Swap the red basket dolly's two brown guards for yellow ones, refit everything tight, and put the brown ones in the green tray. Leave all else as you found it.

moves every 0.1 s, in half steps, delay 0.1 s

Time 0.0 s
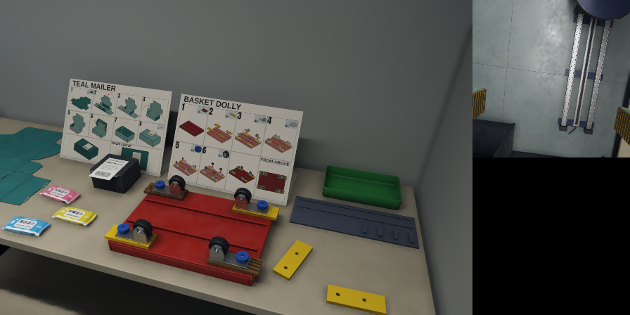C532 R371619283500600500530500595176e322437330

hold
B502500502
B507500508
B515500517
B524500526
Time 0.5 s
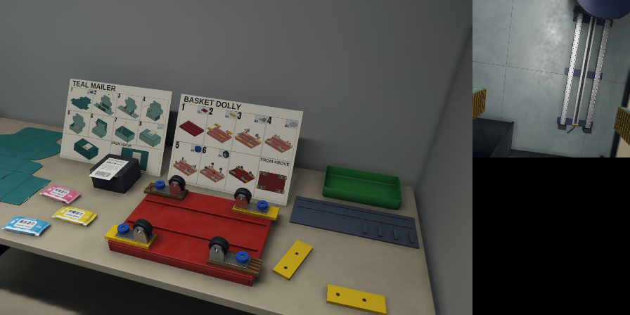C532 R374618284500600500529500596176e323437330

B532499534
B540498542
B547497549
B553495556
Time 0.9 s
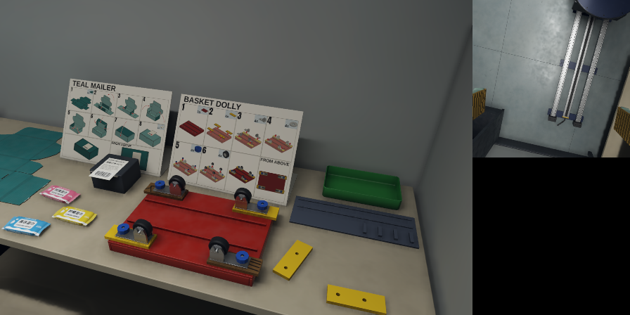C532 R403618296500600500517500599176e348437335

B559492561
B563489566
B567485570
B569481572
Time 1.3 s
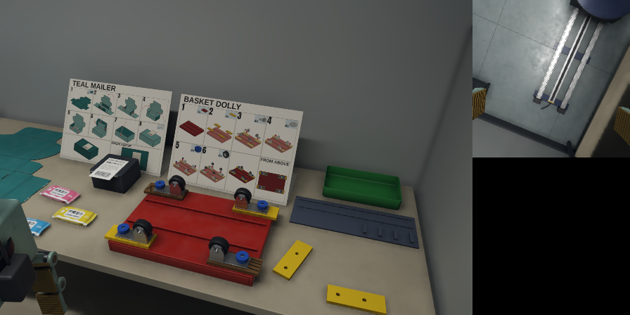C532 R438619313500600500501500600176e373437342

B570477573
B569473574
B566469574
B563467572
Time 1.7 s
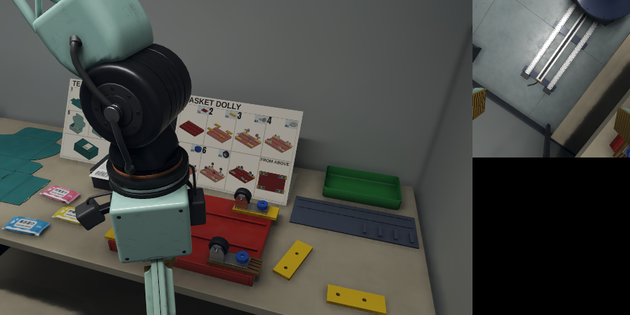C532 R479619338499600499479501598176e409437353

B559466569
B553464566
B547465561
B541467555
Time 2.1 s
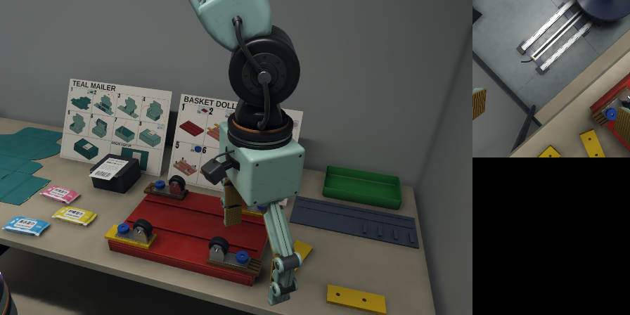C532 R510619363499600499461501592176e440438365

B534469549
B528473542
B522477534
B516482526
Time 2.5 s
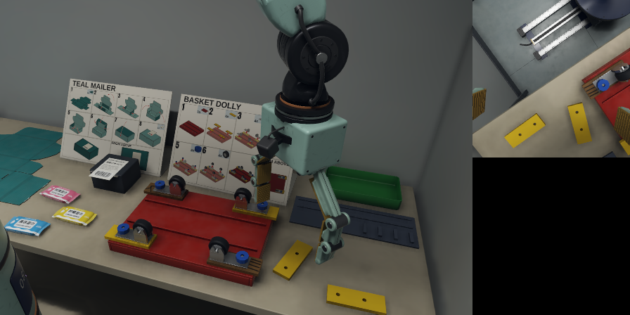C532 R527619381500600499448500586176e458437374

B511488517
B505495509
hold
hold
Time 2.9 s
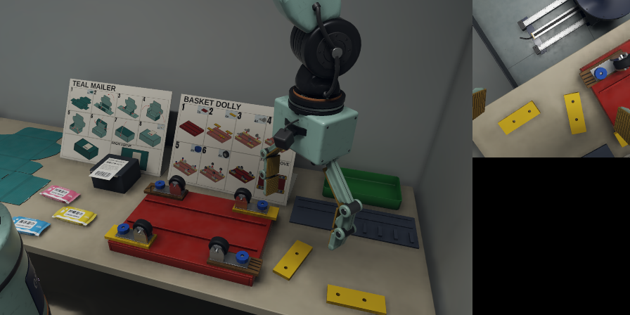C532 R532619386499600499445500583176e464437378

hold
hold
hold
hold
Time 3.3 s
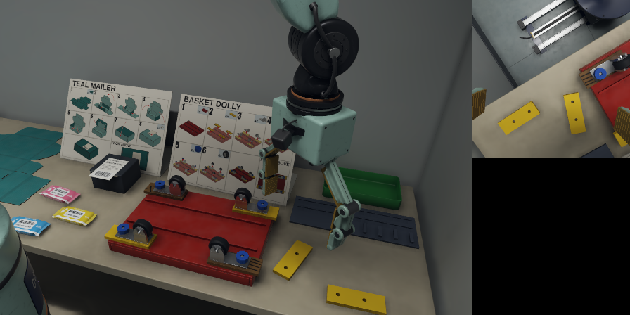C532 R531618386500600500445500583176e464437378

R497480501500502500460
R492456504500504500460
R477430514500514500460
R460422525500524500500
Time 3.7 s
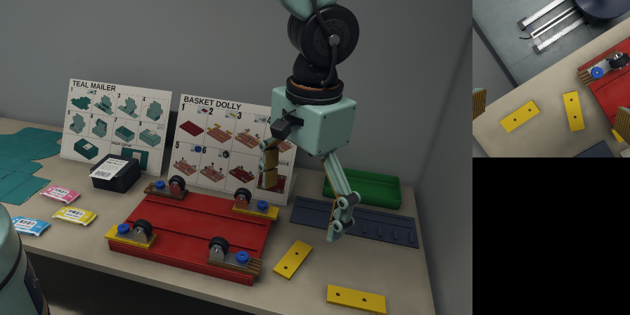C532 R530613387500600500447500585171e461435377

R442424538499534502460
R429436545499542502460
R421452550501548503460
R414464552501550503460
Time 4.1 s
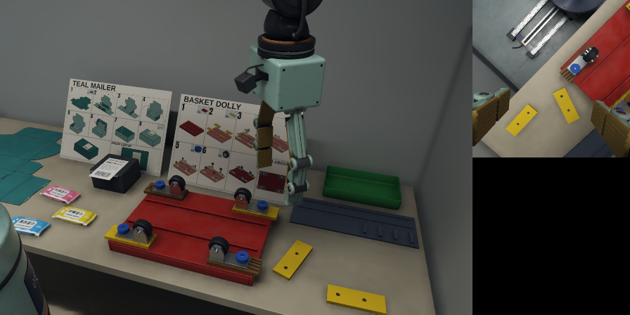C532 R516597396502600500476501597107e439423380

R412472554501552504460
R413480556501552504460
R420486552503548505472
R429492545503542505500
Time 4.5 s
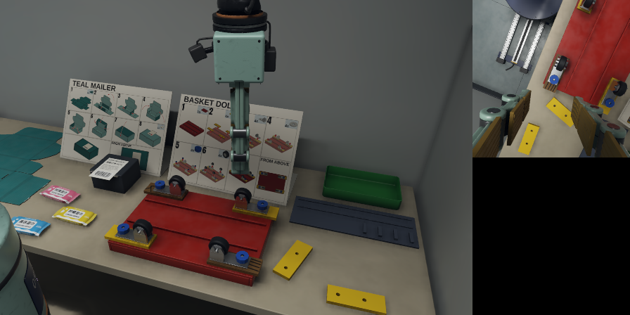C532 R498592407502600499512501599050e424417384

R448496532503532505500
R464500522503522503500
R482502511
hold
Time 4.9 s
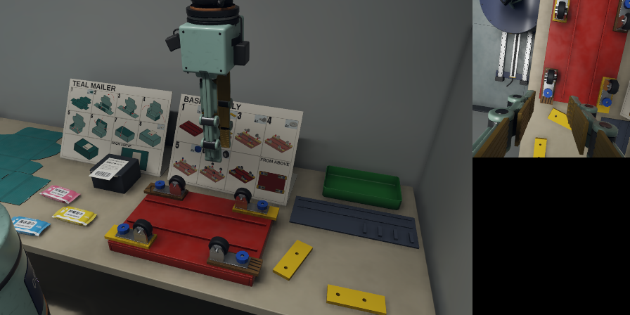C532 R490591412502600499529500596050e419415385

hold
R500500500501500503500
R500500500
R500506500
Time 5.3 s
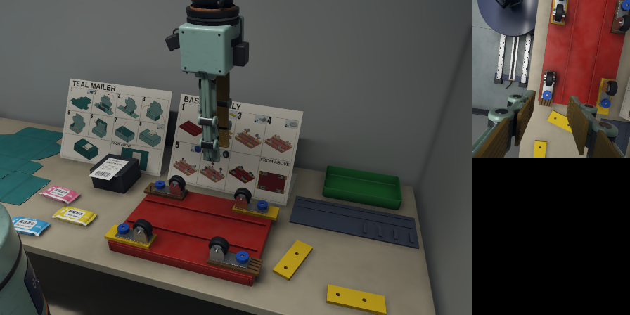C532 R490591412500600500529500596050e420415385

R500516500e502516501
R500528500e498530499
R500538500e498542499
R500546500e502544501
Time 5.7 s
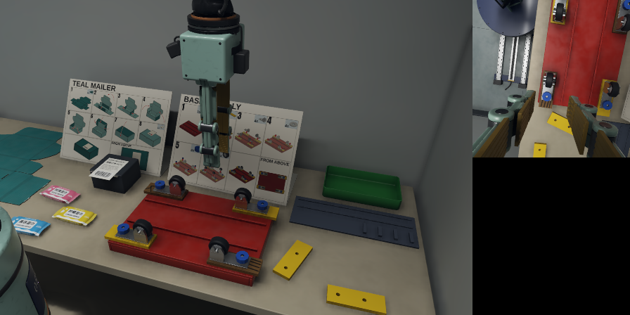C532 R490597412500600500529500596050e420421385

R500556500e509548505
R500552500e505546504
R500544500e500544500
R500538500e496542499
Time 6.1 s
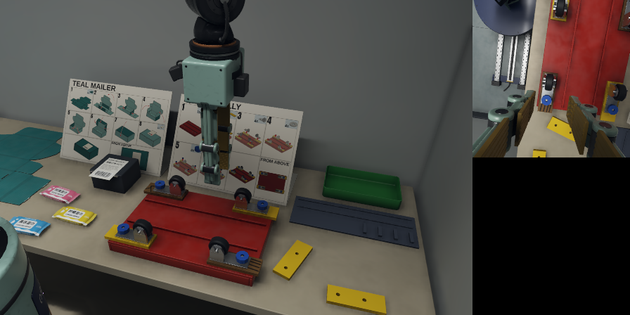C532 R490606412500600500529500596050e422428386

R500542500e498542499
R500544500e502544501
R500542500e500542500
R500542500e500542500
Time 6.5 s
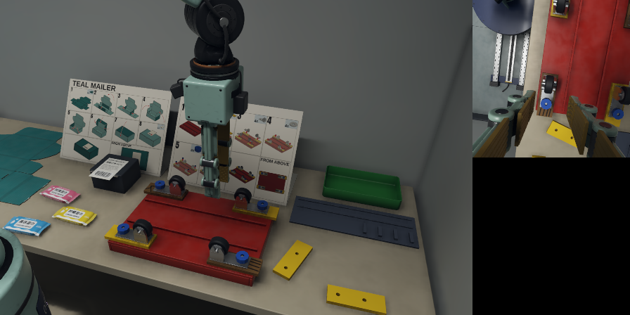C532 R490615412500600500529500596050e421437386

R500540500e498542499
R500542500e500542500
R500538500e498542499
R500542500e500542500
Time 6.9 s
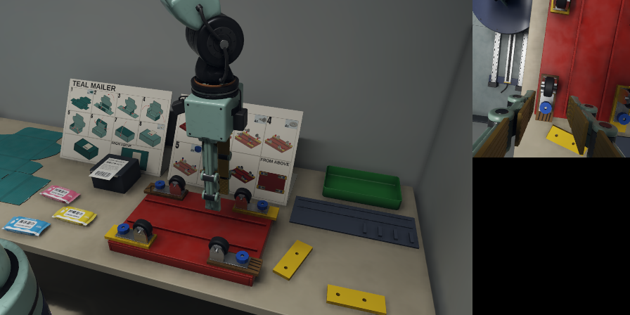C532 R490625412500600500529500596050e421448386

R500542500e500542500
R500544500e500542500
R500540500e498542499
R500540500e498542499
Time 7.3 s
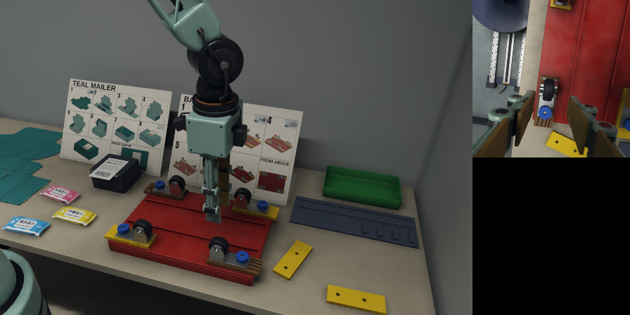C532 R490633412500600500529500596050e421454386

R500540500e498542499
R500536500e494540498
R500526500e490536497
R500512500e492520498
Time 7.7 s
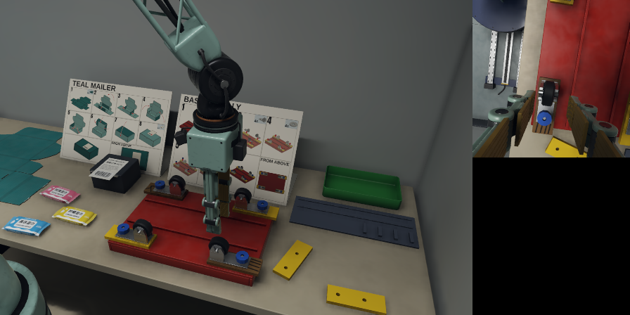C532 R490641412500600500529500596050e421463385

hold
hold
hold
hold
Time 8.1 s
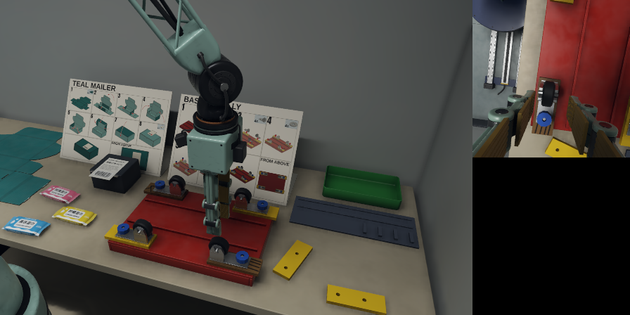C532 R490641412500600500529500596050e420465385

R500504500500502500479
R499518496
R499534489
R501548490
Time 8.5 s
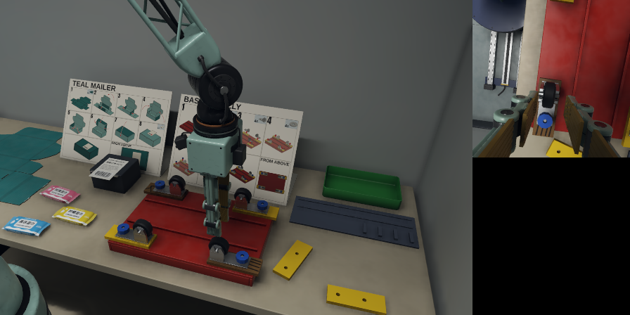C532 R490644411500600500530500595035e421466385

R499552496
R500544500
R500528500
R500516500
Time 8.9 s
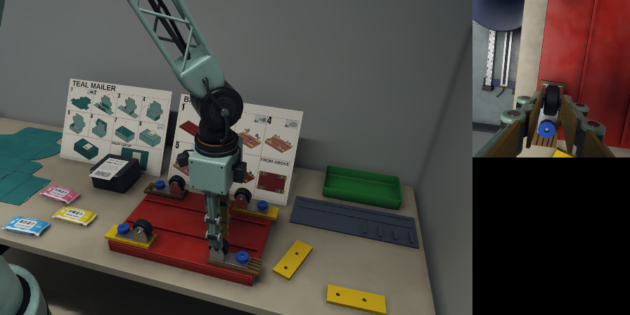C532 R490653410500600500530500595029e430470388

R500512500
hold
hold
R500502500499502502490
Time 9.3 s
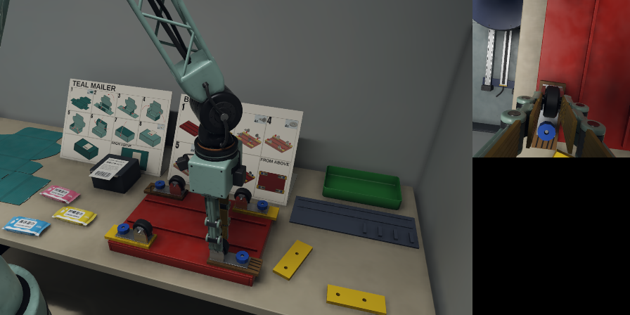C532 R490655411500600500530500595029e431470389

R500502500499502502490
R500502500500500500490
hold
R500502500500500500490
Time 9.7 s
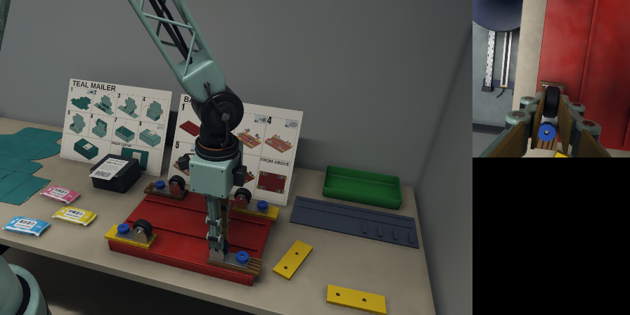C532 R490655411500600500530500595021e431470389

R500502500500500500490
R500502500500500500490
hold
hold
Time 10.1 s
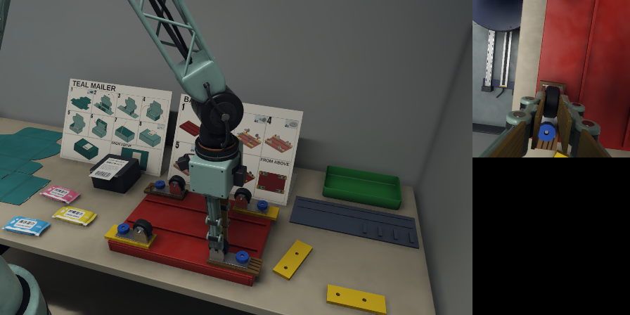C532 R490655411500600500530500595020e431470389

hold
R501500498500500506500
R503498497503500511500
R503498497505500516500
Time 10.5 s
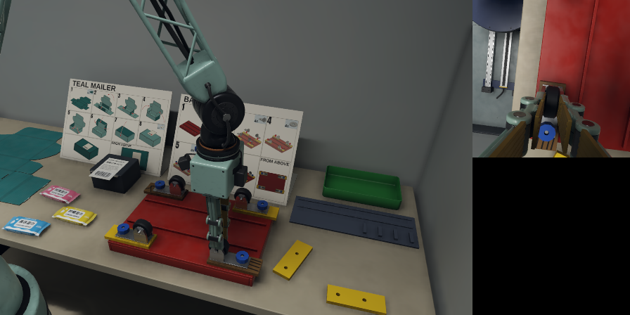C532 R490655410497600501530500595019e433471388

R506496500505500516500
R504494501503500511500
R500488500
R498484499498500493500
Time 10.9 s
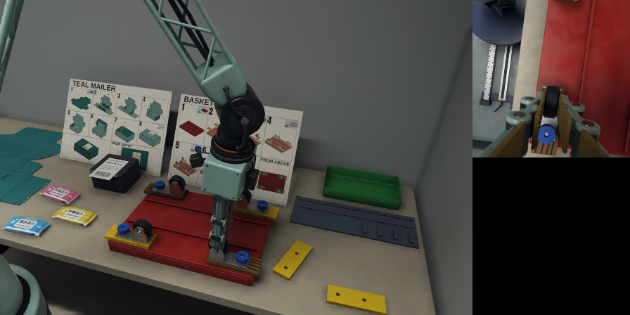C532 R491654410488599503530501595019e437473387

R496480501496500486500
R496480501495500484500
R496482501495500484500
R497488501
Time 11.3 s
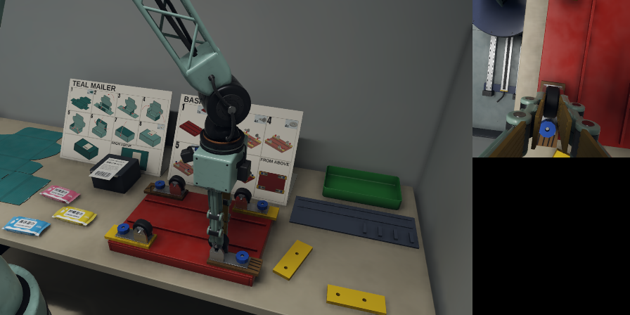C532 R490650410497600500530500595019e430469387

hold
hold
hold
R499480502
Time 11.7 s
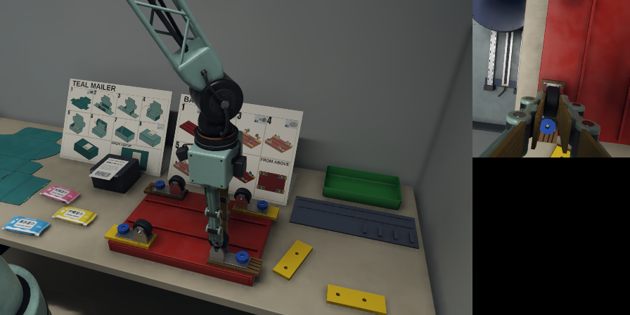C532 R490649410500600500530500595019e426468387

R497460503500506500500
R488450517500524500500
R478460535500544500500
R472472548499558502500
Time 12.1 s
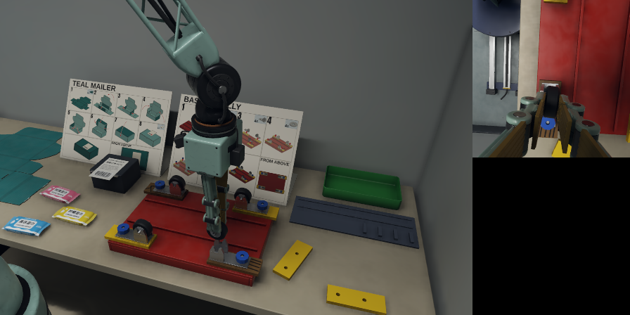C532 R488641413500600500541500591019e420465385

R468482553501566503500
R468494555502568501500
R464500554502570501500
R467508552504570501500
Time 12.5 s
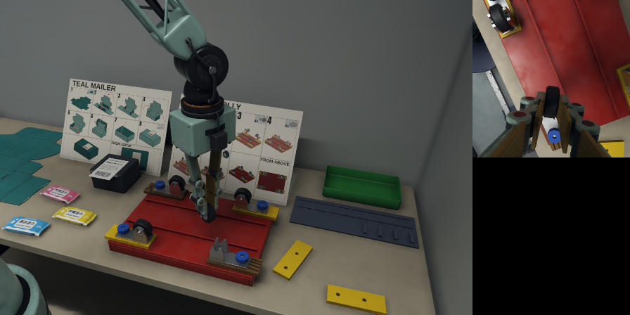C532 R482638424501600498578501563019e414464388

R467512552504570501500
R466520554504570501500
R466528554504570501500
R466542554504568501500
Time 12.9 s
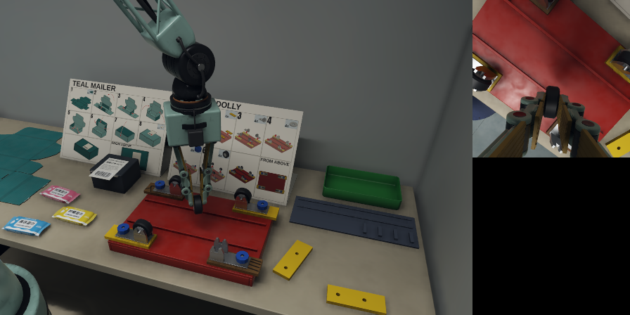C532 R474642436501600498599500510019e413465396

R467554550504566501500
R475566540504552501500
R483566526504534501500
R491554514504518501500
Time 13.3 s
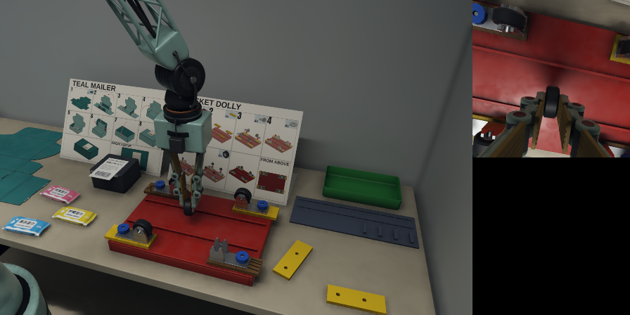C532 R468654445500600499596500473019e420470406

R497538503
R500522500
R500514500
R500506500
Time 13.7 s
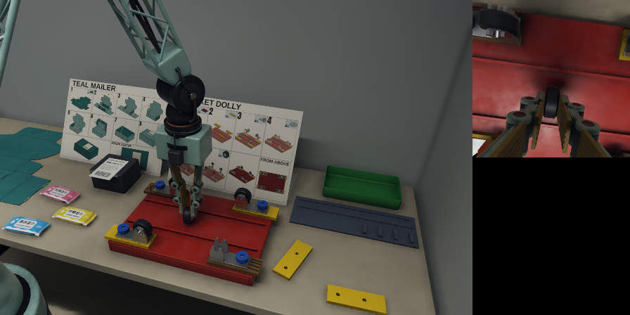C532 R468660445499600500595501470019e424472409

hold
hold
R500500500
hold
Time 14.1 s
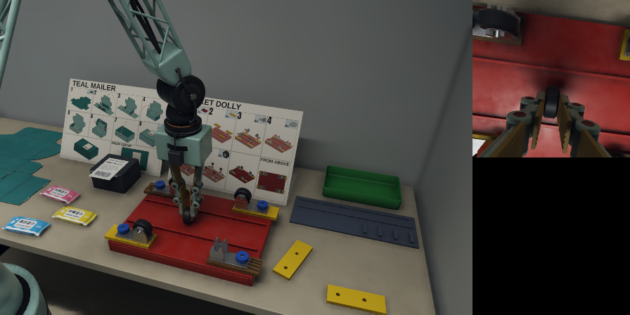C532 R468660445500600500595500470019e424472409

hold
hold
R500500500500500500518
hold
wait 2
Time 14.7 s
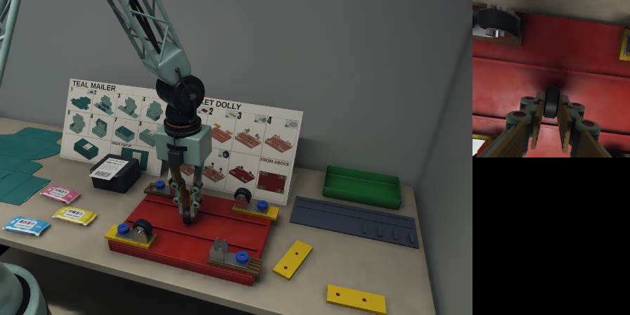C532 R468660445500600500595500470030e424472409

hold
hold
hold
hold
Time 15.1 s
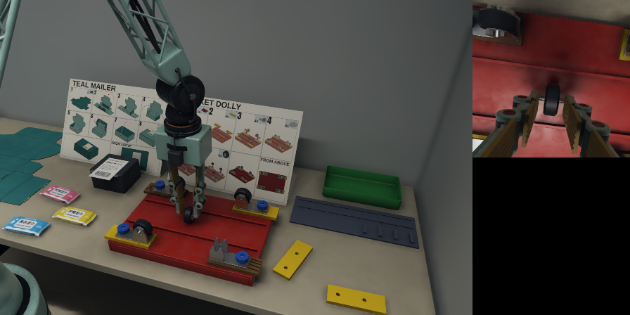C532 R468660445500600500595500470038e424472409

hold
hold
R500478500
R503456497500502500500
R514444483500506500500
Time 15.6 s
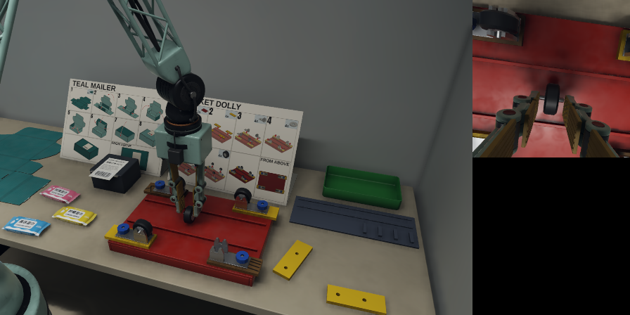C532 R468657445500600500595500470038e423471409

R532452466500510500500
R554462442500516500500
R570472424500522500500
R579484416498524499500
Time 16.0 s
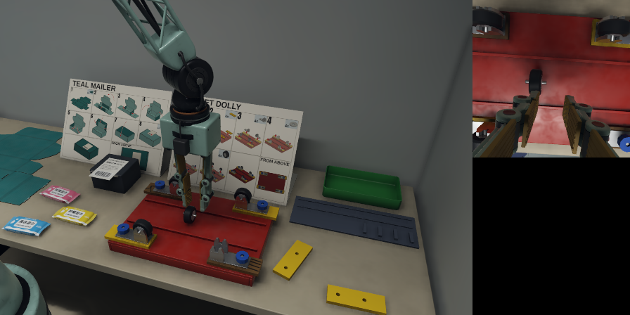C532 R476648436500600501592501462038e418467399

R580494414498526499500
R580504414496526499500
R578510414494524498500
R572518420494522498500
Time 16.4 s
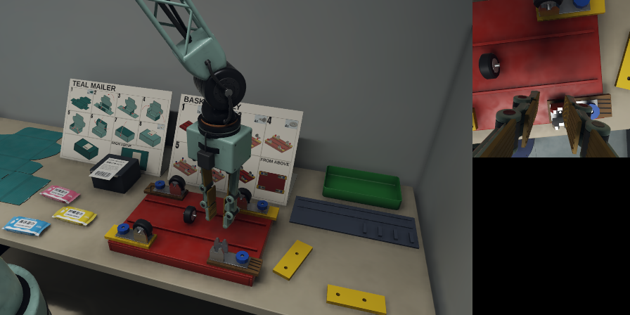C532 R492646419498600502584503446038e425468390

R564524432495520496500
R544530453495514496500
R526528472495508496500
R510520488
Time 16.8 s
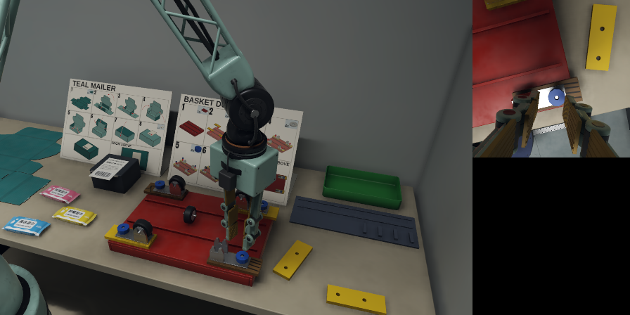C532 R504652407498600501576502436038e438473386

R502508494497502497500
hold
R502500501
hold
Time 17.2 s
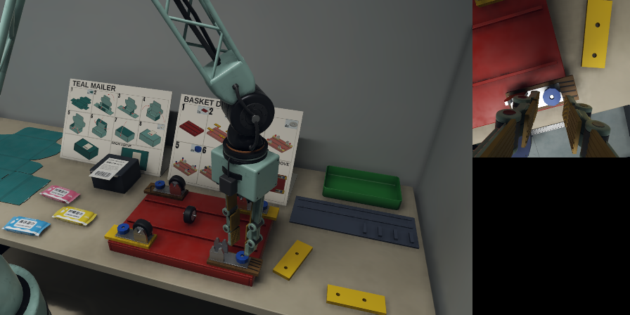C532 R504653406499600500576501435038e438473386

hold
R500498500
R499500502
R499520502
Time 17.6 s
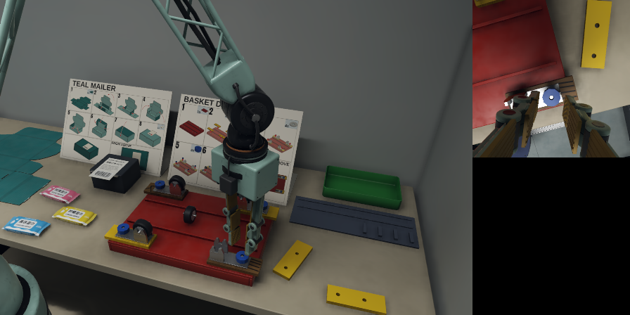C532 R504653406500600500576500435038e438473386

R501542503
R502548501
R500536500
R498522499
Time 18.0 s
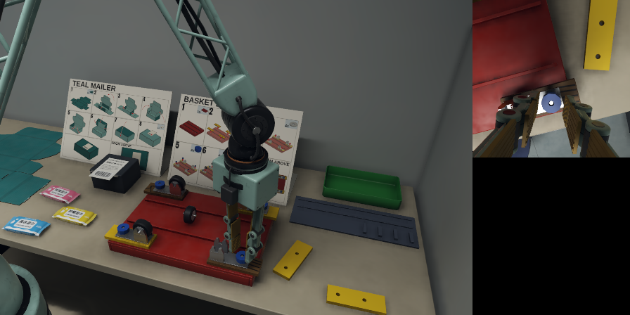C532 R504660406499600500576500435038e443476388

R500514500
hold
R500502500
hold
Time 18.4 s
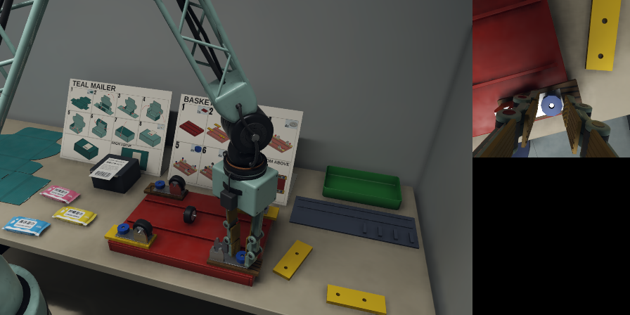C532 R504663406500600500576500435038e446477389

R500500500501500498462
hold
hold
hold
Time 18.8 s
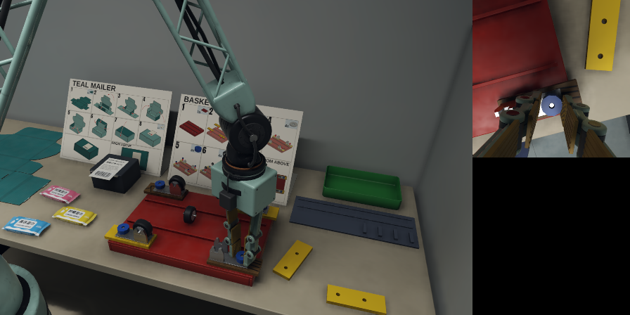C532 R504663406501600500576500435029e446477389

hold
hold
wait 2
R500500500499466502500
R500500500499432502500
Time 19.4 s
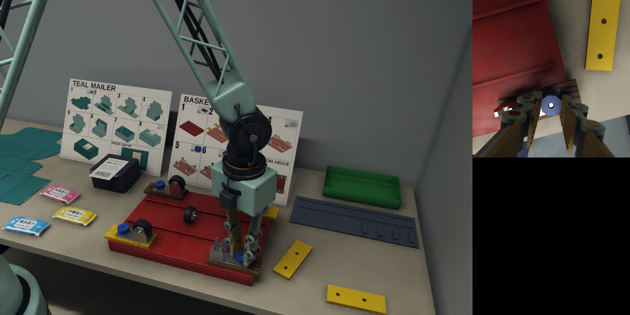C532 R504663406500600500577500436028e446477389

R500500500500416500500
R500500500500416500500
R500500500500416500500
R500500500500416500500
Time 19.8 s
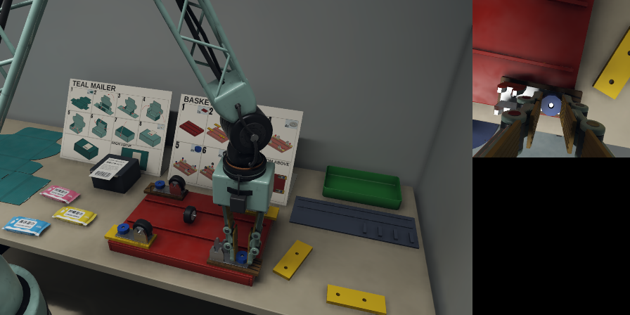C532 R504663406500600500599500483028e446477389

R500500500500416500500
R500500500500418500500
R500500500500418500500
R500500500500418500500
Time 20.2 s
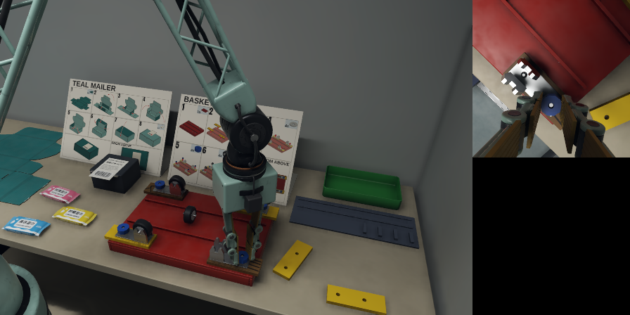C532 R504663406500600500587500549028e446477389

R500500500500416500500
R500500500500416500500
R500500500500416500500
R500500500500418500500
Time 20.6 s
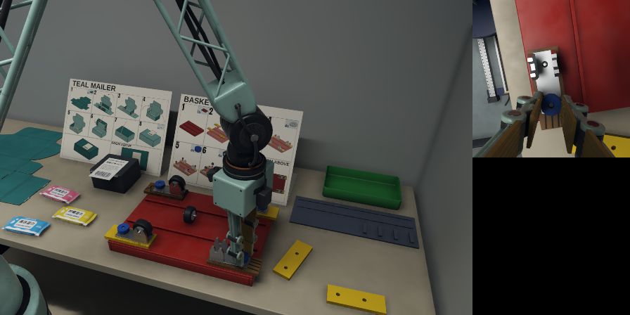C532 R504663406500600500550500586028e446477388

R502500501500416500500
R502500501500414500500
R501500503500414500500
R501500503500414500500
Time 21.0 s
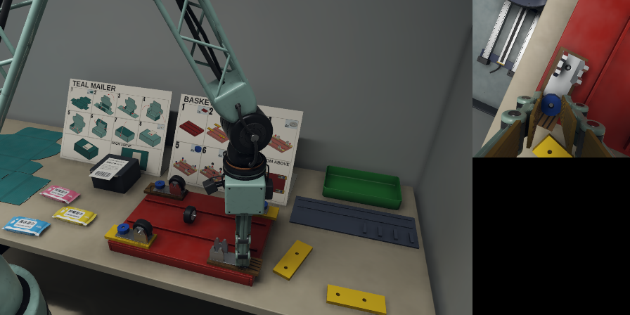C532 R504663406500600500491500600028e446477388

R501500503500414500500
R501500503500414500500
R501500503500416500500
R501500503500416500500
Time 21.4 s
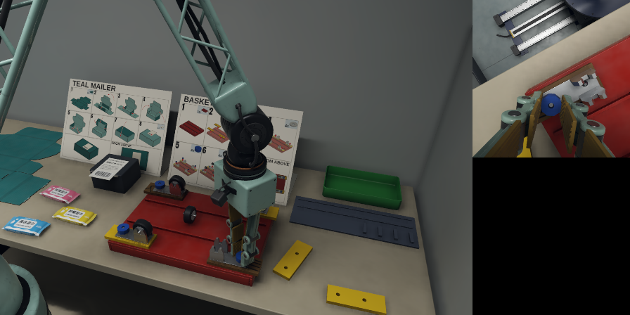C532 R504663406500600500429500571028e446477388

R499500502500416500500
R499500502500416500500
R499500502500418500500
R499500502501418498500
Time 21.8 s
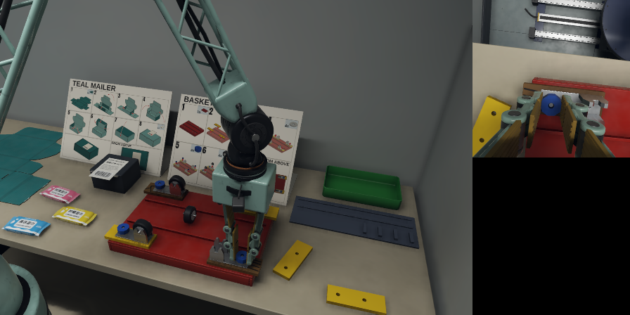C532 R504663406499600500403500525028e446477389

R499500502501416498500
R499500502500416500500
R499500502500416500500
R499500502501418498500
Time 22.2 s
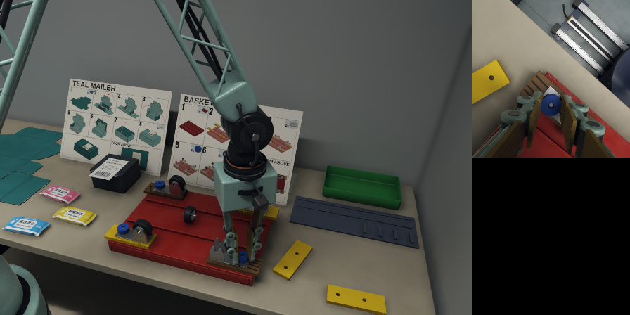C532 R504663406500600500406499465028e446477389

R499500502500418500500
R499500502500416500500
R499500502502416501500
R499500502502416501500
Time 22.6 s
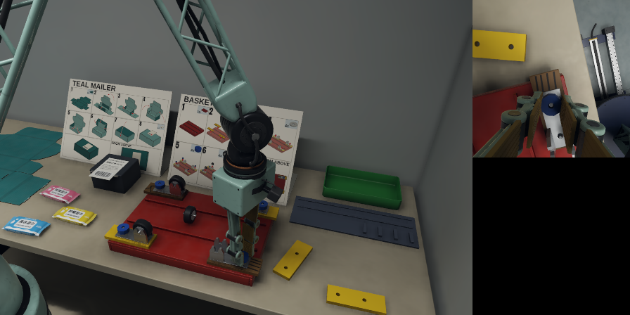C532 R504663406500600499443499418028e446477389

R499500502500418500500
R499500502500420500500
R499500502502444501500
hold
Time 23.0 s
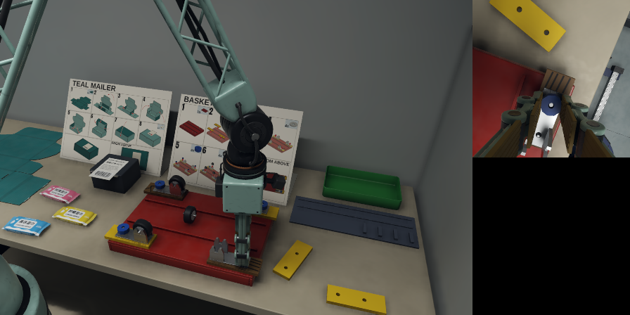C532 R504663406500600500498500400028e446477389

R499500502500496500500
hold
hold
R500500500500500500500
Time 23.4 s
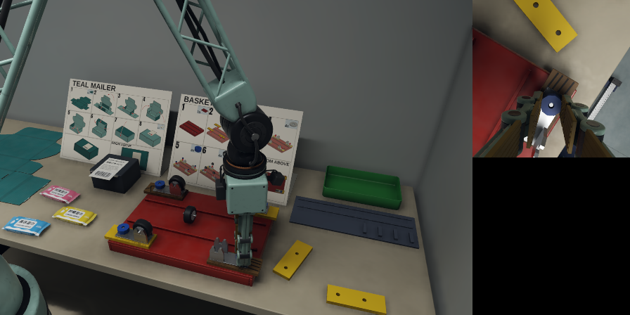C532 R504663406500600500510500400028e446477389

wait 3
R500500500500500500510
R500500500500500500508
hold
hold
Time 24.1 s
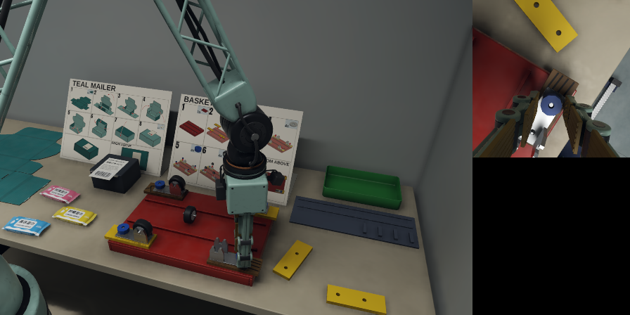C532 R504663406500600500510500401038e446477389

hold
R500500500500522500500
R499500502500554500500
R499500502500576500500
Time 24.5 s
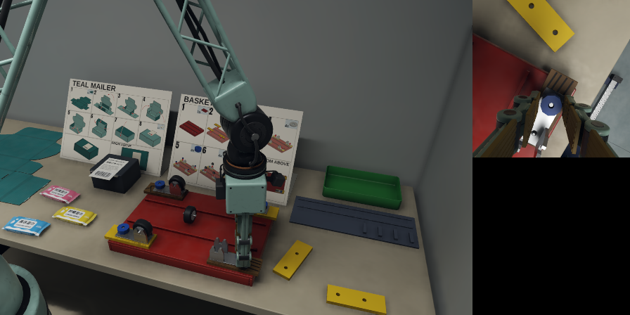C532 R504663406500600500493500400037e446477389

R499500502500584500500
R498500499500584500500
R498500499500584500500
R500500500500584500500
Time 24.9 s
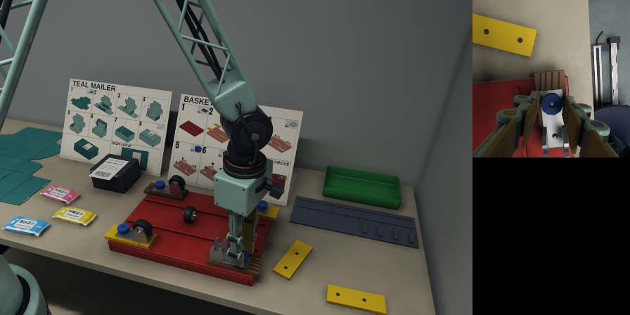C532 R504663406500600500443500418037e446477389

R502500501500582500500
R500500500500582500500
R500500500500582500500
R500500500500582500500
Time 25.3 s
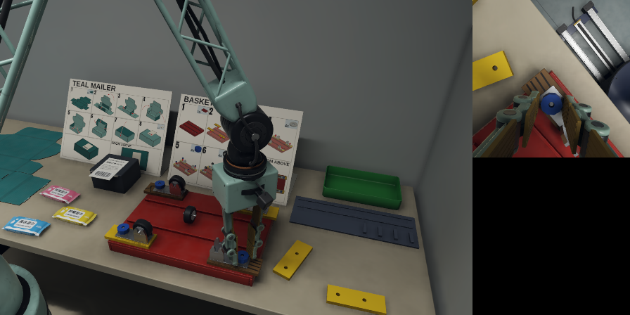C532 R504663406500600500406500465037e446477389

R500500500500584500500
R500500500500584500500
R500500500500582500500
R500500500500582500500
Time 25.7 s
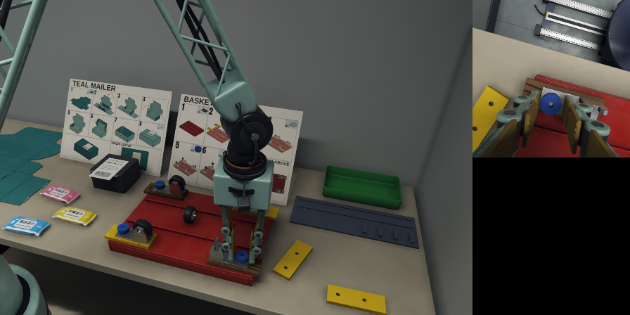C532 R504662406500600500403500524037e446477389

R500500500500584500500
R500500500500586500500
R500500500500586500500
R500500500500586500500
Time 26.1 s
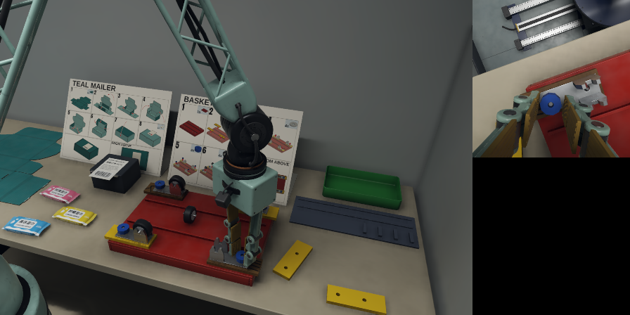C532 R504663406500600500435500576037e446477389

R500500500500586500500
R500500500500586500500
R500500500500586500500
R500500500500586500500
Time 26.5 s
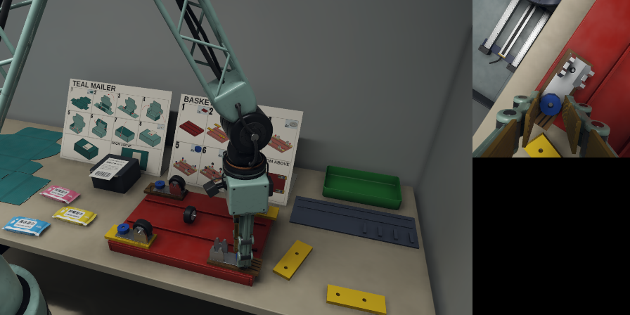C532 R504663406500600500500500600037e446477389

R500500500500586500500
R500500500500586500500
R500500500500586500500
R500500500500584500500
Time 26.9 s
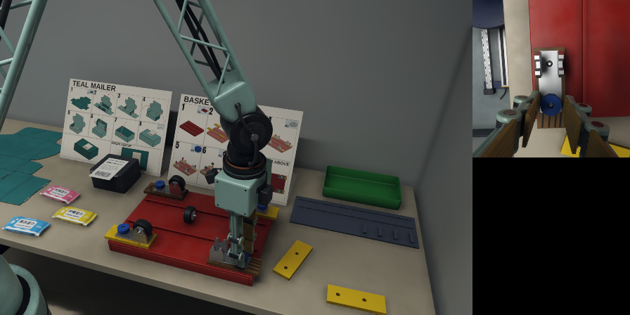C532 R504663406500600500552500585037e446477389

R500500500500584500500
R500500500500584500500
R500500500500584500500
R500500500500584500500
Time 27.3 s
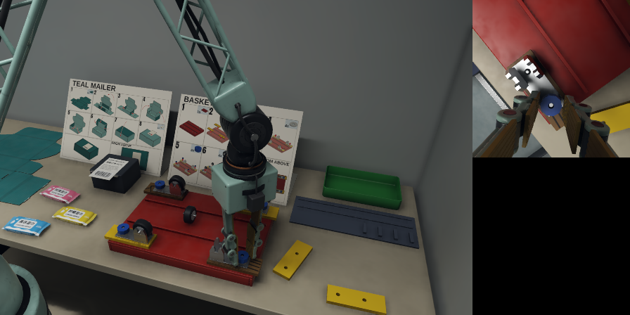C532 R504663406500600500592500540037e446477389

R500500500500582500500
R500500500500582500500
R500500500500582500500
R500500500500584500500
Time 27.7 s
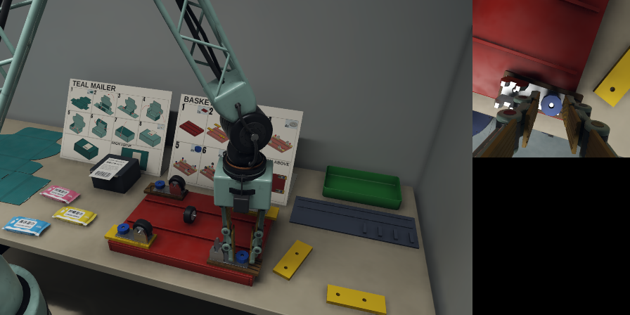C532 R504663406500600500598500480037e446477389

R500500500500582500486
R500498500500560500500
hold
R500500500
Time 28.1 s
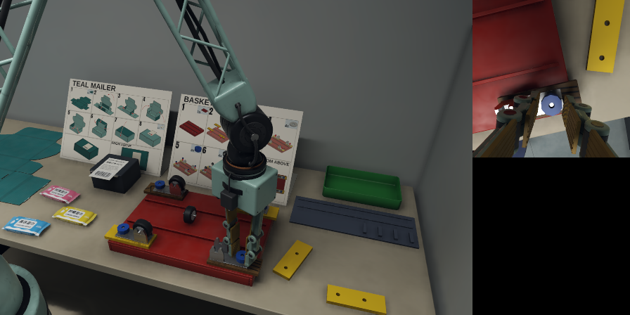C532 R504662406500600500577500436032e446477389

R499502502500500500500
hold
R499502502500498500500
R500502500500474500500
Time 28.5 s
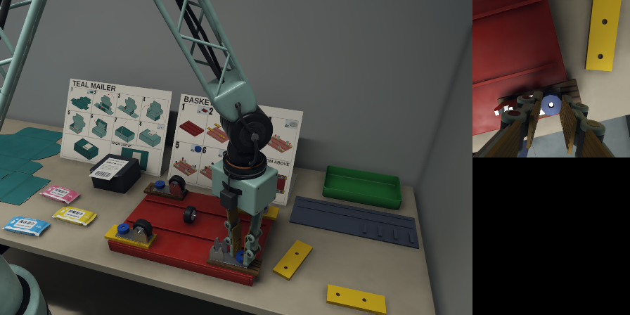C532 R504662406500600500577500436029e445477388

R499500502500442500500
R499500502500422500500
R499500502500416500500
R499500502500416500500
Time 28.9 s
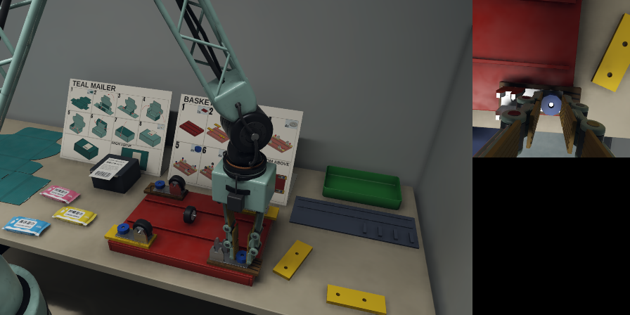C532 R504662406500600500596500472029e445477388

R499500502500414500500
R499500502500414500500
R499500502500416500500
R499500502500416500500
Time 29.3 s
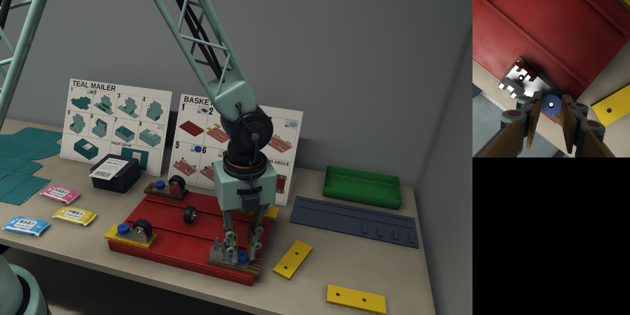C532 R504662406500600500595500531029e445477389

R499500502500414500500
R499500502500412500500
R499500502500412500500
R499500502502412501500
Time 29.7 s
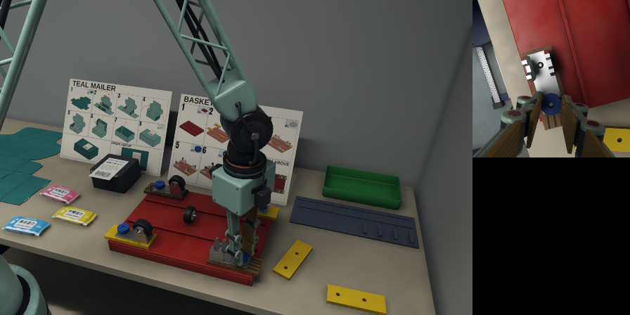C532 R504662406500600500553500585029e445477389

R499500502502412501500
R499500502500412500500
R499500502500410500500
R499500502500412500500
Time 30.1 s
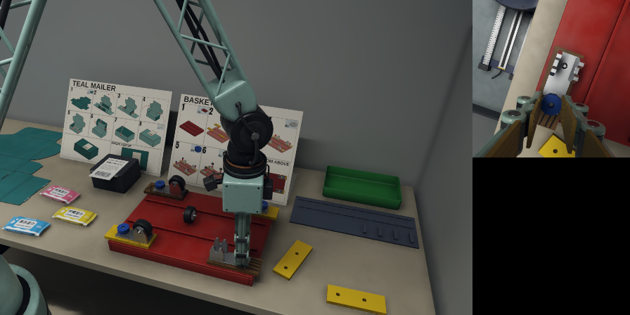C532 R504662406500600500493500600029e445477389

R499500502500412500500
R499500502500412500500
R499500502500412500500
R499500502500412500500
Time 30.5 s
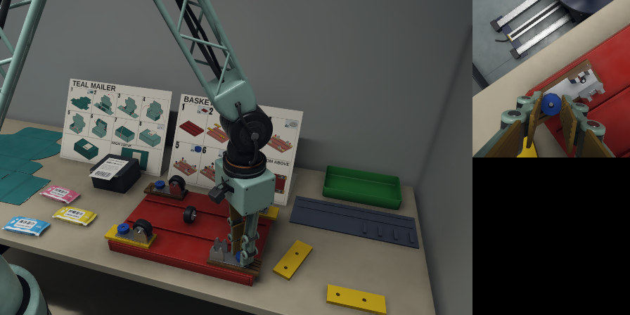C532 R504662406500600500442500582029e445477389

R499500502500412500500
R499500502500414500500
R499500502500414500500
R499500502500414500500
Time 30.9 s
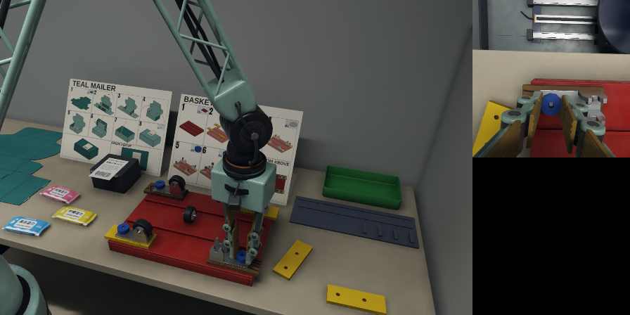C532 R504662406500600500406500533029e445477389

R499500502500414500500
R499500502500416500500
R499500502500416500500
R499500502500414500500
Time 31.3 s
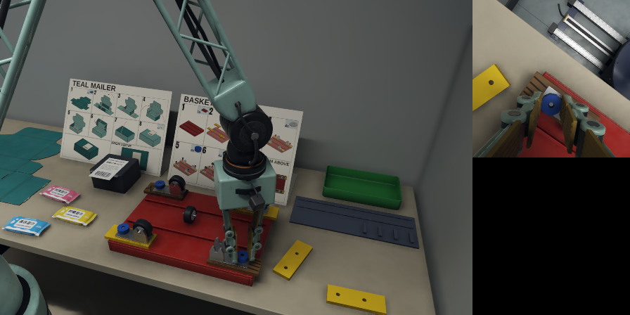C532 R504662406500600500404500473029e445477389

R499500502500414500500
R499500502500414500500
R499500502500416500500
R499500502500416500500
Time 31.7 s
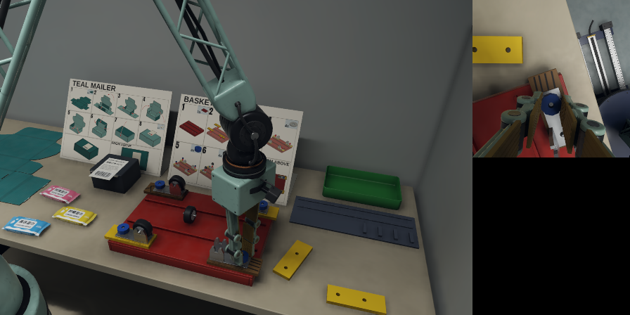C532 R504662406500600500442500419029e445477389

R499500502500416500500
R499500502500414500500
R499500502500416500500
R499500502500442500500
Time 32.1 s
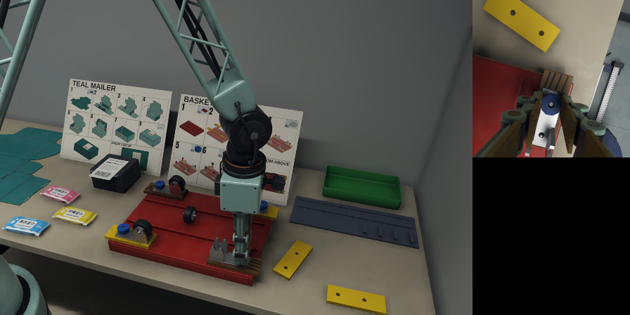C532 R504662406500600500491500400029e445477389

R499500502502474501500
hold
hold
R500500500500500500500
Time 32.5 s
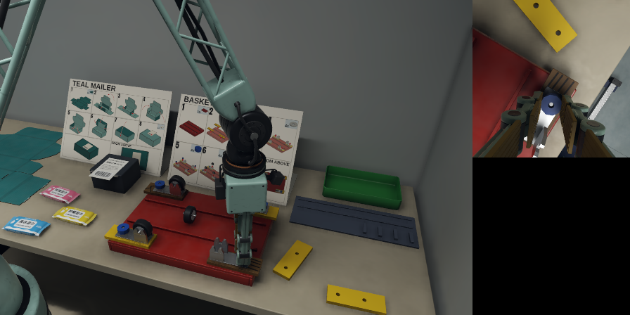C532 R504662406500600500509500400029e445477389

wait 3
R500500500500500500510
R500500500500500500508
hold
hold
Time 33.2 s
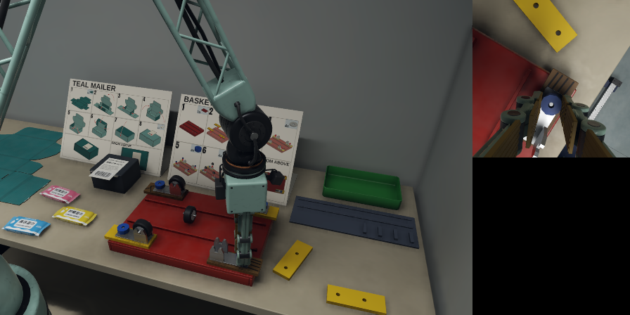C532 R504662406500600500509500400035e445477388

hold
R500500500500520500500
R499500502500554500500
R499500502500576500500
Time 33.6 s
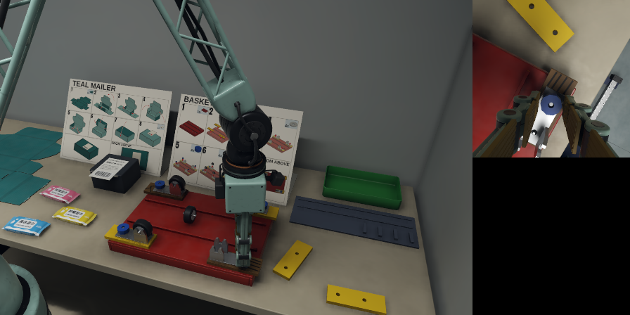C532 R504662406500600500499500400037e445477388

R500500500500582500500
R500500500500584500500
R500500500500584500500
R500500500500584500500
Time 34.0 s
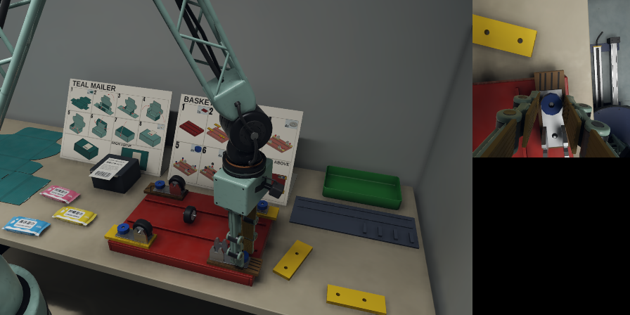C532 R504662406500600500437500422037e445477389

R500500500500582500500
R500500500500582500500
R500500500500582500500
R500500500500582500500
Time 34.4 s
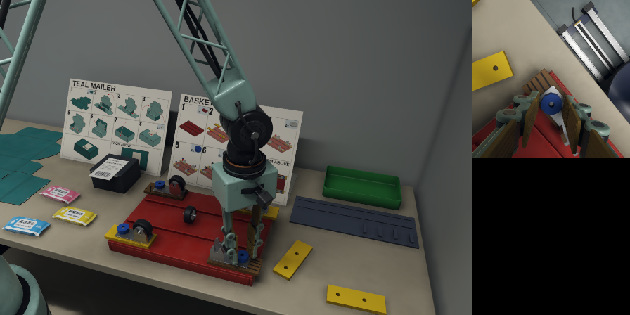C532 R504662406500600500404500472037e445477389

R500500500500582500500
R500500500500584500500
R500500500500584500500
R500500500500584500500
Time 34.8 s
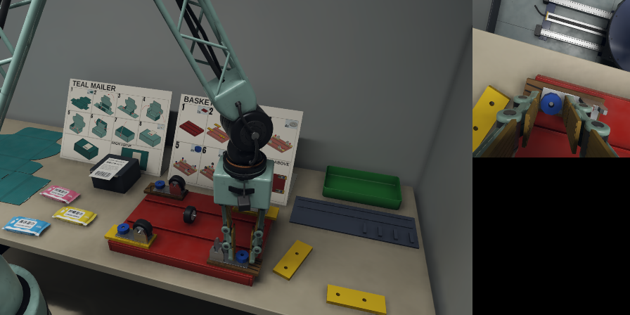C532 R504662406500600500405500532037e445477389

R500500500500584500500
R500500500500584500500
R500500500500586500500
R500500500500586500500
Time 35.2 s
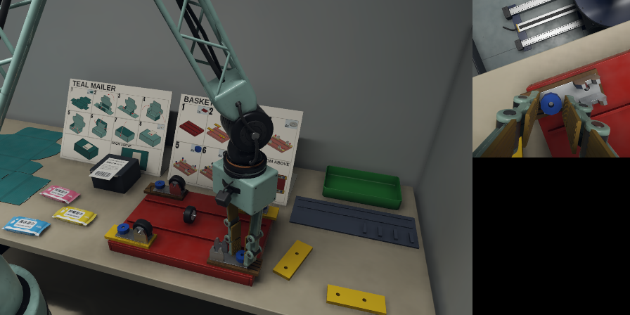C532 R504662406500600500435500576037e445477389

R500500500500586500500
R500500500500586500500
R500500500500586500500
R500500500500586500500
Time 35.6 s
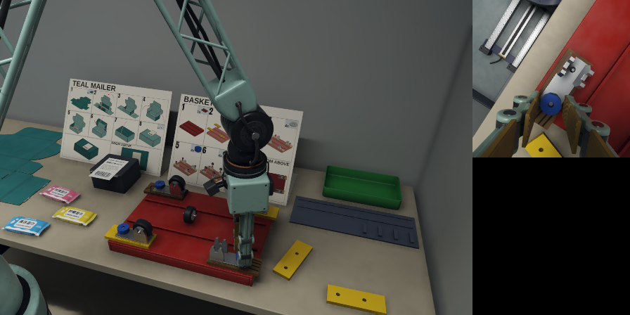C532 R504662406500600500492500600037e445477389

R500500500500586500500
R500500500500586500500
R500500500500586500500
R500500500500586500500
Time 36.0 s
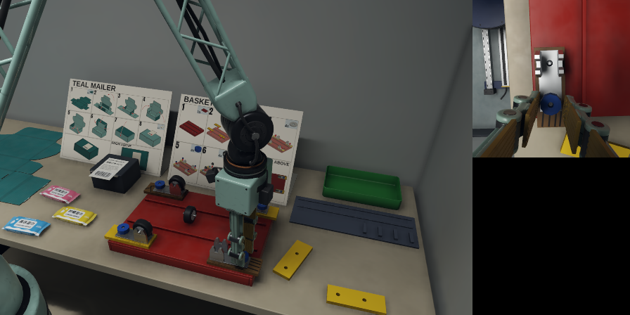C532 R504662406500600500559500581037e445477388

R498500499500584500500
R498500499500584500500
R500500500500584500500
R502500501500584500500
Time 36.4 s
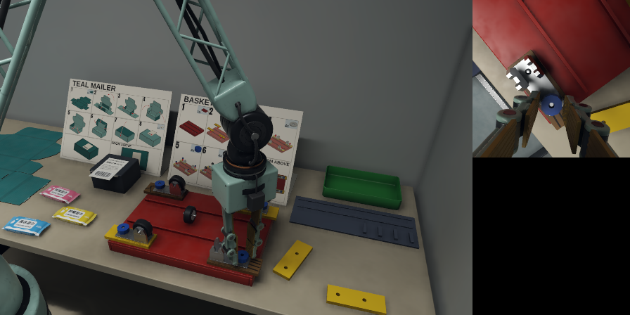C532 R504662406500600500592500539037e445477388

R500500500500582500500
R500500500500582500500
R500500500500582500500
R500500500500584500500
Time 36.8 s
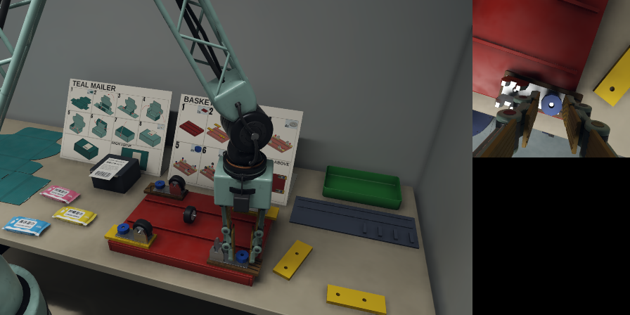C532 R504662406500600500598500480037e445477388

R500500500500582500486
R500500500500558500500
R500500500500526500500
hold
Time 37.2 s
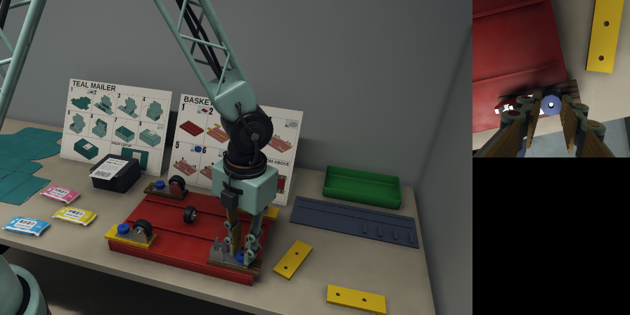C532 R504662406500600500577500436029e445477388

hold
R500500500500474500500
R500500500500442500500
R500500500500422500500
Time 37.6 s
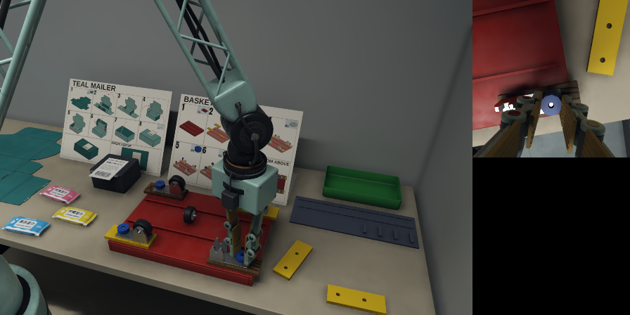C532 R504662406500600500588500452029e445477388

R500500500500418500500
R500500500500418500500
R500500500500418500500
R500500500500416500500
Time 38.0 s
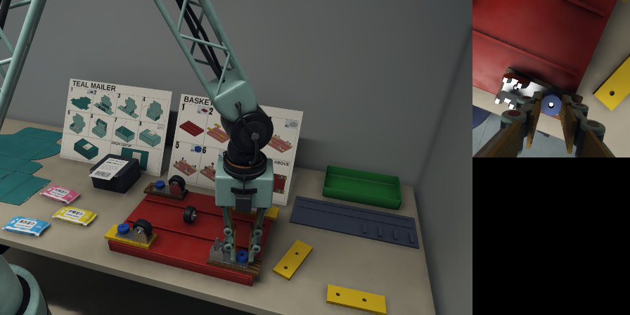C532 R504662406500600500600500502029e445477388

R500500500500416500500
R500500500500418500500
R500500500500416500500
R500500500500414500500
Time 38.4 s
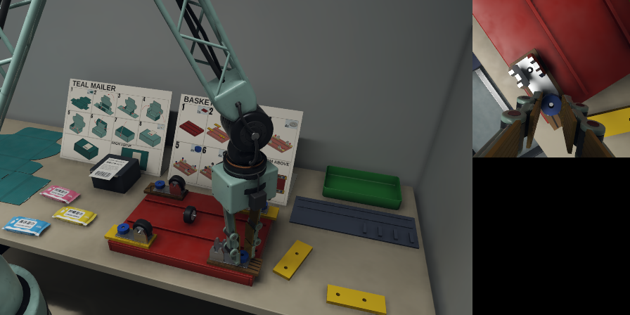C532 R504662406500600500581500559029e445477388

R500500500500414500500
R500500500500414500500
R500500500500414500500
R500500500500414500500
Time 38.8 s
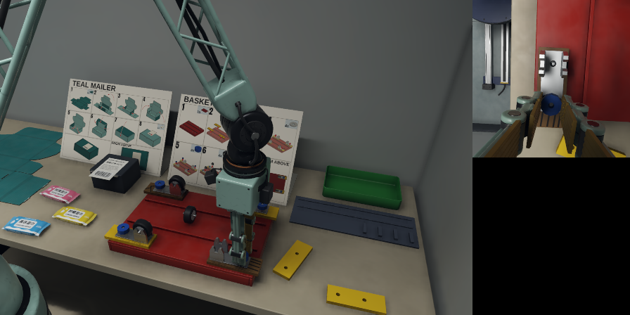C532 R504662406500600500531500595029e445477389

R500500500500414500500
R500500500500414500500
R502500501500414500500
R501500503500414500500
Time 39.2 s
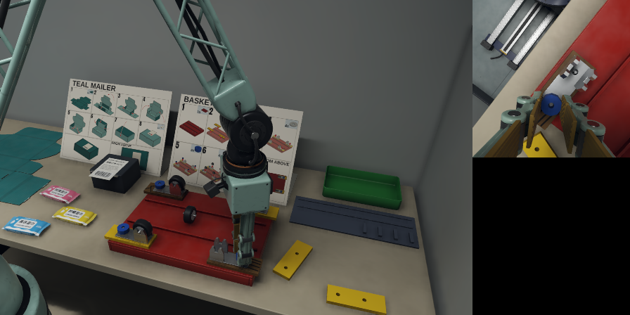C532 R504662406500600500462500592029e445477389

R501500503500414500500
R499500502500414500500
R502500501500414500500
R499500502500416500500
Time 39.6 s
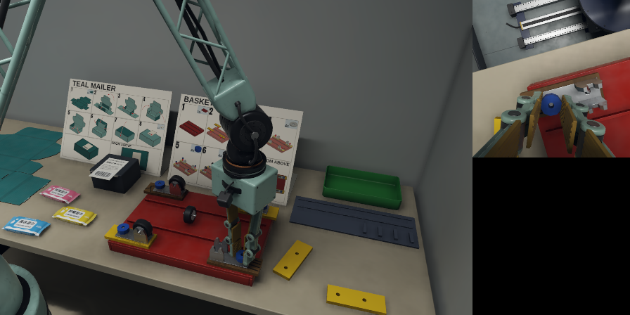C532 R504662406500600499419500559029e445477389

R501500503500416500500
R499500502500416500500
R499500502502416501500
R499500502500416500500
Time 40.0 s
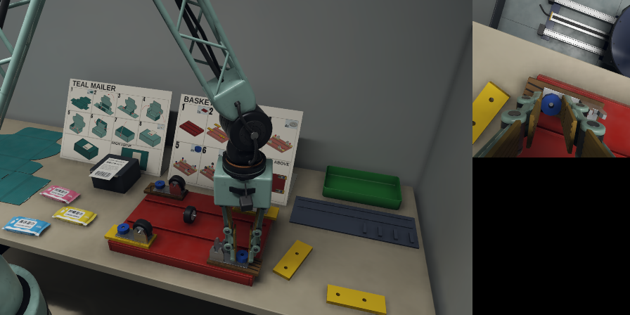C532 R504662406500600500400500494029e445477388

R499500502500418500500
R499500502500418500500
R499500502499418502500
R499500502500416500500
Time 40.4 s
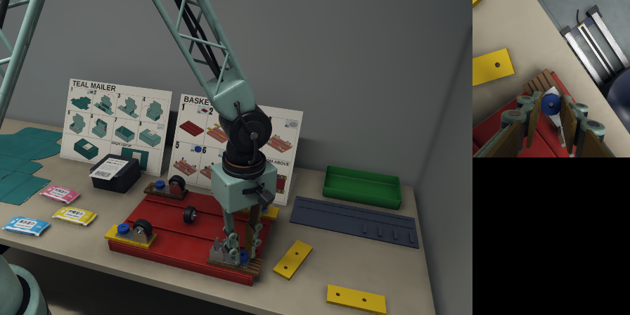C532 R504662406500600499421500439029e445477389

R499500502502416501500
R499500502499418502500
R499500502500418500500
R499500502500418500500
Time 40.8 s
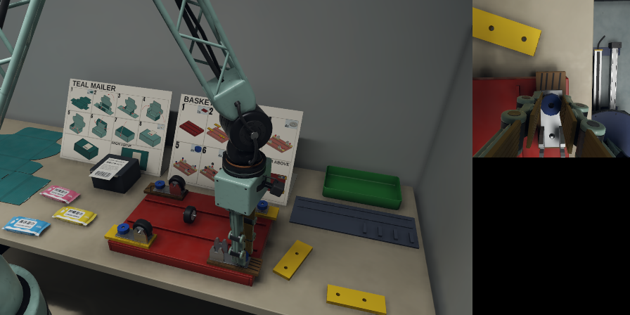C532 R504662406500600500463500407029e445477389

R499500502500420500500
R499500502500444500500
R499500502500476500500
hold
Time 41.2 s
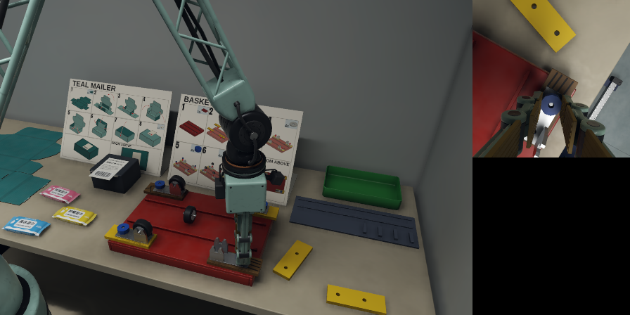C532 R504662406501600500509500400029e445477388

hold
R499500502500500500510
R499500502500500500508
hold
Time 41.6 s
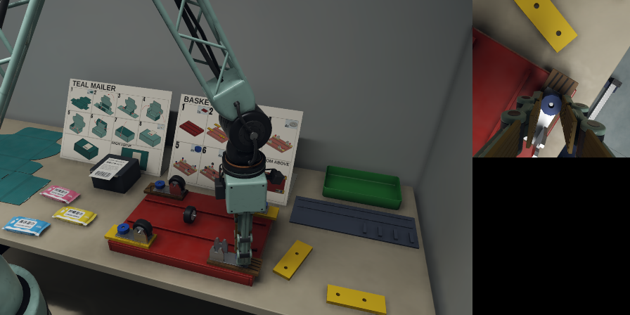C532 R504662406501600500510500400034e445477388

hold
R500500500500514500500
R500500500500544500500
R500500500500572500500
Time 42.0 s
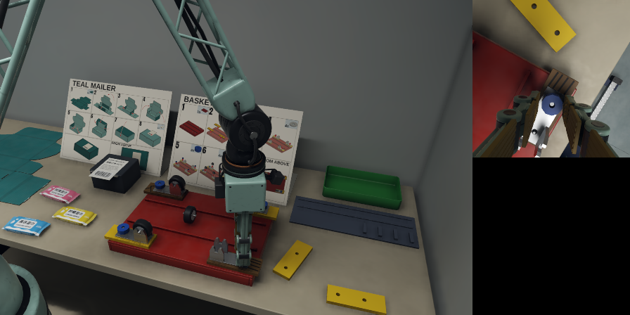C532 R504662406501600500496500400037e445477389

R500500500500584500500
R500500500500584500500
R500500500502584501500
R500500500502584501500
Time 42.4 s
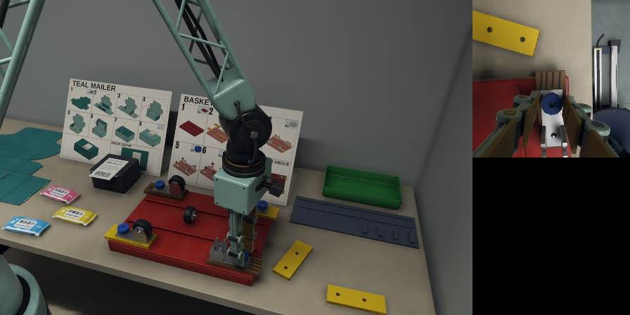C532 R504662406500600500446500416037e445477389

R501500498500584500500
R500500500500584500500
R500500500500584500500
R500500500500584500500
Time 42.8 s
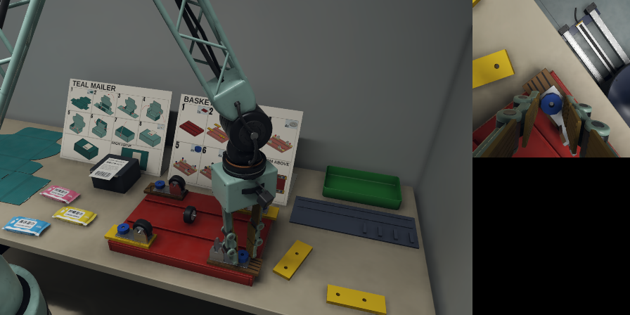C532 R504662406500600500405500469037e445477388

R500500500500584500500
R500500500500584500500
R500500500500584500500
R500500500500584500500
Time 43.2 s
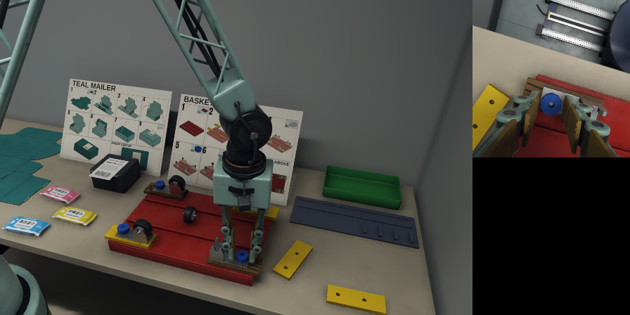C532 R504662406500600500403500522037e445477388

R500500500500584500500
R500500500500584500500
R500500500500584500500
R500500500500584500500
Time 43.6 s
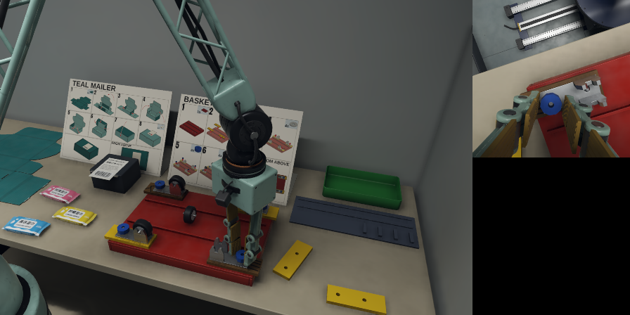C532 R504662406500600500433500574037e445477389

R500500500500584500500
R500500500500584500500
R500500500502584501500
R500500500502584501500
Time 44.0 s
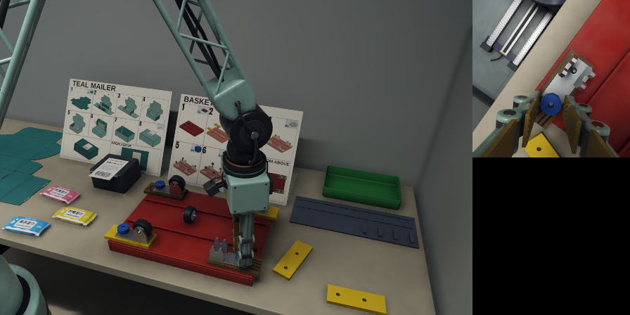C532 R504662406500600500488500599037e445477389

R500500500500584500500
R500500500500584500500
R500500500500584500500
R500500500500582500500
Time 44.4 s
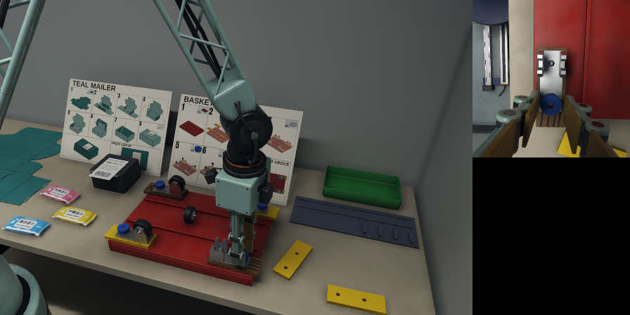C532 R504662406500600500547500588037e445477388

R499500502500582500500
R500500500500584500500
R500500500500584500500
R500500500500584500500
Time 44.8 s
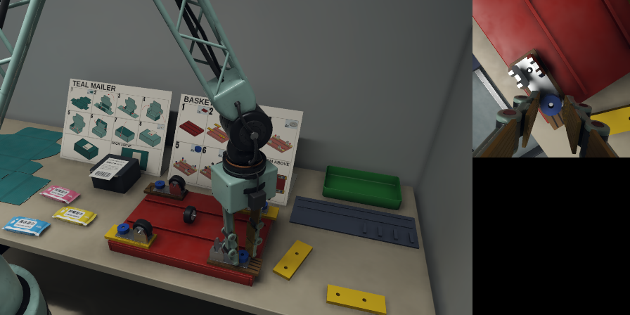C532 R504662406500600500589500545037e445477388

R500500500500566500486
R500500500500534500500
hold
hold
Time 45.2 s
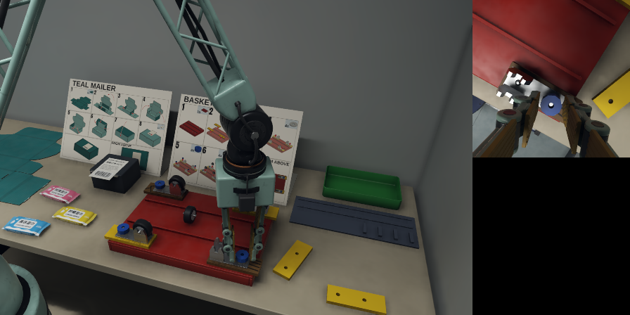C532 R504662406500600500600500509037e445477388

hold
hold
hold
hold
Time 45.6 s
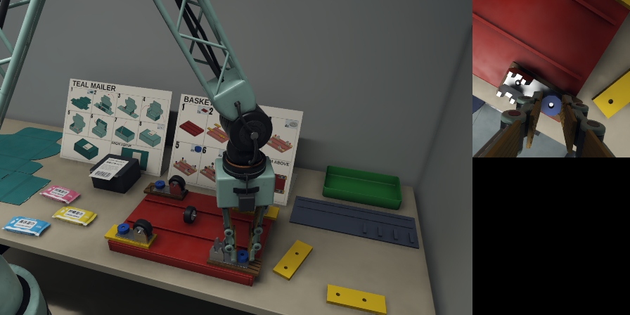C532 R504662406500600500600500509029e445477388

R500500500500482500500
R500500500500448500500
R500500500500424500500
R500500500500416500500
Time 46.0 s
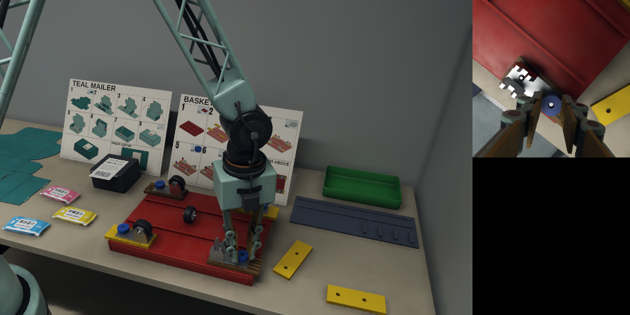C532 R504662406500600500595500532029e445477388

R500500500500416500500
R500500500500416500500
R500500500500416500500
R502500501500416500500
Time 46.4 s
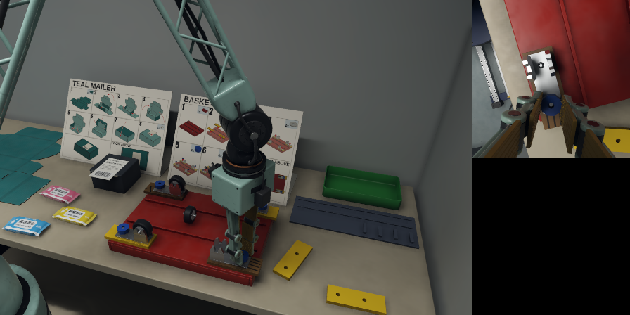C532 R504662406500600500559500581029e445477388

R502500501500416500500
R502500501500416500500
R502500501500416500500
R502500501500416500500
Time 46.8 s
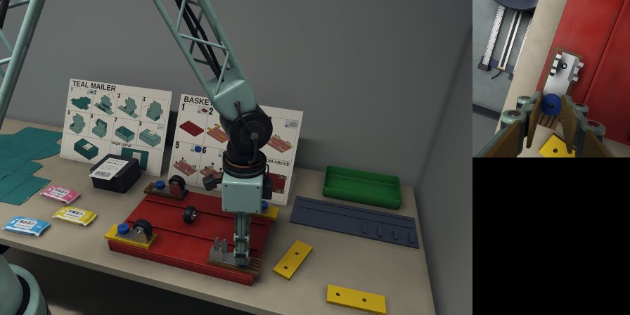C532 R504662406500600500502500600029e445477388

R502500501500416500500
R501500503500416500500
R501500503500416500500
R501500503500416500500
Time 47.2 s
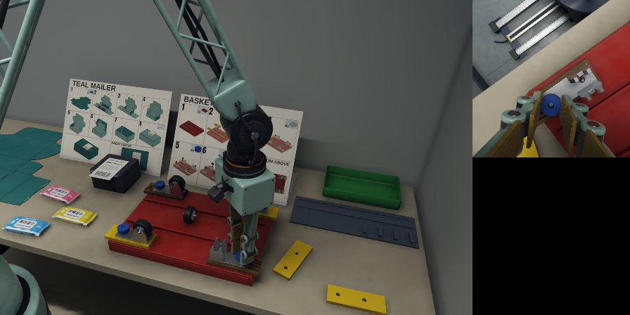C532 R504662406500600500444500583029e445477388

R501500503500416500500
R501500503500416500500
R501500503500416500500
R501500503500416500500
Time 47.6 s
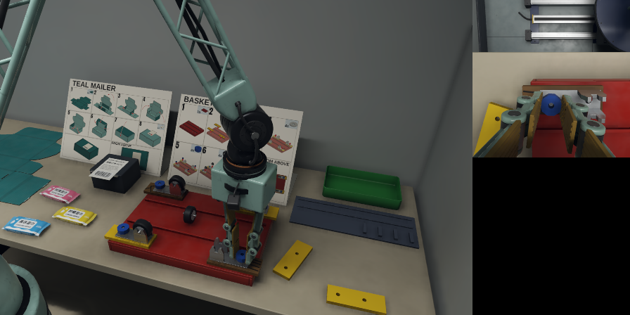C532 R504662406500600500404500529029e445477388

R499500502500416500500
R499500502500416500500
R499500502500416500500
R499500502500416500500
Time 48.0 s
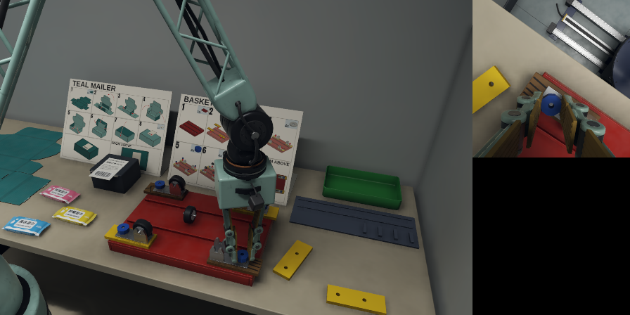C532 R504662406500600500403500476029e445477388

R499500502500416500500
R499500502500416500500
R499500502500416500500
R499500502500416500500
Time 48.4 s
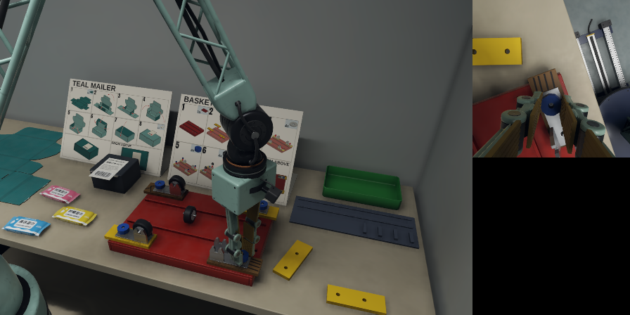C532 R504662406500600500434500424029e445477388

R499500502500416500500
R499500502500416500500
R497500501500416500500
R497500501500440500500
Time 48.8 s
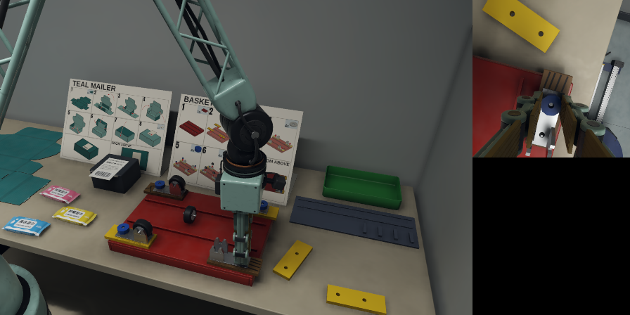C532 R504662406500600500490500401029e445477388

R497500501500472500500
hold
hold
R500500500500500500500
hold
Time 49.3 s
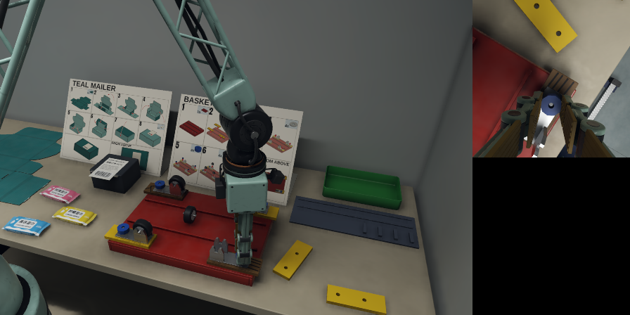C532 R504662406500600500510500401029e445477388

hold
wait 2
R500500500500500500510
R500500500500500500508
hold
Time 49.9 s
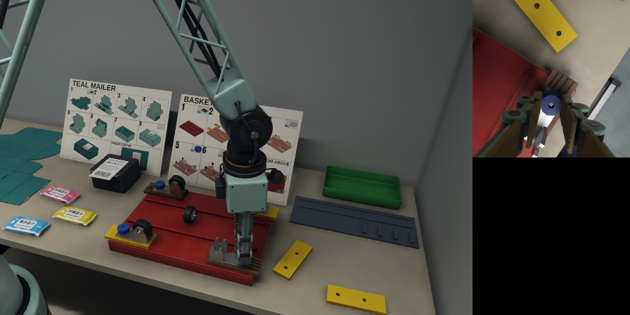C532 R504662406500600500510500401033e445477388

hold
R500500500500520500500
R499500502500552500500
R497500501500576500500
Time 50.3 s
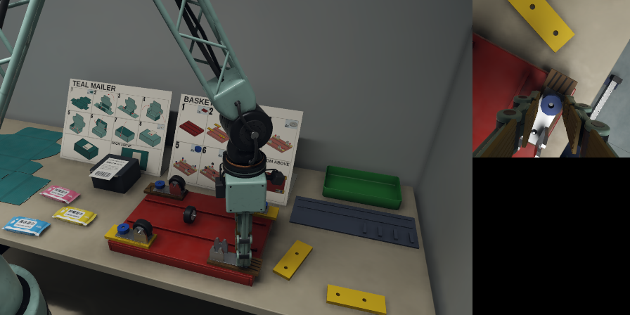C532 R504662406500600500500500400037e445477388

R498500499500584500500
R500500500500584500500
R502500501500584500500
R500500500500584500500
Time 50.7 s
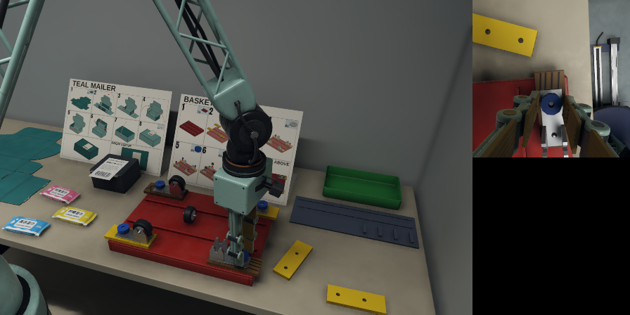C532 R504662406500600500444500417037e445477389

R500500500500584500500
R500500500500584500500
R500500500500584500500
R498500499500584500500
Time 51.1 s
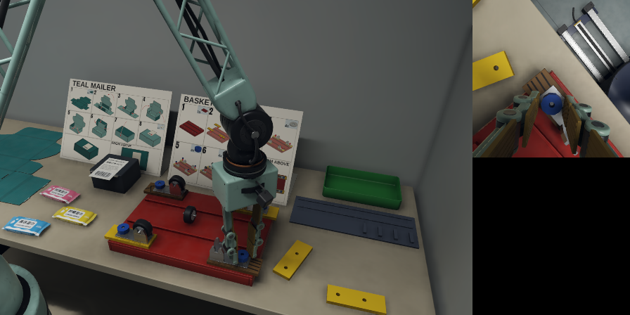C532 R504662406500600500404500472037e445477389

R500500500500584500500
R500500500500584500500
R500500500500584500500
R500500500500584500500
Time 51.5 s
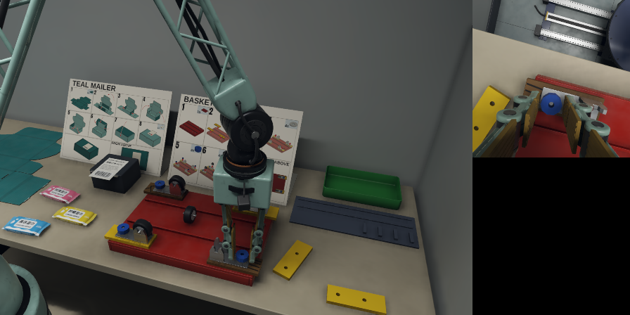C532 R504662406500600500405500532037e445477388

R500500500500584500500
R500500500500584500500
R500500500500584500500
R500500500500584500500
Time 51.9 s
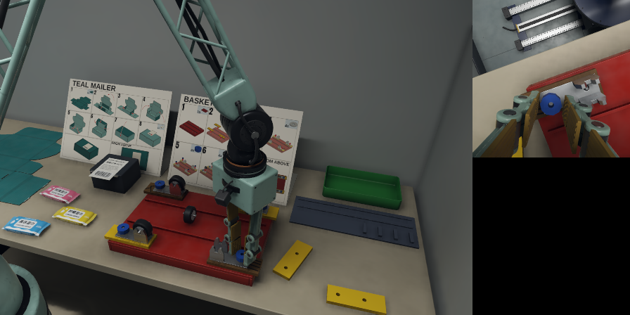C532 R504662406500600500435500576037e445477388

R500500500500584500500
R500500500500584500500
R500500500500584500500
R500500500500584500500
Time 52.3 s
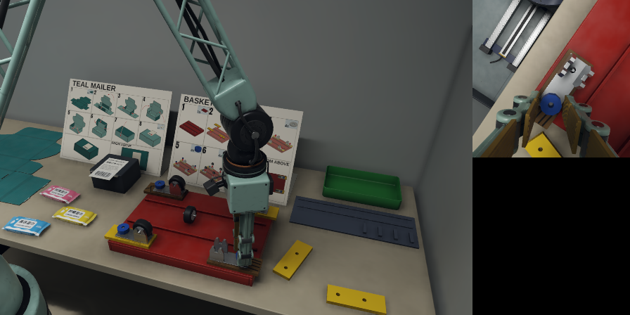C532 R504662406500600500491500600037e445477388

R500500500500584500500
R500500500500584500500
R500500500500584500500
R500500500500584500500
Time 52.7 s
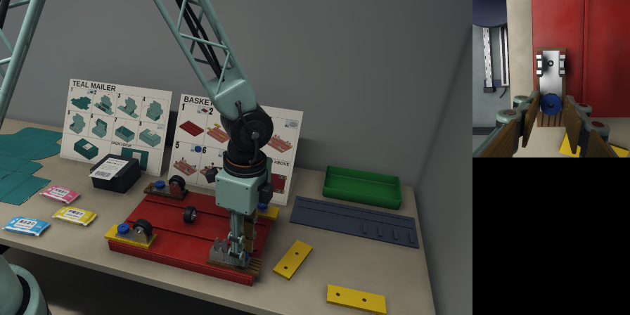C532 R504662406500600500556500583037e445477388

R500500500500584500500
R500500500500584500500
R500500500500582500500
R500500500500582500486
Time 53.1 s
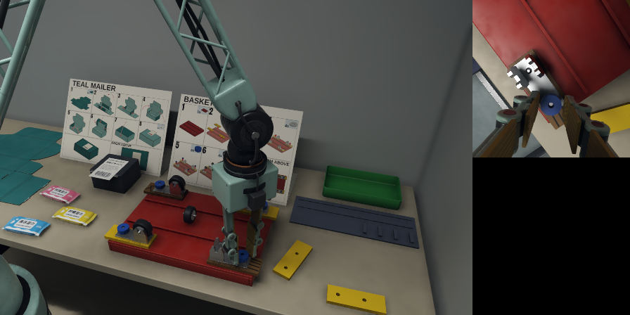C532 R504662406500600500593500535037e445477388

R500500500500560500500
R500500500500528500500
hold
R500500500500498500500
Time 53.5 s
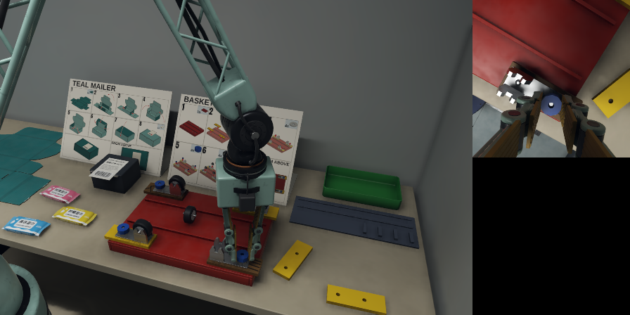C532 R504662406500600500600500508029e445477388

R500500500500474500500
R500500500500442500500
R500498500500422500500
R500498500500418500500
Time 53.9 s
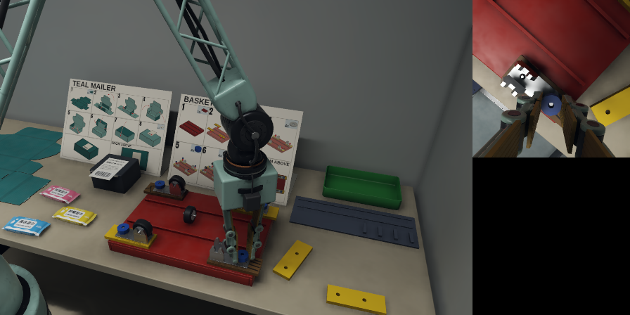C532 R504662406500600500594500535029e445477388

R500498500500418500500
R500498500500416500500
R500498500500416500500
R500498500500416500500
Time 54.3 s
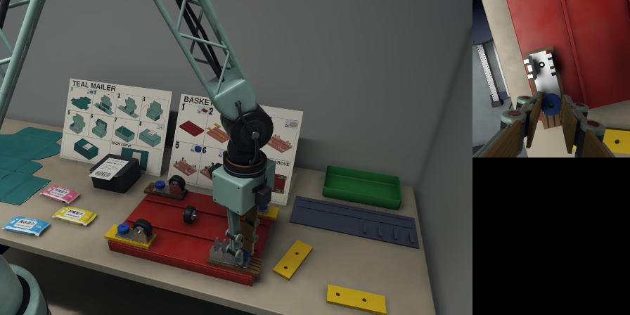C532 R504662406500600500557500582029e445477388

R500498500500418500500
R500498500500416500500
R500498500500414500500
R499498502500414500500
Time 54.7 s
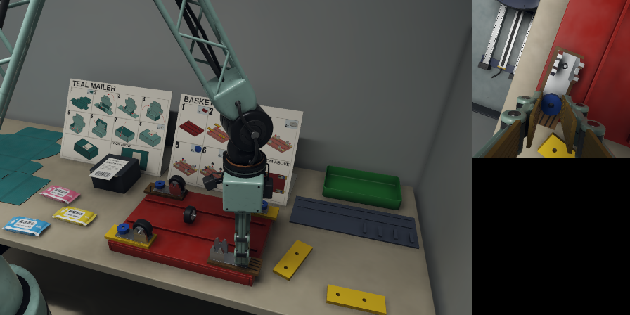C532 R504662406500600500500500600029e445477388

R499498502500414500500
R499498502500414500500
R500498500500414500500
R500498500500416500500
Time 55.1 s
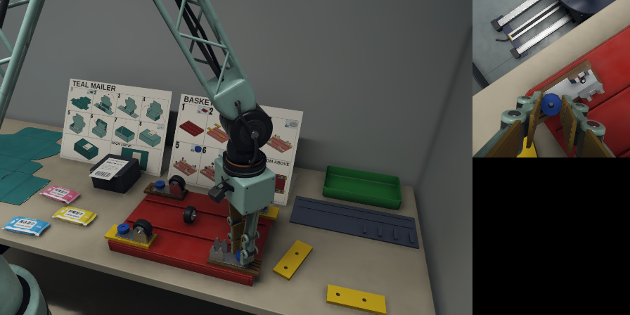C532 R504661406500600500441500581029e445477388

R499498502500416500500
R499498502500416500500
R499498502500416500500
R499498502500418500500
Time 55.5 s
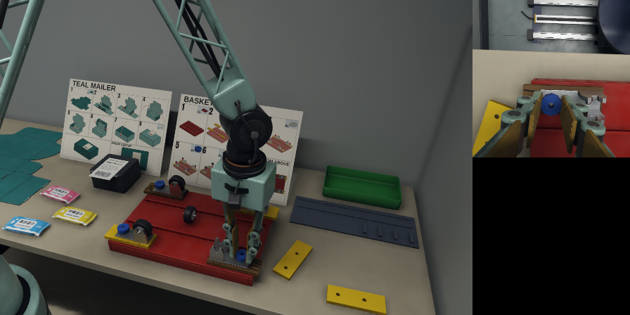C532 R504661406500600500403500525029e445476388

R499498502500418500500
R499498502500416500500
R499498502500416500500
R499498502500416500500
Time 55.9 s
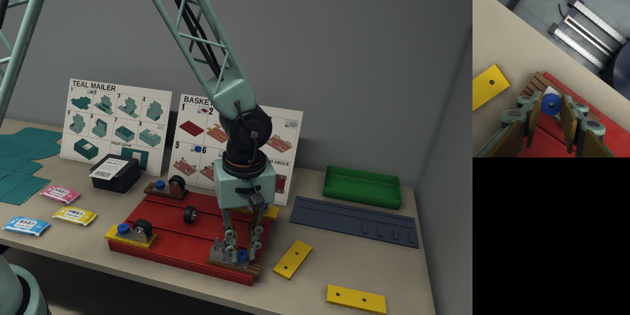C532 R504661406500600500406500466029e445476388

R499498502500416500500
R499498502500416500500
R499498502500418500500
R499498502500418500500
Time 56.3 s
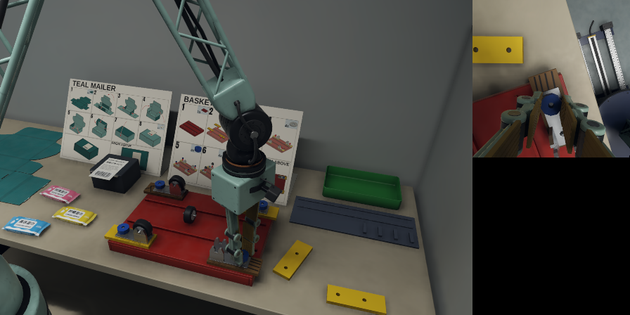C532 R504661406500600500437500423029e444476388

R499498502500418500500
R499500502500416500500
R500500500500424500500
R500498500500454500500
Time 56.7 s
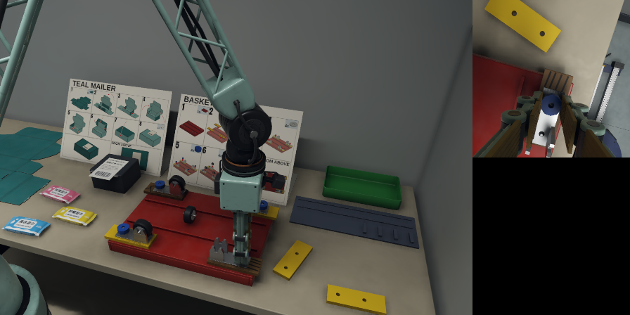C532 R504661406501600500491500400029e444476388

R500494500
R500496500499498502500
hold
hold
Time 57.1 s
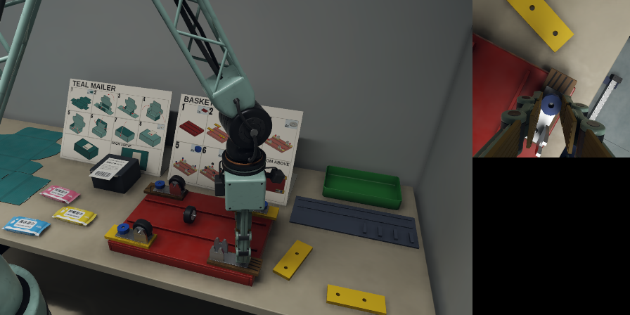C532 R504660406500600500504500400029e444476388

hold
R499496502
R499482502
R502468507500502500500
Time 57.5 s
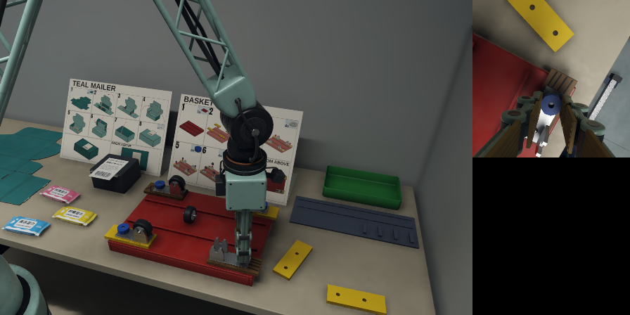C532 R504659406500600499504499400029e443476388

R511462533503506499500
R522470562500512500500
R531490588500518500500
R533516594500520500500
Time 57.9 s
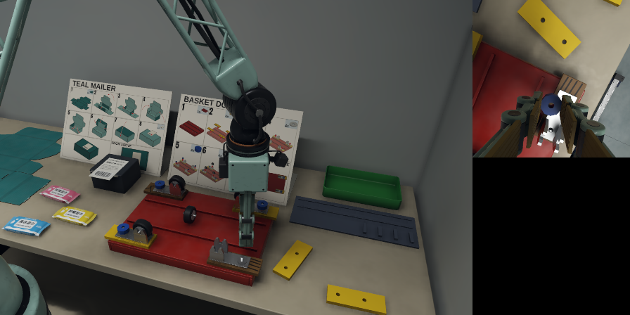C532 R508653418500600499496499400029e441475393

R528542582502516501500
R522556562504512499500
R512554533
R504542514
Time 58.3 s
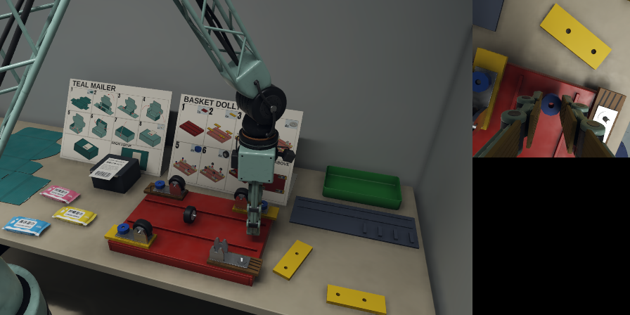C532 R513662430499600498487498401029e448481402

R501526503
R500518500
hold
hold
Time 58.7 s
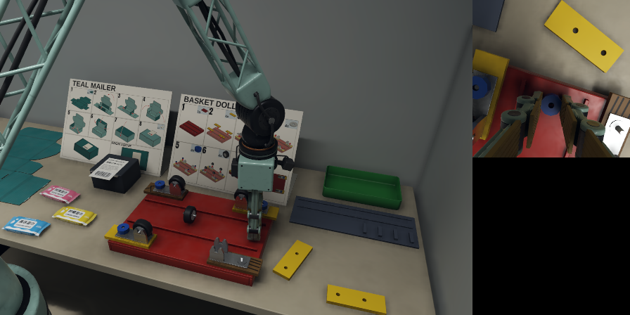C532 R513667431500600500487500401029e452484404

hold
R500502500500502500510
hold
hold
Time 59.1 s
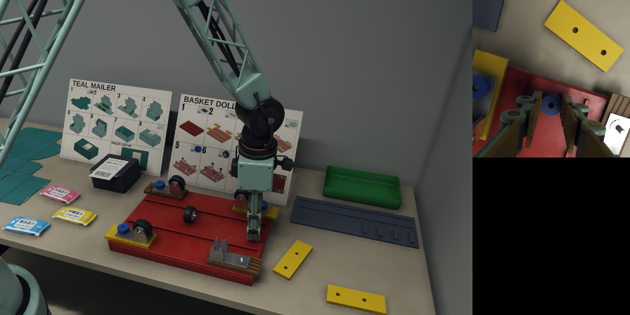C532 R513667431500600500486500401035e452484404

hold
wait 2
R499476497
R495454496500500500511
R478434483500504500500
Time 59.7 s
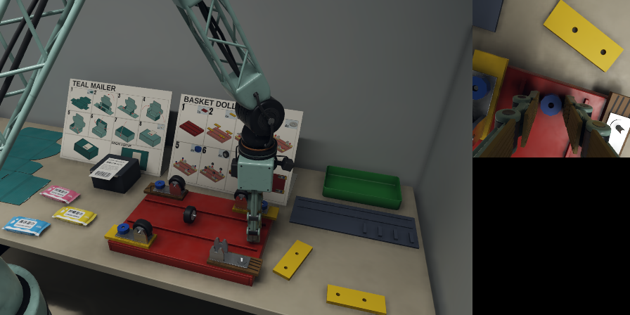C532 R513664431500600500486500401039e449482402

R462438467499508502500
R440448445499512502500
R428464435499516502500
R425482432499516502500
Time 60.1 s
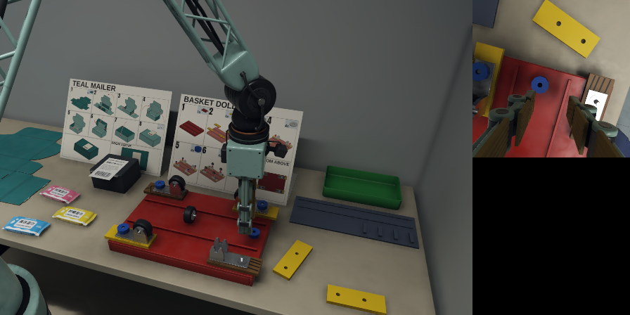C532 R504652423501600501480501402050e435473393

R433494441499514502500
R449506456497512503500
R467510471497508503500
R484508484
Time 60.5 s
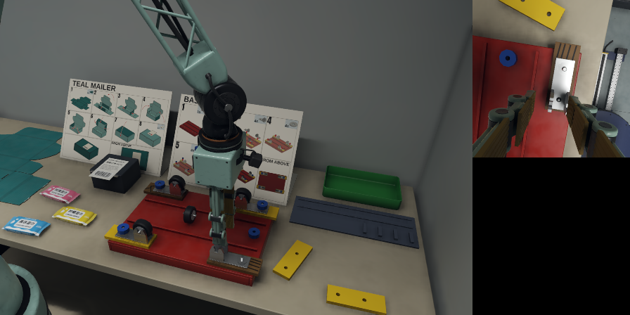C532 R492651413501600501471502404050e428469388

hold
hold
hold
R500510500
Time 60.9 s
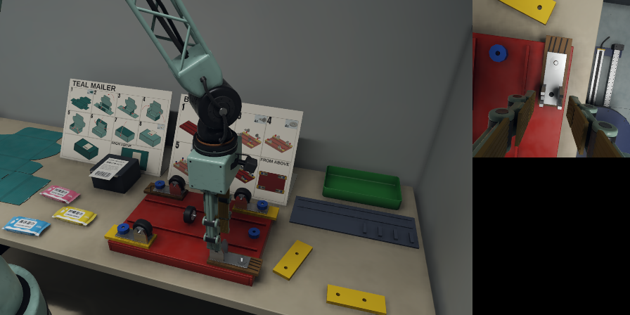C532 R490652411500600500470501405050e428469388

R500520500500500500497
R500536500
R500544500
R500540500
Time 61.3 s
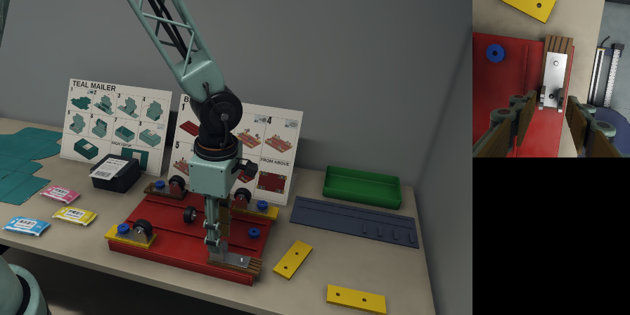C532 R490656411500600500470500405047e432471389

R500528500
R500516500
R500512500
R500506500
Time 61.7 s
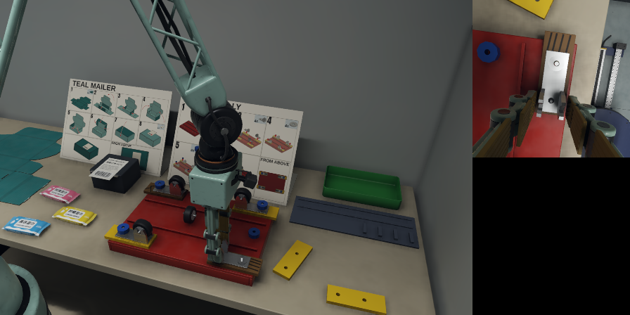C532 R490663411500600500470500405047e438474391

hold
hold
R500498500500500500483
hold
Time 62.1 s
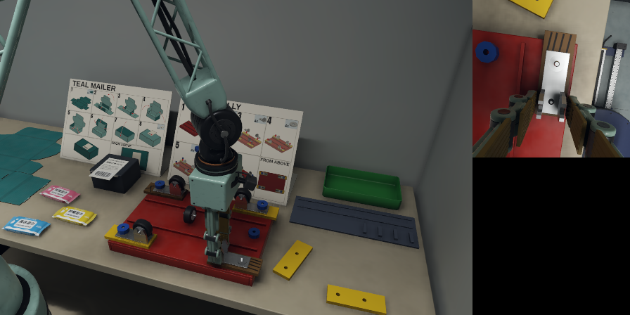C532 R490663411500600500470500405047e439474391

hold
hold
hold
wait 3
R500488500
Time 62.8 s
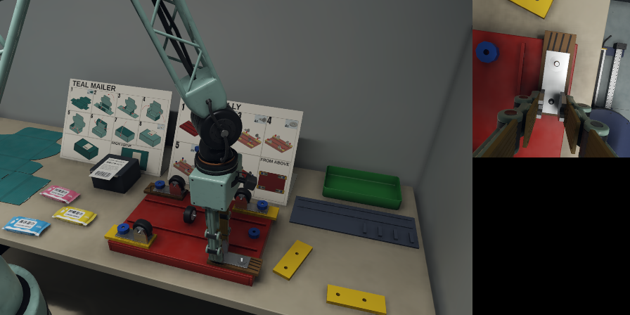C532 R490663411500600500470500405035e438474391

R500474500
R499462502
R499462504
R497464516
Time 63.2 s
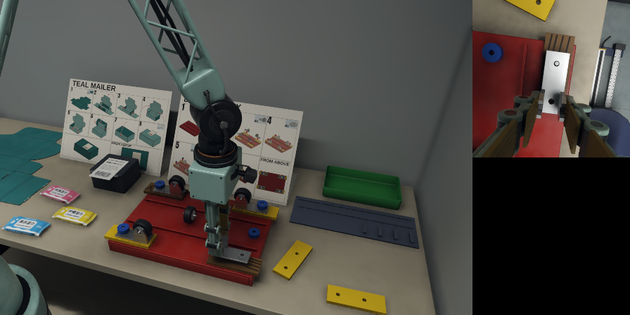C532 R490658411500600500470500405035e434472390

R495470530
R491480549
R488488563
R488498572
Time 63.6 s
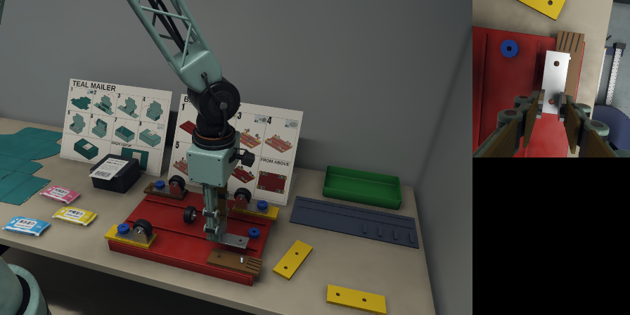C532 R488652418500600499470500405035e428469391

R488506572
R488518570
R490530564
R490542551
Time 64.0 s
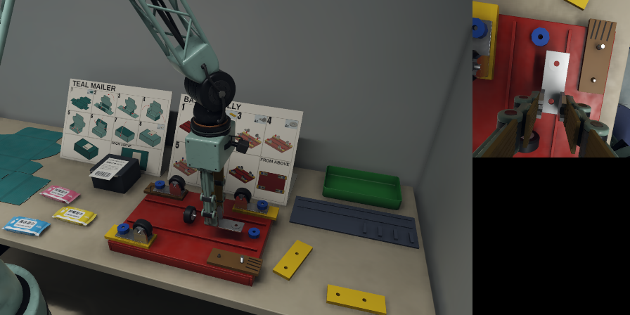C532 R486654433500600499470499405035e428471399

R492548537
R495544522
R498534508502500501500
R500522500
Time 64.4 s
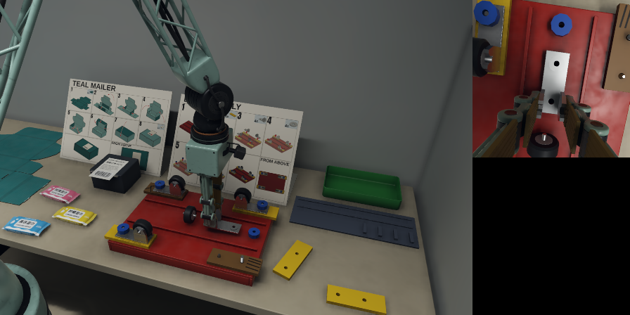C532 R485663440500600499470499405035e434476408

R500514500
hold
R500502500
hold
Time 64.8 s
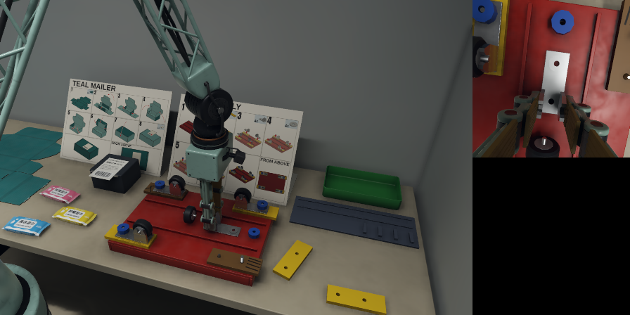C532 R485666440500600500470500405035e437477409

hold
R500502500500500500513
hold
hold
hold
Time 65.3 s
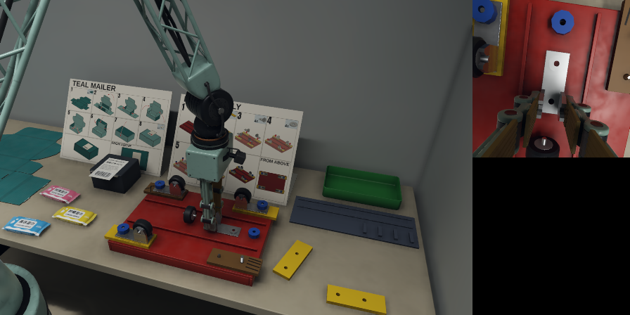C532 R485666440500600500470500405036e437477409

hold
hold
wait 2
R500478500
R500456500
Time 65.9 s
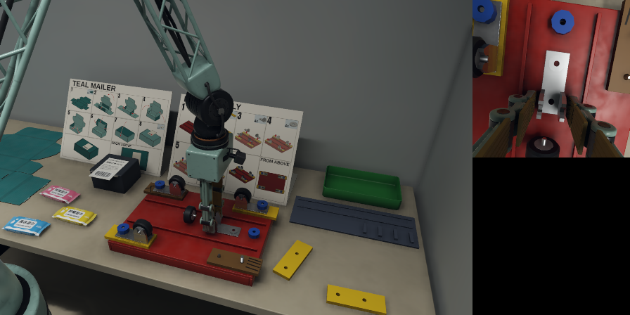C532 R485666440500600500470500405048e436477409

R501436498
R502432494500500500514
R510440476
R521454454
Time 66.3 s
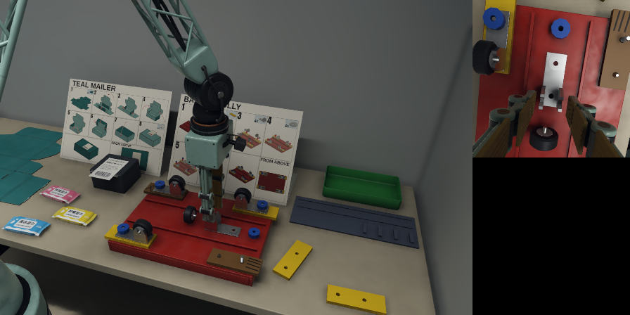C532 R485654440500600500470500405048e429472404

R535476429
R541488412
R545502405
R542514408
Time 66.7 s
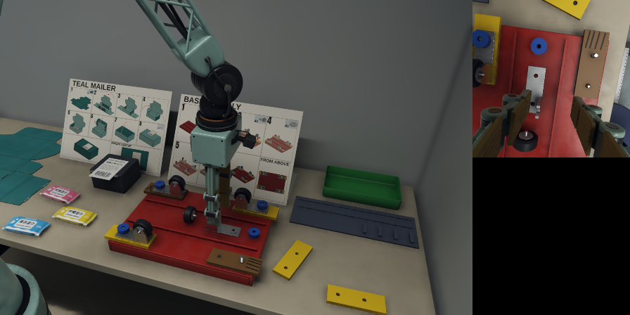C532 R492648424500600501470501405062e428469391

R536530419
R529540436
R518540462
R508534482
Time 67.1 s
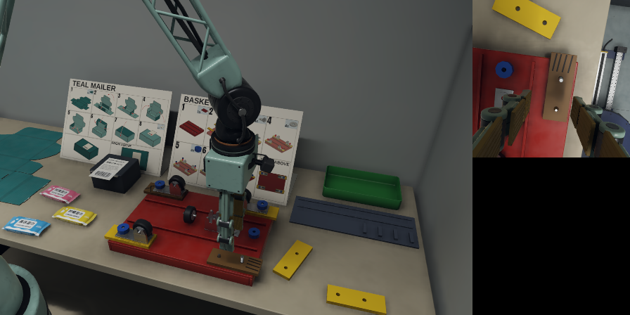C532 R499654409499600502470501405062e437472387

R502518494
R501508498
hold
hold
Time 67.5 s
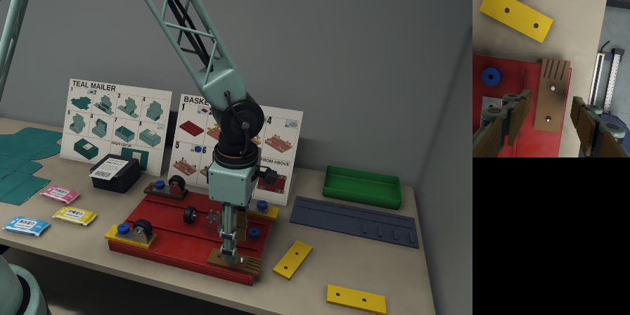C532 R500657408500600501470500405062e439473388

hold
R500522500
R500542500
R500550500
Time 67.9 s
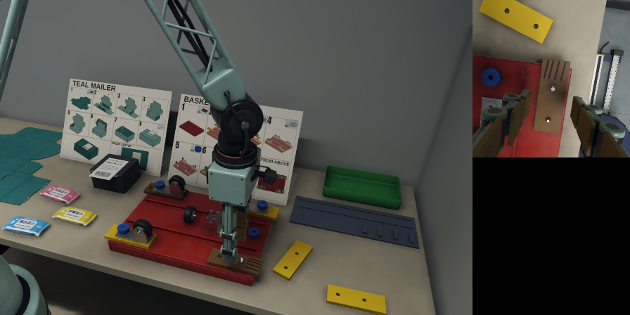C532 R500658408500600500470500405062e440474388

R498536499
R500524500
R500516500
hold
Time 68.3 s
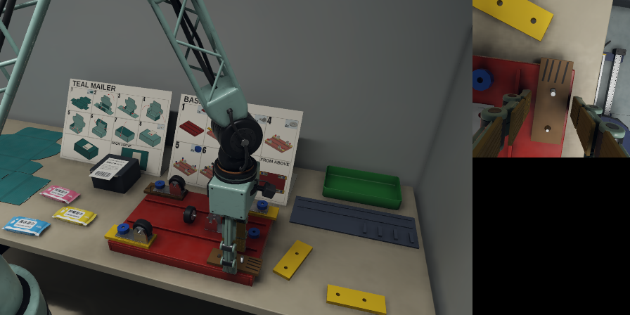C532 R500667408500600500470500405062e447478391

hold
hold
R500500500500500500478
hold
hold
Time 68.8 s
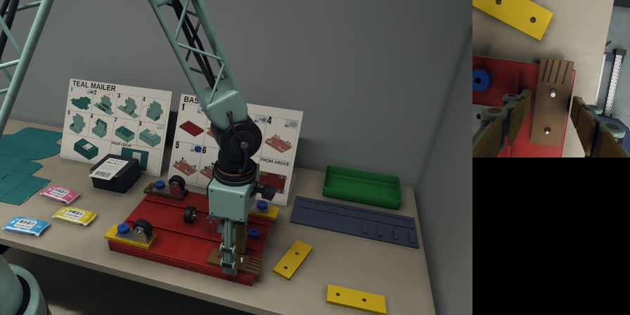C532 R500668408500600500470500405062e447478391

hold
hold
hold
hold
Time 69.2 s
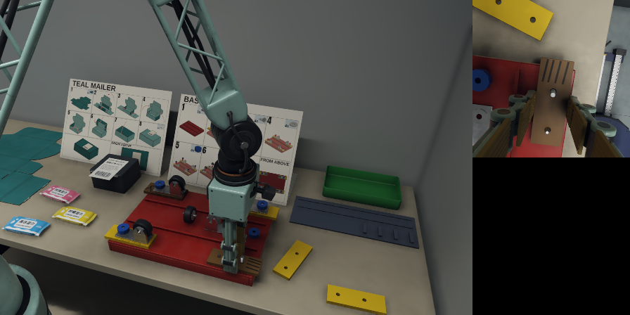C532 R500668408500600500470500405047e447478391

R502500501500500500492
hold
R500500500
hold
hold
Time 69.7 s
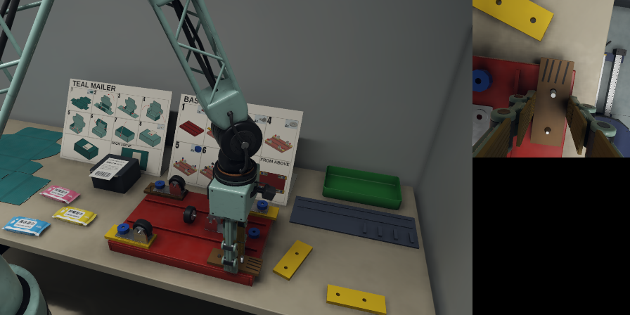C532 R500668408500600500470500405047e448479391

hold
R500482500
R500464500
R500446500
R505444504
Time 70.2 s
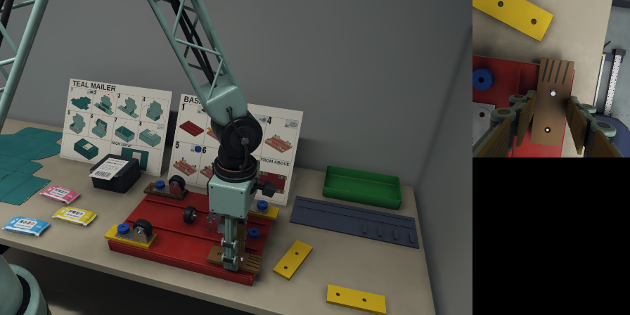C532 R499663408500600500470500405047e442475389

R521444519
R542450539
R564462556
R577472569
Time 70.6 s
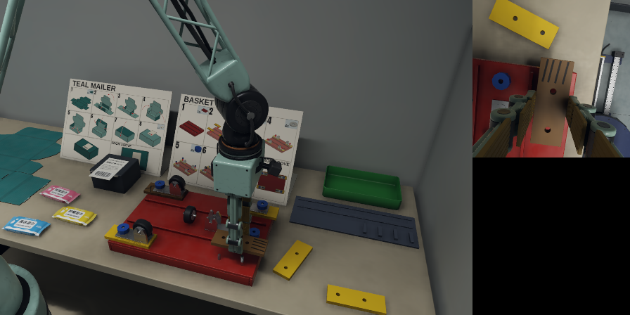C532 R505651413500600500470500405047e438474390

R585482575
R585484575
R585490575
R585492575
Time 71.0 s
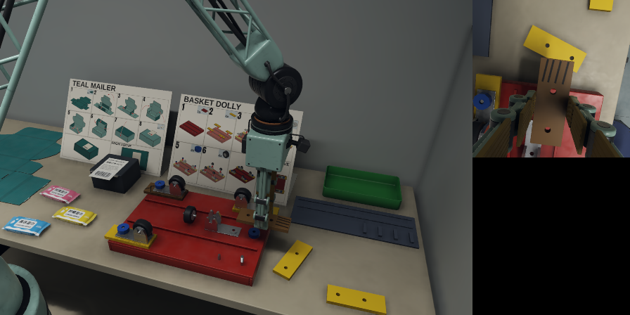C532 R520647426498600499470498405047e445478396

R586496578
R585498577
R585500575
R585502575
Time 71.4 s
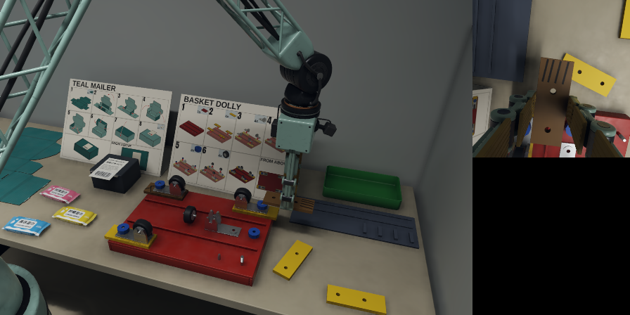C532 R538646442498600499470498405047e456487405

R585504575
R585506575
R585508577
R585510577
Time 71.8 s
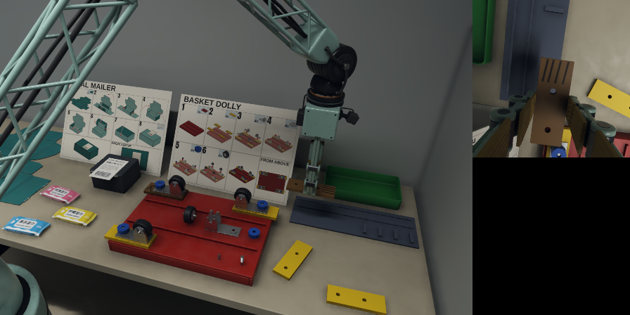C532 R555646457498600499470498405047e467498414

R587514576
R586516573
R585520575
R585522575
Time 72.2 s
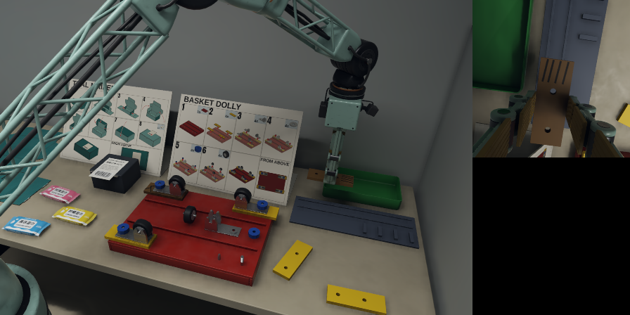C532 R573648473498600499470498405047e479514424

R583530575
R582536572
R572544565
R561548553
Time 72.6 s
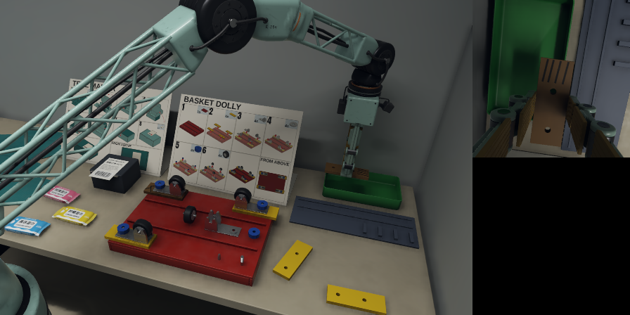C532 R591654490498600499470498405047e495543436

R540548534
R522540517
R508522507
hold
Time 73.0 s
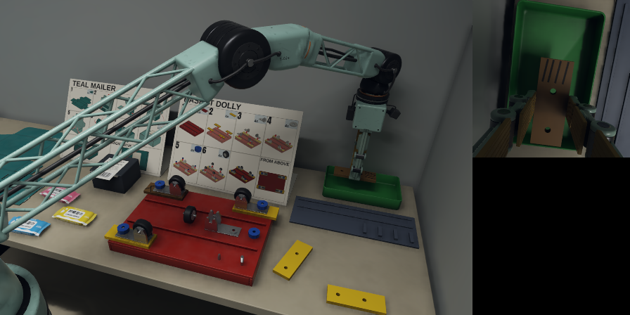C532 R598662496499600499470499405047e499554439

hold
hold
R496518501
R492534499500498500500
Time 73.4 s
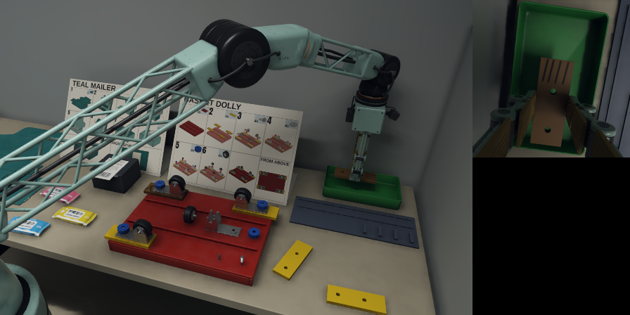C532 R599663496500600500470500405047e498553439

R492548499
R496546499
R500538500
R500526500
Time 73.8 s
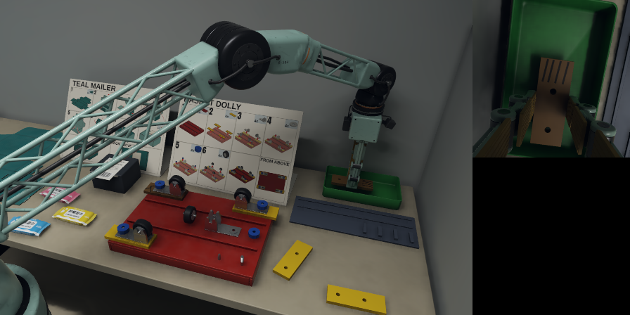C532 R597671496500600500471500404047e499554440

R500514500
R500510500
R500506500
hold
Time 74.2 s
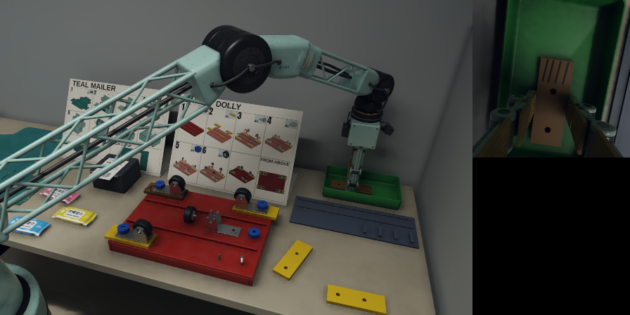C532 R597675496500600500471500404047e499556440

hold
R500502500500500500511
hold
hold
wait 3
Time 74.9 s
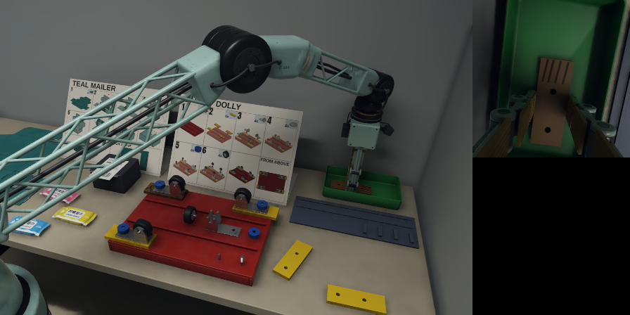C532 R597675496500600500471500404052e499556440

hold
hold
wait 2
R500476500
R500450500
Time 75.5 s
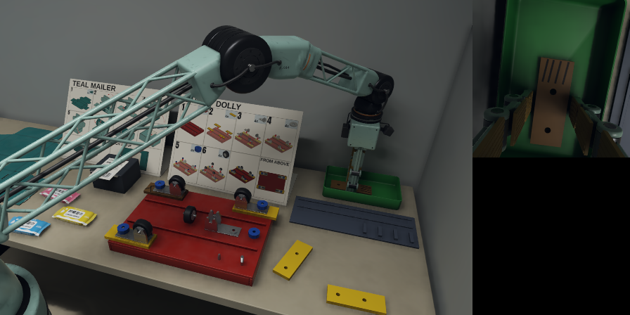C532 R597676496500600500471500404058e499556440

R500428500
R498426493500500500504
R492436466
R485446436
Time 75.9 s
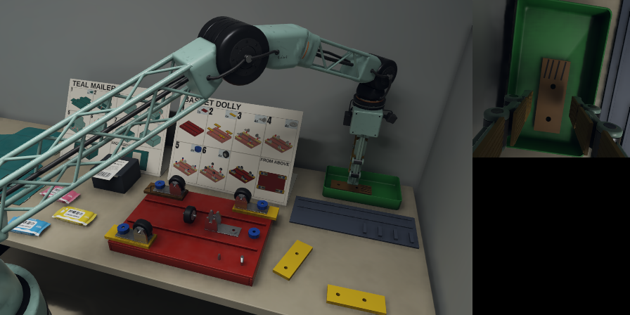C532 R597662495501600500471500404058e496547437

R478460411499498502500
R476472398
R474478391
R473484388
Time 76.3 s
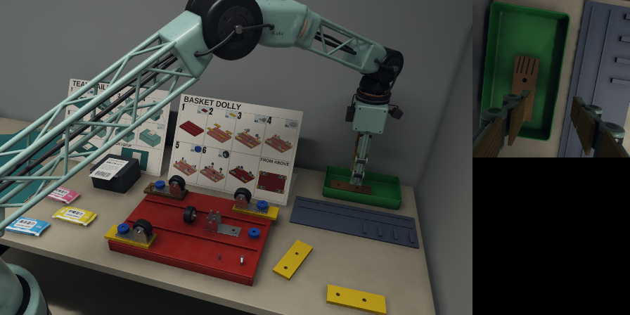C532 R593654476501600500472501404062e491529424

R472488390497498501500
R474490389
R474494389
R474496389497498503500
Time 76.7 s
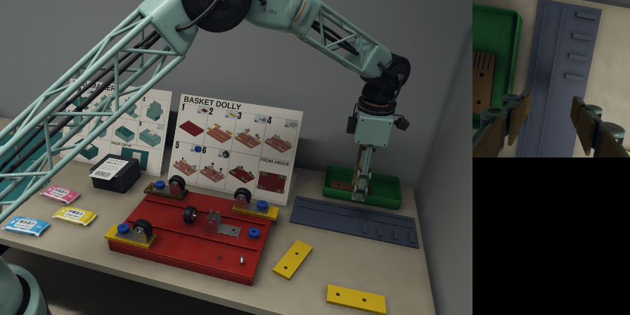C532 R588652456502600501473501404062e487518414

R472500390
R474500391
R474504389
R474506389497498501500
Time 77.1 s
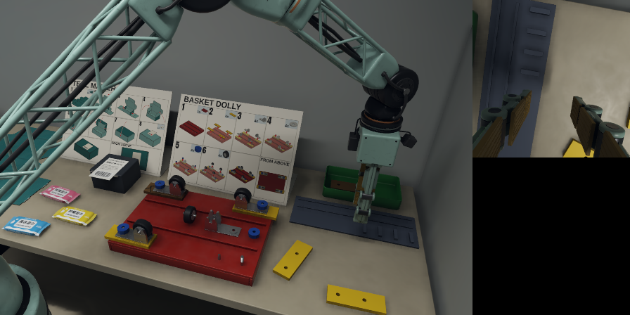C532 R582652430501600501474501403062e483507398

R474508391
R472510390
R474516391497498503500
R473522393
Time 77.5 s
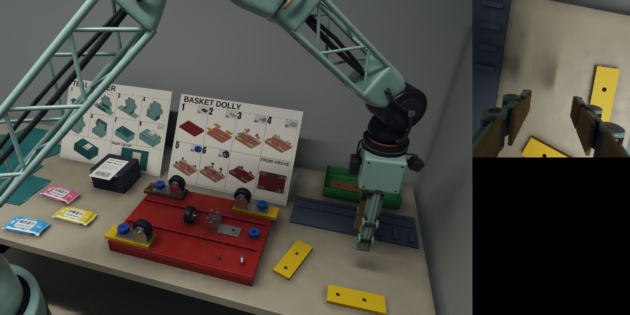C532 R577653410501600501475501403062e480502389

R478530403
R480532418
R488534446
R493530470
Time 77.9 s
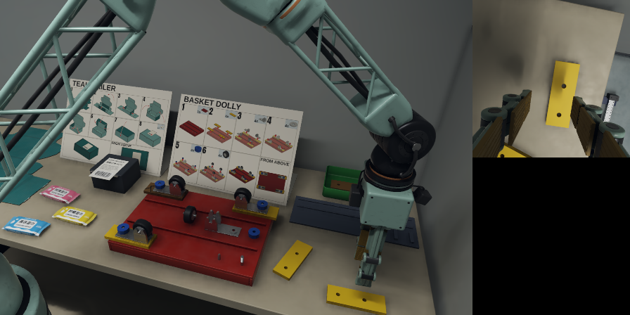C532 R572659390500600501476501403062e480501378

R497518489
R499506497
hold
hold
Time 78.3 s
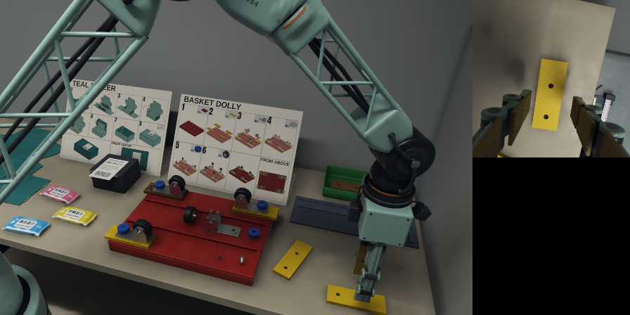C532 R571663386500600500476500403062e482502377

R499518504
R498536506500502500500
R498552506
R499550502
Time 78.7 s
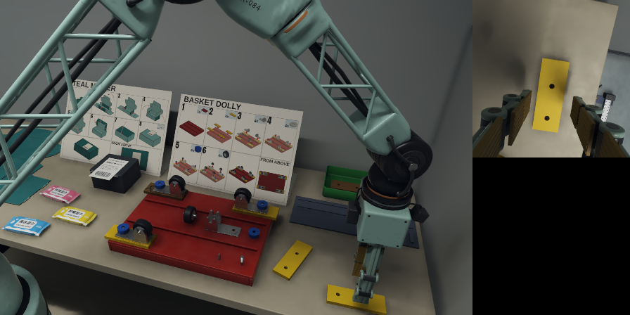C532 R571668387500600500475500403062e485505378

R501540503
R500528500
R500516500
R500510500
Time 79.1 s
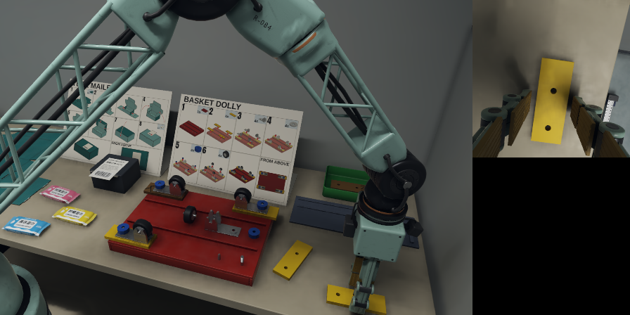C532 R571675387500600500475500403062e487508378

hold
R500502500
hold
R500500500500502500478
hold
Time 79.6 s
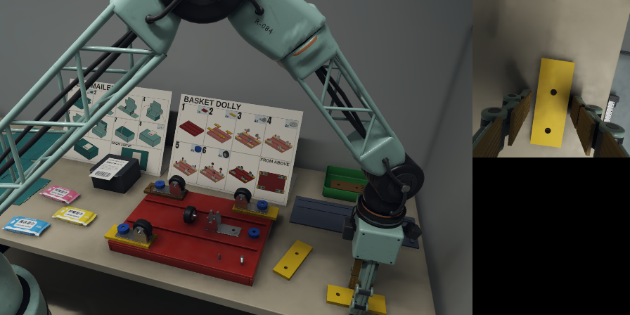C532 R571677387500600500475500403062e488508378

hold
hold
hold
hold
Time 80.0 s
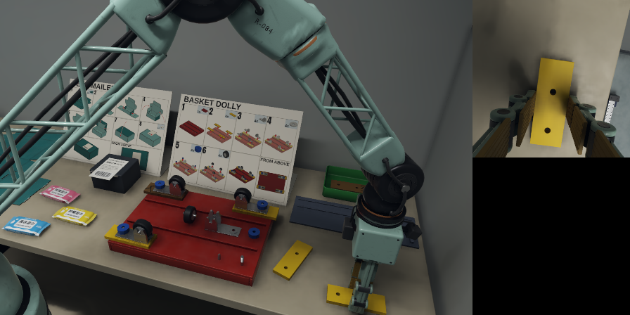C532 R571676387500600500474500403047e488508378

R500500500500500500492
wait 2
R497478501
R491452501
R470426507
R449420515
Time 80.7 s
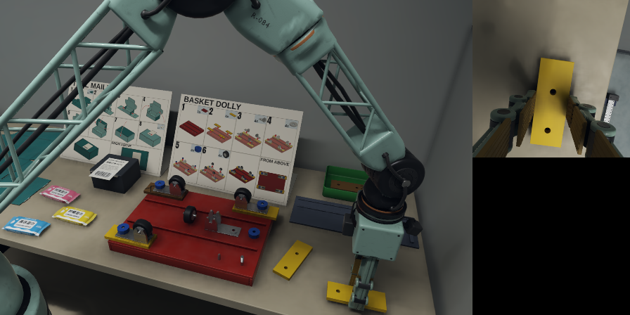C532 R570672387500600500474500403047e485506378

R425424524
R410438526499502502500
R401456527
R396466530
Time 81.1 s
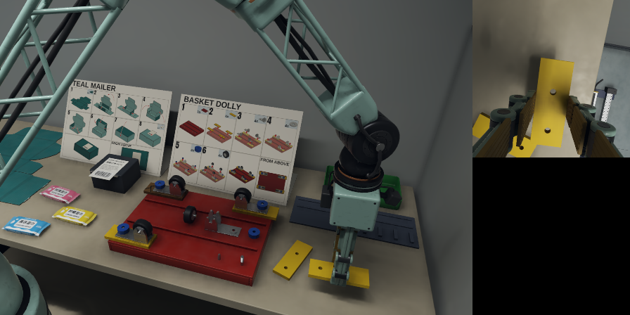C532 R554656392503600500473500404047e465488380

R394476531500502506500
R394484531
R391492532
R391496532501502504500
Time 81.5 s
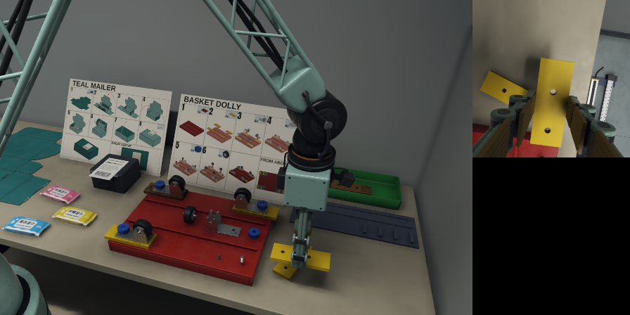C532 R534651398502600499472500404047e453481382

R391504532
R394512531
R403522528
R419530523503502505500
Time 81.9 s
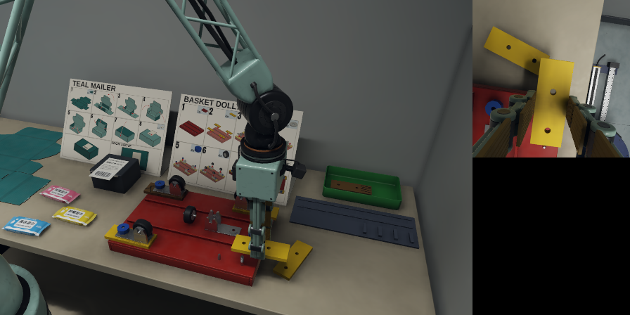C532 R512652404502600499471500404047e440474385

R447536515
R474534509
R491522503
R498508499
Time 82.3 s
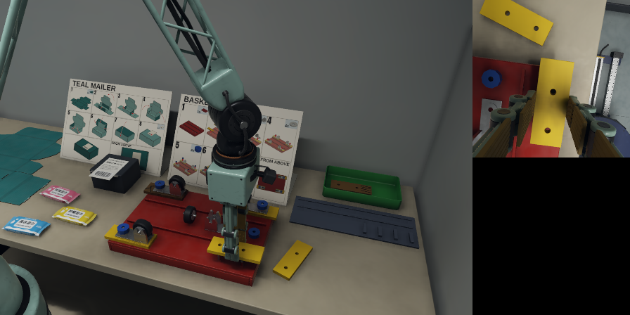C532 R500658408501600500470500404047e439474388

hold
hold
hold
R500502500
R500506500
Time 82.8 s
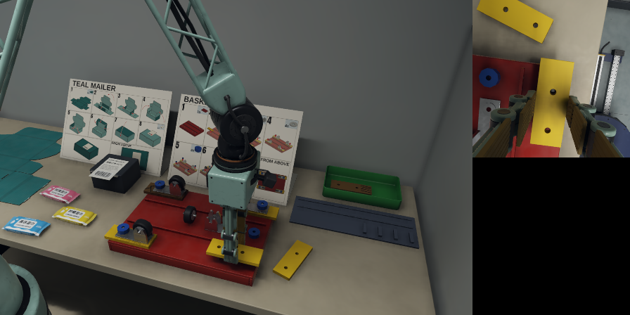C532 R500659408500600500470500404047e440474388

R500510500
R500510500
R500510500
R500510500
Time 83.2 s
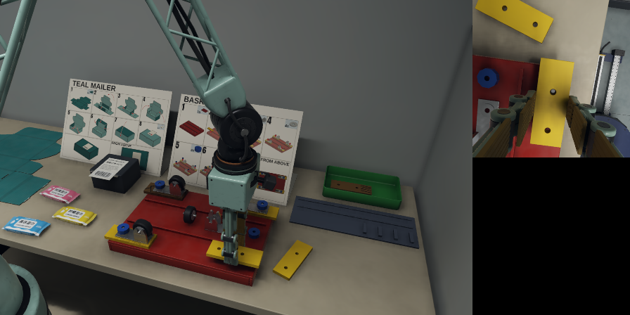C532 R500661408500600500470500404047e442475389

R500510500
R500510500
R500510500
R500510500
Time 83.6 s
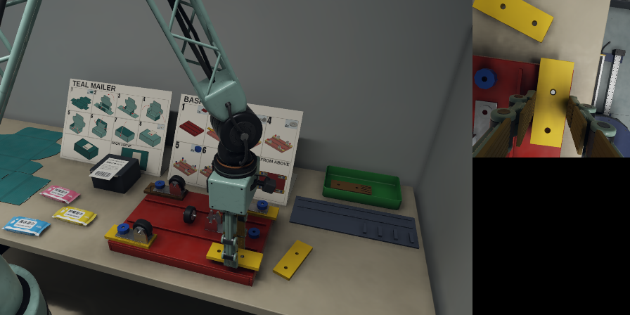C532 R500663408500600500470500404047e444476389

R500510500
R500510500
R500510500
R500510500
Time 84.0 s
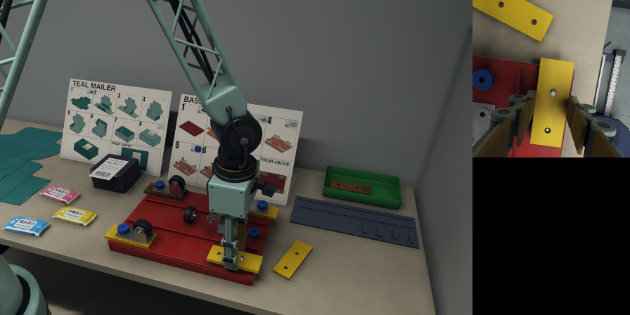C532 R500665408500600500470500404047e446477390

R500512500
R500510500
R500506500
hold
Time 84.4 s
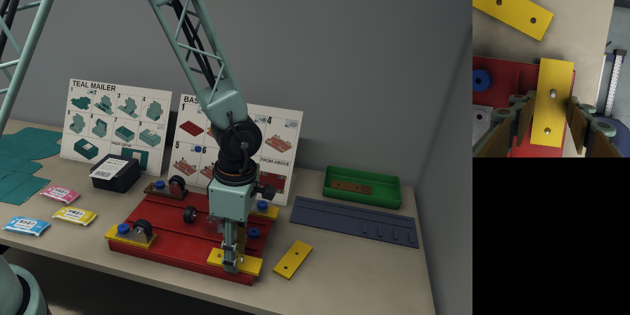C532 R500668408500600500470500404047e448478391

hold
R500500500
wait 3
R500500500500500500511
hold
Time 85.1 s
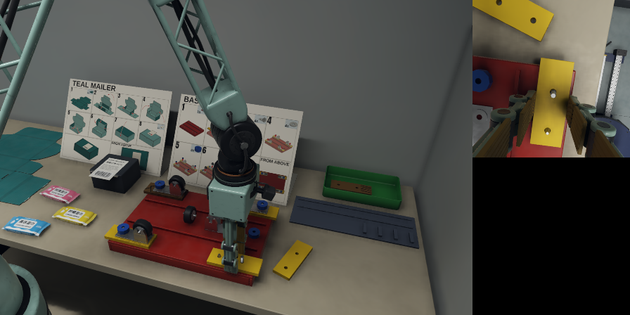C532 R500668408500600500470500404047e448478391

hold
hold
hold
hold
R499478502
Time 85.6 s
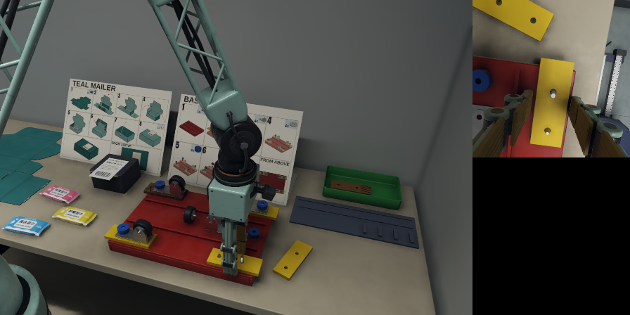C532 R500668408500600500470500404058e448479391

R495458509500500500490
R482446536
R471452566
R459462590
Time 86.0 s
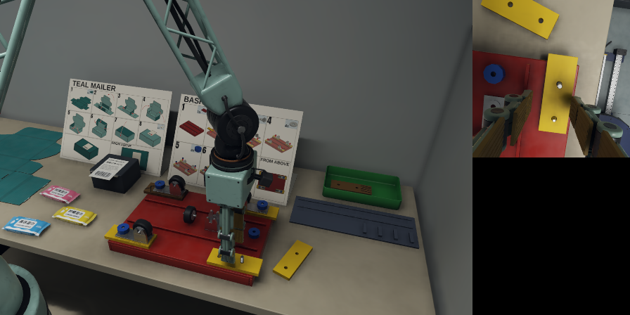C532 R496658414501600500470500405049e438474392

R454474599
R454488599501500503500
R459494590
R468500567
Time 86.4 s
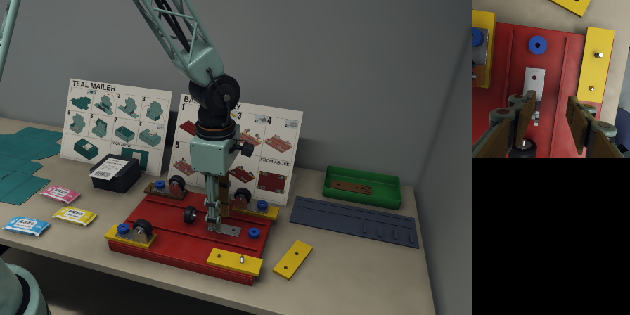C532 R487654434501600498470498405048e429472402

R480502544
R489502522
hold
R500502500
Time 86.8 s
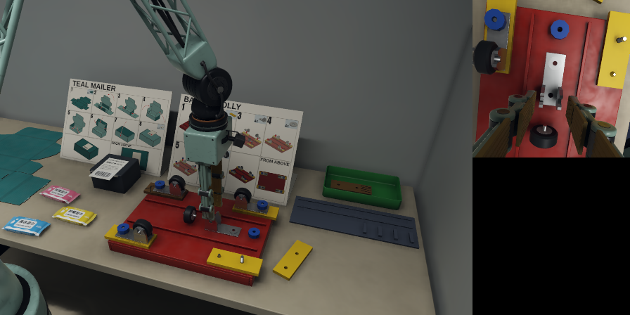C532 R484655440501600499470499405048e428472405

hold
hold
hold
R500506500
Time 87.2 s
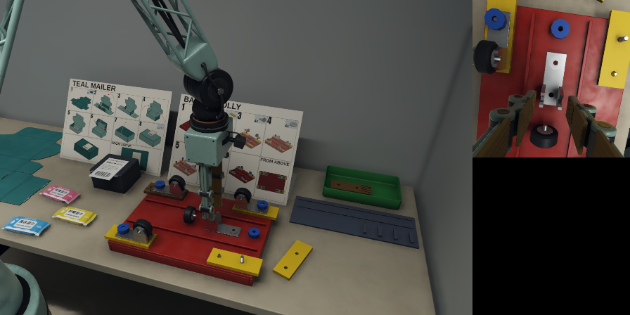C532 R485655440500600500470500405048e429473404

R500516500
R500534500
R500546500
R500542500
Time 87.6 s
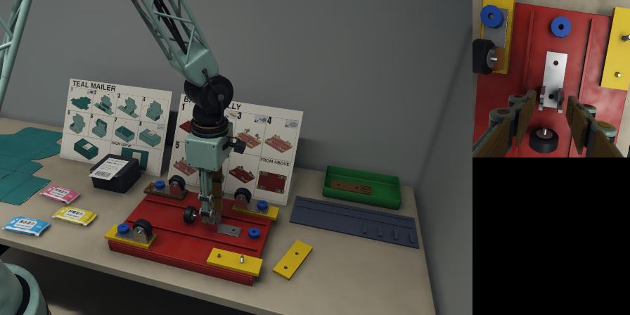C532 R485660440500600500470500405048e431474406

R500528500
R500516500
R500512500
hold
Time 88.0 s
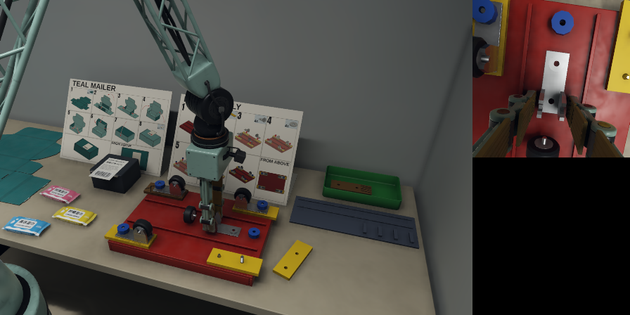C532 R485665440500600500470500405048e436477409

hold
hold
R500500500500500500482
hold
hold
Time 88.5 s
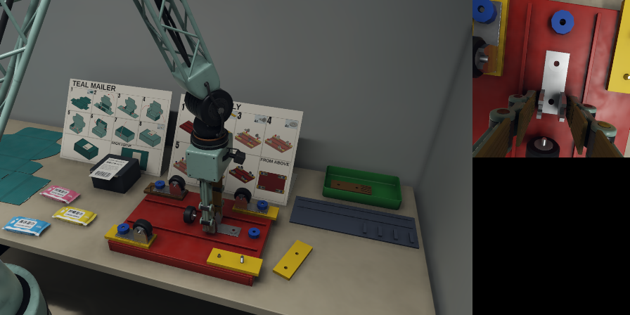C532 R485666440500600500470500405047e437478409

hold
hold
R500500500500500500494
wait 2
R501486498
R502474492
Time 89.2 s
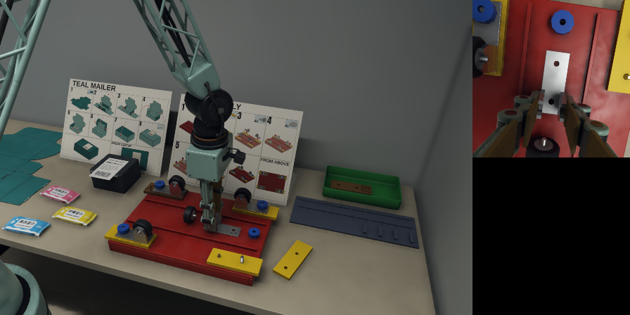C532 R485666440500600500470500405035e437478410

R504466474
R508468456
R511474440
R513480433
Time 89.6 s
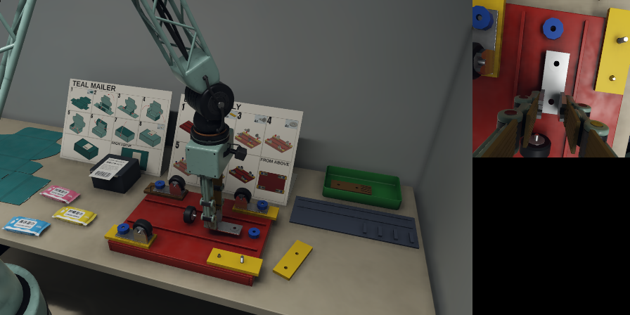C532 R486659434500600500470500405035e432473401

R512488428
R510492428
R511496432
R511498440
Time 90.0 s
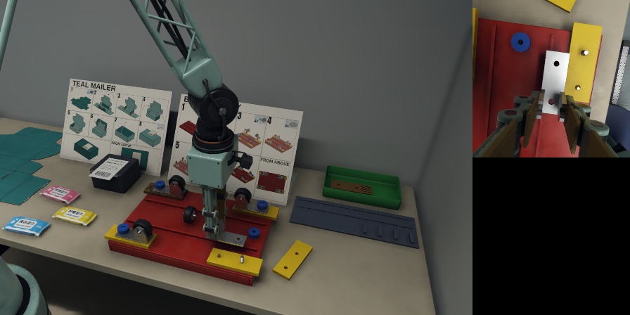C532 R488657419500600501470501405035e432471392

R507502458
R504504474
R502504488
hold
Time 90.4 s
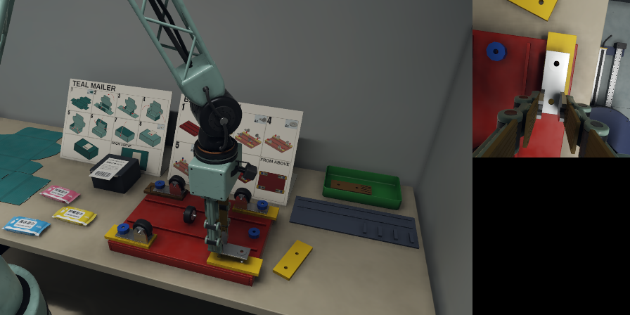C532 R490657411500600500470500405035e433471389

hold
hold
R500502500
R500504500
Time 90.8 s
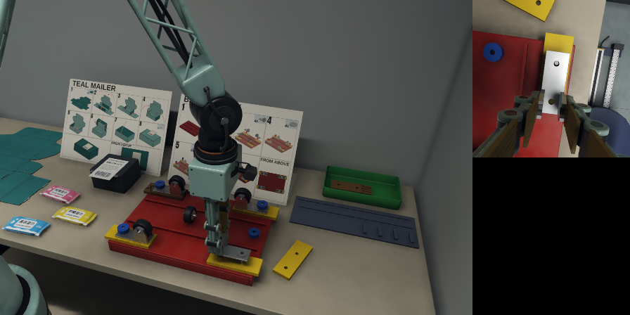C532 R490657411500600499470500405035e433471390

R500506500
R500506500
R500508500
R500510500
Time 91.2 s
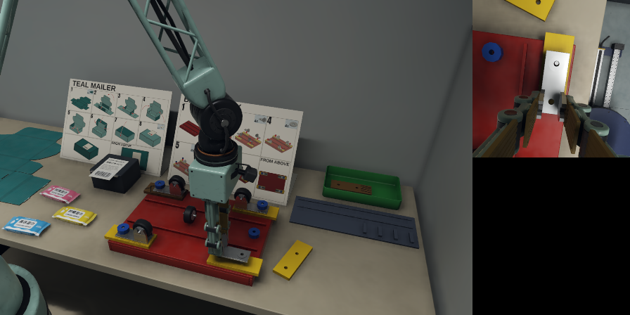C532 R490659411500600500470500405035e435472390

R500510500
R500510500
R500510500
R500510500
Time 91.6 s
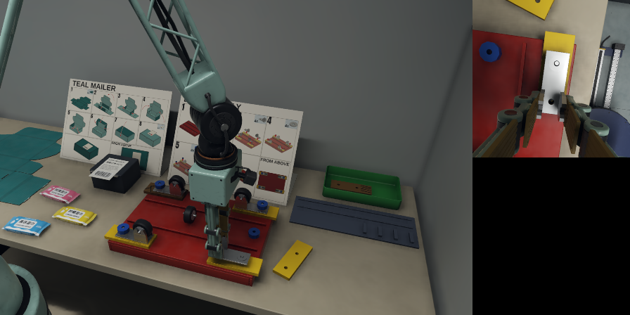C532 R490661411500600500470500405035e436473391

R500510500
R500508500
R500508500
R500504500
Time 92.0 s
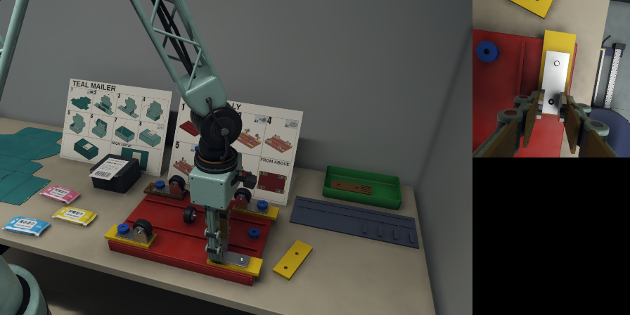C532 R490663411500600500470500405035e438474392

hold
hold
R500502500500500500513
hold
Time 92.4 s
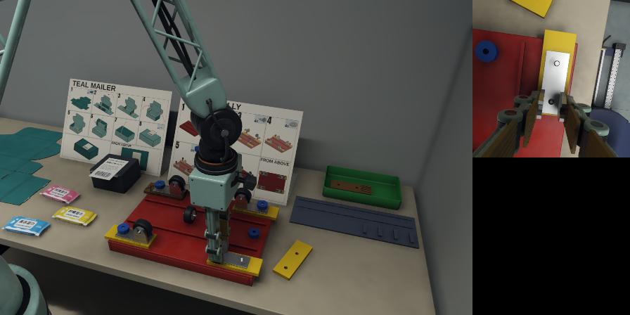C532 R490663411500600500470500405035e439474392

hold
hold
hold
hold
R500480500
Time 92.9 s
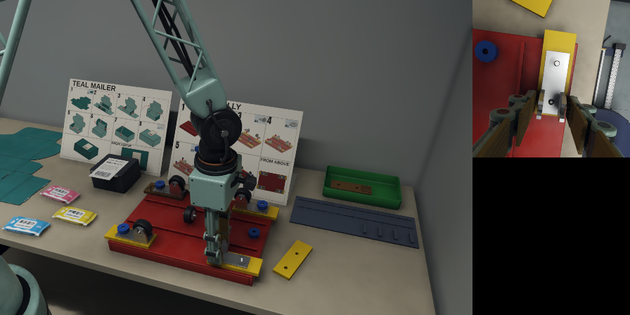C532 R490664411500600500470500405048e439474392

R500458500
R500436500
R505434504502500501491
R516440516502498501500
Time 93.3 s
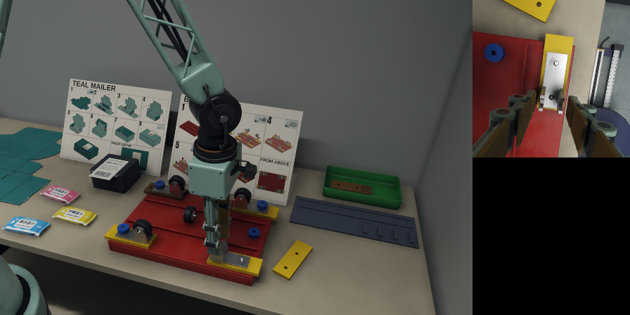C532 R490654411501600500470500405048e432471389

R535456530499492502500
R556476549499488502500
R569494560499486502500
R574516564500484500500
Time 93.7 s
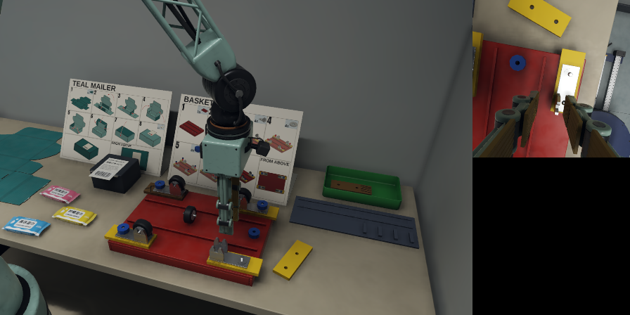C532 R498646418500600500476500403039e428469389

R570534562501484498500
R556548549503488499500
R539554536503492499500
R522550517503496497500
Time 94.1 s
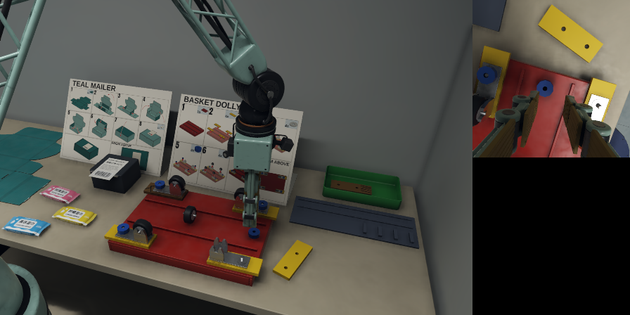C532 R511653429498600499485499401039e442477398

R508538509
R500520500
hold
hold
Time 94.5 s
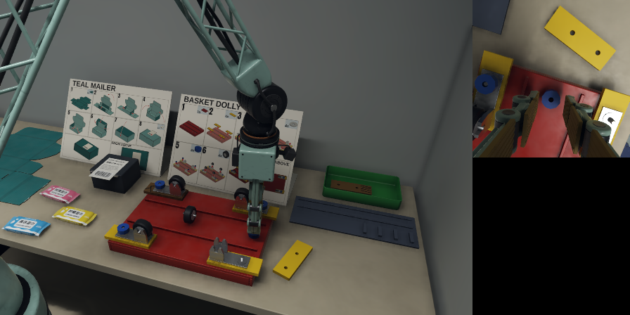C532 R513660431500600500487500401039e448481402

hold
R499516502
R499530502
R501536503
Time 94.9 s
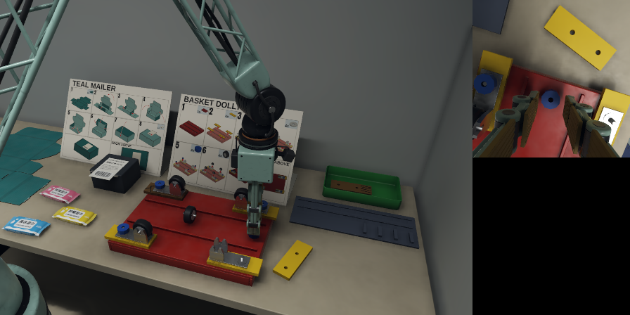C532 R513661431500600500487500401039e448481402

R500526500
R500516500
R500512500
hold
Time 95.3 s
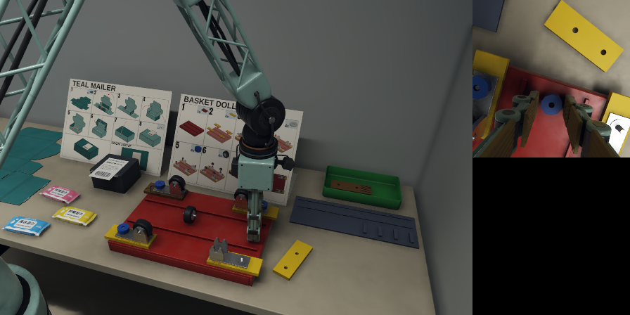C532 R513666431500600500487500401039e452484404

hold
hold
R500500500500498500484
hold
hold
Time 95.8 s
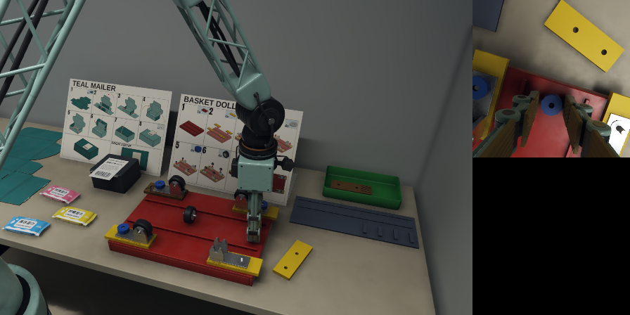C532 R513667431500600500487500401039e453485404

hold
hold
hold
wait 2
R496478492
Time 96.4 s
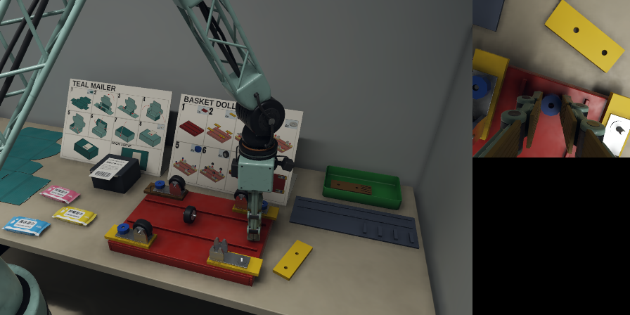C532 R513667431500600500487500401029e453485404

R492458479500496500500
R482450446500490500500
R474464418500484500500
R470478404499482502500
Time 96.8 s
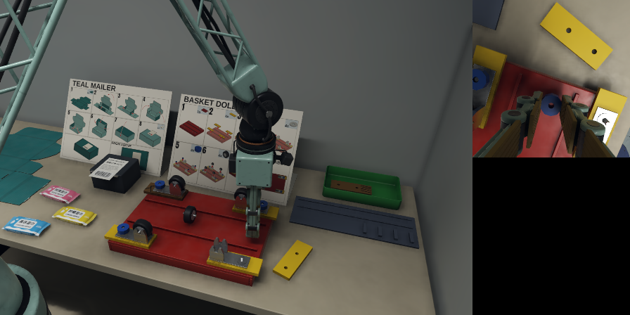C532 R511660426501600500491500400029e447480399

R472488411497482501500
R479502434495486503500
R484508457495492503500
R493510481496496501500
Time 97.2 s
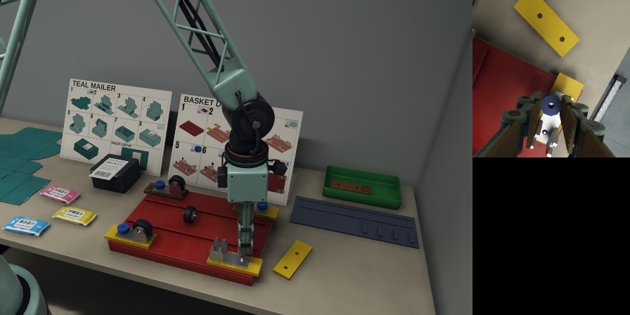C532 R505657408501600502504502400029e442475387

hold
hold
hold
hold
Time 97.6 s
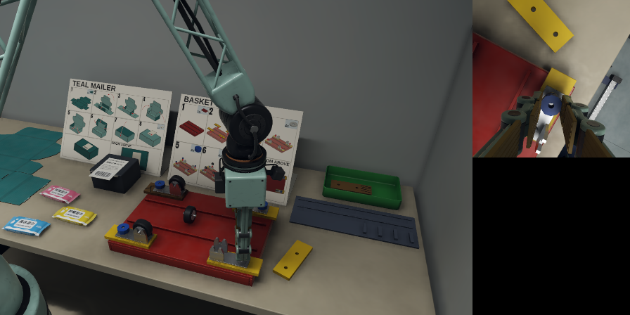C532 R504658406500600500505500400029e442475388

R500504500
R500506500
R500508500
R500508500
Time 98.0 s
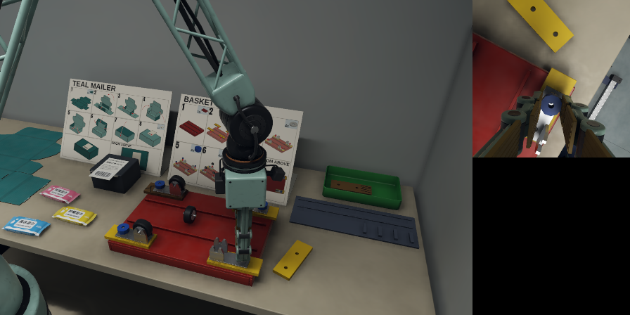C532 R504659406500600500505500400029e443476388

R500510500
R500508500
R500508500
R500508500
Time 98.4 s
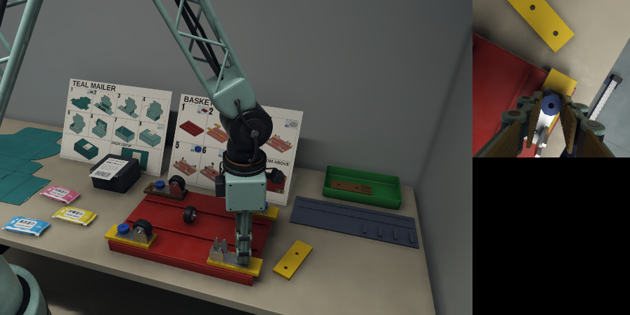C532 R504661406500600500505500400029e444476388

hold
hold
R500502500500534500500
R500502500500570500500
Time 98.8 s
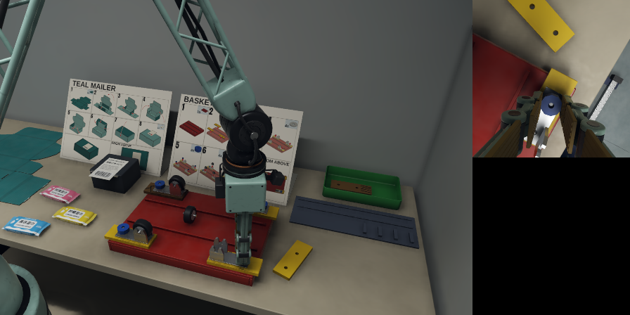C532 R504662406500600500505500400029e445477388

R500502500500586500500
R500502500500586500500
R500502500500584500500
R500502500500586500500
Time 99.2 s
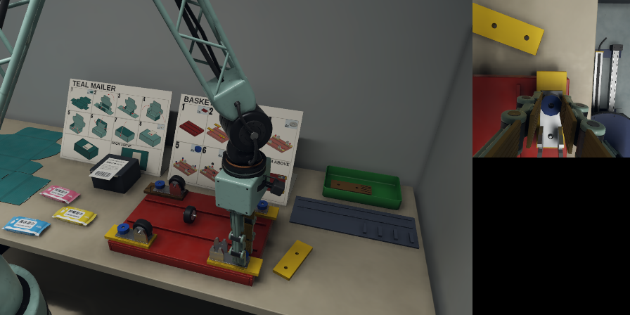C532 R504662406500600500452500412029e445477388

R502502501500586500500
R502502501500586500500
R502502501500586500500
R500502500500586500500
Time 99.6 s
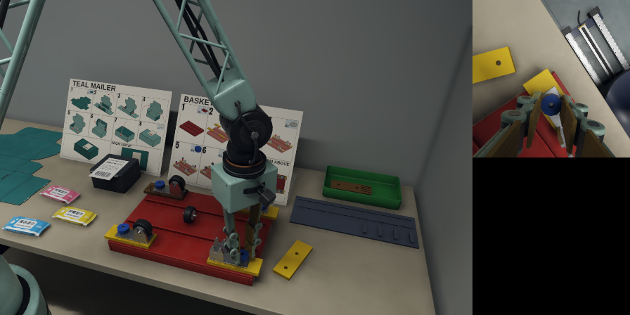C532 R504662406500600500407500463029e445477389

R502502501500586500500
R502502501500584500500
R502502501500586500500
R502502501500586500500
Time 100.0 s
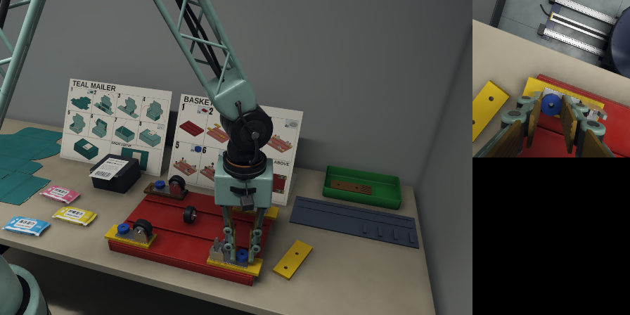C532 R504662406500600499401500516029e445477389

R502502501500586500500
R502502501501584498500
R502502501501586498500
R502502501500586500500
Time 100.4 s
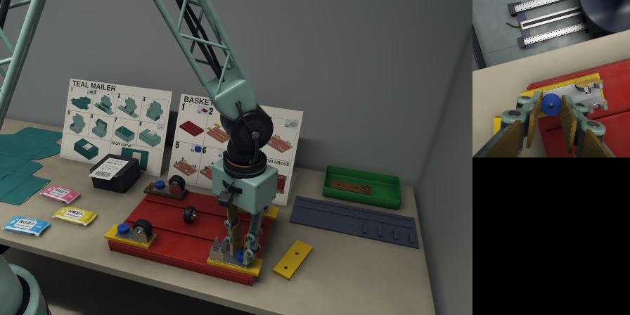C532 R504662406500600500434500575029e445477389

R502502501500584500500
R502502501501584498500
R502502501501586498500
R502502501500586500500
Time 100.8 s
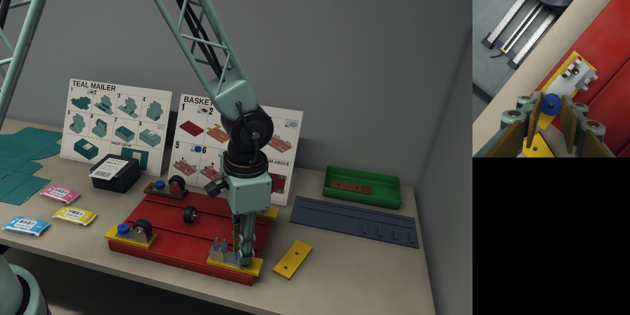C532 R504662406500600500482500598029e445477389

R502502501500586500500
R502502501501586498500
R502502501501584498500
R502502501500584500500
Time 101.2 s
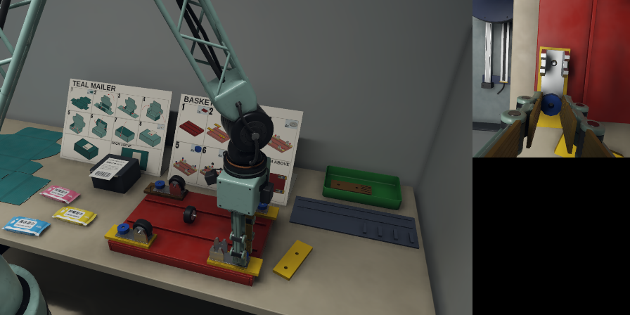C532 R504662406500600500543500590029e445477388

R502502501500586500500
R502502501500586500500
R502502501500584500500
R500502500500584500500
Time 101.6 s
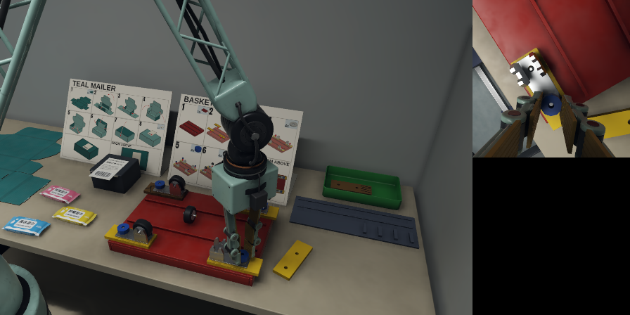C532 R504662406500600500587500549029e445477388

R500502500500586500500
R500502500500586500500
R502502501500584500500
R500502500500584500500
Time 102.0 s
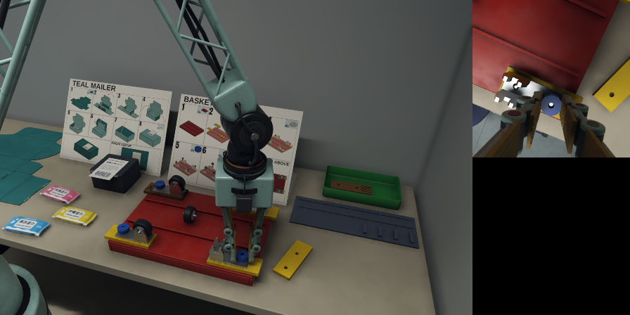C532 R504662406500600500599500490029e445477388

R500502500500586500500
R500502500500586500500
R500502500500584500500
R500502500500572500500
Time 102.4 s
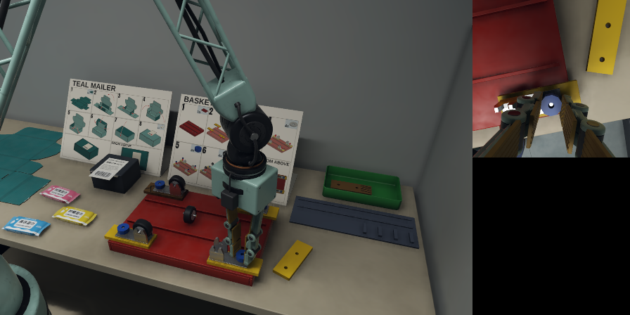C532 R504662406500600500570500429029e445477388

R500502500500540500500
R500502500500514500500
hold
hold
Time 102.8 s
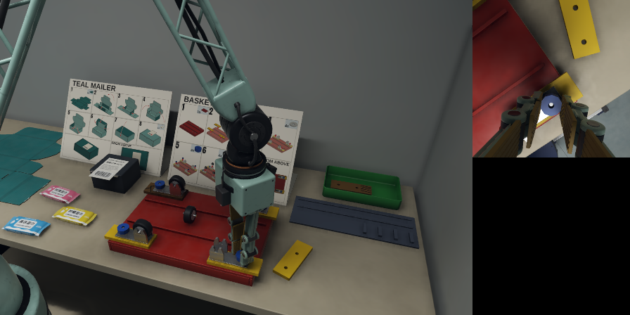C532 R504662406500600500549500413029e445477388

R500500500
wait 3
R500500500500500500510
R500500500500500500508
hold
hold
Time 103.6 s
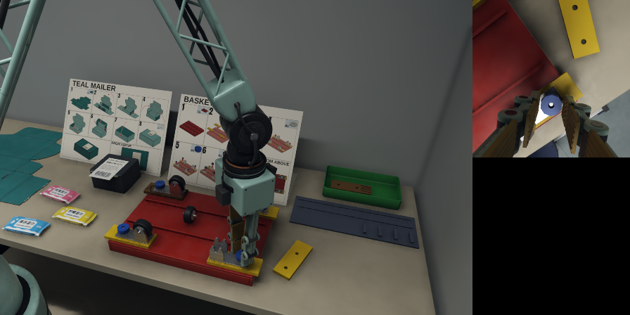C532 R504662406500600500549500413039e445477388

R500500500500492500500
R500500500500464500500
R500502500500436500500
R502502501500420500500
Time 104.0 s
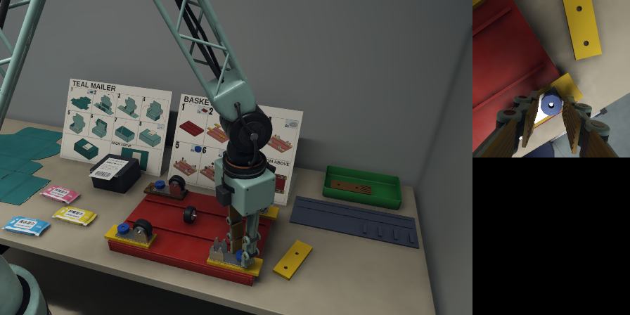C532 R504662406500600500563500422037e445477388

R502502501500418500500
R500500500500418500500
R498500499500418500500
R500500500500416500500
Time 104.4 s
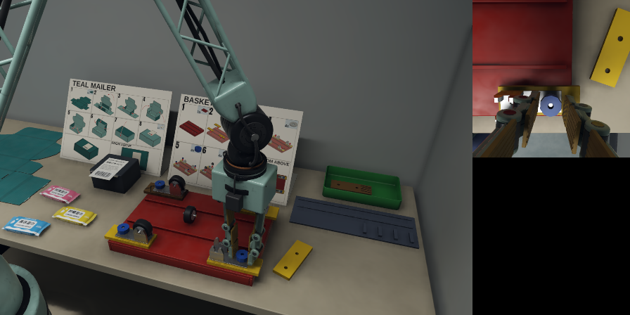C532 R505662406500600500593500464037e446477388

R500500500500416500500
R500500500500416500500
R500500500500416500500
R500500500500416500500
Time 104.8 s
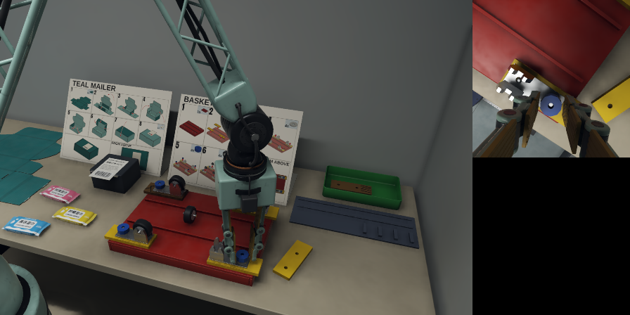C532 R504662406500600500597500524037e446477388

R500500500500414500500
R500500500500414500500
R500500500500414500500
R500500500500414500500
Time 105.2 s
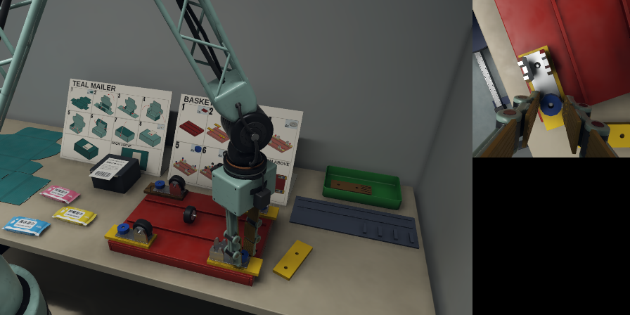C532 R504662406500600500559500581037e446477388

R500500500500414500500
R500500500500414500500
R500500500500414500500
R500500500500414500500
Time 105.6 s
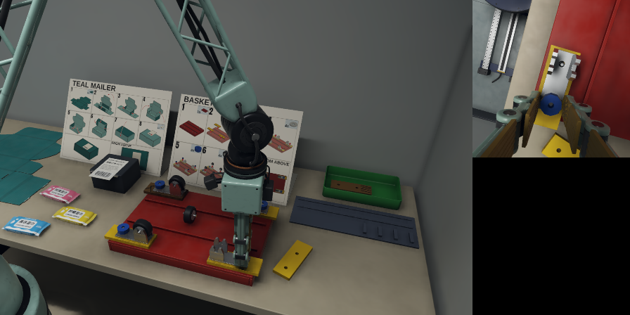C532 R504662406500600500508500600037e446477388

R500500500500414500500
R500500500500414500500
R500498500500414500500
R500498500500416500500
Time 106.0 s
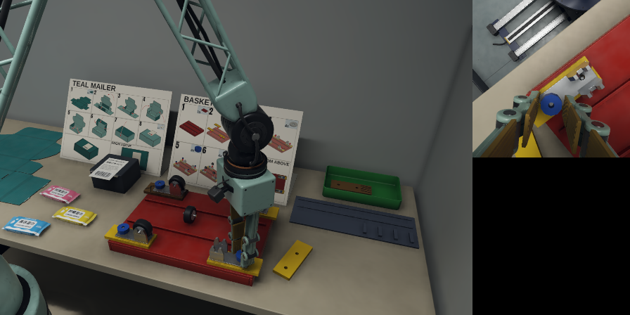C532 R504662406500600500441500581037e446477389

R500500500500416500500
R500500500500414500500
R500500500500416500500
R500500500500416500500
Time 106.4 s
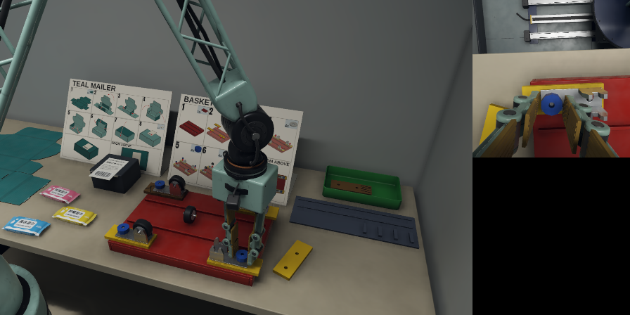C532 R505662406500600500405500532037e445477389

R500500500500416500500
R500500500500418500500
R500500500501418498500
R500500500500418500500
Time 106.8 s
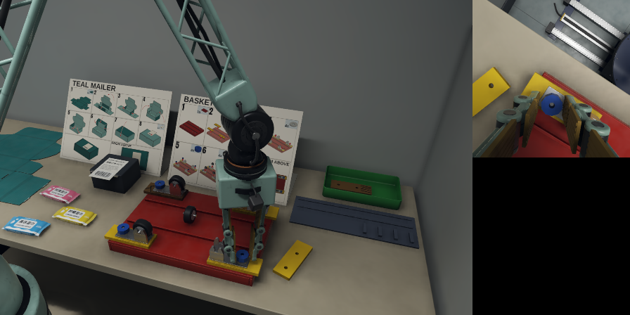C532 R505662406500600500402500479037e445477389

R498500499500418500500
R500500500500416500500
R500500500500416500500
R502500501500418500500
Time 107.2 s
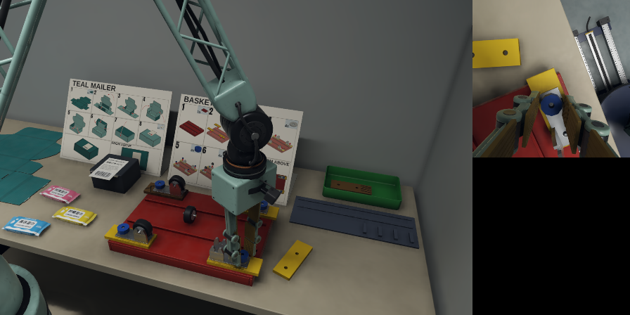C532 R504662406500600500431500427037e445477389

R500500500500428500486
R500500500500458500500
hold
hold
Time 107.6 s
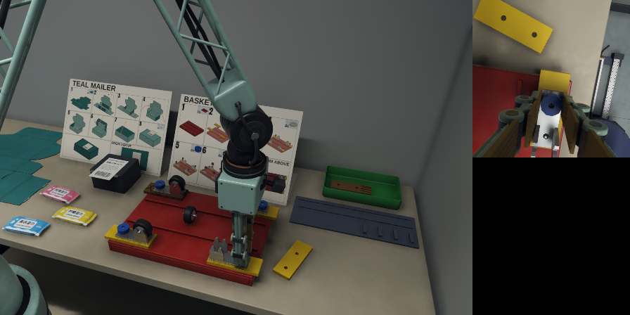C532 R504662406500600500474500404029e445477389

R500500500500510500500
R500500500500540500500
R500500500500570500500
R500500500500582500500
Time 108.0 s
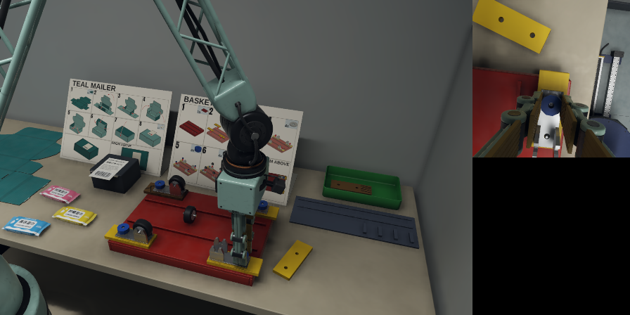C532 R504662406500600500463500407029e445477389

R500500500500582500500
R500500500500584500500
R500500500500584500500
R500500500500582500500
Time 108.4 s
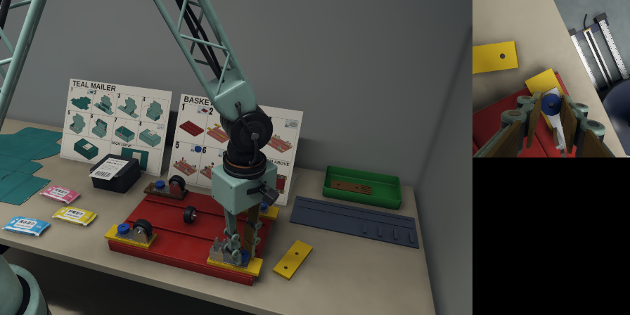C532 R504662406500600500417500445029e445477389

R500500500500582500500
R502500501500584500500
R502500501500584500500
R500500500500582500500
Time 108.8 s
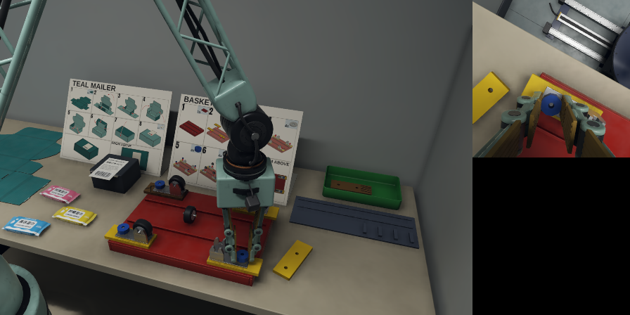C532 R504662406500600500400500502029e445477389

R500500500500584500500
R500500500500586500500
R502500501500586500500
R502500501500586500500
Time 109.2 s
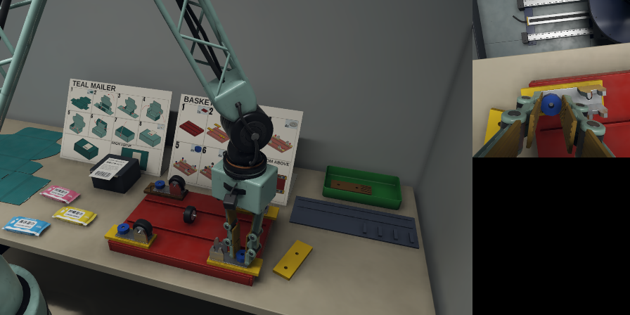C532 R504662406500600500419500559029e445477389

R502500501500586500500
R500500500500586500500
R500500500500586500500
R502500501500586500500
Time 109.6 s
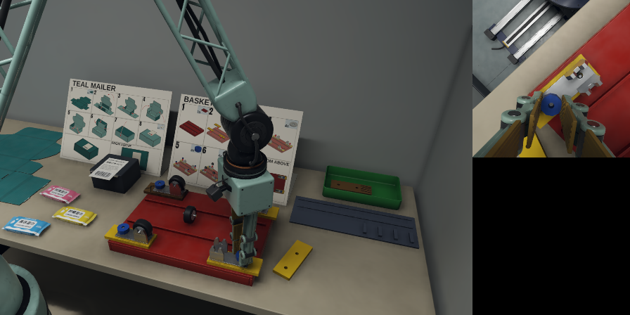C532 R504662406500600500469500595029e445477388

R502500501500586500500
R502500501500586500500
R502500501500586500500
R500500500500586500500
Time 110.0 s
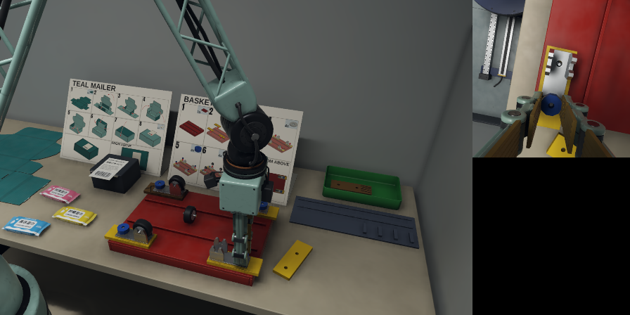C532 R504662406500600500531500595029e446477388

R500500500500586500500
R500500500500586500500
R502500501500586500500
R502500501500586500500
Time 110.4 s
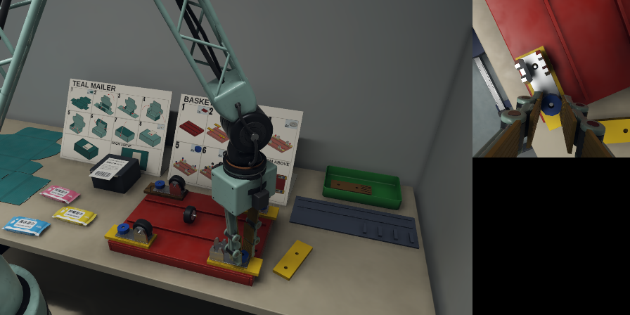C532 R504662406500600500581500559029e445477388

R502500501500584500500
R500500500500584500500
R500500500500584500500
R500500500500584500500
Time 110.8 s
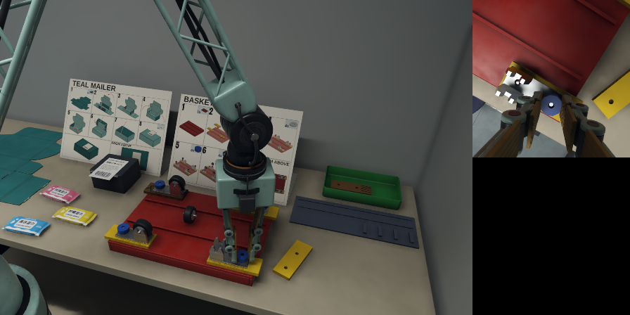C532 R504662406500600500600500494029e445477388

R502500501500582500500
R502500501500582500500
R502500501500584500500
R500500500500584500500
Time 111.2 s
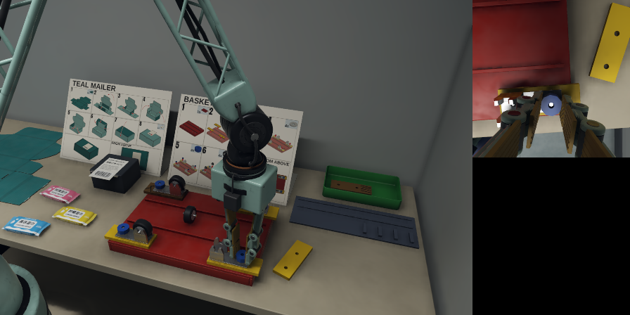C532 R504662406500600500583500445029e445477388

R500500500500568500500
R500500500500536500500
hold
hold
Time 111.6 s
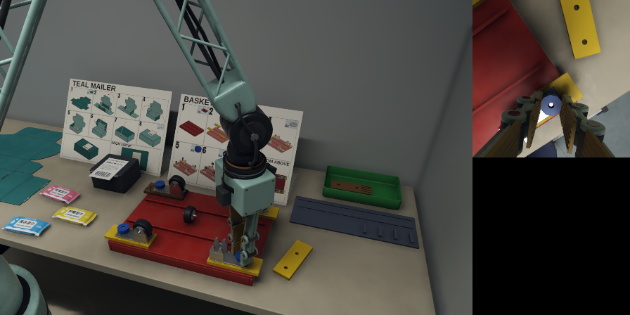C532 R504662406500600500550500413029e445477389

R502500501500500500510
R500500500500500500508
hold
R500500500
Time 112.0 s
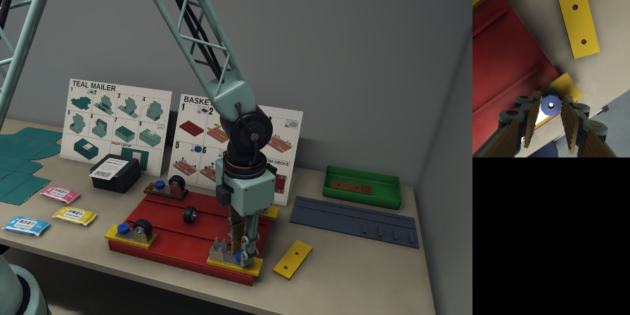C532 R504662406500600500549500413037e445477389

R500500500500496500500
R500500500500470500500
R500500500500438500500
R500500500500420500500
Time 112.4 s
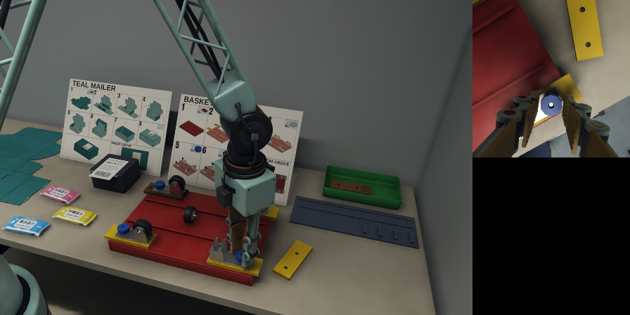C532 R504662406500600500561500421037e445477389

R500500500500416500500
R500500500500416500500
R500500500500416500500
R500500500500418500500
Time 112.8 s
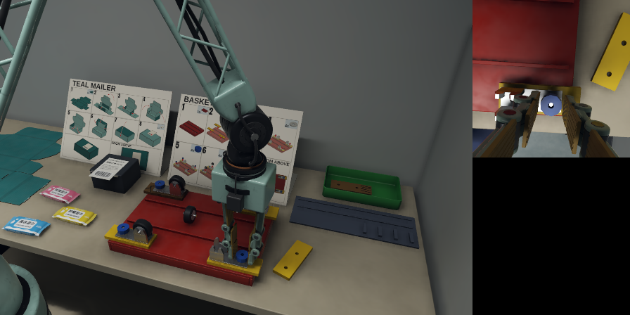C532 R504662406500600500595500470037e445477388

R500500500500418500500
R500500500500418500500
R500500500500416500500
R500500500500414500500
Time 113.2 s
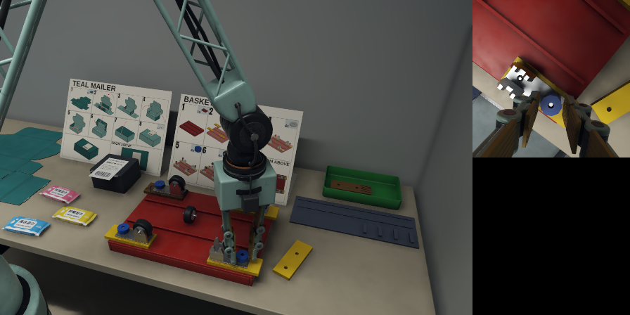C532 R504662406500600500596500529037e445477388

R500500500500414500500
R500500500500414500500
R500500500500414500500
R500500500500414500500
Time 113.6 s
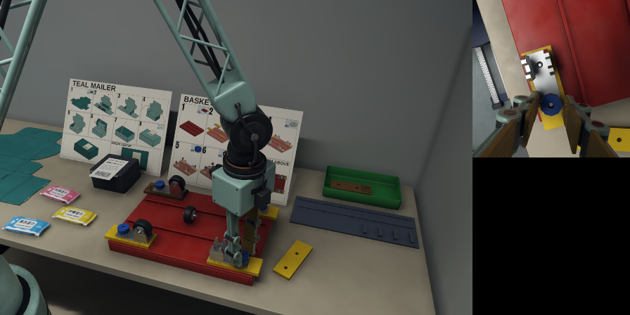C532 R504662406500600500553500585037e445477388

R500500500500414500500
R500500500500414500500
R501500498500414500500
R501500498498414499500
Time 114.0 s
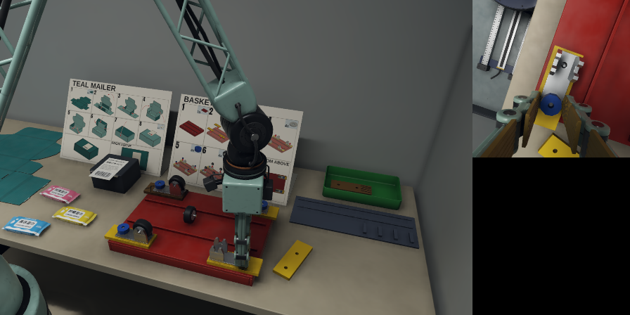C532 R504662406500600500502500600037e446477388

R500500500498414499500
R499500502500414500500
R500500500500414500500
R500500500500414500500
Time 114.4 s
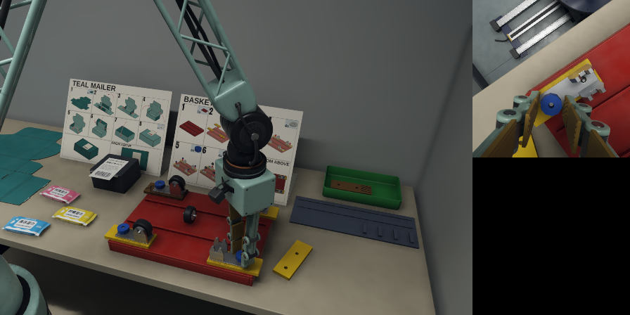C532 R504662406500600500443500582037e445477389

R500500500500414500500
R500500500500416500500
R500500500500416500500
R500500500500416500500
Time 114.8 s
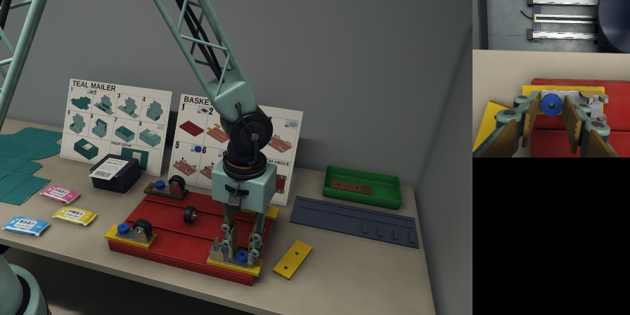C532 R504662406500600500406500533037e445477389

R500500500500416500500
R500500500500418500500
R500500500500418500500
R500500500500418500500
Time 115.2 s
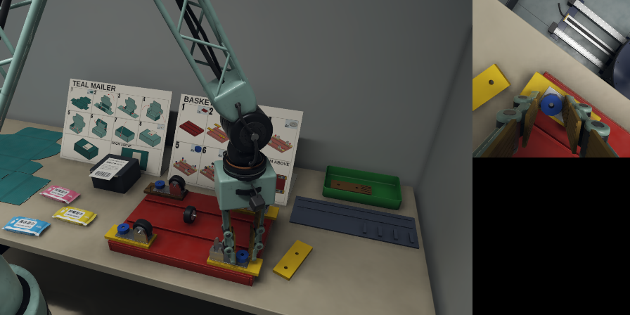C532 R504662406500600500404500473037e445477389

R500500500500418500500
R500500500500418500500
R500500500500416500500
R500500500500418500500
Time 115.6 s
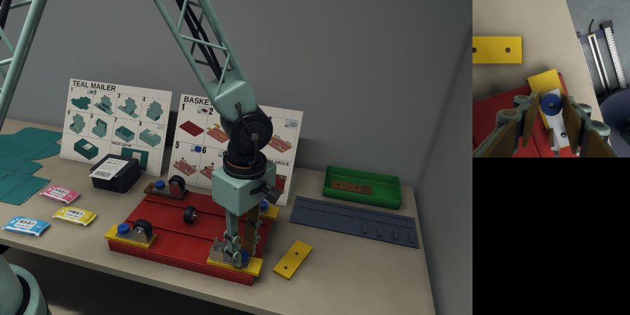C532 R504662406500600500436500424037e446477389

R500500500500426500486
R500500500500454500500
hold
hold
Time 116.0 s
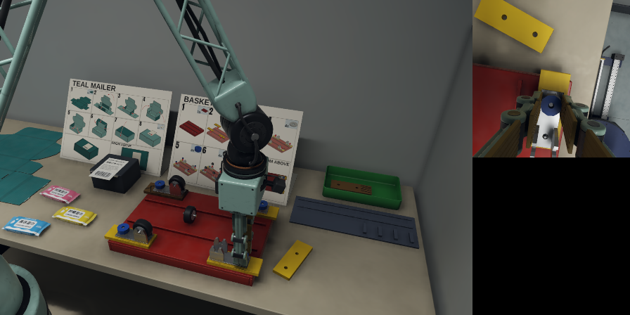C532 R504662406500600500474500403029e446477389

R500500500500508500500
R500500500500538500500
R500500500500566500500
R500500500500580500500
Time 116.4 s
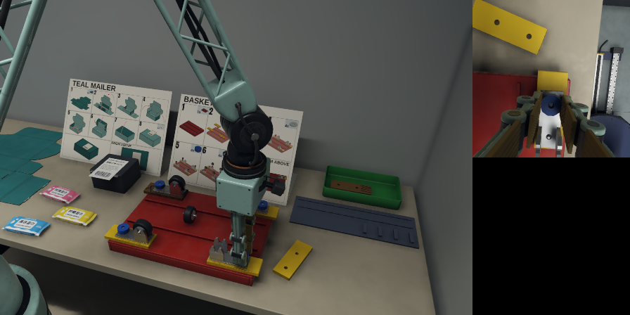C532 R504662406500600500457500410029e446477389

R500500500500582500500
R500500500500584500500
R500500500500584500500
R500500500500584500500
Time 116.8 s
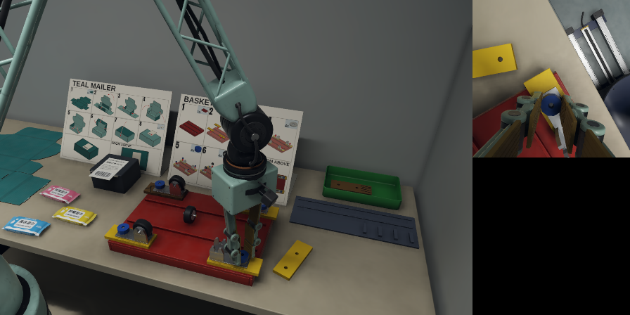C532 R504662406500600500410500457029e446477389

R500500500500582500500
R500500500500582500500
R502500501500584500500
R502500501500584500500
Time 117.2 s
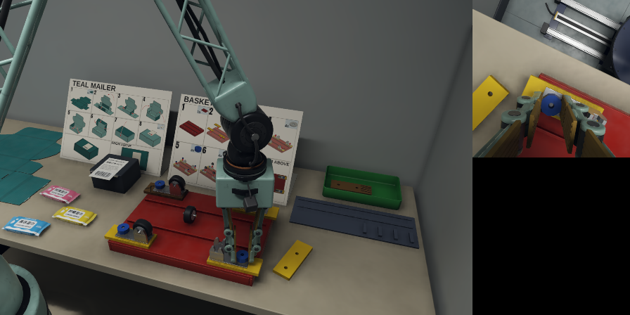C532 R504662406500600500401500515029e446477389

R502500501500584500500
R502500501500584500500
R502500501500586500500
R502500501500586500500
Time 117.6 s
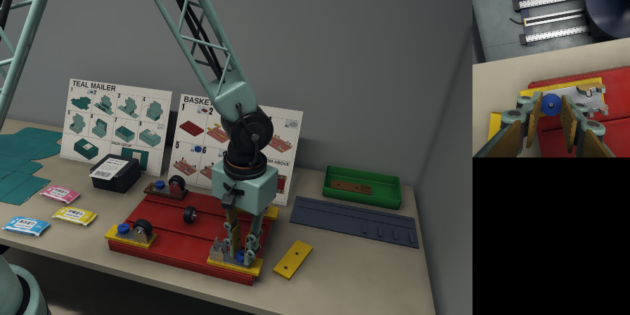C532 R504662406500600500423500564029e446477389

R502500501500586500500
R502500501498586499500
R502500501498586499500
R502500501500586500500
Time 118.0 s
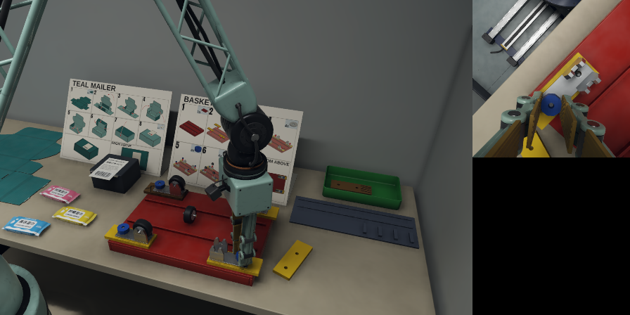C532 R504662406500600500483500598029e446477388

R502500501500586500500
R502500501498586499500
R502500501500586500500
R502500501500586500500
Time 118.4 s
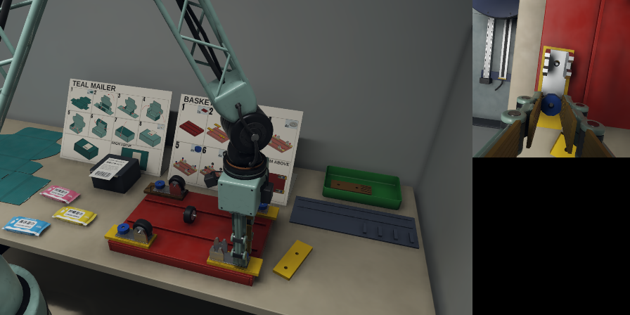C532 R504663406500600500544500590029e446477388

R502500501500586500500
R502500501500586500500
R502500501500586500500
R502500501500586500500
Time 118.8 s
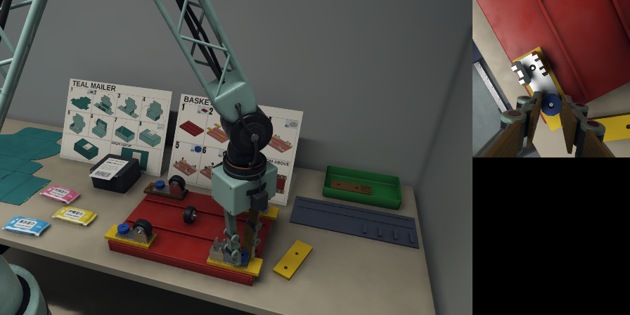C532 R504663406500600500588500547029e446477388

R502500501500584500500
R502500501500584500500
R500500500500584500500
R500500500500584500500
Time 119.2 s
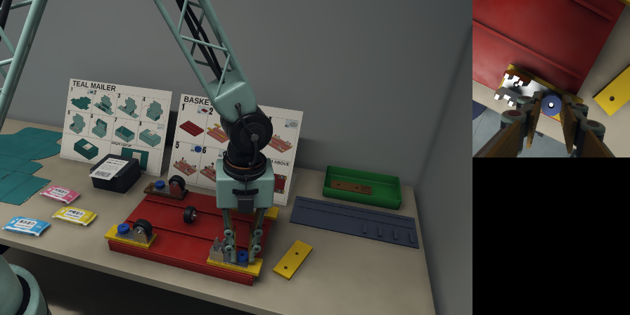C532 R504663406500600500599500488029e446477389

R500500500500582500500
R500500500500582500500
R500500500500584500500
R500500500500584500500
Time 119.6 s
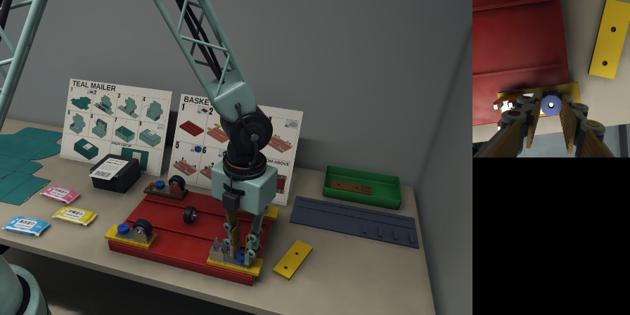C532 R504663406500600500575500434029e446477389

R500500500500570500500
R500500500500540500500
hold
hold
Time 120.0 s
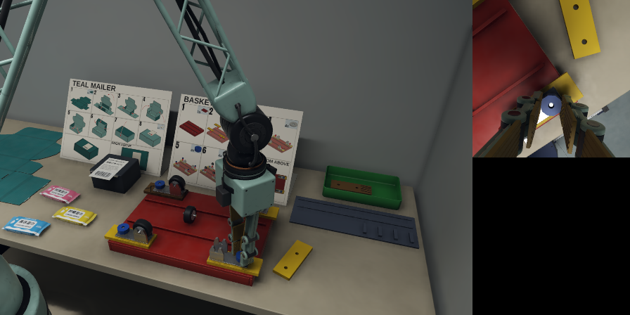C532 R504663406500600500549500413029e446477389

R500500500500498500510
R500500500500500500508
R500500500500500500500
hold
R500500500500498500500
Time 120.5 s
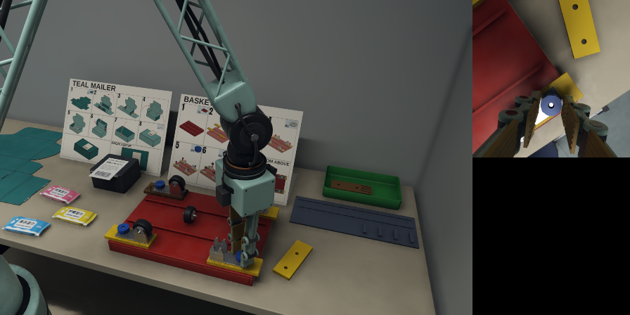C532 R504663406500600500549500413037e446477389

R500500500500472500500
R500500500500440500500
R500500500500420500500
R500500500500416500500
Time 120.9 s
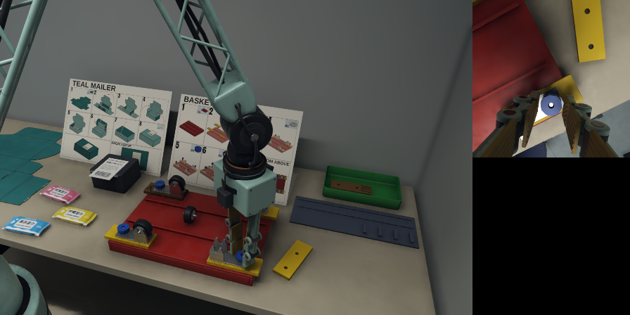C532 R504663406500600500566500425037e446477389

R500500500500416500500
R500500500500416500500
R500500500500416500500
R500500500500416500500
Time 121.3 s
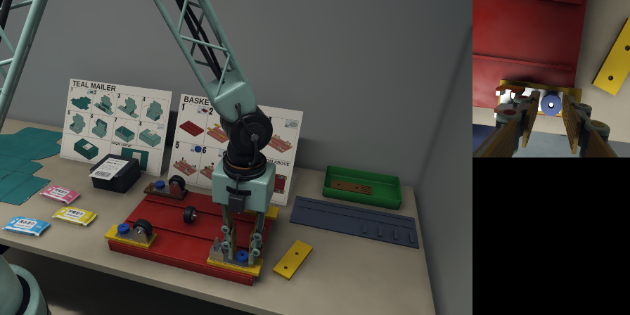C532 R504663406500600500597500477037e446477389

R500500500500416500500
R500500500500416500500
R500500500500416500500
R500500500500416500500
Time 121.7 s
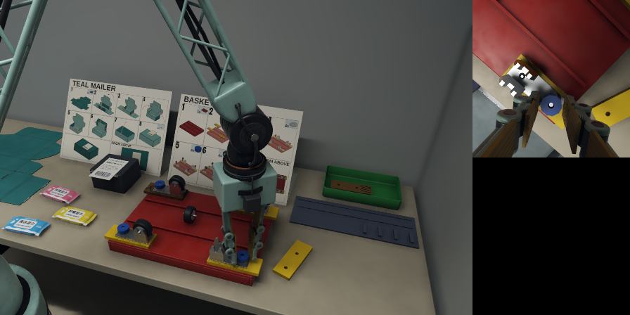C532 R504663406500600500590500544037e446477389

R500500500500416500500
R500500500500416500500
R500500500500418500500
R502500501500418500500
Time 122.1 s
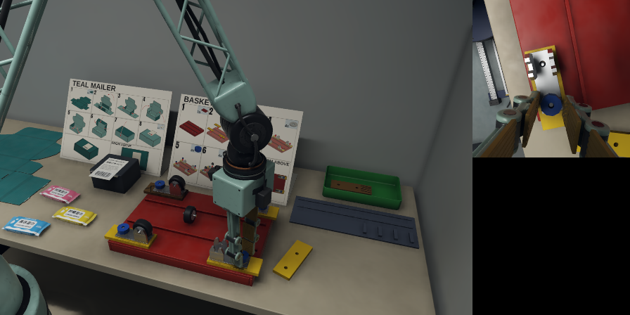C532 R504663406500600500555500584037e446477389

R502500501500416500500
R500500500500416500500
R498500499500416500500
R500500500500416500500
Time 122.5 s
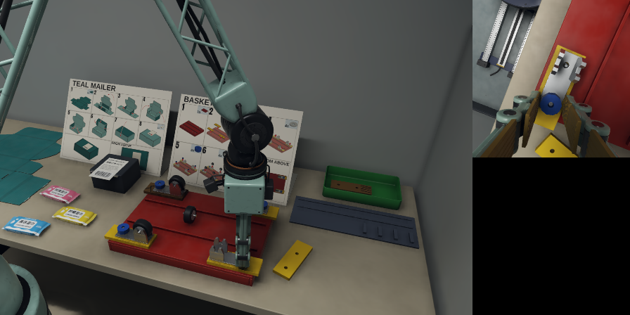C532 R505663406500600500497500600037e446477389

R500500500500416500500
R500500500500416500500
R500500500500416500500
R500500500500416500500
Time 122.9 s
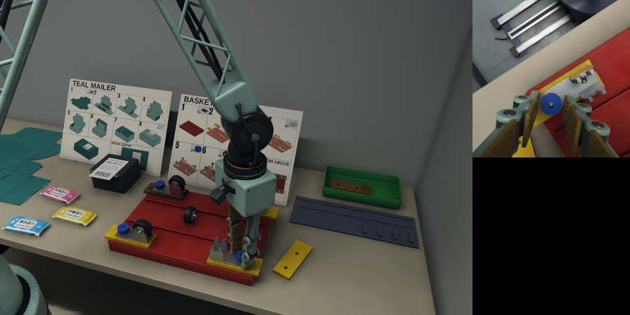C532 R504663406500600500434500575037e446477389

R500500500500416500500
R500500500500416500500
R500500500500418500500
R500500500500418500500
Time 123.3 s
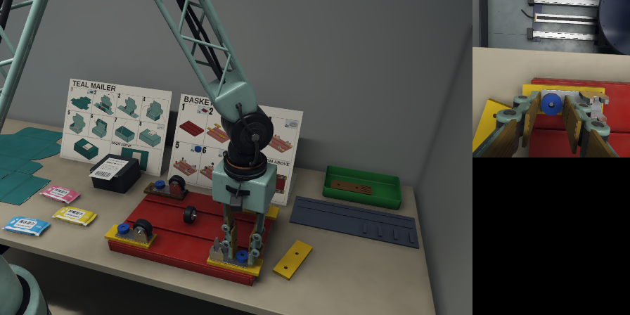C532 R504663406500600500405500531037e446477389

R500500500500416500500
R500500500501416498500
R500500500501422498486
R501500498500450500500
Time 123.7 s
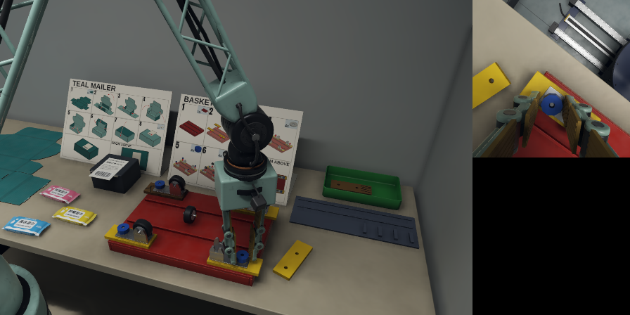C532 R505663406500600500404500471037e446477389

R500500500500480500500
R500500500
hold
hold
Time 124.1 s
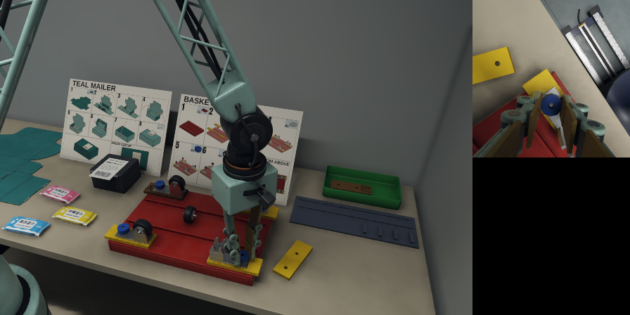C532 R504663406500600500414500450029e446477389

R500500500500506500500
R500500500500534500500
R500500500500566500500
R500500500500582500500
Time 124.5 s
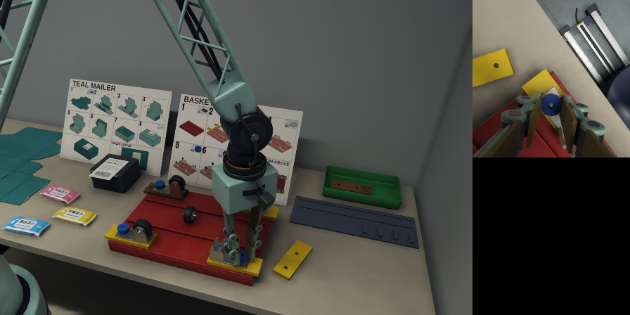C532 R504663406500600500409500458029e446477389

R502500501500584500500
R502500501500584500500
R502500501500584500500
R502500501500584500500
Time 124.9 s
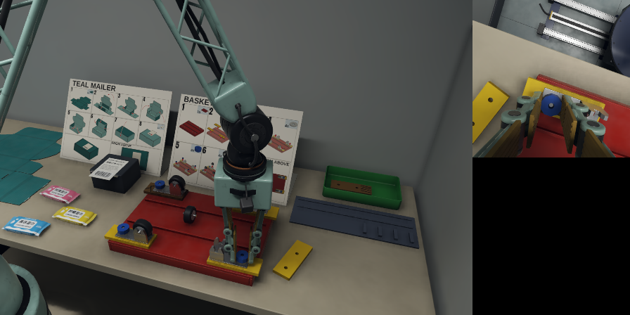C532 R504663406500600500401500517029e446477389

R502500501500584500500
R502500501500584500500
R502500501500584500500
R502500501500584500500
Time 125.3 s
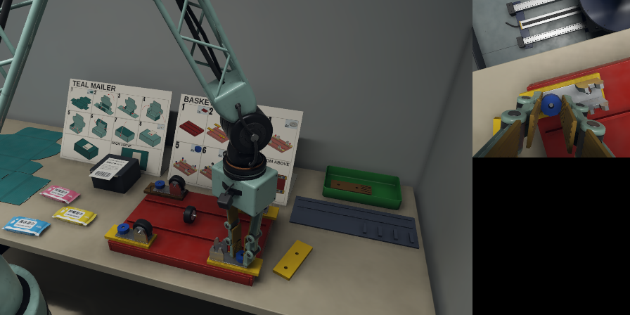C532 R504663406500600500429500571029e446477389

R502500501500584500500
R502500501500586500500
R502500501500584500500
R502500501500584500500
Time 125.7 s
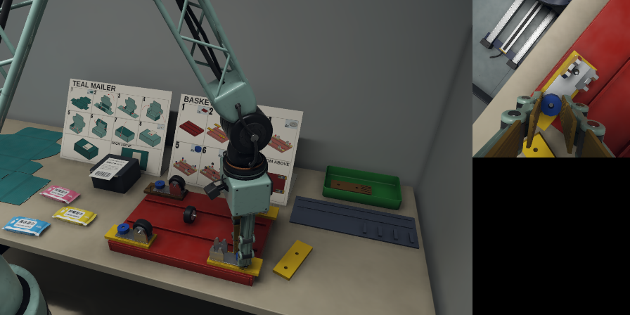C532 R504663406500600500483500599029e446477389

R502500501500584500500
R502500501500584500500
R502500501500584500500
R502500501500584500500
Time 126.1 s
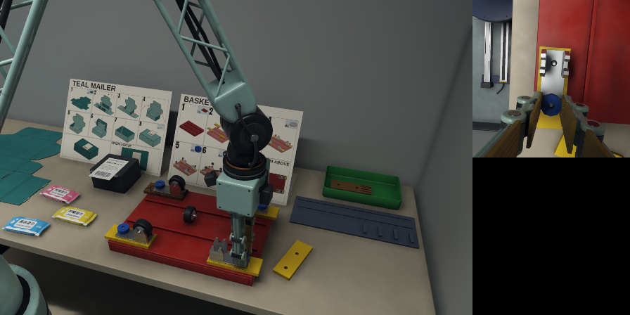C532 R504663406500600500543500590029e446477389

R502500501500584500500
R503500499500584500500
R503500499500584500500
R502500501500584500500
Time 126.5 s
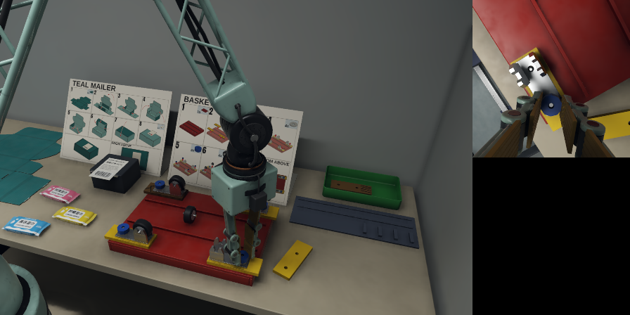C532 R504663406500600500587500550029e446477389

R502500501500584500500
R500500500500584500500
R501500498500584500500
R501500498500584500500
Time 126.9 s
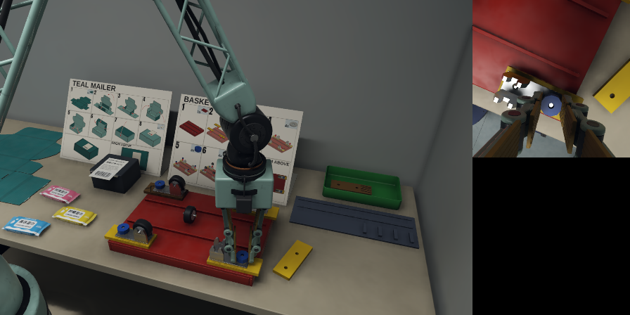C532 R504663406500600500599500483029e446477389

R501500498500584500500
R500500500500584500500
R500500500500584500500
R500500500500574500500
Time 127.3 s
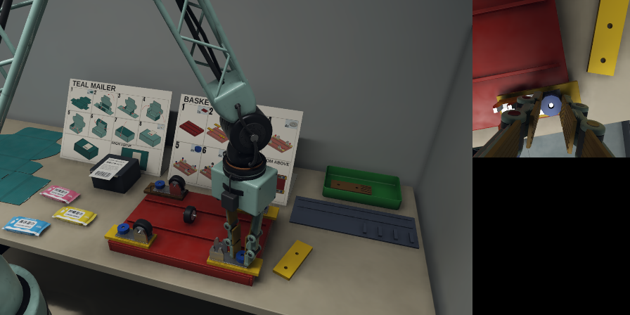C532 R504663406500600500576500435029e446477389

R500500500500544500500
hold
hold
R500500500500500500510
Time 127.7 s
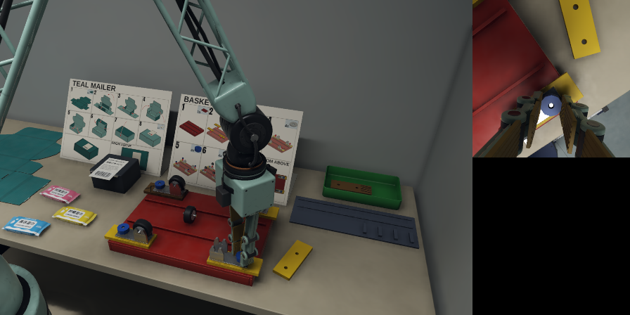C532 R504663406500600500550500413029e446477389

R500500500500500500508
hold
hold
hold
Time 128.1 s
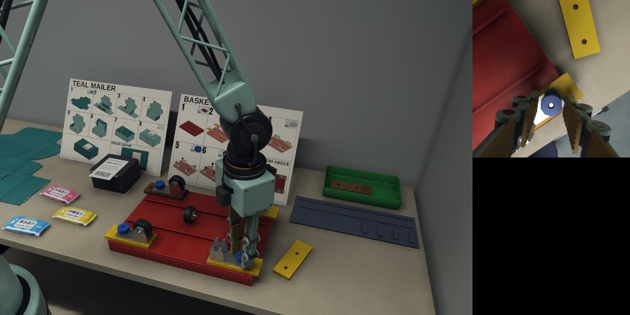C532 R504663406500600500549500413039e446477389

R500500500500476500500
R500500500500442500500
R500500500500420500500
R500500500500416500500
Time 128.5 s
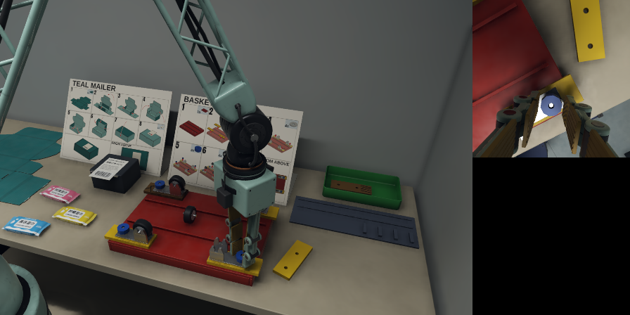C532 R504663406500600500565500424037e446477389

R500500500500416500500
R500500500500416500500
R500500500500416500500
R500500500500416500500
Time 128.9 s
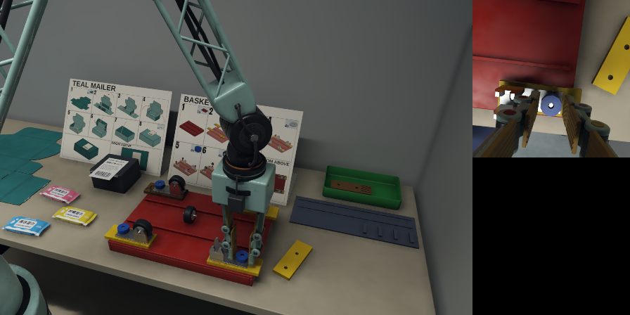C532 R504663406500600500597500475037e446477389

R500500500500416500500
R501500498500416500500
R501500498500416500500
R500500500500416500500
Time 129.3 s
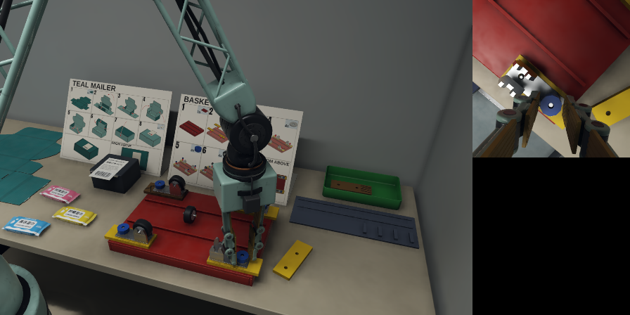C532 R504663406500600500593500536037e446477389

R500500500500416500500
R500500500500416500500
R500500500500416500500
R500500500498416499500
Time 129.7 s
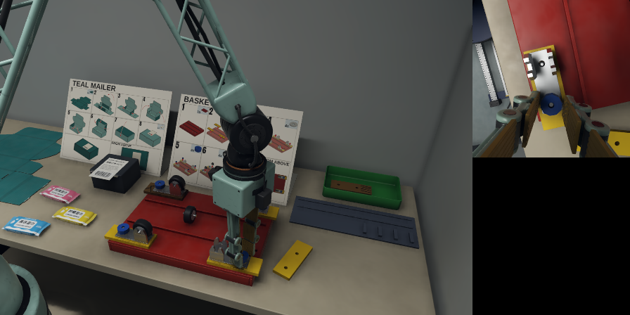C532 R504663406500600501556500583037e446477388

R500500500498416499500
R500500500500416500500
R500500500500416500500
R500500500500418500500
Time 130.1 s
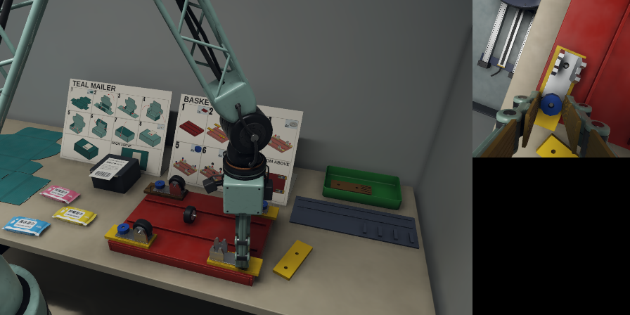C532 R504663406500600500498500600037e446477389

R499500502500418500500
R500500500500416500500
R500500500500416500500
R500500500500416500500
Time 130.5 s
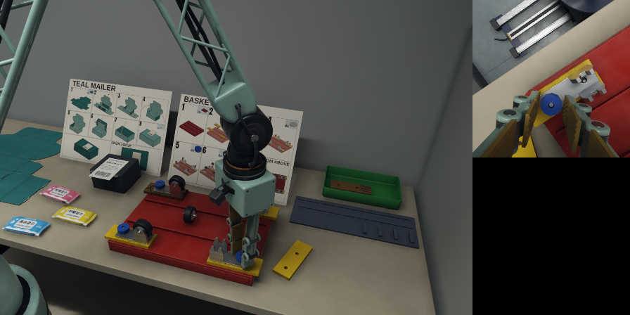C532 R504663406500600500435500576037e446477389

R500500500500416500500
R500500500500416500500
R500500500500416500500
R500500500500416500500
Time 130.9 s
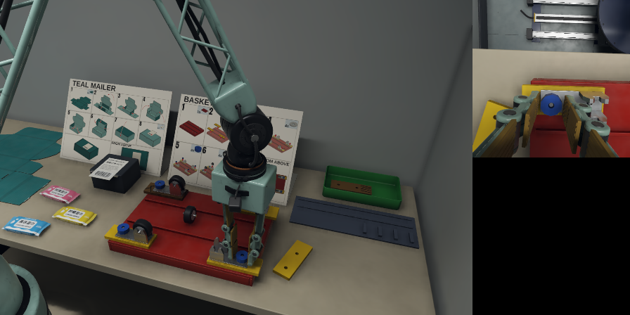C532 R504663406500600500405500532037e446477389

R500500500500416500500
R500500500500416500500
R500500500500420500463
R500500500500448500500
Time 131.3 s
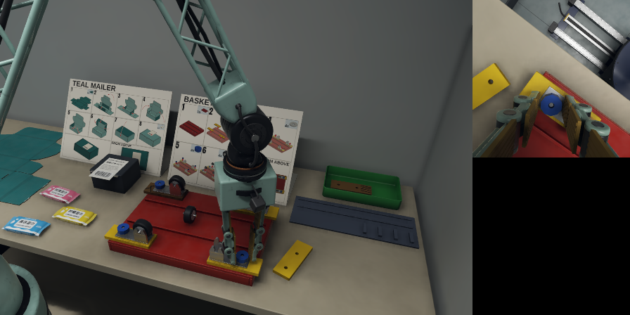C532 R504663406500600500406500465037e446477389

R500500500500478500500
hold
hold
hold
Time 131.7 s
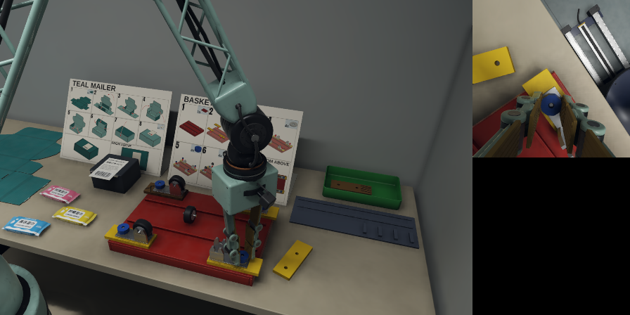C532 R504663406500600500414500450029e446477389

R500500500500506500500
R500500500500532500500
R500500500500564500500
R500500500500582500500
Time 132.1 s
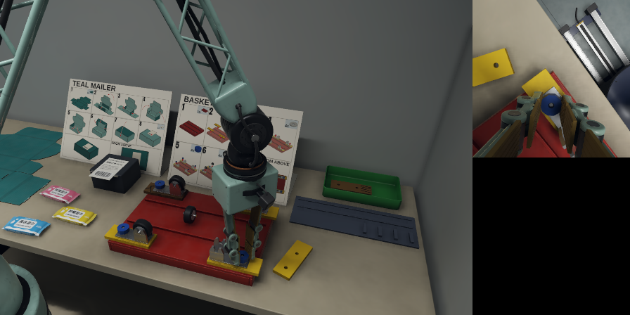C532 R504663406500600500409500458028e446477389

R500500500500584500500
R500500500500584500500
R500500500500584500500
R500500500500586500500
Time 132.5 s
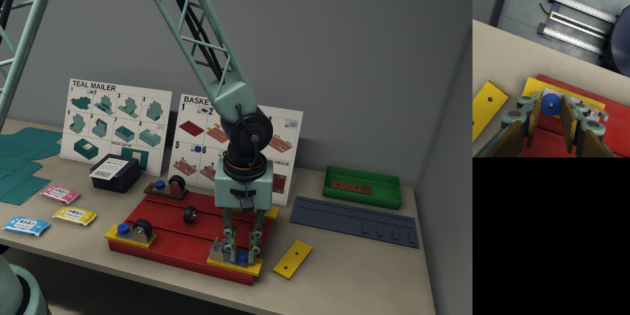C532 R504663406500600500401500517028e446477389

R500500500500586500500
R500500500500584500500
R500500500500584500500
R500500500500586500500
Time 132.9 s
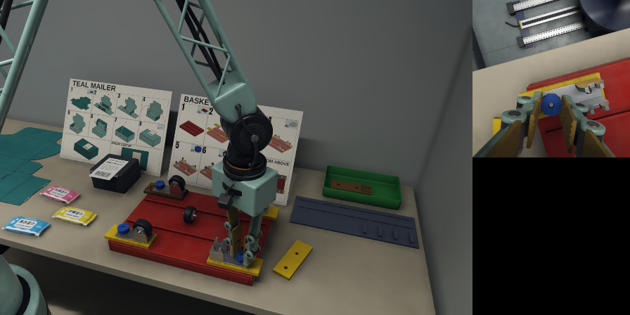C532 R504663406500600500435500576028e446477389

R500500500500586500500
R500500500500584500500
R500500500500584500500
R500500500500584500500
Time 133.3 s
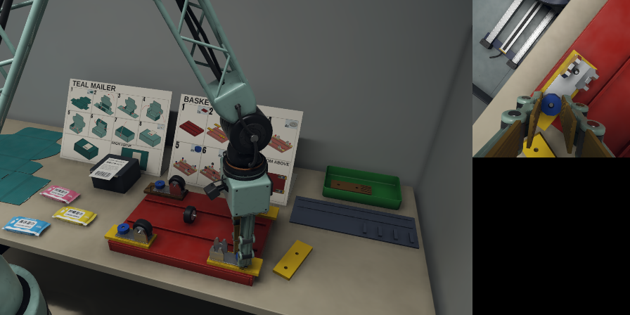C532 R504663406500600500491500600028e446477389

R500500500500586500500
R500500500500586500500
R500500500500584500500
R500500500500584500500
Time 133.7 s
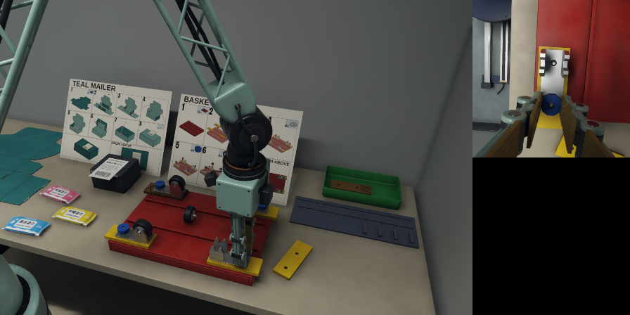C532 R504663406500600500551500586028e446477389

R500500500500586500500
R502500501500586500500
R502500501500584500500
R502500501500580500500
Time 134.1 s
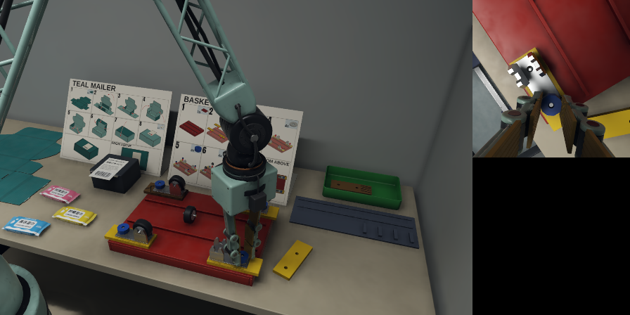C532 R504663406500600500588500548028e446477389

R500500500500572500500
R500500500500566500500
R502500501500566500500
R502500501500566500500
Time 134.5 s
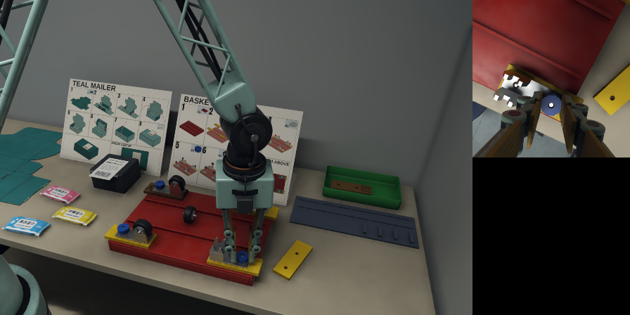C532 R504663406500600500600500497028e446477389

R502500501500566500500
R502500501500552500500
R500500500500528500500
hold
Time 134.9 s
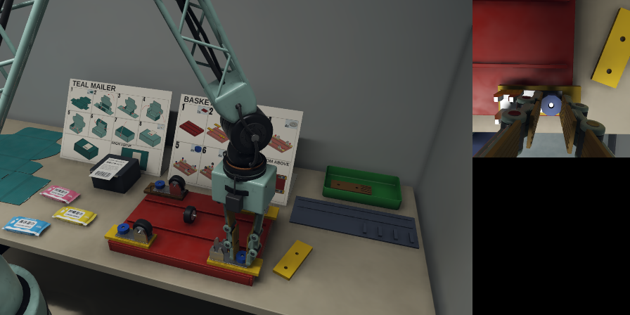C532 R504663406500600500590500456028e446477389

hold
R500500500502506501510
hold
hold
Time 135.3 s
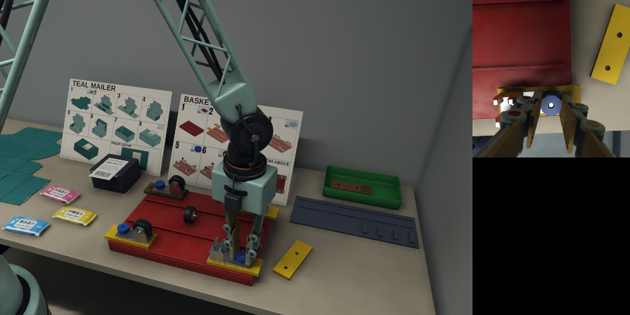C532 R504663406500600500588500453028e446477389

R500500500500504500500
hold
hold
R500476500
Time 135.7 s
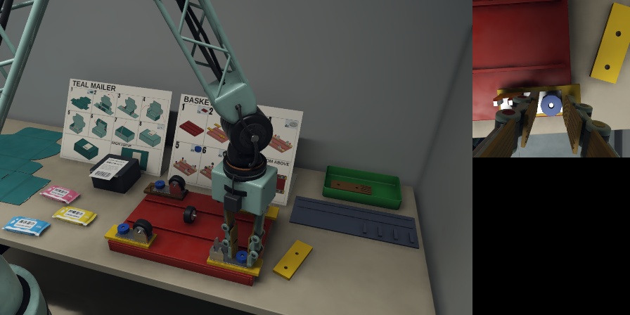C532 R504663406500600500588500452039e446477389

R500452500
R497432501500494500500
R496432505500486500500
R487442515500464500500
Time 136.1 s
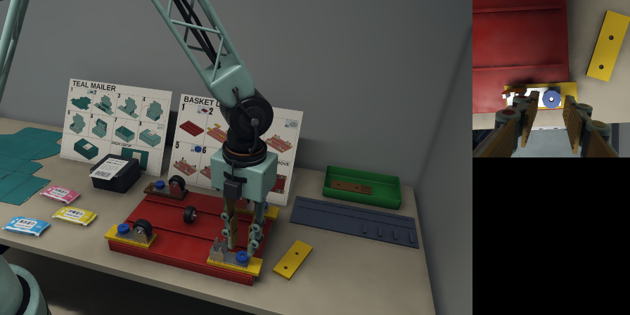C532 R504651407500600500590500456039e436472386

R478458524500440500500
R471476531499428502500
R471482531499426502500
R473488531499426502500
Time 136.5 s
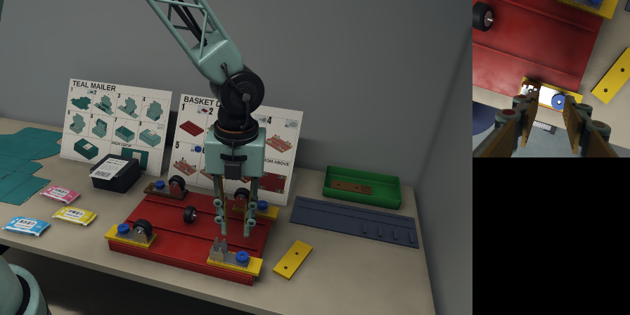C532 R500645411501600500600499494039e429469386

R471490531499426502500
R471492531501426503500
R472492529502426501500
R472496529502426501500
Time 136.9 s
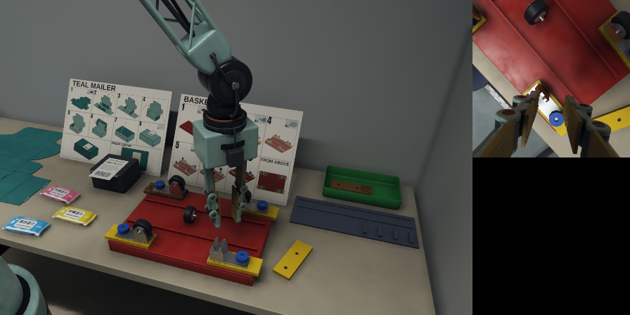C532 R494643418500600499588500547039e424468389

R472496529501428503500
R474498529501428503500
R472498529501426503500
R471500531502426501500
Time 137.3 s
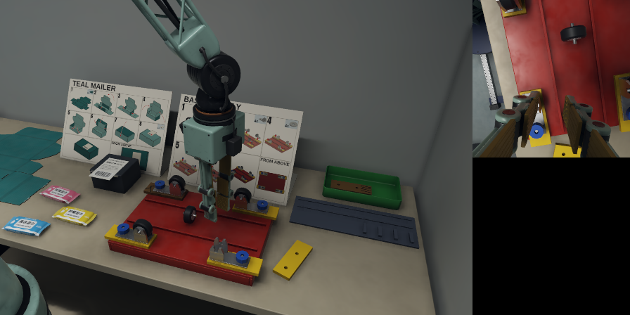C532 R488642424500600500552500585039e421466391

R473502531502428501500
R471502531501428503500
R472504529499426502500
R472504529502426501500
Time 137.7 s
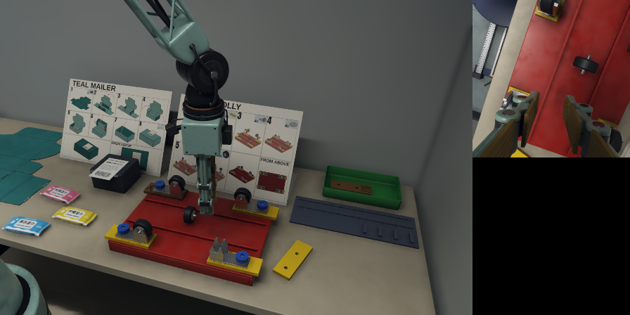C532 R482642430500600499501501600039e418466393

R472506529502426501500
R473506531501426503500
R473510531501428503500
R472512529501428503500
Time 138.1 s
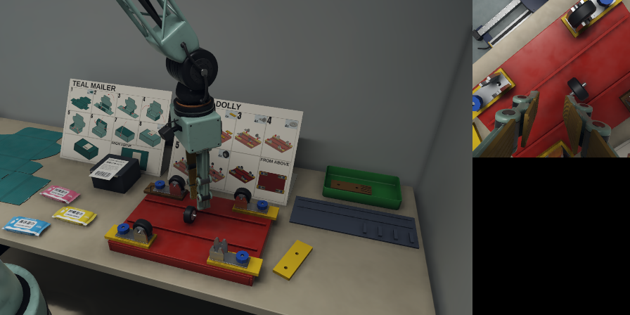C532 R476644437500600499444501583039e415466397

R472516529502426501500
R471522531502426501500
R473528527502432501500
R481530521501448503500
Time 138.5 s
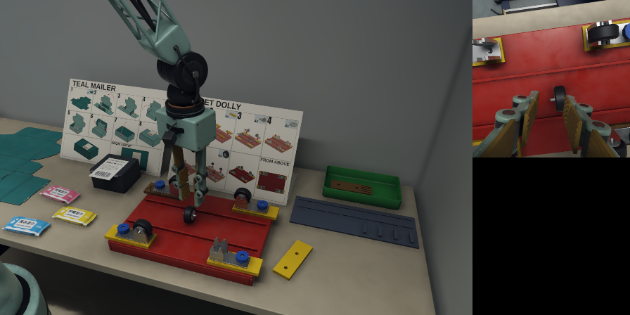C532 R470647443501600499413501549039e415467400

R489530513501468503500
R496518507502486501500
hold
R498500499
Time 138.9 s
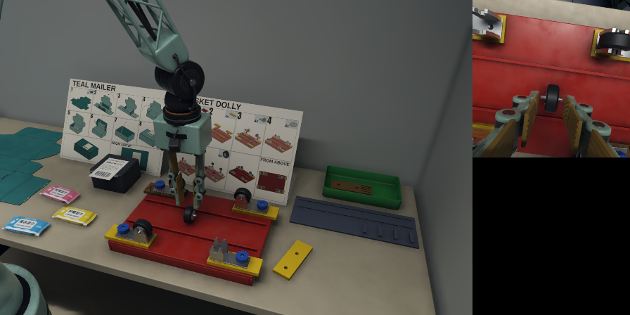C532 R468652445500600499404500529039e418469405

hold
hold
hold
R501514503500502500500
R503528505500504500500
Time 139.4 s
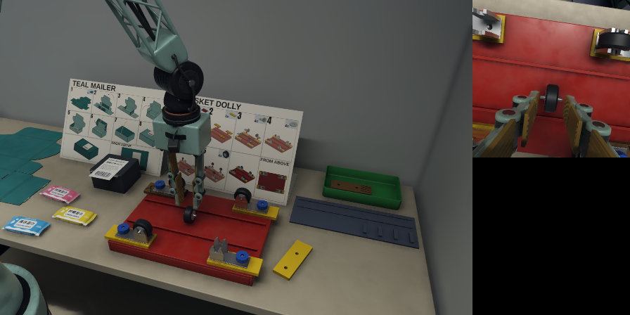C532 R468652445500600500405500530039e419469406

R503532505
R501522503
R500514500
R500512500
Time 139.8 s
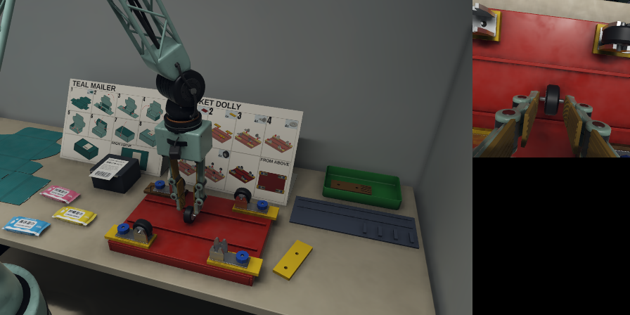C532 R468658446500600500405500531039e422471409

hold
hold
hold
R500500500500500500461
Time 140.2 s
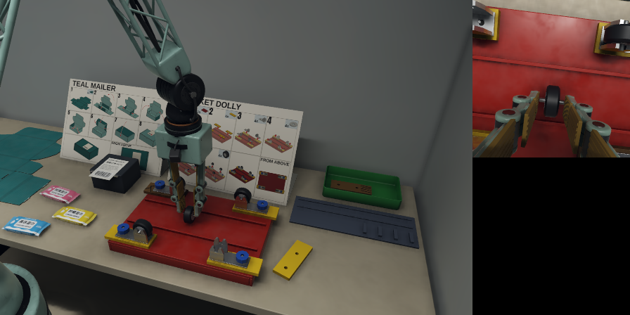C532 R468659446500600500405500531039e423472409

hold
hold
hold
hold
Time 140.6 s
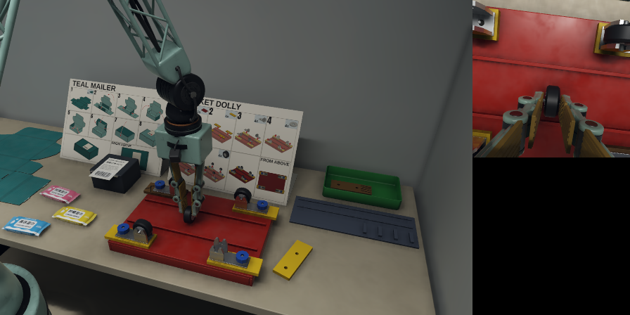C532 R468659446500600500405500531020e423472409

hold
hold
hold
R501476498500498500500
R504452495500492500500
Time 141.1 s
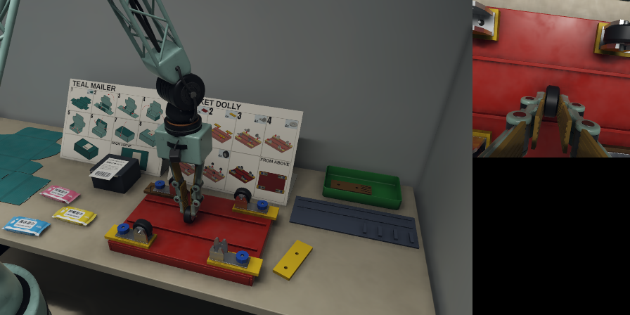C532 R468659446500600500405500531019e423472409

R511426478500474500500
R524422464500452500500
R528430450499438502500
R533450448497434501500
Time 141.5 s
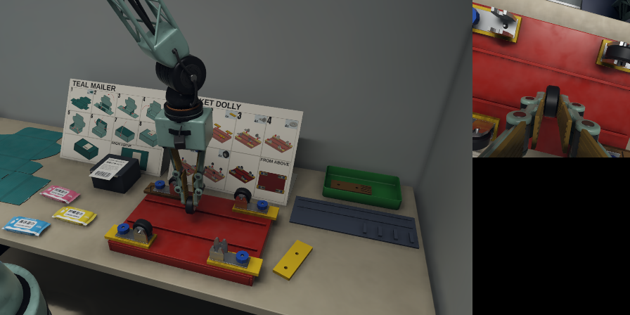C532 R471646442500600501401500513019e415466400

R535470444496430501500
R533478443496430499500
R534486446497430497500
R534490446497430497500
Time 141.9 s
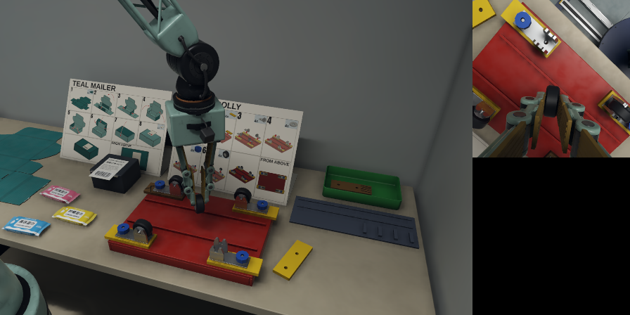C532 R478637429499600501409500459019e412464389

R535500444496430499500
R533504443498430499500
R532514445498430499500
R532524445497432497500
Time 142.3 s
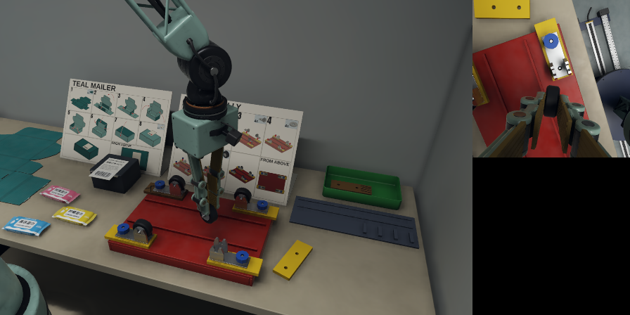C532 R485637420499600501436500423019e414464386

R526534458497446497500
R514536475497468497500
R506528489496486499500
hold
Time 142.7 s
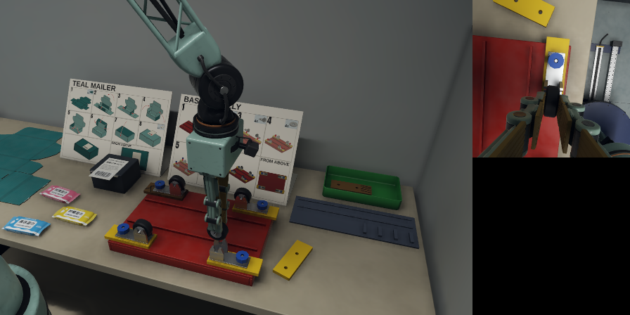C532 R490644411499600501470501405019e422466385

R500502500
hold
hold
R500502500
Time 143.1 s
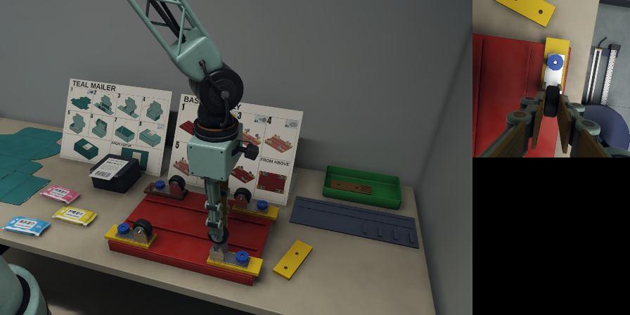C532 R490644411500600500471500404019e422466386

R500504500
R500508500
R500510500
R500512500
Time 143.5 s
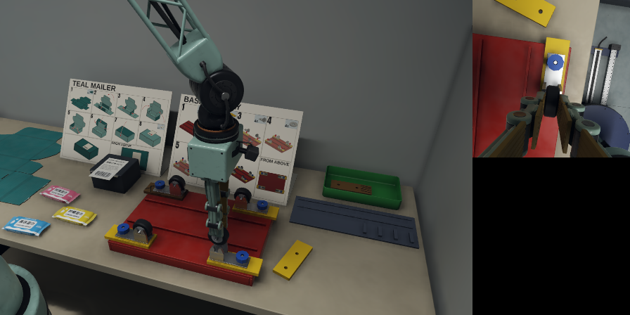C532 R490645411500600500471500404019e424467386

R500512500
R500512500
R500510500
R500510500
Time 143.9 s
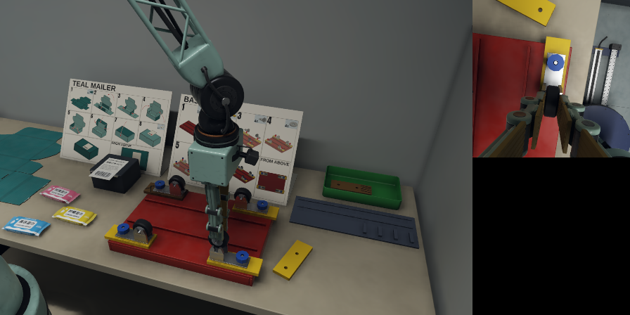C532 R490648411500600500471500404019e426468387

R500510500
R500512500
R500512500
R500512500
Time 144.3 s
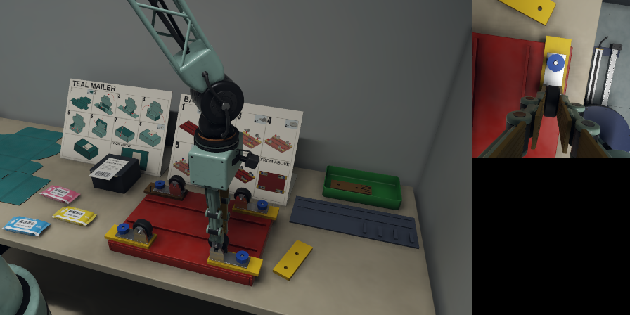C532 R490650411500600500471500404019e427468387

R500510500
R500510500
R500510500
R500512500
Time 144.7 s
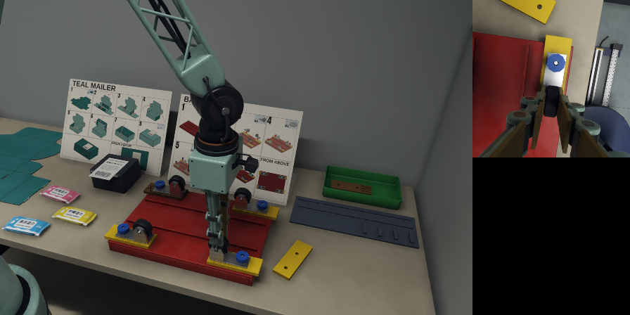C532 R490653411500600500471500404019e430470388

R500510500
R500512500
R500514500
R500518500
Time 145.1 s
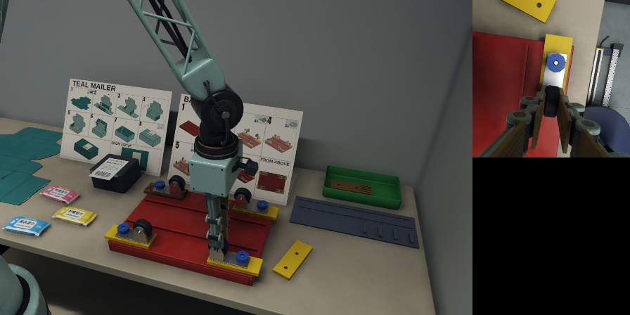C532 R490654411500600500471500404019e431470389

R500522500
R500524500
hold
hold
R500512500
R500500500
R500498500
hold
hold
hold
R500498500501500498518
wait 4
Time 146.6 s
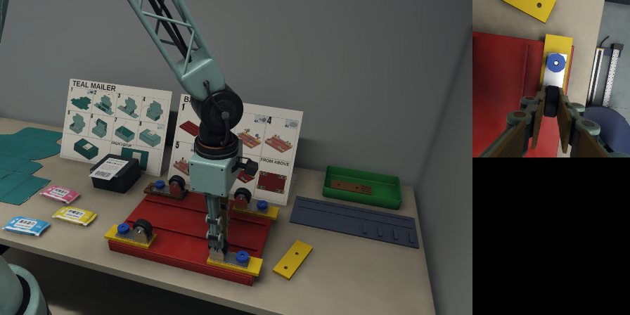C532 R490654411500600500471500404019e431470389

hold
hold
R500500500500500500500
hold
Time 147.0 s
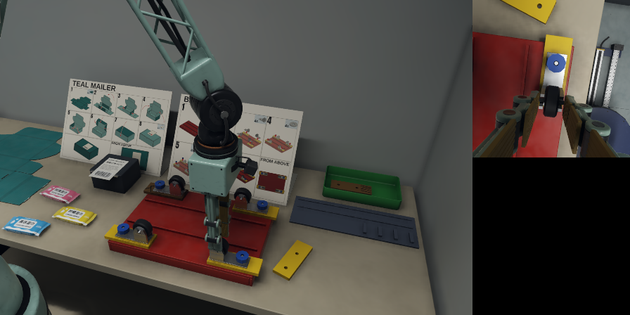C532 R490654411500600500471500404038e430470388

hold
R497480503500504500500
R494460511500514500500
R485452527500536500500
R480462542500556500500
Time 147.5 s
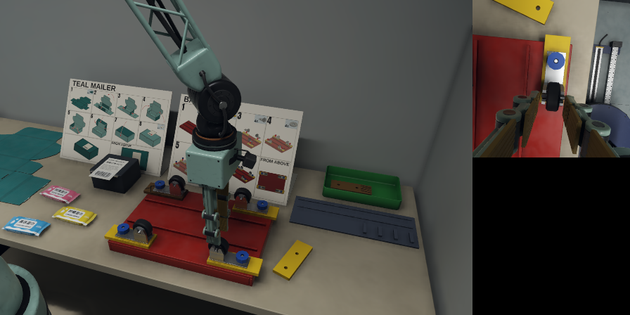C532 R489648412500600500464500407038e426468387

R473470550500568500500
R473478552502572501500
R473486552501572503500
R473488552501572503500
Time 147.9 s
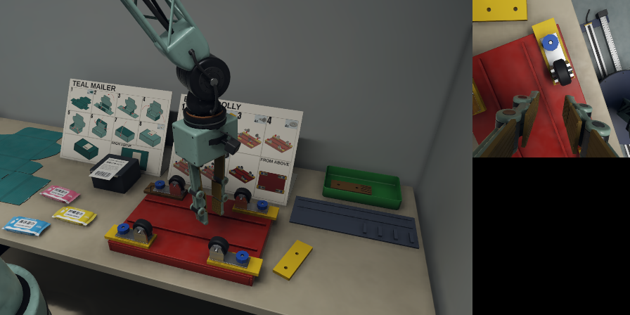C532 R484642422501600499424500435038e418465390

R472492554502572501500
R473492552504572501500
R473494552504572501500
R473496552503572503500
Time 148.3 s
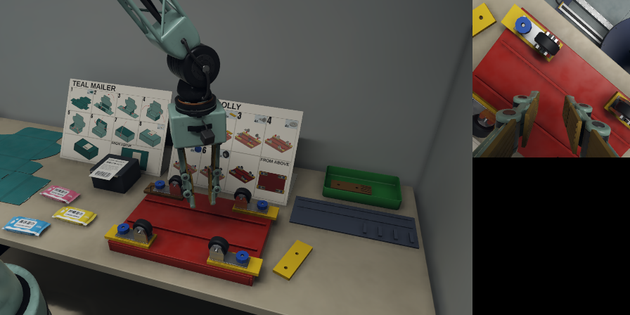C532 R478640433501600499402501482038e414465393

R472498554503572503500
R472498554504572501500
R472498554502572501500
R473500552502572501500
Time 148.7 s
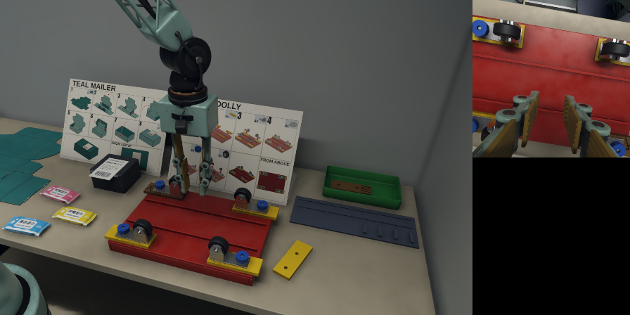C532 R472639444501600499406501533038e412465398

R473502552504572501500
R471502552504572501500
R473504552504572501500
R474506555503572503500
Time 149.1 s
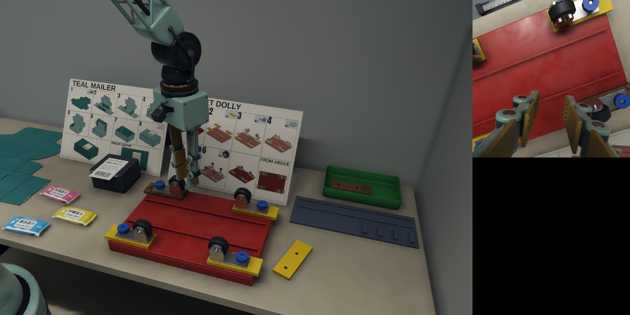C532 R466640457501600499440502580038e409466404

R473506552503570503500
R473508552504570501500
R473512552502572501500
R473516552502574501500
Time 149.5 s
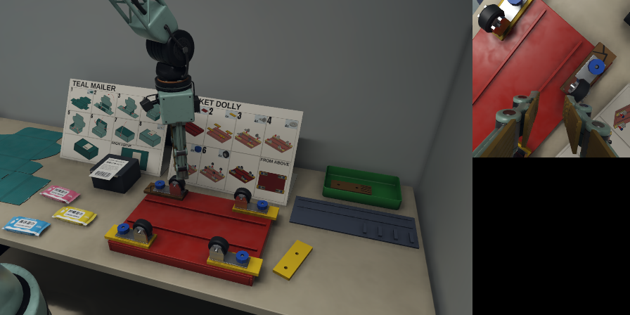C532 R461641466501600499481501598038e409467409

R475522553504570501500
R477524539504554501500
R486526525504534501500
R494518511504516501500
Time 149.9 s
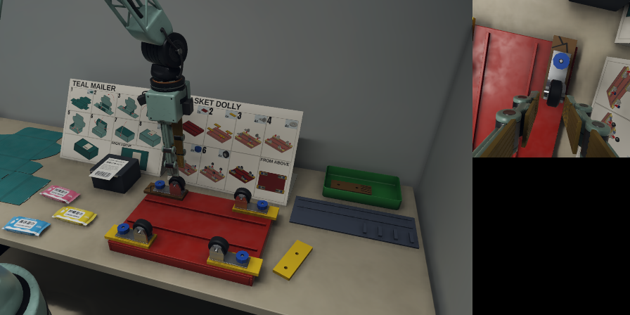C532 R456646476501600499528501596038e410470418

hold
hold
hold
R500516500500500500491
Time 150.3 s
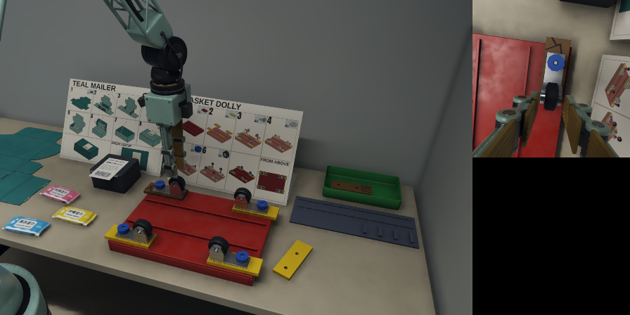C532 R455647476500600500530500596038e410470418

R500532500
R500536500
R500526500
R500516500
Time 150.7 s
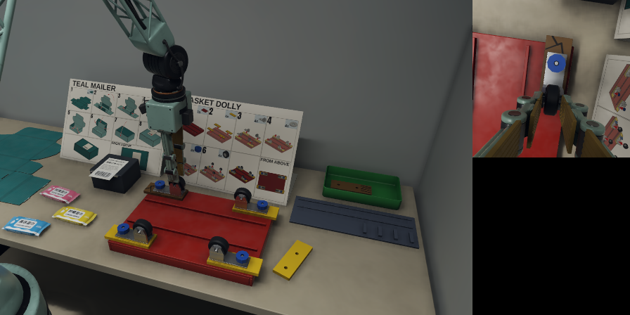C532 R455653476500600500530500596029e413472422

R500512500
hold
R500502500
hold
R500502500500500500490
R500502500500500500490
R500502500500500500490
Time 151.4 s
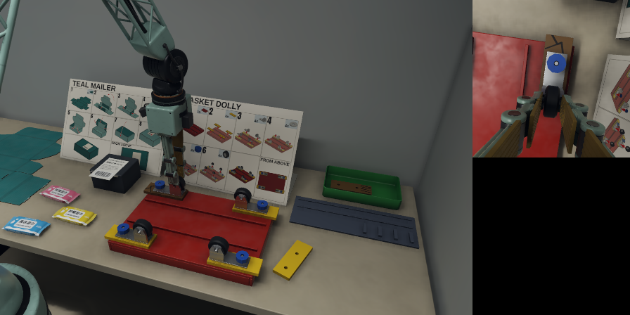C532 R455655476500600500530500596029e414473423

hold
R500502500500500500479
hold
hold
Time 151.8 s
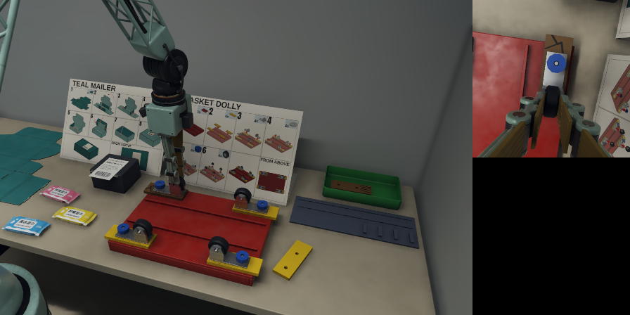C532 R455655476500600500530500596020e414473423

hold
hold
hold
R503500499502500507500
R503498499504500514500
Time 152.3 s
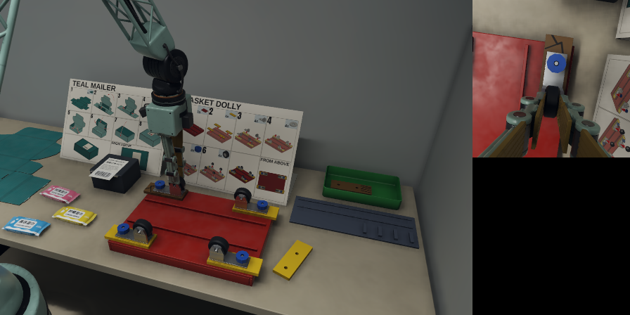C532 R455655476500600500530500596019e414473423

R505496497505500518500
R505496497505500516500
R504492499503500509500
R500488500
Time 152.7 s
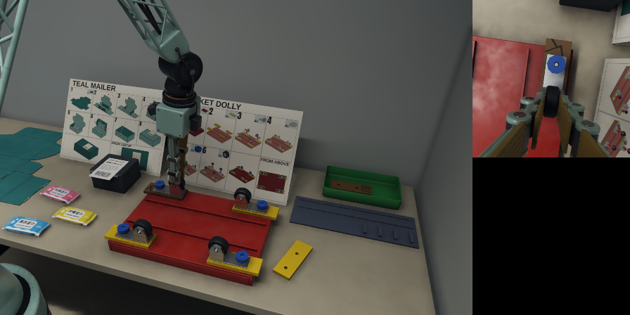C532 R456654476489599503530500596019e419475422

R497484501498500493500
R496482501496500486500
R495480503495500484500
R496482501495500484500
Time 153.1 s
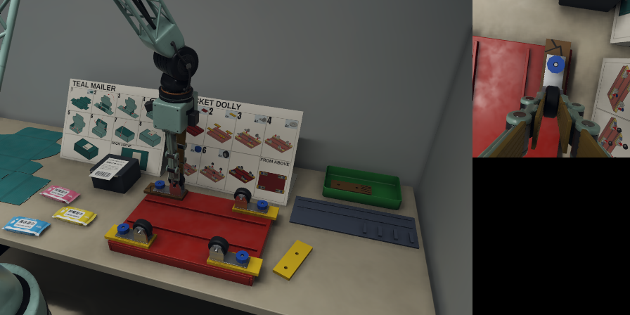C532 R456650476495600502530500595019e414472420

R497488501
hold
hold
R500500500
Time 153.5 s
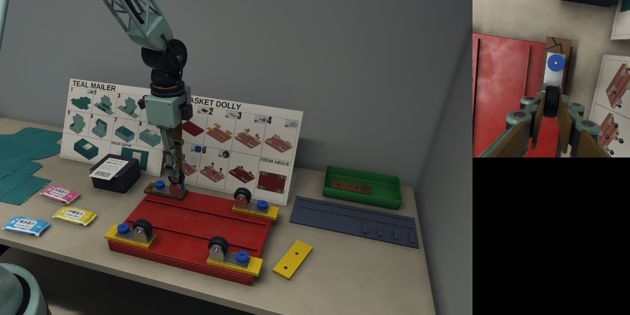C532 R455649476500600500530500595019e411471419

R500496500
R500480500
R503462497500504500500
R512454483500524500500
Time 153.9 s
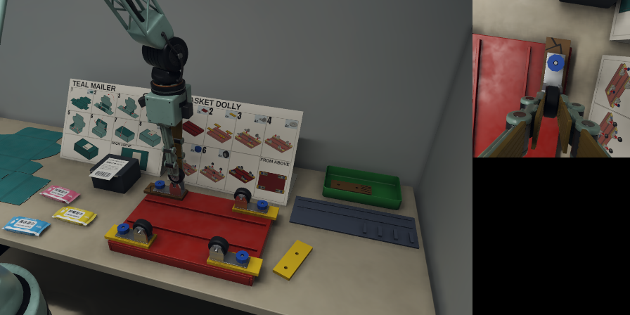C532 R456645476500600500531500595019e409470416

R522458465500544500500
R530470453500560500500
R533482448498566499500
R533494448496568501500
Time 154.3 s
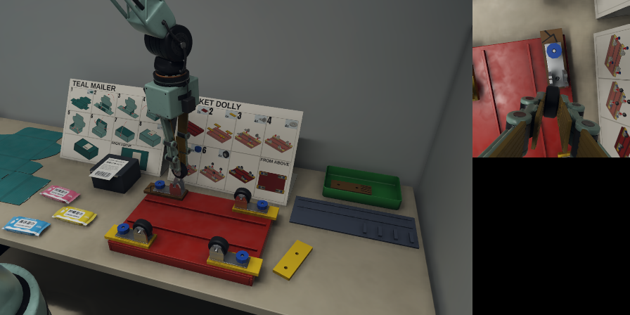C532 R460638469500600502560499580019e407467409

R533502448496570501500
R533508448496570499500
R534512446499570497500
R533518448499570497500
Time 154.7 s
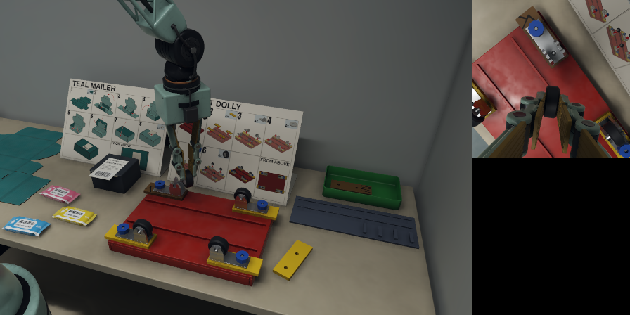C532 R467639458499600501591501541019e410466404

R533528448496568499500
R533542448496568499500
R533554450496566499500
R525564460499552497500
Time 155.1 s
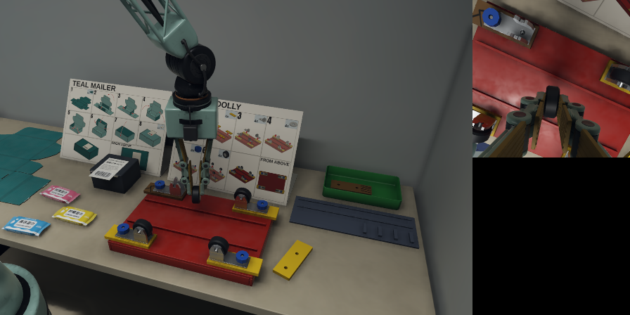C532 R474646447499600501600501492019e416467402

R517566474497534497500
R509554486497516497500
R501538496499506497500
R498524499
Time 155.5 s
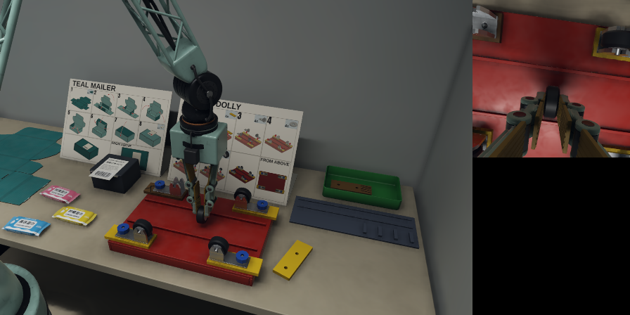C532 R478658442499600500595501470019e427472406

R498514499
R500506500
hold
hold
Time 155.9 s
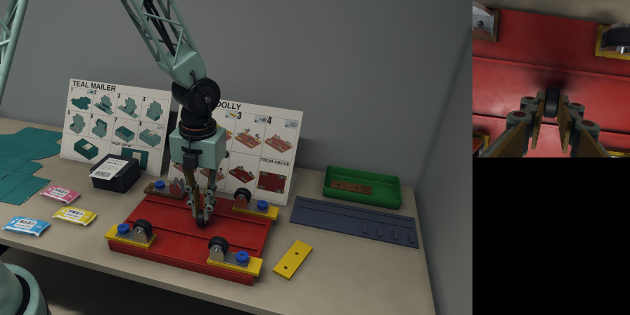C532 R477660442500600500595500470019e429473407

R500500500
hold
hold
hold
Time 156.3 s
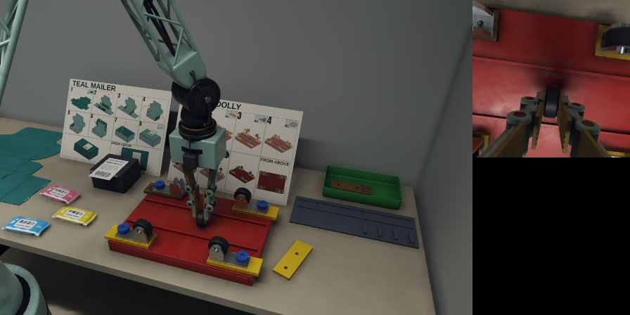C532 R477660442500600501595500470019e429473407

R500500500500500500518
hold
hold
hold
hold
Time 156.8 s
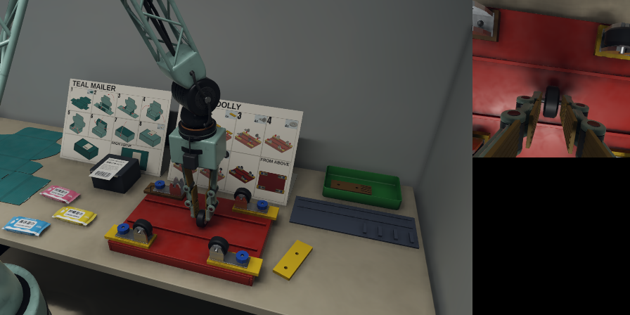C532 R477660442500600501595500470037e429473407

hold
hold
hold
hold
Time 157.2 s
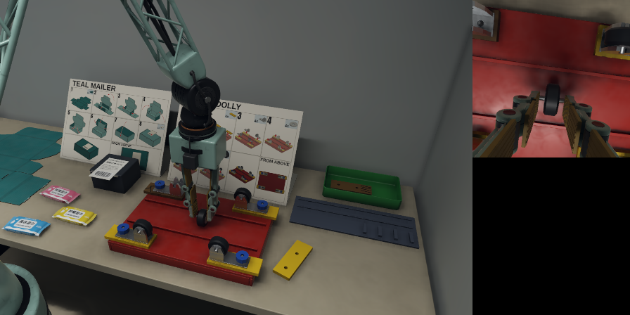C532 R477660442500600501595500470038e429473407

hold
R500478500
R499456504
R486442517
R470450535
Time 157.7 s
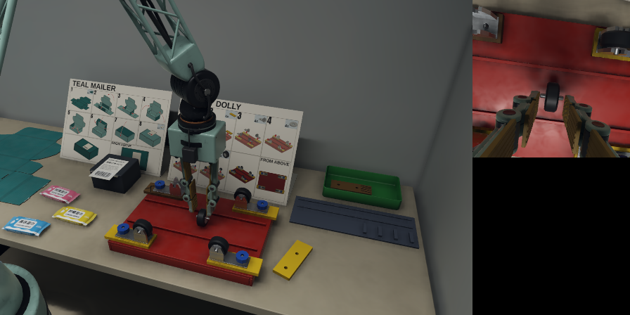C532 R477654442500600501595500470038e425471405

R446460556497502501500
R430472574499504502500
R423486585499504502500
R420494586501504503500
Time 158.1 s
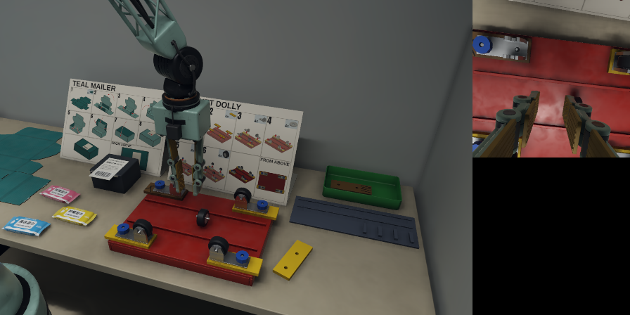C532 R464646457501600499595498468038e412468408

R420502588503504503500
R421508584503504503500
R427518578503504503500
R436526568
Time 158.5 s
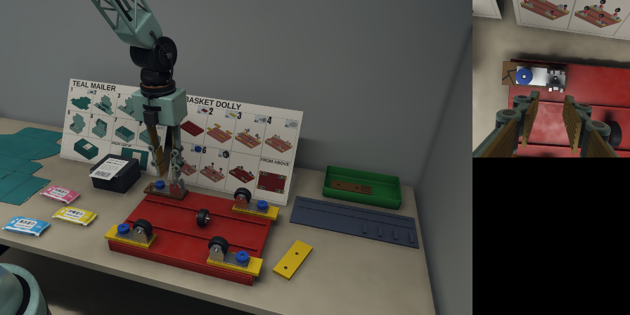C532 R449647472502600498594497465038e406468415

R456530547505502506500
R475528526
R491518510
hold
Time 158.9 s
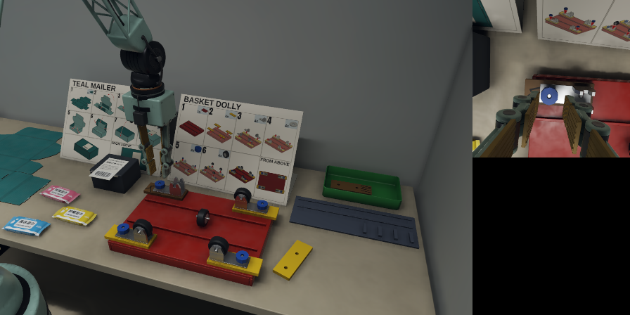C532 R441653481501600499593499464038e405471424

R500502500
hold
hold
hold
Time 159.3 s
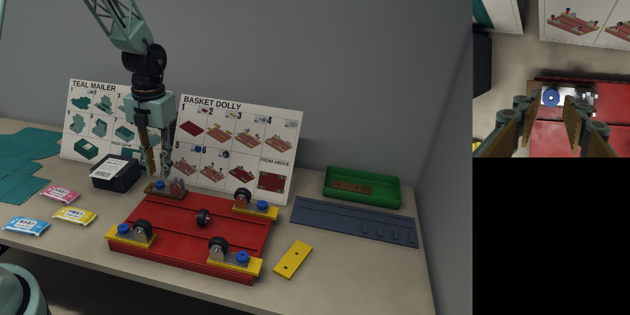C532 R441653481500600500593500464038e406471424

R500520500
R500540500
R500546500
R498536499
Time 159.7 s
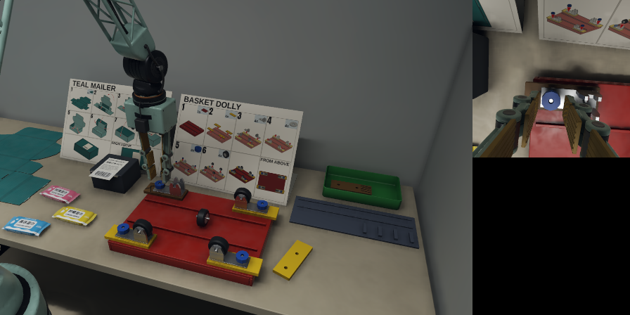C532 R441659481500600500593500464038e409474429

R500524500
R500516500
hold
hold
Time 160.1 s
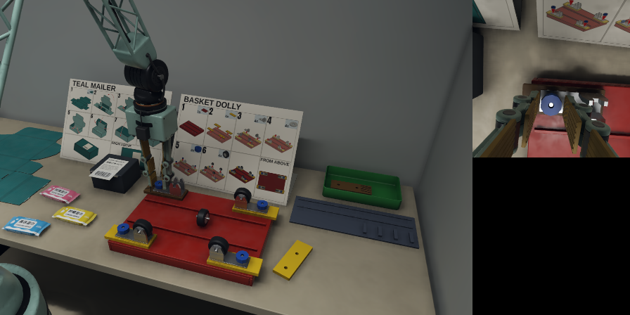C532 R441663481500600500593500464038e410476431

hold
R500500500500500500462
hold
hold
hold
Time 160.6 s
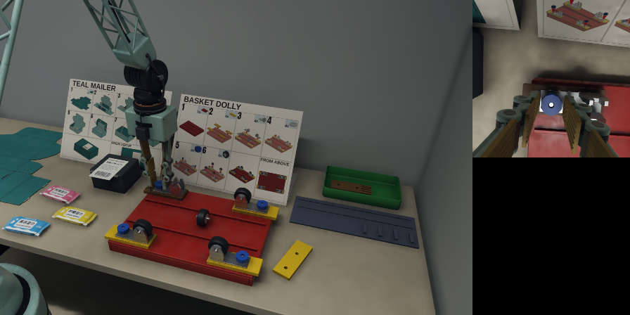C532 R441663481500600500593500464033e410476431

hold
hold
hold
hold
R500500500500466500500
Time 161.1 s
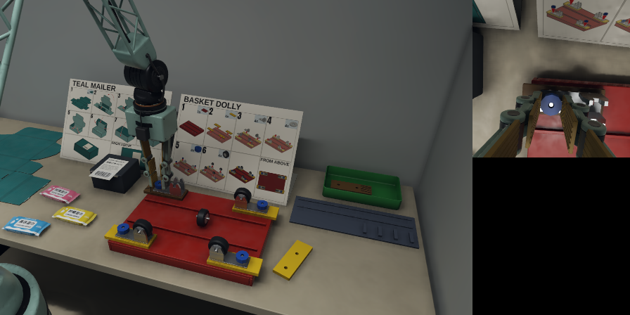C532 R441663481500600500593500464030e410476431

R500500500500432500500
R500500500500414500500
R500500500500414500500
R500500500500416500500
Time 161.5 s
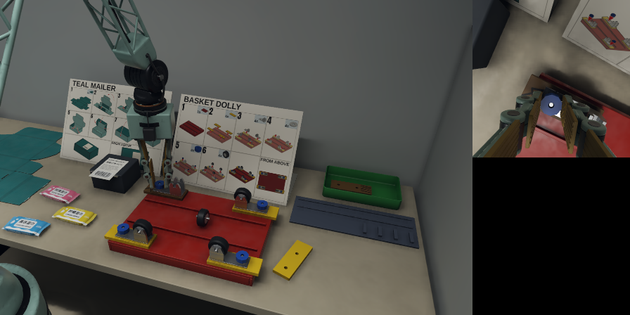C532 R441663481500600500599500510030e410476431

R500500500500416500500
R500500500500414500500
R500500500500414500500
R500500500500414500500
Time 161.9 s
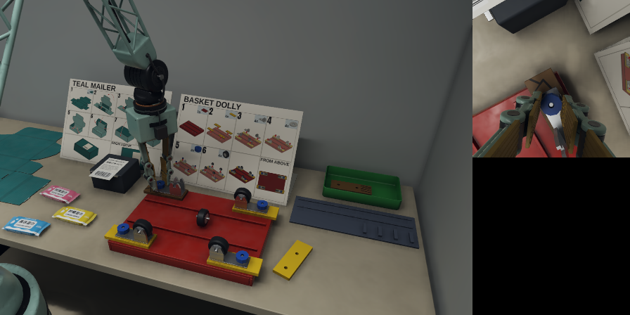C532 R441663481500600500575500566030e410476431

R500500500500416500500
R500500500500414500500
R500500500500414500500
R500500500500416500500
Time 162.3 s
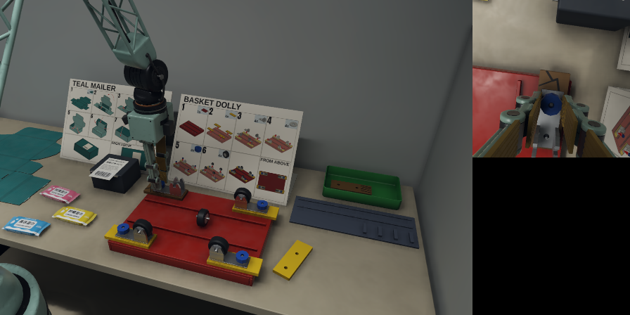C532 R441663481500600500522500597030e410476431

R500500500500416500500
R500500500500414500500
R500500500500414500500
R500500500500414500500
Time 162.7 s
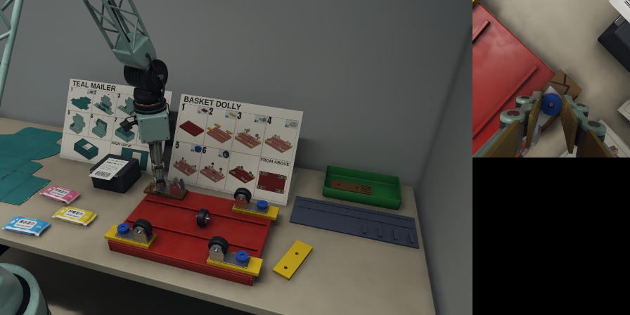C532 R441663481500600500462500592030e410476431

R500500500500416500500
R500500500500416500500
R500500500500414500500
R500500500500414500500
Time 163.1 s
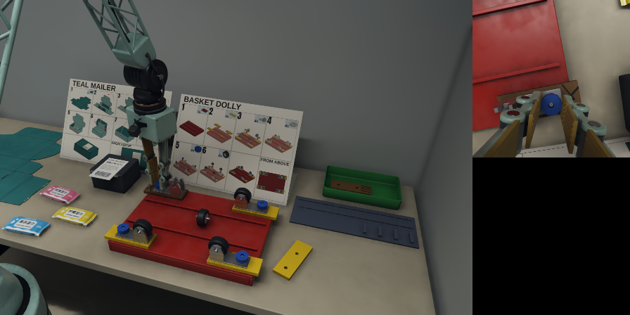C532 R441663481500600500415500553030e410476431

R500500500500416500500
R500500500500416500500
R500500500500414500500
R500500500500414500500
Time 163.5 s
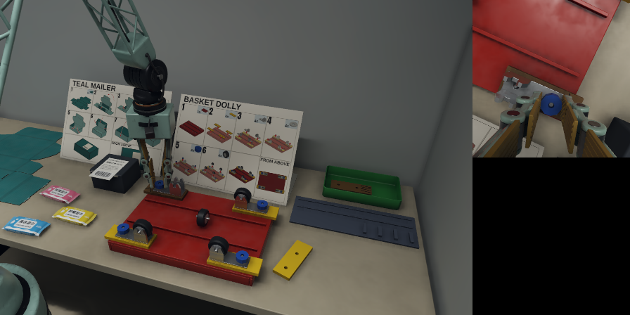C532 R441663481500600500400500494030e410476431

R500500500500414500500
R500500500500416500500
R500500500500414500500
R500500500500414500500
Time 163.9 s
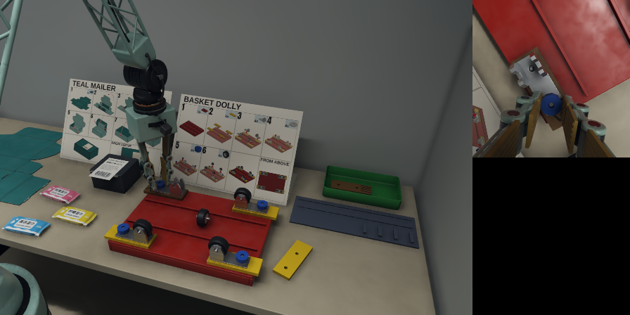C532 R441663481500600500427500431030e410476431

R500500500500416500500
R500500500500416500500
R500500500500414500500
R500500500500414500500
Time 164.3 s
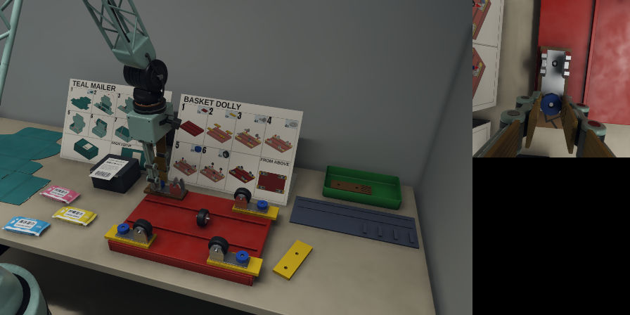C532 R441663481500600500473500404030e410476431

R500500500500414500500
R500500500500416500500
R500500500500416500500
R500500500500414500500
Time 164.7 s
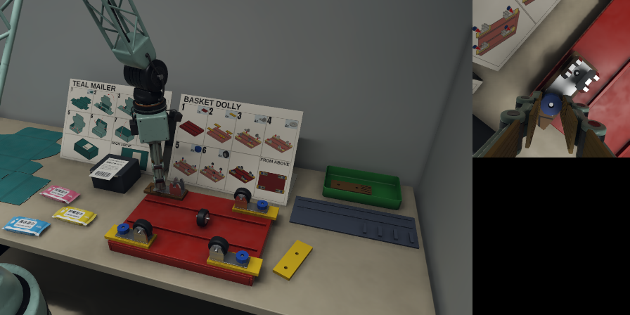C532 R441663481500600500534500406030e410476431

R500500500500424500500
R500500500500456500500
hold
hold
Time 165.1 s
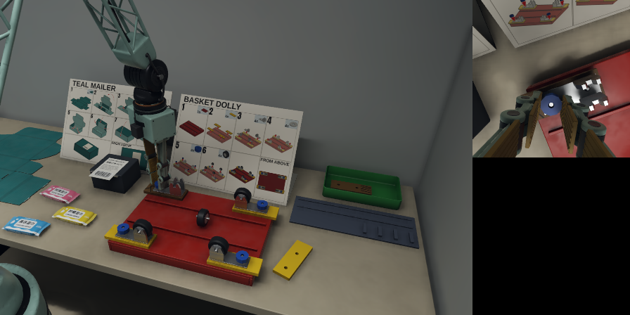C532 R441663481500600500570500429030e410476431

R500500500500500500510
R500500500500500500506
hold
hold
R500500500500502500500
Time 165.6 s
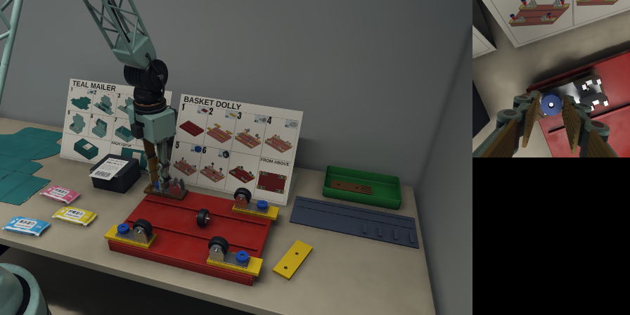C532 R441663481500600500570500429037e410476431

R500500500500524500500
R500500500500556500500
R500500500500578500500
R500500500500584500500
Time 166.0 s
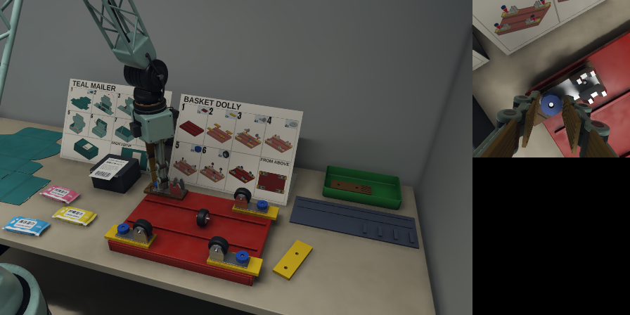C532 R441663481500600500549500413037e410476431

R500500500500584500500
R500500500500582500500
R500500500500582500500
R500500500500584500500
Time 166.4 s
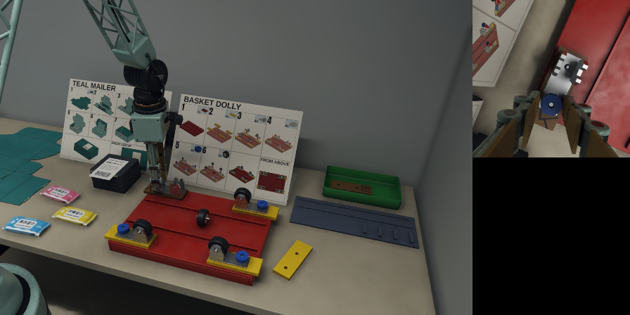C532 R441663481500600500484500401037e410476431

R500500500500584500500
R500500500500582500500
R500500500500582500500
R500500500500582500500
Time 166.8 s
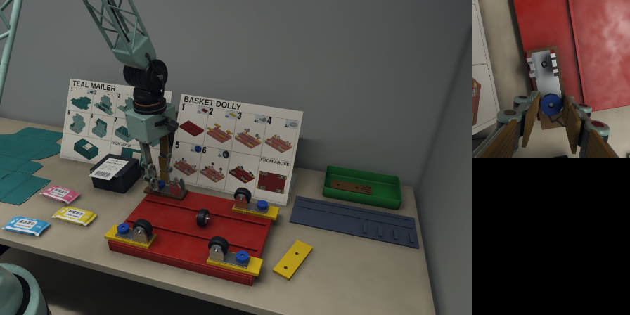C532 R441663481500600500430500428037e410475431

R500500500500582500500
R500500500500584500500
R500500500500584500500
R499500502500584500500
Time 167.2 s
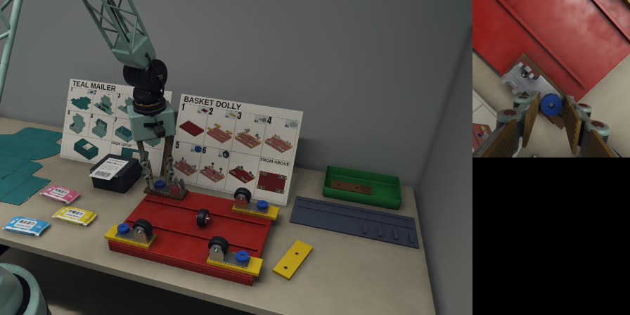C532 R441663481500600500404500473037e410475431

R499500502499586502500
R500500500499586502500
R501500498500586500500
R500500500500586500500
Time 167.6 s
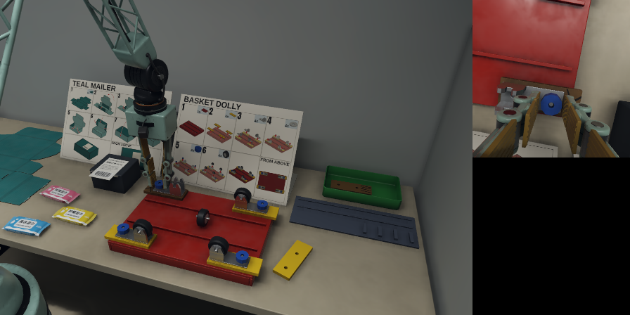C532 R441663481500600500406500534037e410476431

R500500500500586500500
R500500500500586500500
R500500500500586500500
R500500500500586500500
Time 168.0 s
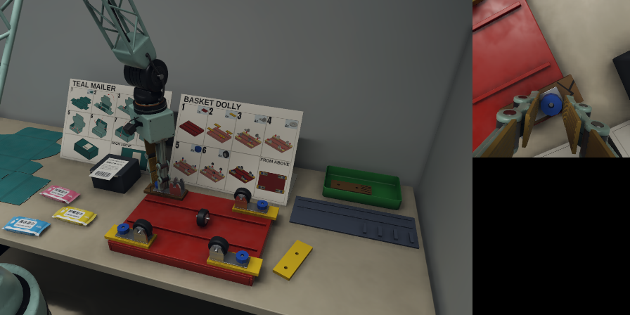C532 R441662481500600500444500583037e410476431

R500500500500586500500
R500500500500584500500
R500500500500582500500
R500500500500582500500
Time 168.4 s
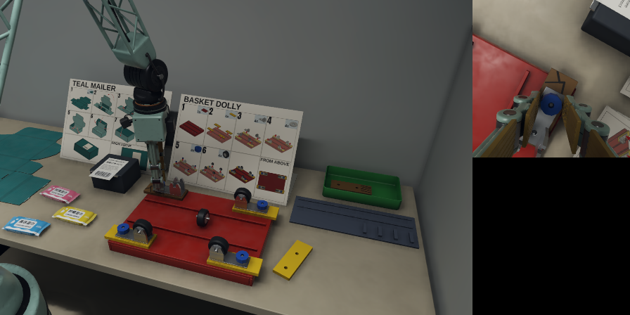C532 R441663481500600500503500600037e410476431

R500500500500582500500
R500500500500584500500
R500500500500584500500
R500498500500582500500
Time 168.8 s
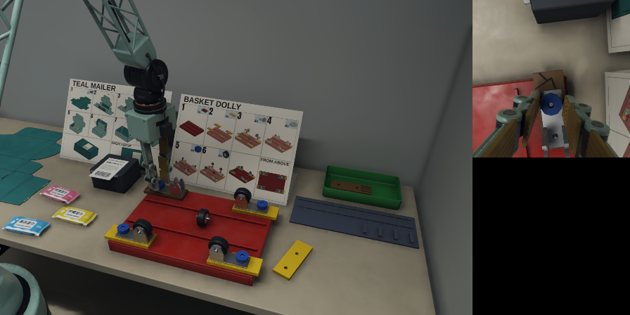C532 R441663481500600500565500576037e410476431

R500500500500582500500
R500500500500584500500
R500500500500582500500
R500500500500580500486
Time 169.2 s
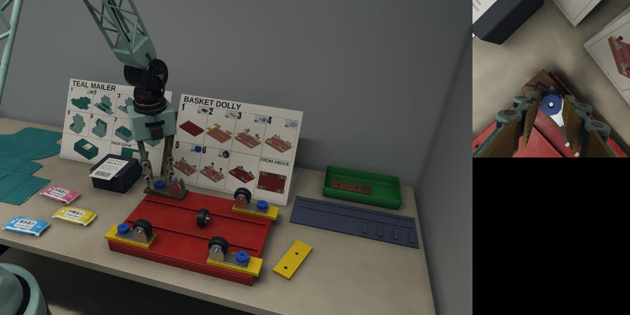C532 R441662481500600500595500532037e410476431

R500500500500558500500
R500500500500528500500
hold
hold
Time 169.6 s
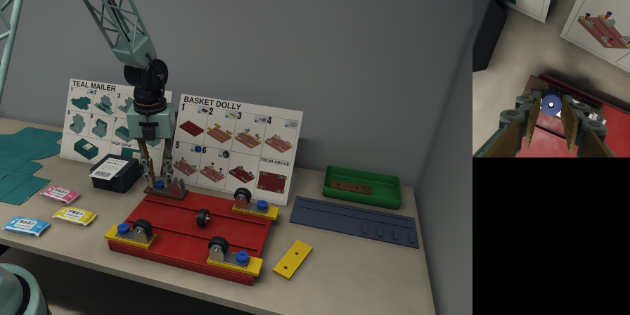C532 R441662481500600500600500499031e410476431

hold
R500500500500498500500
R500500500500474500500
R500500500500442500500
R500500500500422500500
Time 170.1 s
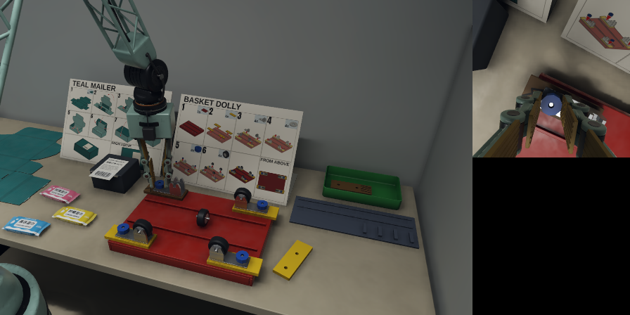C532 R441662481500600500599500511030e410476431

R500500500500418500500
R500500500500418500500
R500500500500418500500
R500500500500416500500
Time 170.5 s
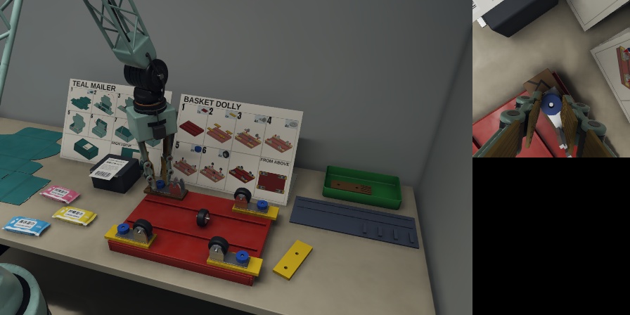C532 R441662481500600500576500565030e410476431

R500500500500416500500
R500500500500418500500
R500500500500418500500
R500500500500418500500
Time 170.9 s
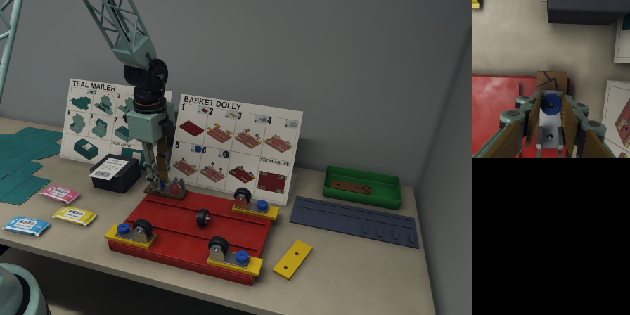C532 R441662481500600500526500597030e410476431

R500500500500416500500
R500500500500414500500
R500500500500414500500
R500500500500414500500
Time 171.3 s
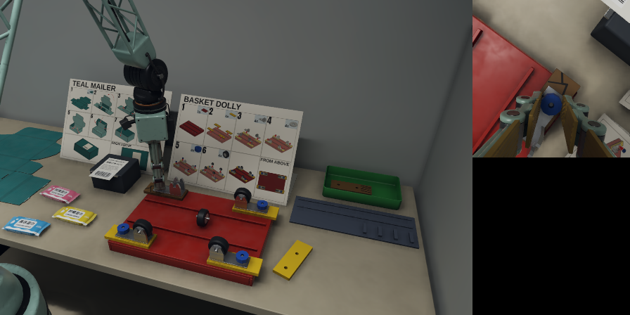C532 R441662481500600500473500596030e410476431

R500500500500414500500
R500500500500414500500
R500500500500414500500
R500500500500414500500
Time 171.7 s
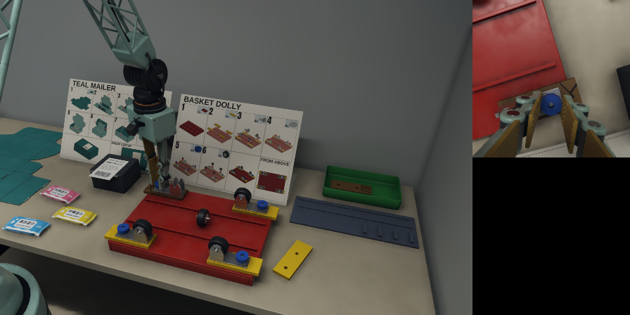C532 R441662481500600500422500562030e410475431

R500500500500414500500
R500500500500414500500
R500500500500414500500
R500500500500414500500
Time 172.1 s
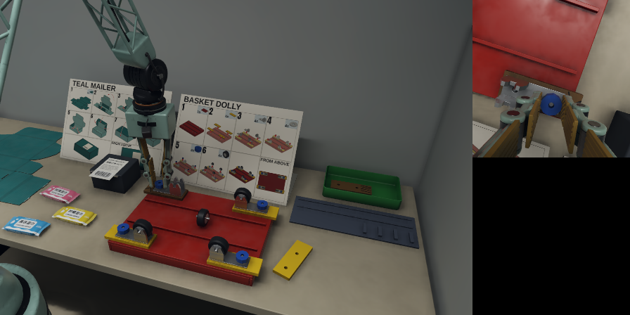C532 R441662481500600500400500504030e410475431

R500500500500416500500
R500500500500418500500
R500500500500416500500
R500500500500416500500
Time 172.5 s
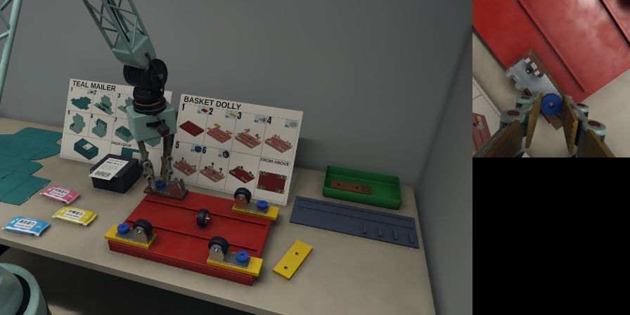C532 R441662481500600500416500446030e410475431

R500500500500418500500
R500500500500418500500
R500500500500416500500
R500500500500416500500
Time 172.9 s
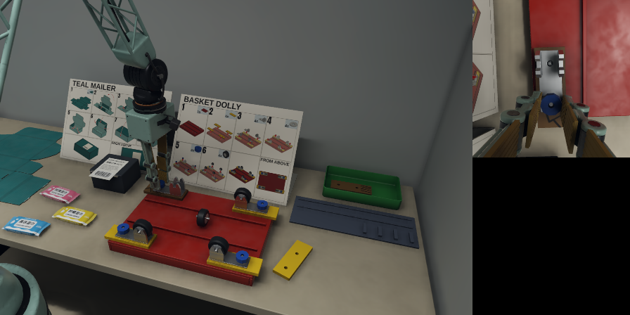C532 R441662481500600500468500405030e410475431

R500500500500418500500
R500500500500418500500
R500500500500416500500
R500500500500416500500
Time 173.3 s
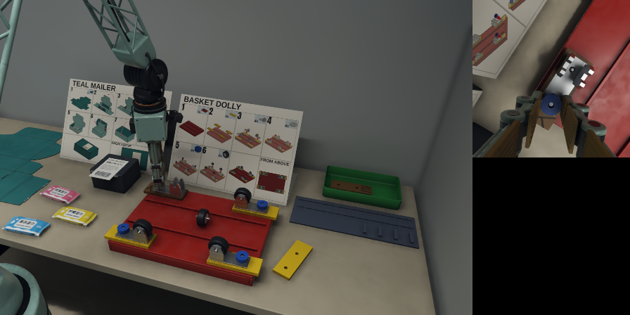C532 R441662481500600500528500404030e410475431

R500500500500418500500
R500500500500442500500
R500500500500474500500
hold
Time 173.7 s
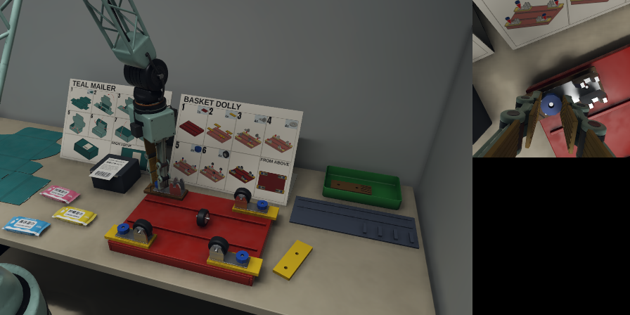C532 R441662481500600500570500428030e410475431

hold
R500500500500500500510
R500500500500500500506
hold
hold
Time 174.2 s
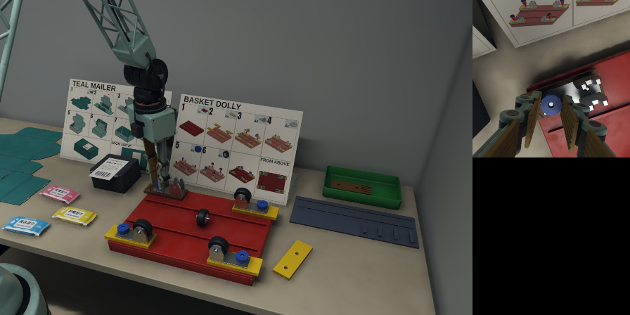C532 R441662481500600500570500429037e410475431

hold
hold
R500500500500510500500
R500500500500540500500
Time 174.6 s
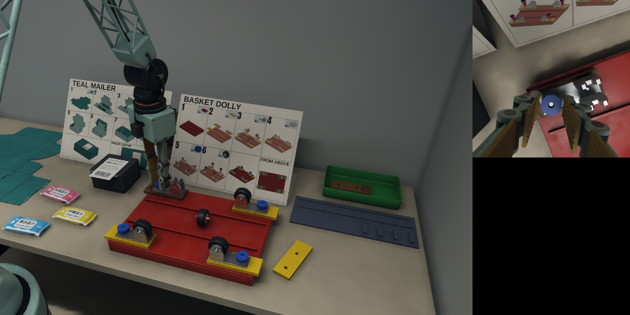C532 R441662481500600500570500429037e410475431

R500500500500568500500
R500500500500582500500
R500500500500584500500
R500500500500584500500
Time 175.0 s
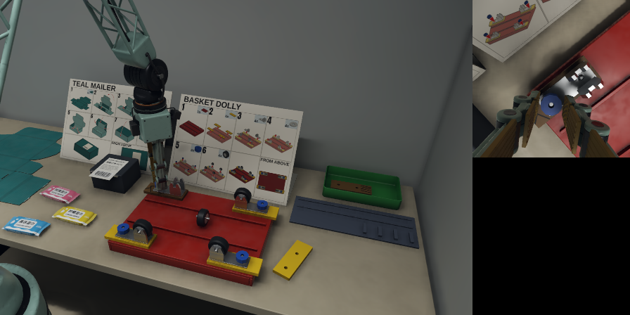C532 R441662481500600500529500404037e410475431

R500500500500582500500
R500500500500582500500
R500500500500582500500
R500500500500582500500
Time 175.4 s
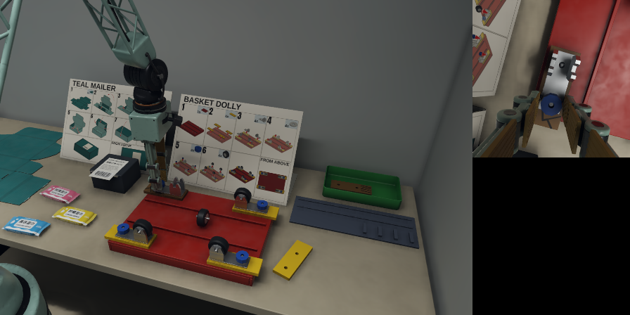C532 R441662481500600500469500405037e410475431

R500500500500584500500
R500500500500584500500
R500500500500582500500
R500500500500582500500
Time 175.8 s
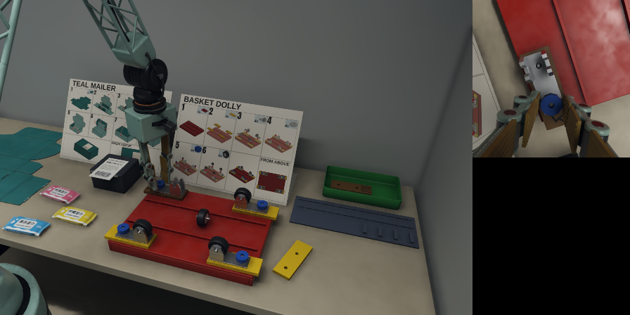C532 R441662481500600500425500434037e410475431

R500500500500584500500
R500500500500584500500
R500500500500584500500
R500500500500586500500
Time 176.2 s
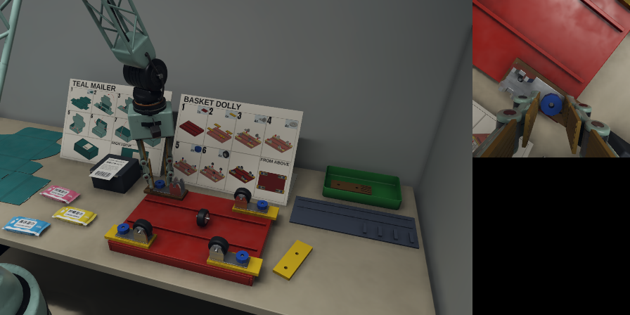C532 R441662481500600500401500488037e410475431

R500500500499586502500
R500500500499586502500
R500500500500586500500
R499500502500586500500
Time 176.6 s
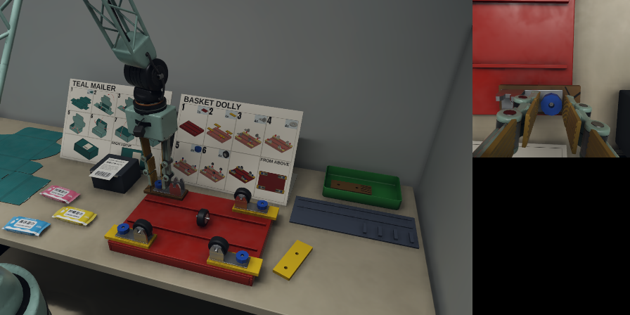C532 R441662481500600500413500549037e410475431

R500500500500586500500
R500500500500586500500
R500500500500586500500
R500500500500584500500
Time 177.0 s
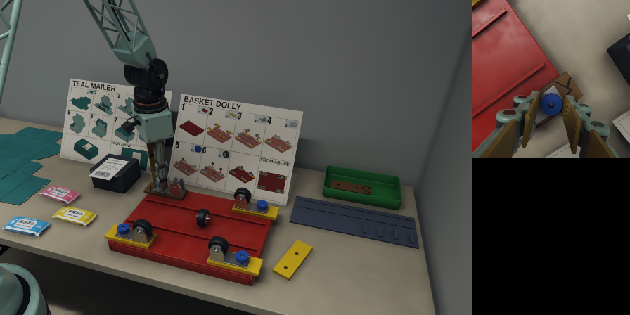C532 R441662481500600500458500591037e410475431

R500500500500584500500
R500500500500584500500
R500500500500584500500
R500500500500582500500
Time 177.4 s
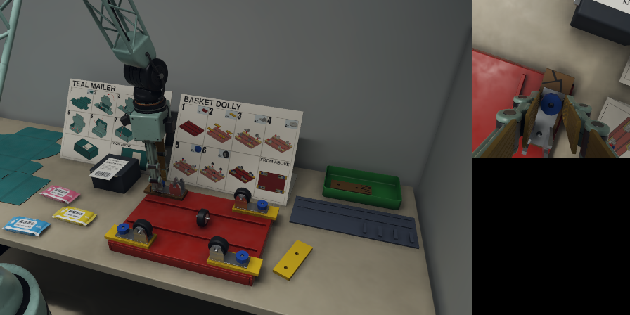C532 R441662481500600500526500597037e410475431

R500500500500582500500
R500500500500582500500
R500500500500582500500
R500500500500582500500
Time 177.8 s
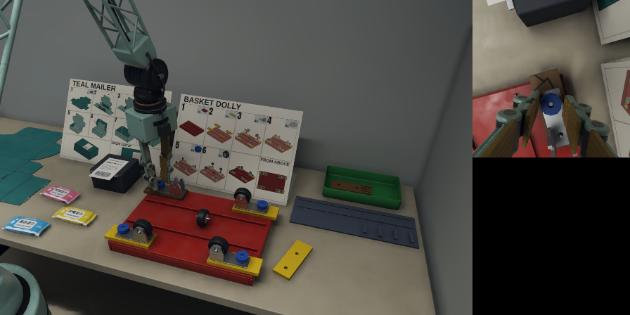C532 R441662481500600500576500565037e410475431

R500500500500582500500
R500500500500584500500
R500500500500574500486
R500500500500542500500
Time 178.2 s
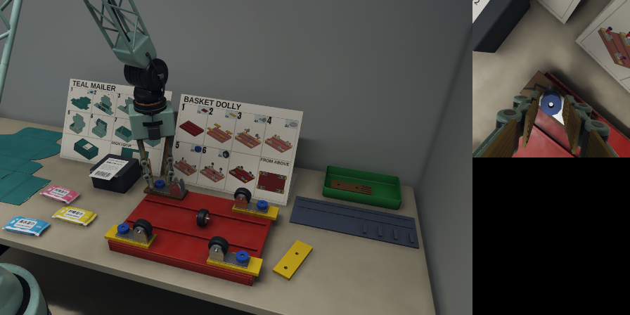C532 R441662481500600500598500518037e410475431

R500500500500514500500
hold
hold
hold
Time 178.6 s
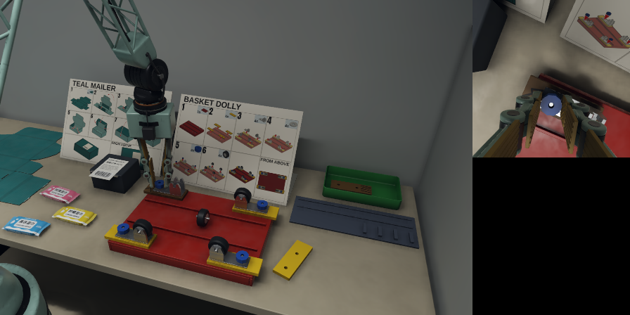C532 R441662481500600500600500499030e410475431

R500500500500490500500
R500500500500460500500
R500500500500430500500
R500500500500418500500
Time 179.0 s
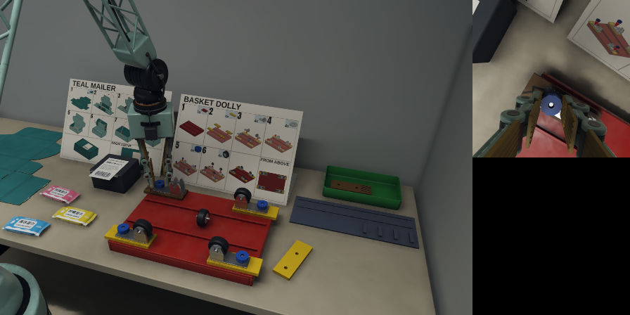C532 R441662481500600500597500525030e410475431

R500500500500418500500
R500500500500418500500
R500500500500418500500
R500500500500416500500
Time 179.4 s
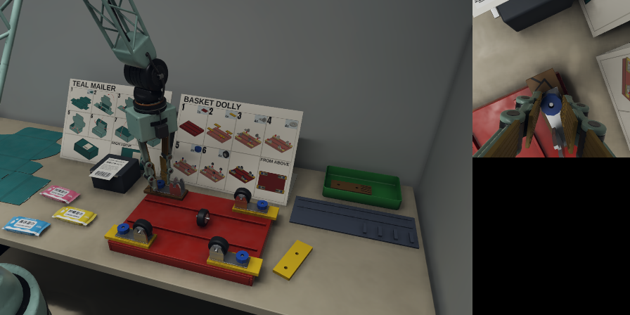C532 R441662481500600500571500570030e410475431

R500500500500416500500
R500500500500418500500
R500500500500418500500
R500500500500416500500
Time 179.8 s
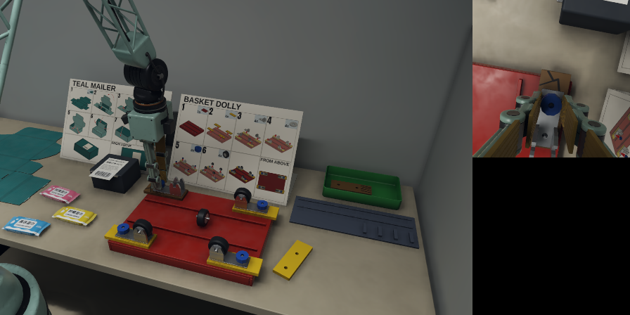C532 R441662481500600500518500598030e410475431

R500500500500416500500
R500500500500414500500
R500500500500414500500
R500500500500414500500
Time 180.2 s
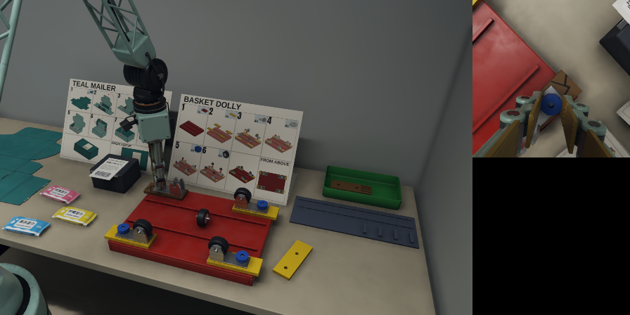C532 R441662481500600500458500591030e410475431

R500500500500414500500
R500500500500414500500
R500500500500414500500
R500500500500414500500
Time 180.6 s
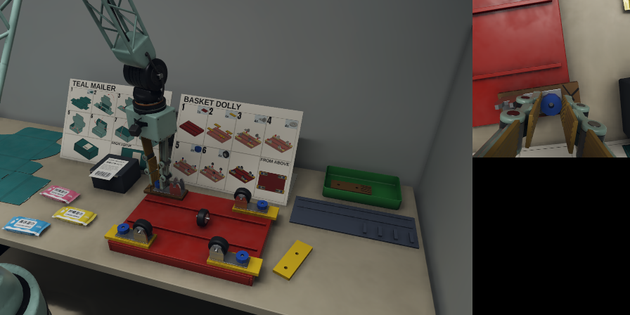C532 R441662481500600500413500549030e410475431

R500498500500414500500
R500498500500414500500
R500498500500414500500
R500498500500416500500
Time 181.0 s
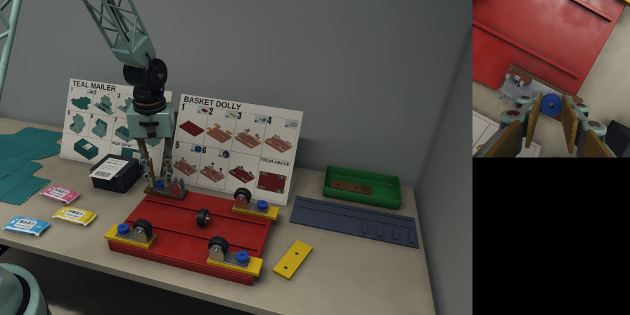C532 R441662481500600500401500488030e410475431

R500498500500416500500
R500498500500416500500
R500498500500418500500
R500498500500418500500
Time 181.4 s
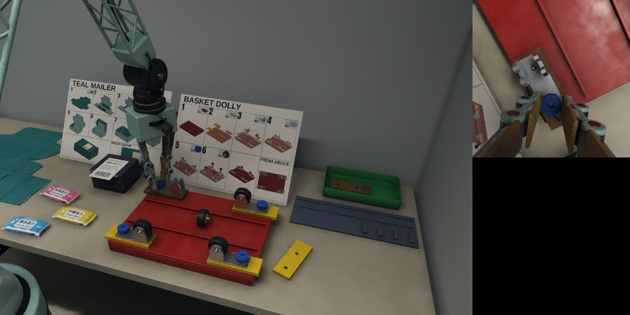C532 R441662481500600500425500434030e410475431

R500498500500418500500
R500498500500416500500
R500498500500416500500
R500498500500416500500
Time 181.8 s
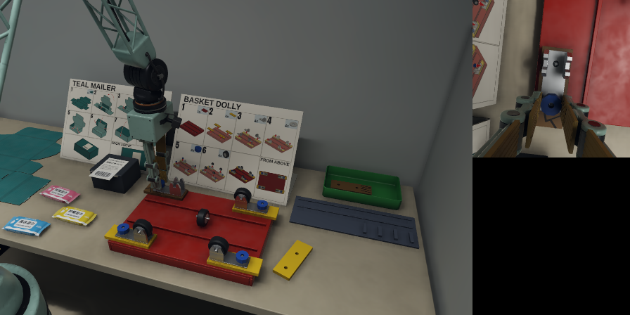C532 R441662481500600500476500403030e410475430

R500498500500418500500
R500498500500418500500
R500498500500416500500
R500498500500418500500
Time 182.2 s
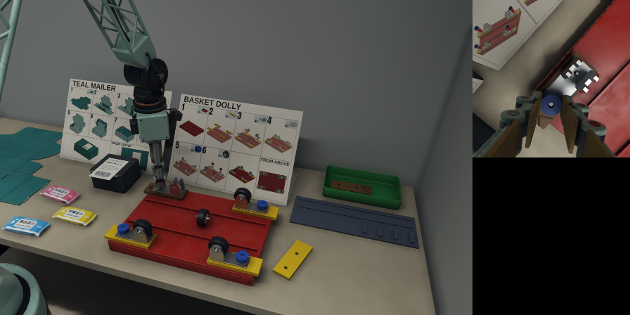C532 R441662481500600500542500409030e410475431

R500498500500428500500
R500498500500456500500
hold
hold
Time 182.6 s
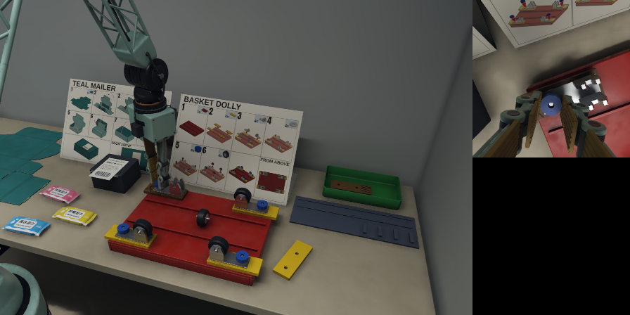C532 R441662481500600500570500429030e410475431

hold
hold
hold
hold
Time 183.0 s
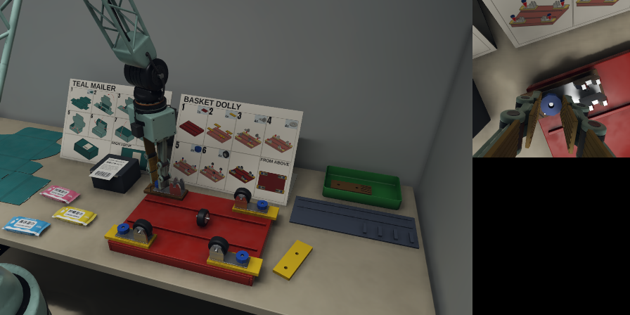C532 R441662481500600500570500429030e410475431

hold
R500498500500500500510
R500498500500500500506
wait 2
R500498500500510500500
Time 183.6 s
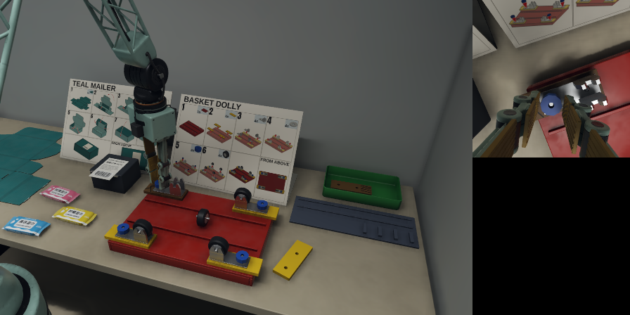C532 R441662481500600500570500429037e410475430

R500500500500542500500
R500500500500570500500
R500500500500582500500
R500500500500584500500
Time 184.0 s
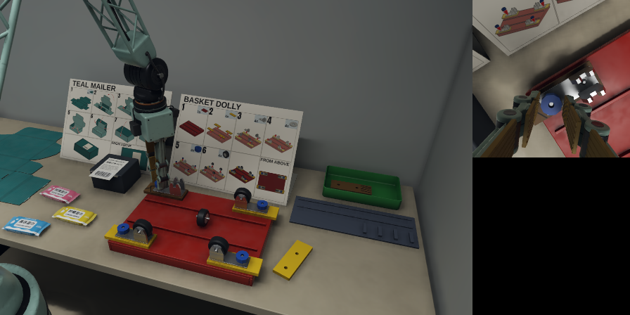C532 R441662481500600500549500413037e410475430

R500500500500584500500
R500500500500584500500
R500500500498584499500
R500500500498584499500
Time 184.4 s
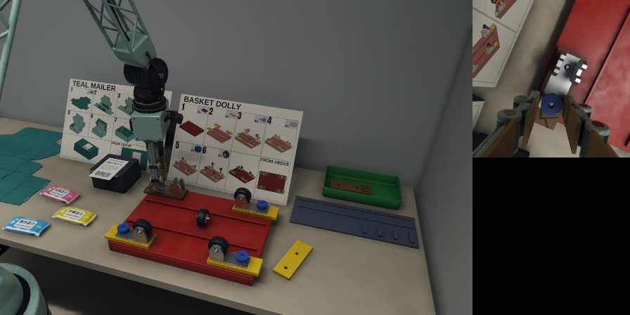C532 R441662481500600500490500400037e410475430

R500500500500584500500
R498500499500584500500
R500500500500584500500
R500500500500584500500
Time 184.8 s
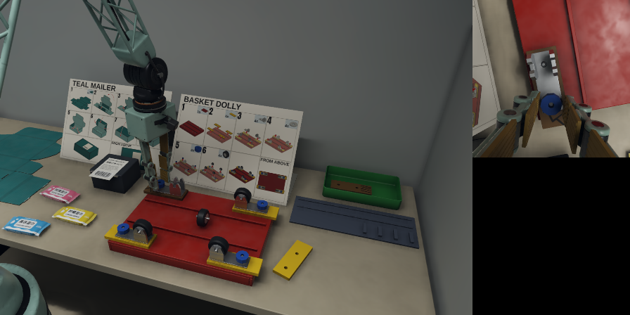C532 R441661481500600500435500424037e409475430

R500500500500584500500
R500500500500584500500
R500500500500584500500
R500500500500584500500
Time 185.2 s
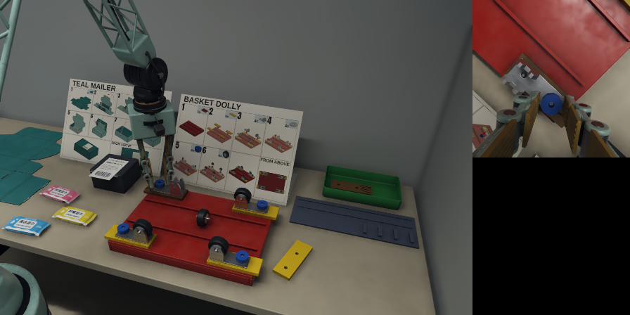C532 R441662481500600500403500476037e410475430

R499500502500584500500
R500500500500584500500
R500500500500584500500
R500500500500584500500
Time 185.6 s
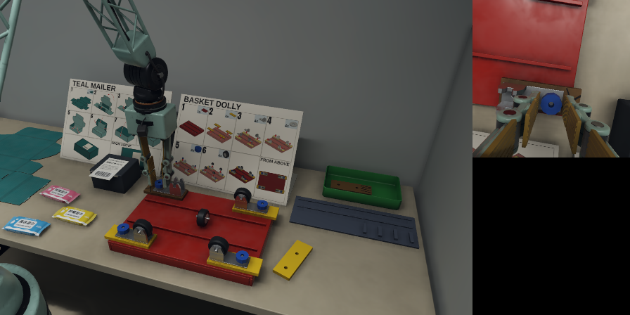C532 R441661481500600500407500536037e409475430

R500500500500584500500
R500500500500584500500
R500502500500584500500
R500500500500584500500
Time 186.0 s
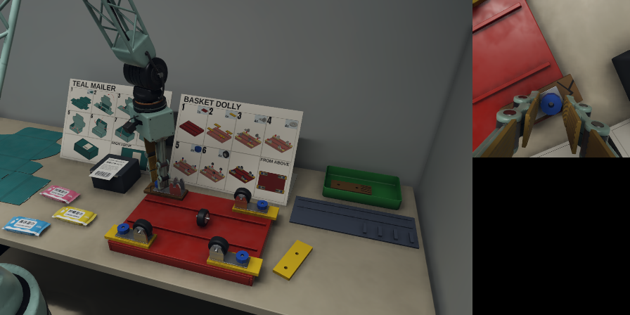C532 R441662481500600500451500587037e410475431

R500498500500584500500
R500500500500582500500
R500500500500582500500
R500500500500584500500
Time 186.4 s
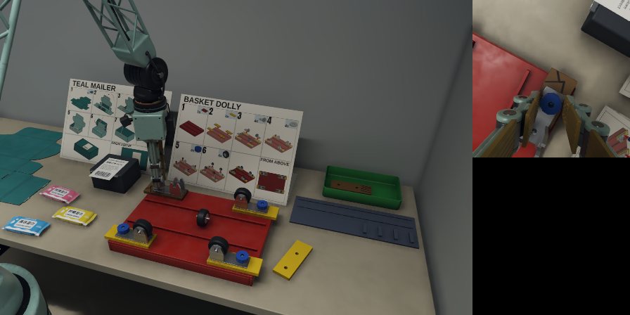C532 R441662481500600500502500600037e410475430

R500500500500584500500
R500500500500584500500
R500500500500570500486
R500500500500536500500
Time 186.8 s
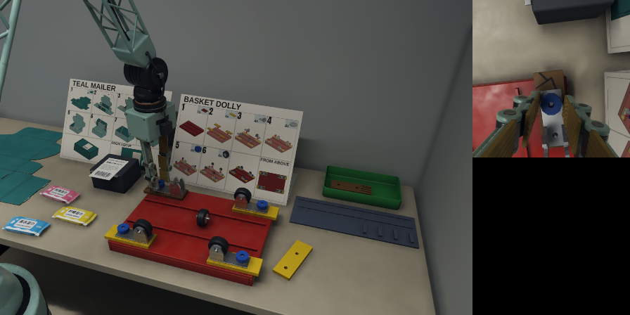C532 R441662481500600500559500581037e410475430

hold
R500500500500500500500
hold
hold
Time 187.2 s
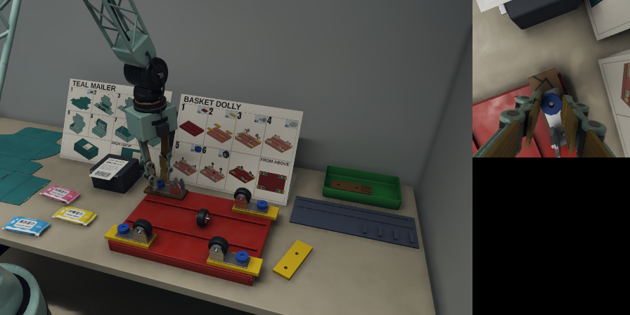C532 R441662481500600500572500570031e410475430

R500500500500484500500
R500500500500452500500
R500500500500426500500
R500500500500416500500
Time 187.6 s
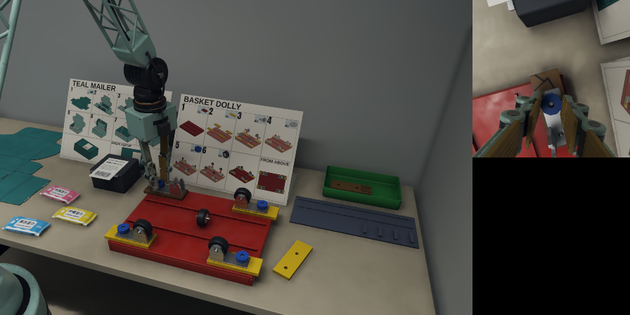C532 R441662481500600500560500580030e410475430

R500500500500416500500
R500500500500416500500
R500500500500416500500
R500500500500416500500
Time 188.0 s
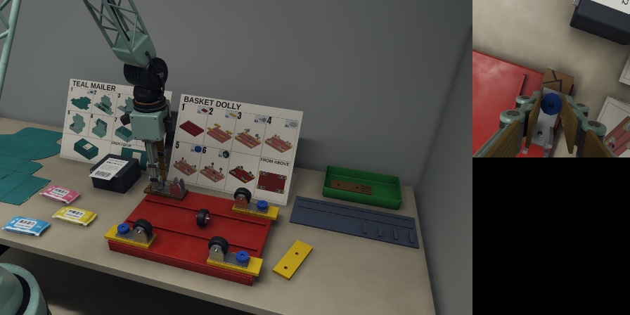C532 R441662481500600500504500600030e410475430

R500500500500416500500
R500500500500416500500
R500500500500416500500
R500500500500416500500
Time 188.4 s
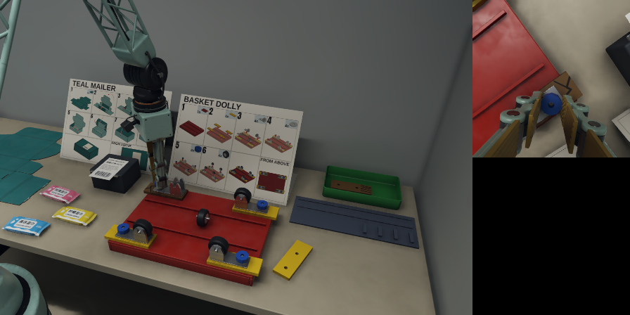C532 R441662481500600500446500584030e409475430

R500500500500416500500
R500500500500416500500
R500500500500416500500
R500500500500416500500
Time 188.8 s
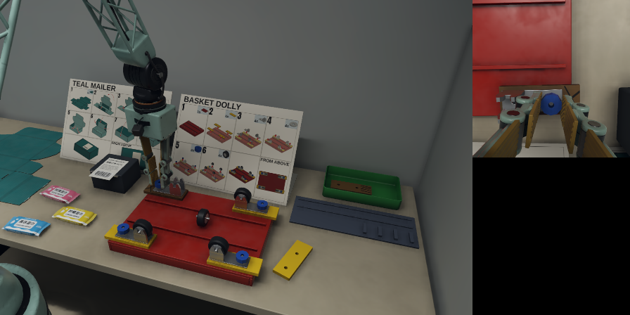C532 R441661481500600500405500530030e409475430

R500500500500416500500
R500500500500416500500
R500500500500416500500
R500500500500416500500
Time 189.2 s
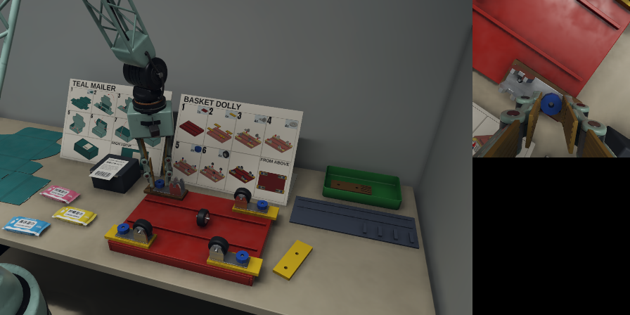C532 R441661481500600500405500470030e409475430

R500500500500416500500
R500500500500416500500
R500500500500416500500
R500500500500416500500
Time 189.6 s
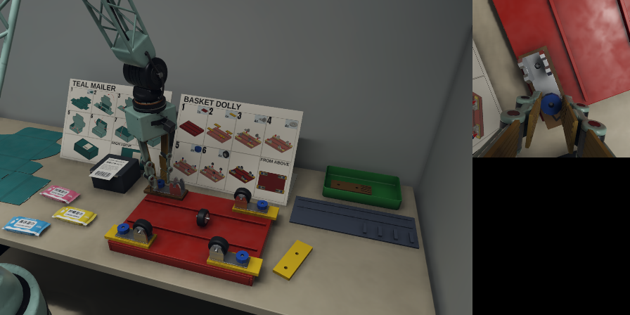C532 R441661481500600500433500425030e409475430

R500500500500416500500
R500500500500416500500
R500500500500416500500
R500500500500416500500
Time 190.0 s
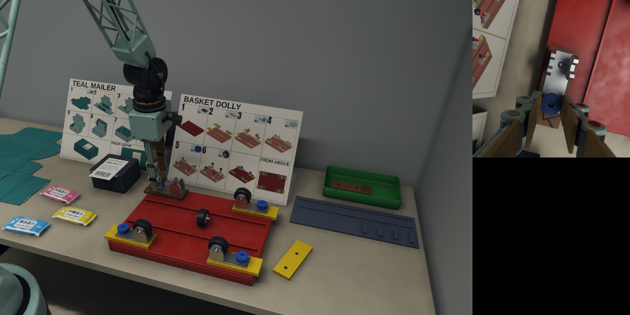C532 R441661481500600500488500401030e409475430

R500500500500416500500
R500500500500416500500
R500500500500418500500
R500500500500438500500
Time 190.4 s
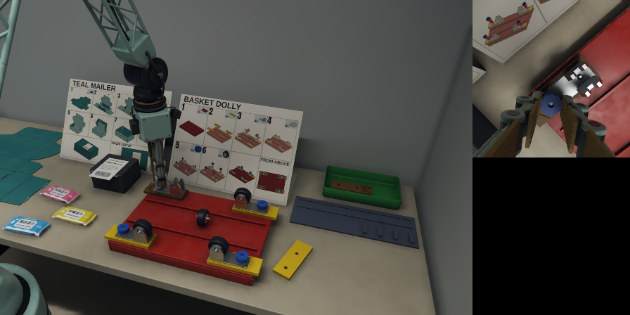C532 R441661481500600500554500416030e410475430

R500500500501470498500
R500500500500492500500
hold
hold
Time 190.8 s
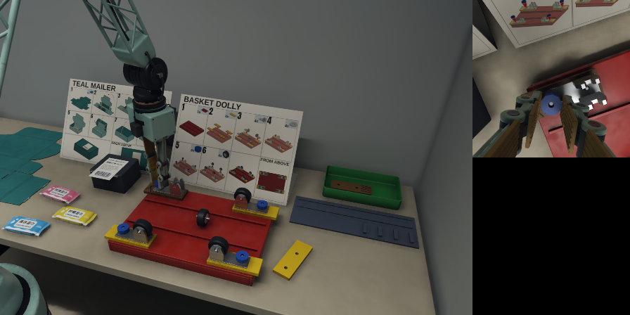C532 R441661481500600500570500429030e409475430

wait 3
R500502500
hold
hold
R500502500500500500510
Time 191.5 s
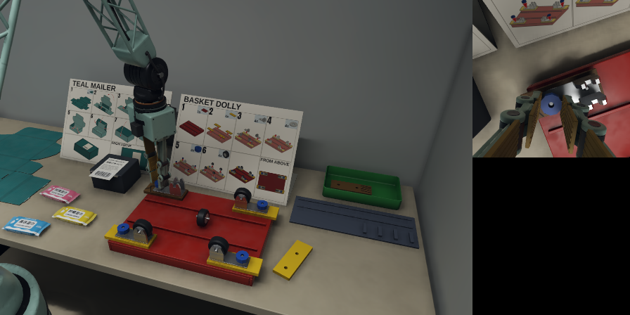C532 R441661481500600500570500429030e410475430

R500502500500500500506
hold
hold
R500500500500508500500
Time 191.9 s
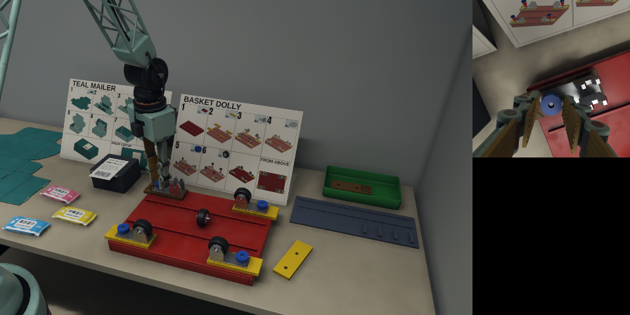C532 R441662481500600500570500429037e410475430

R500500500500538500500
R500500500500568500500
R500500500500582500500
R500500500500584500500
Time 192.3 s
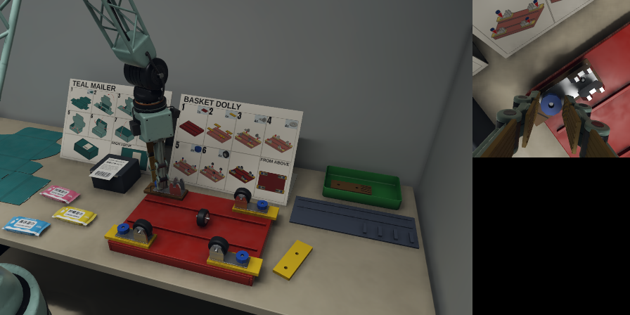C532 R441662481500600500543500410037e410475430

R500500500500584500500
R500500500500584500500
R500500500500584500500
R500500500498584499500
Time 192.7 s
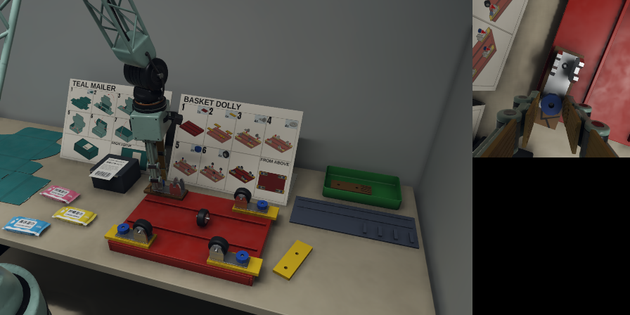C532 R441662481500600500484500401037e410475430

R500500500498584499500
R499500502500584500500
R500500500500584500500
R500500500500584500500
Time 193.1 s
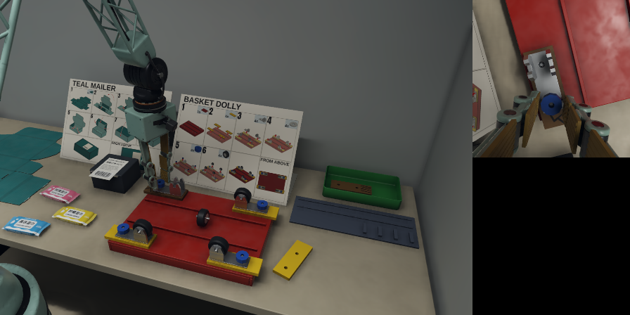C532 R441662481500600500430500429037e409475430

R500500500500584500500
R500500500500584500500
R500500500500584500500
R500500500500584500500
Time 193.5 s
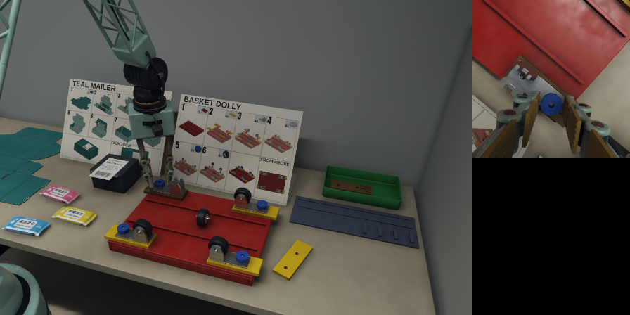C532 R441662481500600500402500482037e410475430

R500500500500584500500
R500500500500584500500
R500500500500584500500
R500500500500584500500
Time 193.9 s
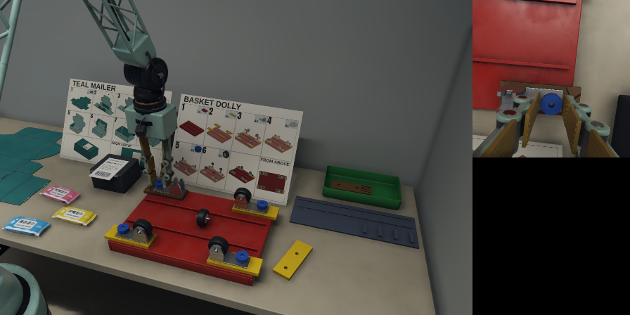C532 R441662481500600500409500542037e410475430

R500500500500584500500
R500500500500584500500
R500500500500582500500
R500500500500584500500
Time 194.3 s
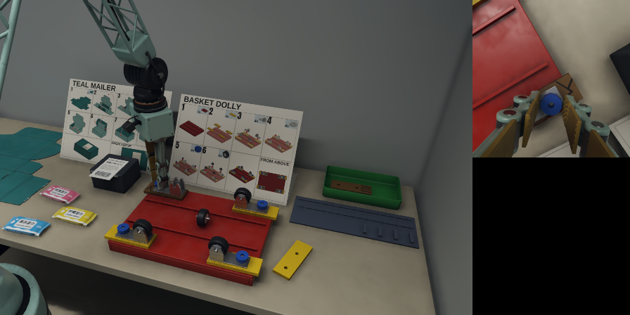C532 R441662481500600500449500586037e410475430

R500500500500584500500
R500500500500584500500
R500500500500584500500
R500500500500584500500
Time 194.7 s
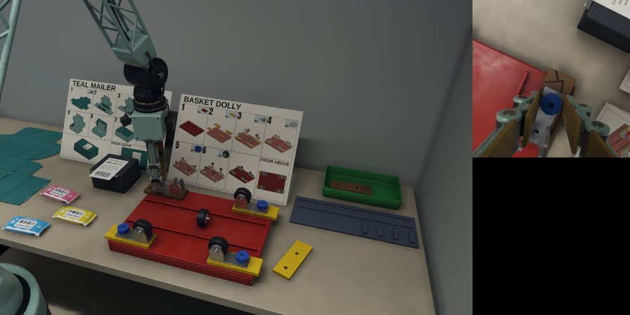C532 R441662481500600500516500599037e410475430

R500500500500584500500
R500500500500584500500
R500500500500570500486
R500500500500540500500
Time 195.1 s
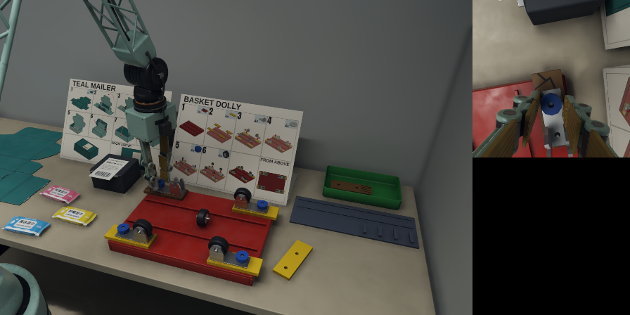C532 R441662481500600500564500577037e410475430

hold
hold
hold
hold
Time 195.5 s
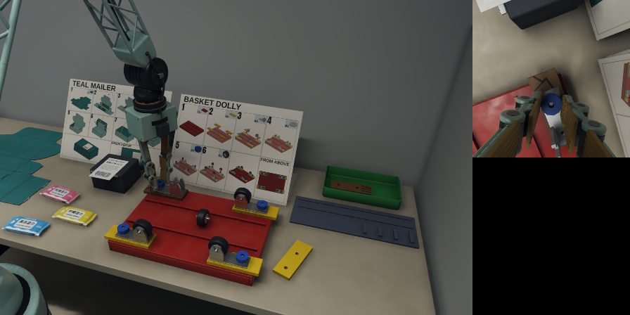C532 R441662481500600500571500570030e410475430

R500500500500486500500
R500500500500456500500
R500500500500428500500
R500500500500416500500
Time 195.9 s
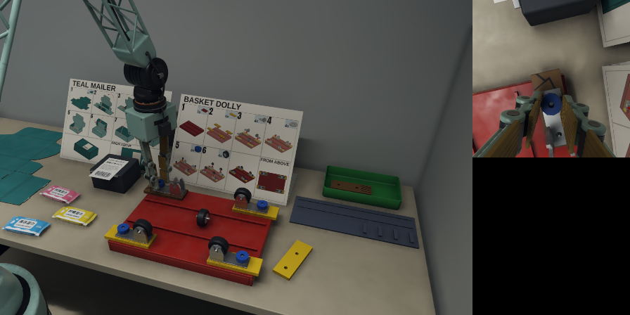C532 R441662481500600500549500587030e410475430

R500500500500416500500
R500500500500416500500
R500500500500416500500
R500500500500416500500
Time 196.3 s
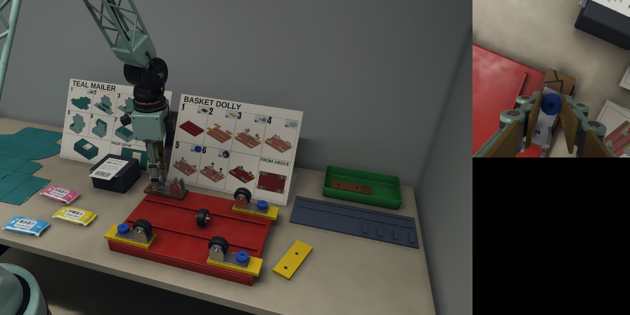C532 R441662481500600500490500599030e410475430

R500500500500416500500
R500500500500414500500
R500500500500414500500
R500500500500416500500
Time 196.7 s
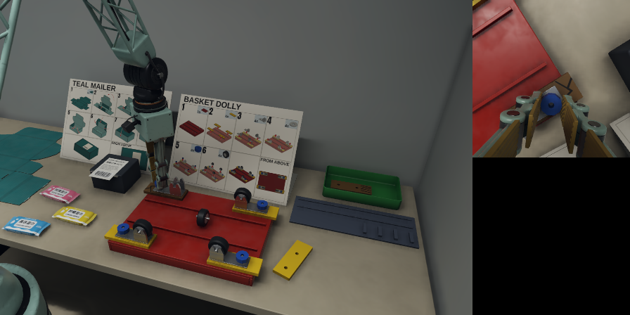C532 R441662481500600500440500580030e409475430

R500500500500416500500
R500500500500416500500
R500500500500416500500
R500500500500416500500
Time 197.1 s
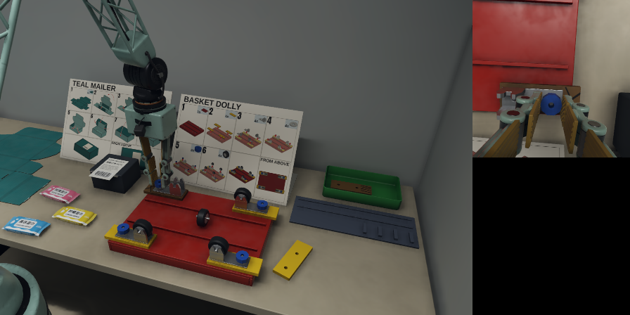C532 R441662481500600500403500523030e409475430

R500500500500414500500
R500500500500414500500
R500500500500416500500
R500500500500416500500
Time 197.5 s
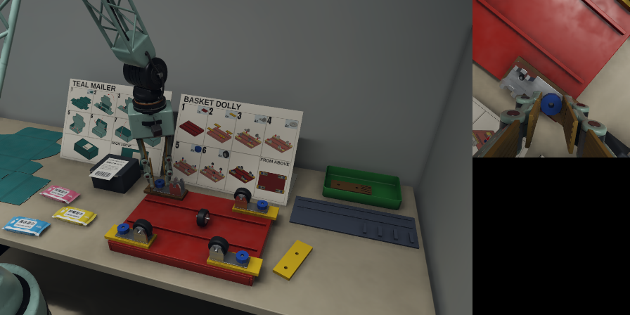C532 R441662481500600500405500470030e409475430

R500500500500416500500
R500500500500414500500
R500500500500414500500
R500500500500416500500
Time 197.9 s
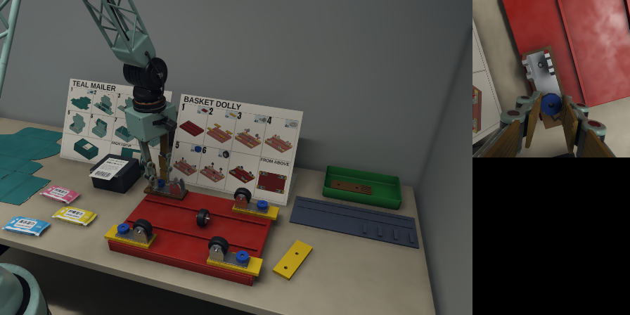C532 R441661481500600500446500416030e409475430

R500500500500416500500
R500500500500416500500
R500500500500416500500
R500500500500416500500
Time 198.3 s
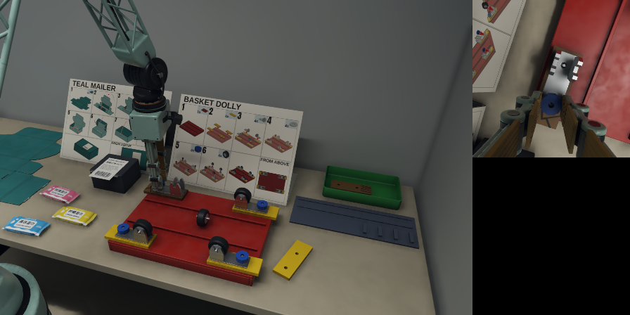C532 R441661481500600500497500400030e409475430

R500498500500428500500
R500496500500458500500
R500494500
hold
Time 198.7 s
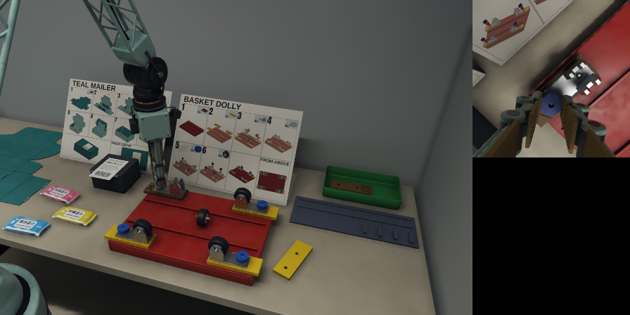C532 R441661481500600500537500407030e409475430

hold
hold
R500482500500502500500
R499466496500510500500
R494458486500532500500
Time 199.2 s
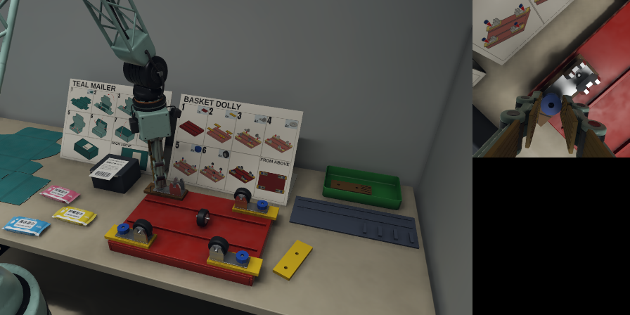C532 R441660481500600500537500407030e409474429

R491466474500556500500
R489476467500570500500
R488484465500574500500
R488494467497576501500
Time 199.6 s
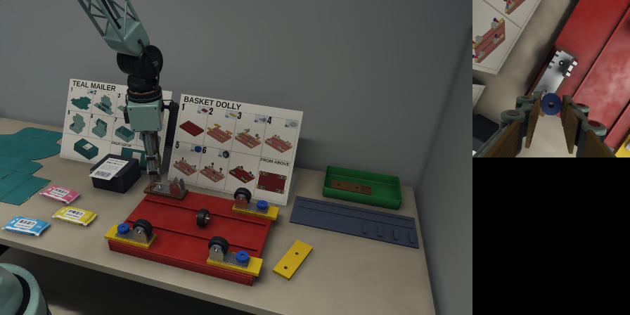C532 R439652475501600501496501400030e403469418

R488496467497576501500
R489502467497574501500
R488504465497574501500
R488510467499574502500
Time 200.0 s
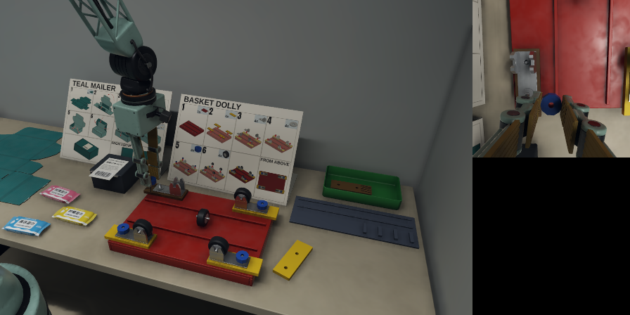C532 R437651469500600501450501413030e402467416

R488512467500574500500
R488518467498574499500
R488524465497574501500
R489538467497572501500
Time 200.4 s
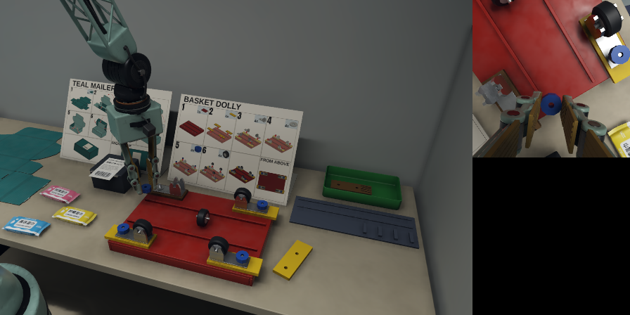C532 R435654462500600501413501452030e402467413

R491548470500564500500
R493548481500542500500
R497538491500520500500
R498526499
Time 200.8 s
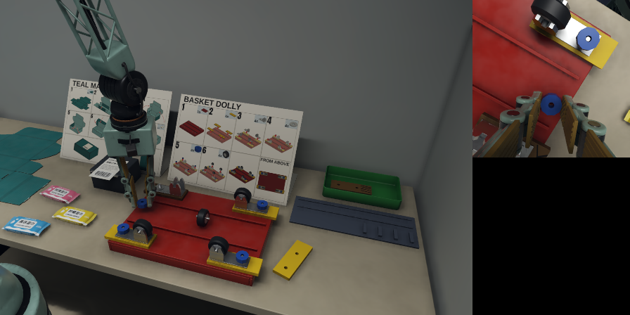C532 R433663456500600500400500494030e406470419

R500516500
R500506500
R500502500500500500500
hold
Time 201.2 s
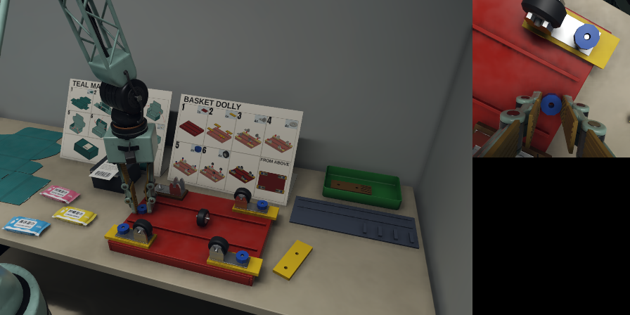C532 R433667456500600500400500496030e409472422

hold
R500502500500500500510
R500502500500500500508
hold
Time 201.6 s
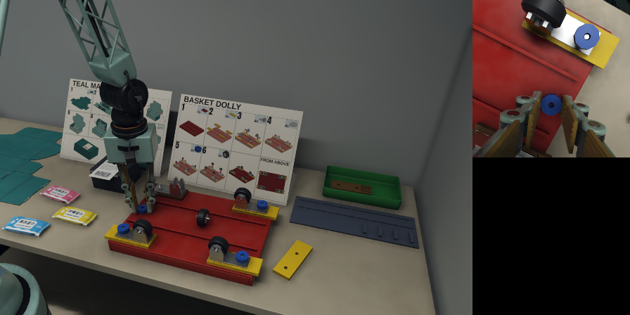C532 R433667456500600500400500496030e409472422

hold
hold
hold
hold
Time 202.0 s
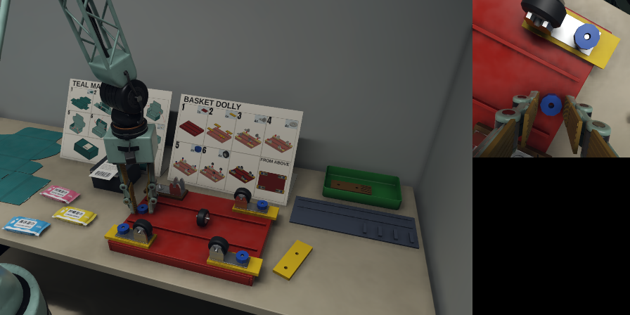C532 R433667456500600500400500496039e409472422

hold
R500478500
R503458503500504500511
R510450509500524500500
R521460519500548500500
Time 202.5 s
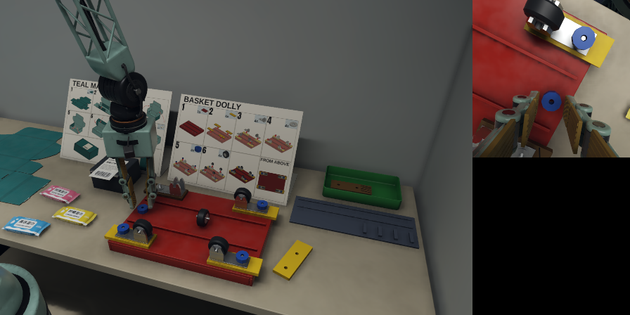C532 R433661456500600500400500499039e406469418

R526470523500564500500
R530476524500568500500
R529486526500570500500
R529488526500570500500
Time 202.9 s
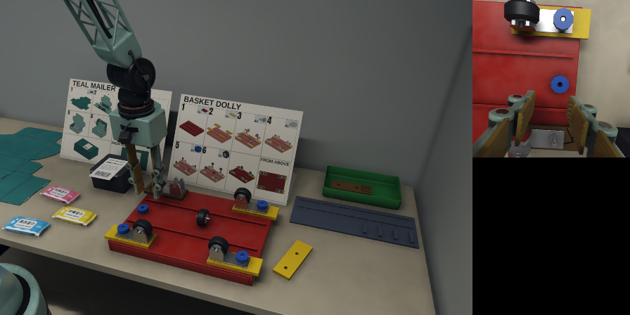C532 R438655461500600500410500543050e404468414

R529492526500570500500
R530492524500570500500
R529494526501568498500
R528494526501568498500
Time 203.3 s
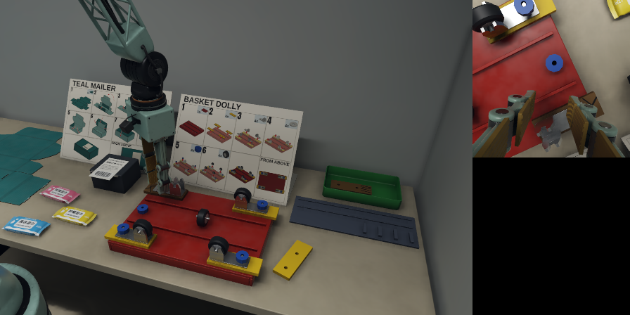C532 R445653467499600500442500582050e407469416

R529496526501570498500
R529496526500570500500
R529498526500570500500
R529498526501568498500
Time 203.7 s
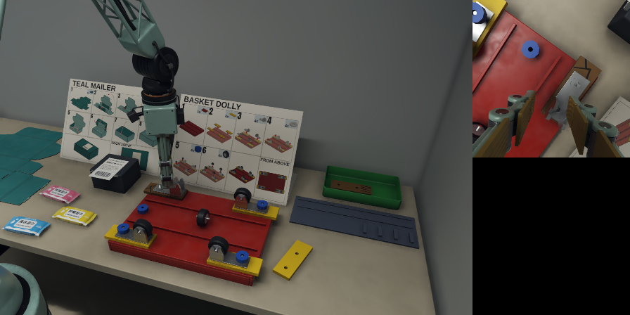C532 R450652472499600499489501599050e410470419

R525500521501558498500
R520500517503546499500
R512500510503528499500
hold
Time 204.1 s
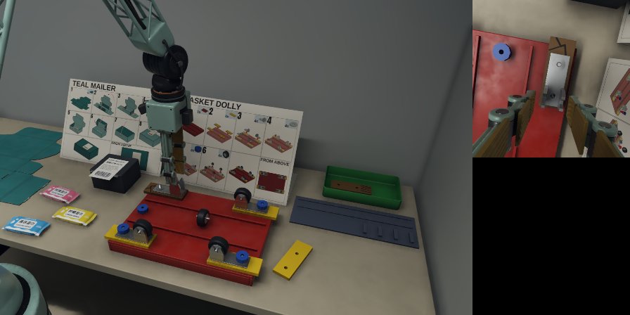C532 R455652476499600500528500596050e413472421

hold
hold
R500506500
R500516500
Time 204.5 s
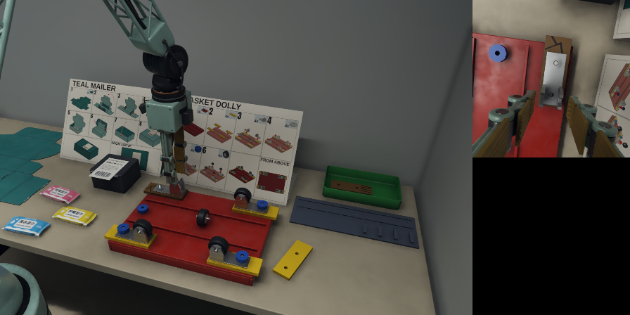C532 R456652476500600500530500595050e413472421

R500534500
R500546500
R500542500
R500528500
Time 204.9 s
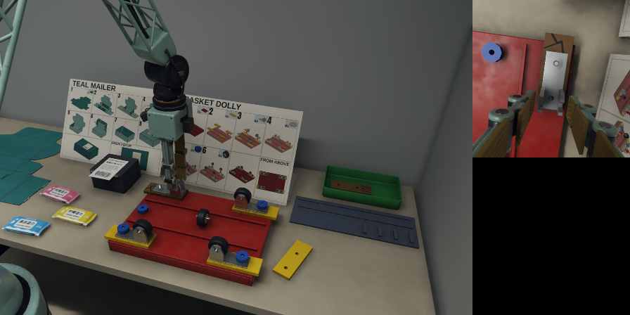C532 R456660477500600500530500595050e416475425

R500516500
R500512500
R500506500
hold
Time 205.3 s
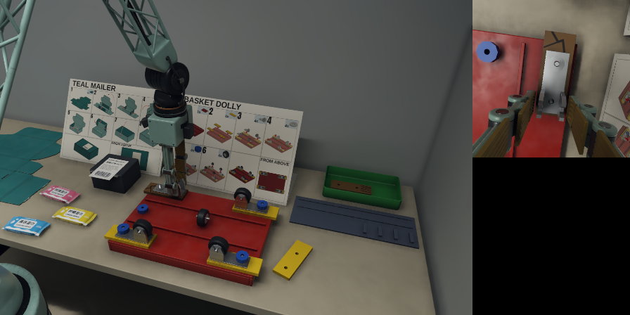C532 R456663476500600500530500595050e418477429

hold
R500500500500500500480
R500500500
hold
hold
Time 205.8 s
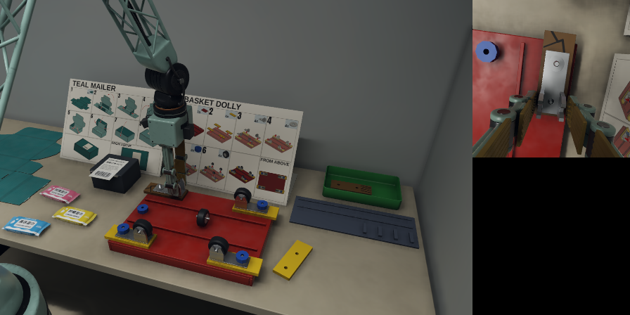C532 R456663476500600500530500595035e418477429

hold
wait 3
R500486500
R500474500
R501462498
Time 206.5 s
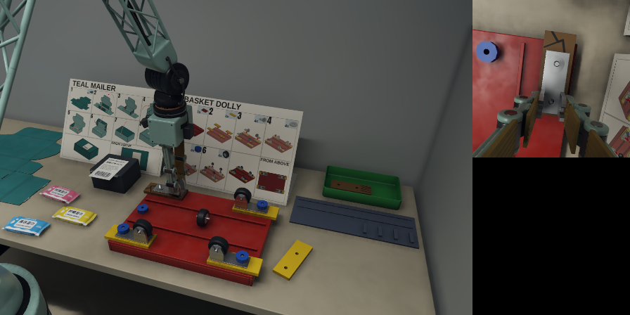C532 R456662476500600500530500595035e417476427

R501462496
R503464484
R505470470
R508478450
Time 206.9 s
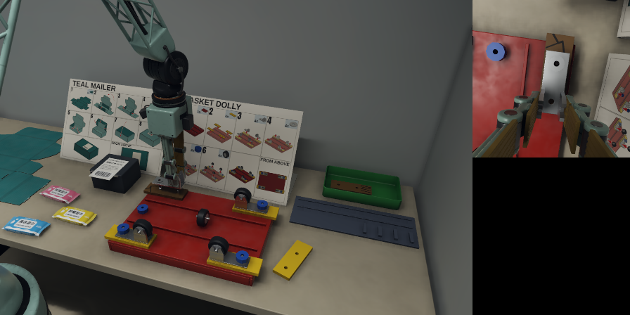C532 R456655475500600500530500595035e414473422

R512486437
R514498429
R512508430
R511518432
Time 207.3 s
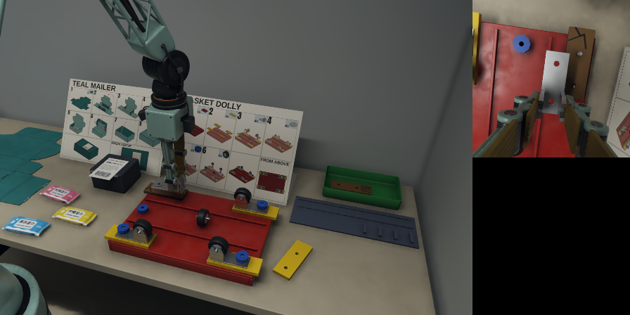C532 R458652463500600502530498595035e413470413

R512528437
R509542446
R506548462
R504544480
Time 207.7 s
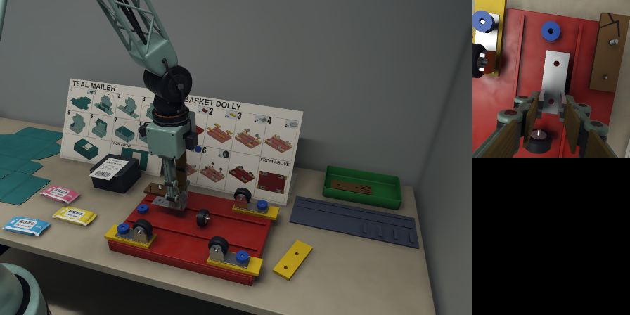C532 R460657450499600502530499595035e418470410

R501534490
R499522497
R500512500
R500506500
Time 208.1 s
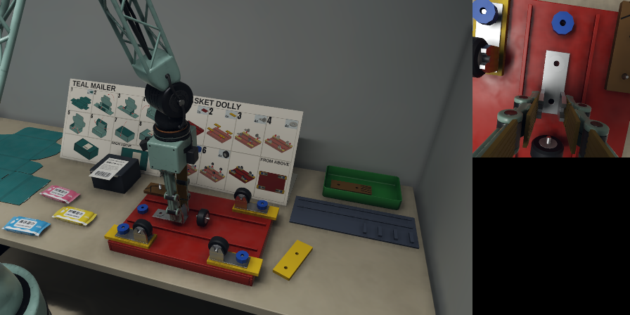C532 R461665447500600500530500595035e424473414

hold
R500500500
hold
R500500500500500500513
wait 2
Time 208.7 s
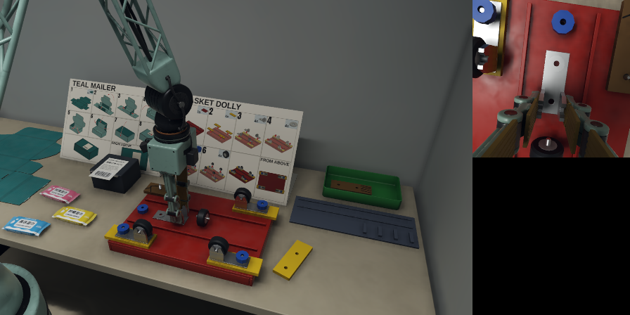C532 R461666447500600500530500595035e424474414

hold
hold
hold
hold
hold
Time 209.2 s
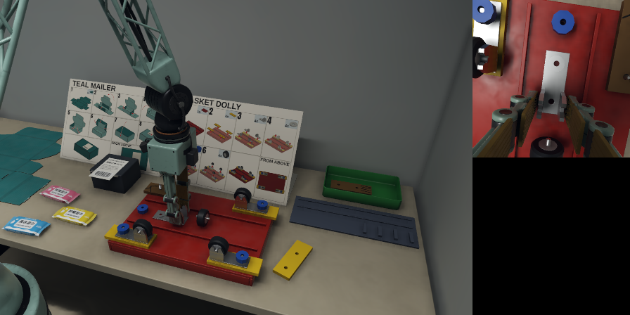C532 R461666447500600500530500595048e424474414

hold
hold
R500480500
R500458500
R500436500
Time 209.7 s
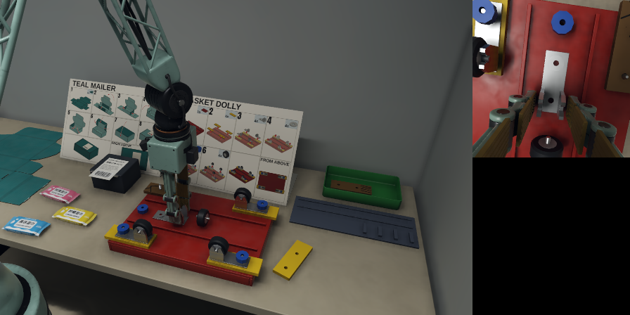C532 R461661447500600500530500595048e421472412

R498432506498500499514
R488440524
R478456548
R467476571499500502500
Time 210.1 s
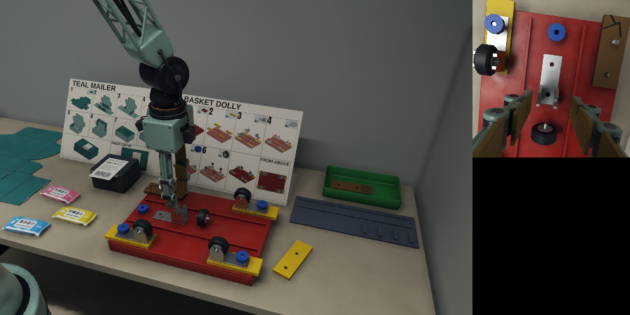C532 R459649452501600500530500595062e411467406

R459488588
R455504595
R456516593
R462530578
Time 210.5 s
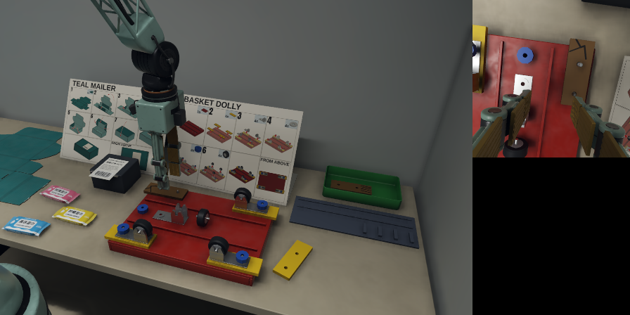C532 R451648468501600498530501595062e408468413

R471538564
R482540538
R490534520
R496520505
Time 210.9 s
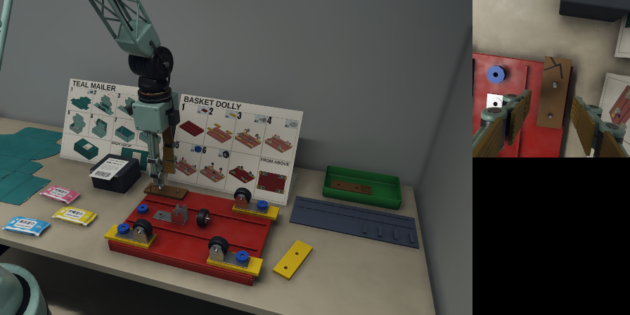C532 R446656479501600498530502595062e409473425

hold
hold
hold
R500522500
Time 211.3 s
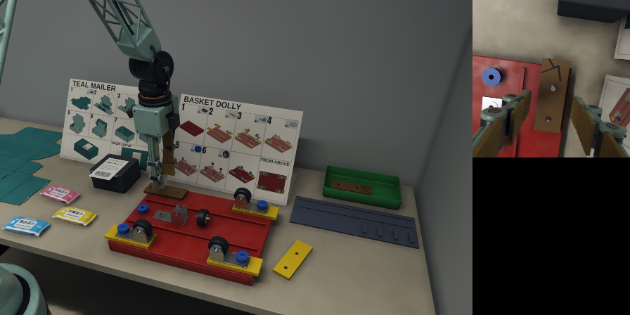C532 R446657479500600500530500595062e410474426

R500542500
R501550503500498500500
R500538500
R500524500
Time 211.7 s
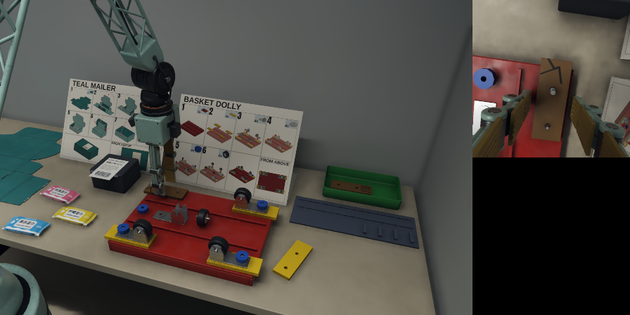C532 R446666480500600499529501596062e414478433

R500514500
R500506500
hold
hold
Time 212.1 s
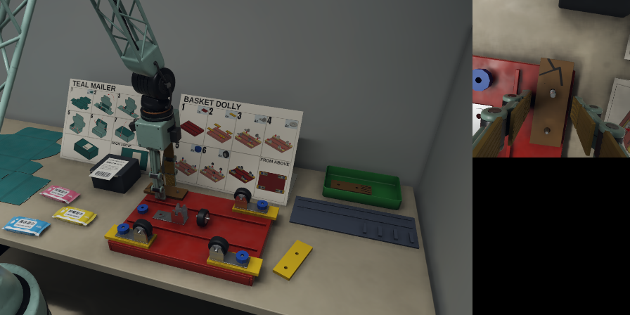C532 R446668480500600500529500596062e415479434

R500500500500500500478
R500500500
hold
hold
hold
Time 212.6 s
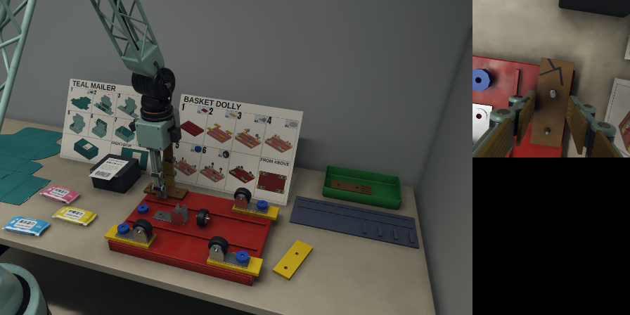C532 R446668480500600500529500596047e415479434

hold
R500500500500500500492
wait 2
R500482500
R500462500
R500444500
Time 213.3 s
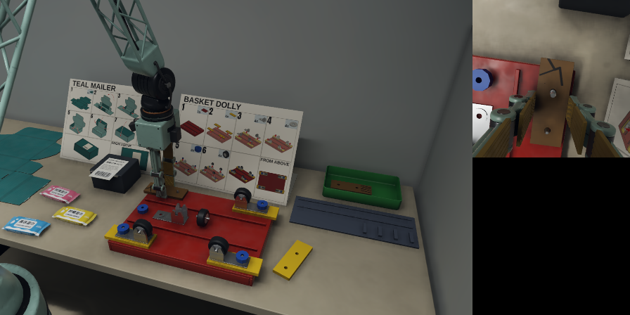C532 R446667480500600500529500596047e415478433

R504442499
R525442493
R550448489
R579458481
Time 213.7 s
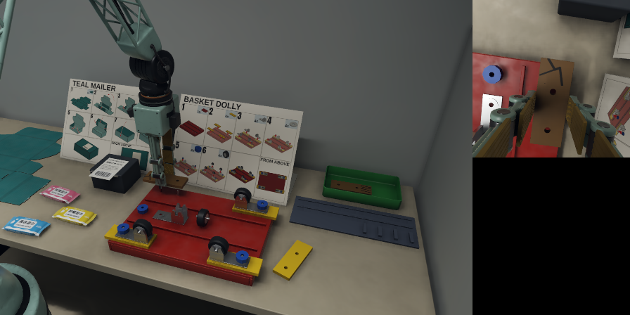C532 R447655479501600500529500596047e410473424

R598466477
R609476474
R611482474
R611486474
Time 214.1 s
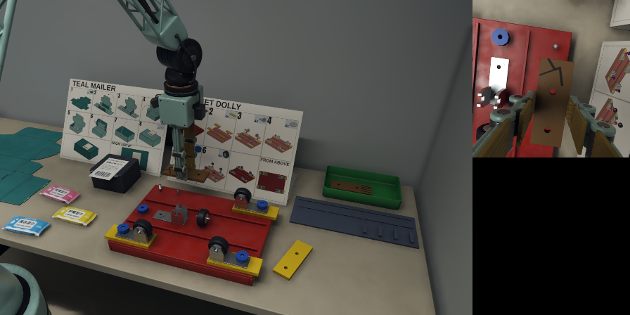C532 R466647475498600501529500596047e417472418

R611490474
R612492473
R612494473
R612496473
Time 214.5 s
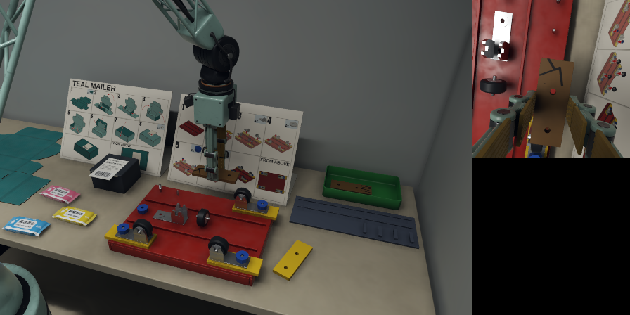C532 R489644470498600500529500596047e428476416

R611498474
R612500473
R612502473
R613504475
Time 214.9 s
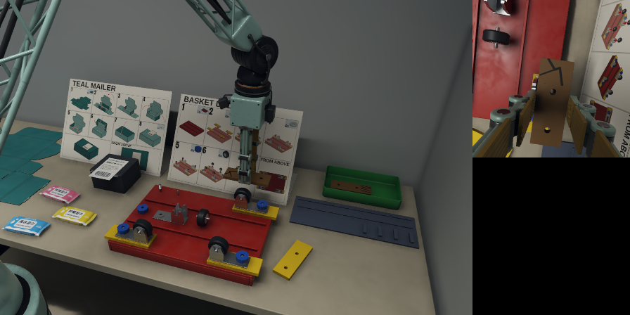C532 R515643463498600500529500596047e444482414

R614504478
R614504484
R616506491
R614510505
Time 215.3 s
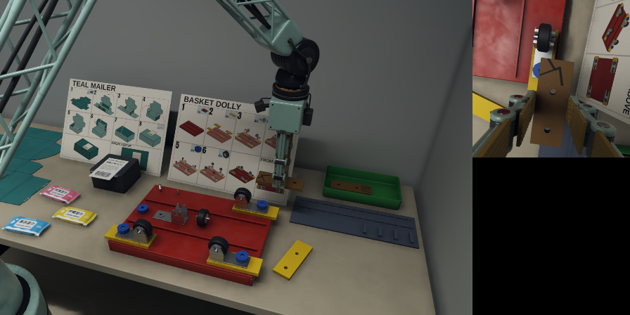C532 R535643459498600500529501596047e454489413

R612512517
R609512533
R606514544
R599518557
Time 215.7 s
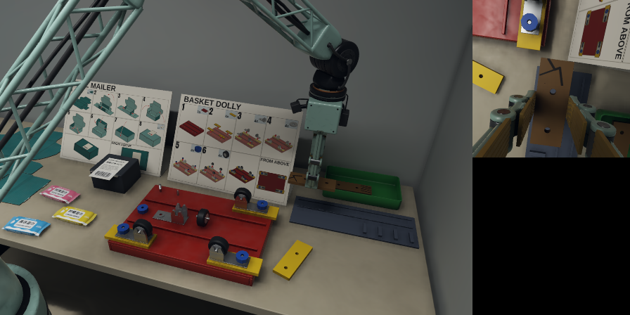C532 R558645462498600499529501596047e469501417

R592520567
R587522576
R581526581
R579534582
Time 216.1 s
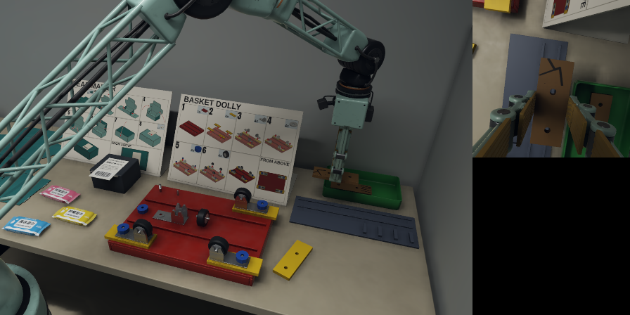C532 R579648477498600499529502596047e486524428

R575540581
R567548572
R556552560
R538550539
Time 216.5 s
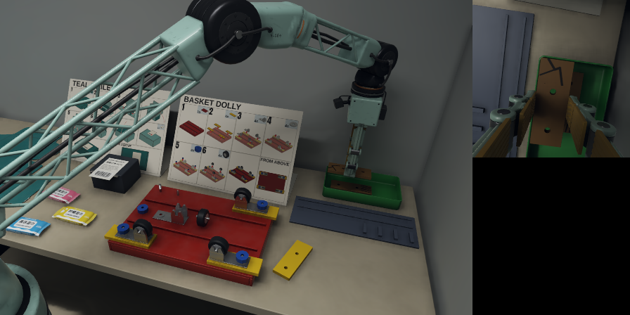C532 R592655490498600498529502596047e494542436

R518540523
R505522510
R501510504
hold
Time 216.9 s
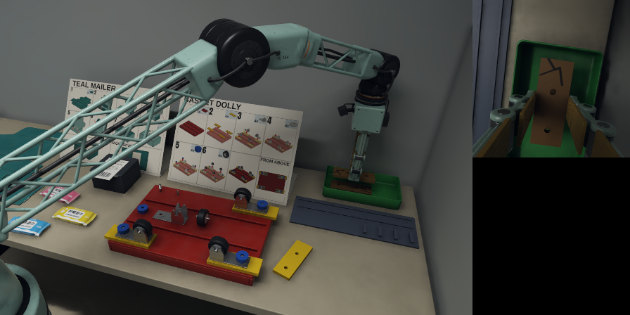C532 R598663496500600500529501596047e498552439

hold
R499520502500502500500
R502540501500504500500
R502550501
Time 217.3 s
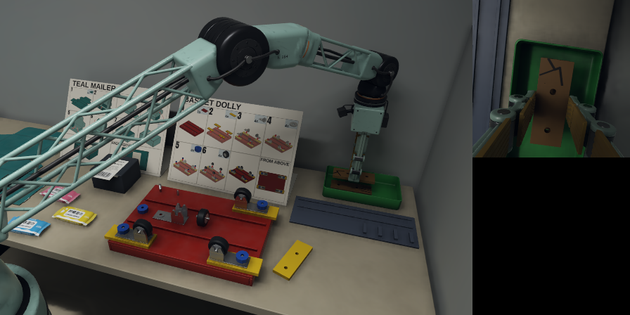C532 R598665496500600500530500595047e498553439

R502536501
R500522500
R500514500
R500508500
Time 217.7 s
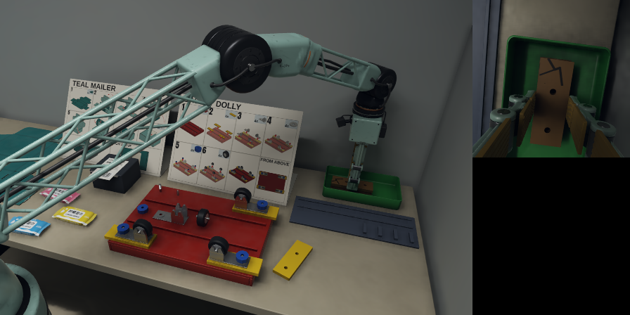C532 R598672496500600500531500595047e499556440

hold
hold
R500500500500500500511
hold
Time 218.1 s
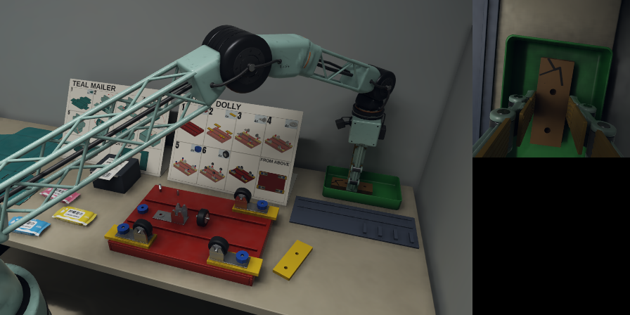C532 R598673496500600500531500595047e499556440

hold
hold
hold
hold
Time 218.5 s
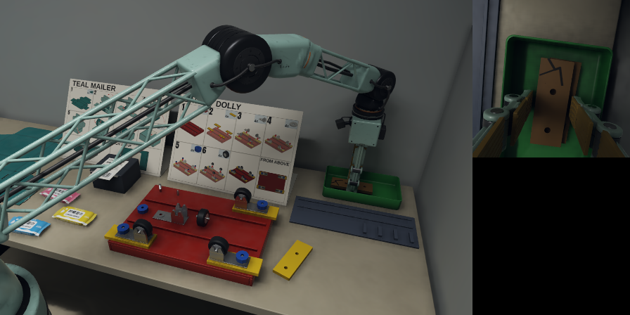C532 R598673496500600500531500595058e499556440

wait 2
R500478500
R500454500
R499432497500502500500
R492430491500506500504
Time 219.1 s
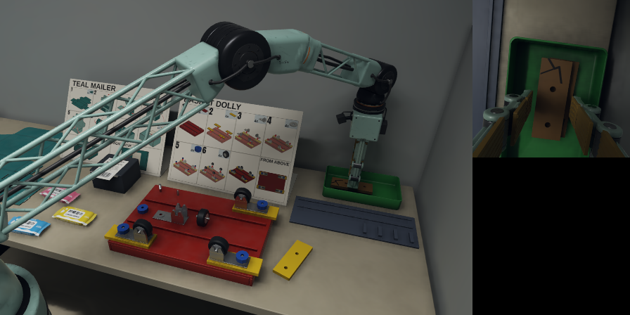C532 R598667496500600500531500595058e499554439

R476440469500522500500
R458448447500538500500
R444462425502550501500
R436472417501556503500
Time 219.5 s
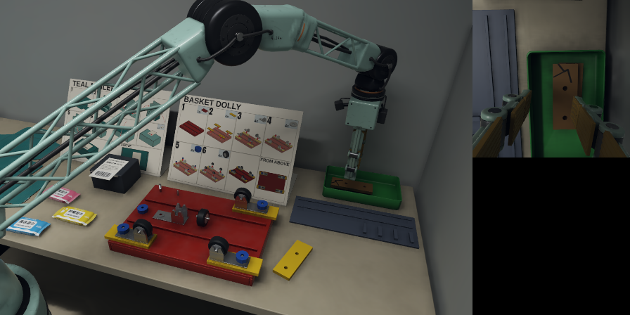C532 R592655488501600500548499588062e493540435

R434478412499560504500
R433484414499560504500
R431490413497560503500
R432492409497560503500
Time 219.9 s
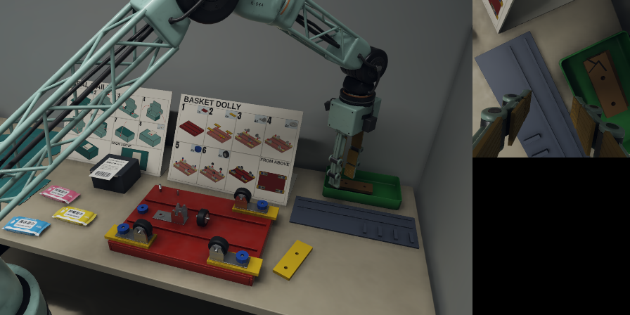C532 R577651468502600501584498555062e480514420

R433496414499560504500
R434498412499562504500
R434502412498562506500
R433506414496560505500
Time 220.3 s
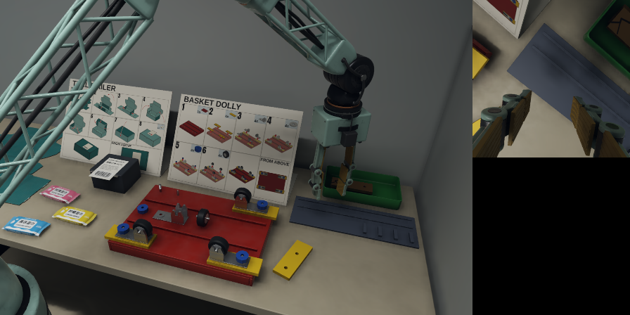C532 R564651452502600502598498519062e473503412

R434510412497560503500
R433512414497560503500
R436518412499560504500
R438524417499558504500
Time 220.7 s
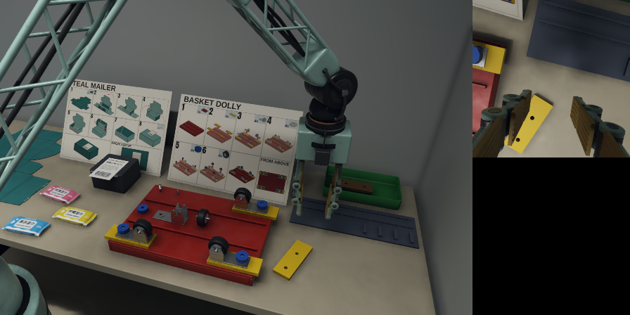C532 R549653432502600501595498470062e464491400

R444532425498550506500
R454536439496540505500
R470538461497526503500
R483532480497514503500
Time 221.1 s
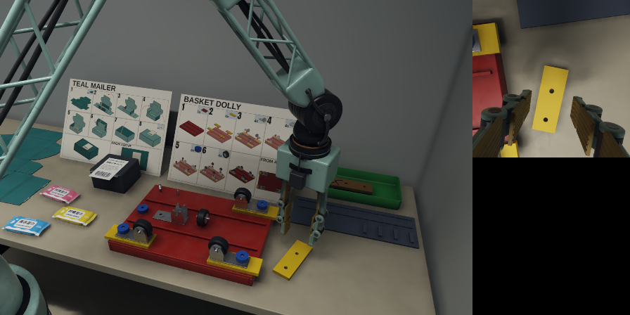C532 R539660419501600501582500443062e462489394

R496520492
R501508498497500501500
hold
hold
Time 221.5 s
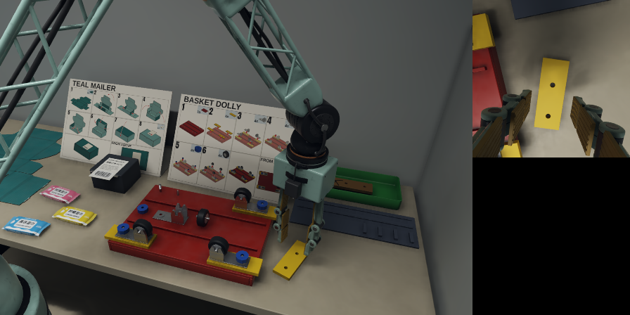C532 R538663418500600500581500441062e464490395

R500518500
R500536500
R502552501
R501550503
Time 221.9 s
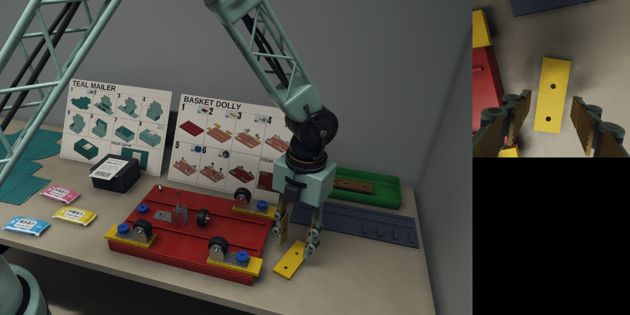C532 R538669418500600500581500441062e467493396

R499542502
R500526500
R499514497
R500512500
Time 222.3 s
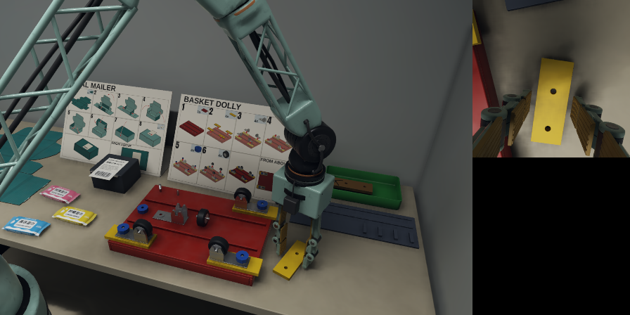C532 R538675418500600500581500441062e471496397

hold
hold
hold
R500500500500500500478
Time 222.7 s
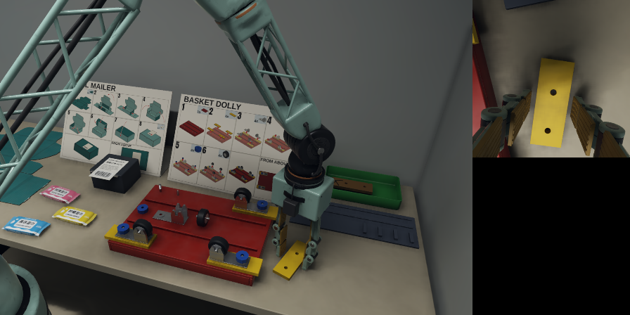C532 R538676418500600500581500441062e472497397

hold
hold
hold
hold
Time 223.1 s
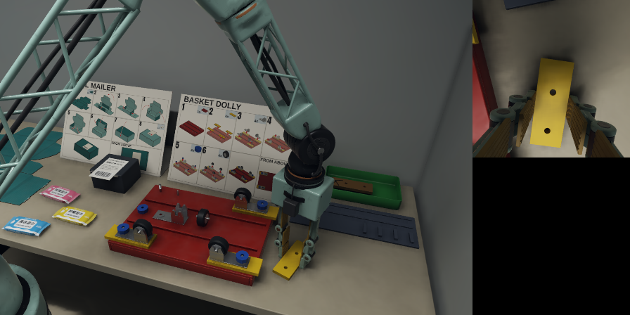C532 R538677418500600500581500441047e472497397

hold
R500500500500500500492
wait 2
R497474501
R492448506500496500500
R472422516500484500500
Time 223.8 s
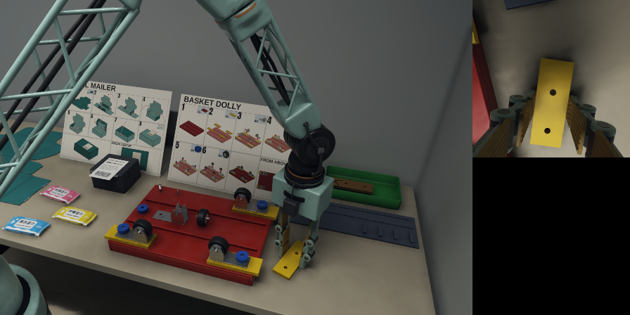C532 R538675418500600500581500441047e471496397

R454416532500472500500
R434420544499462502500
R422432553499454502500
R412450558499450504500
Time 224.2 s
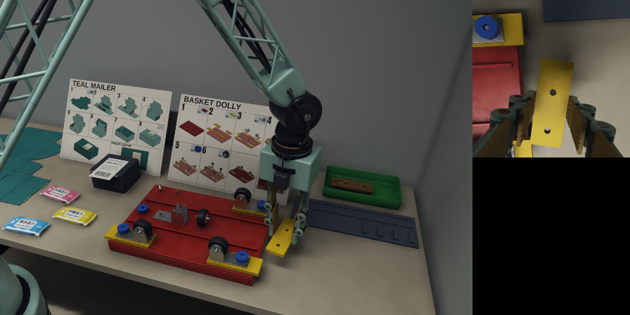C532 R528657425502600500592498460047e451482398

R409458561499446504500
R407468563501444504500
R404472564501444504500
R403478566503444505500
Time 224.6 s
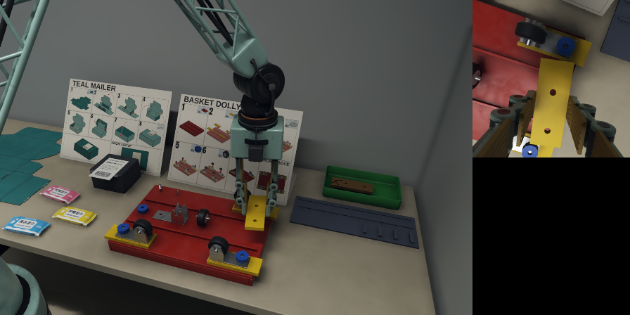C532 R509649438502600499600498498047e435475402

R403486566503442505500
R402490565500442506500
R401494567501442504500
R401500567503442505500
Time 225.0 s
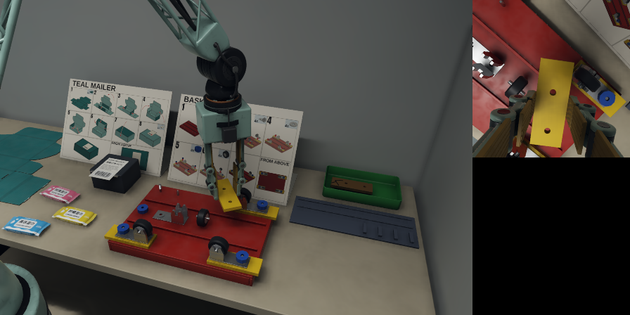C532 R491646449502600499594498533047e426472406

R402502565503442505500
R402508565503442505500
R401512567503442505500
R403522566503442505500
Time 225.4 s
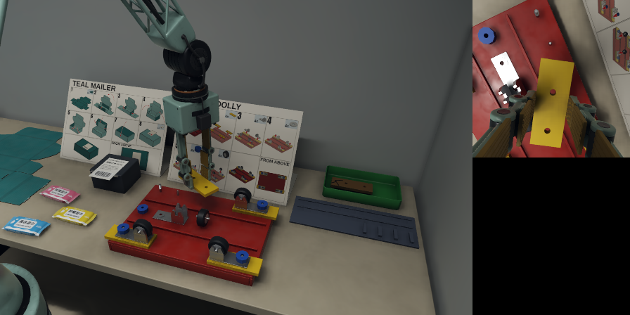C532 R471646463502600499573499569047e415470411

R407528563503444505500
R417540555503452505500
R430546547503460505500
R457548530503474505500
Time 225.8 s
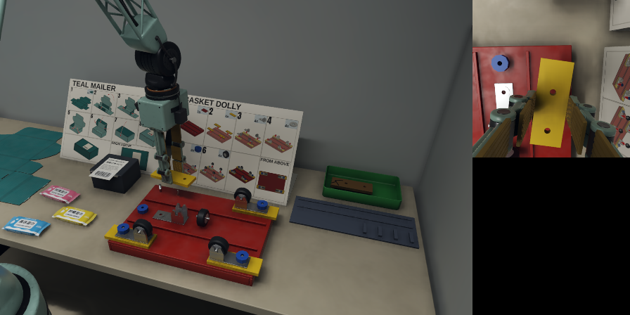C532 R451651475502600499541500591047e409471420

R479540514503488505500
R495524503
hold
R500500500500500500500
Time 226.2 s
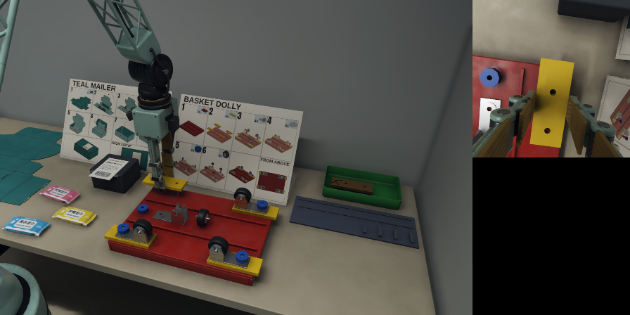C532 R445659479500600500530500595047e411474428

hold
hold
hold
R502502501
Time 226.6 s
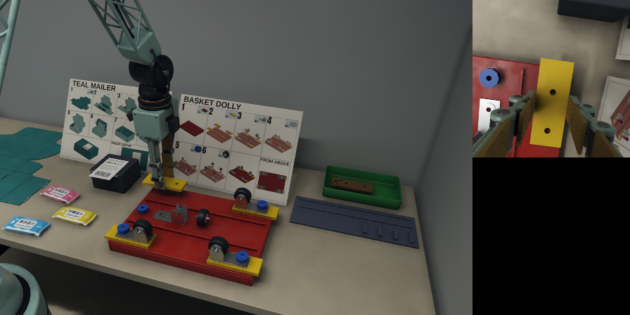C532 R445659480500600500530500595047e411474428

R502506501
R502510501
R500510500
R500510500
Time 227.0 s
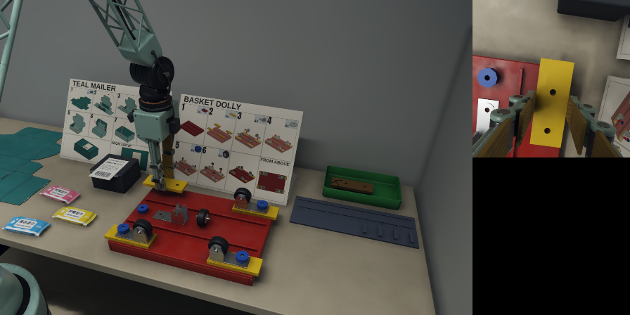C532 R446661480500600500530500595047e412475429

R500510500
R500512500
R500510500
R500510500
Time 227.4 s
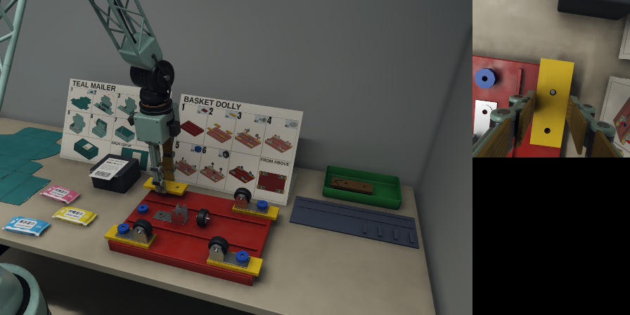C532 R446663480500600500530500595047e413476430

R500510500
R500510500
R500510500
R500510500
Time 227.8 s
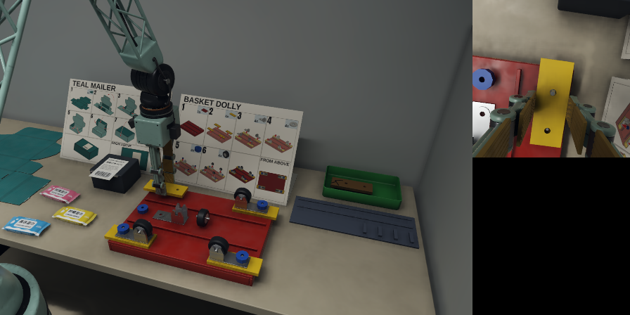C532 R446665480500600500530500595047e414477432

R500510500
R500510500
R500510500
hold
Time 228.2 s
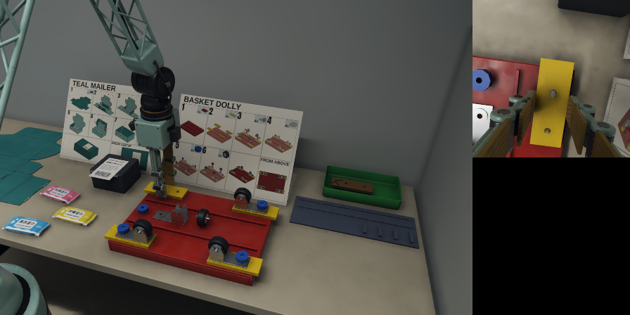C532 R446667480500600500530500595047e415478434

hold
R500502500500500500511
hold
hold
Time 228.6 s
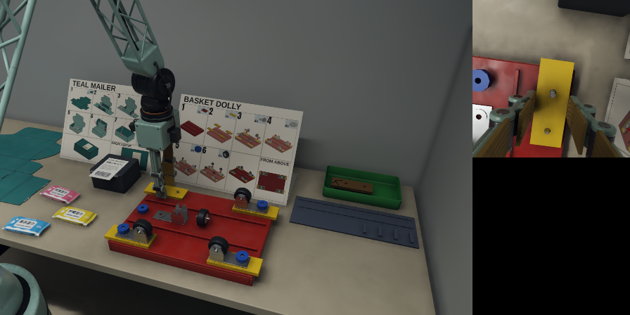C532 R446668480500600500530500595054e415479434

hold
hold
hold
R501478498
R503456490500500500490
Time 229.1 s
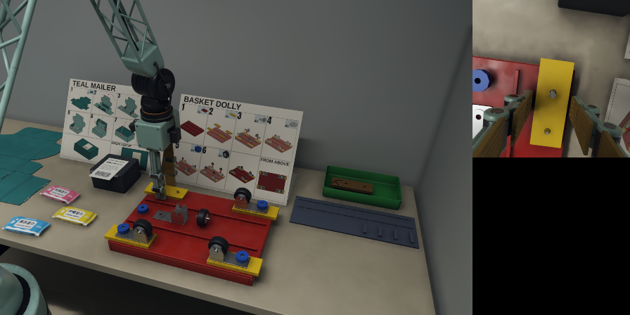C532 R446668480500600500530500595058e415479434

R516442463
R531450436
R541462410
R546474401
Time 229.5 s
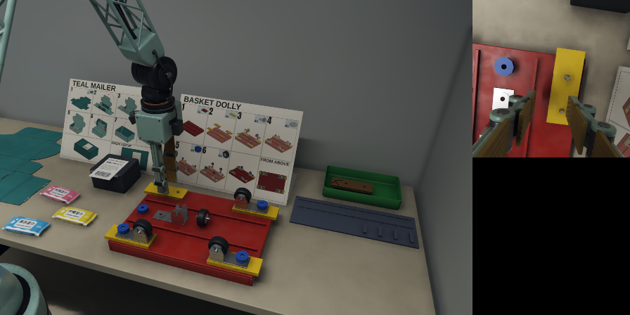C532 R450657470500600501530499596048e412473423

R547486404
R541494410
R530500432
R519504454
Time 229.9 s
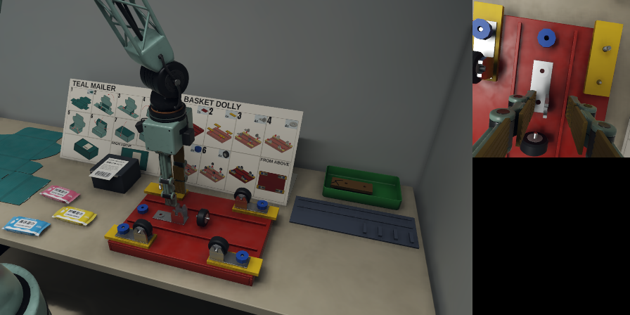C532 R459654452499600502530498595048e414469409

R509504478
R505502491
hold
hold
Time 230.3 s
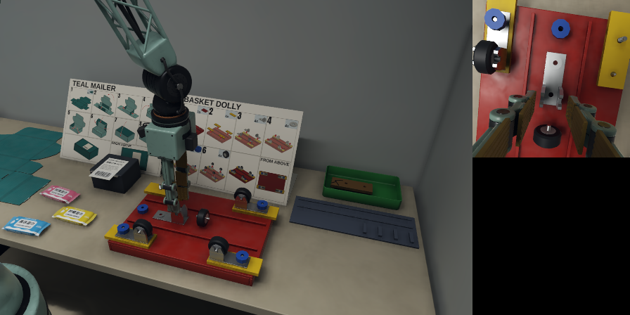C532 R461655447500600501530499595048e416468407

R500506500
R500514500
R500532500
R498546499
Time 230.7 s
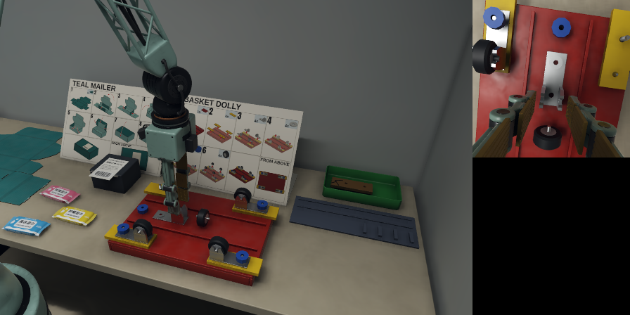C532 R461658447500600500530500595048e418470409

R500544500
R500530500
R500518500
R500512500
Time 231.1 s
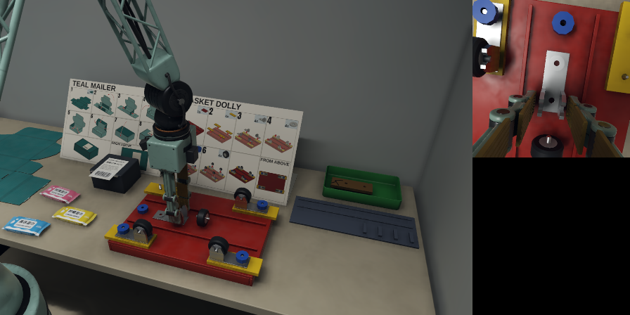C532 R461665447500600500530500595048e423473414

R500506500
hold
R500500500500498500482
hold
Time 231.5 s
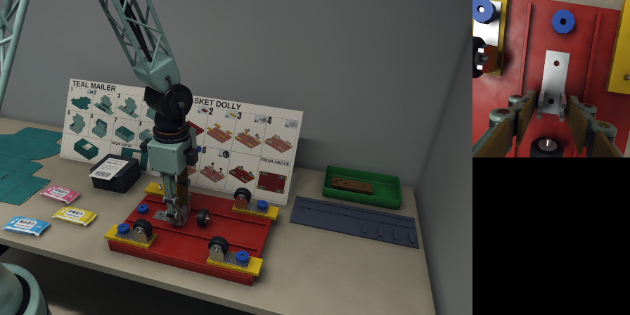C532 R461666447500600500529500596048e424474415

R500500500500500500500
hold
hold
hold
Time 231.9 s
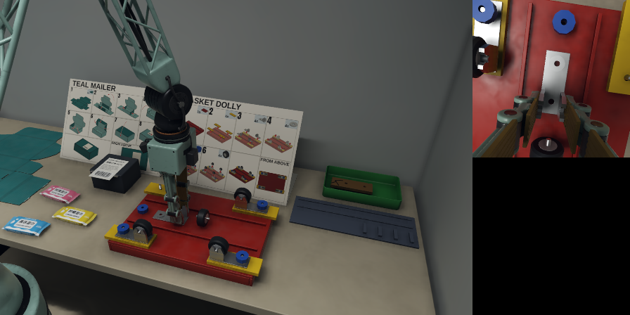C532 R461666447500600500529500596035e424474415

hold
R500500500500500500494
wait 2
R499486504
R499472510
R495466523
R493470542
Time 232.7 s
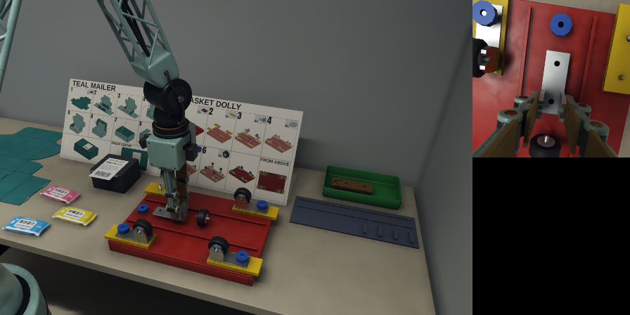C532 R461662449500600500529500596035e422472413

R489476560
R488482570
R487490574
R488492572
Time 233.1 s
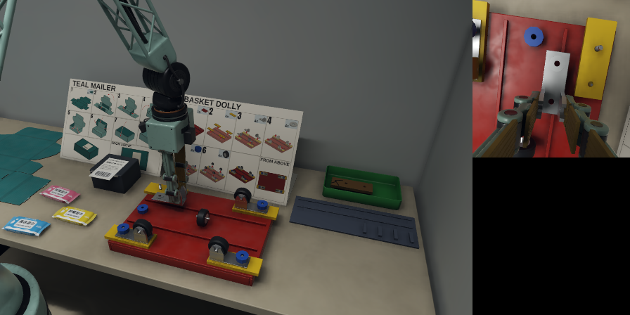C532 R458657463501600498529502596035e416472418

R489494566
R490498558
R491502541
R495506528
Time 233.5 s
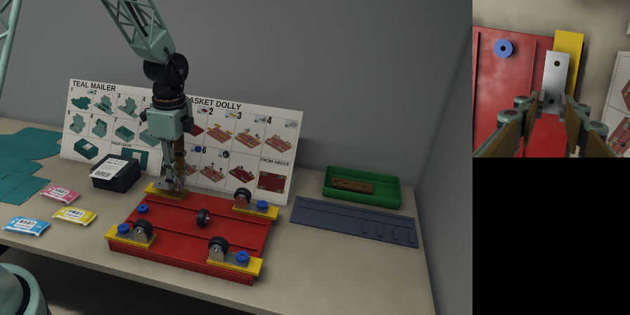C532 R456657474501600499529501596035e415474423

R498504512
hold
hold
hold
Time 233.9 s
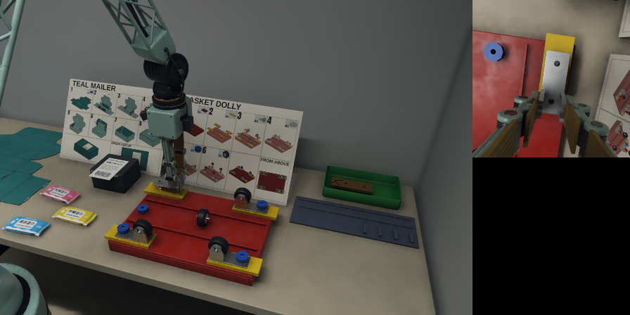C532 R456657476500600500529500596035e415474425

hold
R500502500
R500506500
R500508500
R500510500
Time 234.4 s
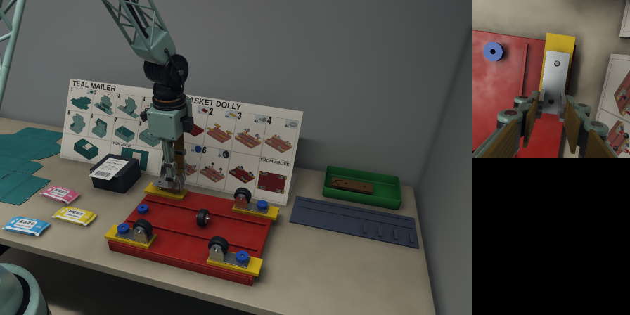C532 R456658476500600500529500596035e416475425

R500510500
R500510500
R500510500
R500510500
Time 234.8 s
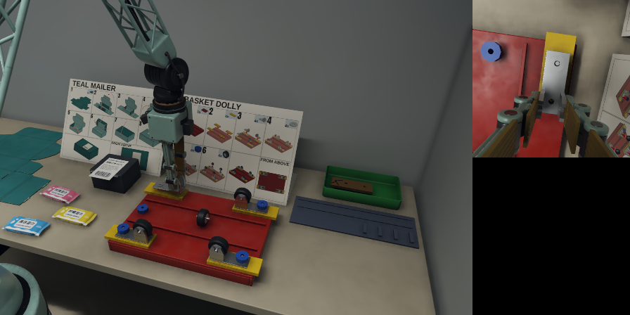C532 R456660476500600500529500596035e417476427

R500510500
R500508500
R500508500
R500508500
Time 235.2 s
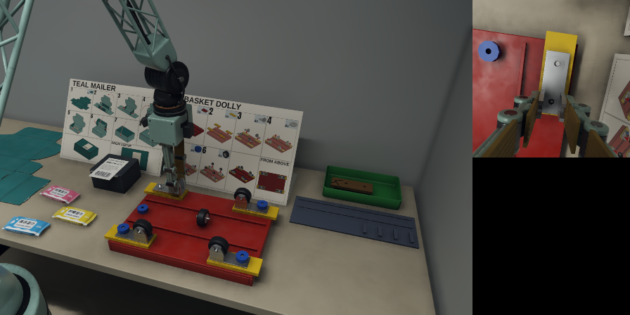C532 R456662476500600500529500596035e418477428

R500506500
hold
hold
R500502500500500500513
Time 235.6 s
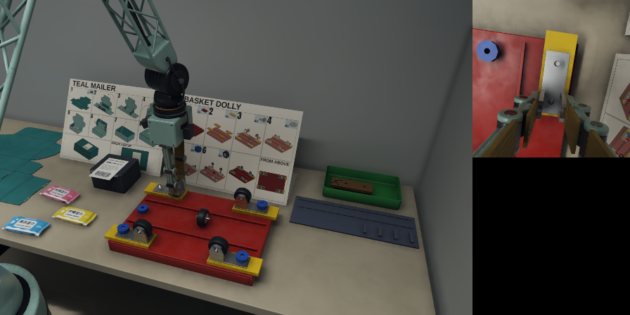C532 R456663476500600500529500596035e418477429

hold
hold
R500500500
hold
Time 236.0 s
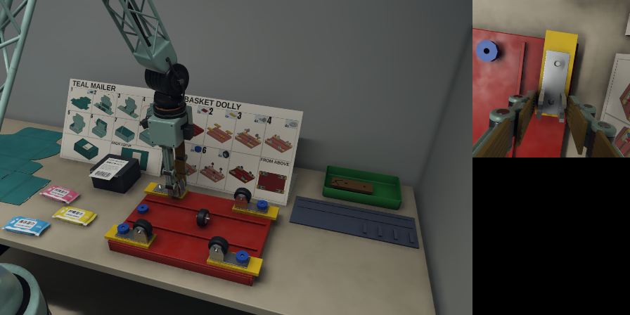C532 R456664476500600500529500596048e418477429

hold
R500478500
R500454500
R500428500
R498424499500496500491
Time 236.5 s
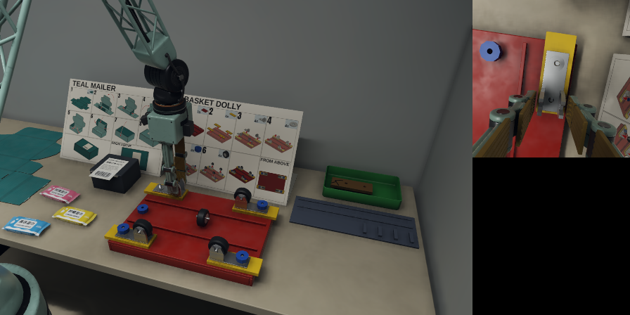C532 R456657476500600500529500596048e414473423

R488432490500478500500
R479448481499458502500
R472468474497442501500
R469482473497432501500
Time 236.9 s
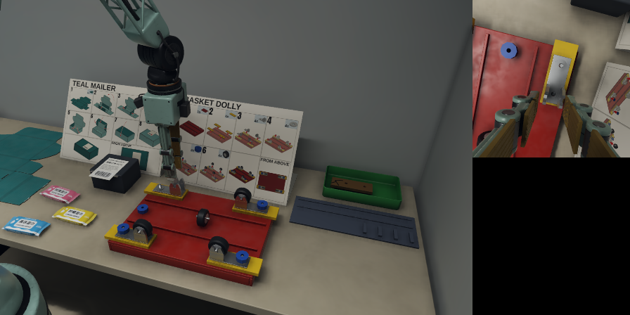C532 R453645474501600501515499599039e408469415

R465494472498430499500
R465498470500430500500
R465502470499430502500
R467506471497428501500
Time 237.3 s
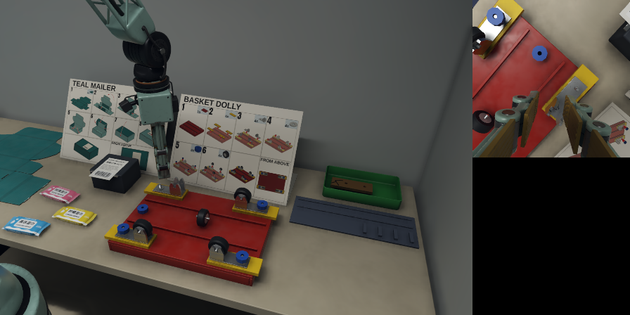C532 R446643468501600501460500591039e401465408

R467512471497430501500
R465518470497430501500
R467524471499430502500
R467532471499432502500
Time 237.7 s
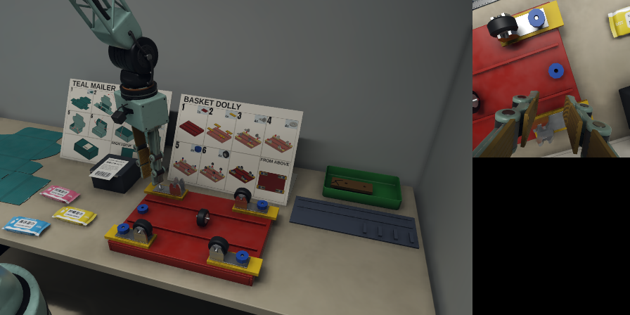C532 R440645462501600500424501565039e399464407

R471546472499438502500
R475556479499448502500
R485552487499468502500
R492538493500486500500
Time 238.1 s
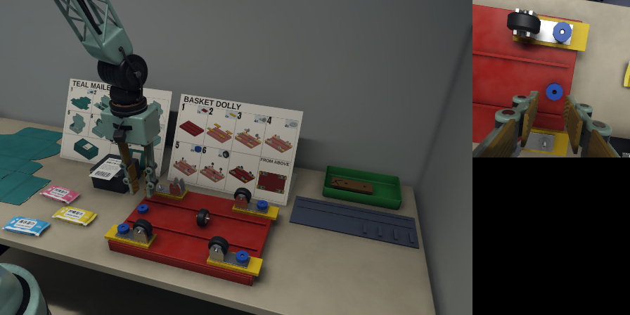C532 R434654457500600501403500525039e401466411

R497520497500496500500
hold
hold
hold
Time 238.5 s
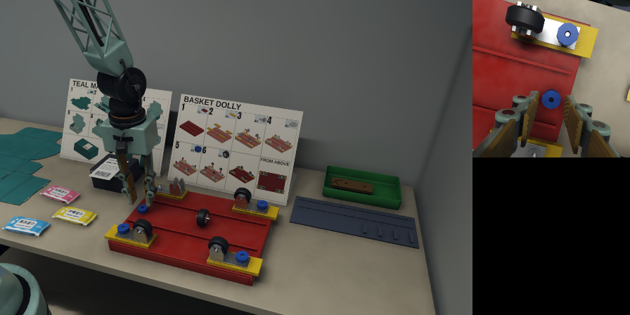C532 R433660456500600500402500518039e404468415

R499516502
R499530502
R501534503
R501524498
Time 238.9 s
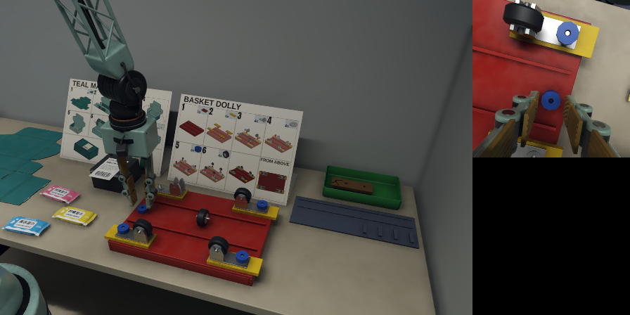C532 R433664456500600500402500518039e407470420

R500516500
R500512500
R500506500
hold
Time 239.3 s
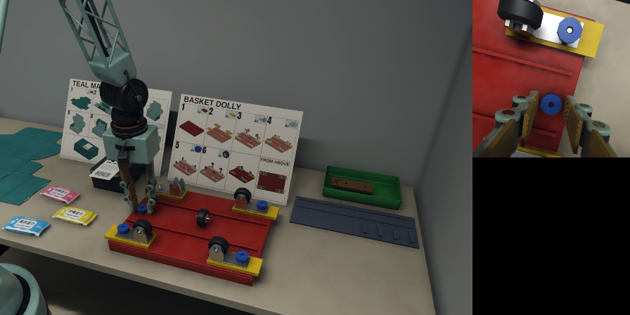C532 R433667456500600500402500518039e409472422

hold
R500500500500500500484
hold
hold
hold
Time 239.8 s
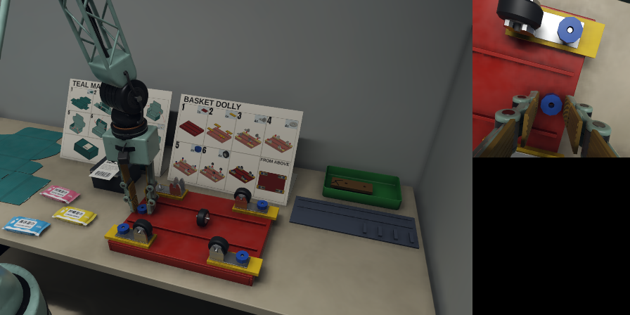C532 R433667456500600500402500518036e409472422

hold
hold
hold
hold
R501482504500492500500
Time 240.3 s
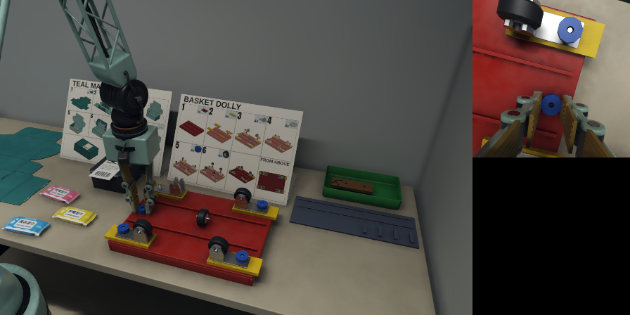C532 R433667456500600500402500518029e409472422

R503466509500480500500
R507462519498460499500
R511472531500444500500
R512480535500434500500
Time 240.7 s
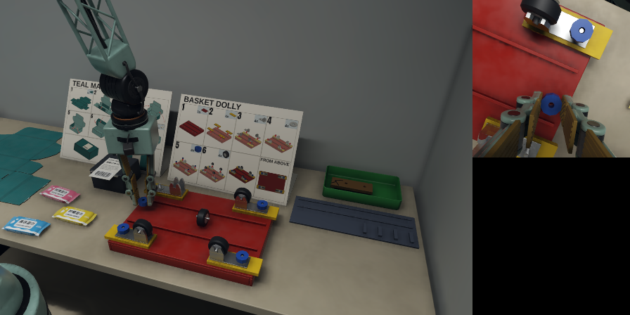C532 R434660460500600500400500492029e405469418

R512486535500432500500
R512492535500432500500
R512492535500432500500
R514492536502434501500
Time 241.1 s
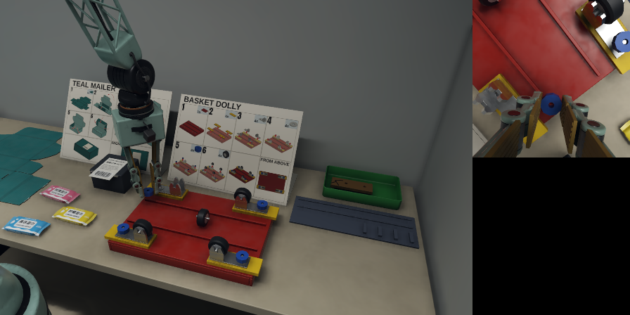C532 R436658466500600499413500451029e405470420

R512496535502432501500
R512498535503432499500
R512500535503432499500
R512500535502432501500
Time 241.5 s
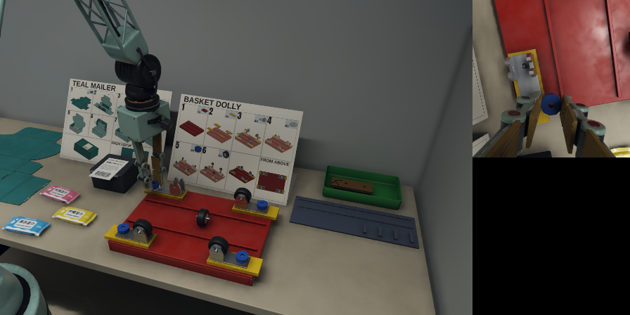C532 R439657474500600500447500415029e406471423

R512502533502434501500
R510504528502446501500
R507508519503462499500
R505508512501480498500
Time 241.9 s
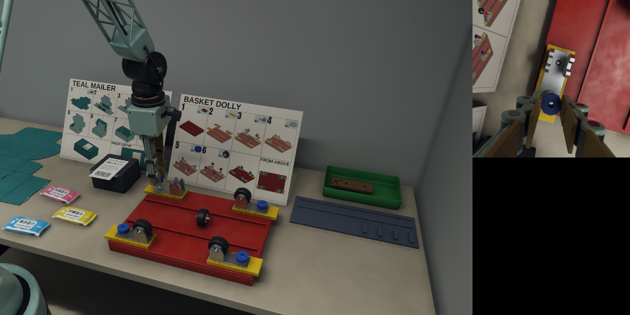C532 R441658481499600500490500401029e408473428

hold
hold
R499498497502500501500
hold
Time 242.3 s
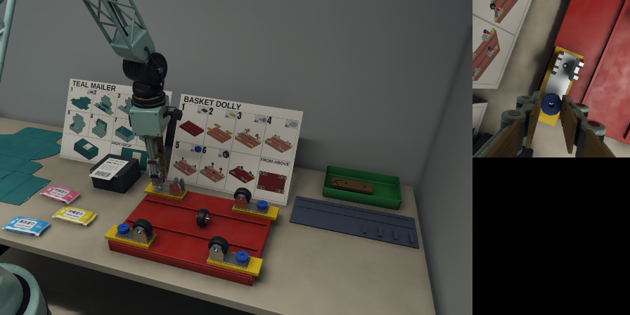C532 R441658481500600500493500400029e408474428

R500500500
hold
R500504500
R500506500
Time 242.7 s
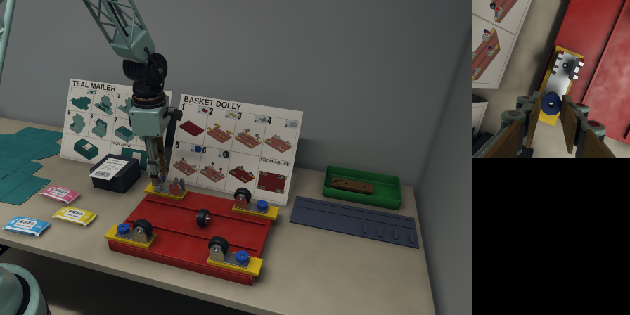C532 R441659481500600500493500400029e408474428

R500508500
R500508500
R500508500
R500508500
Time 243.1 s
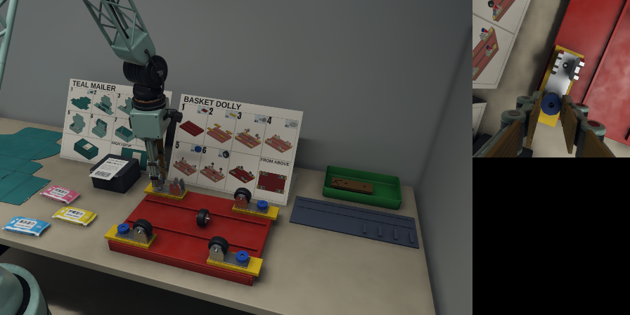C532 R441660481500600500493500400029e409475429

R500508500
R500508500
R500506500
R500502500
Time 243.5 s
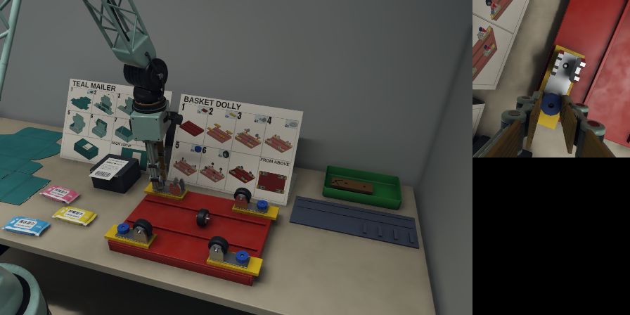C532 R441662481500600500493500400029e410475430

hold
hold
R500502500500534500500
R500502500500568500500
R500502500500586500500
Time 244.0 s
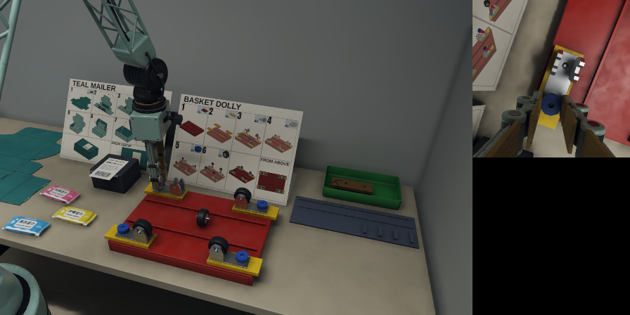C532 R441662481500600500485500401029e410475430

R500502500500586500500
R500502500500586500500
R500502500500586500500
R500502500500586500500
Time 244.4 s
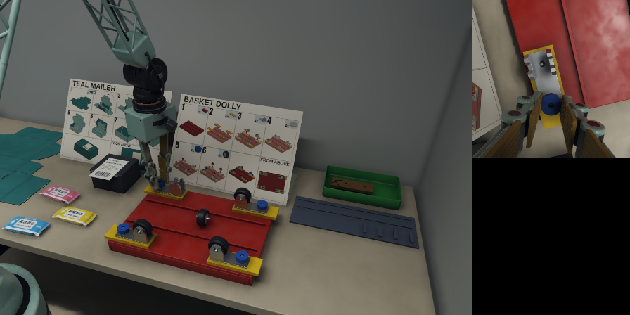C532 R441662481500600500431500428029e409475430

R500502500500586500500
R500502500500586500500
R500502500500586500500
R500502500500584500500
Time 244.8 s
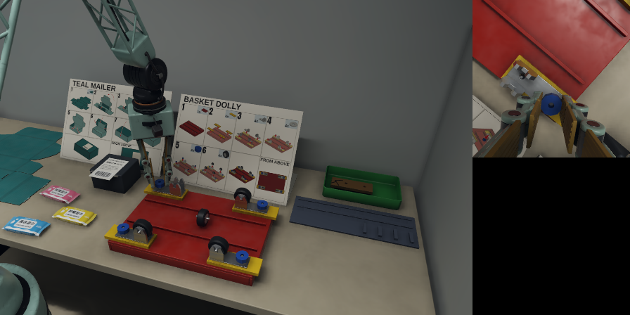C532 R441662481500600500402500482029e409475430

R500502500500584500500
R500502500500584500500
R500502500500584500500
R500502500500586500500
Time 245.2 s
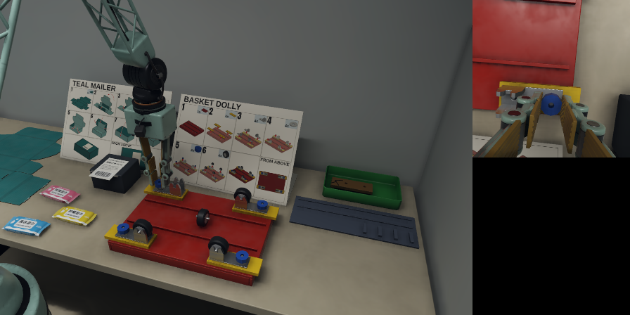C532 R441662481500600500409500542029e409475431

R500502500500586500500
R500502500500586500500
R498502499500584500500
R498502499502584501500
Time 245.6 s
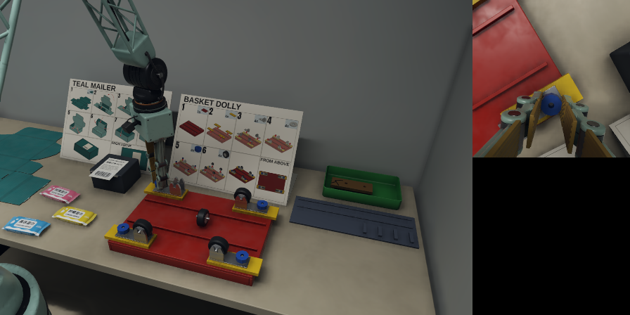C532 R441662481501600500451501587029e409475431

R498502499500584500500
R500502500500586500500
R500502500502586501500
R500502500502584501500
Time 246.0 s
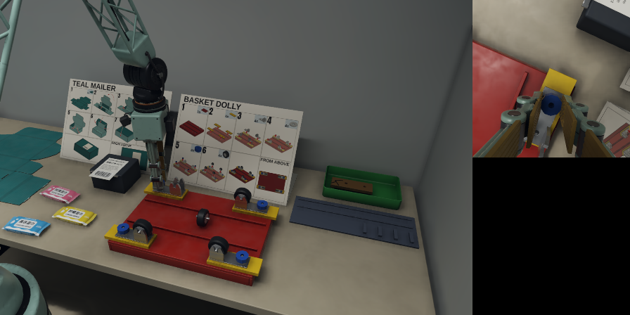C532 R441662481500600499510501599029e409475431

R498502499500584500500
R498502499500584500500
R498502499500586500500
R500502500500586500500
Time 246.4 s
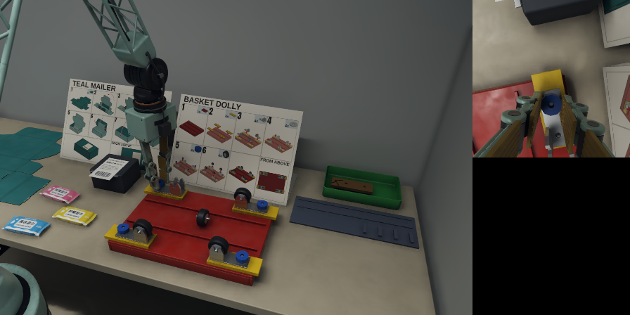C532 R441662481500600500571500570029e410475431

R500502500500586500500
R500504500500584500500
R498504499500584500500
R500504500500584500500
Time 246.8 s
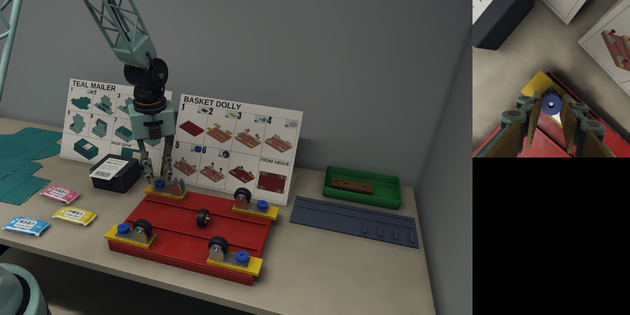C532 R441662481500600500599500515029e410475431

R500504500500584500500
R500502500500564500500
R500502500500530500500
R500502500500506500500
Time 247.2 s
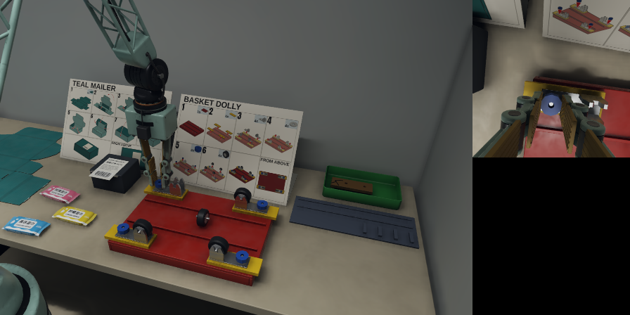C532 R441662481500600500594500467029e410475431

hold
R500502500500500500510
R500502500500500500508
hold
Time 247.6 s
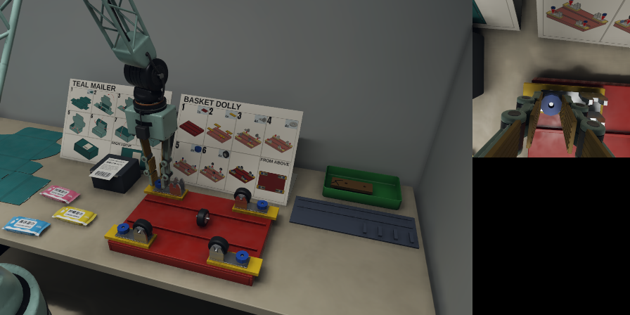C532 R441662481500600500593500464033e410475431

hold
R500500500
R500500500500478500500
R500500500500444500500
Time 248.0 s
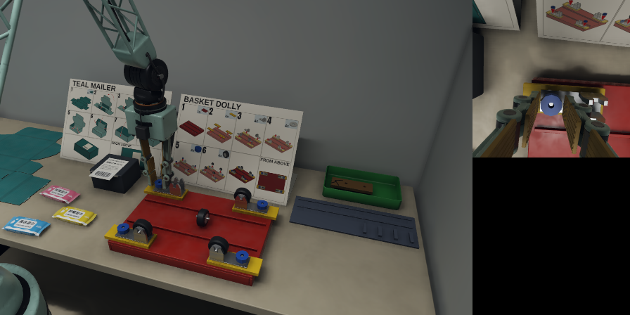C532 R441662481500600500594500465037e410476431

R500500500500420500500
R500500500500414500500
R500500500500414500500
R500500500500414500500
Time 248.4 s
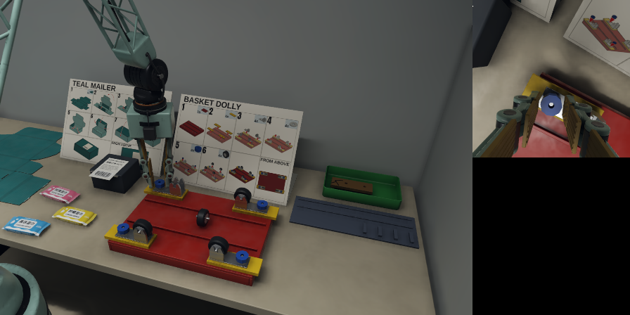C532 R441662481500600500599500512037e410476431

R500500500500414500500
R500500500500414500500
R500500500500414500500
R500500500500414500500
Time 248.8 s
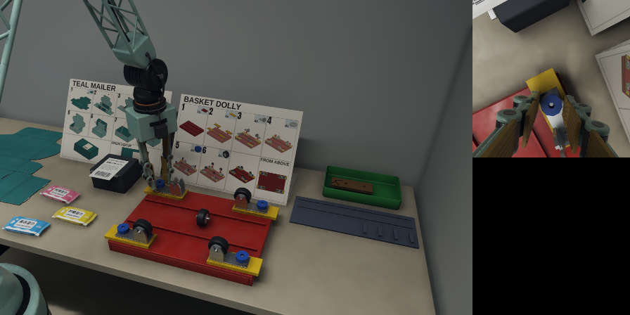C532 R441662481500600500573500568037e410475431

R500500500500414500500
R500500500500414500500
R500500500500414500500
R500500500500414500500
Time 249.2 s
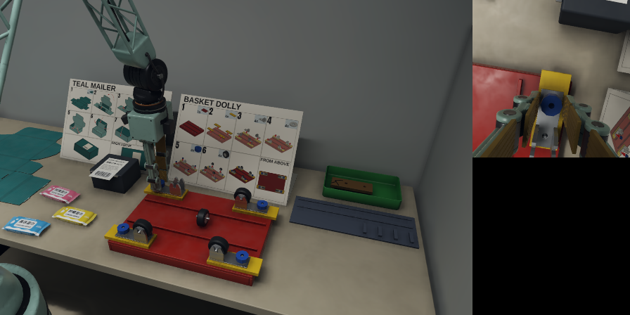C532 R441662481500600500519500598037e410475431

R500500500500416500500
R500500500500418500500
R500500500500418500500
R500500500500416500500
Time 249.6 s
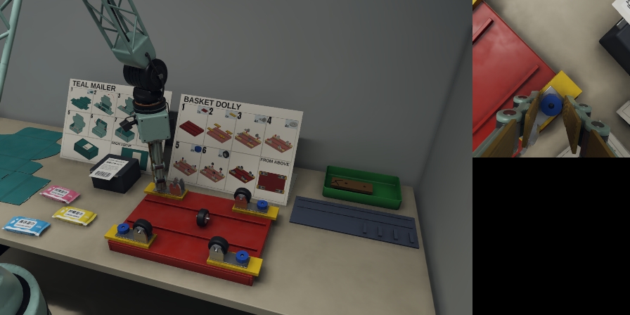C532 R441662481500600500459500591037e410475431

R500500500500416500500
R500500500500418500500
R500500500500418500500
R500500500500418500500
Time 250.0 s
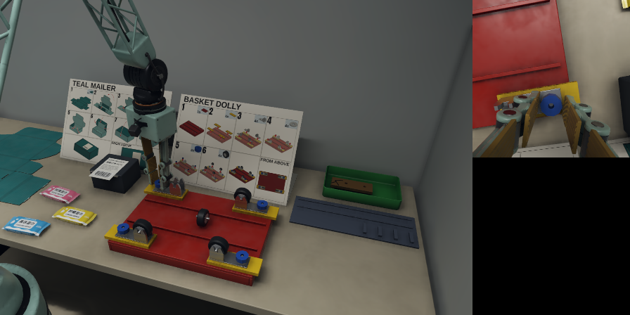C532 R441662481500600500414500551037e410475431

R500500500500418500500
R500500500500418500500
R500500500500418500500
R500500500500416500500
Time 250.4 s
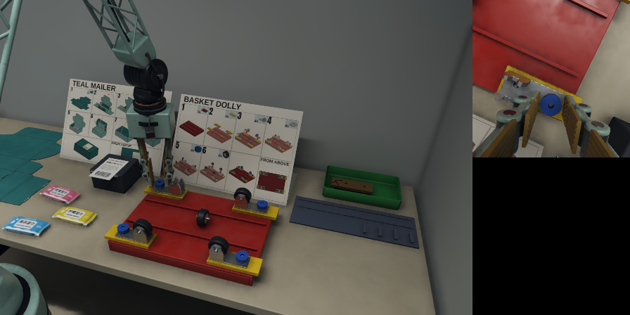C532 R441662481500600500400500494037e410475431

R500500500500416500500
R500500500500418500500
R500500500501418498500
R500500500501418498500
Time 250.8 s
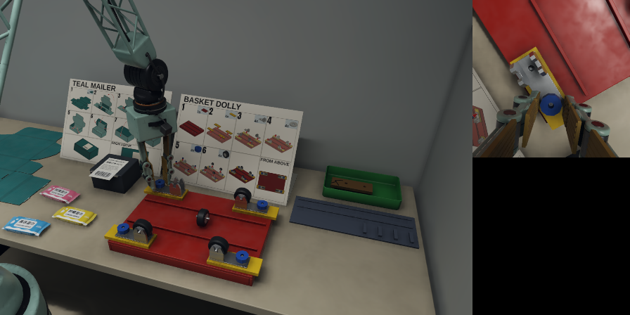C532 R441662481500600500421500438037e410475431

R500498500500416500500
R500500500500416500500
R500500500500418500500
R500500500500418500500
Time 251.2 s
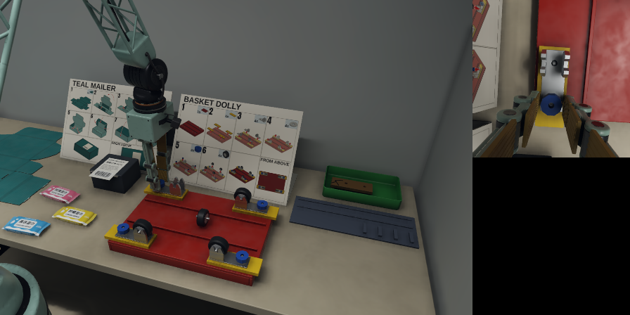C532 R441662481500600500478500402037e410475431

R500500500500418500500
R500500500500418500486
R500500500500440500500
hold
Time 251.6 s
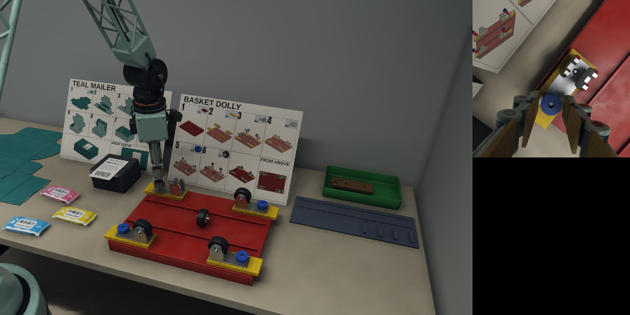C532 R441662481500600500529500404037e410475431

R500500500500496500500
hold
hold
hold
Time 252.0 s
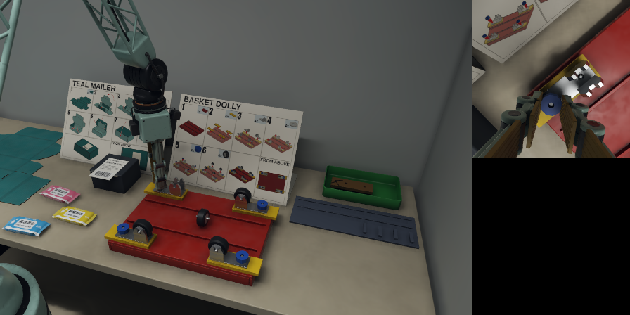C532 R441662481500600500541500409029e410475431

R500500500500524500500
R500500500500556500500
R500500500500578500500
R500500500500584500500
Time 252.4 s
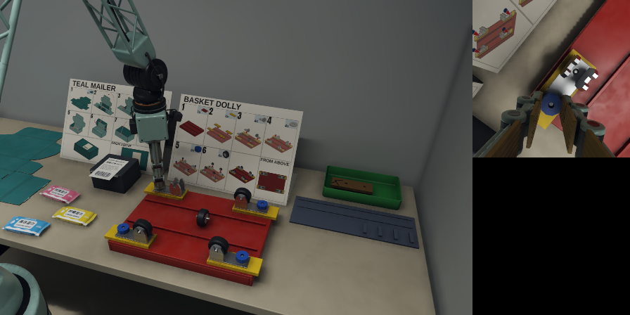C532 R441662481500600500516500401029e410475431

R500500500500584500500
R500500500500582500500
R500500500500582500500
R500500500500582500500
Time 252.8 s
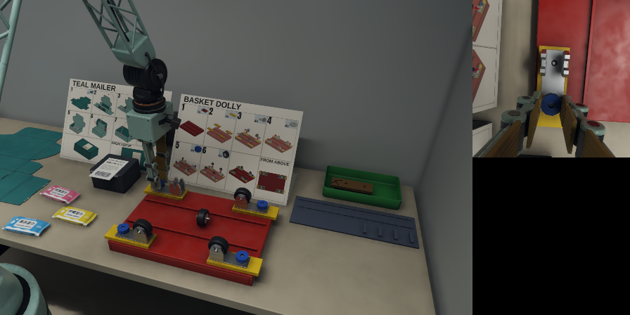C532 R441662481500600500450500413029e410475431

R500500500500584500500
R500500500500584500500
R500500500500582500500
R500500500500582500500
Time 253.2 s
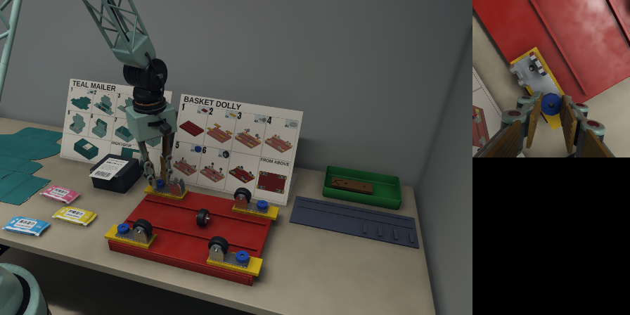C532 R441662481500600500413500451029e410475431

R500500500500584500500
R500500500500584500500
R500500500500582500500
R500500500500582500500
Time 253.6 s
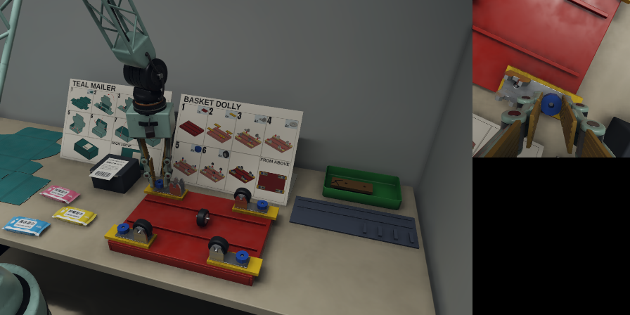C532 R441662481500600500401500516029e410475431

R500500500500582500500
R500500500500582500500
R498500499500584500500
R498500499500584500500
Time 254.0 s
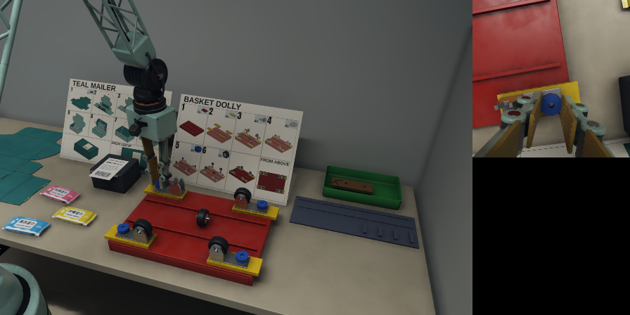C532 R441662481500600500423500563029e410475431

R498500499500584500500
R498500499500582500500
R498500499500582500500
R498500499500584500500
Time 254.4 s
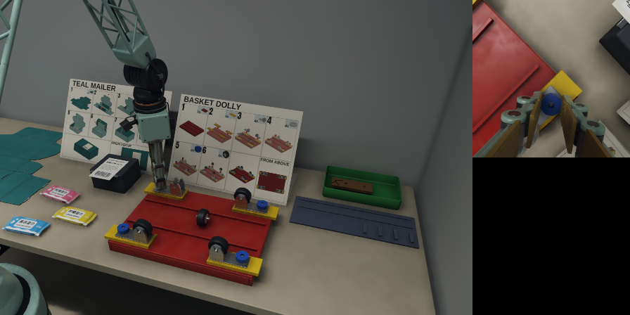C532 R441662481500600500480500598029e410476431

R498500499500586500500
R498500499500586500500
R498500499500586500500
R498500499500586500500
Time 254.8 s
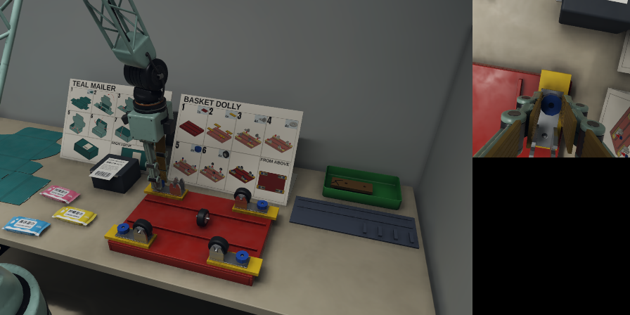C532 R441662481500600500534500594029e410476431

R498500499500586500500
R498500499500586500500
R498500499500588500500
R498500499500586500500
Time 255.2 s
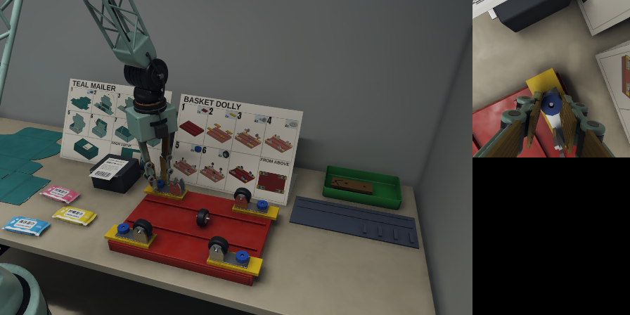C532 R441662481500600500582500557029e410476431

R500500500500586500500
R500500500500586500500
R500500500500586500500
R499500502500584500500
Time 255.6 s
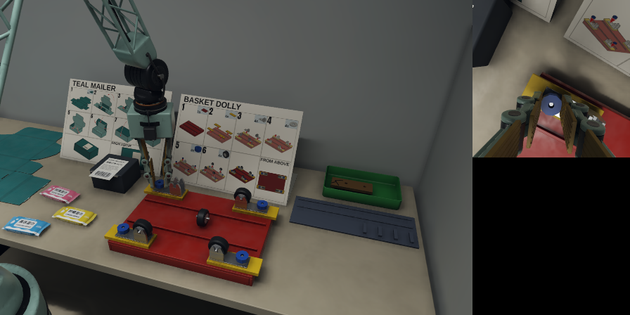C532 R441662481500600500600500497029e410476431

R499500502500558500500
R500500500501526498500
hold
R500500500500500500500
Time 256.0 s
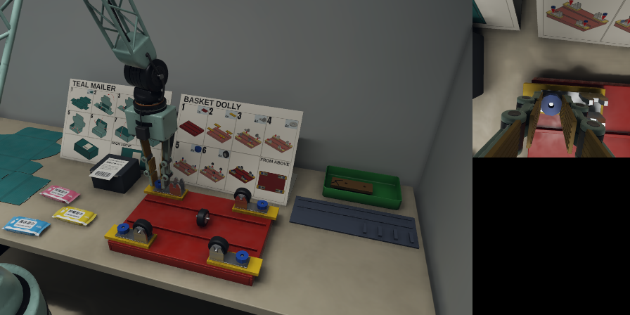C532 R441662481500600500593500464029e410476431

hold
hold
R500500500500500500510
R500500500500500500508
hold
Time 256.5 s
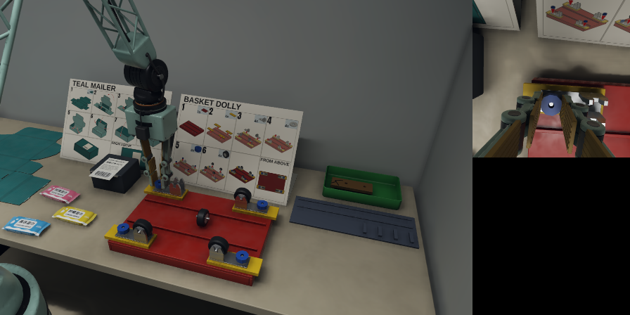C532 R441662481500600500593500464030e410475431

hold
R500500500500496500500
R500500500500472500500
R500500500500438500500
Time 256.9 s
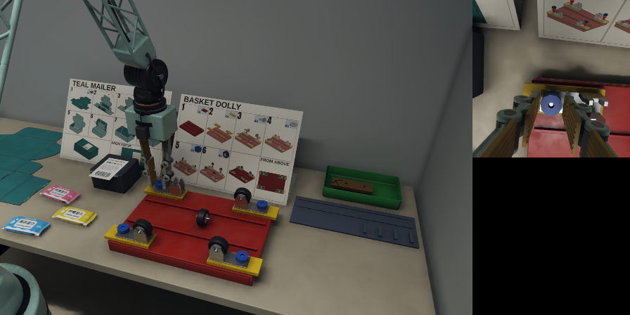C532 R441662481500600500596500471037e410475431

R500500500500418500500
R500500500500414500500
R500500500500414500500
R500500500500414500500
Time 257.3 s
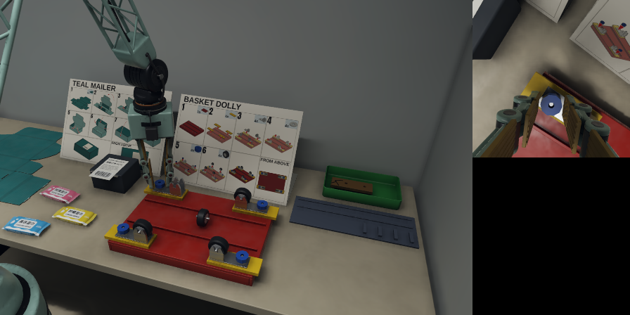C532 R441662481500600500597500523037e410475431

R500500500500414500500
R500500500500414500500
R500500500500414500500
R500500500500414500500
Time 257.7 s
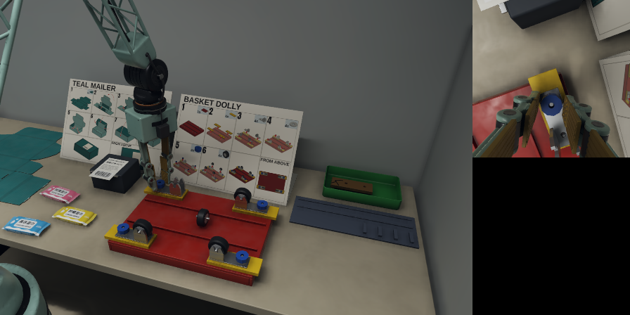C532 R441662481500600500559500581037e410475431

R500500500500414500500
R500500500500414500500
R500500500500414500500
R500500500500416500500
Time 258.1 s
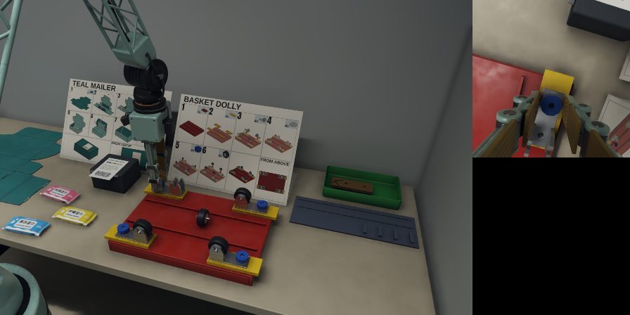C532 R441662481500600500508500600037e410475431

R500500500500416500500
R500500500500416500500
R500500500500418500500
R500500500500418500500
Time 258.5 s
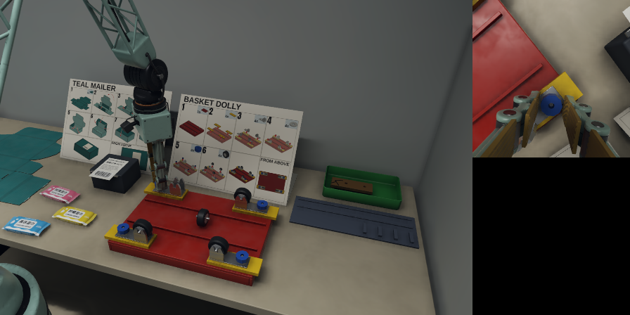C532 R441662481500600500443500582037e410475431

R500500500500418500500
R500500500500418500500
R500500500500418500500
R500500500500416500500
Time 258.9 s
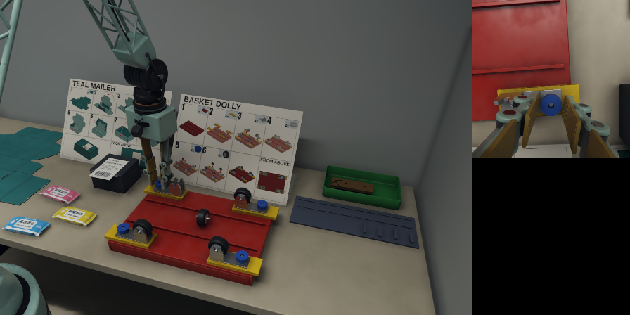C532 R441662481500600500407500535037e410475431

R500500500500416500500
R500500500500418500500
R500500500500418500500
R500500500500418500500
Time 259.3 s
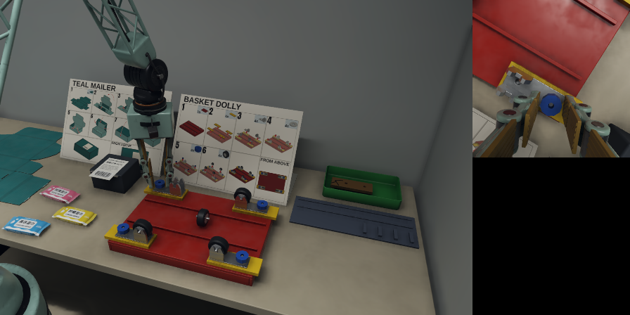C532 R441662481500600500401500483037e410475431

R500500500500418500500
R500500500500418500500
R500500500500416500500
R500500500500416500500
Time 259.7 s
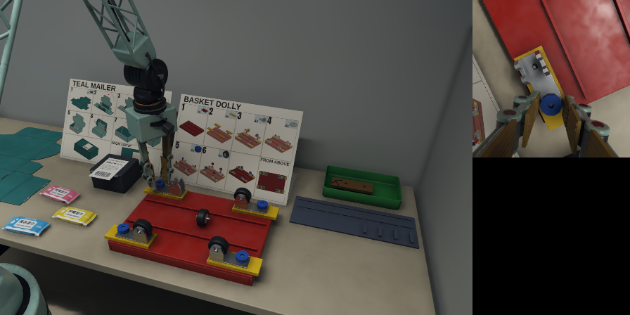C532 R441662481500600500434500425037e410476431

R500500500500418500500
R500500500500418500500
R500500500500418500500
R500500500500416500500
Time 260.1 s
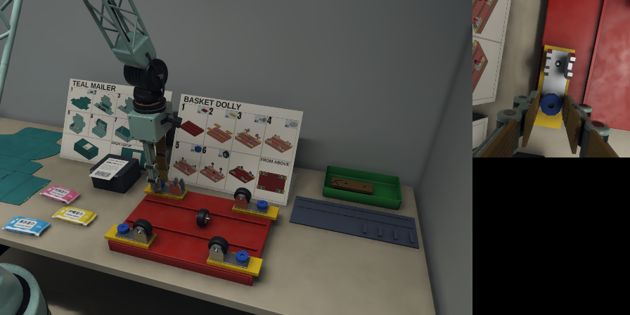C532 R441662481500600500488500401037e410476431

R500500500500418500500
R500500500500422500486
R500500500500448500500
R500500500500478500500
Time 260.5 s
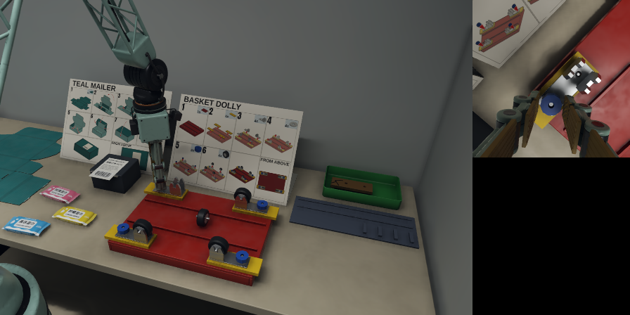C532 R441662481500600500537500407037e410476431

hold
hold
hold
R500500500502504501500
R500500500502530501500
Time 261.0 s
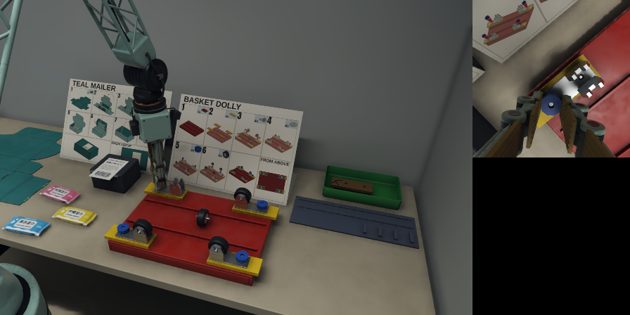C532 R441662481500600500541500409029e410476431

R500500500500562500500
R500500500500580500500
R500500500500584500500
R500500500500584500500
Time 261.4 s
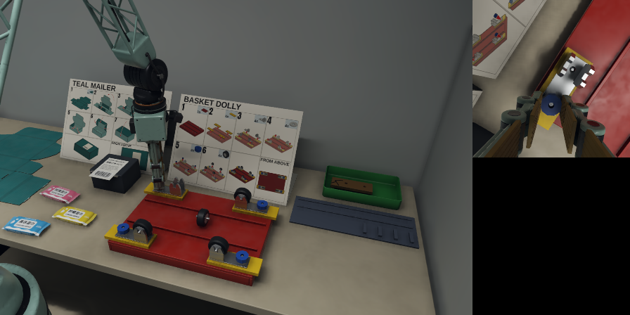C532 R441662481500600500505500400029e410476431

R500500500500582500500
R500500500500582500500
R500500500500584500500
R500500500500584500500
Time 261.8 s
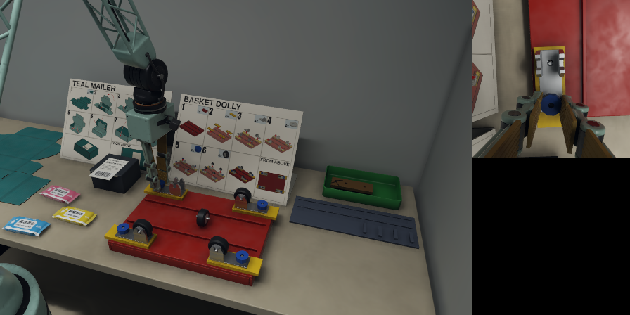C532 R441662481500600500441500419029e410476431

R500500500500582500500
R500500500500582500500
R500500500500582500500
R500500500500584500500
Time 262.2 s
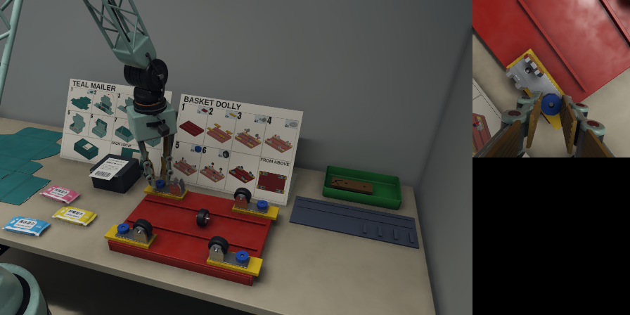C532 R441662481500600500408500460029e410476431

R500500500500584500500
R500500500500582500500
R500500500500582500500
R500500500500584500500
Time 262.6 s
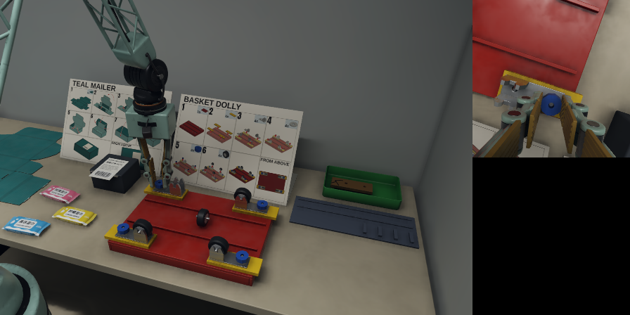C532 R441662481500600500403500526029e410476431

R500500500500584500500
R500500500500582500500
R500500500500582500500
R498500499500584500500
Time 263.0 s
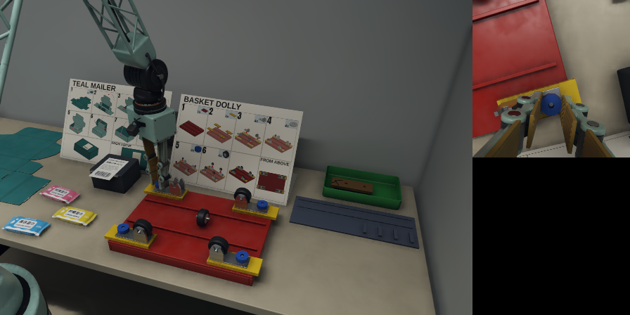C532 R441662481500600500436500576029e410476431

R498500499500584500500
R500500500500584500500
R500500500500584500500
R500500500500584500500
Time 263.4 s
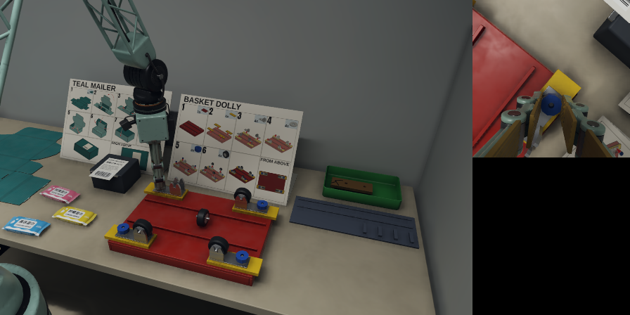C532 R441663481500600500491500600029e410476431

R498500499500586500500
R498500499500586500500
R500500500500586500500
R500500500500586500500
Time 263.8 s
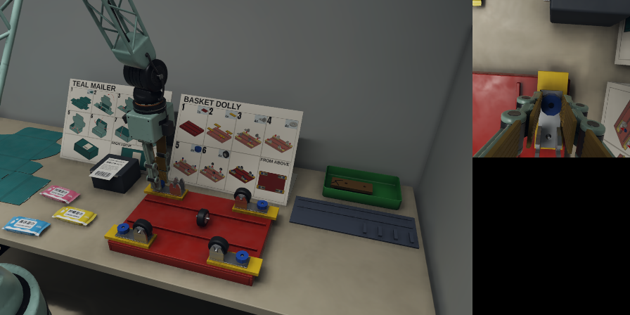C532 R441663481500600500551500586029e410476431

R500500500500586500500
R500500500500586500500
R500500500500586500500
R500500500500586500500
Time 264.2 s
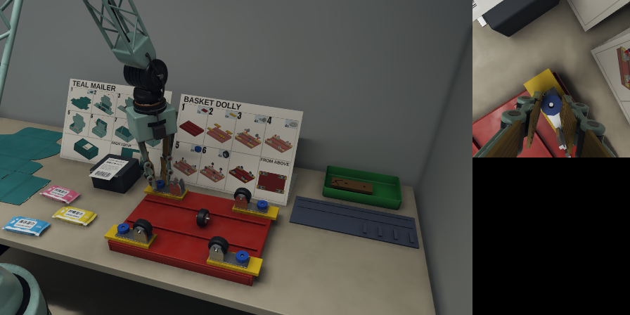C532 R441663481500600500592500540029e410476431

R500500500500586500500
R500500500500586500500
R500500500500580500500
R500500500500552500500
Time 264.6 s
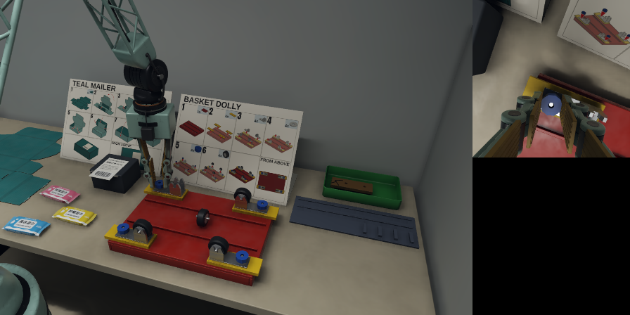C532 R441663481500600500599500486029e410476431

hold
hold
hold
R500500500500500500510
R500500500500500500508
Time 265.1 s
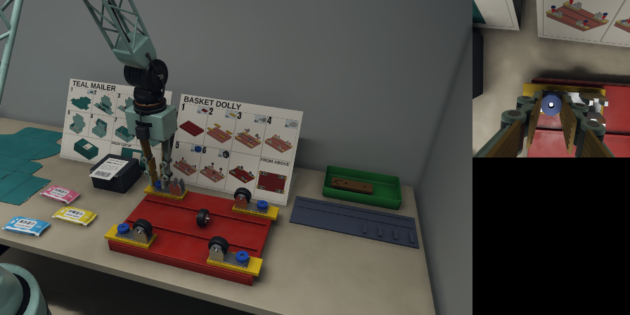C532 R441663481500600500593500464029e410476431

hold
hold
R500500500500482500500
R500500500500448500500
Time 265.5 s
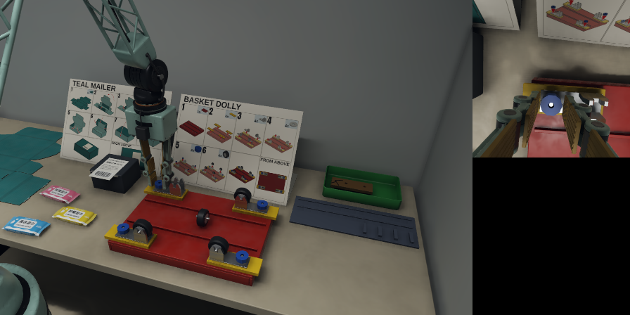C532 R441663481500600500593500464037e410476431

R500500500500422500500
R500500500500414500500
R500500500500414500500
R500500500500414500500
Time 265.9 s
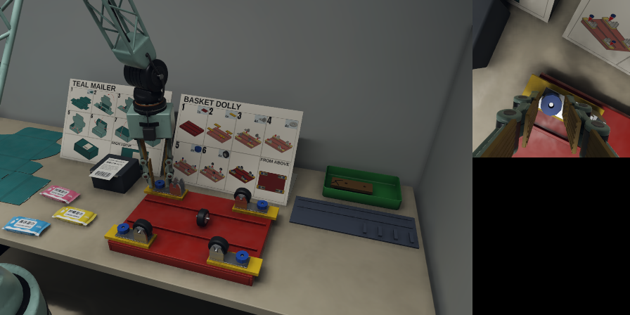C532 R441663481500600500598500518037e410476431

R500500500500414500500
R500500500500414500500
R500500500500414500500
R500500500500414500500
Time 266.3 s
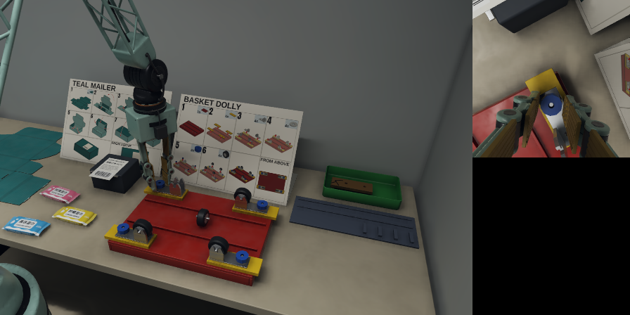C532 R441663481500600500574500567037e410476431

R500500500500414500500
R500500500500414500500
R500500500500414500500
R500500500500414500500
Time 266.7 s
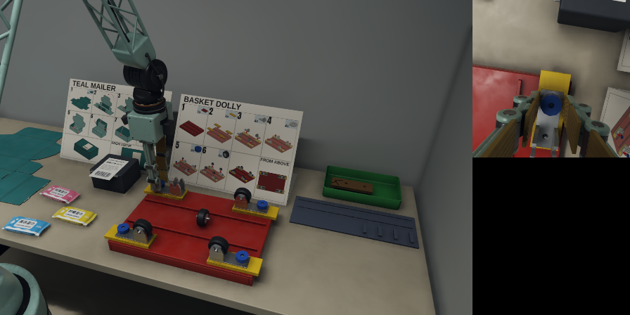C532 R441663481500600500521500598037e410476431

R500500500500416500500
R500500500500418500500
R500500500500418500500
R500500500500416500500
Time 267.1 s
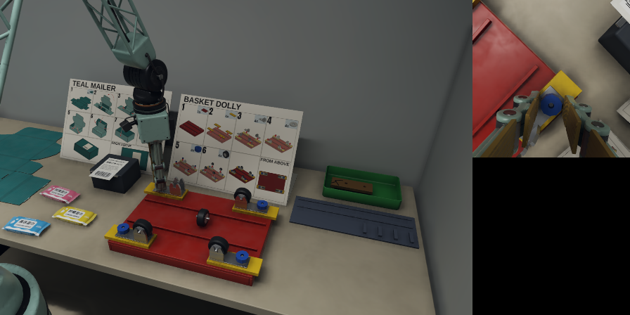C532 R441663481500600500454500589037e410476431

R500500500500416500500
R500500500500418500500
R500500500500418500500
R500500500500418500500
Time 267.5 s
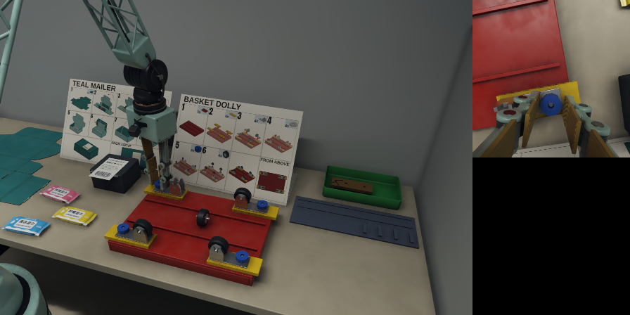C532 R441663481500600500415500553037e410476431

R500500500500416500500
R500500500500416500500
R500500500501416498500
R500500500501418498500
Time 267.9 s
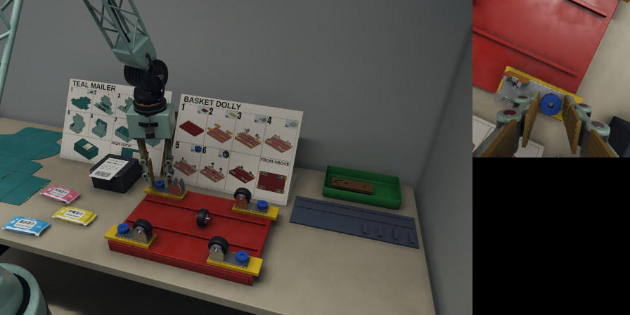C532 R441663481500600500401500488037e410476431

R500500500500418500500
R500502500500418500500
R500502500500418500500
R500500500500418500500
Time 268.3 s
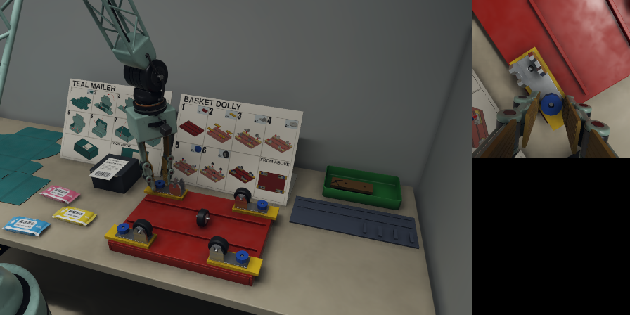C532 R441663481500600500425500434037e410476431

R500500500500416500500
R500500500500416500500
R500500500500418500500
R500500500500418500500
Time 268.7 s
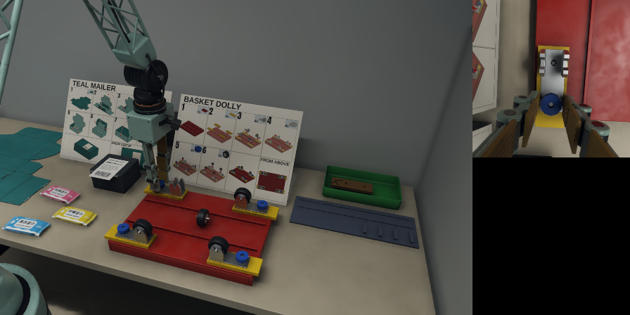C532 R441663481500600500469500405037e410476431

R500500500500416500500
R500500500500418500486
R500500500500438500500
R500500500500470500500
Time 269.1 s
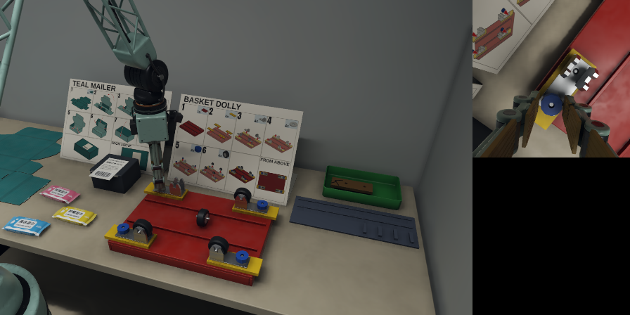C532 R441663481500600500528500404037e410476431

hold
hold
R500500500500522500500
R500500500500554500500
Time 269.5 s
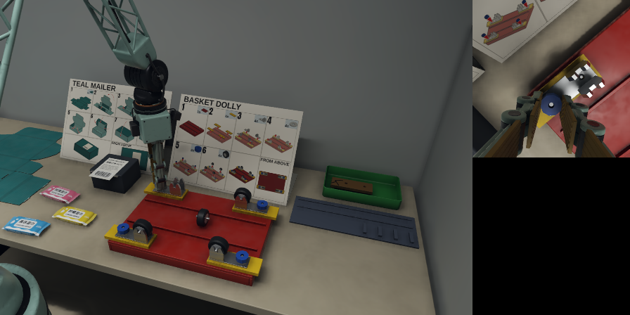C532 R441663481500600500541500409029e410476431

R500500500500576500500
R500500500500582500500
R500500500500584500500
R500500500500584500500
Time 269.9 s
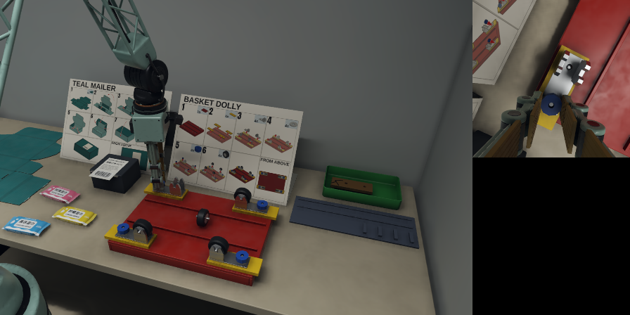C532 R441663481500600500487500401029e410476431

R500500500500584500500
R500500500500582500500
R500500500500582500500
R500500500500582500500
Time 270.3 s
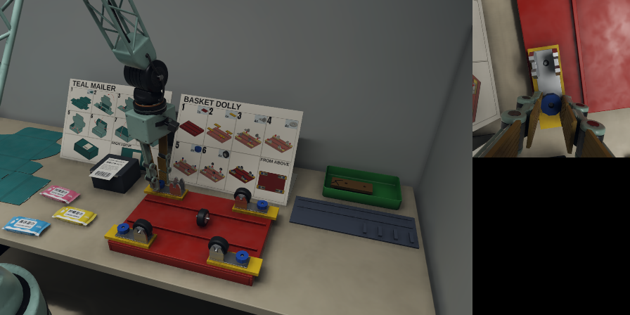C532 R441663481500600500439500421029e410476431

R500500500500584500500
R500500500500584500500
R500500500500584500500
R500500500500582500500
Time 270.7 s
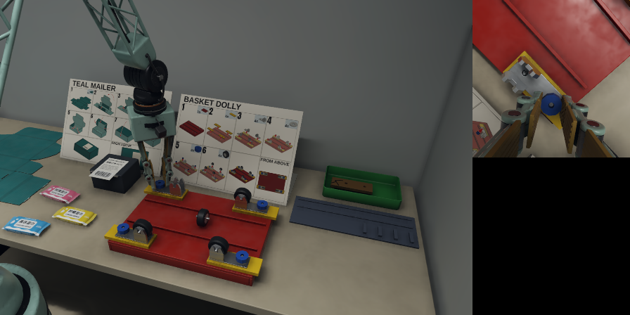C532 R441663481500600500403500477029e410476431

R500500500500582500500
R500500500500582500500
R498500499500584500500
R498500499500584500500
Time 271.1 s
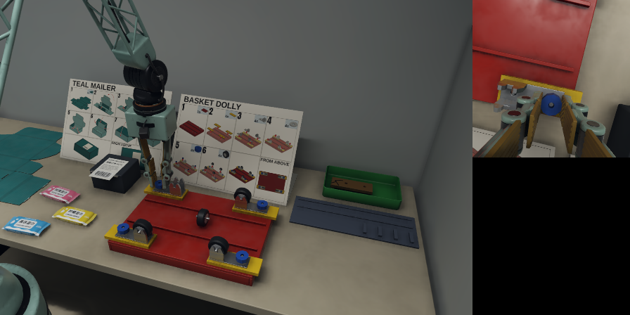C532 R441663481500600500404500529029e410476431

R498500499500584500500
R498500499500582500500
R498500499500582500500
R498500499500582500500
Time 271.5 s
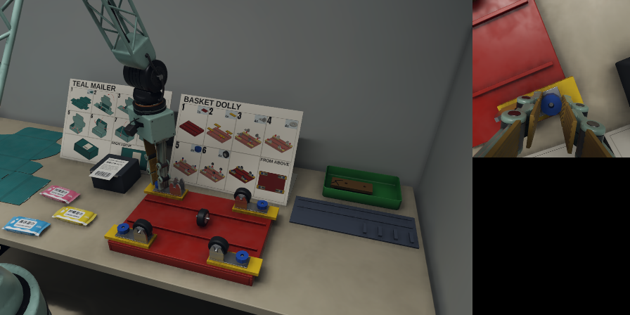C532 R441663481500600500438500578029e410476431

R498500499500584500500
R498500499500586500500
R498500499500586500500
R498500499500584500500
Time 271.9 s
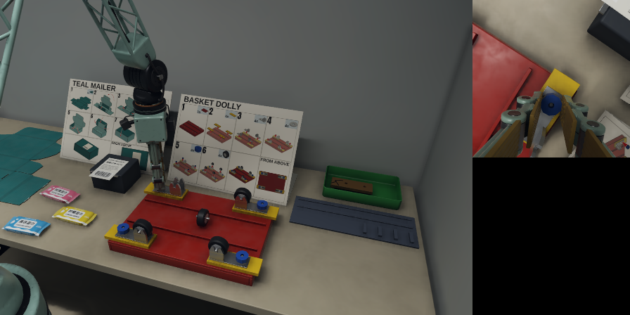C532 R441663481500600500502500600029e410476432

R498500499500586500500
R498500499500586500500
R498500499500586500500
R498500499500586500500
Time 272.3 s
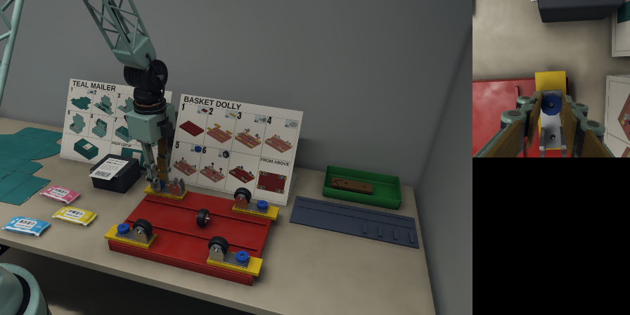C532 R441663481500600500554500584029e410476432

R497500501500586500500
R497500501500586500500
R497500501502586501500
R500500500500586500500
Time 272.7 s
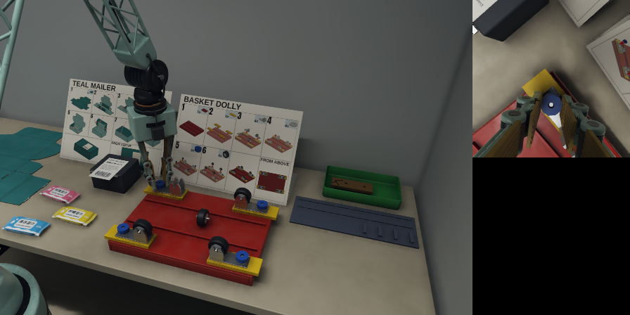C532 R441663481500600499596500529029e410476432

R499500502500586500500
R499500502500586500500
R499500502500562500500
hold
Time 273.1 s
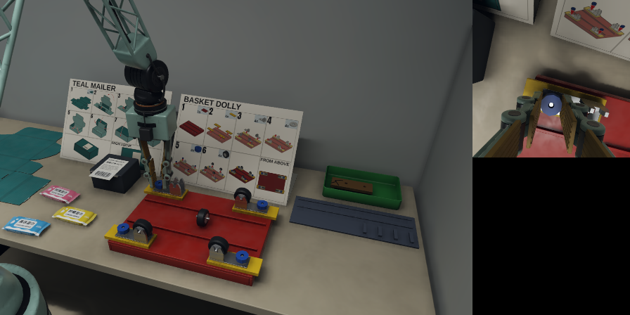C532 R441663481499600500597500475029e410476432

hold
R499500502501500498500
hold
hold
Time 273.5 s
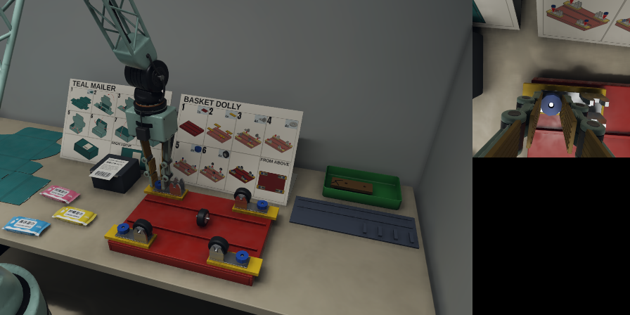C532 R441663481500600500593500464029e410476431

R499500502500498500510
R499500502500498500508
hold
hold
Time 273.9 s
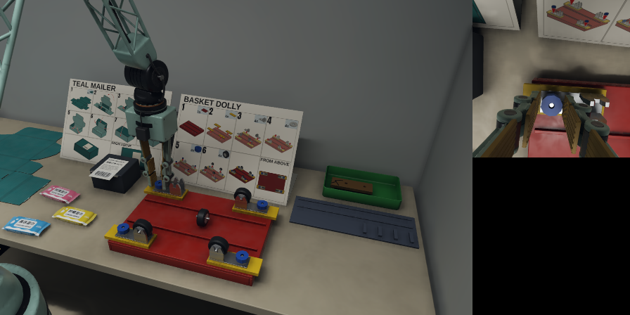C532 R441663481500600500593500464037e410476432

hold
R500500500500476500500
R501500498500444500500
R500500500500422500500
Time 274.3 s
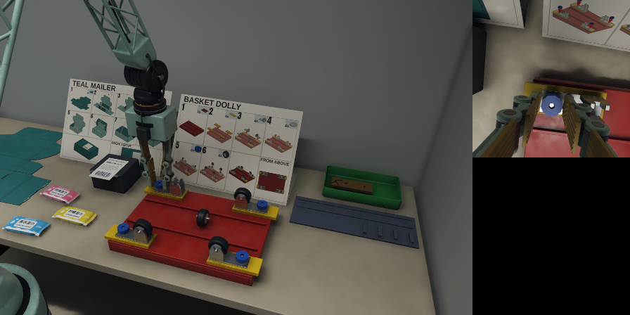C532 R441663481500600500597500475037e410476432

R500500500500416500500
R500500500500414500500
R500500500500416500500
R500500500500416500500
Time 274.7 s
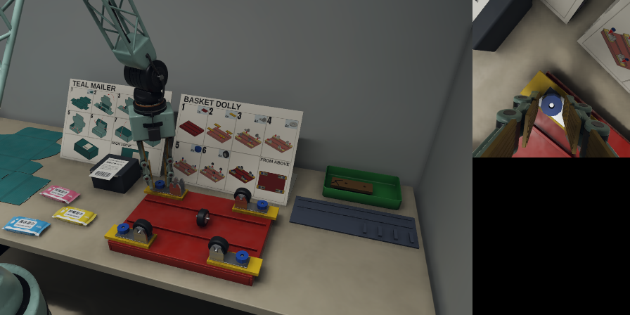C532 R441663481500600500591500542037e410476432

R500500500500416500500
R500500500500416500500
R500500500500416500500
R500500500500416500500
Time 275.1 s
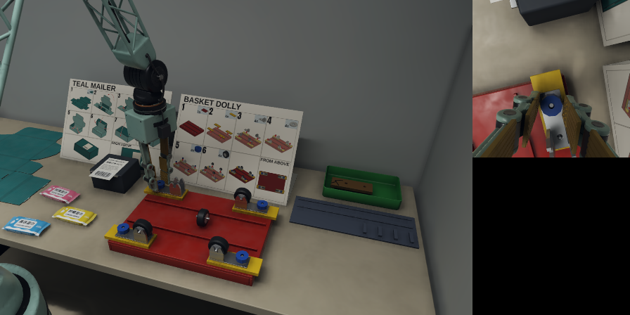C532 R441663481500600500557500582037e410476432

R500500500500416500500
R500500500500416500500
R500500500500416500500
R500500500500416500500
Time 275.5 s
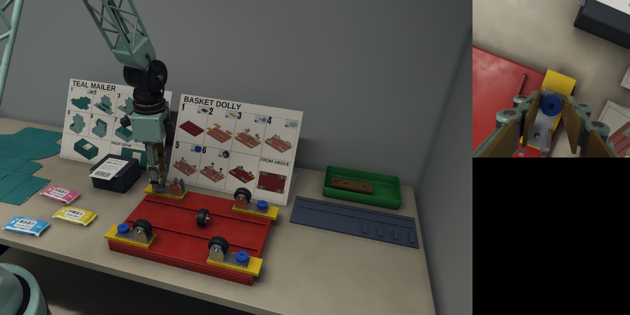C532 R441663481500600500491500600037e410476432

R500500500500416500500
R500500500500416500500
R500500500500416500500
R500500500500416500500
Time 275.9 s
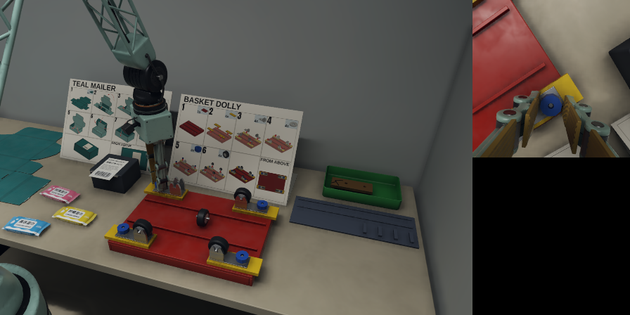C532 R441663481500600500441500581037e410476431

R500500500500416500500
R500500500500416500500
R500500500500416500500
R500500500500418500500
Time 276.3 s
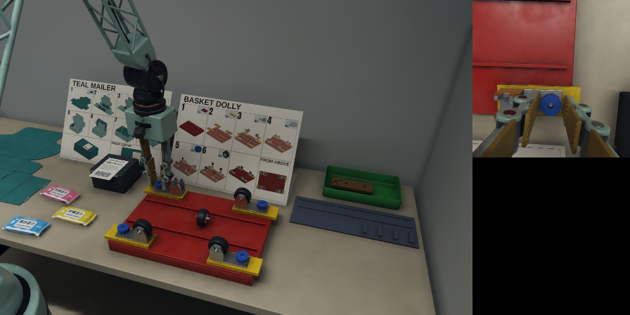C532 R441663481500600500405500532037e410476431

R500500500500418500500
R500500500500416500500
R500500500500416500500
R500500500500416500500
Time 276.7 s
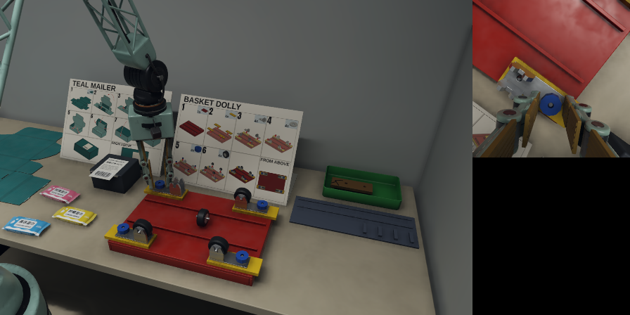C532 R441663481500600500406500466037e410476431

R500500500500416500500
R500500500500416500500
R500500500501416498500
R500500500501420498463
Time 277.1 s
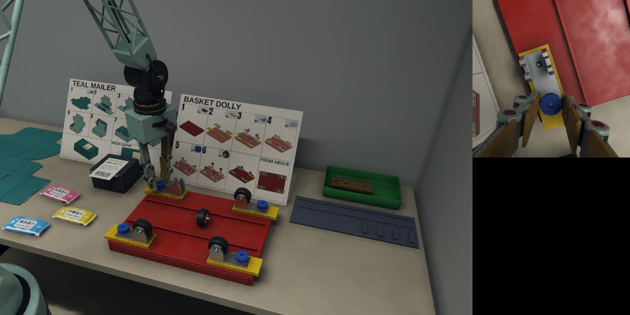C532 R441663481500600500437500422037e410476431

R500500500500446500500
hold
hold
hold
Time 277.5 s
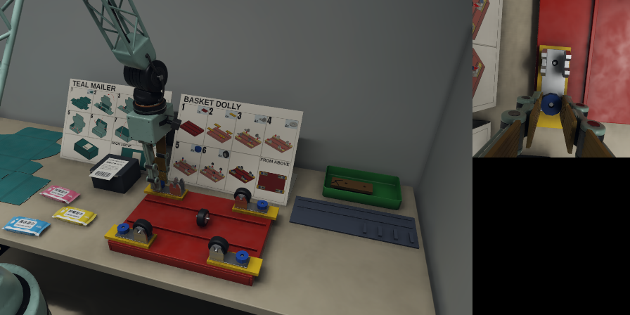C532 R441663481500600500465500406029e410476431

hold
R500500500500504500500
R500500500500532500500
R500500500500564500500
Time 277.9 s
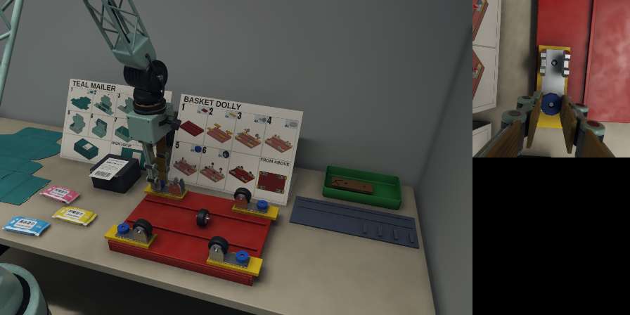C532 R441663481500600500456500410028e410476431

R500500500500582500500
R500500500500584500500
R501500498500586500500
R501500498500586500500
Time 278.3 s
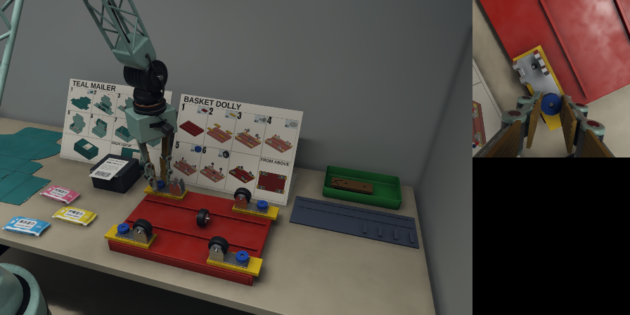C532 R441663481500600500413500451028e410476431

R501500498500584500500
R501500498500584500500
R501500498500586500500
R499500497500586500500
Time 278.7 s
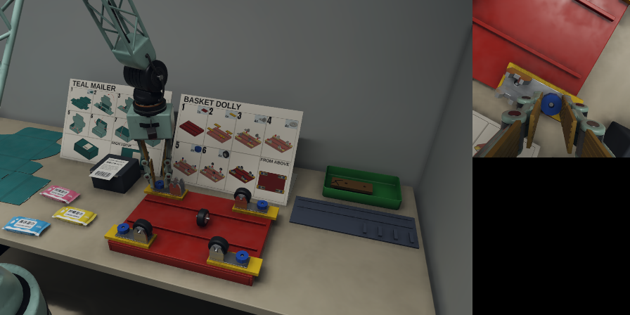C532 R441663481500600500400500503028e410476431

R499500497500584500500
R499500497500586500500
R499500497500586500500
R499500497500584500500
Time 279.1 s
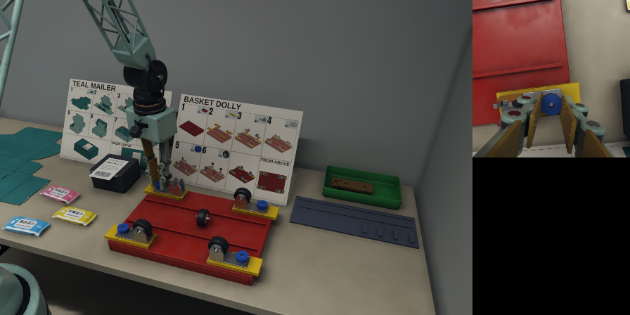C532 R441663481500600500426500567028e410476432

R498500499500584500500
R498500499500586500500
R498500499500586500500
R498500499500584500500
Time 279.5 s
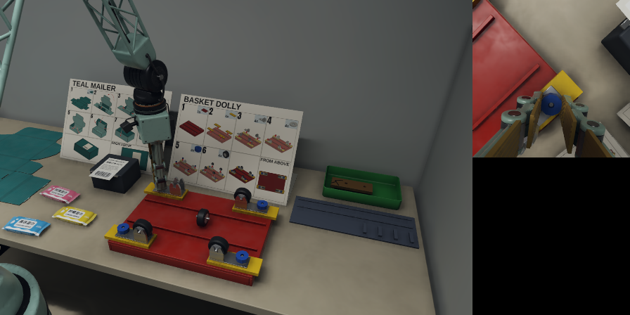C532 R441663481500600500471500596028e410476432

R498500499502586501500
R498500499502586501500
R498500499500584500500
R498500499502584501500
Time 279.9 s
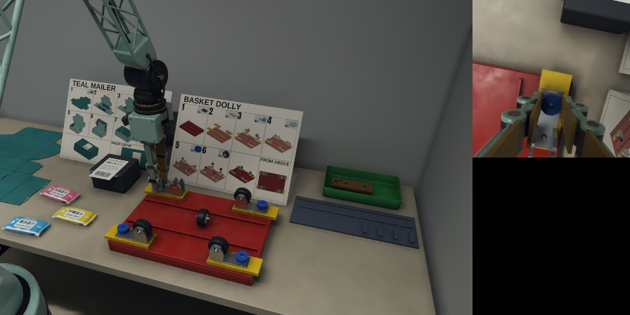C532 R441663481500600499532500595028e410476432

R498500499502580501500
R497500501500574500500
R497500501500566500500
R497500501500566500500
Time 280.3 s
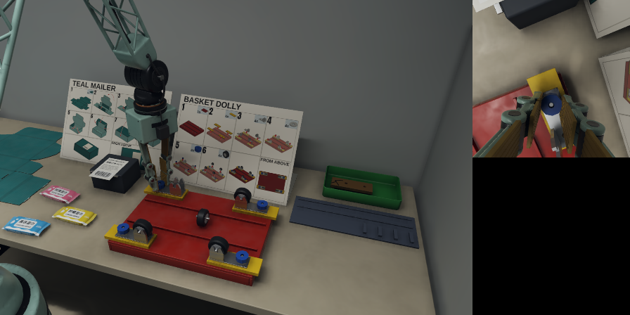C532 R441663481500600500581500559028e410476432

R497500501500566500500
R497500501500566500500
R499500502500552500500
R499500502500528500500
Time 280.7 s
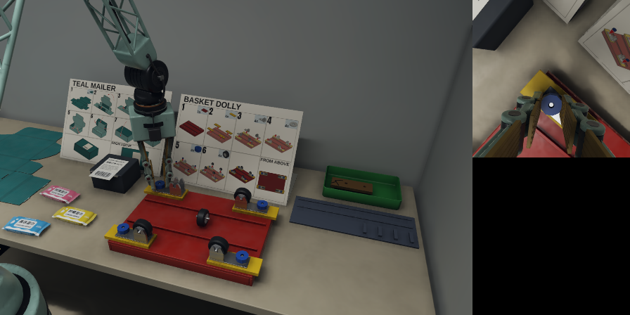C532 R441663481500600500597500524028e410476432

hold
R499500502500506500500
hold
hold
R500500500500500500500
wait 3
R500500500500500500510
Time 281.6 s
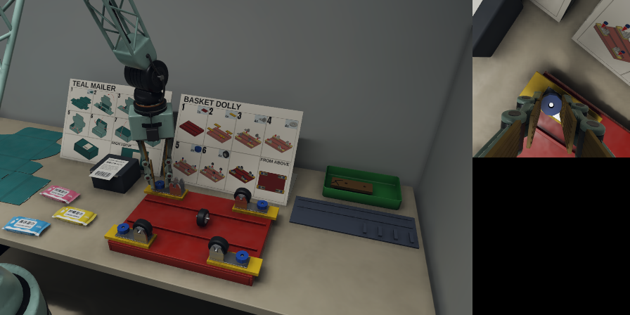C532 R441663481500600500598500518028e410476432

hold
hold
hold
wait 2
R500478500500504500500
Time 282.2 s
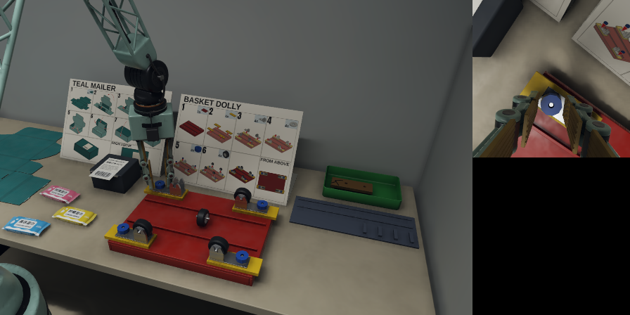C532 R441663481500600500598500518039e410476432

R500454500
R501434498
R506434494500502500500
R526442472500510500500
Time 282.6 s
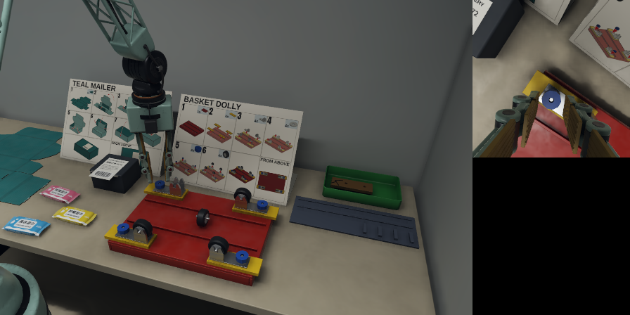C532 R441653481500600500599500516039e405471423

R548456448500518500500
R564472430500524500500
R571482422500528500500
R574492419498528499500
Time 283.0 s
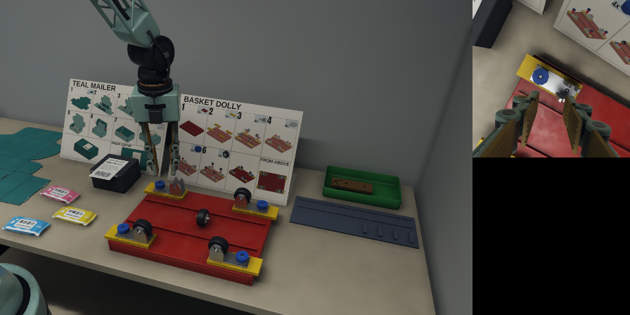C532 R451645470500600501600500503039e407467411

R574500419496528499500
R574508419496530499500
R574514421495528496500
R567524427495526496500
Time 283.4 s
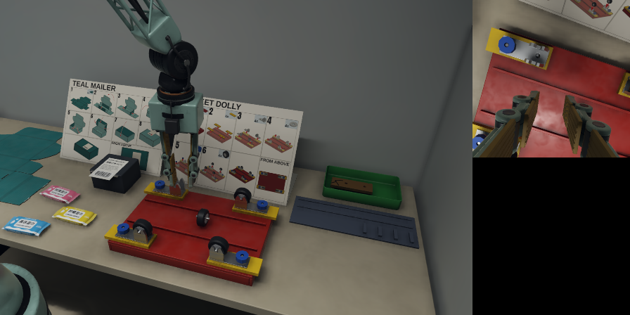C532 R467645453498600502598502482039e415467403

R555530440495520496500
R536532459495514496500
R520530477
R507520492497502497500
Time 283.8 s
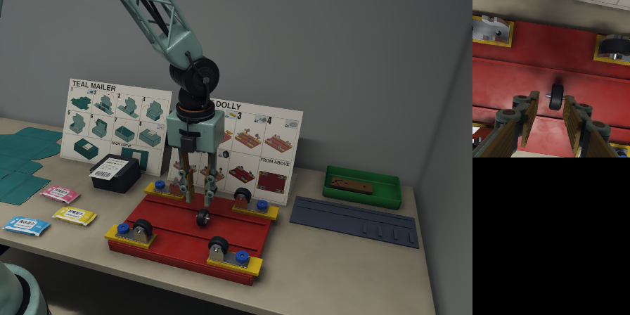C532 R476650443499600502595502470039e421469402

hold
hold
hold
R501516503
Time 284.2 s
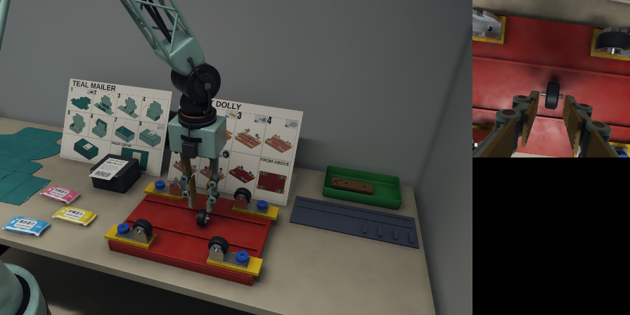C532 R477652442500600501595500469039e423470403

R503530505
R503532505498498499500
R499522502
R500514500
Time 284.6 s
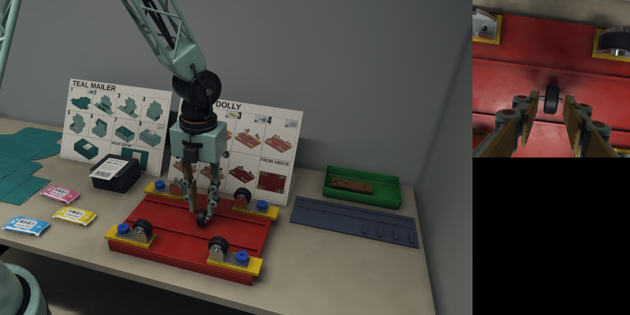C532 R478657443500600500595500470039e427473407

R500512500
R500508500
hold
hold
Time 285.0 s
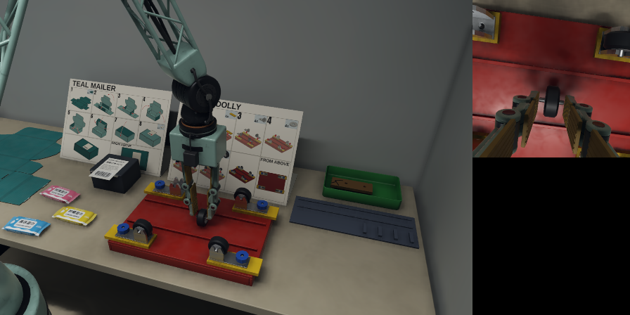C532 R477659443500600500595500470039e428473408

R500498500500500500461
hold
hold
hold
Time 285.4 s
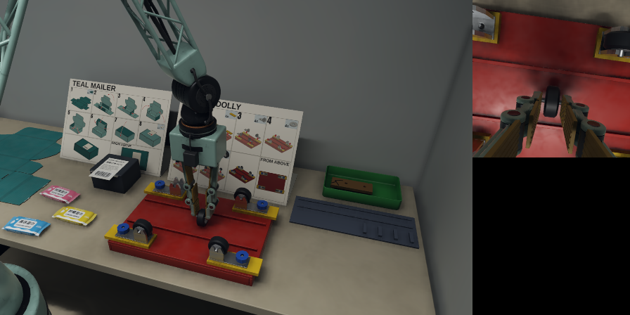C532 R478659443500600500595500470023e428473408

hold
hold
hold
hold
R500478500
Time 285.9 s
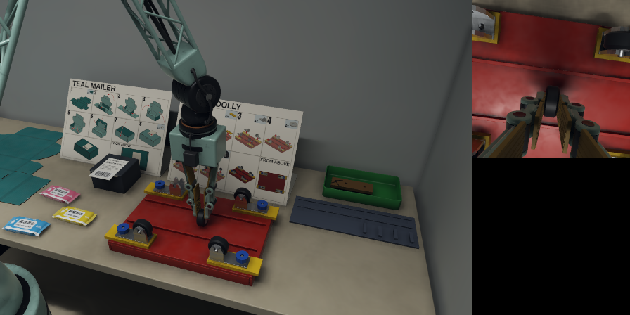C532 R478659443500600500595500470019e428473408

R496452505500494500500
R486426519500474500500
R478420537500452500500
R470430547499438502500
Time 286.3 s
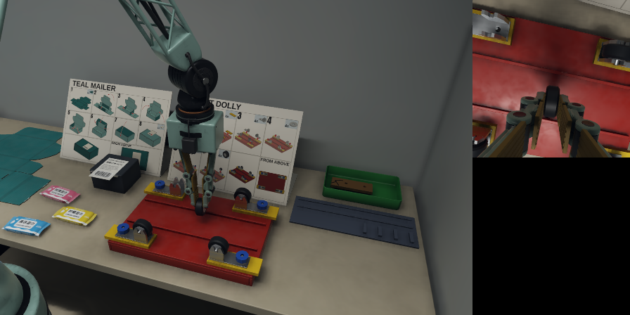C532 R475646447501600500599499487019e417468403

R467450552499430502500
R463468556501426503500
R463476557501426503500
R463486556501428503500
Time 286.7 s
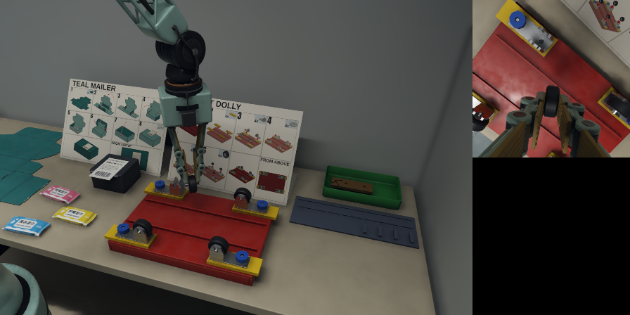C532 R468638458501600499592499538019e409466404

R463492556501428503500
R463500556503426503500
R463506556503426503500
R466518554503430503500
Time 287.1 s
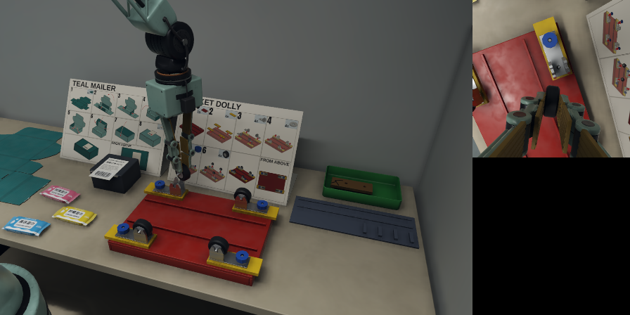C532 R460637469501600499561500580019e406466409

R468528548501436503500
R479534533501456503500
R488532517504476501500
R496520505504492501500
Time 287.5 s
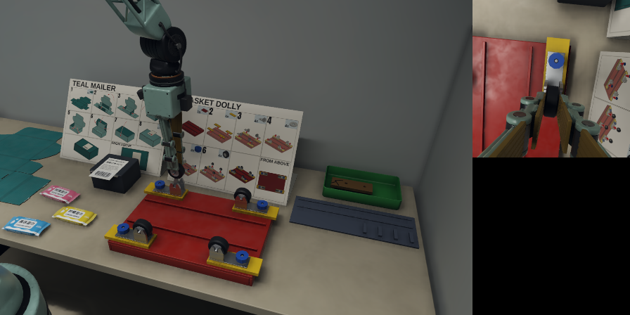C532 R456643476501600499532501595019e407469415

hold
hold
hold
hold
R500504500
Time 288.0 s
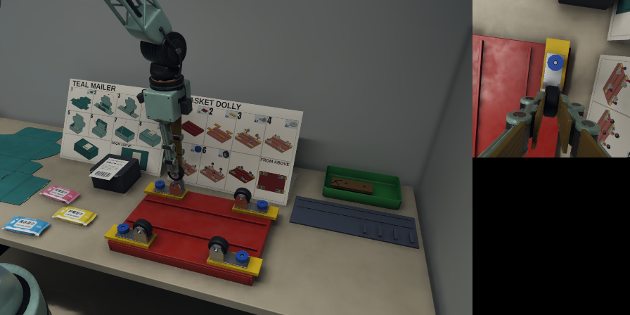C532 R455644476500600500530499595019e409469416

R500506500
R500510500
R500510500
R500512500
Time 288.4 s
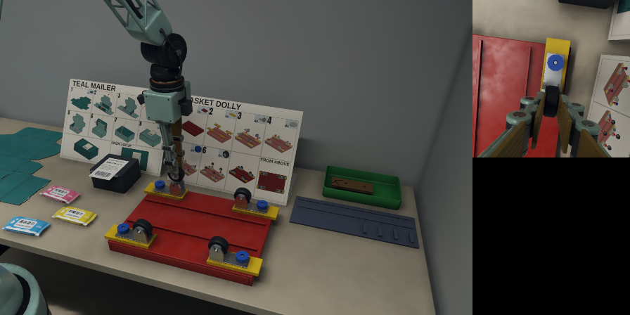C532 R455646476500600500530500595019e409470417

R500510500
R500510500
R500510500
R500512500
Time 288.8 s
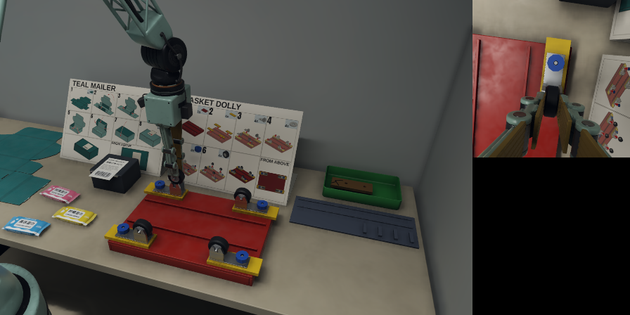C532 R455648476500600500530500595019e410471418

R500512500
R500510500
R500510500
R500510500
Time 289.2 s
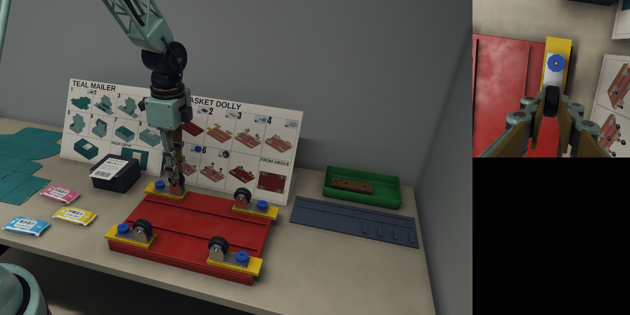C532 R455650476500600500530500595019e411471420

R502512501
R500510500
R500510500
R500510500
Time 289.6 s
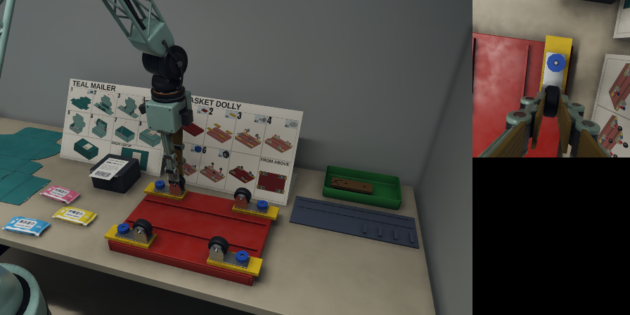C532 R455653476500600500530500595019e413472421

R500512500
R500512500
R500514500
R500518500
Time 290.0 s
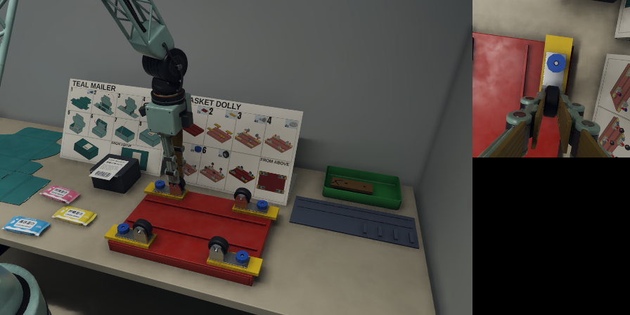C532 R455654476500600500530500595019e413473423

R500522500
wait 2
R500510500
R500498500
R500496500
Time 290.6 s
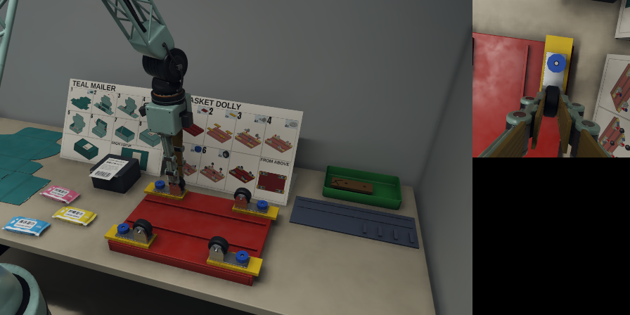C532 R455654476500600500530500595019e413473422

hold
hold
R500500500
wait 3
R500500500500500500518
hold
hold
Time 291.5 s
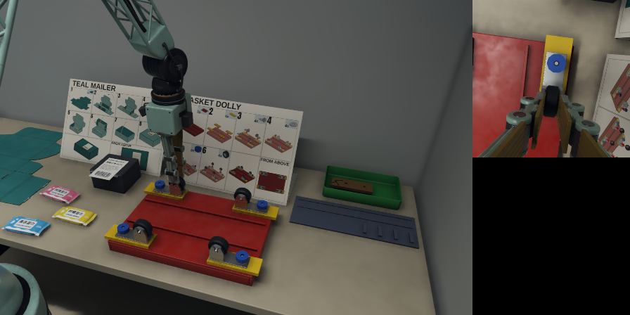C532 R455654476500600500530500595020e413473422

hold
hold
hold
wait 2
R500478500
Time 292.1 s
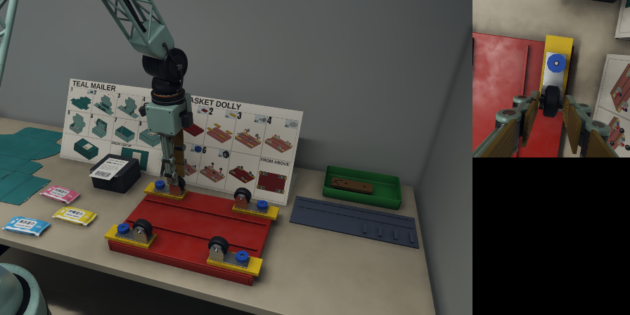C532 R455654476500600500530500595038e413473422

R500452500
R498422499
R499410502500500500522
R500408500
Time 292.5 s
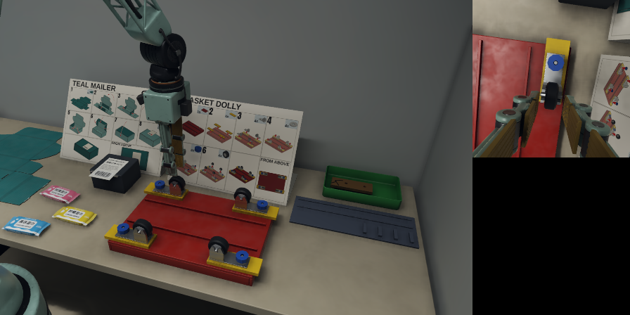C532 R455640476501600501530499595038e406468413

R500420500
R502442501
R502460501
R502480501
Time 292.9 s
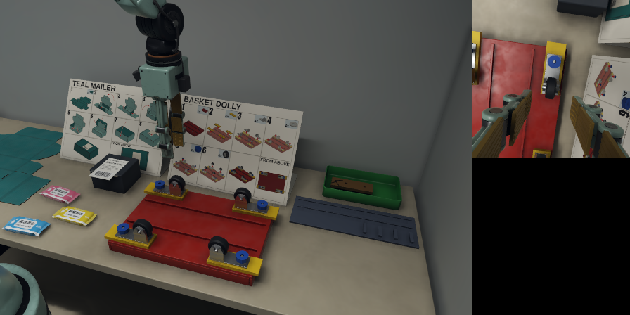C532 R455628476501600501530499595060e401465407

hold
hold
hold
hold
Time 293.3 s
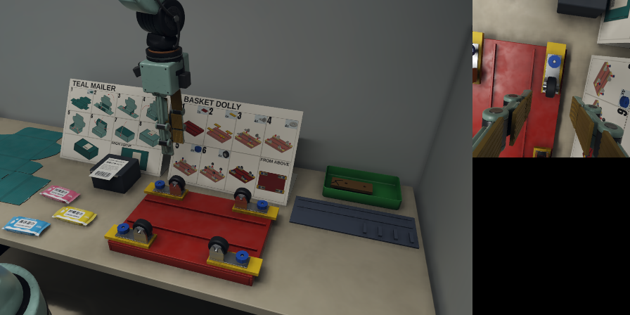C532 R455626476500600500530500595060e400464406

hold
hold
hold
hold
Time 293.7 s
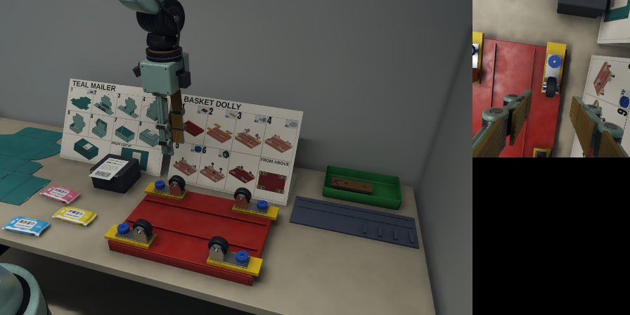C532 R455626476500600500530500595060e400464406

hold
hold
hold
hold
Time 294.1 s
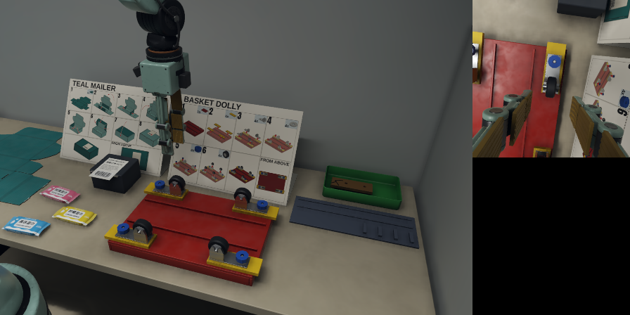C532 R455626476500600500530500595060e400464406

done
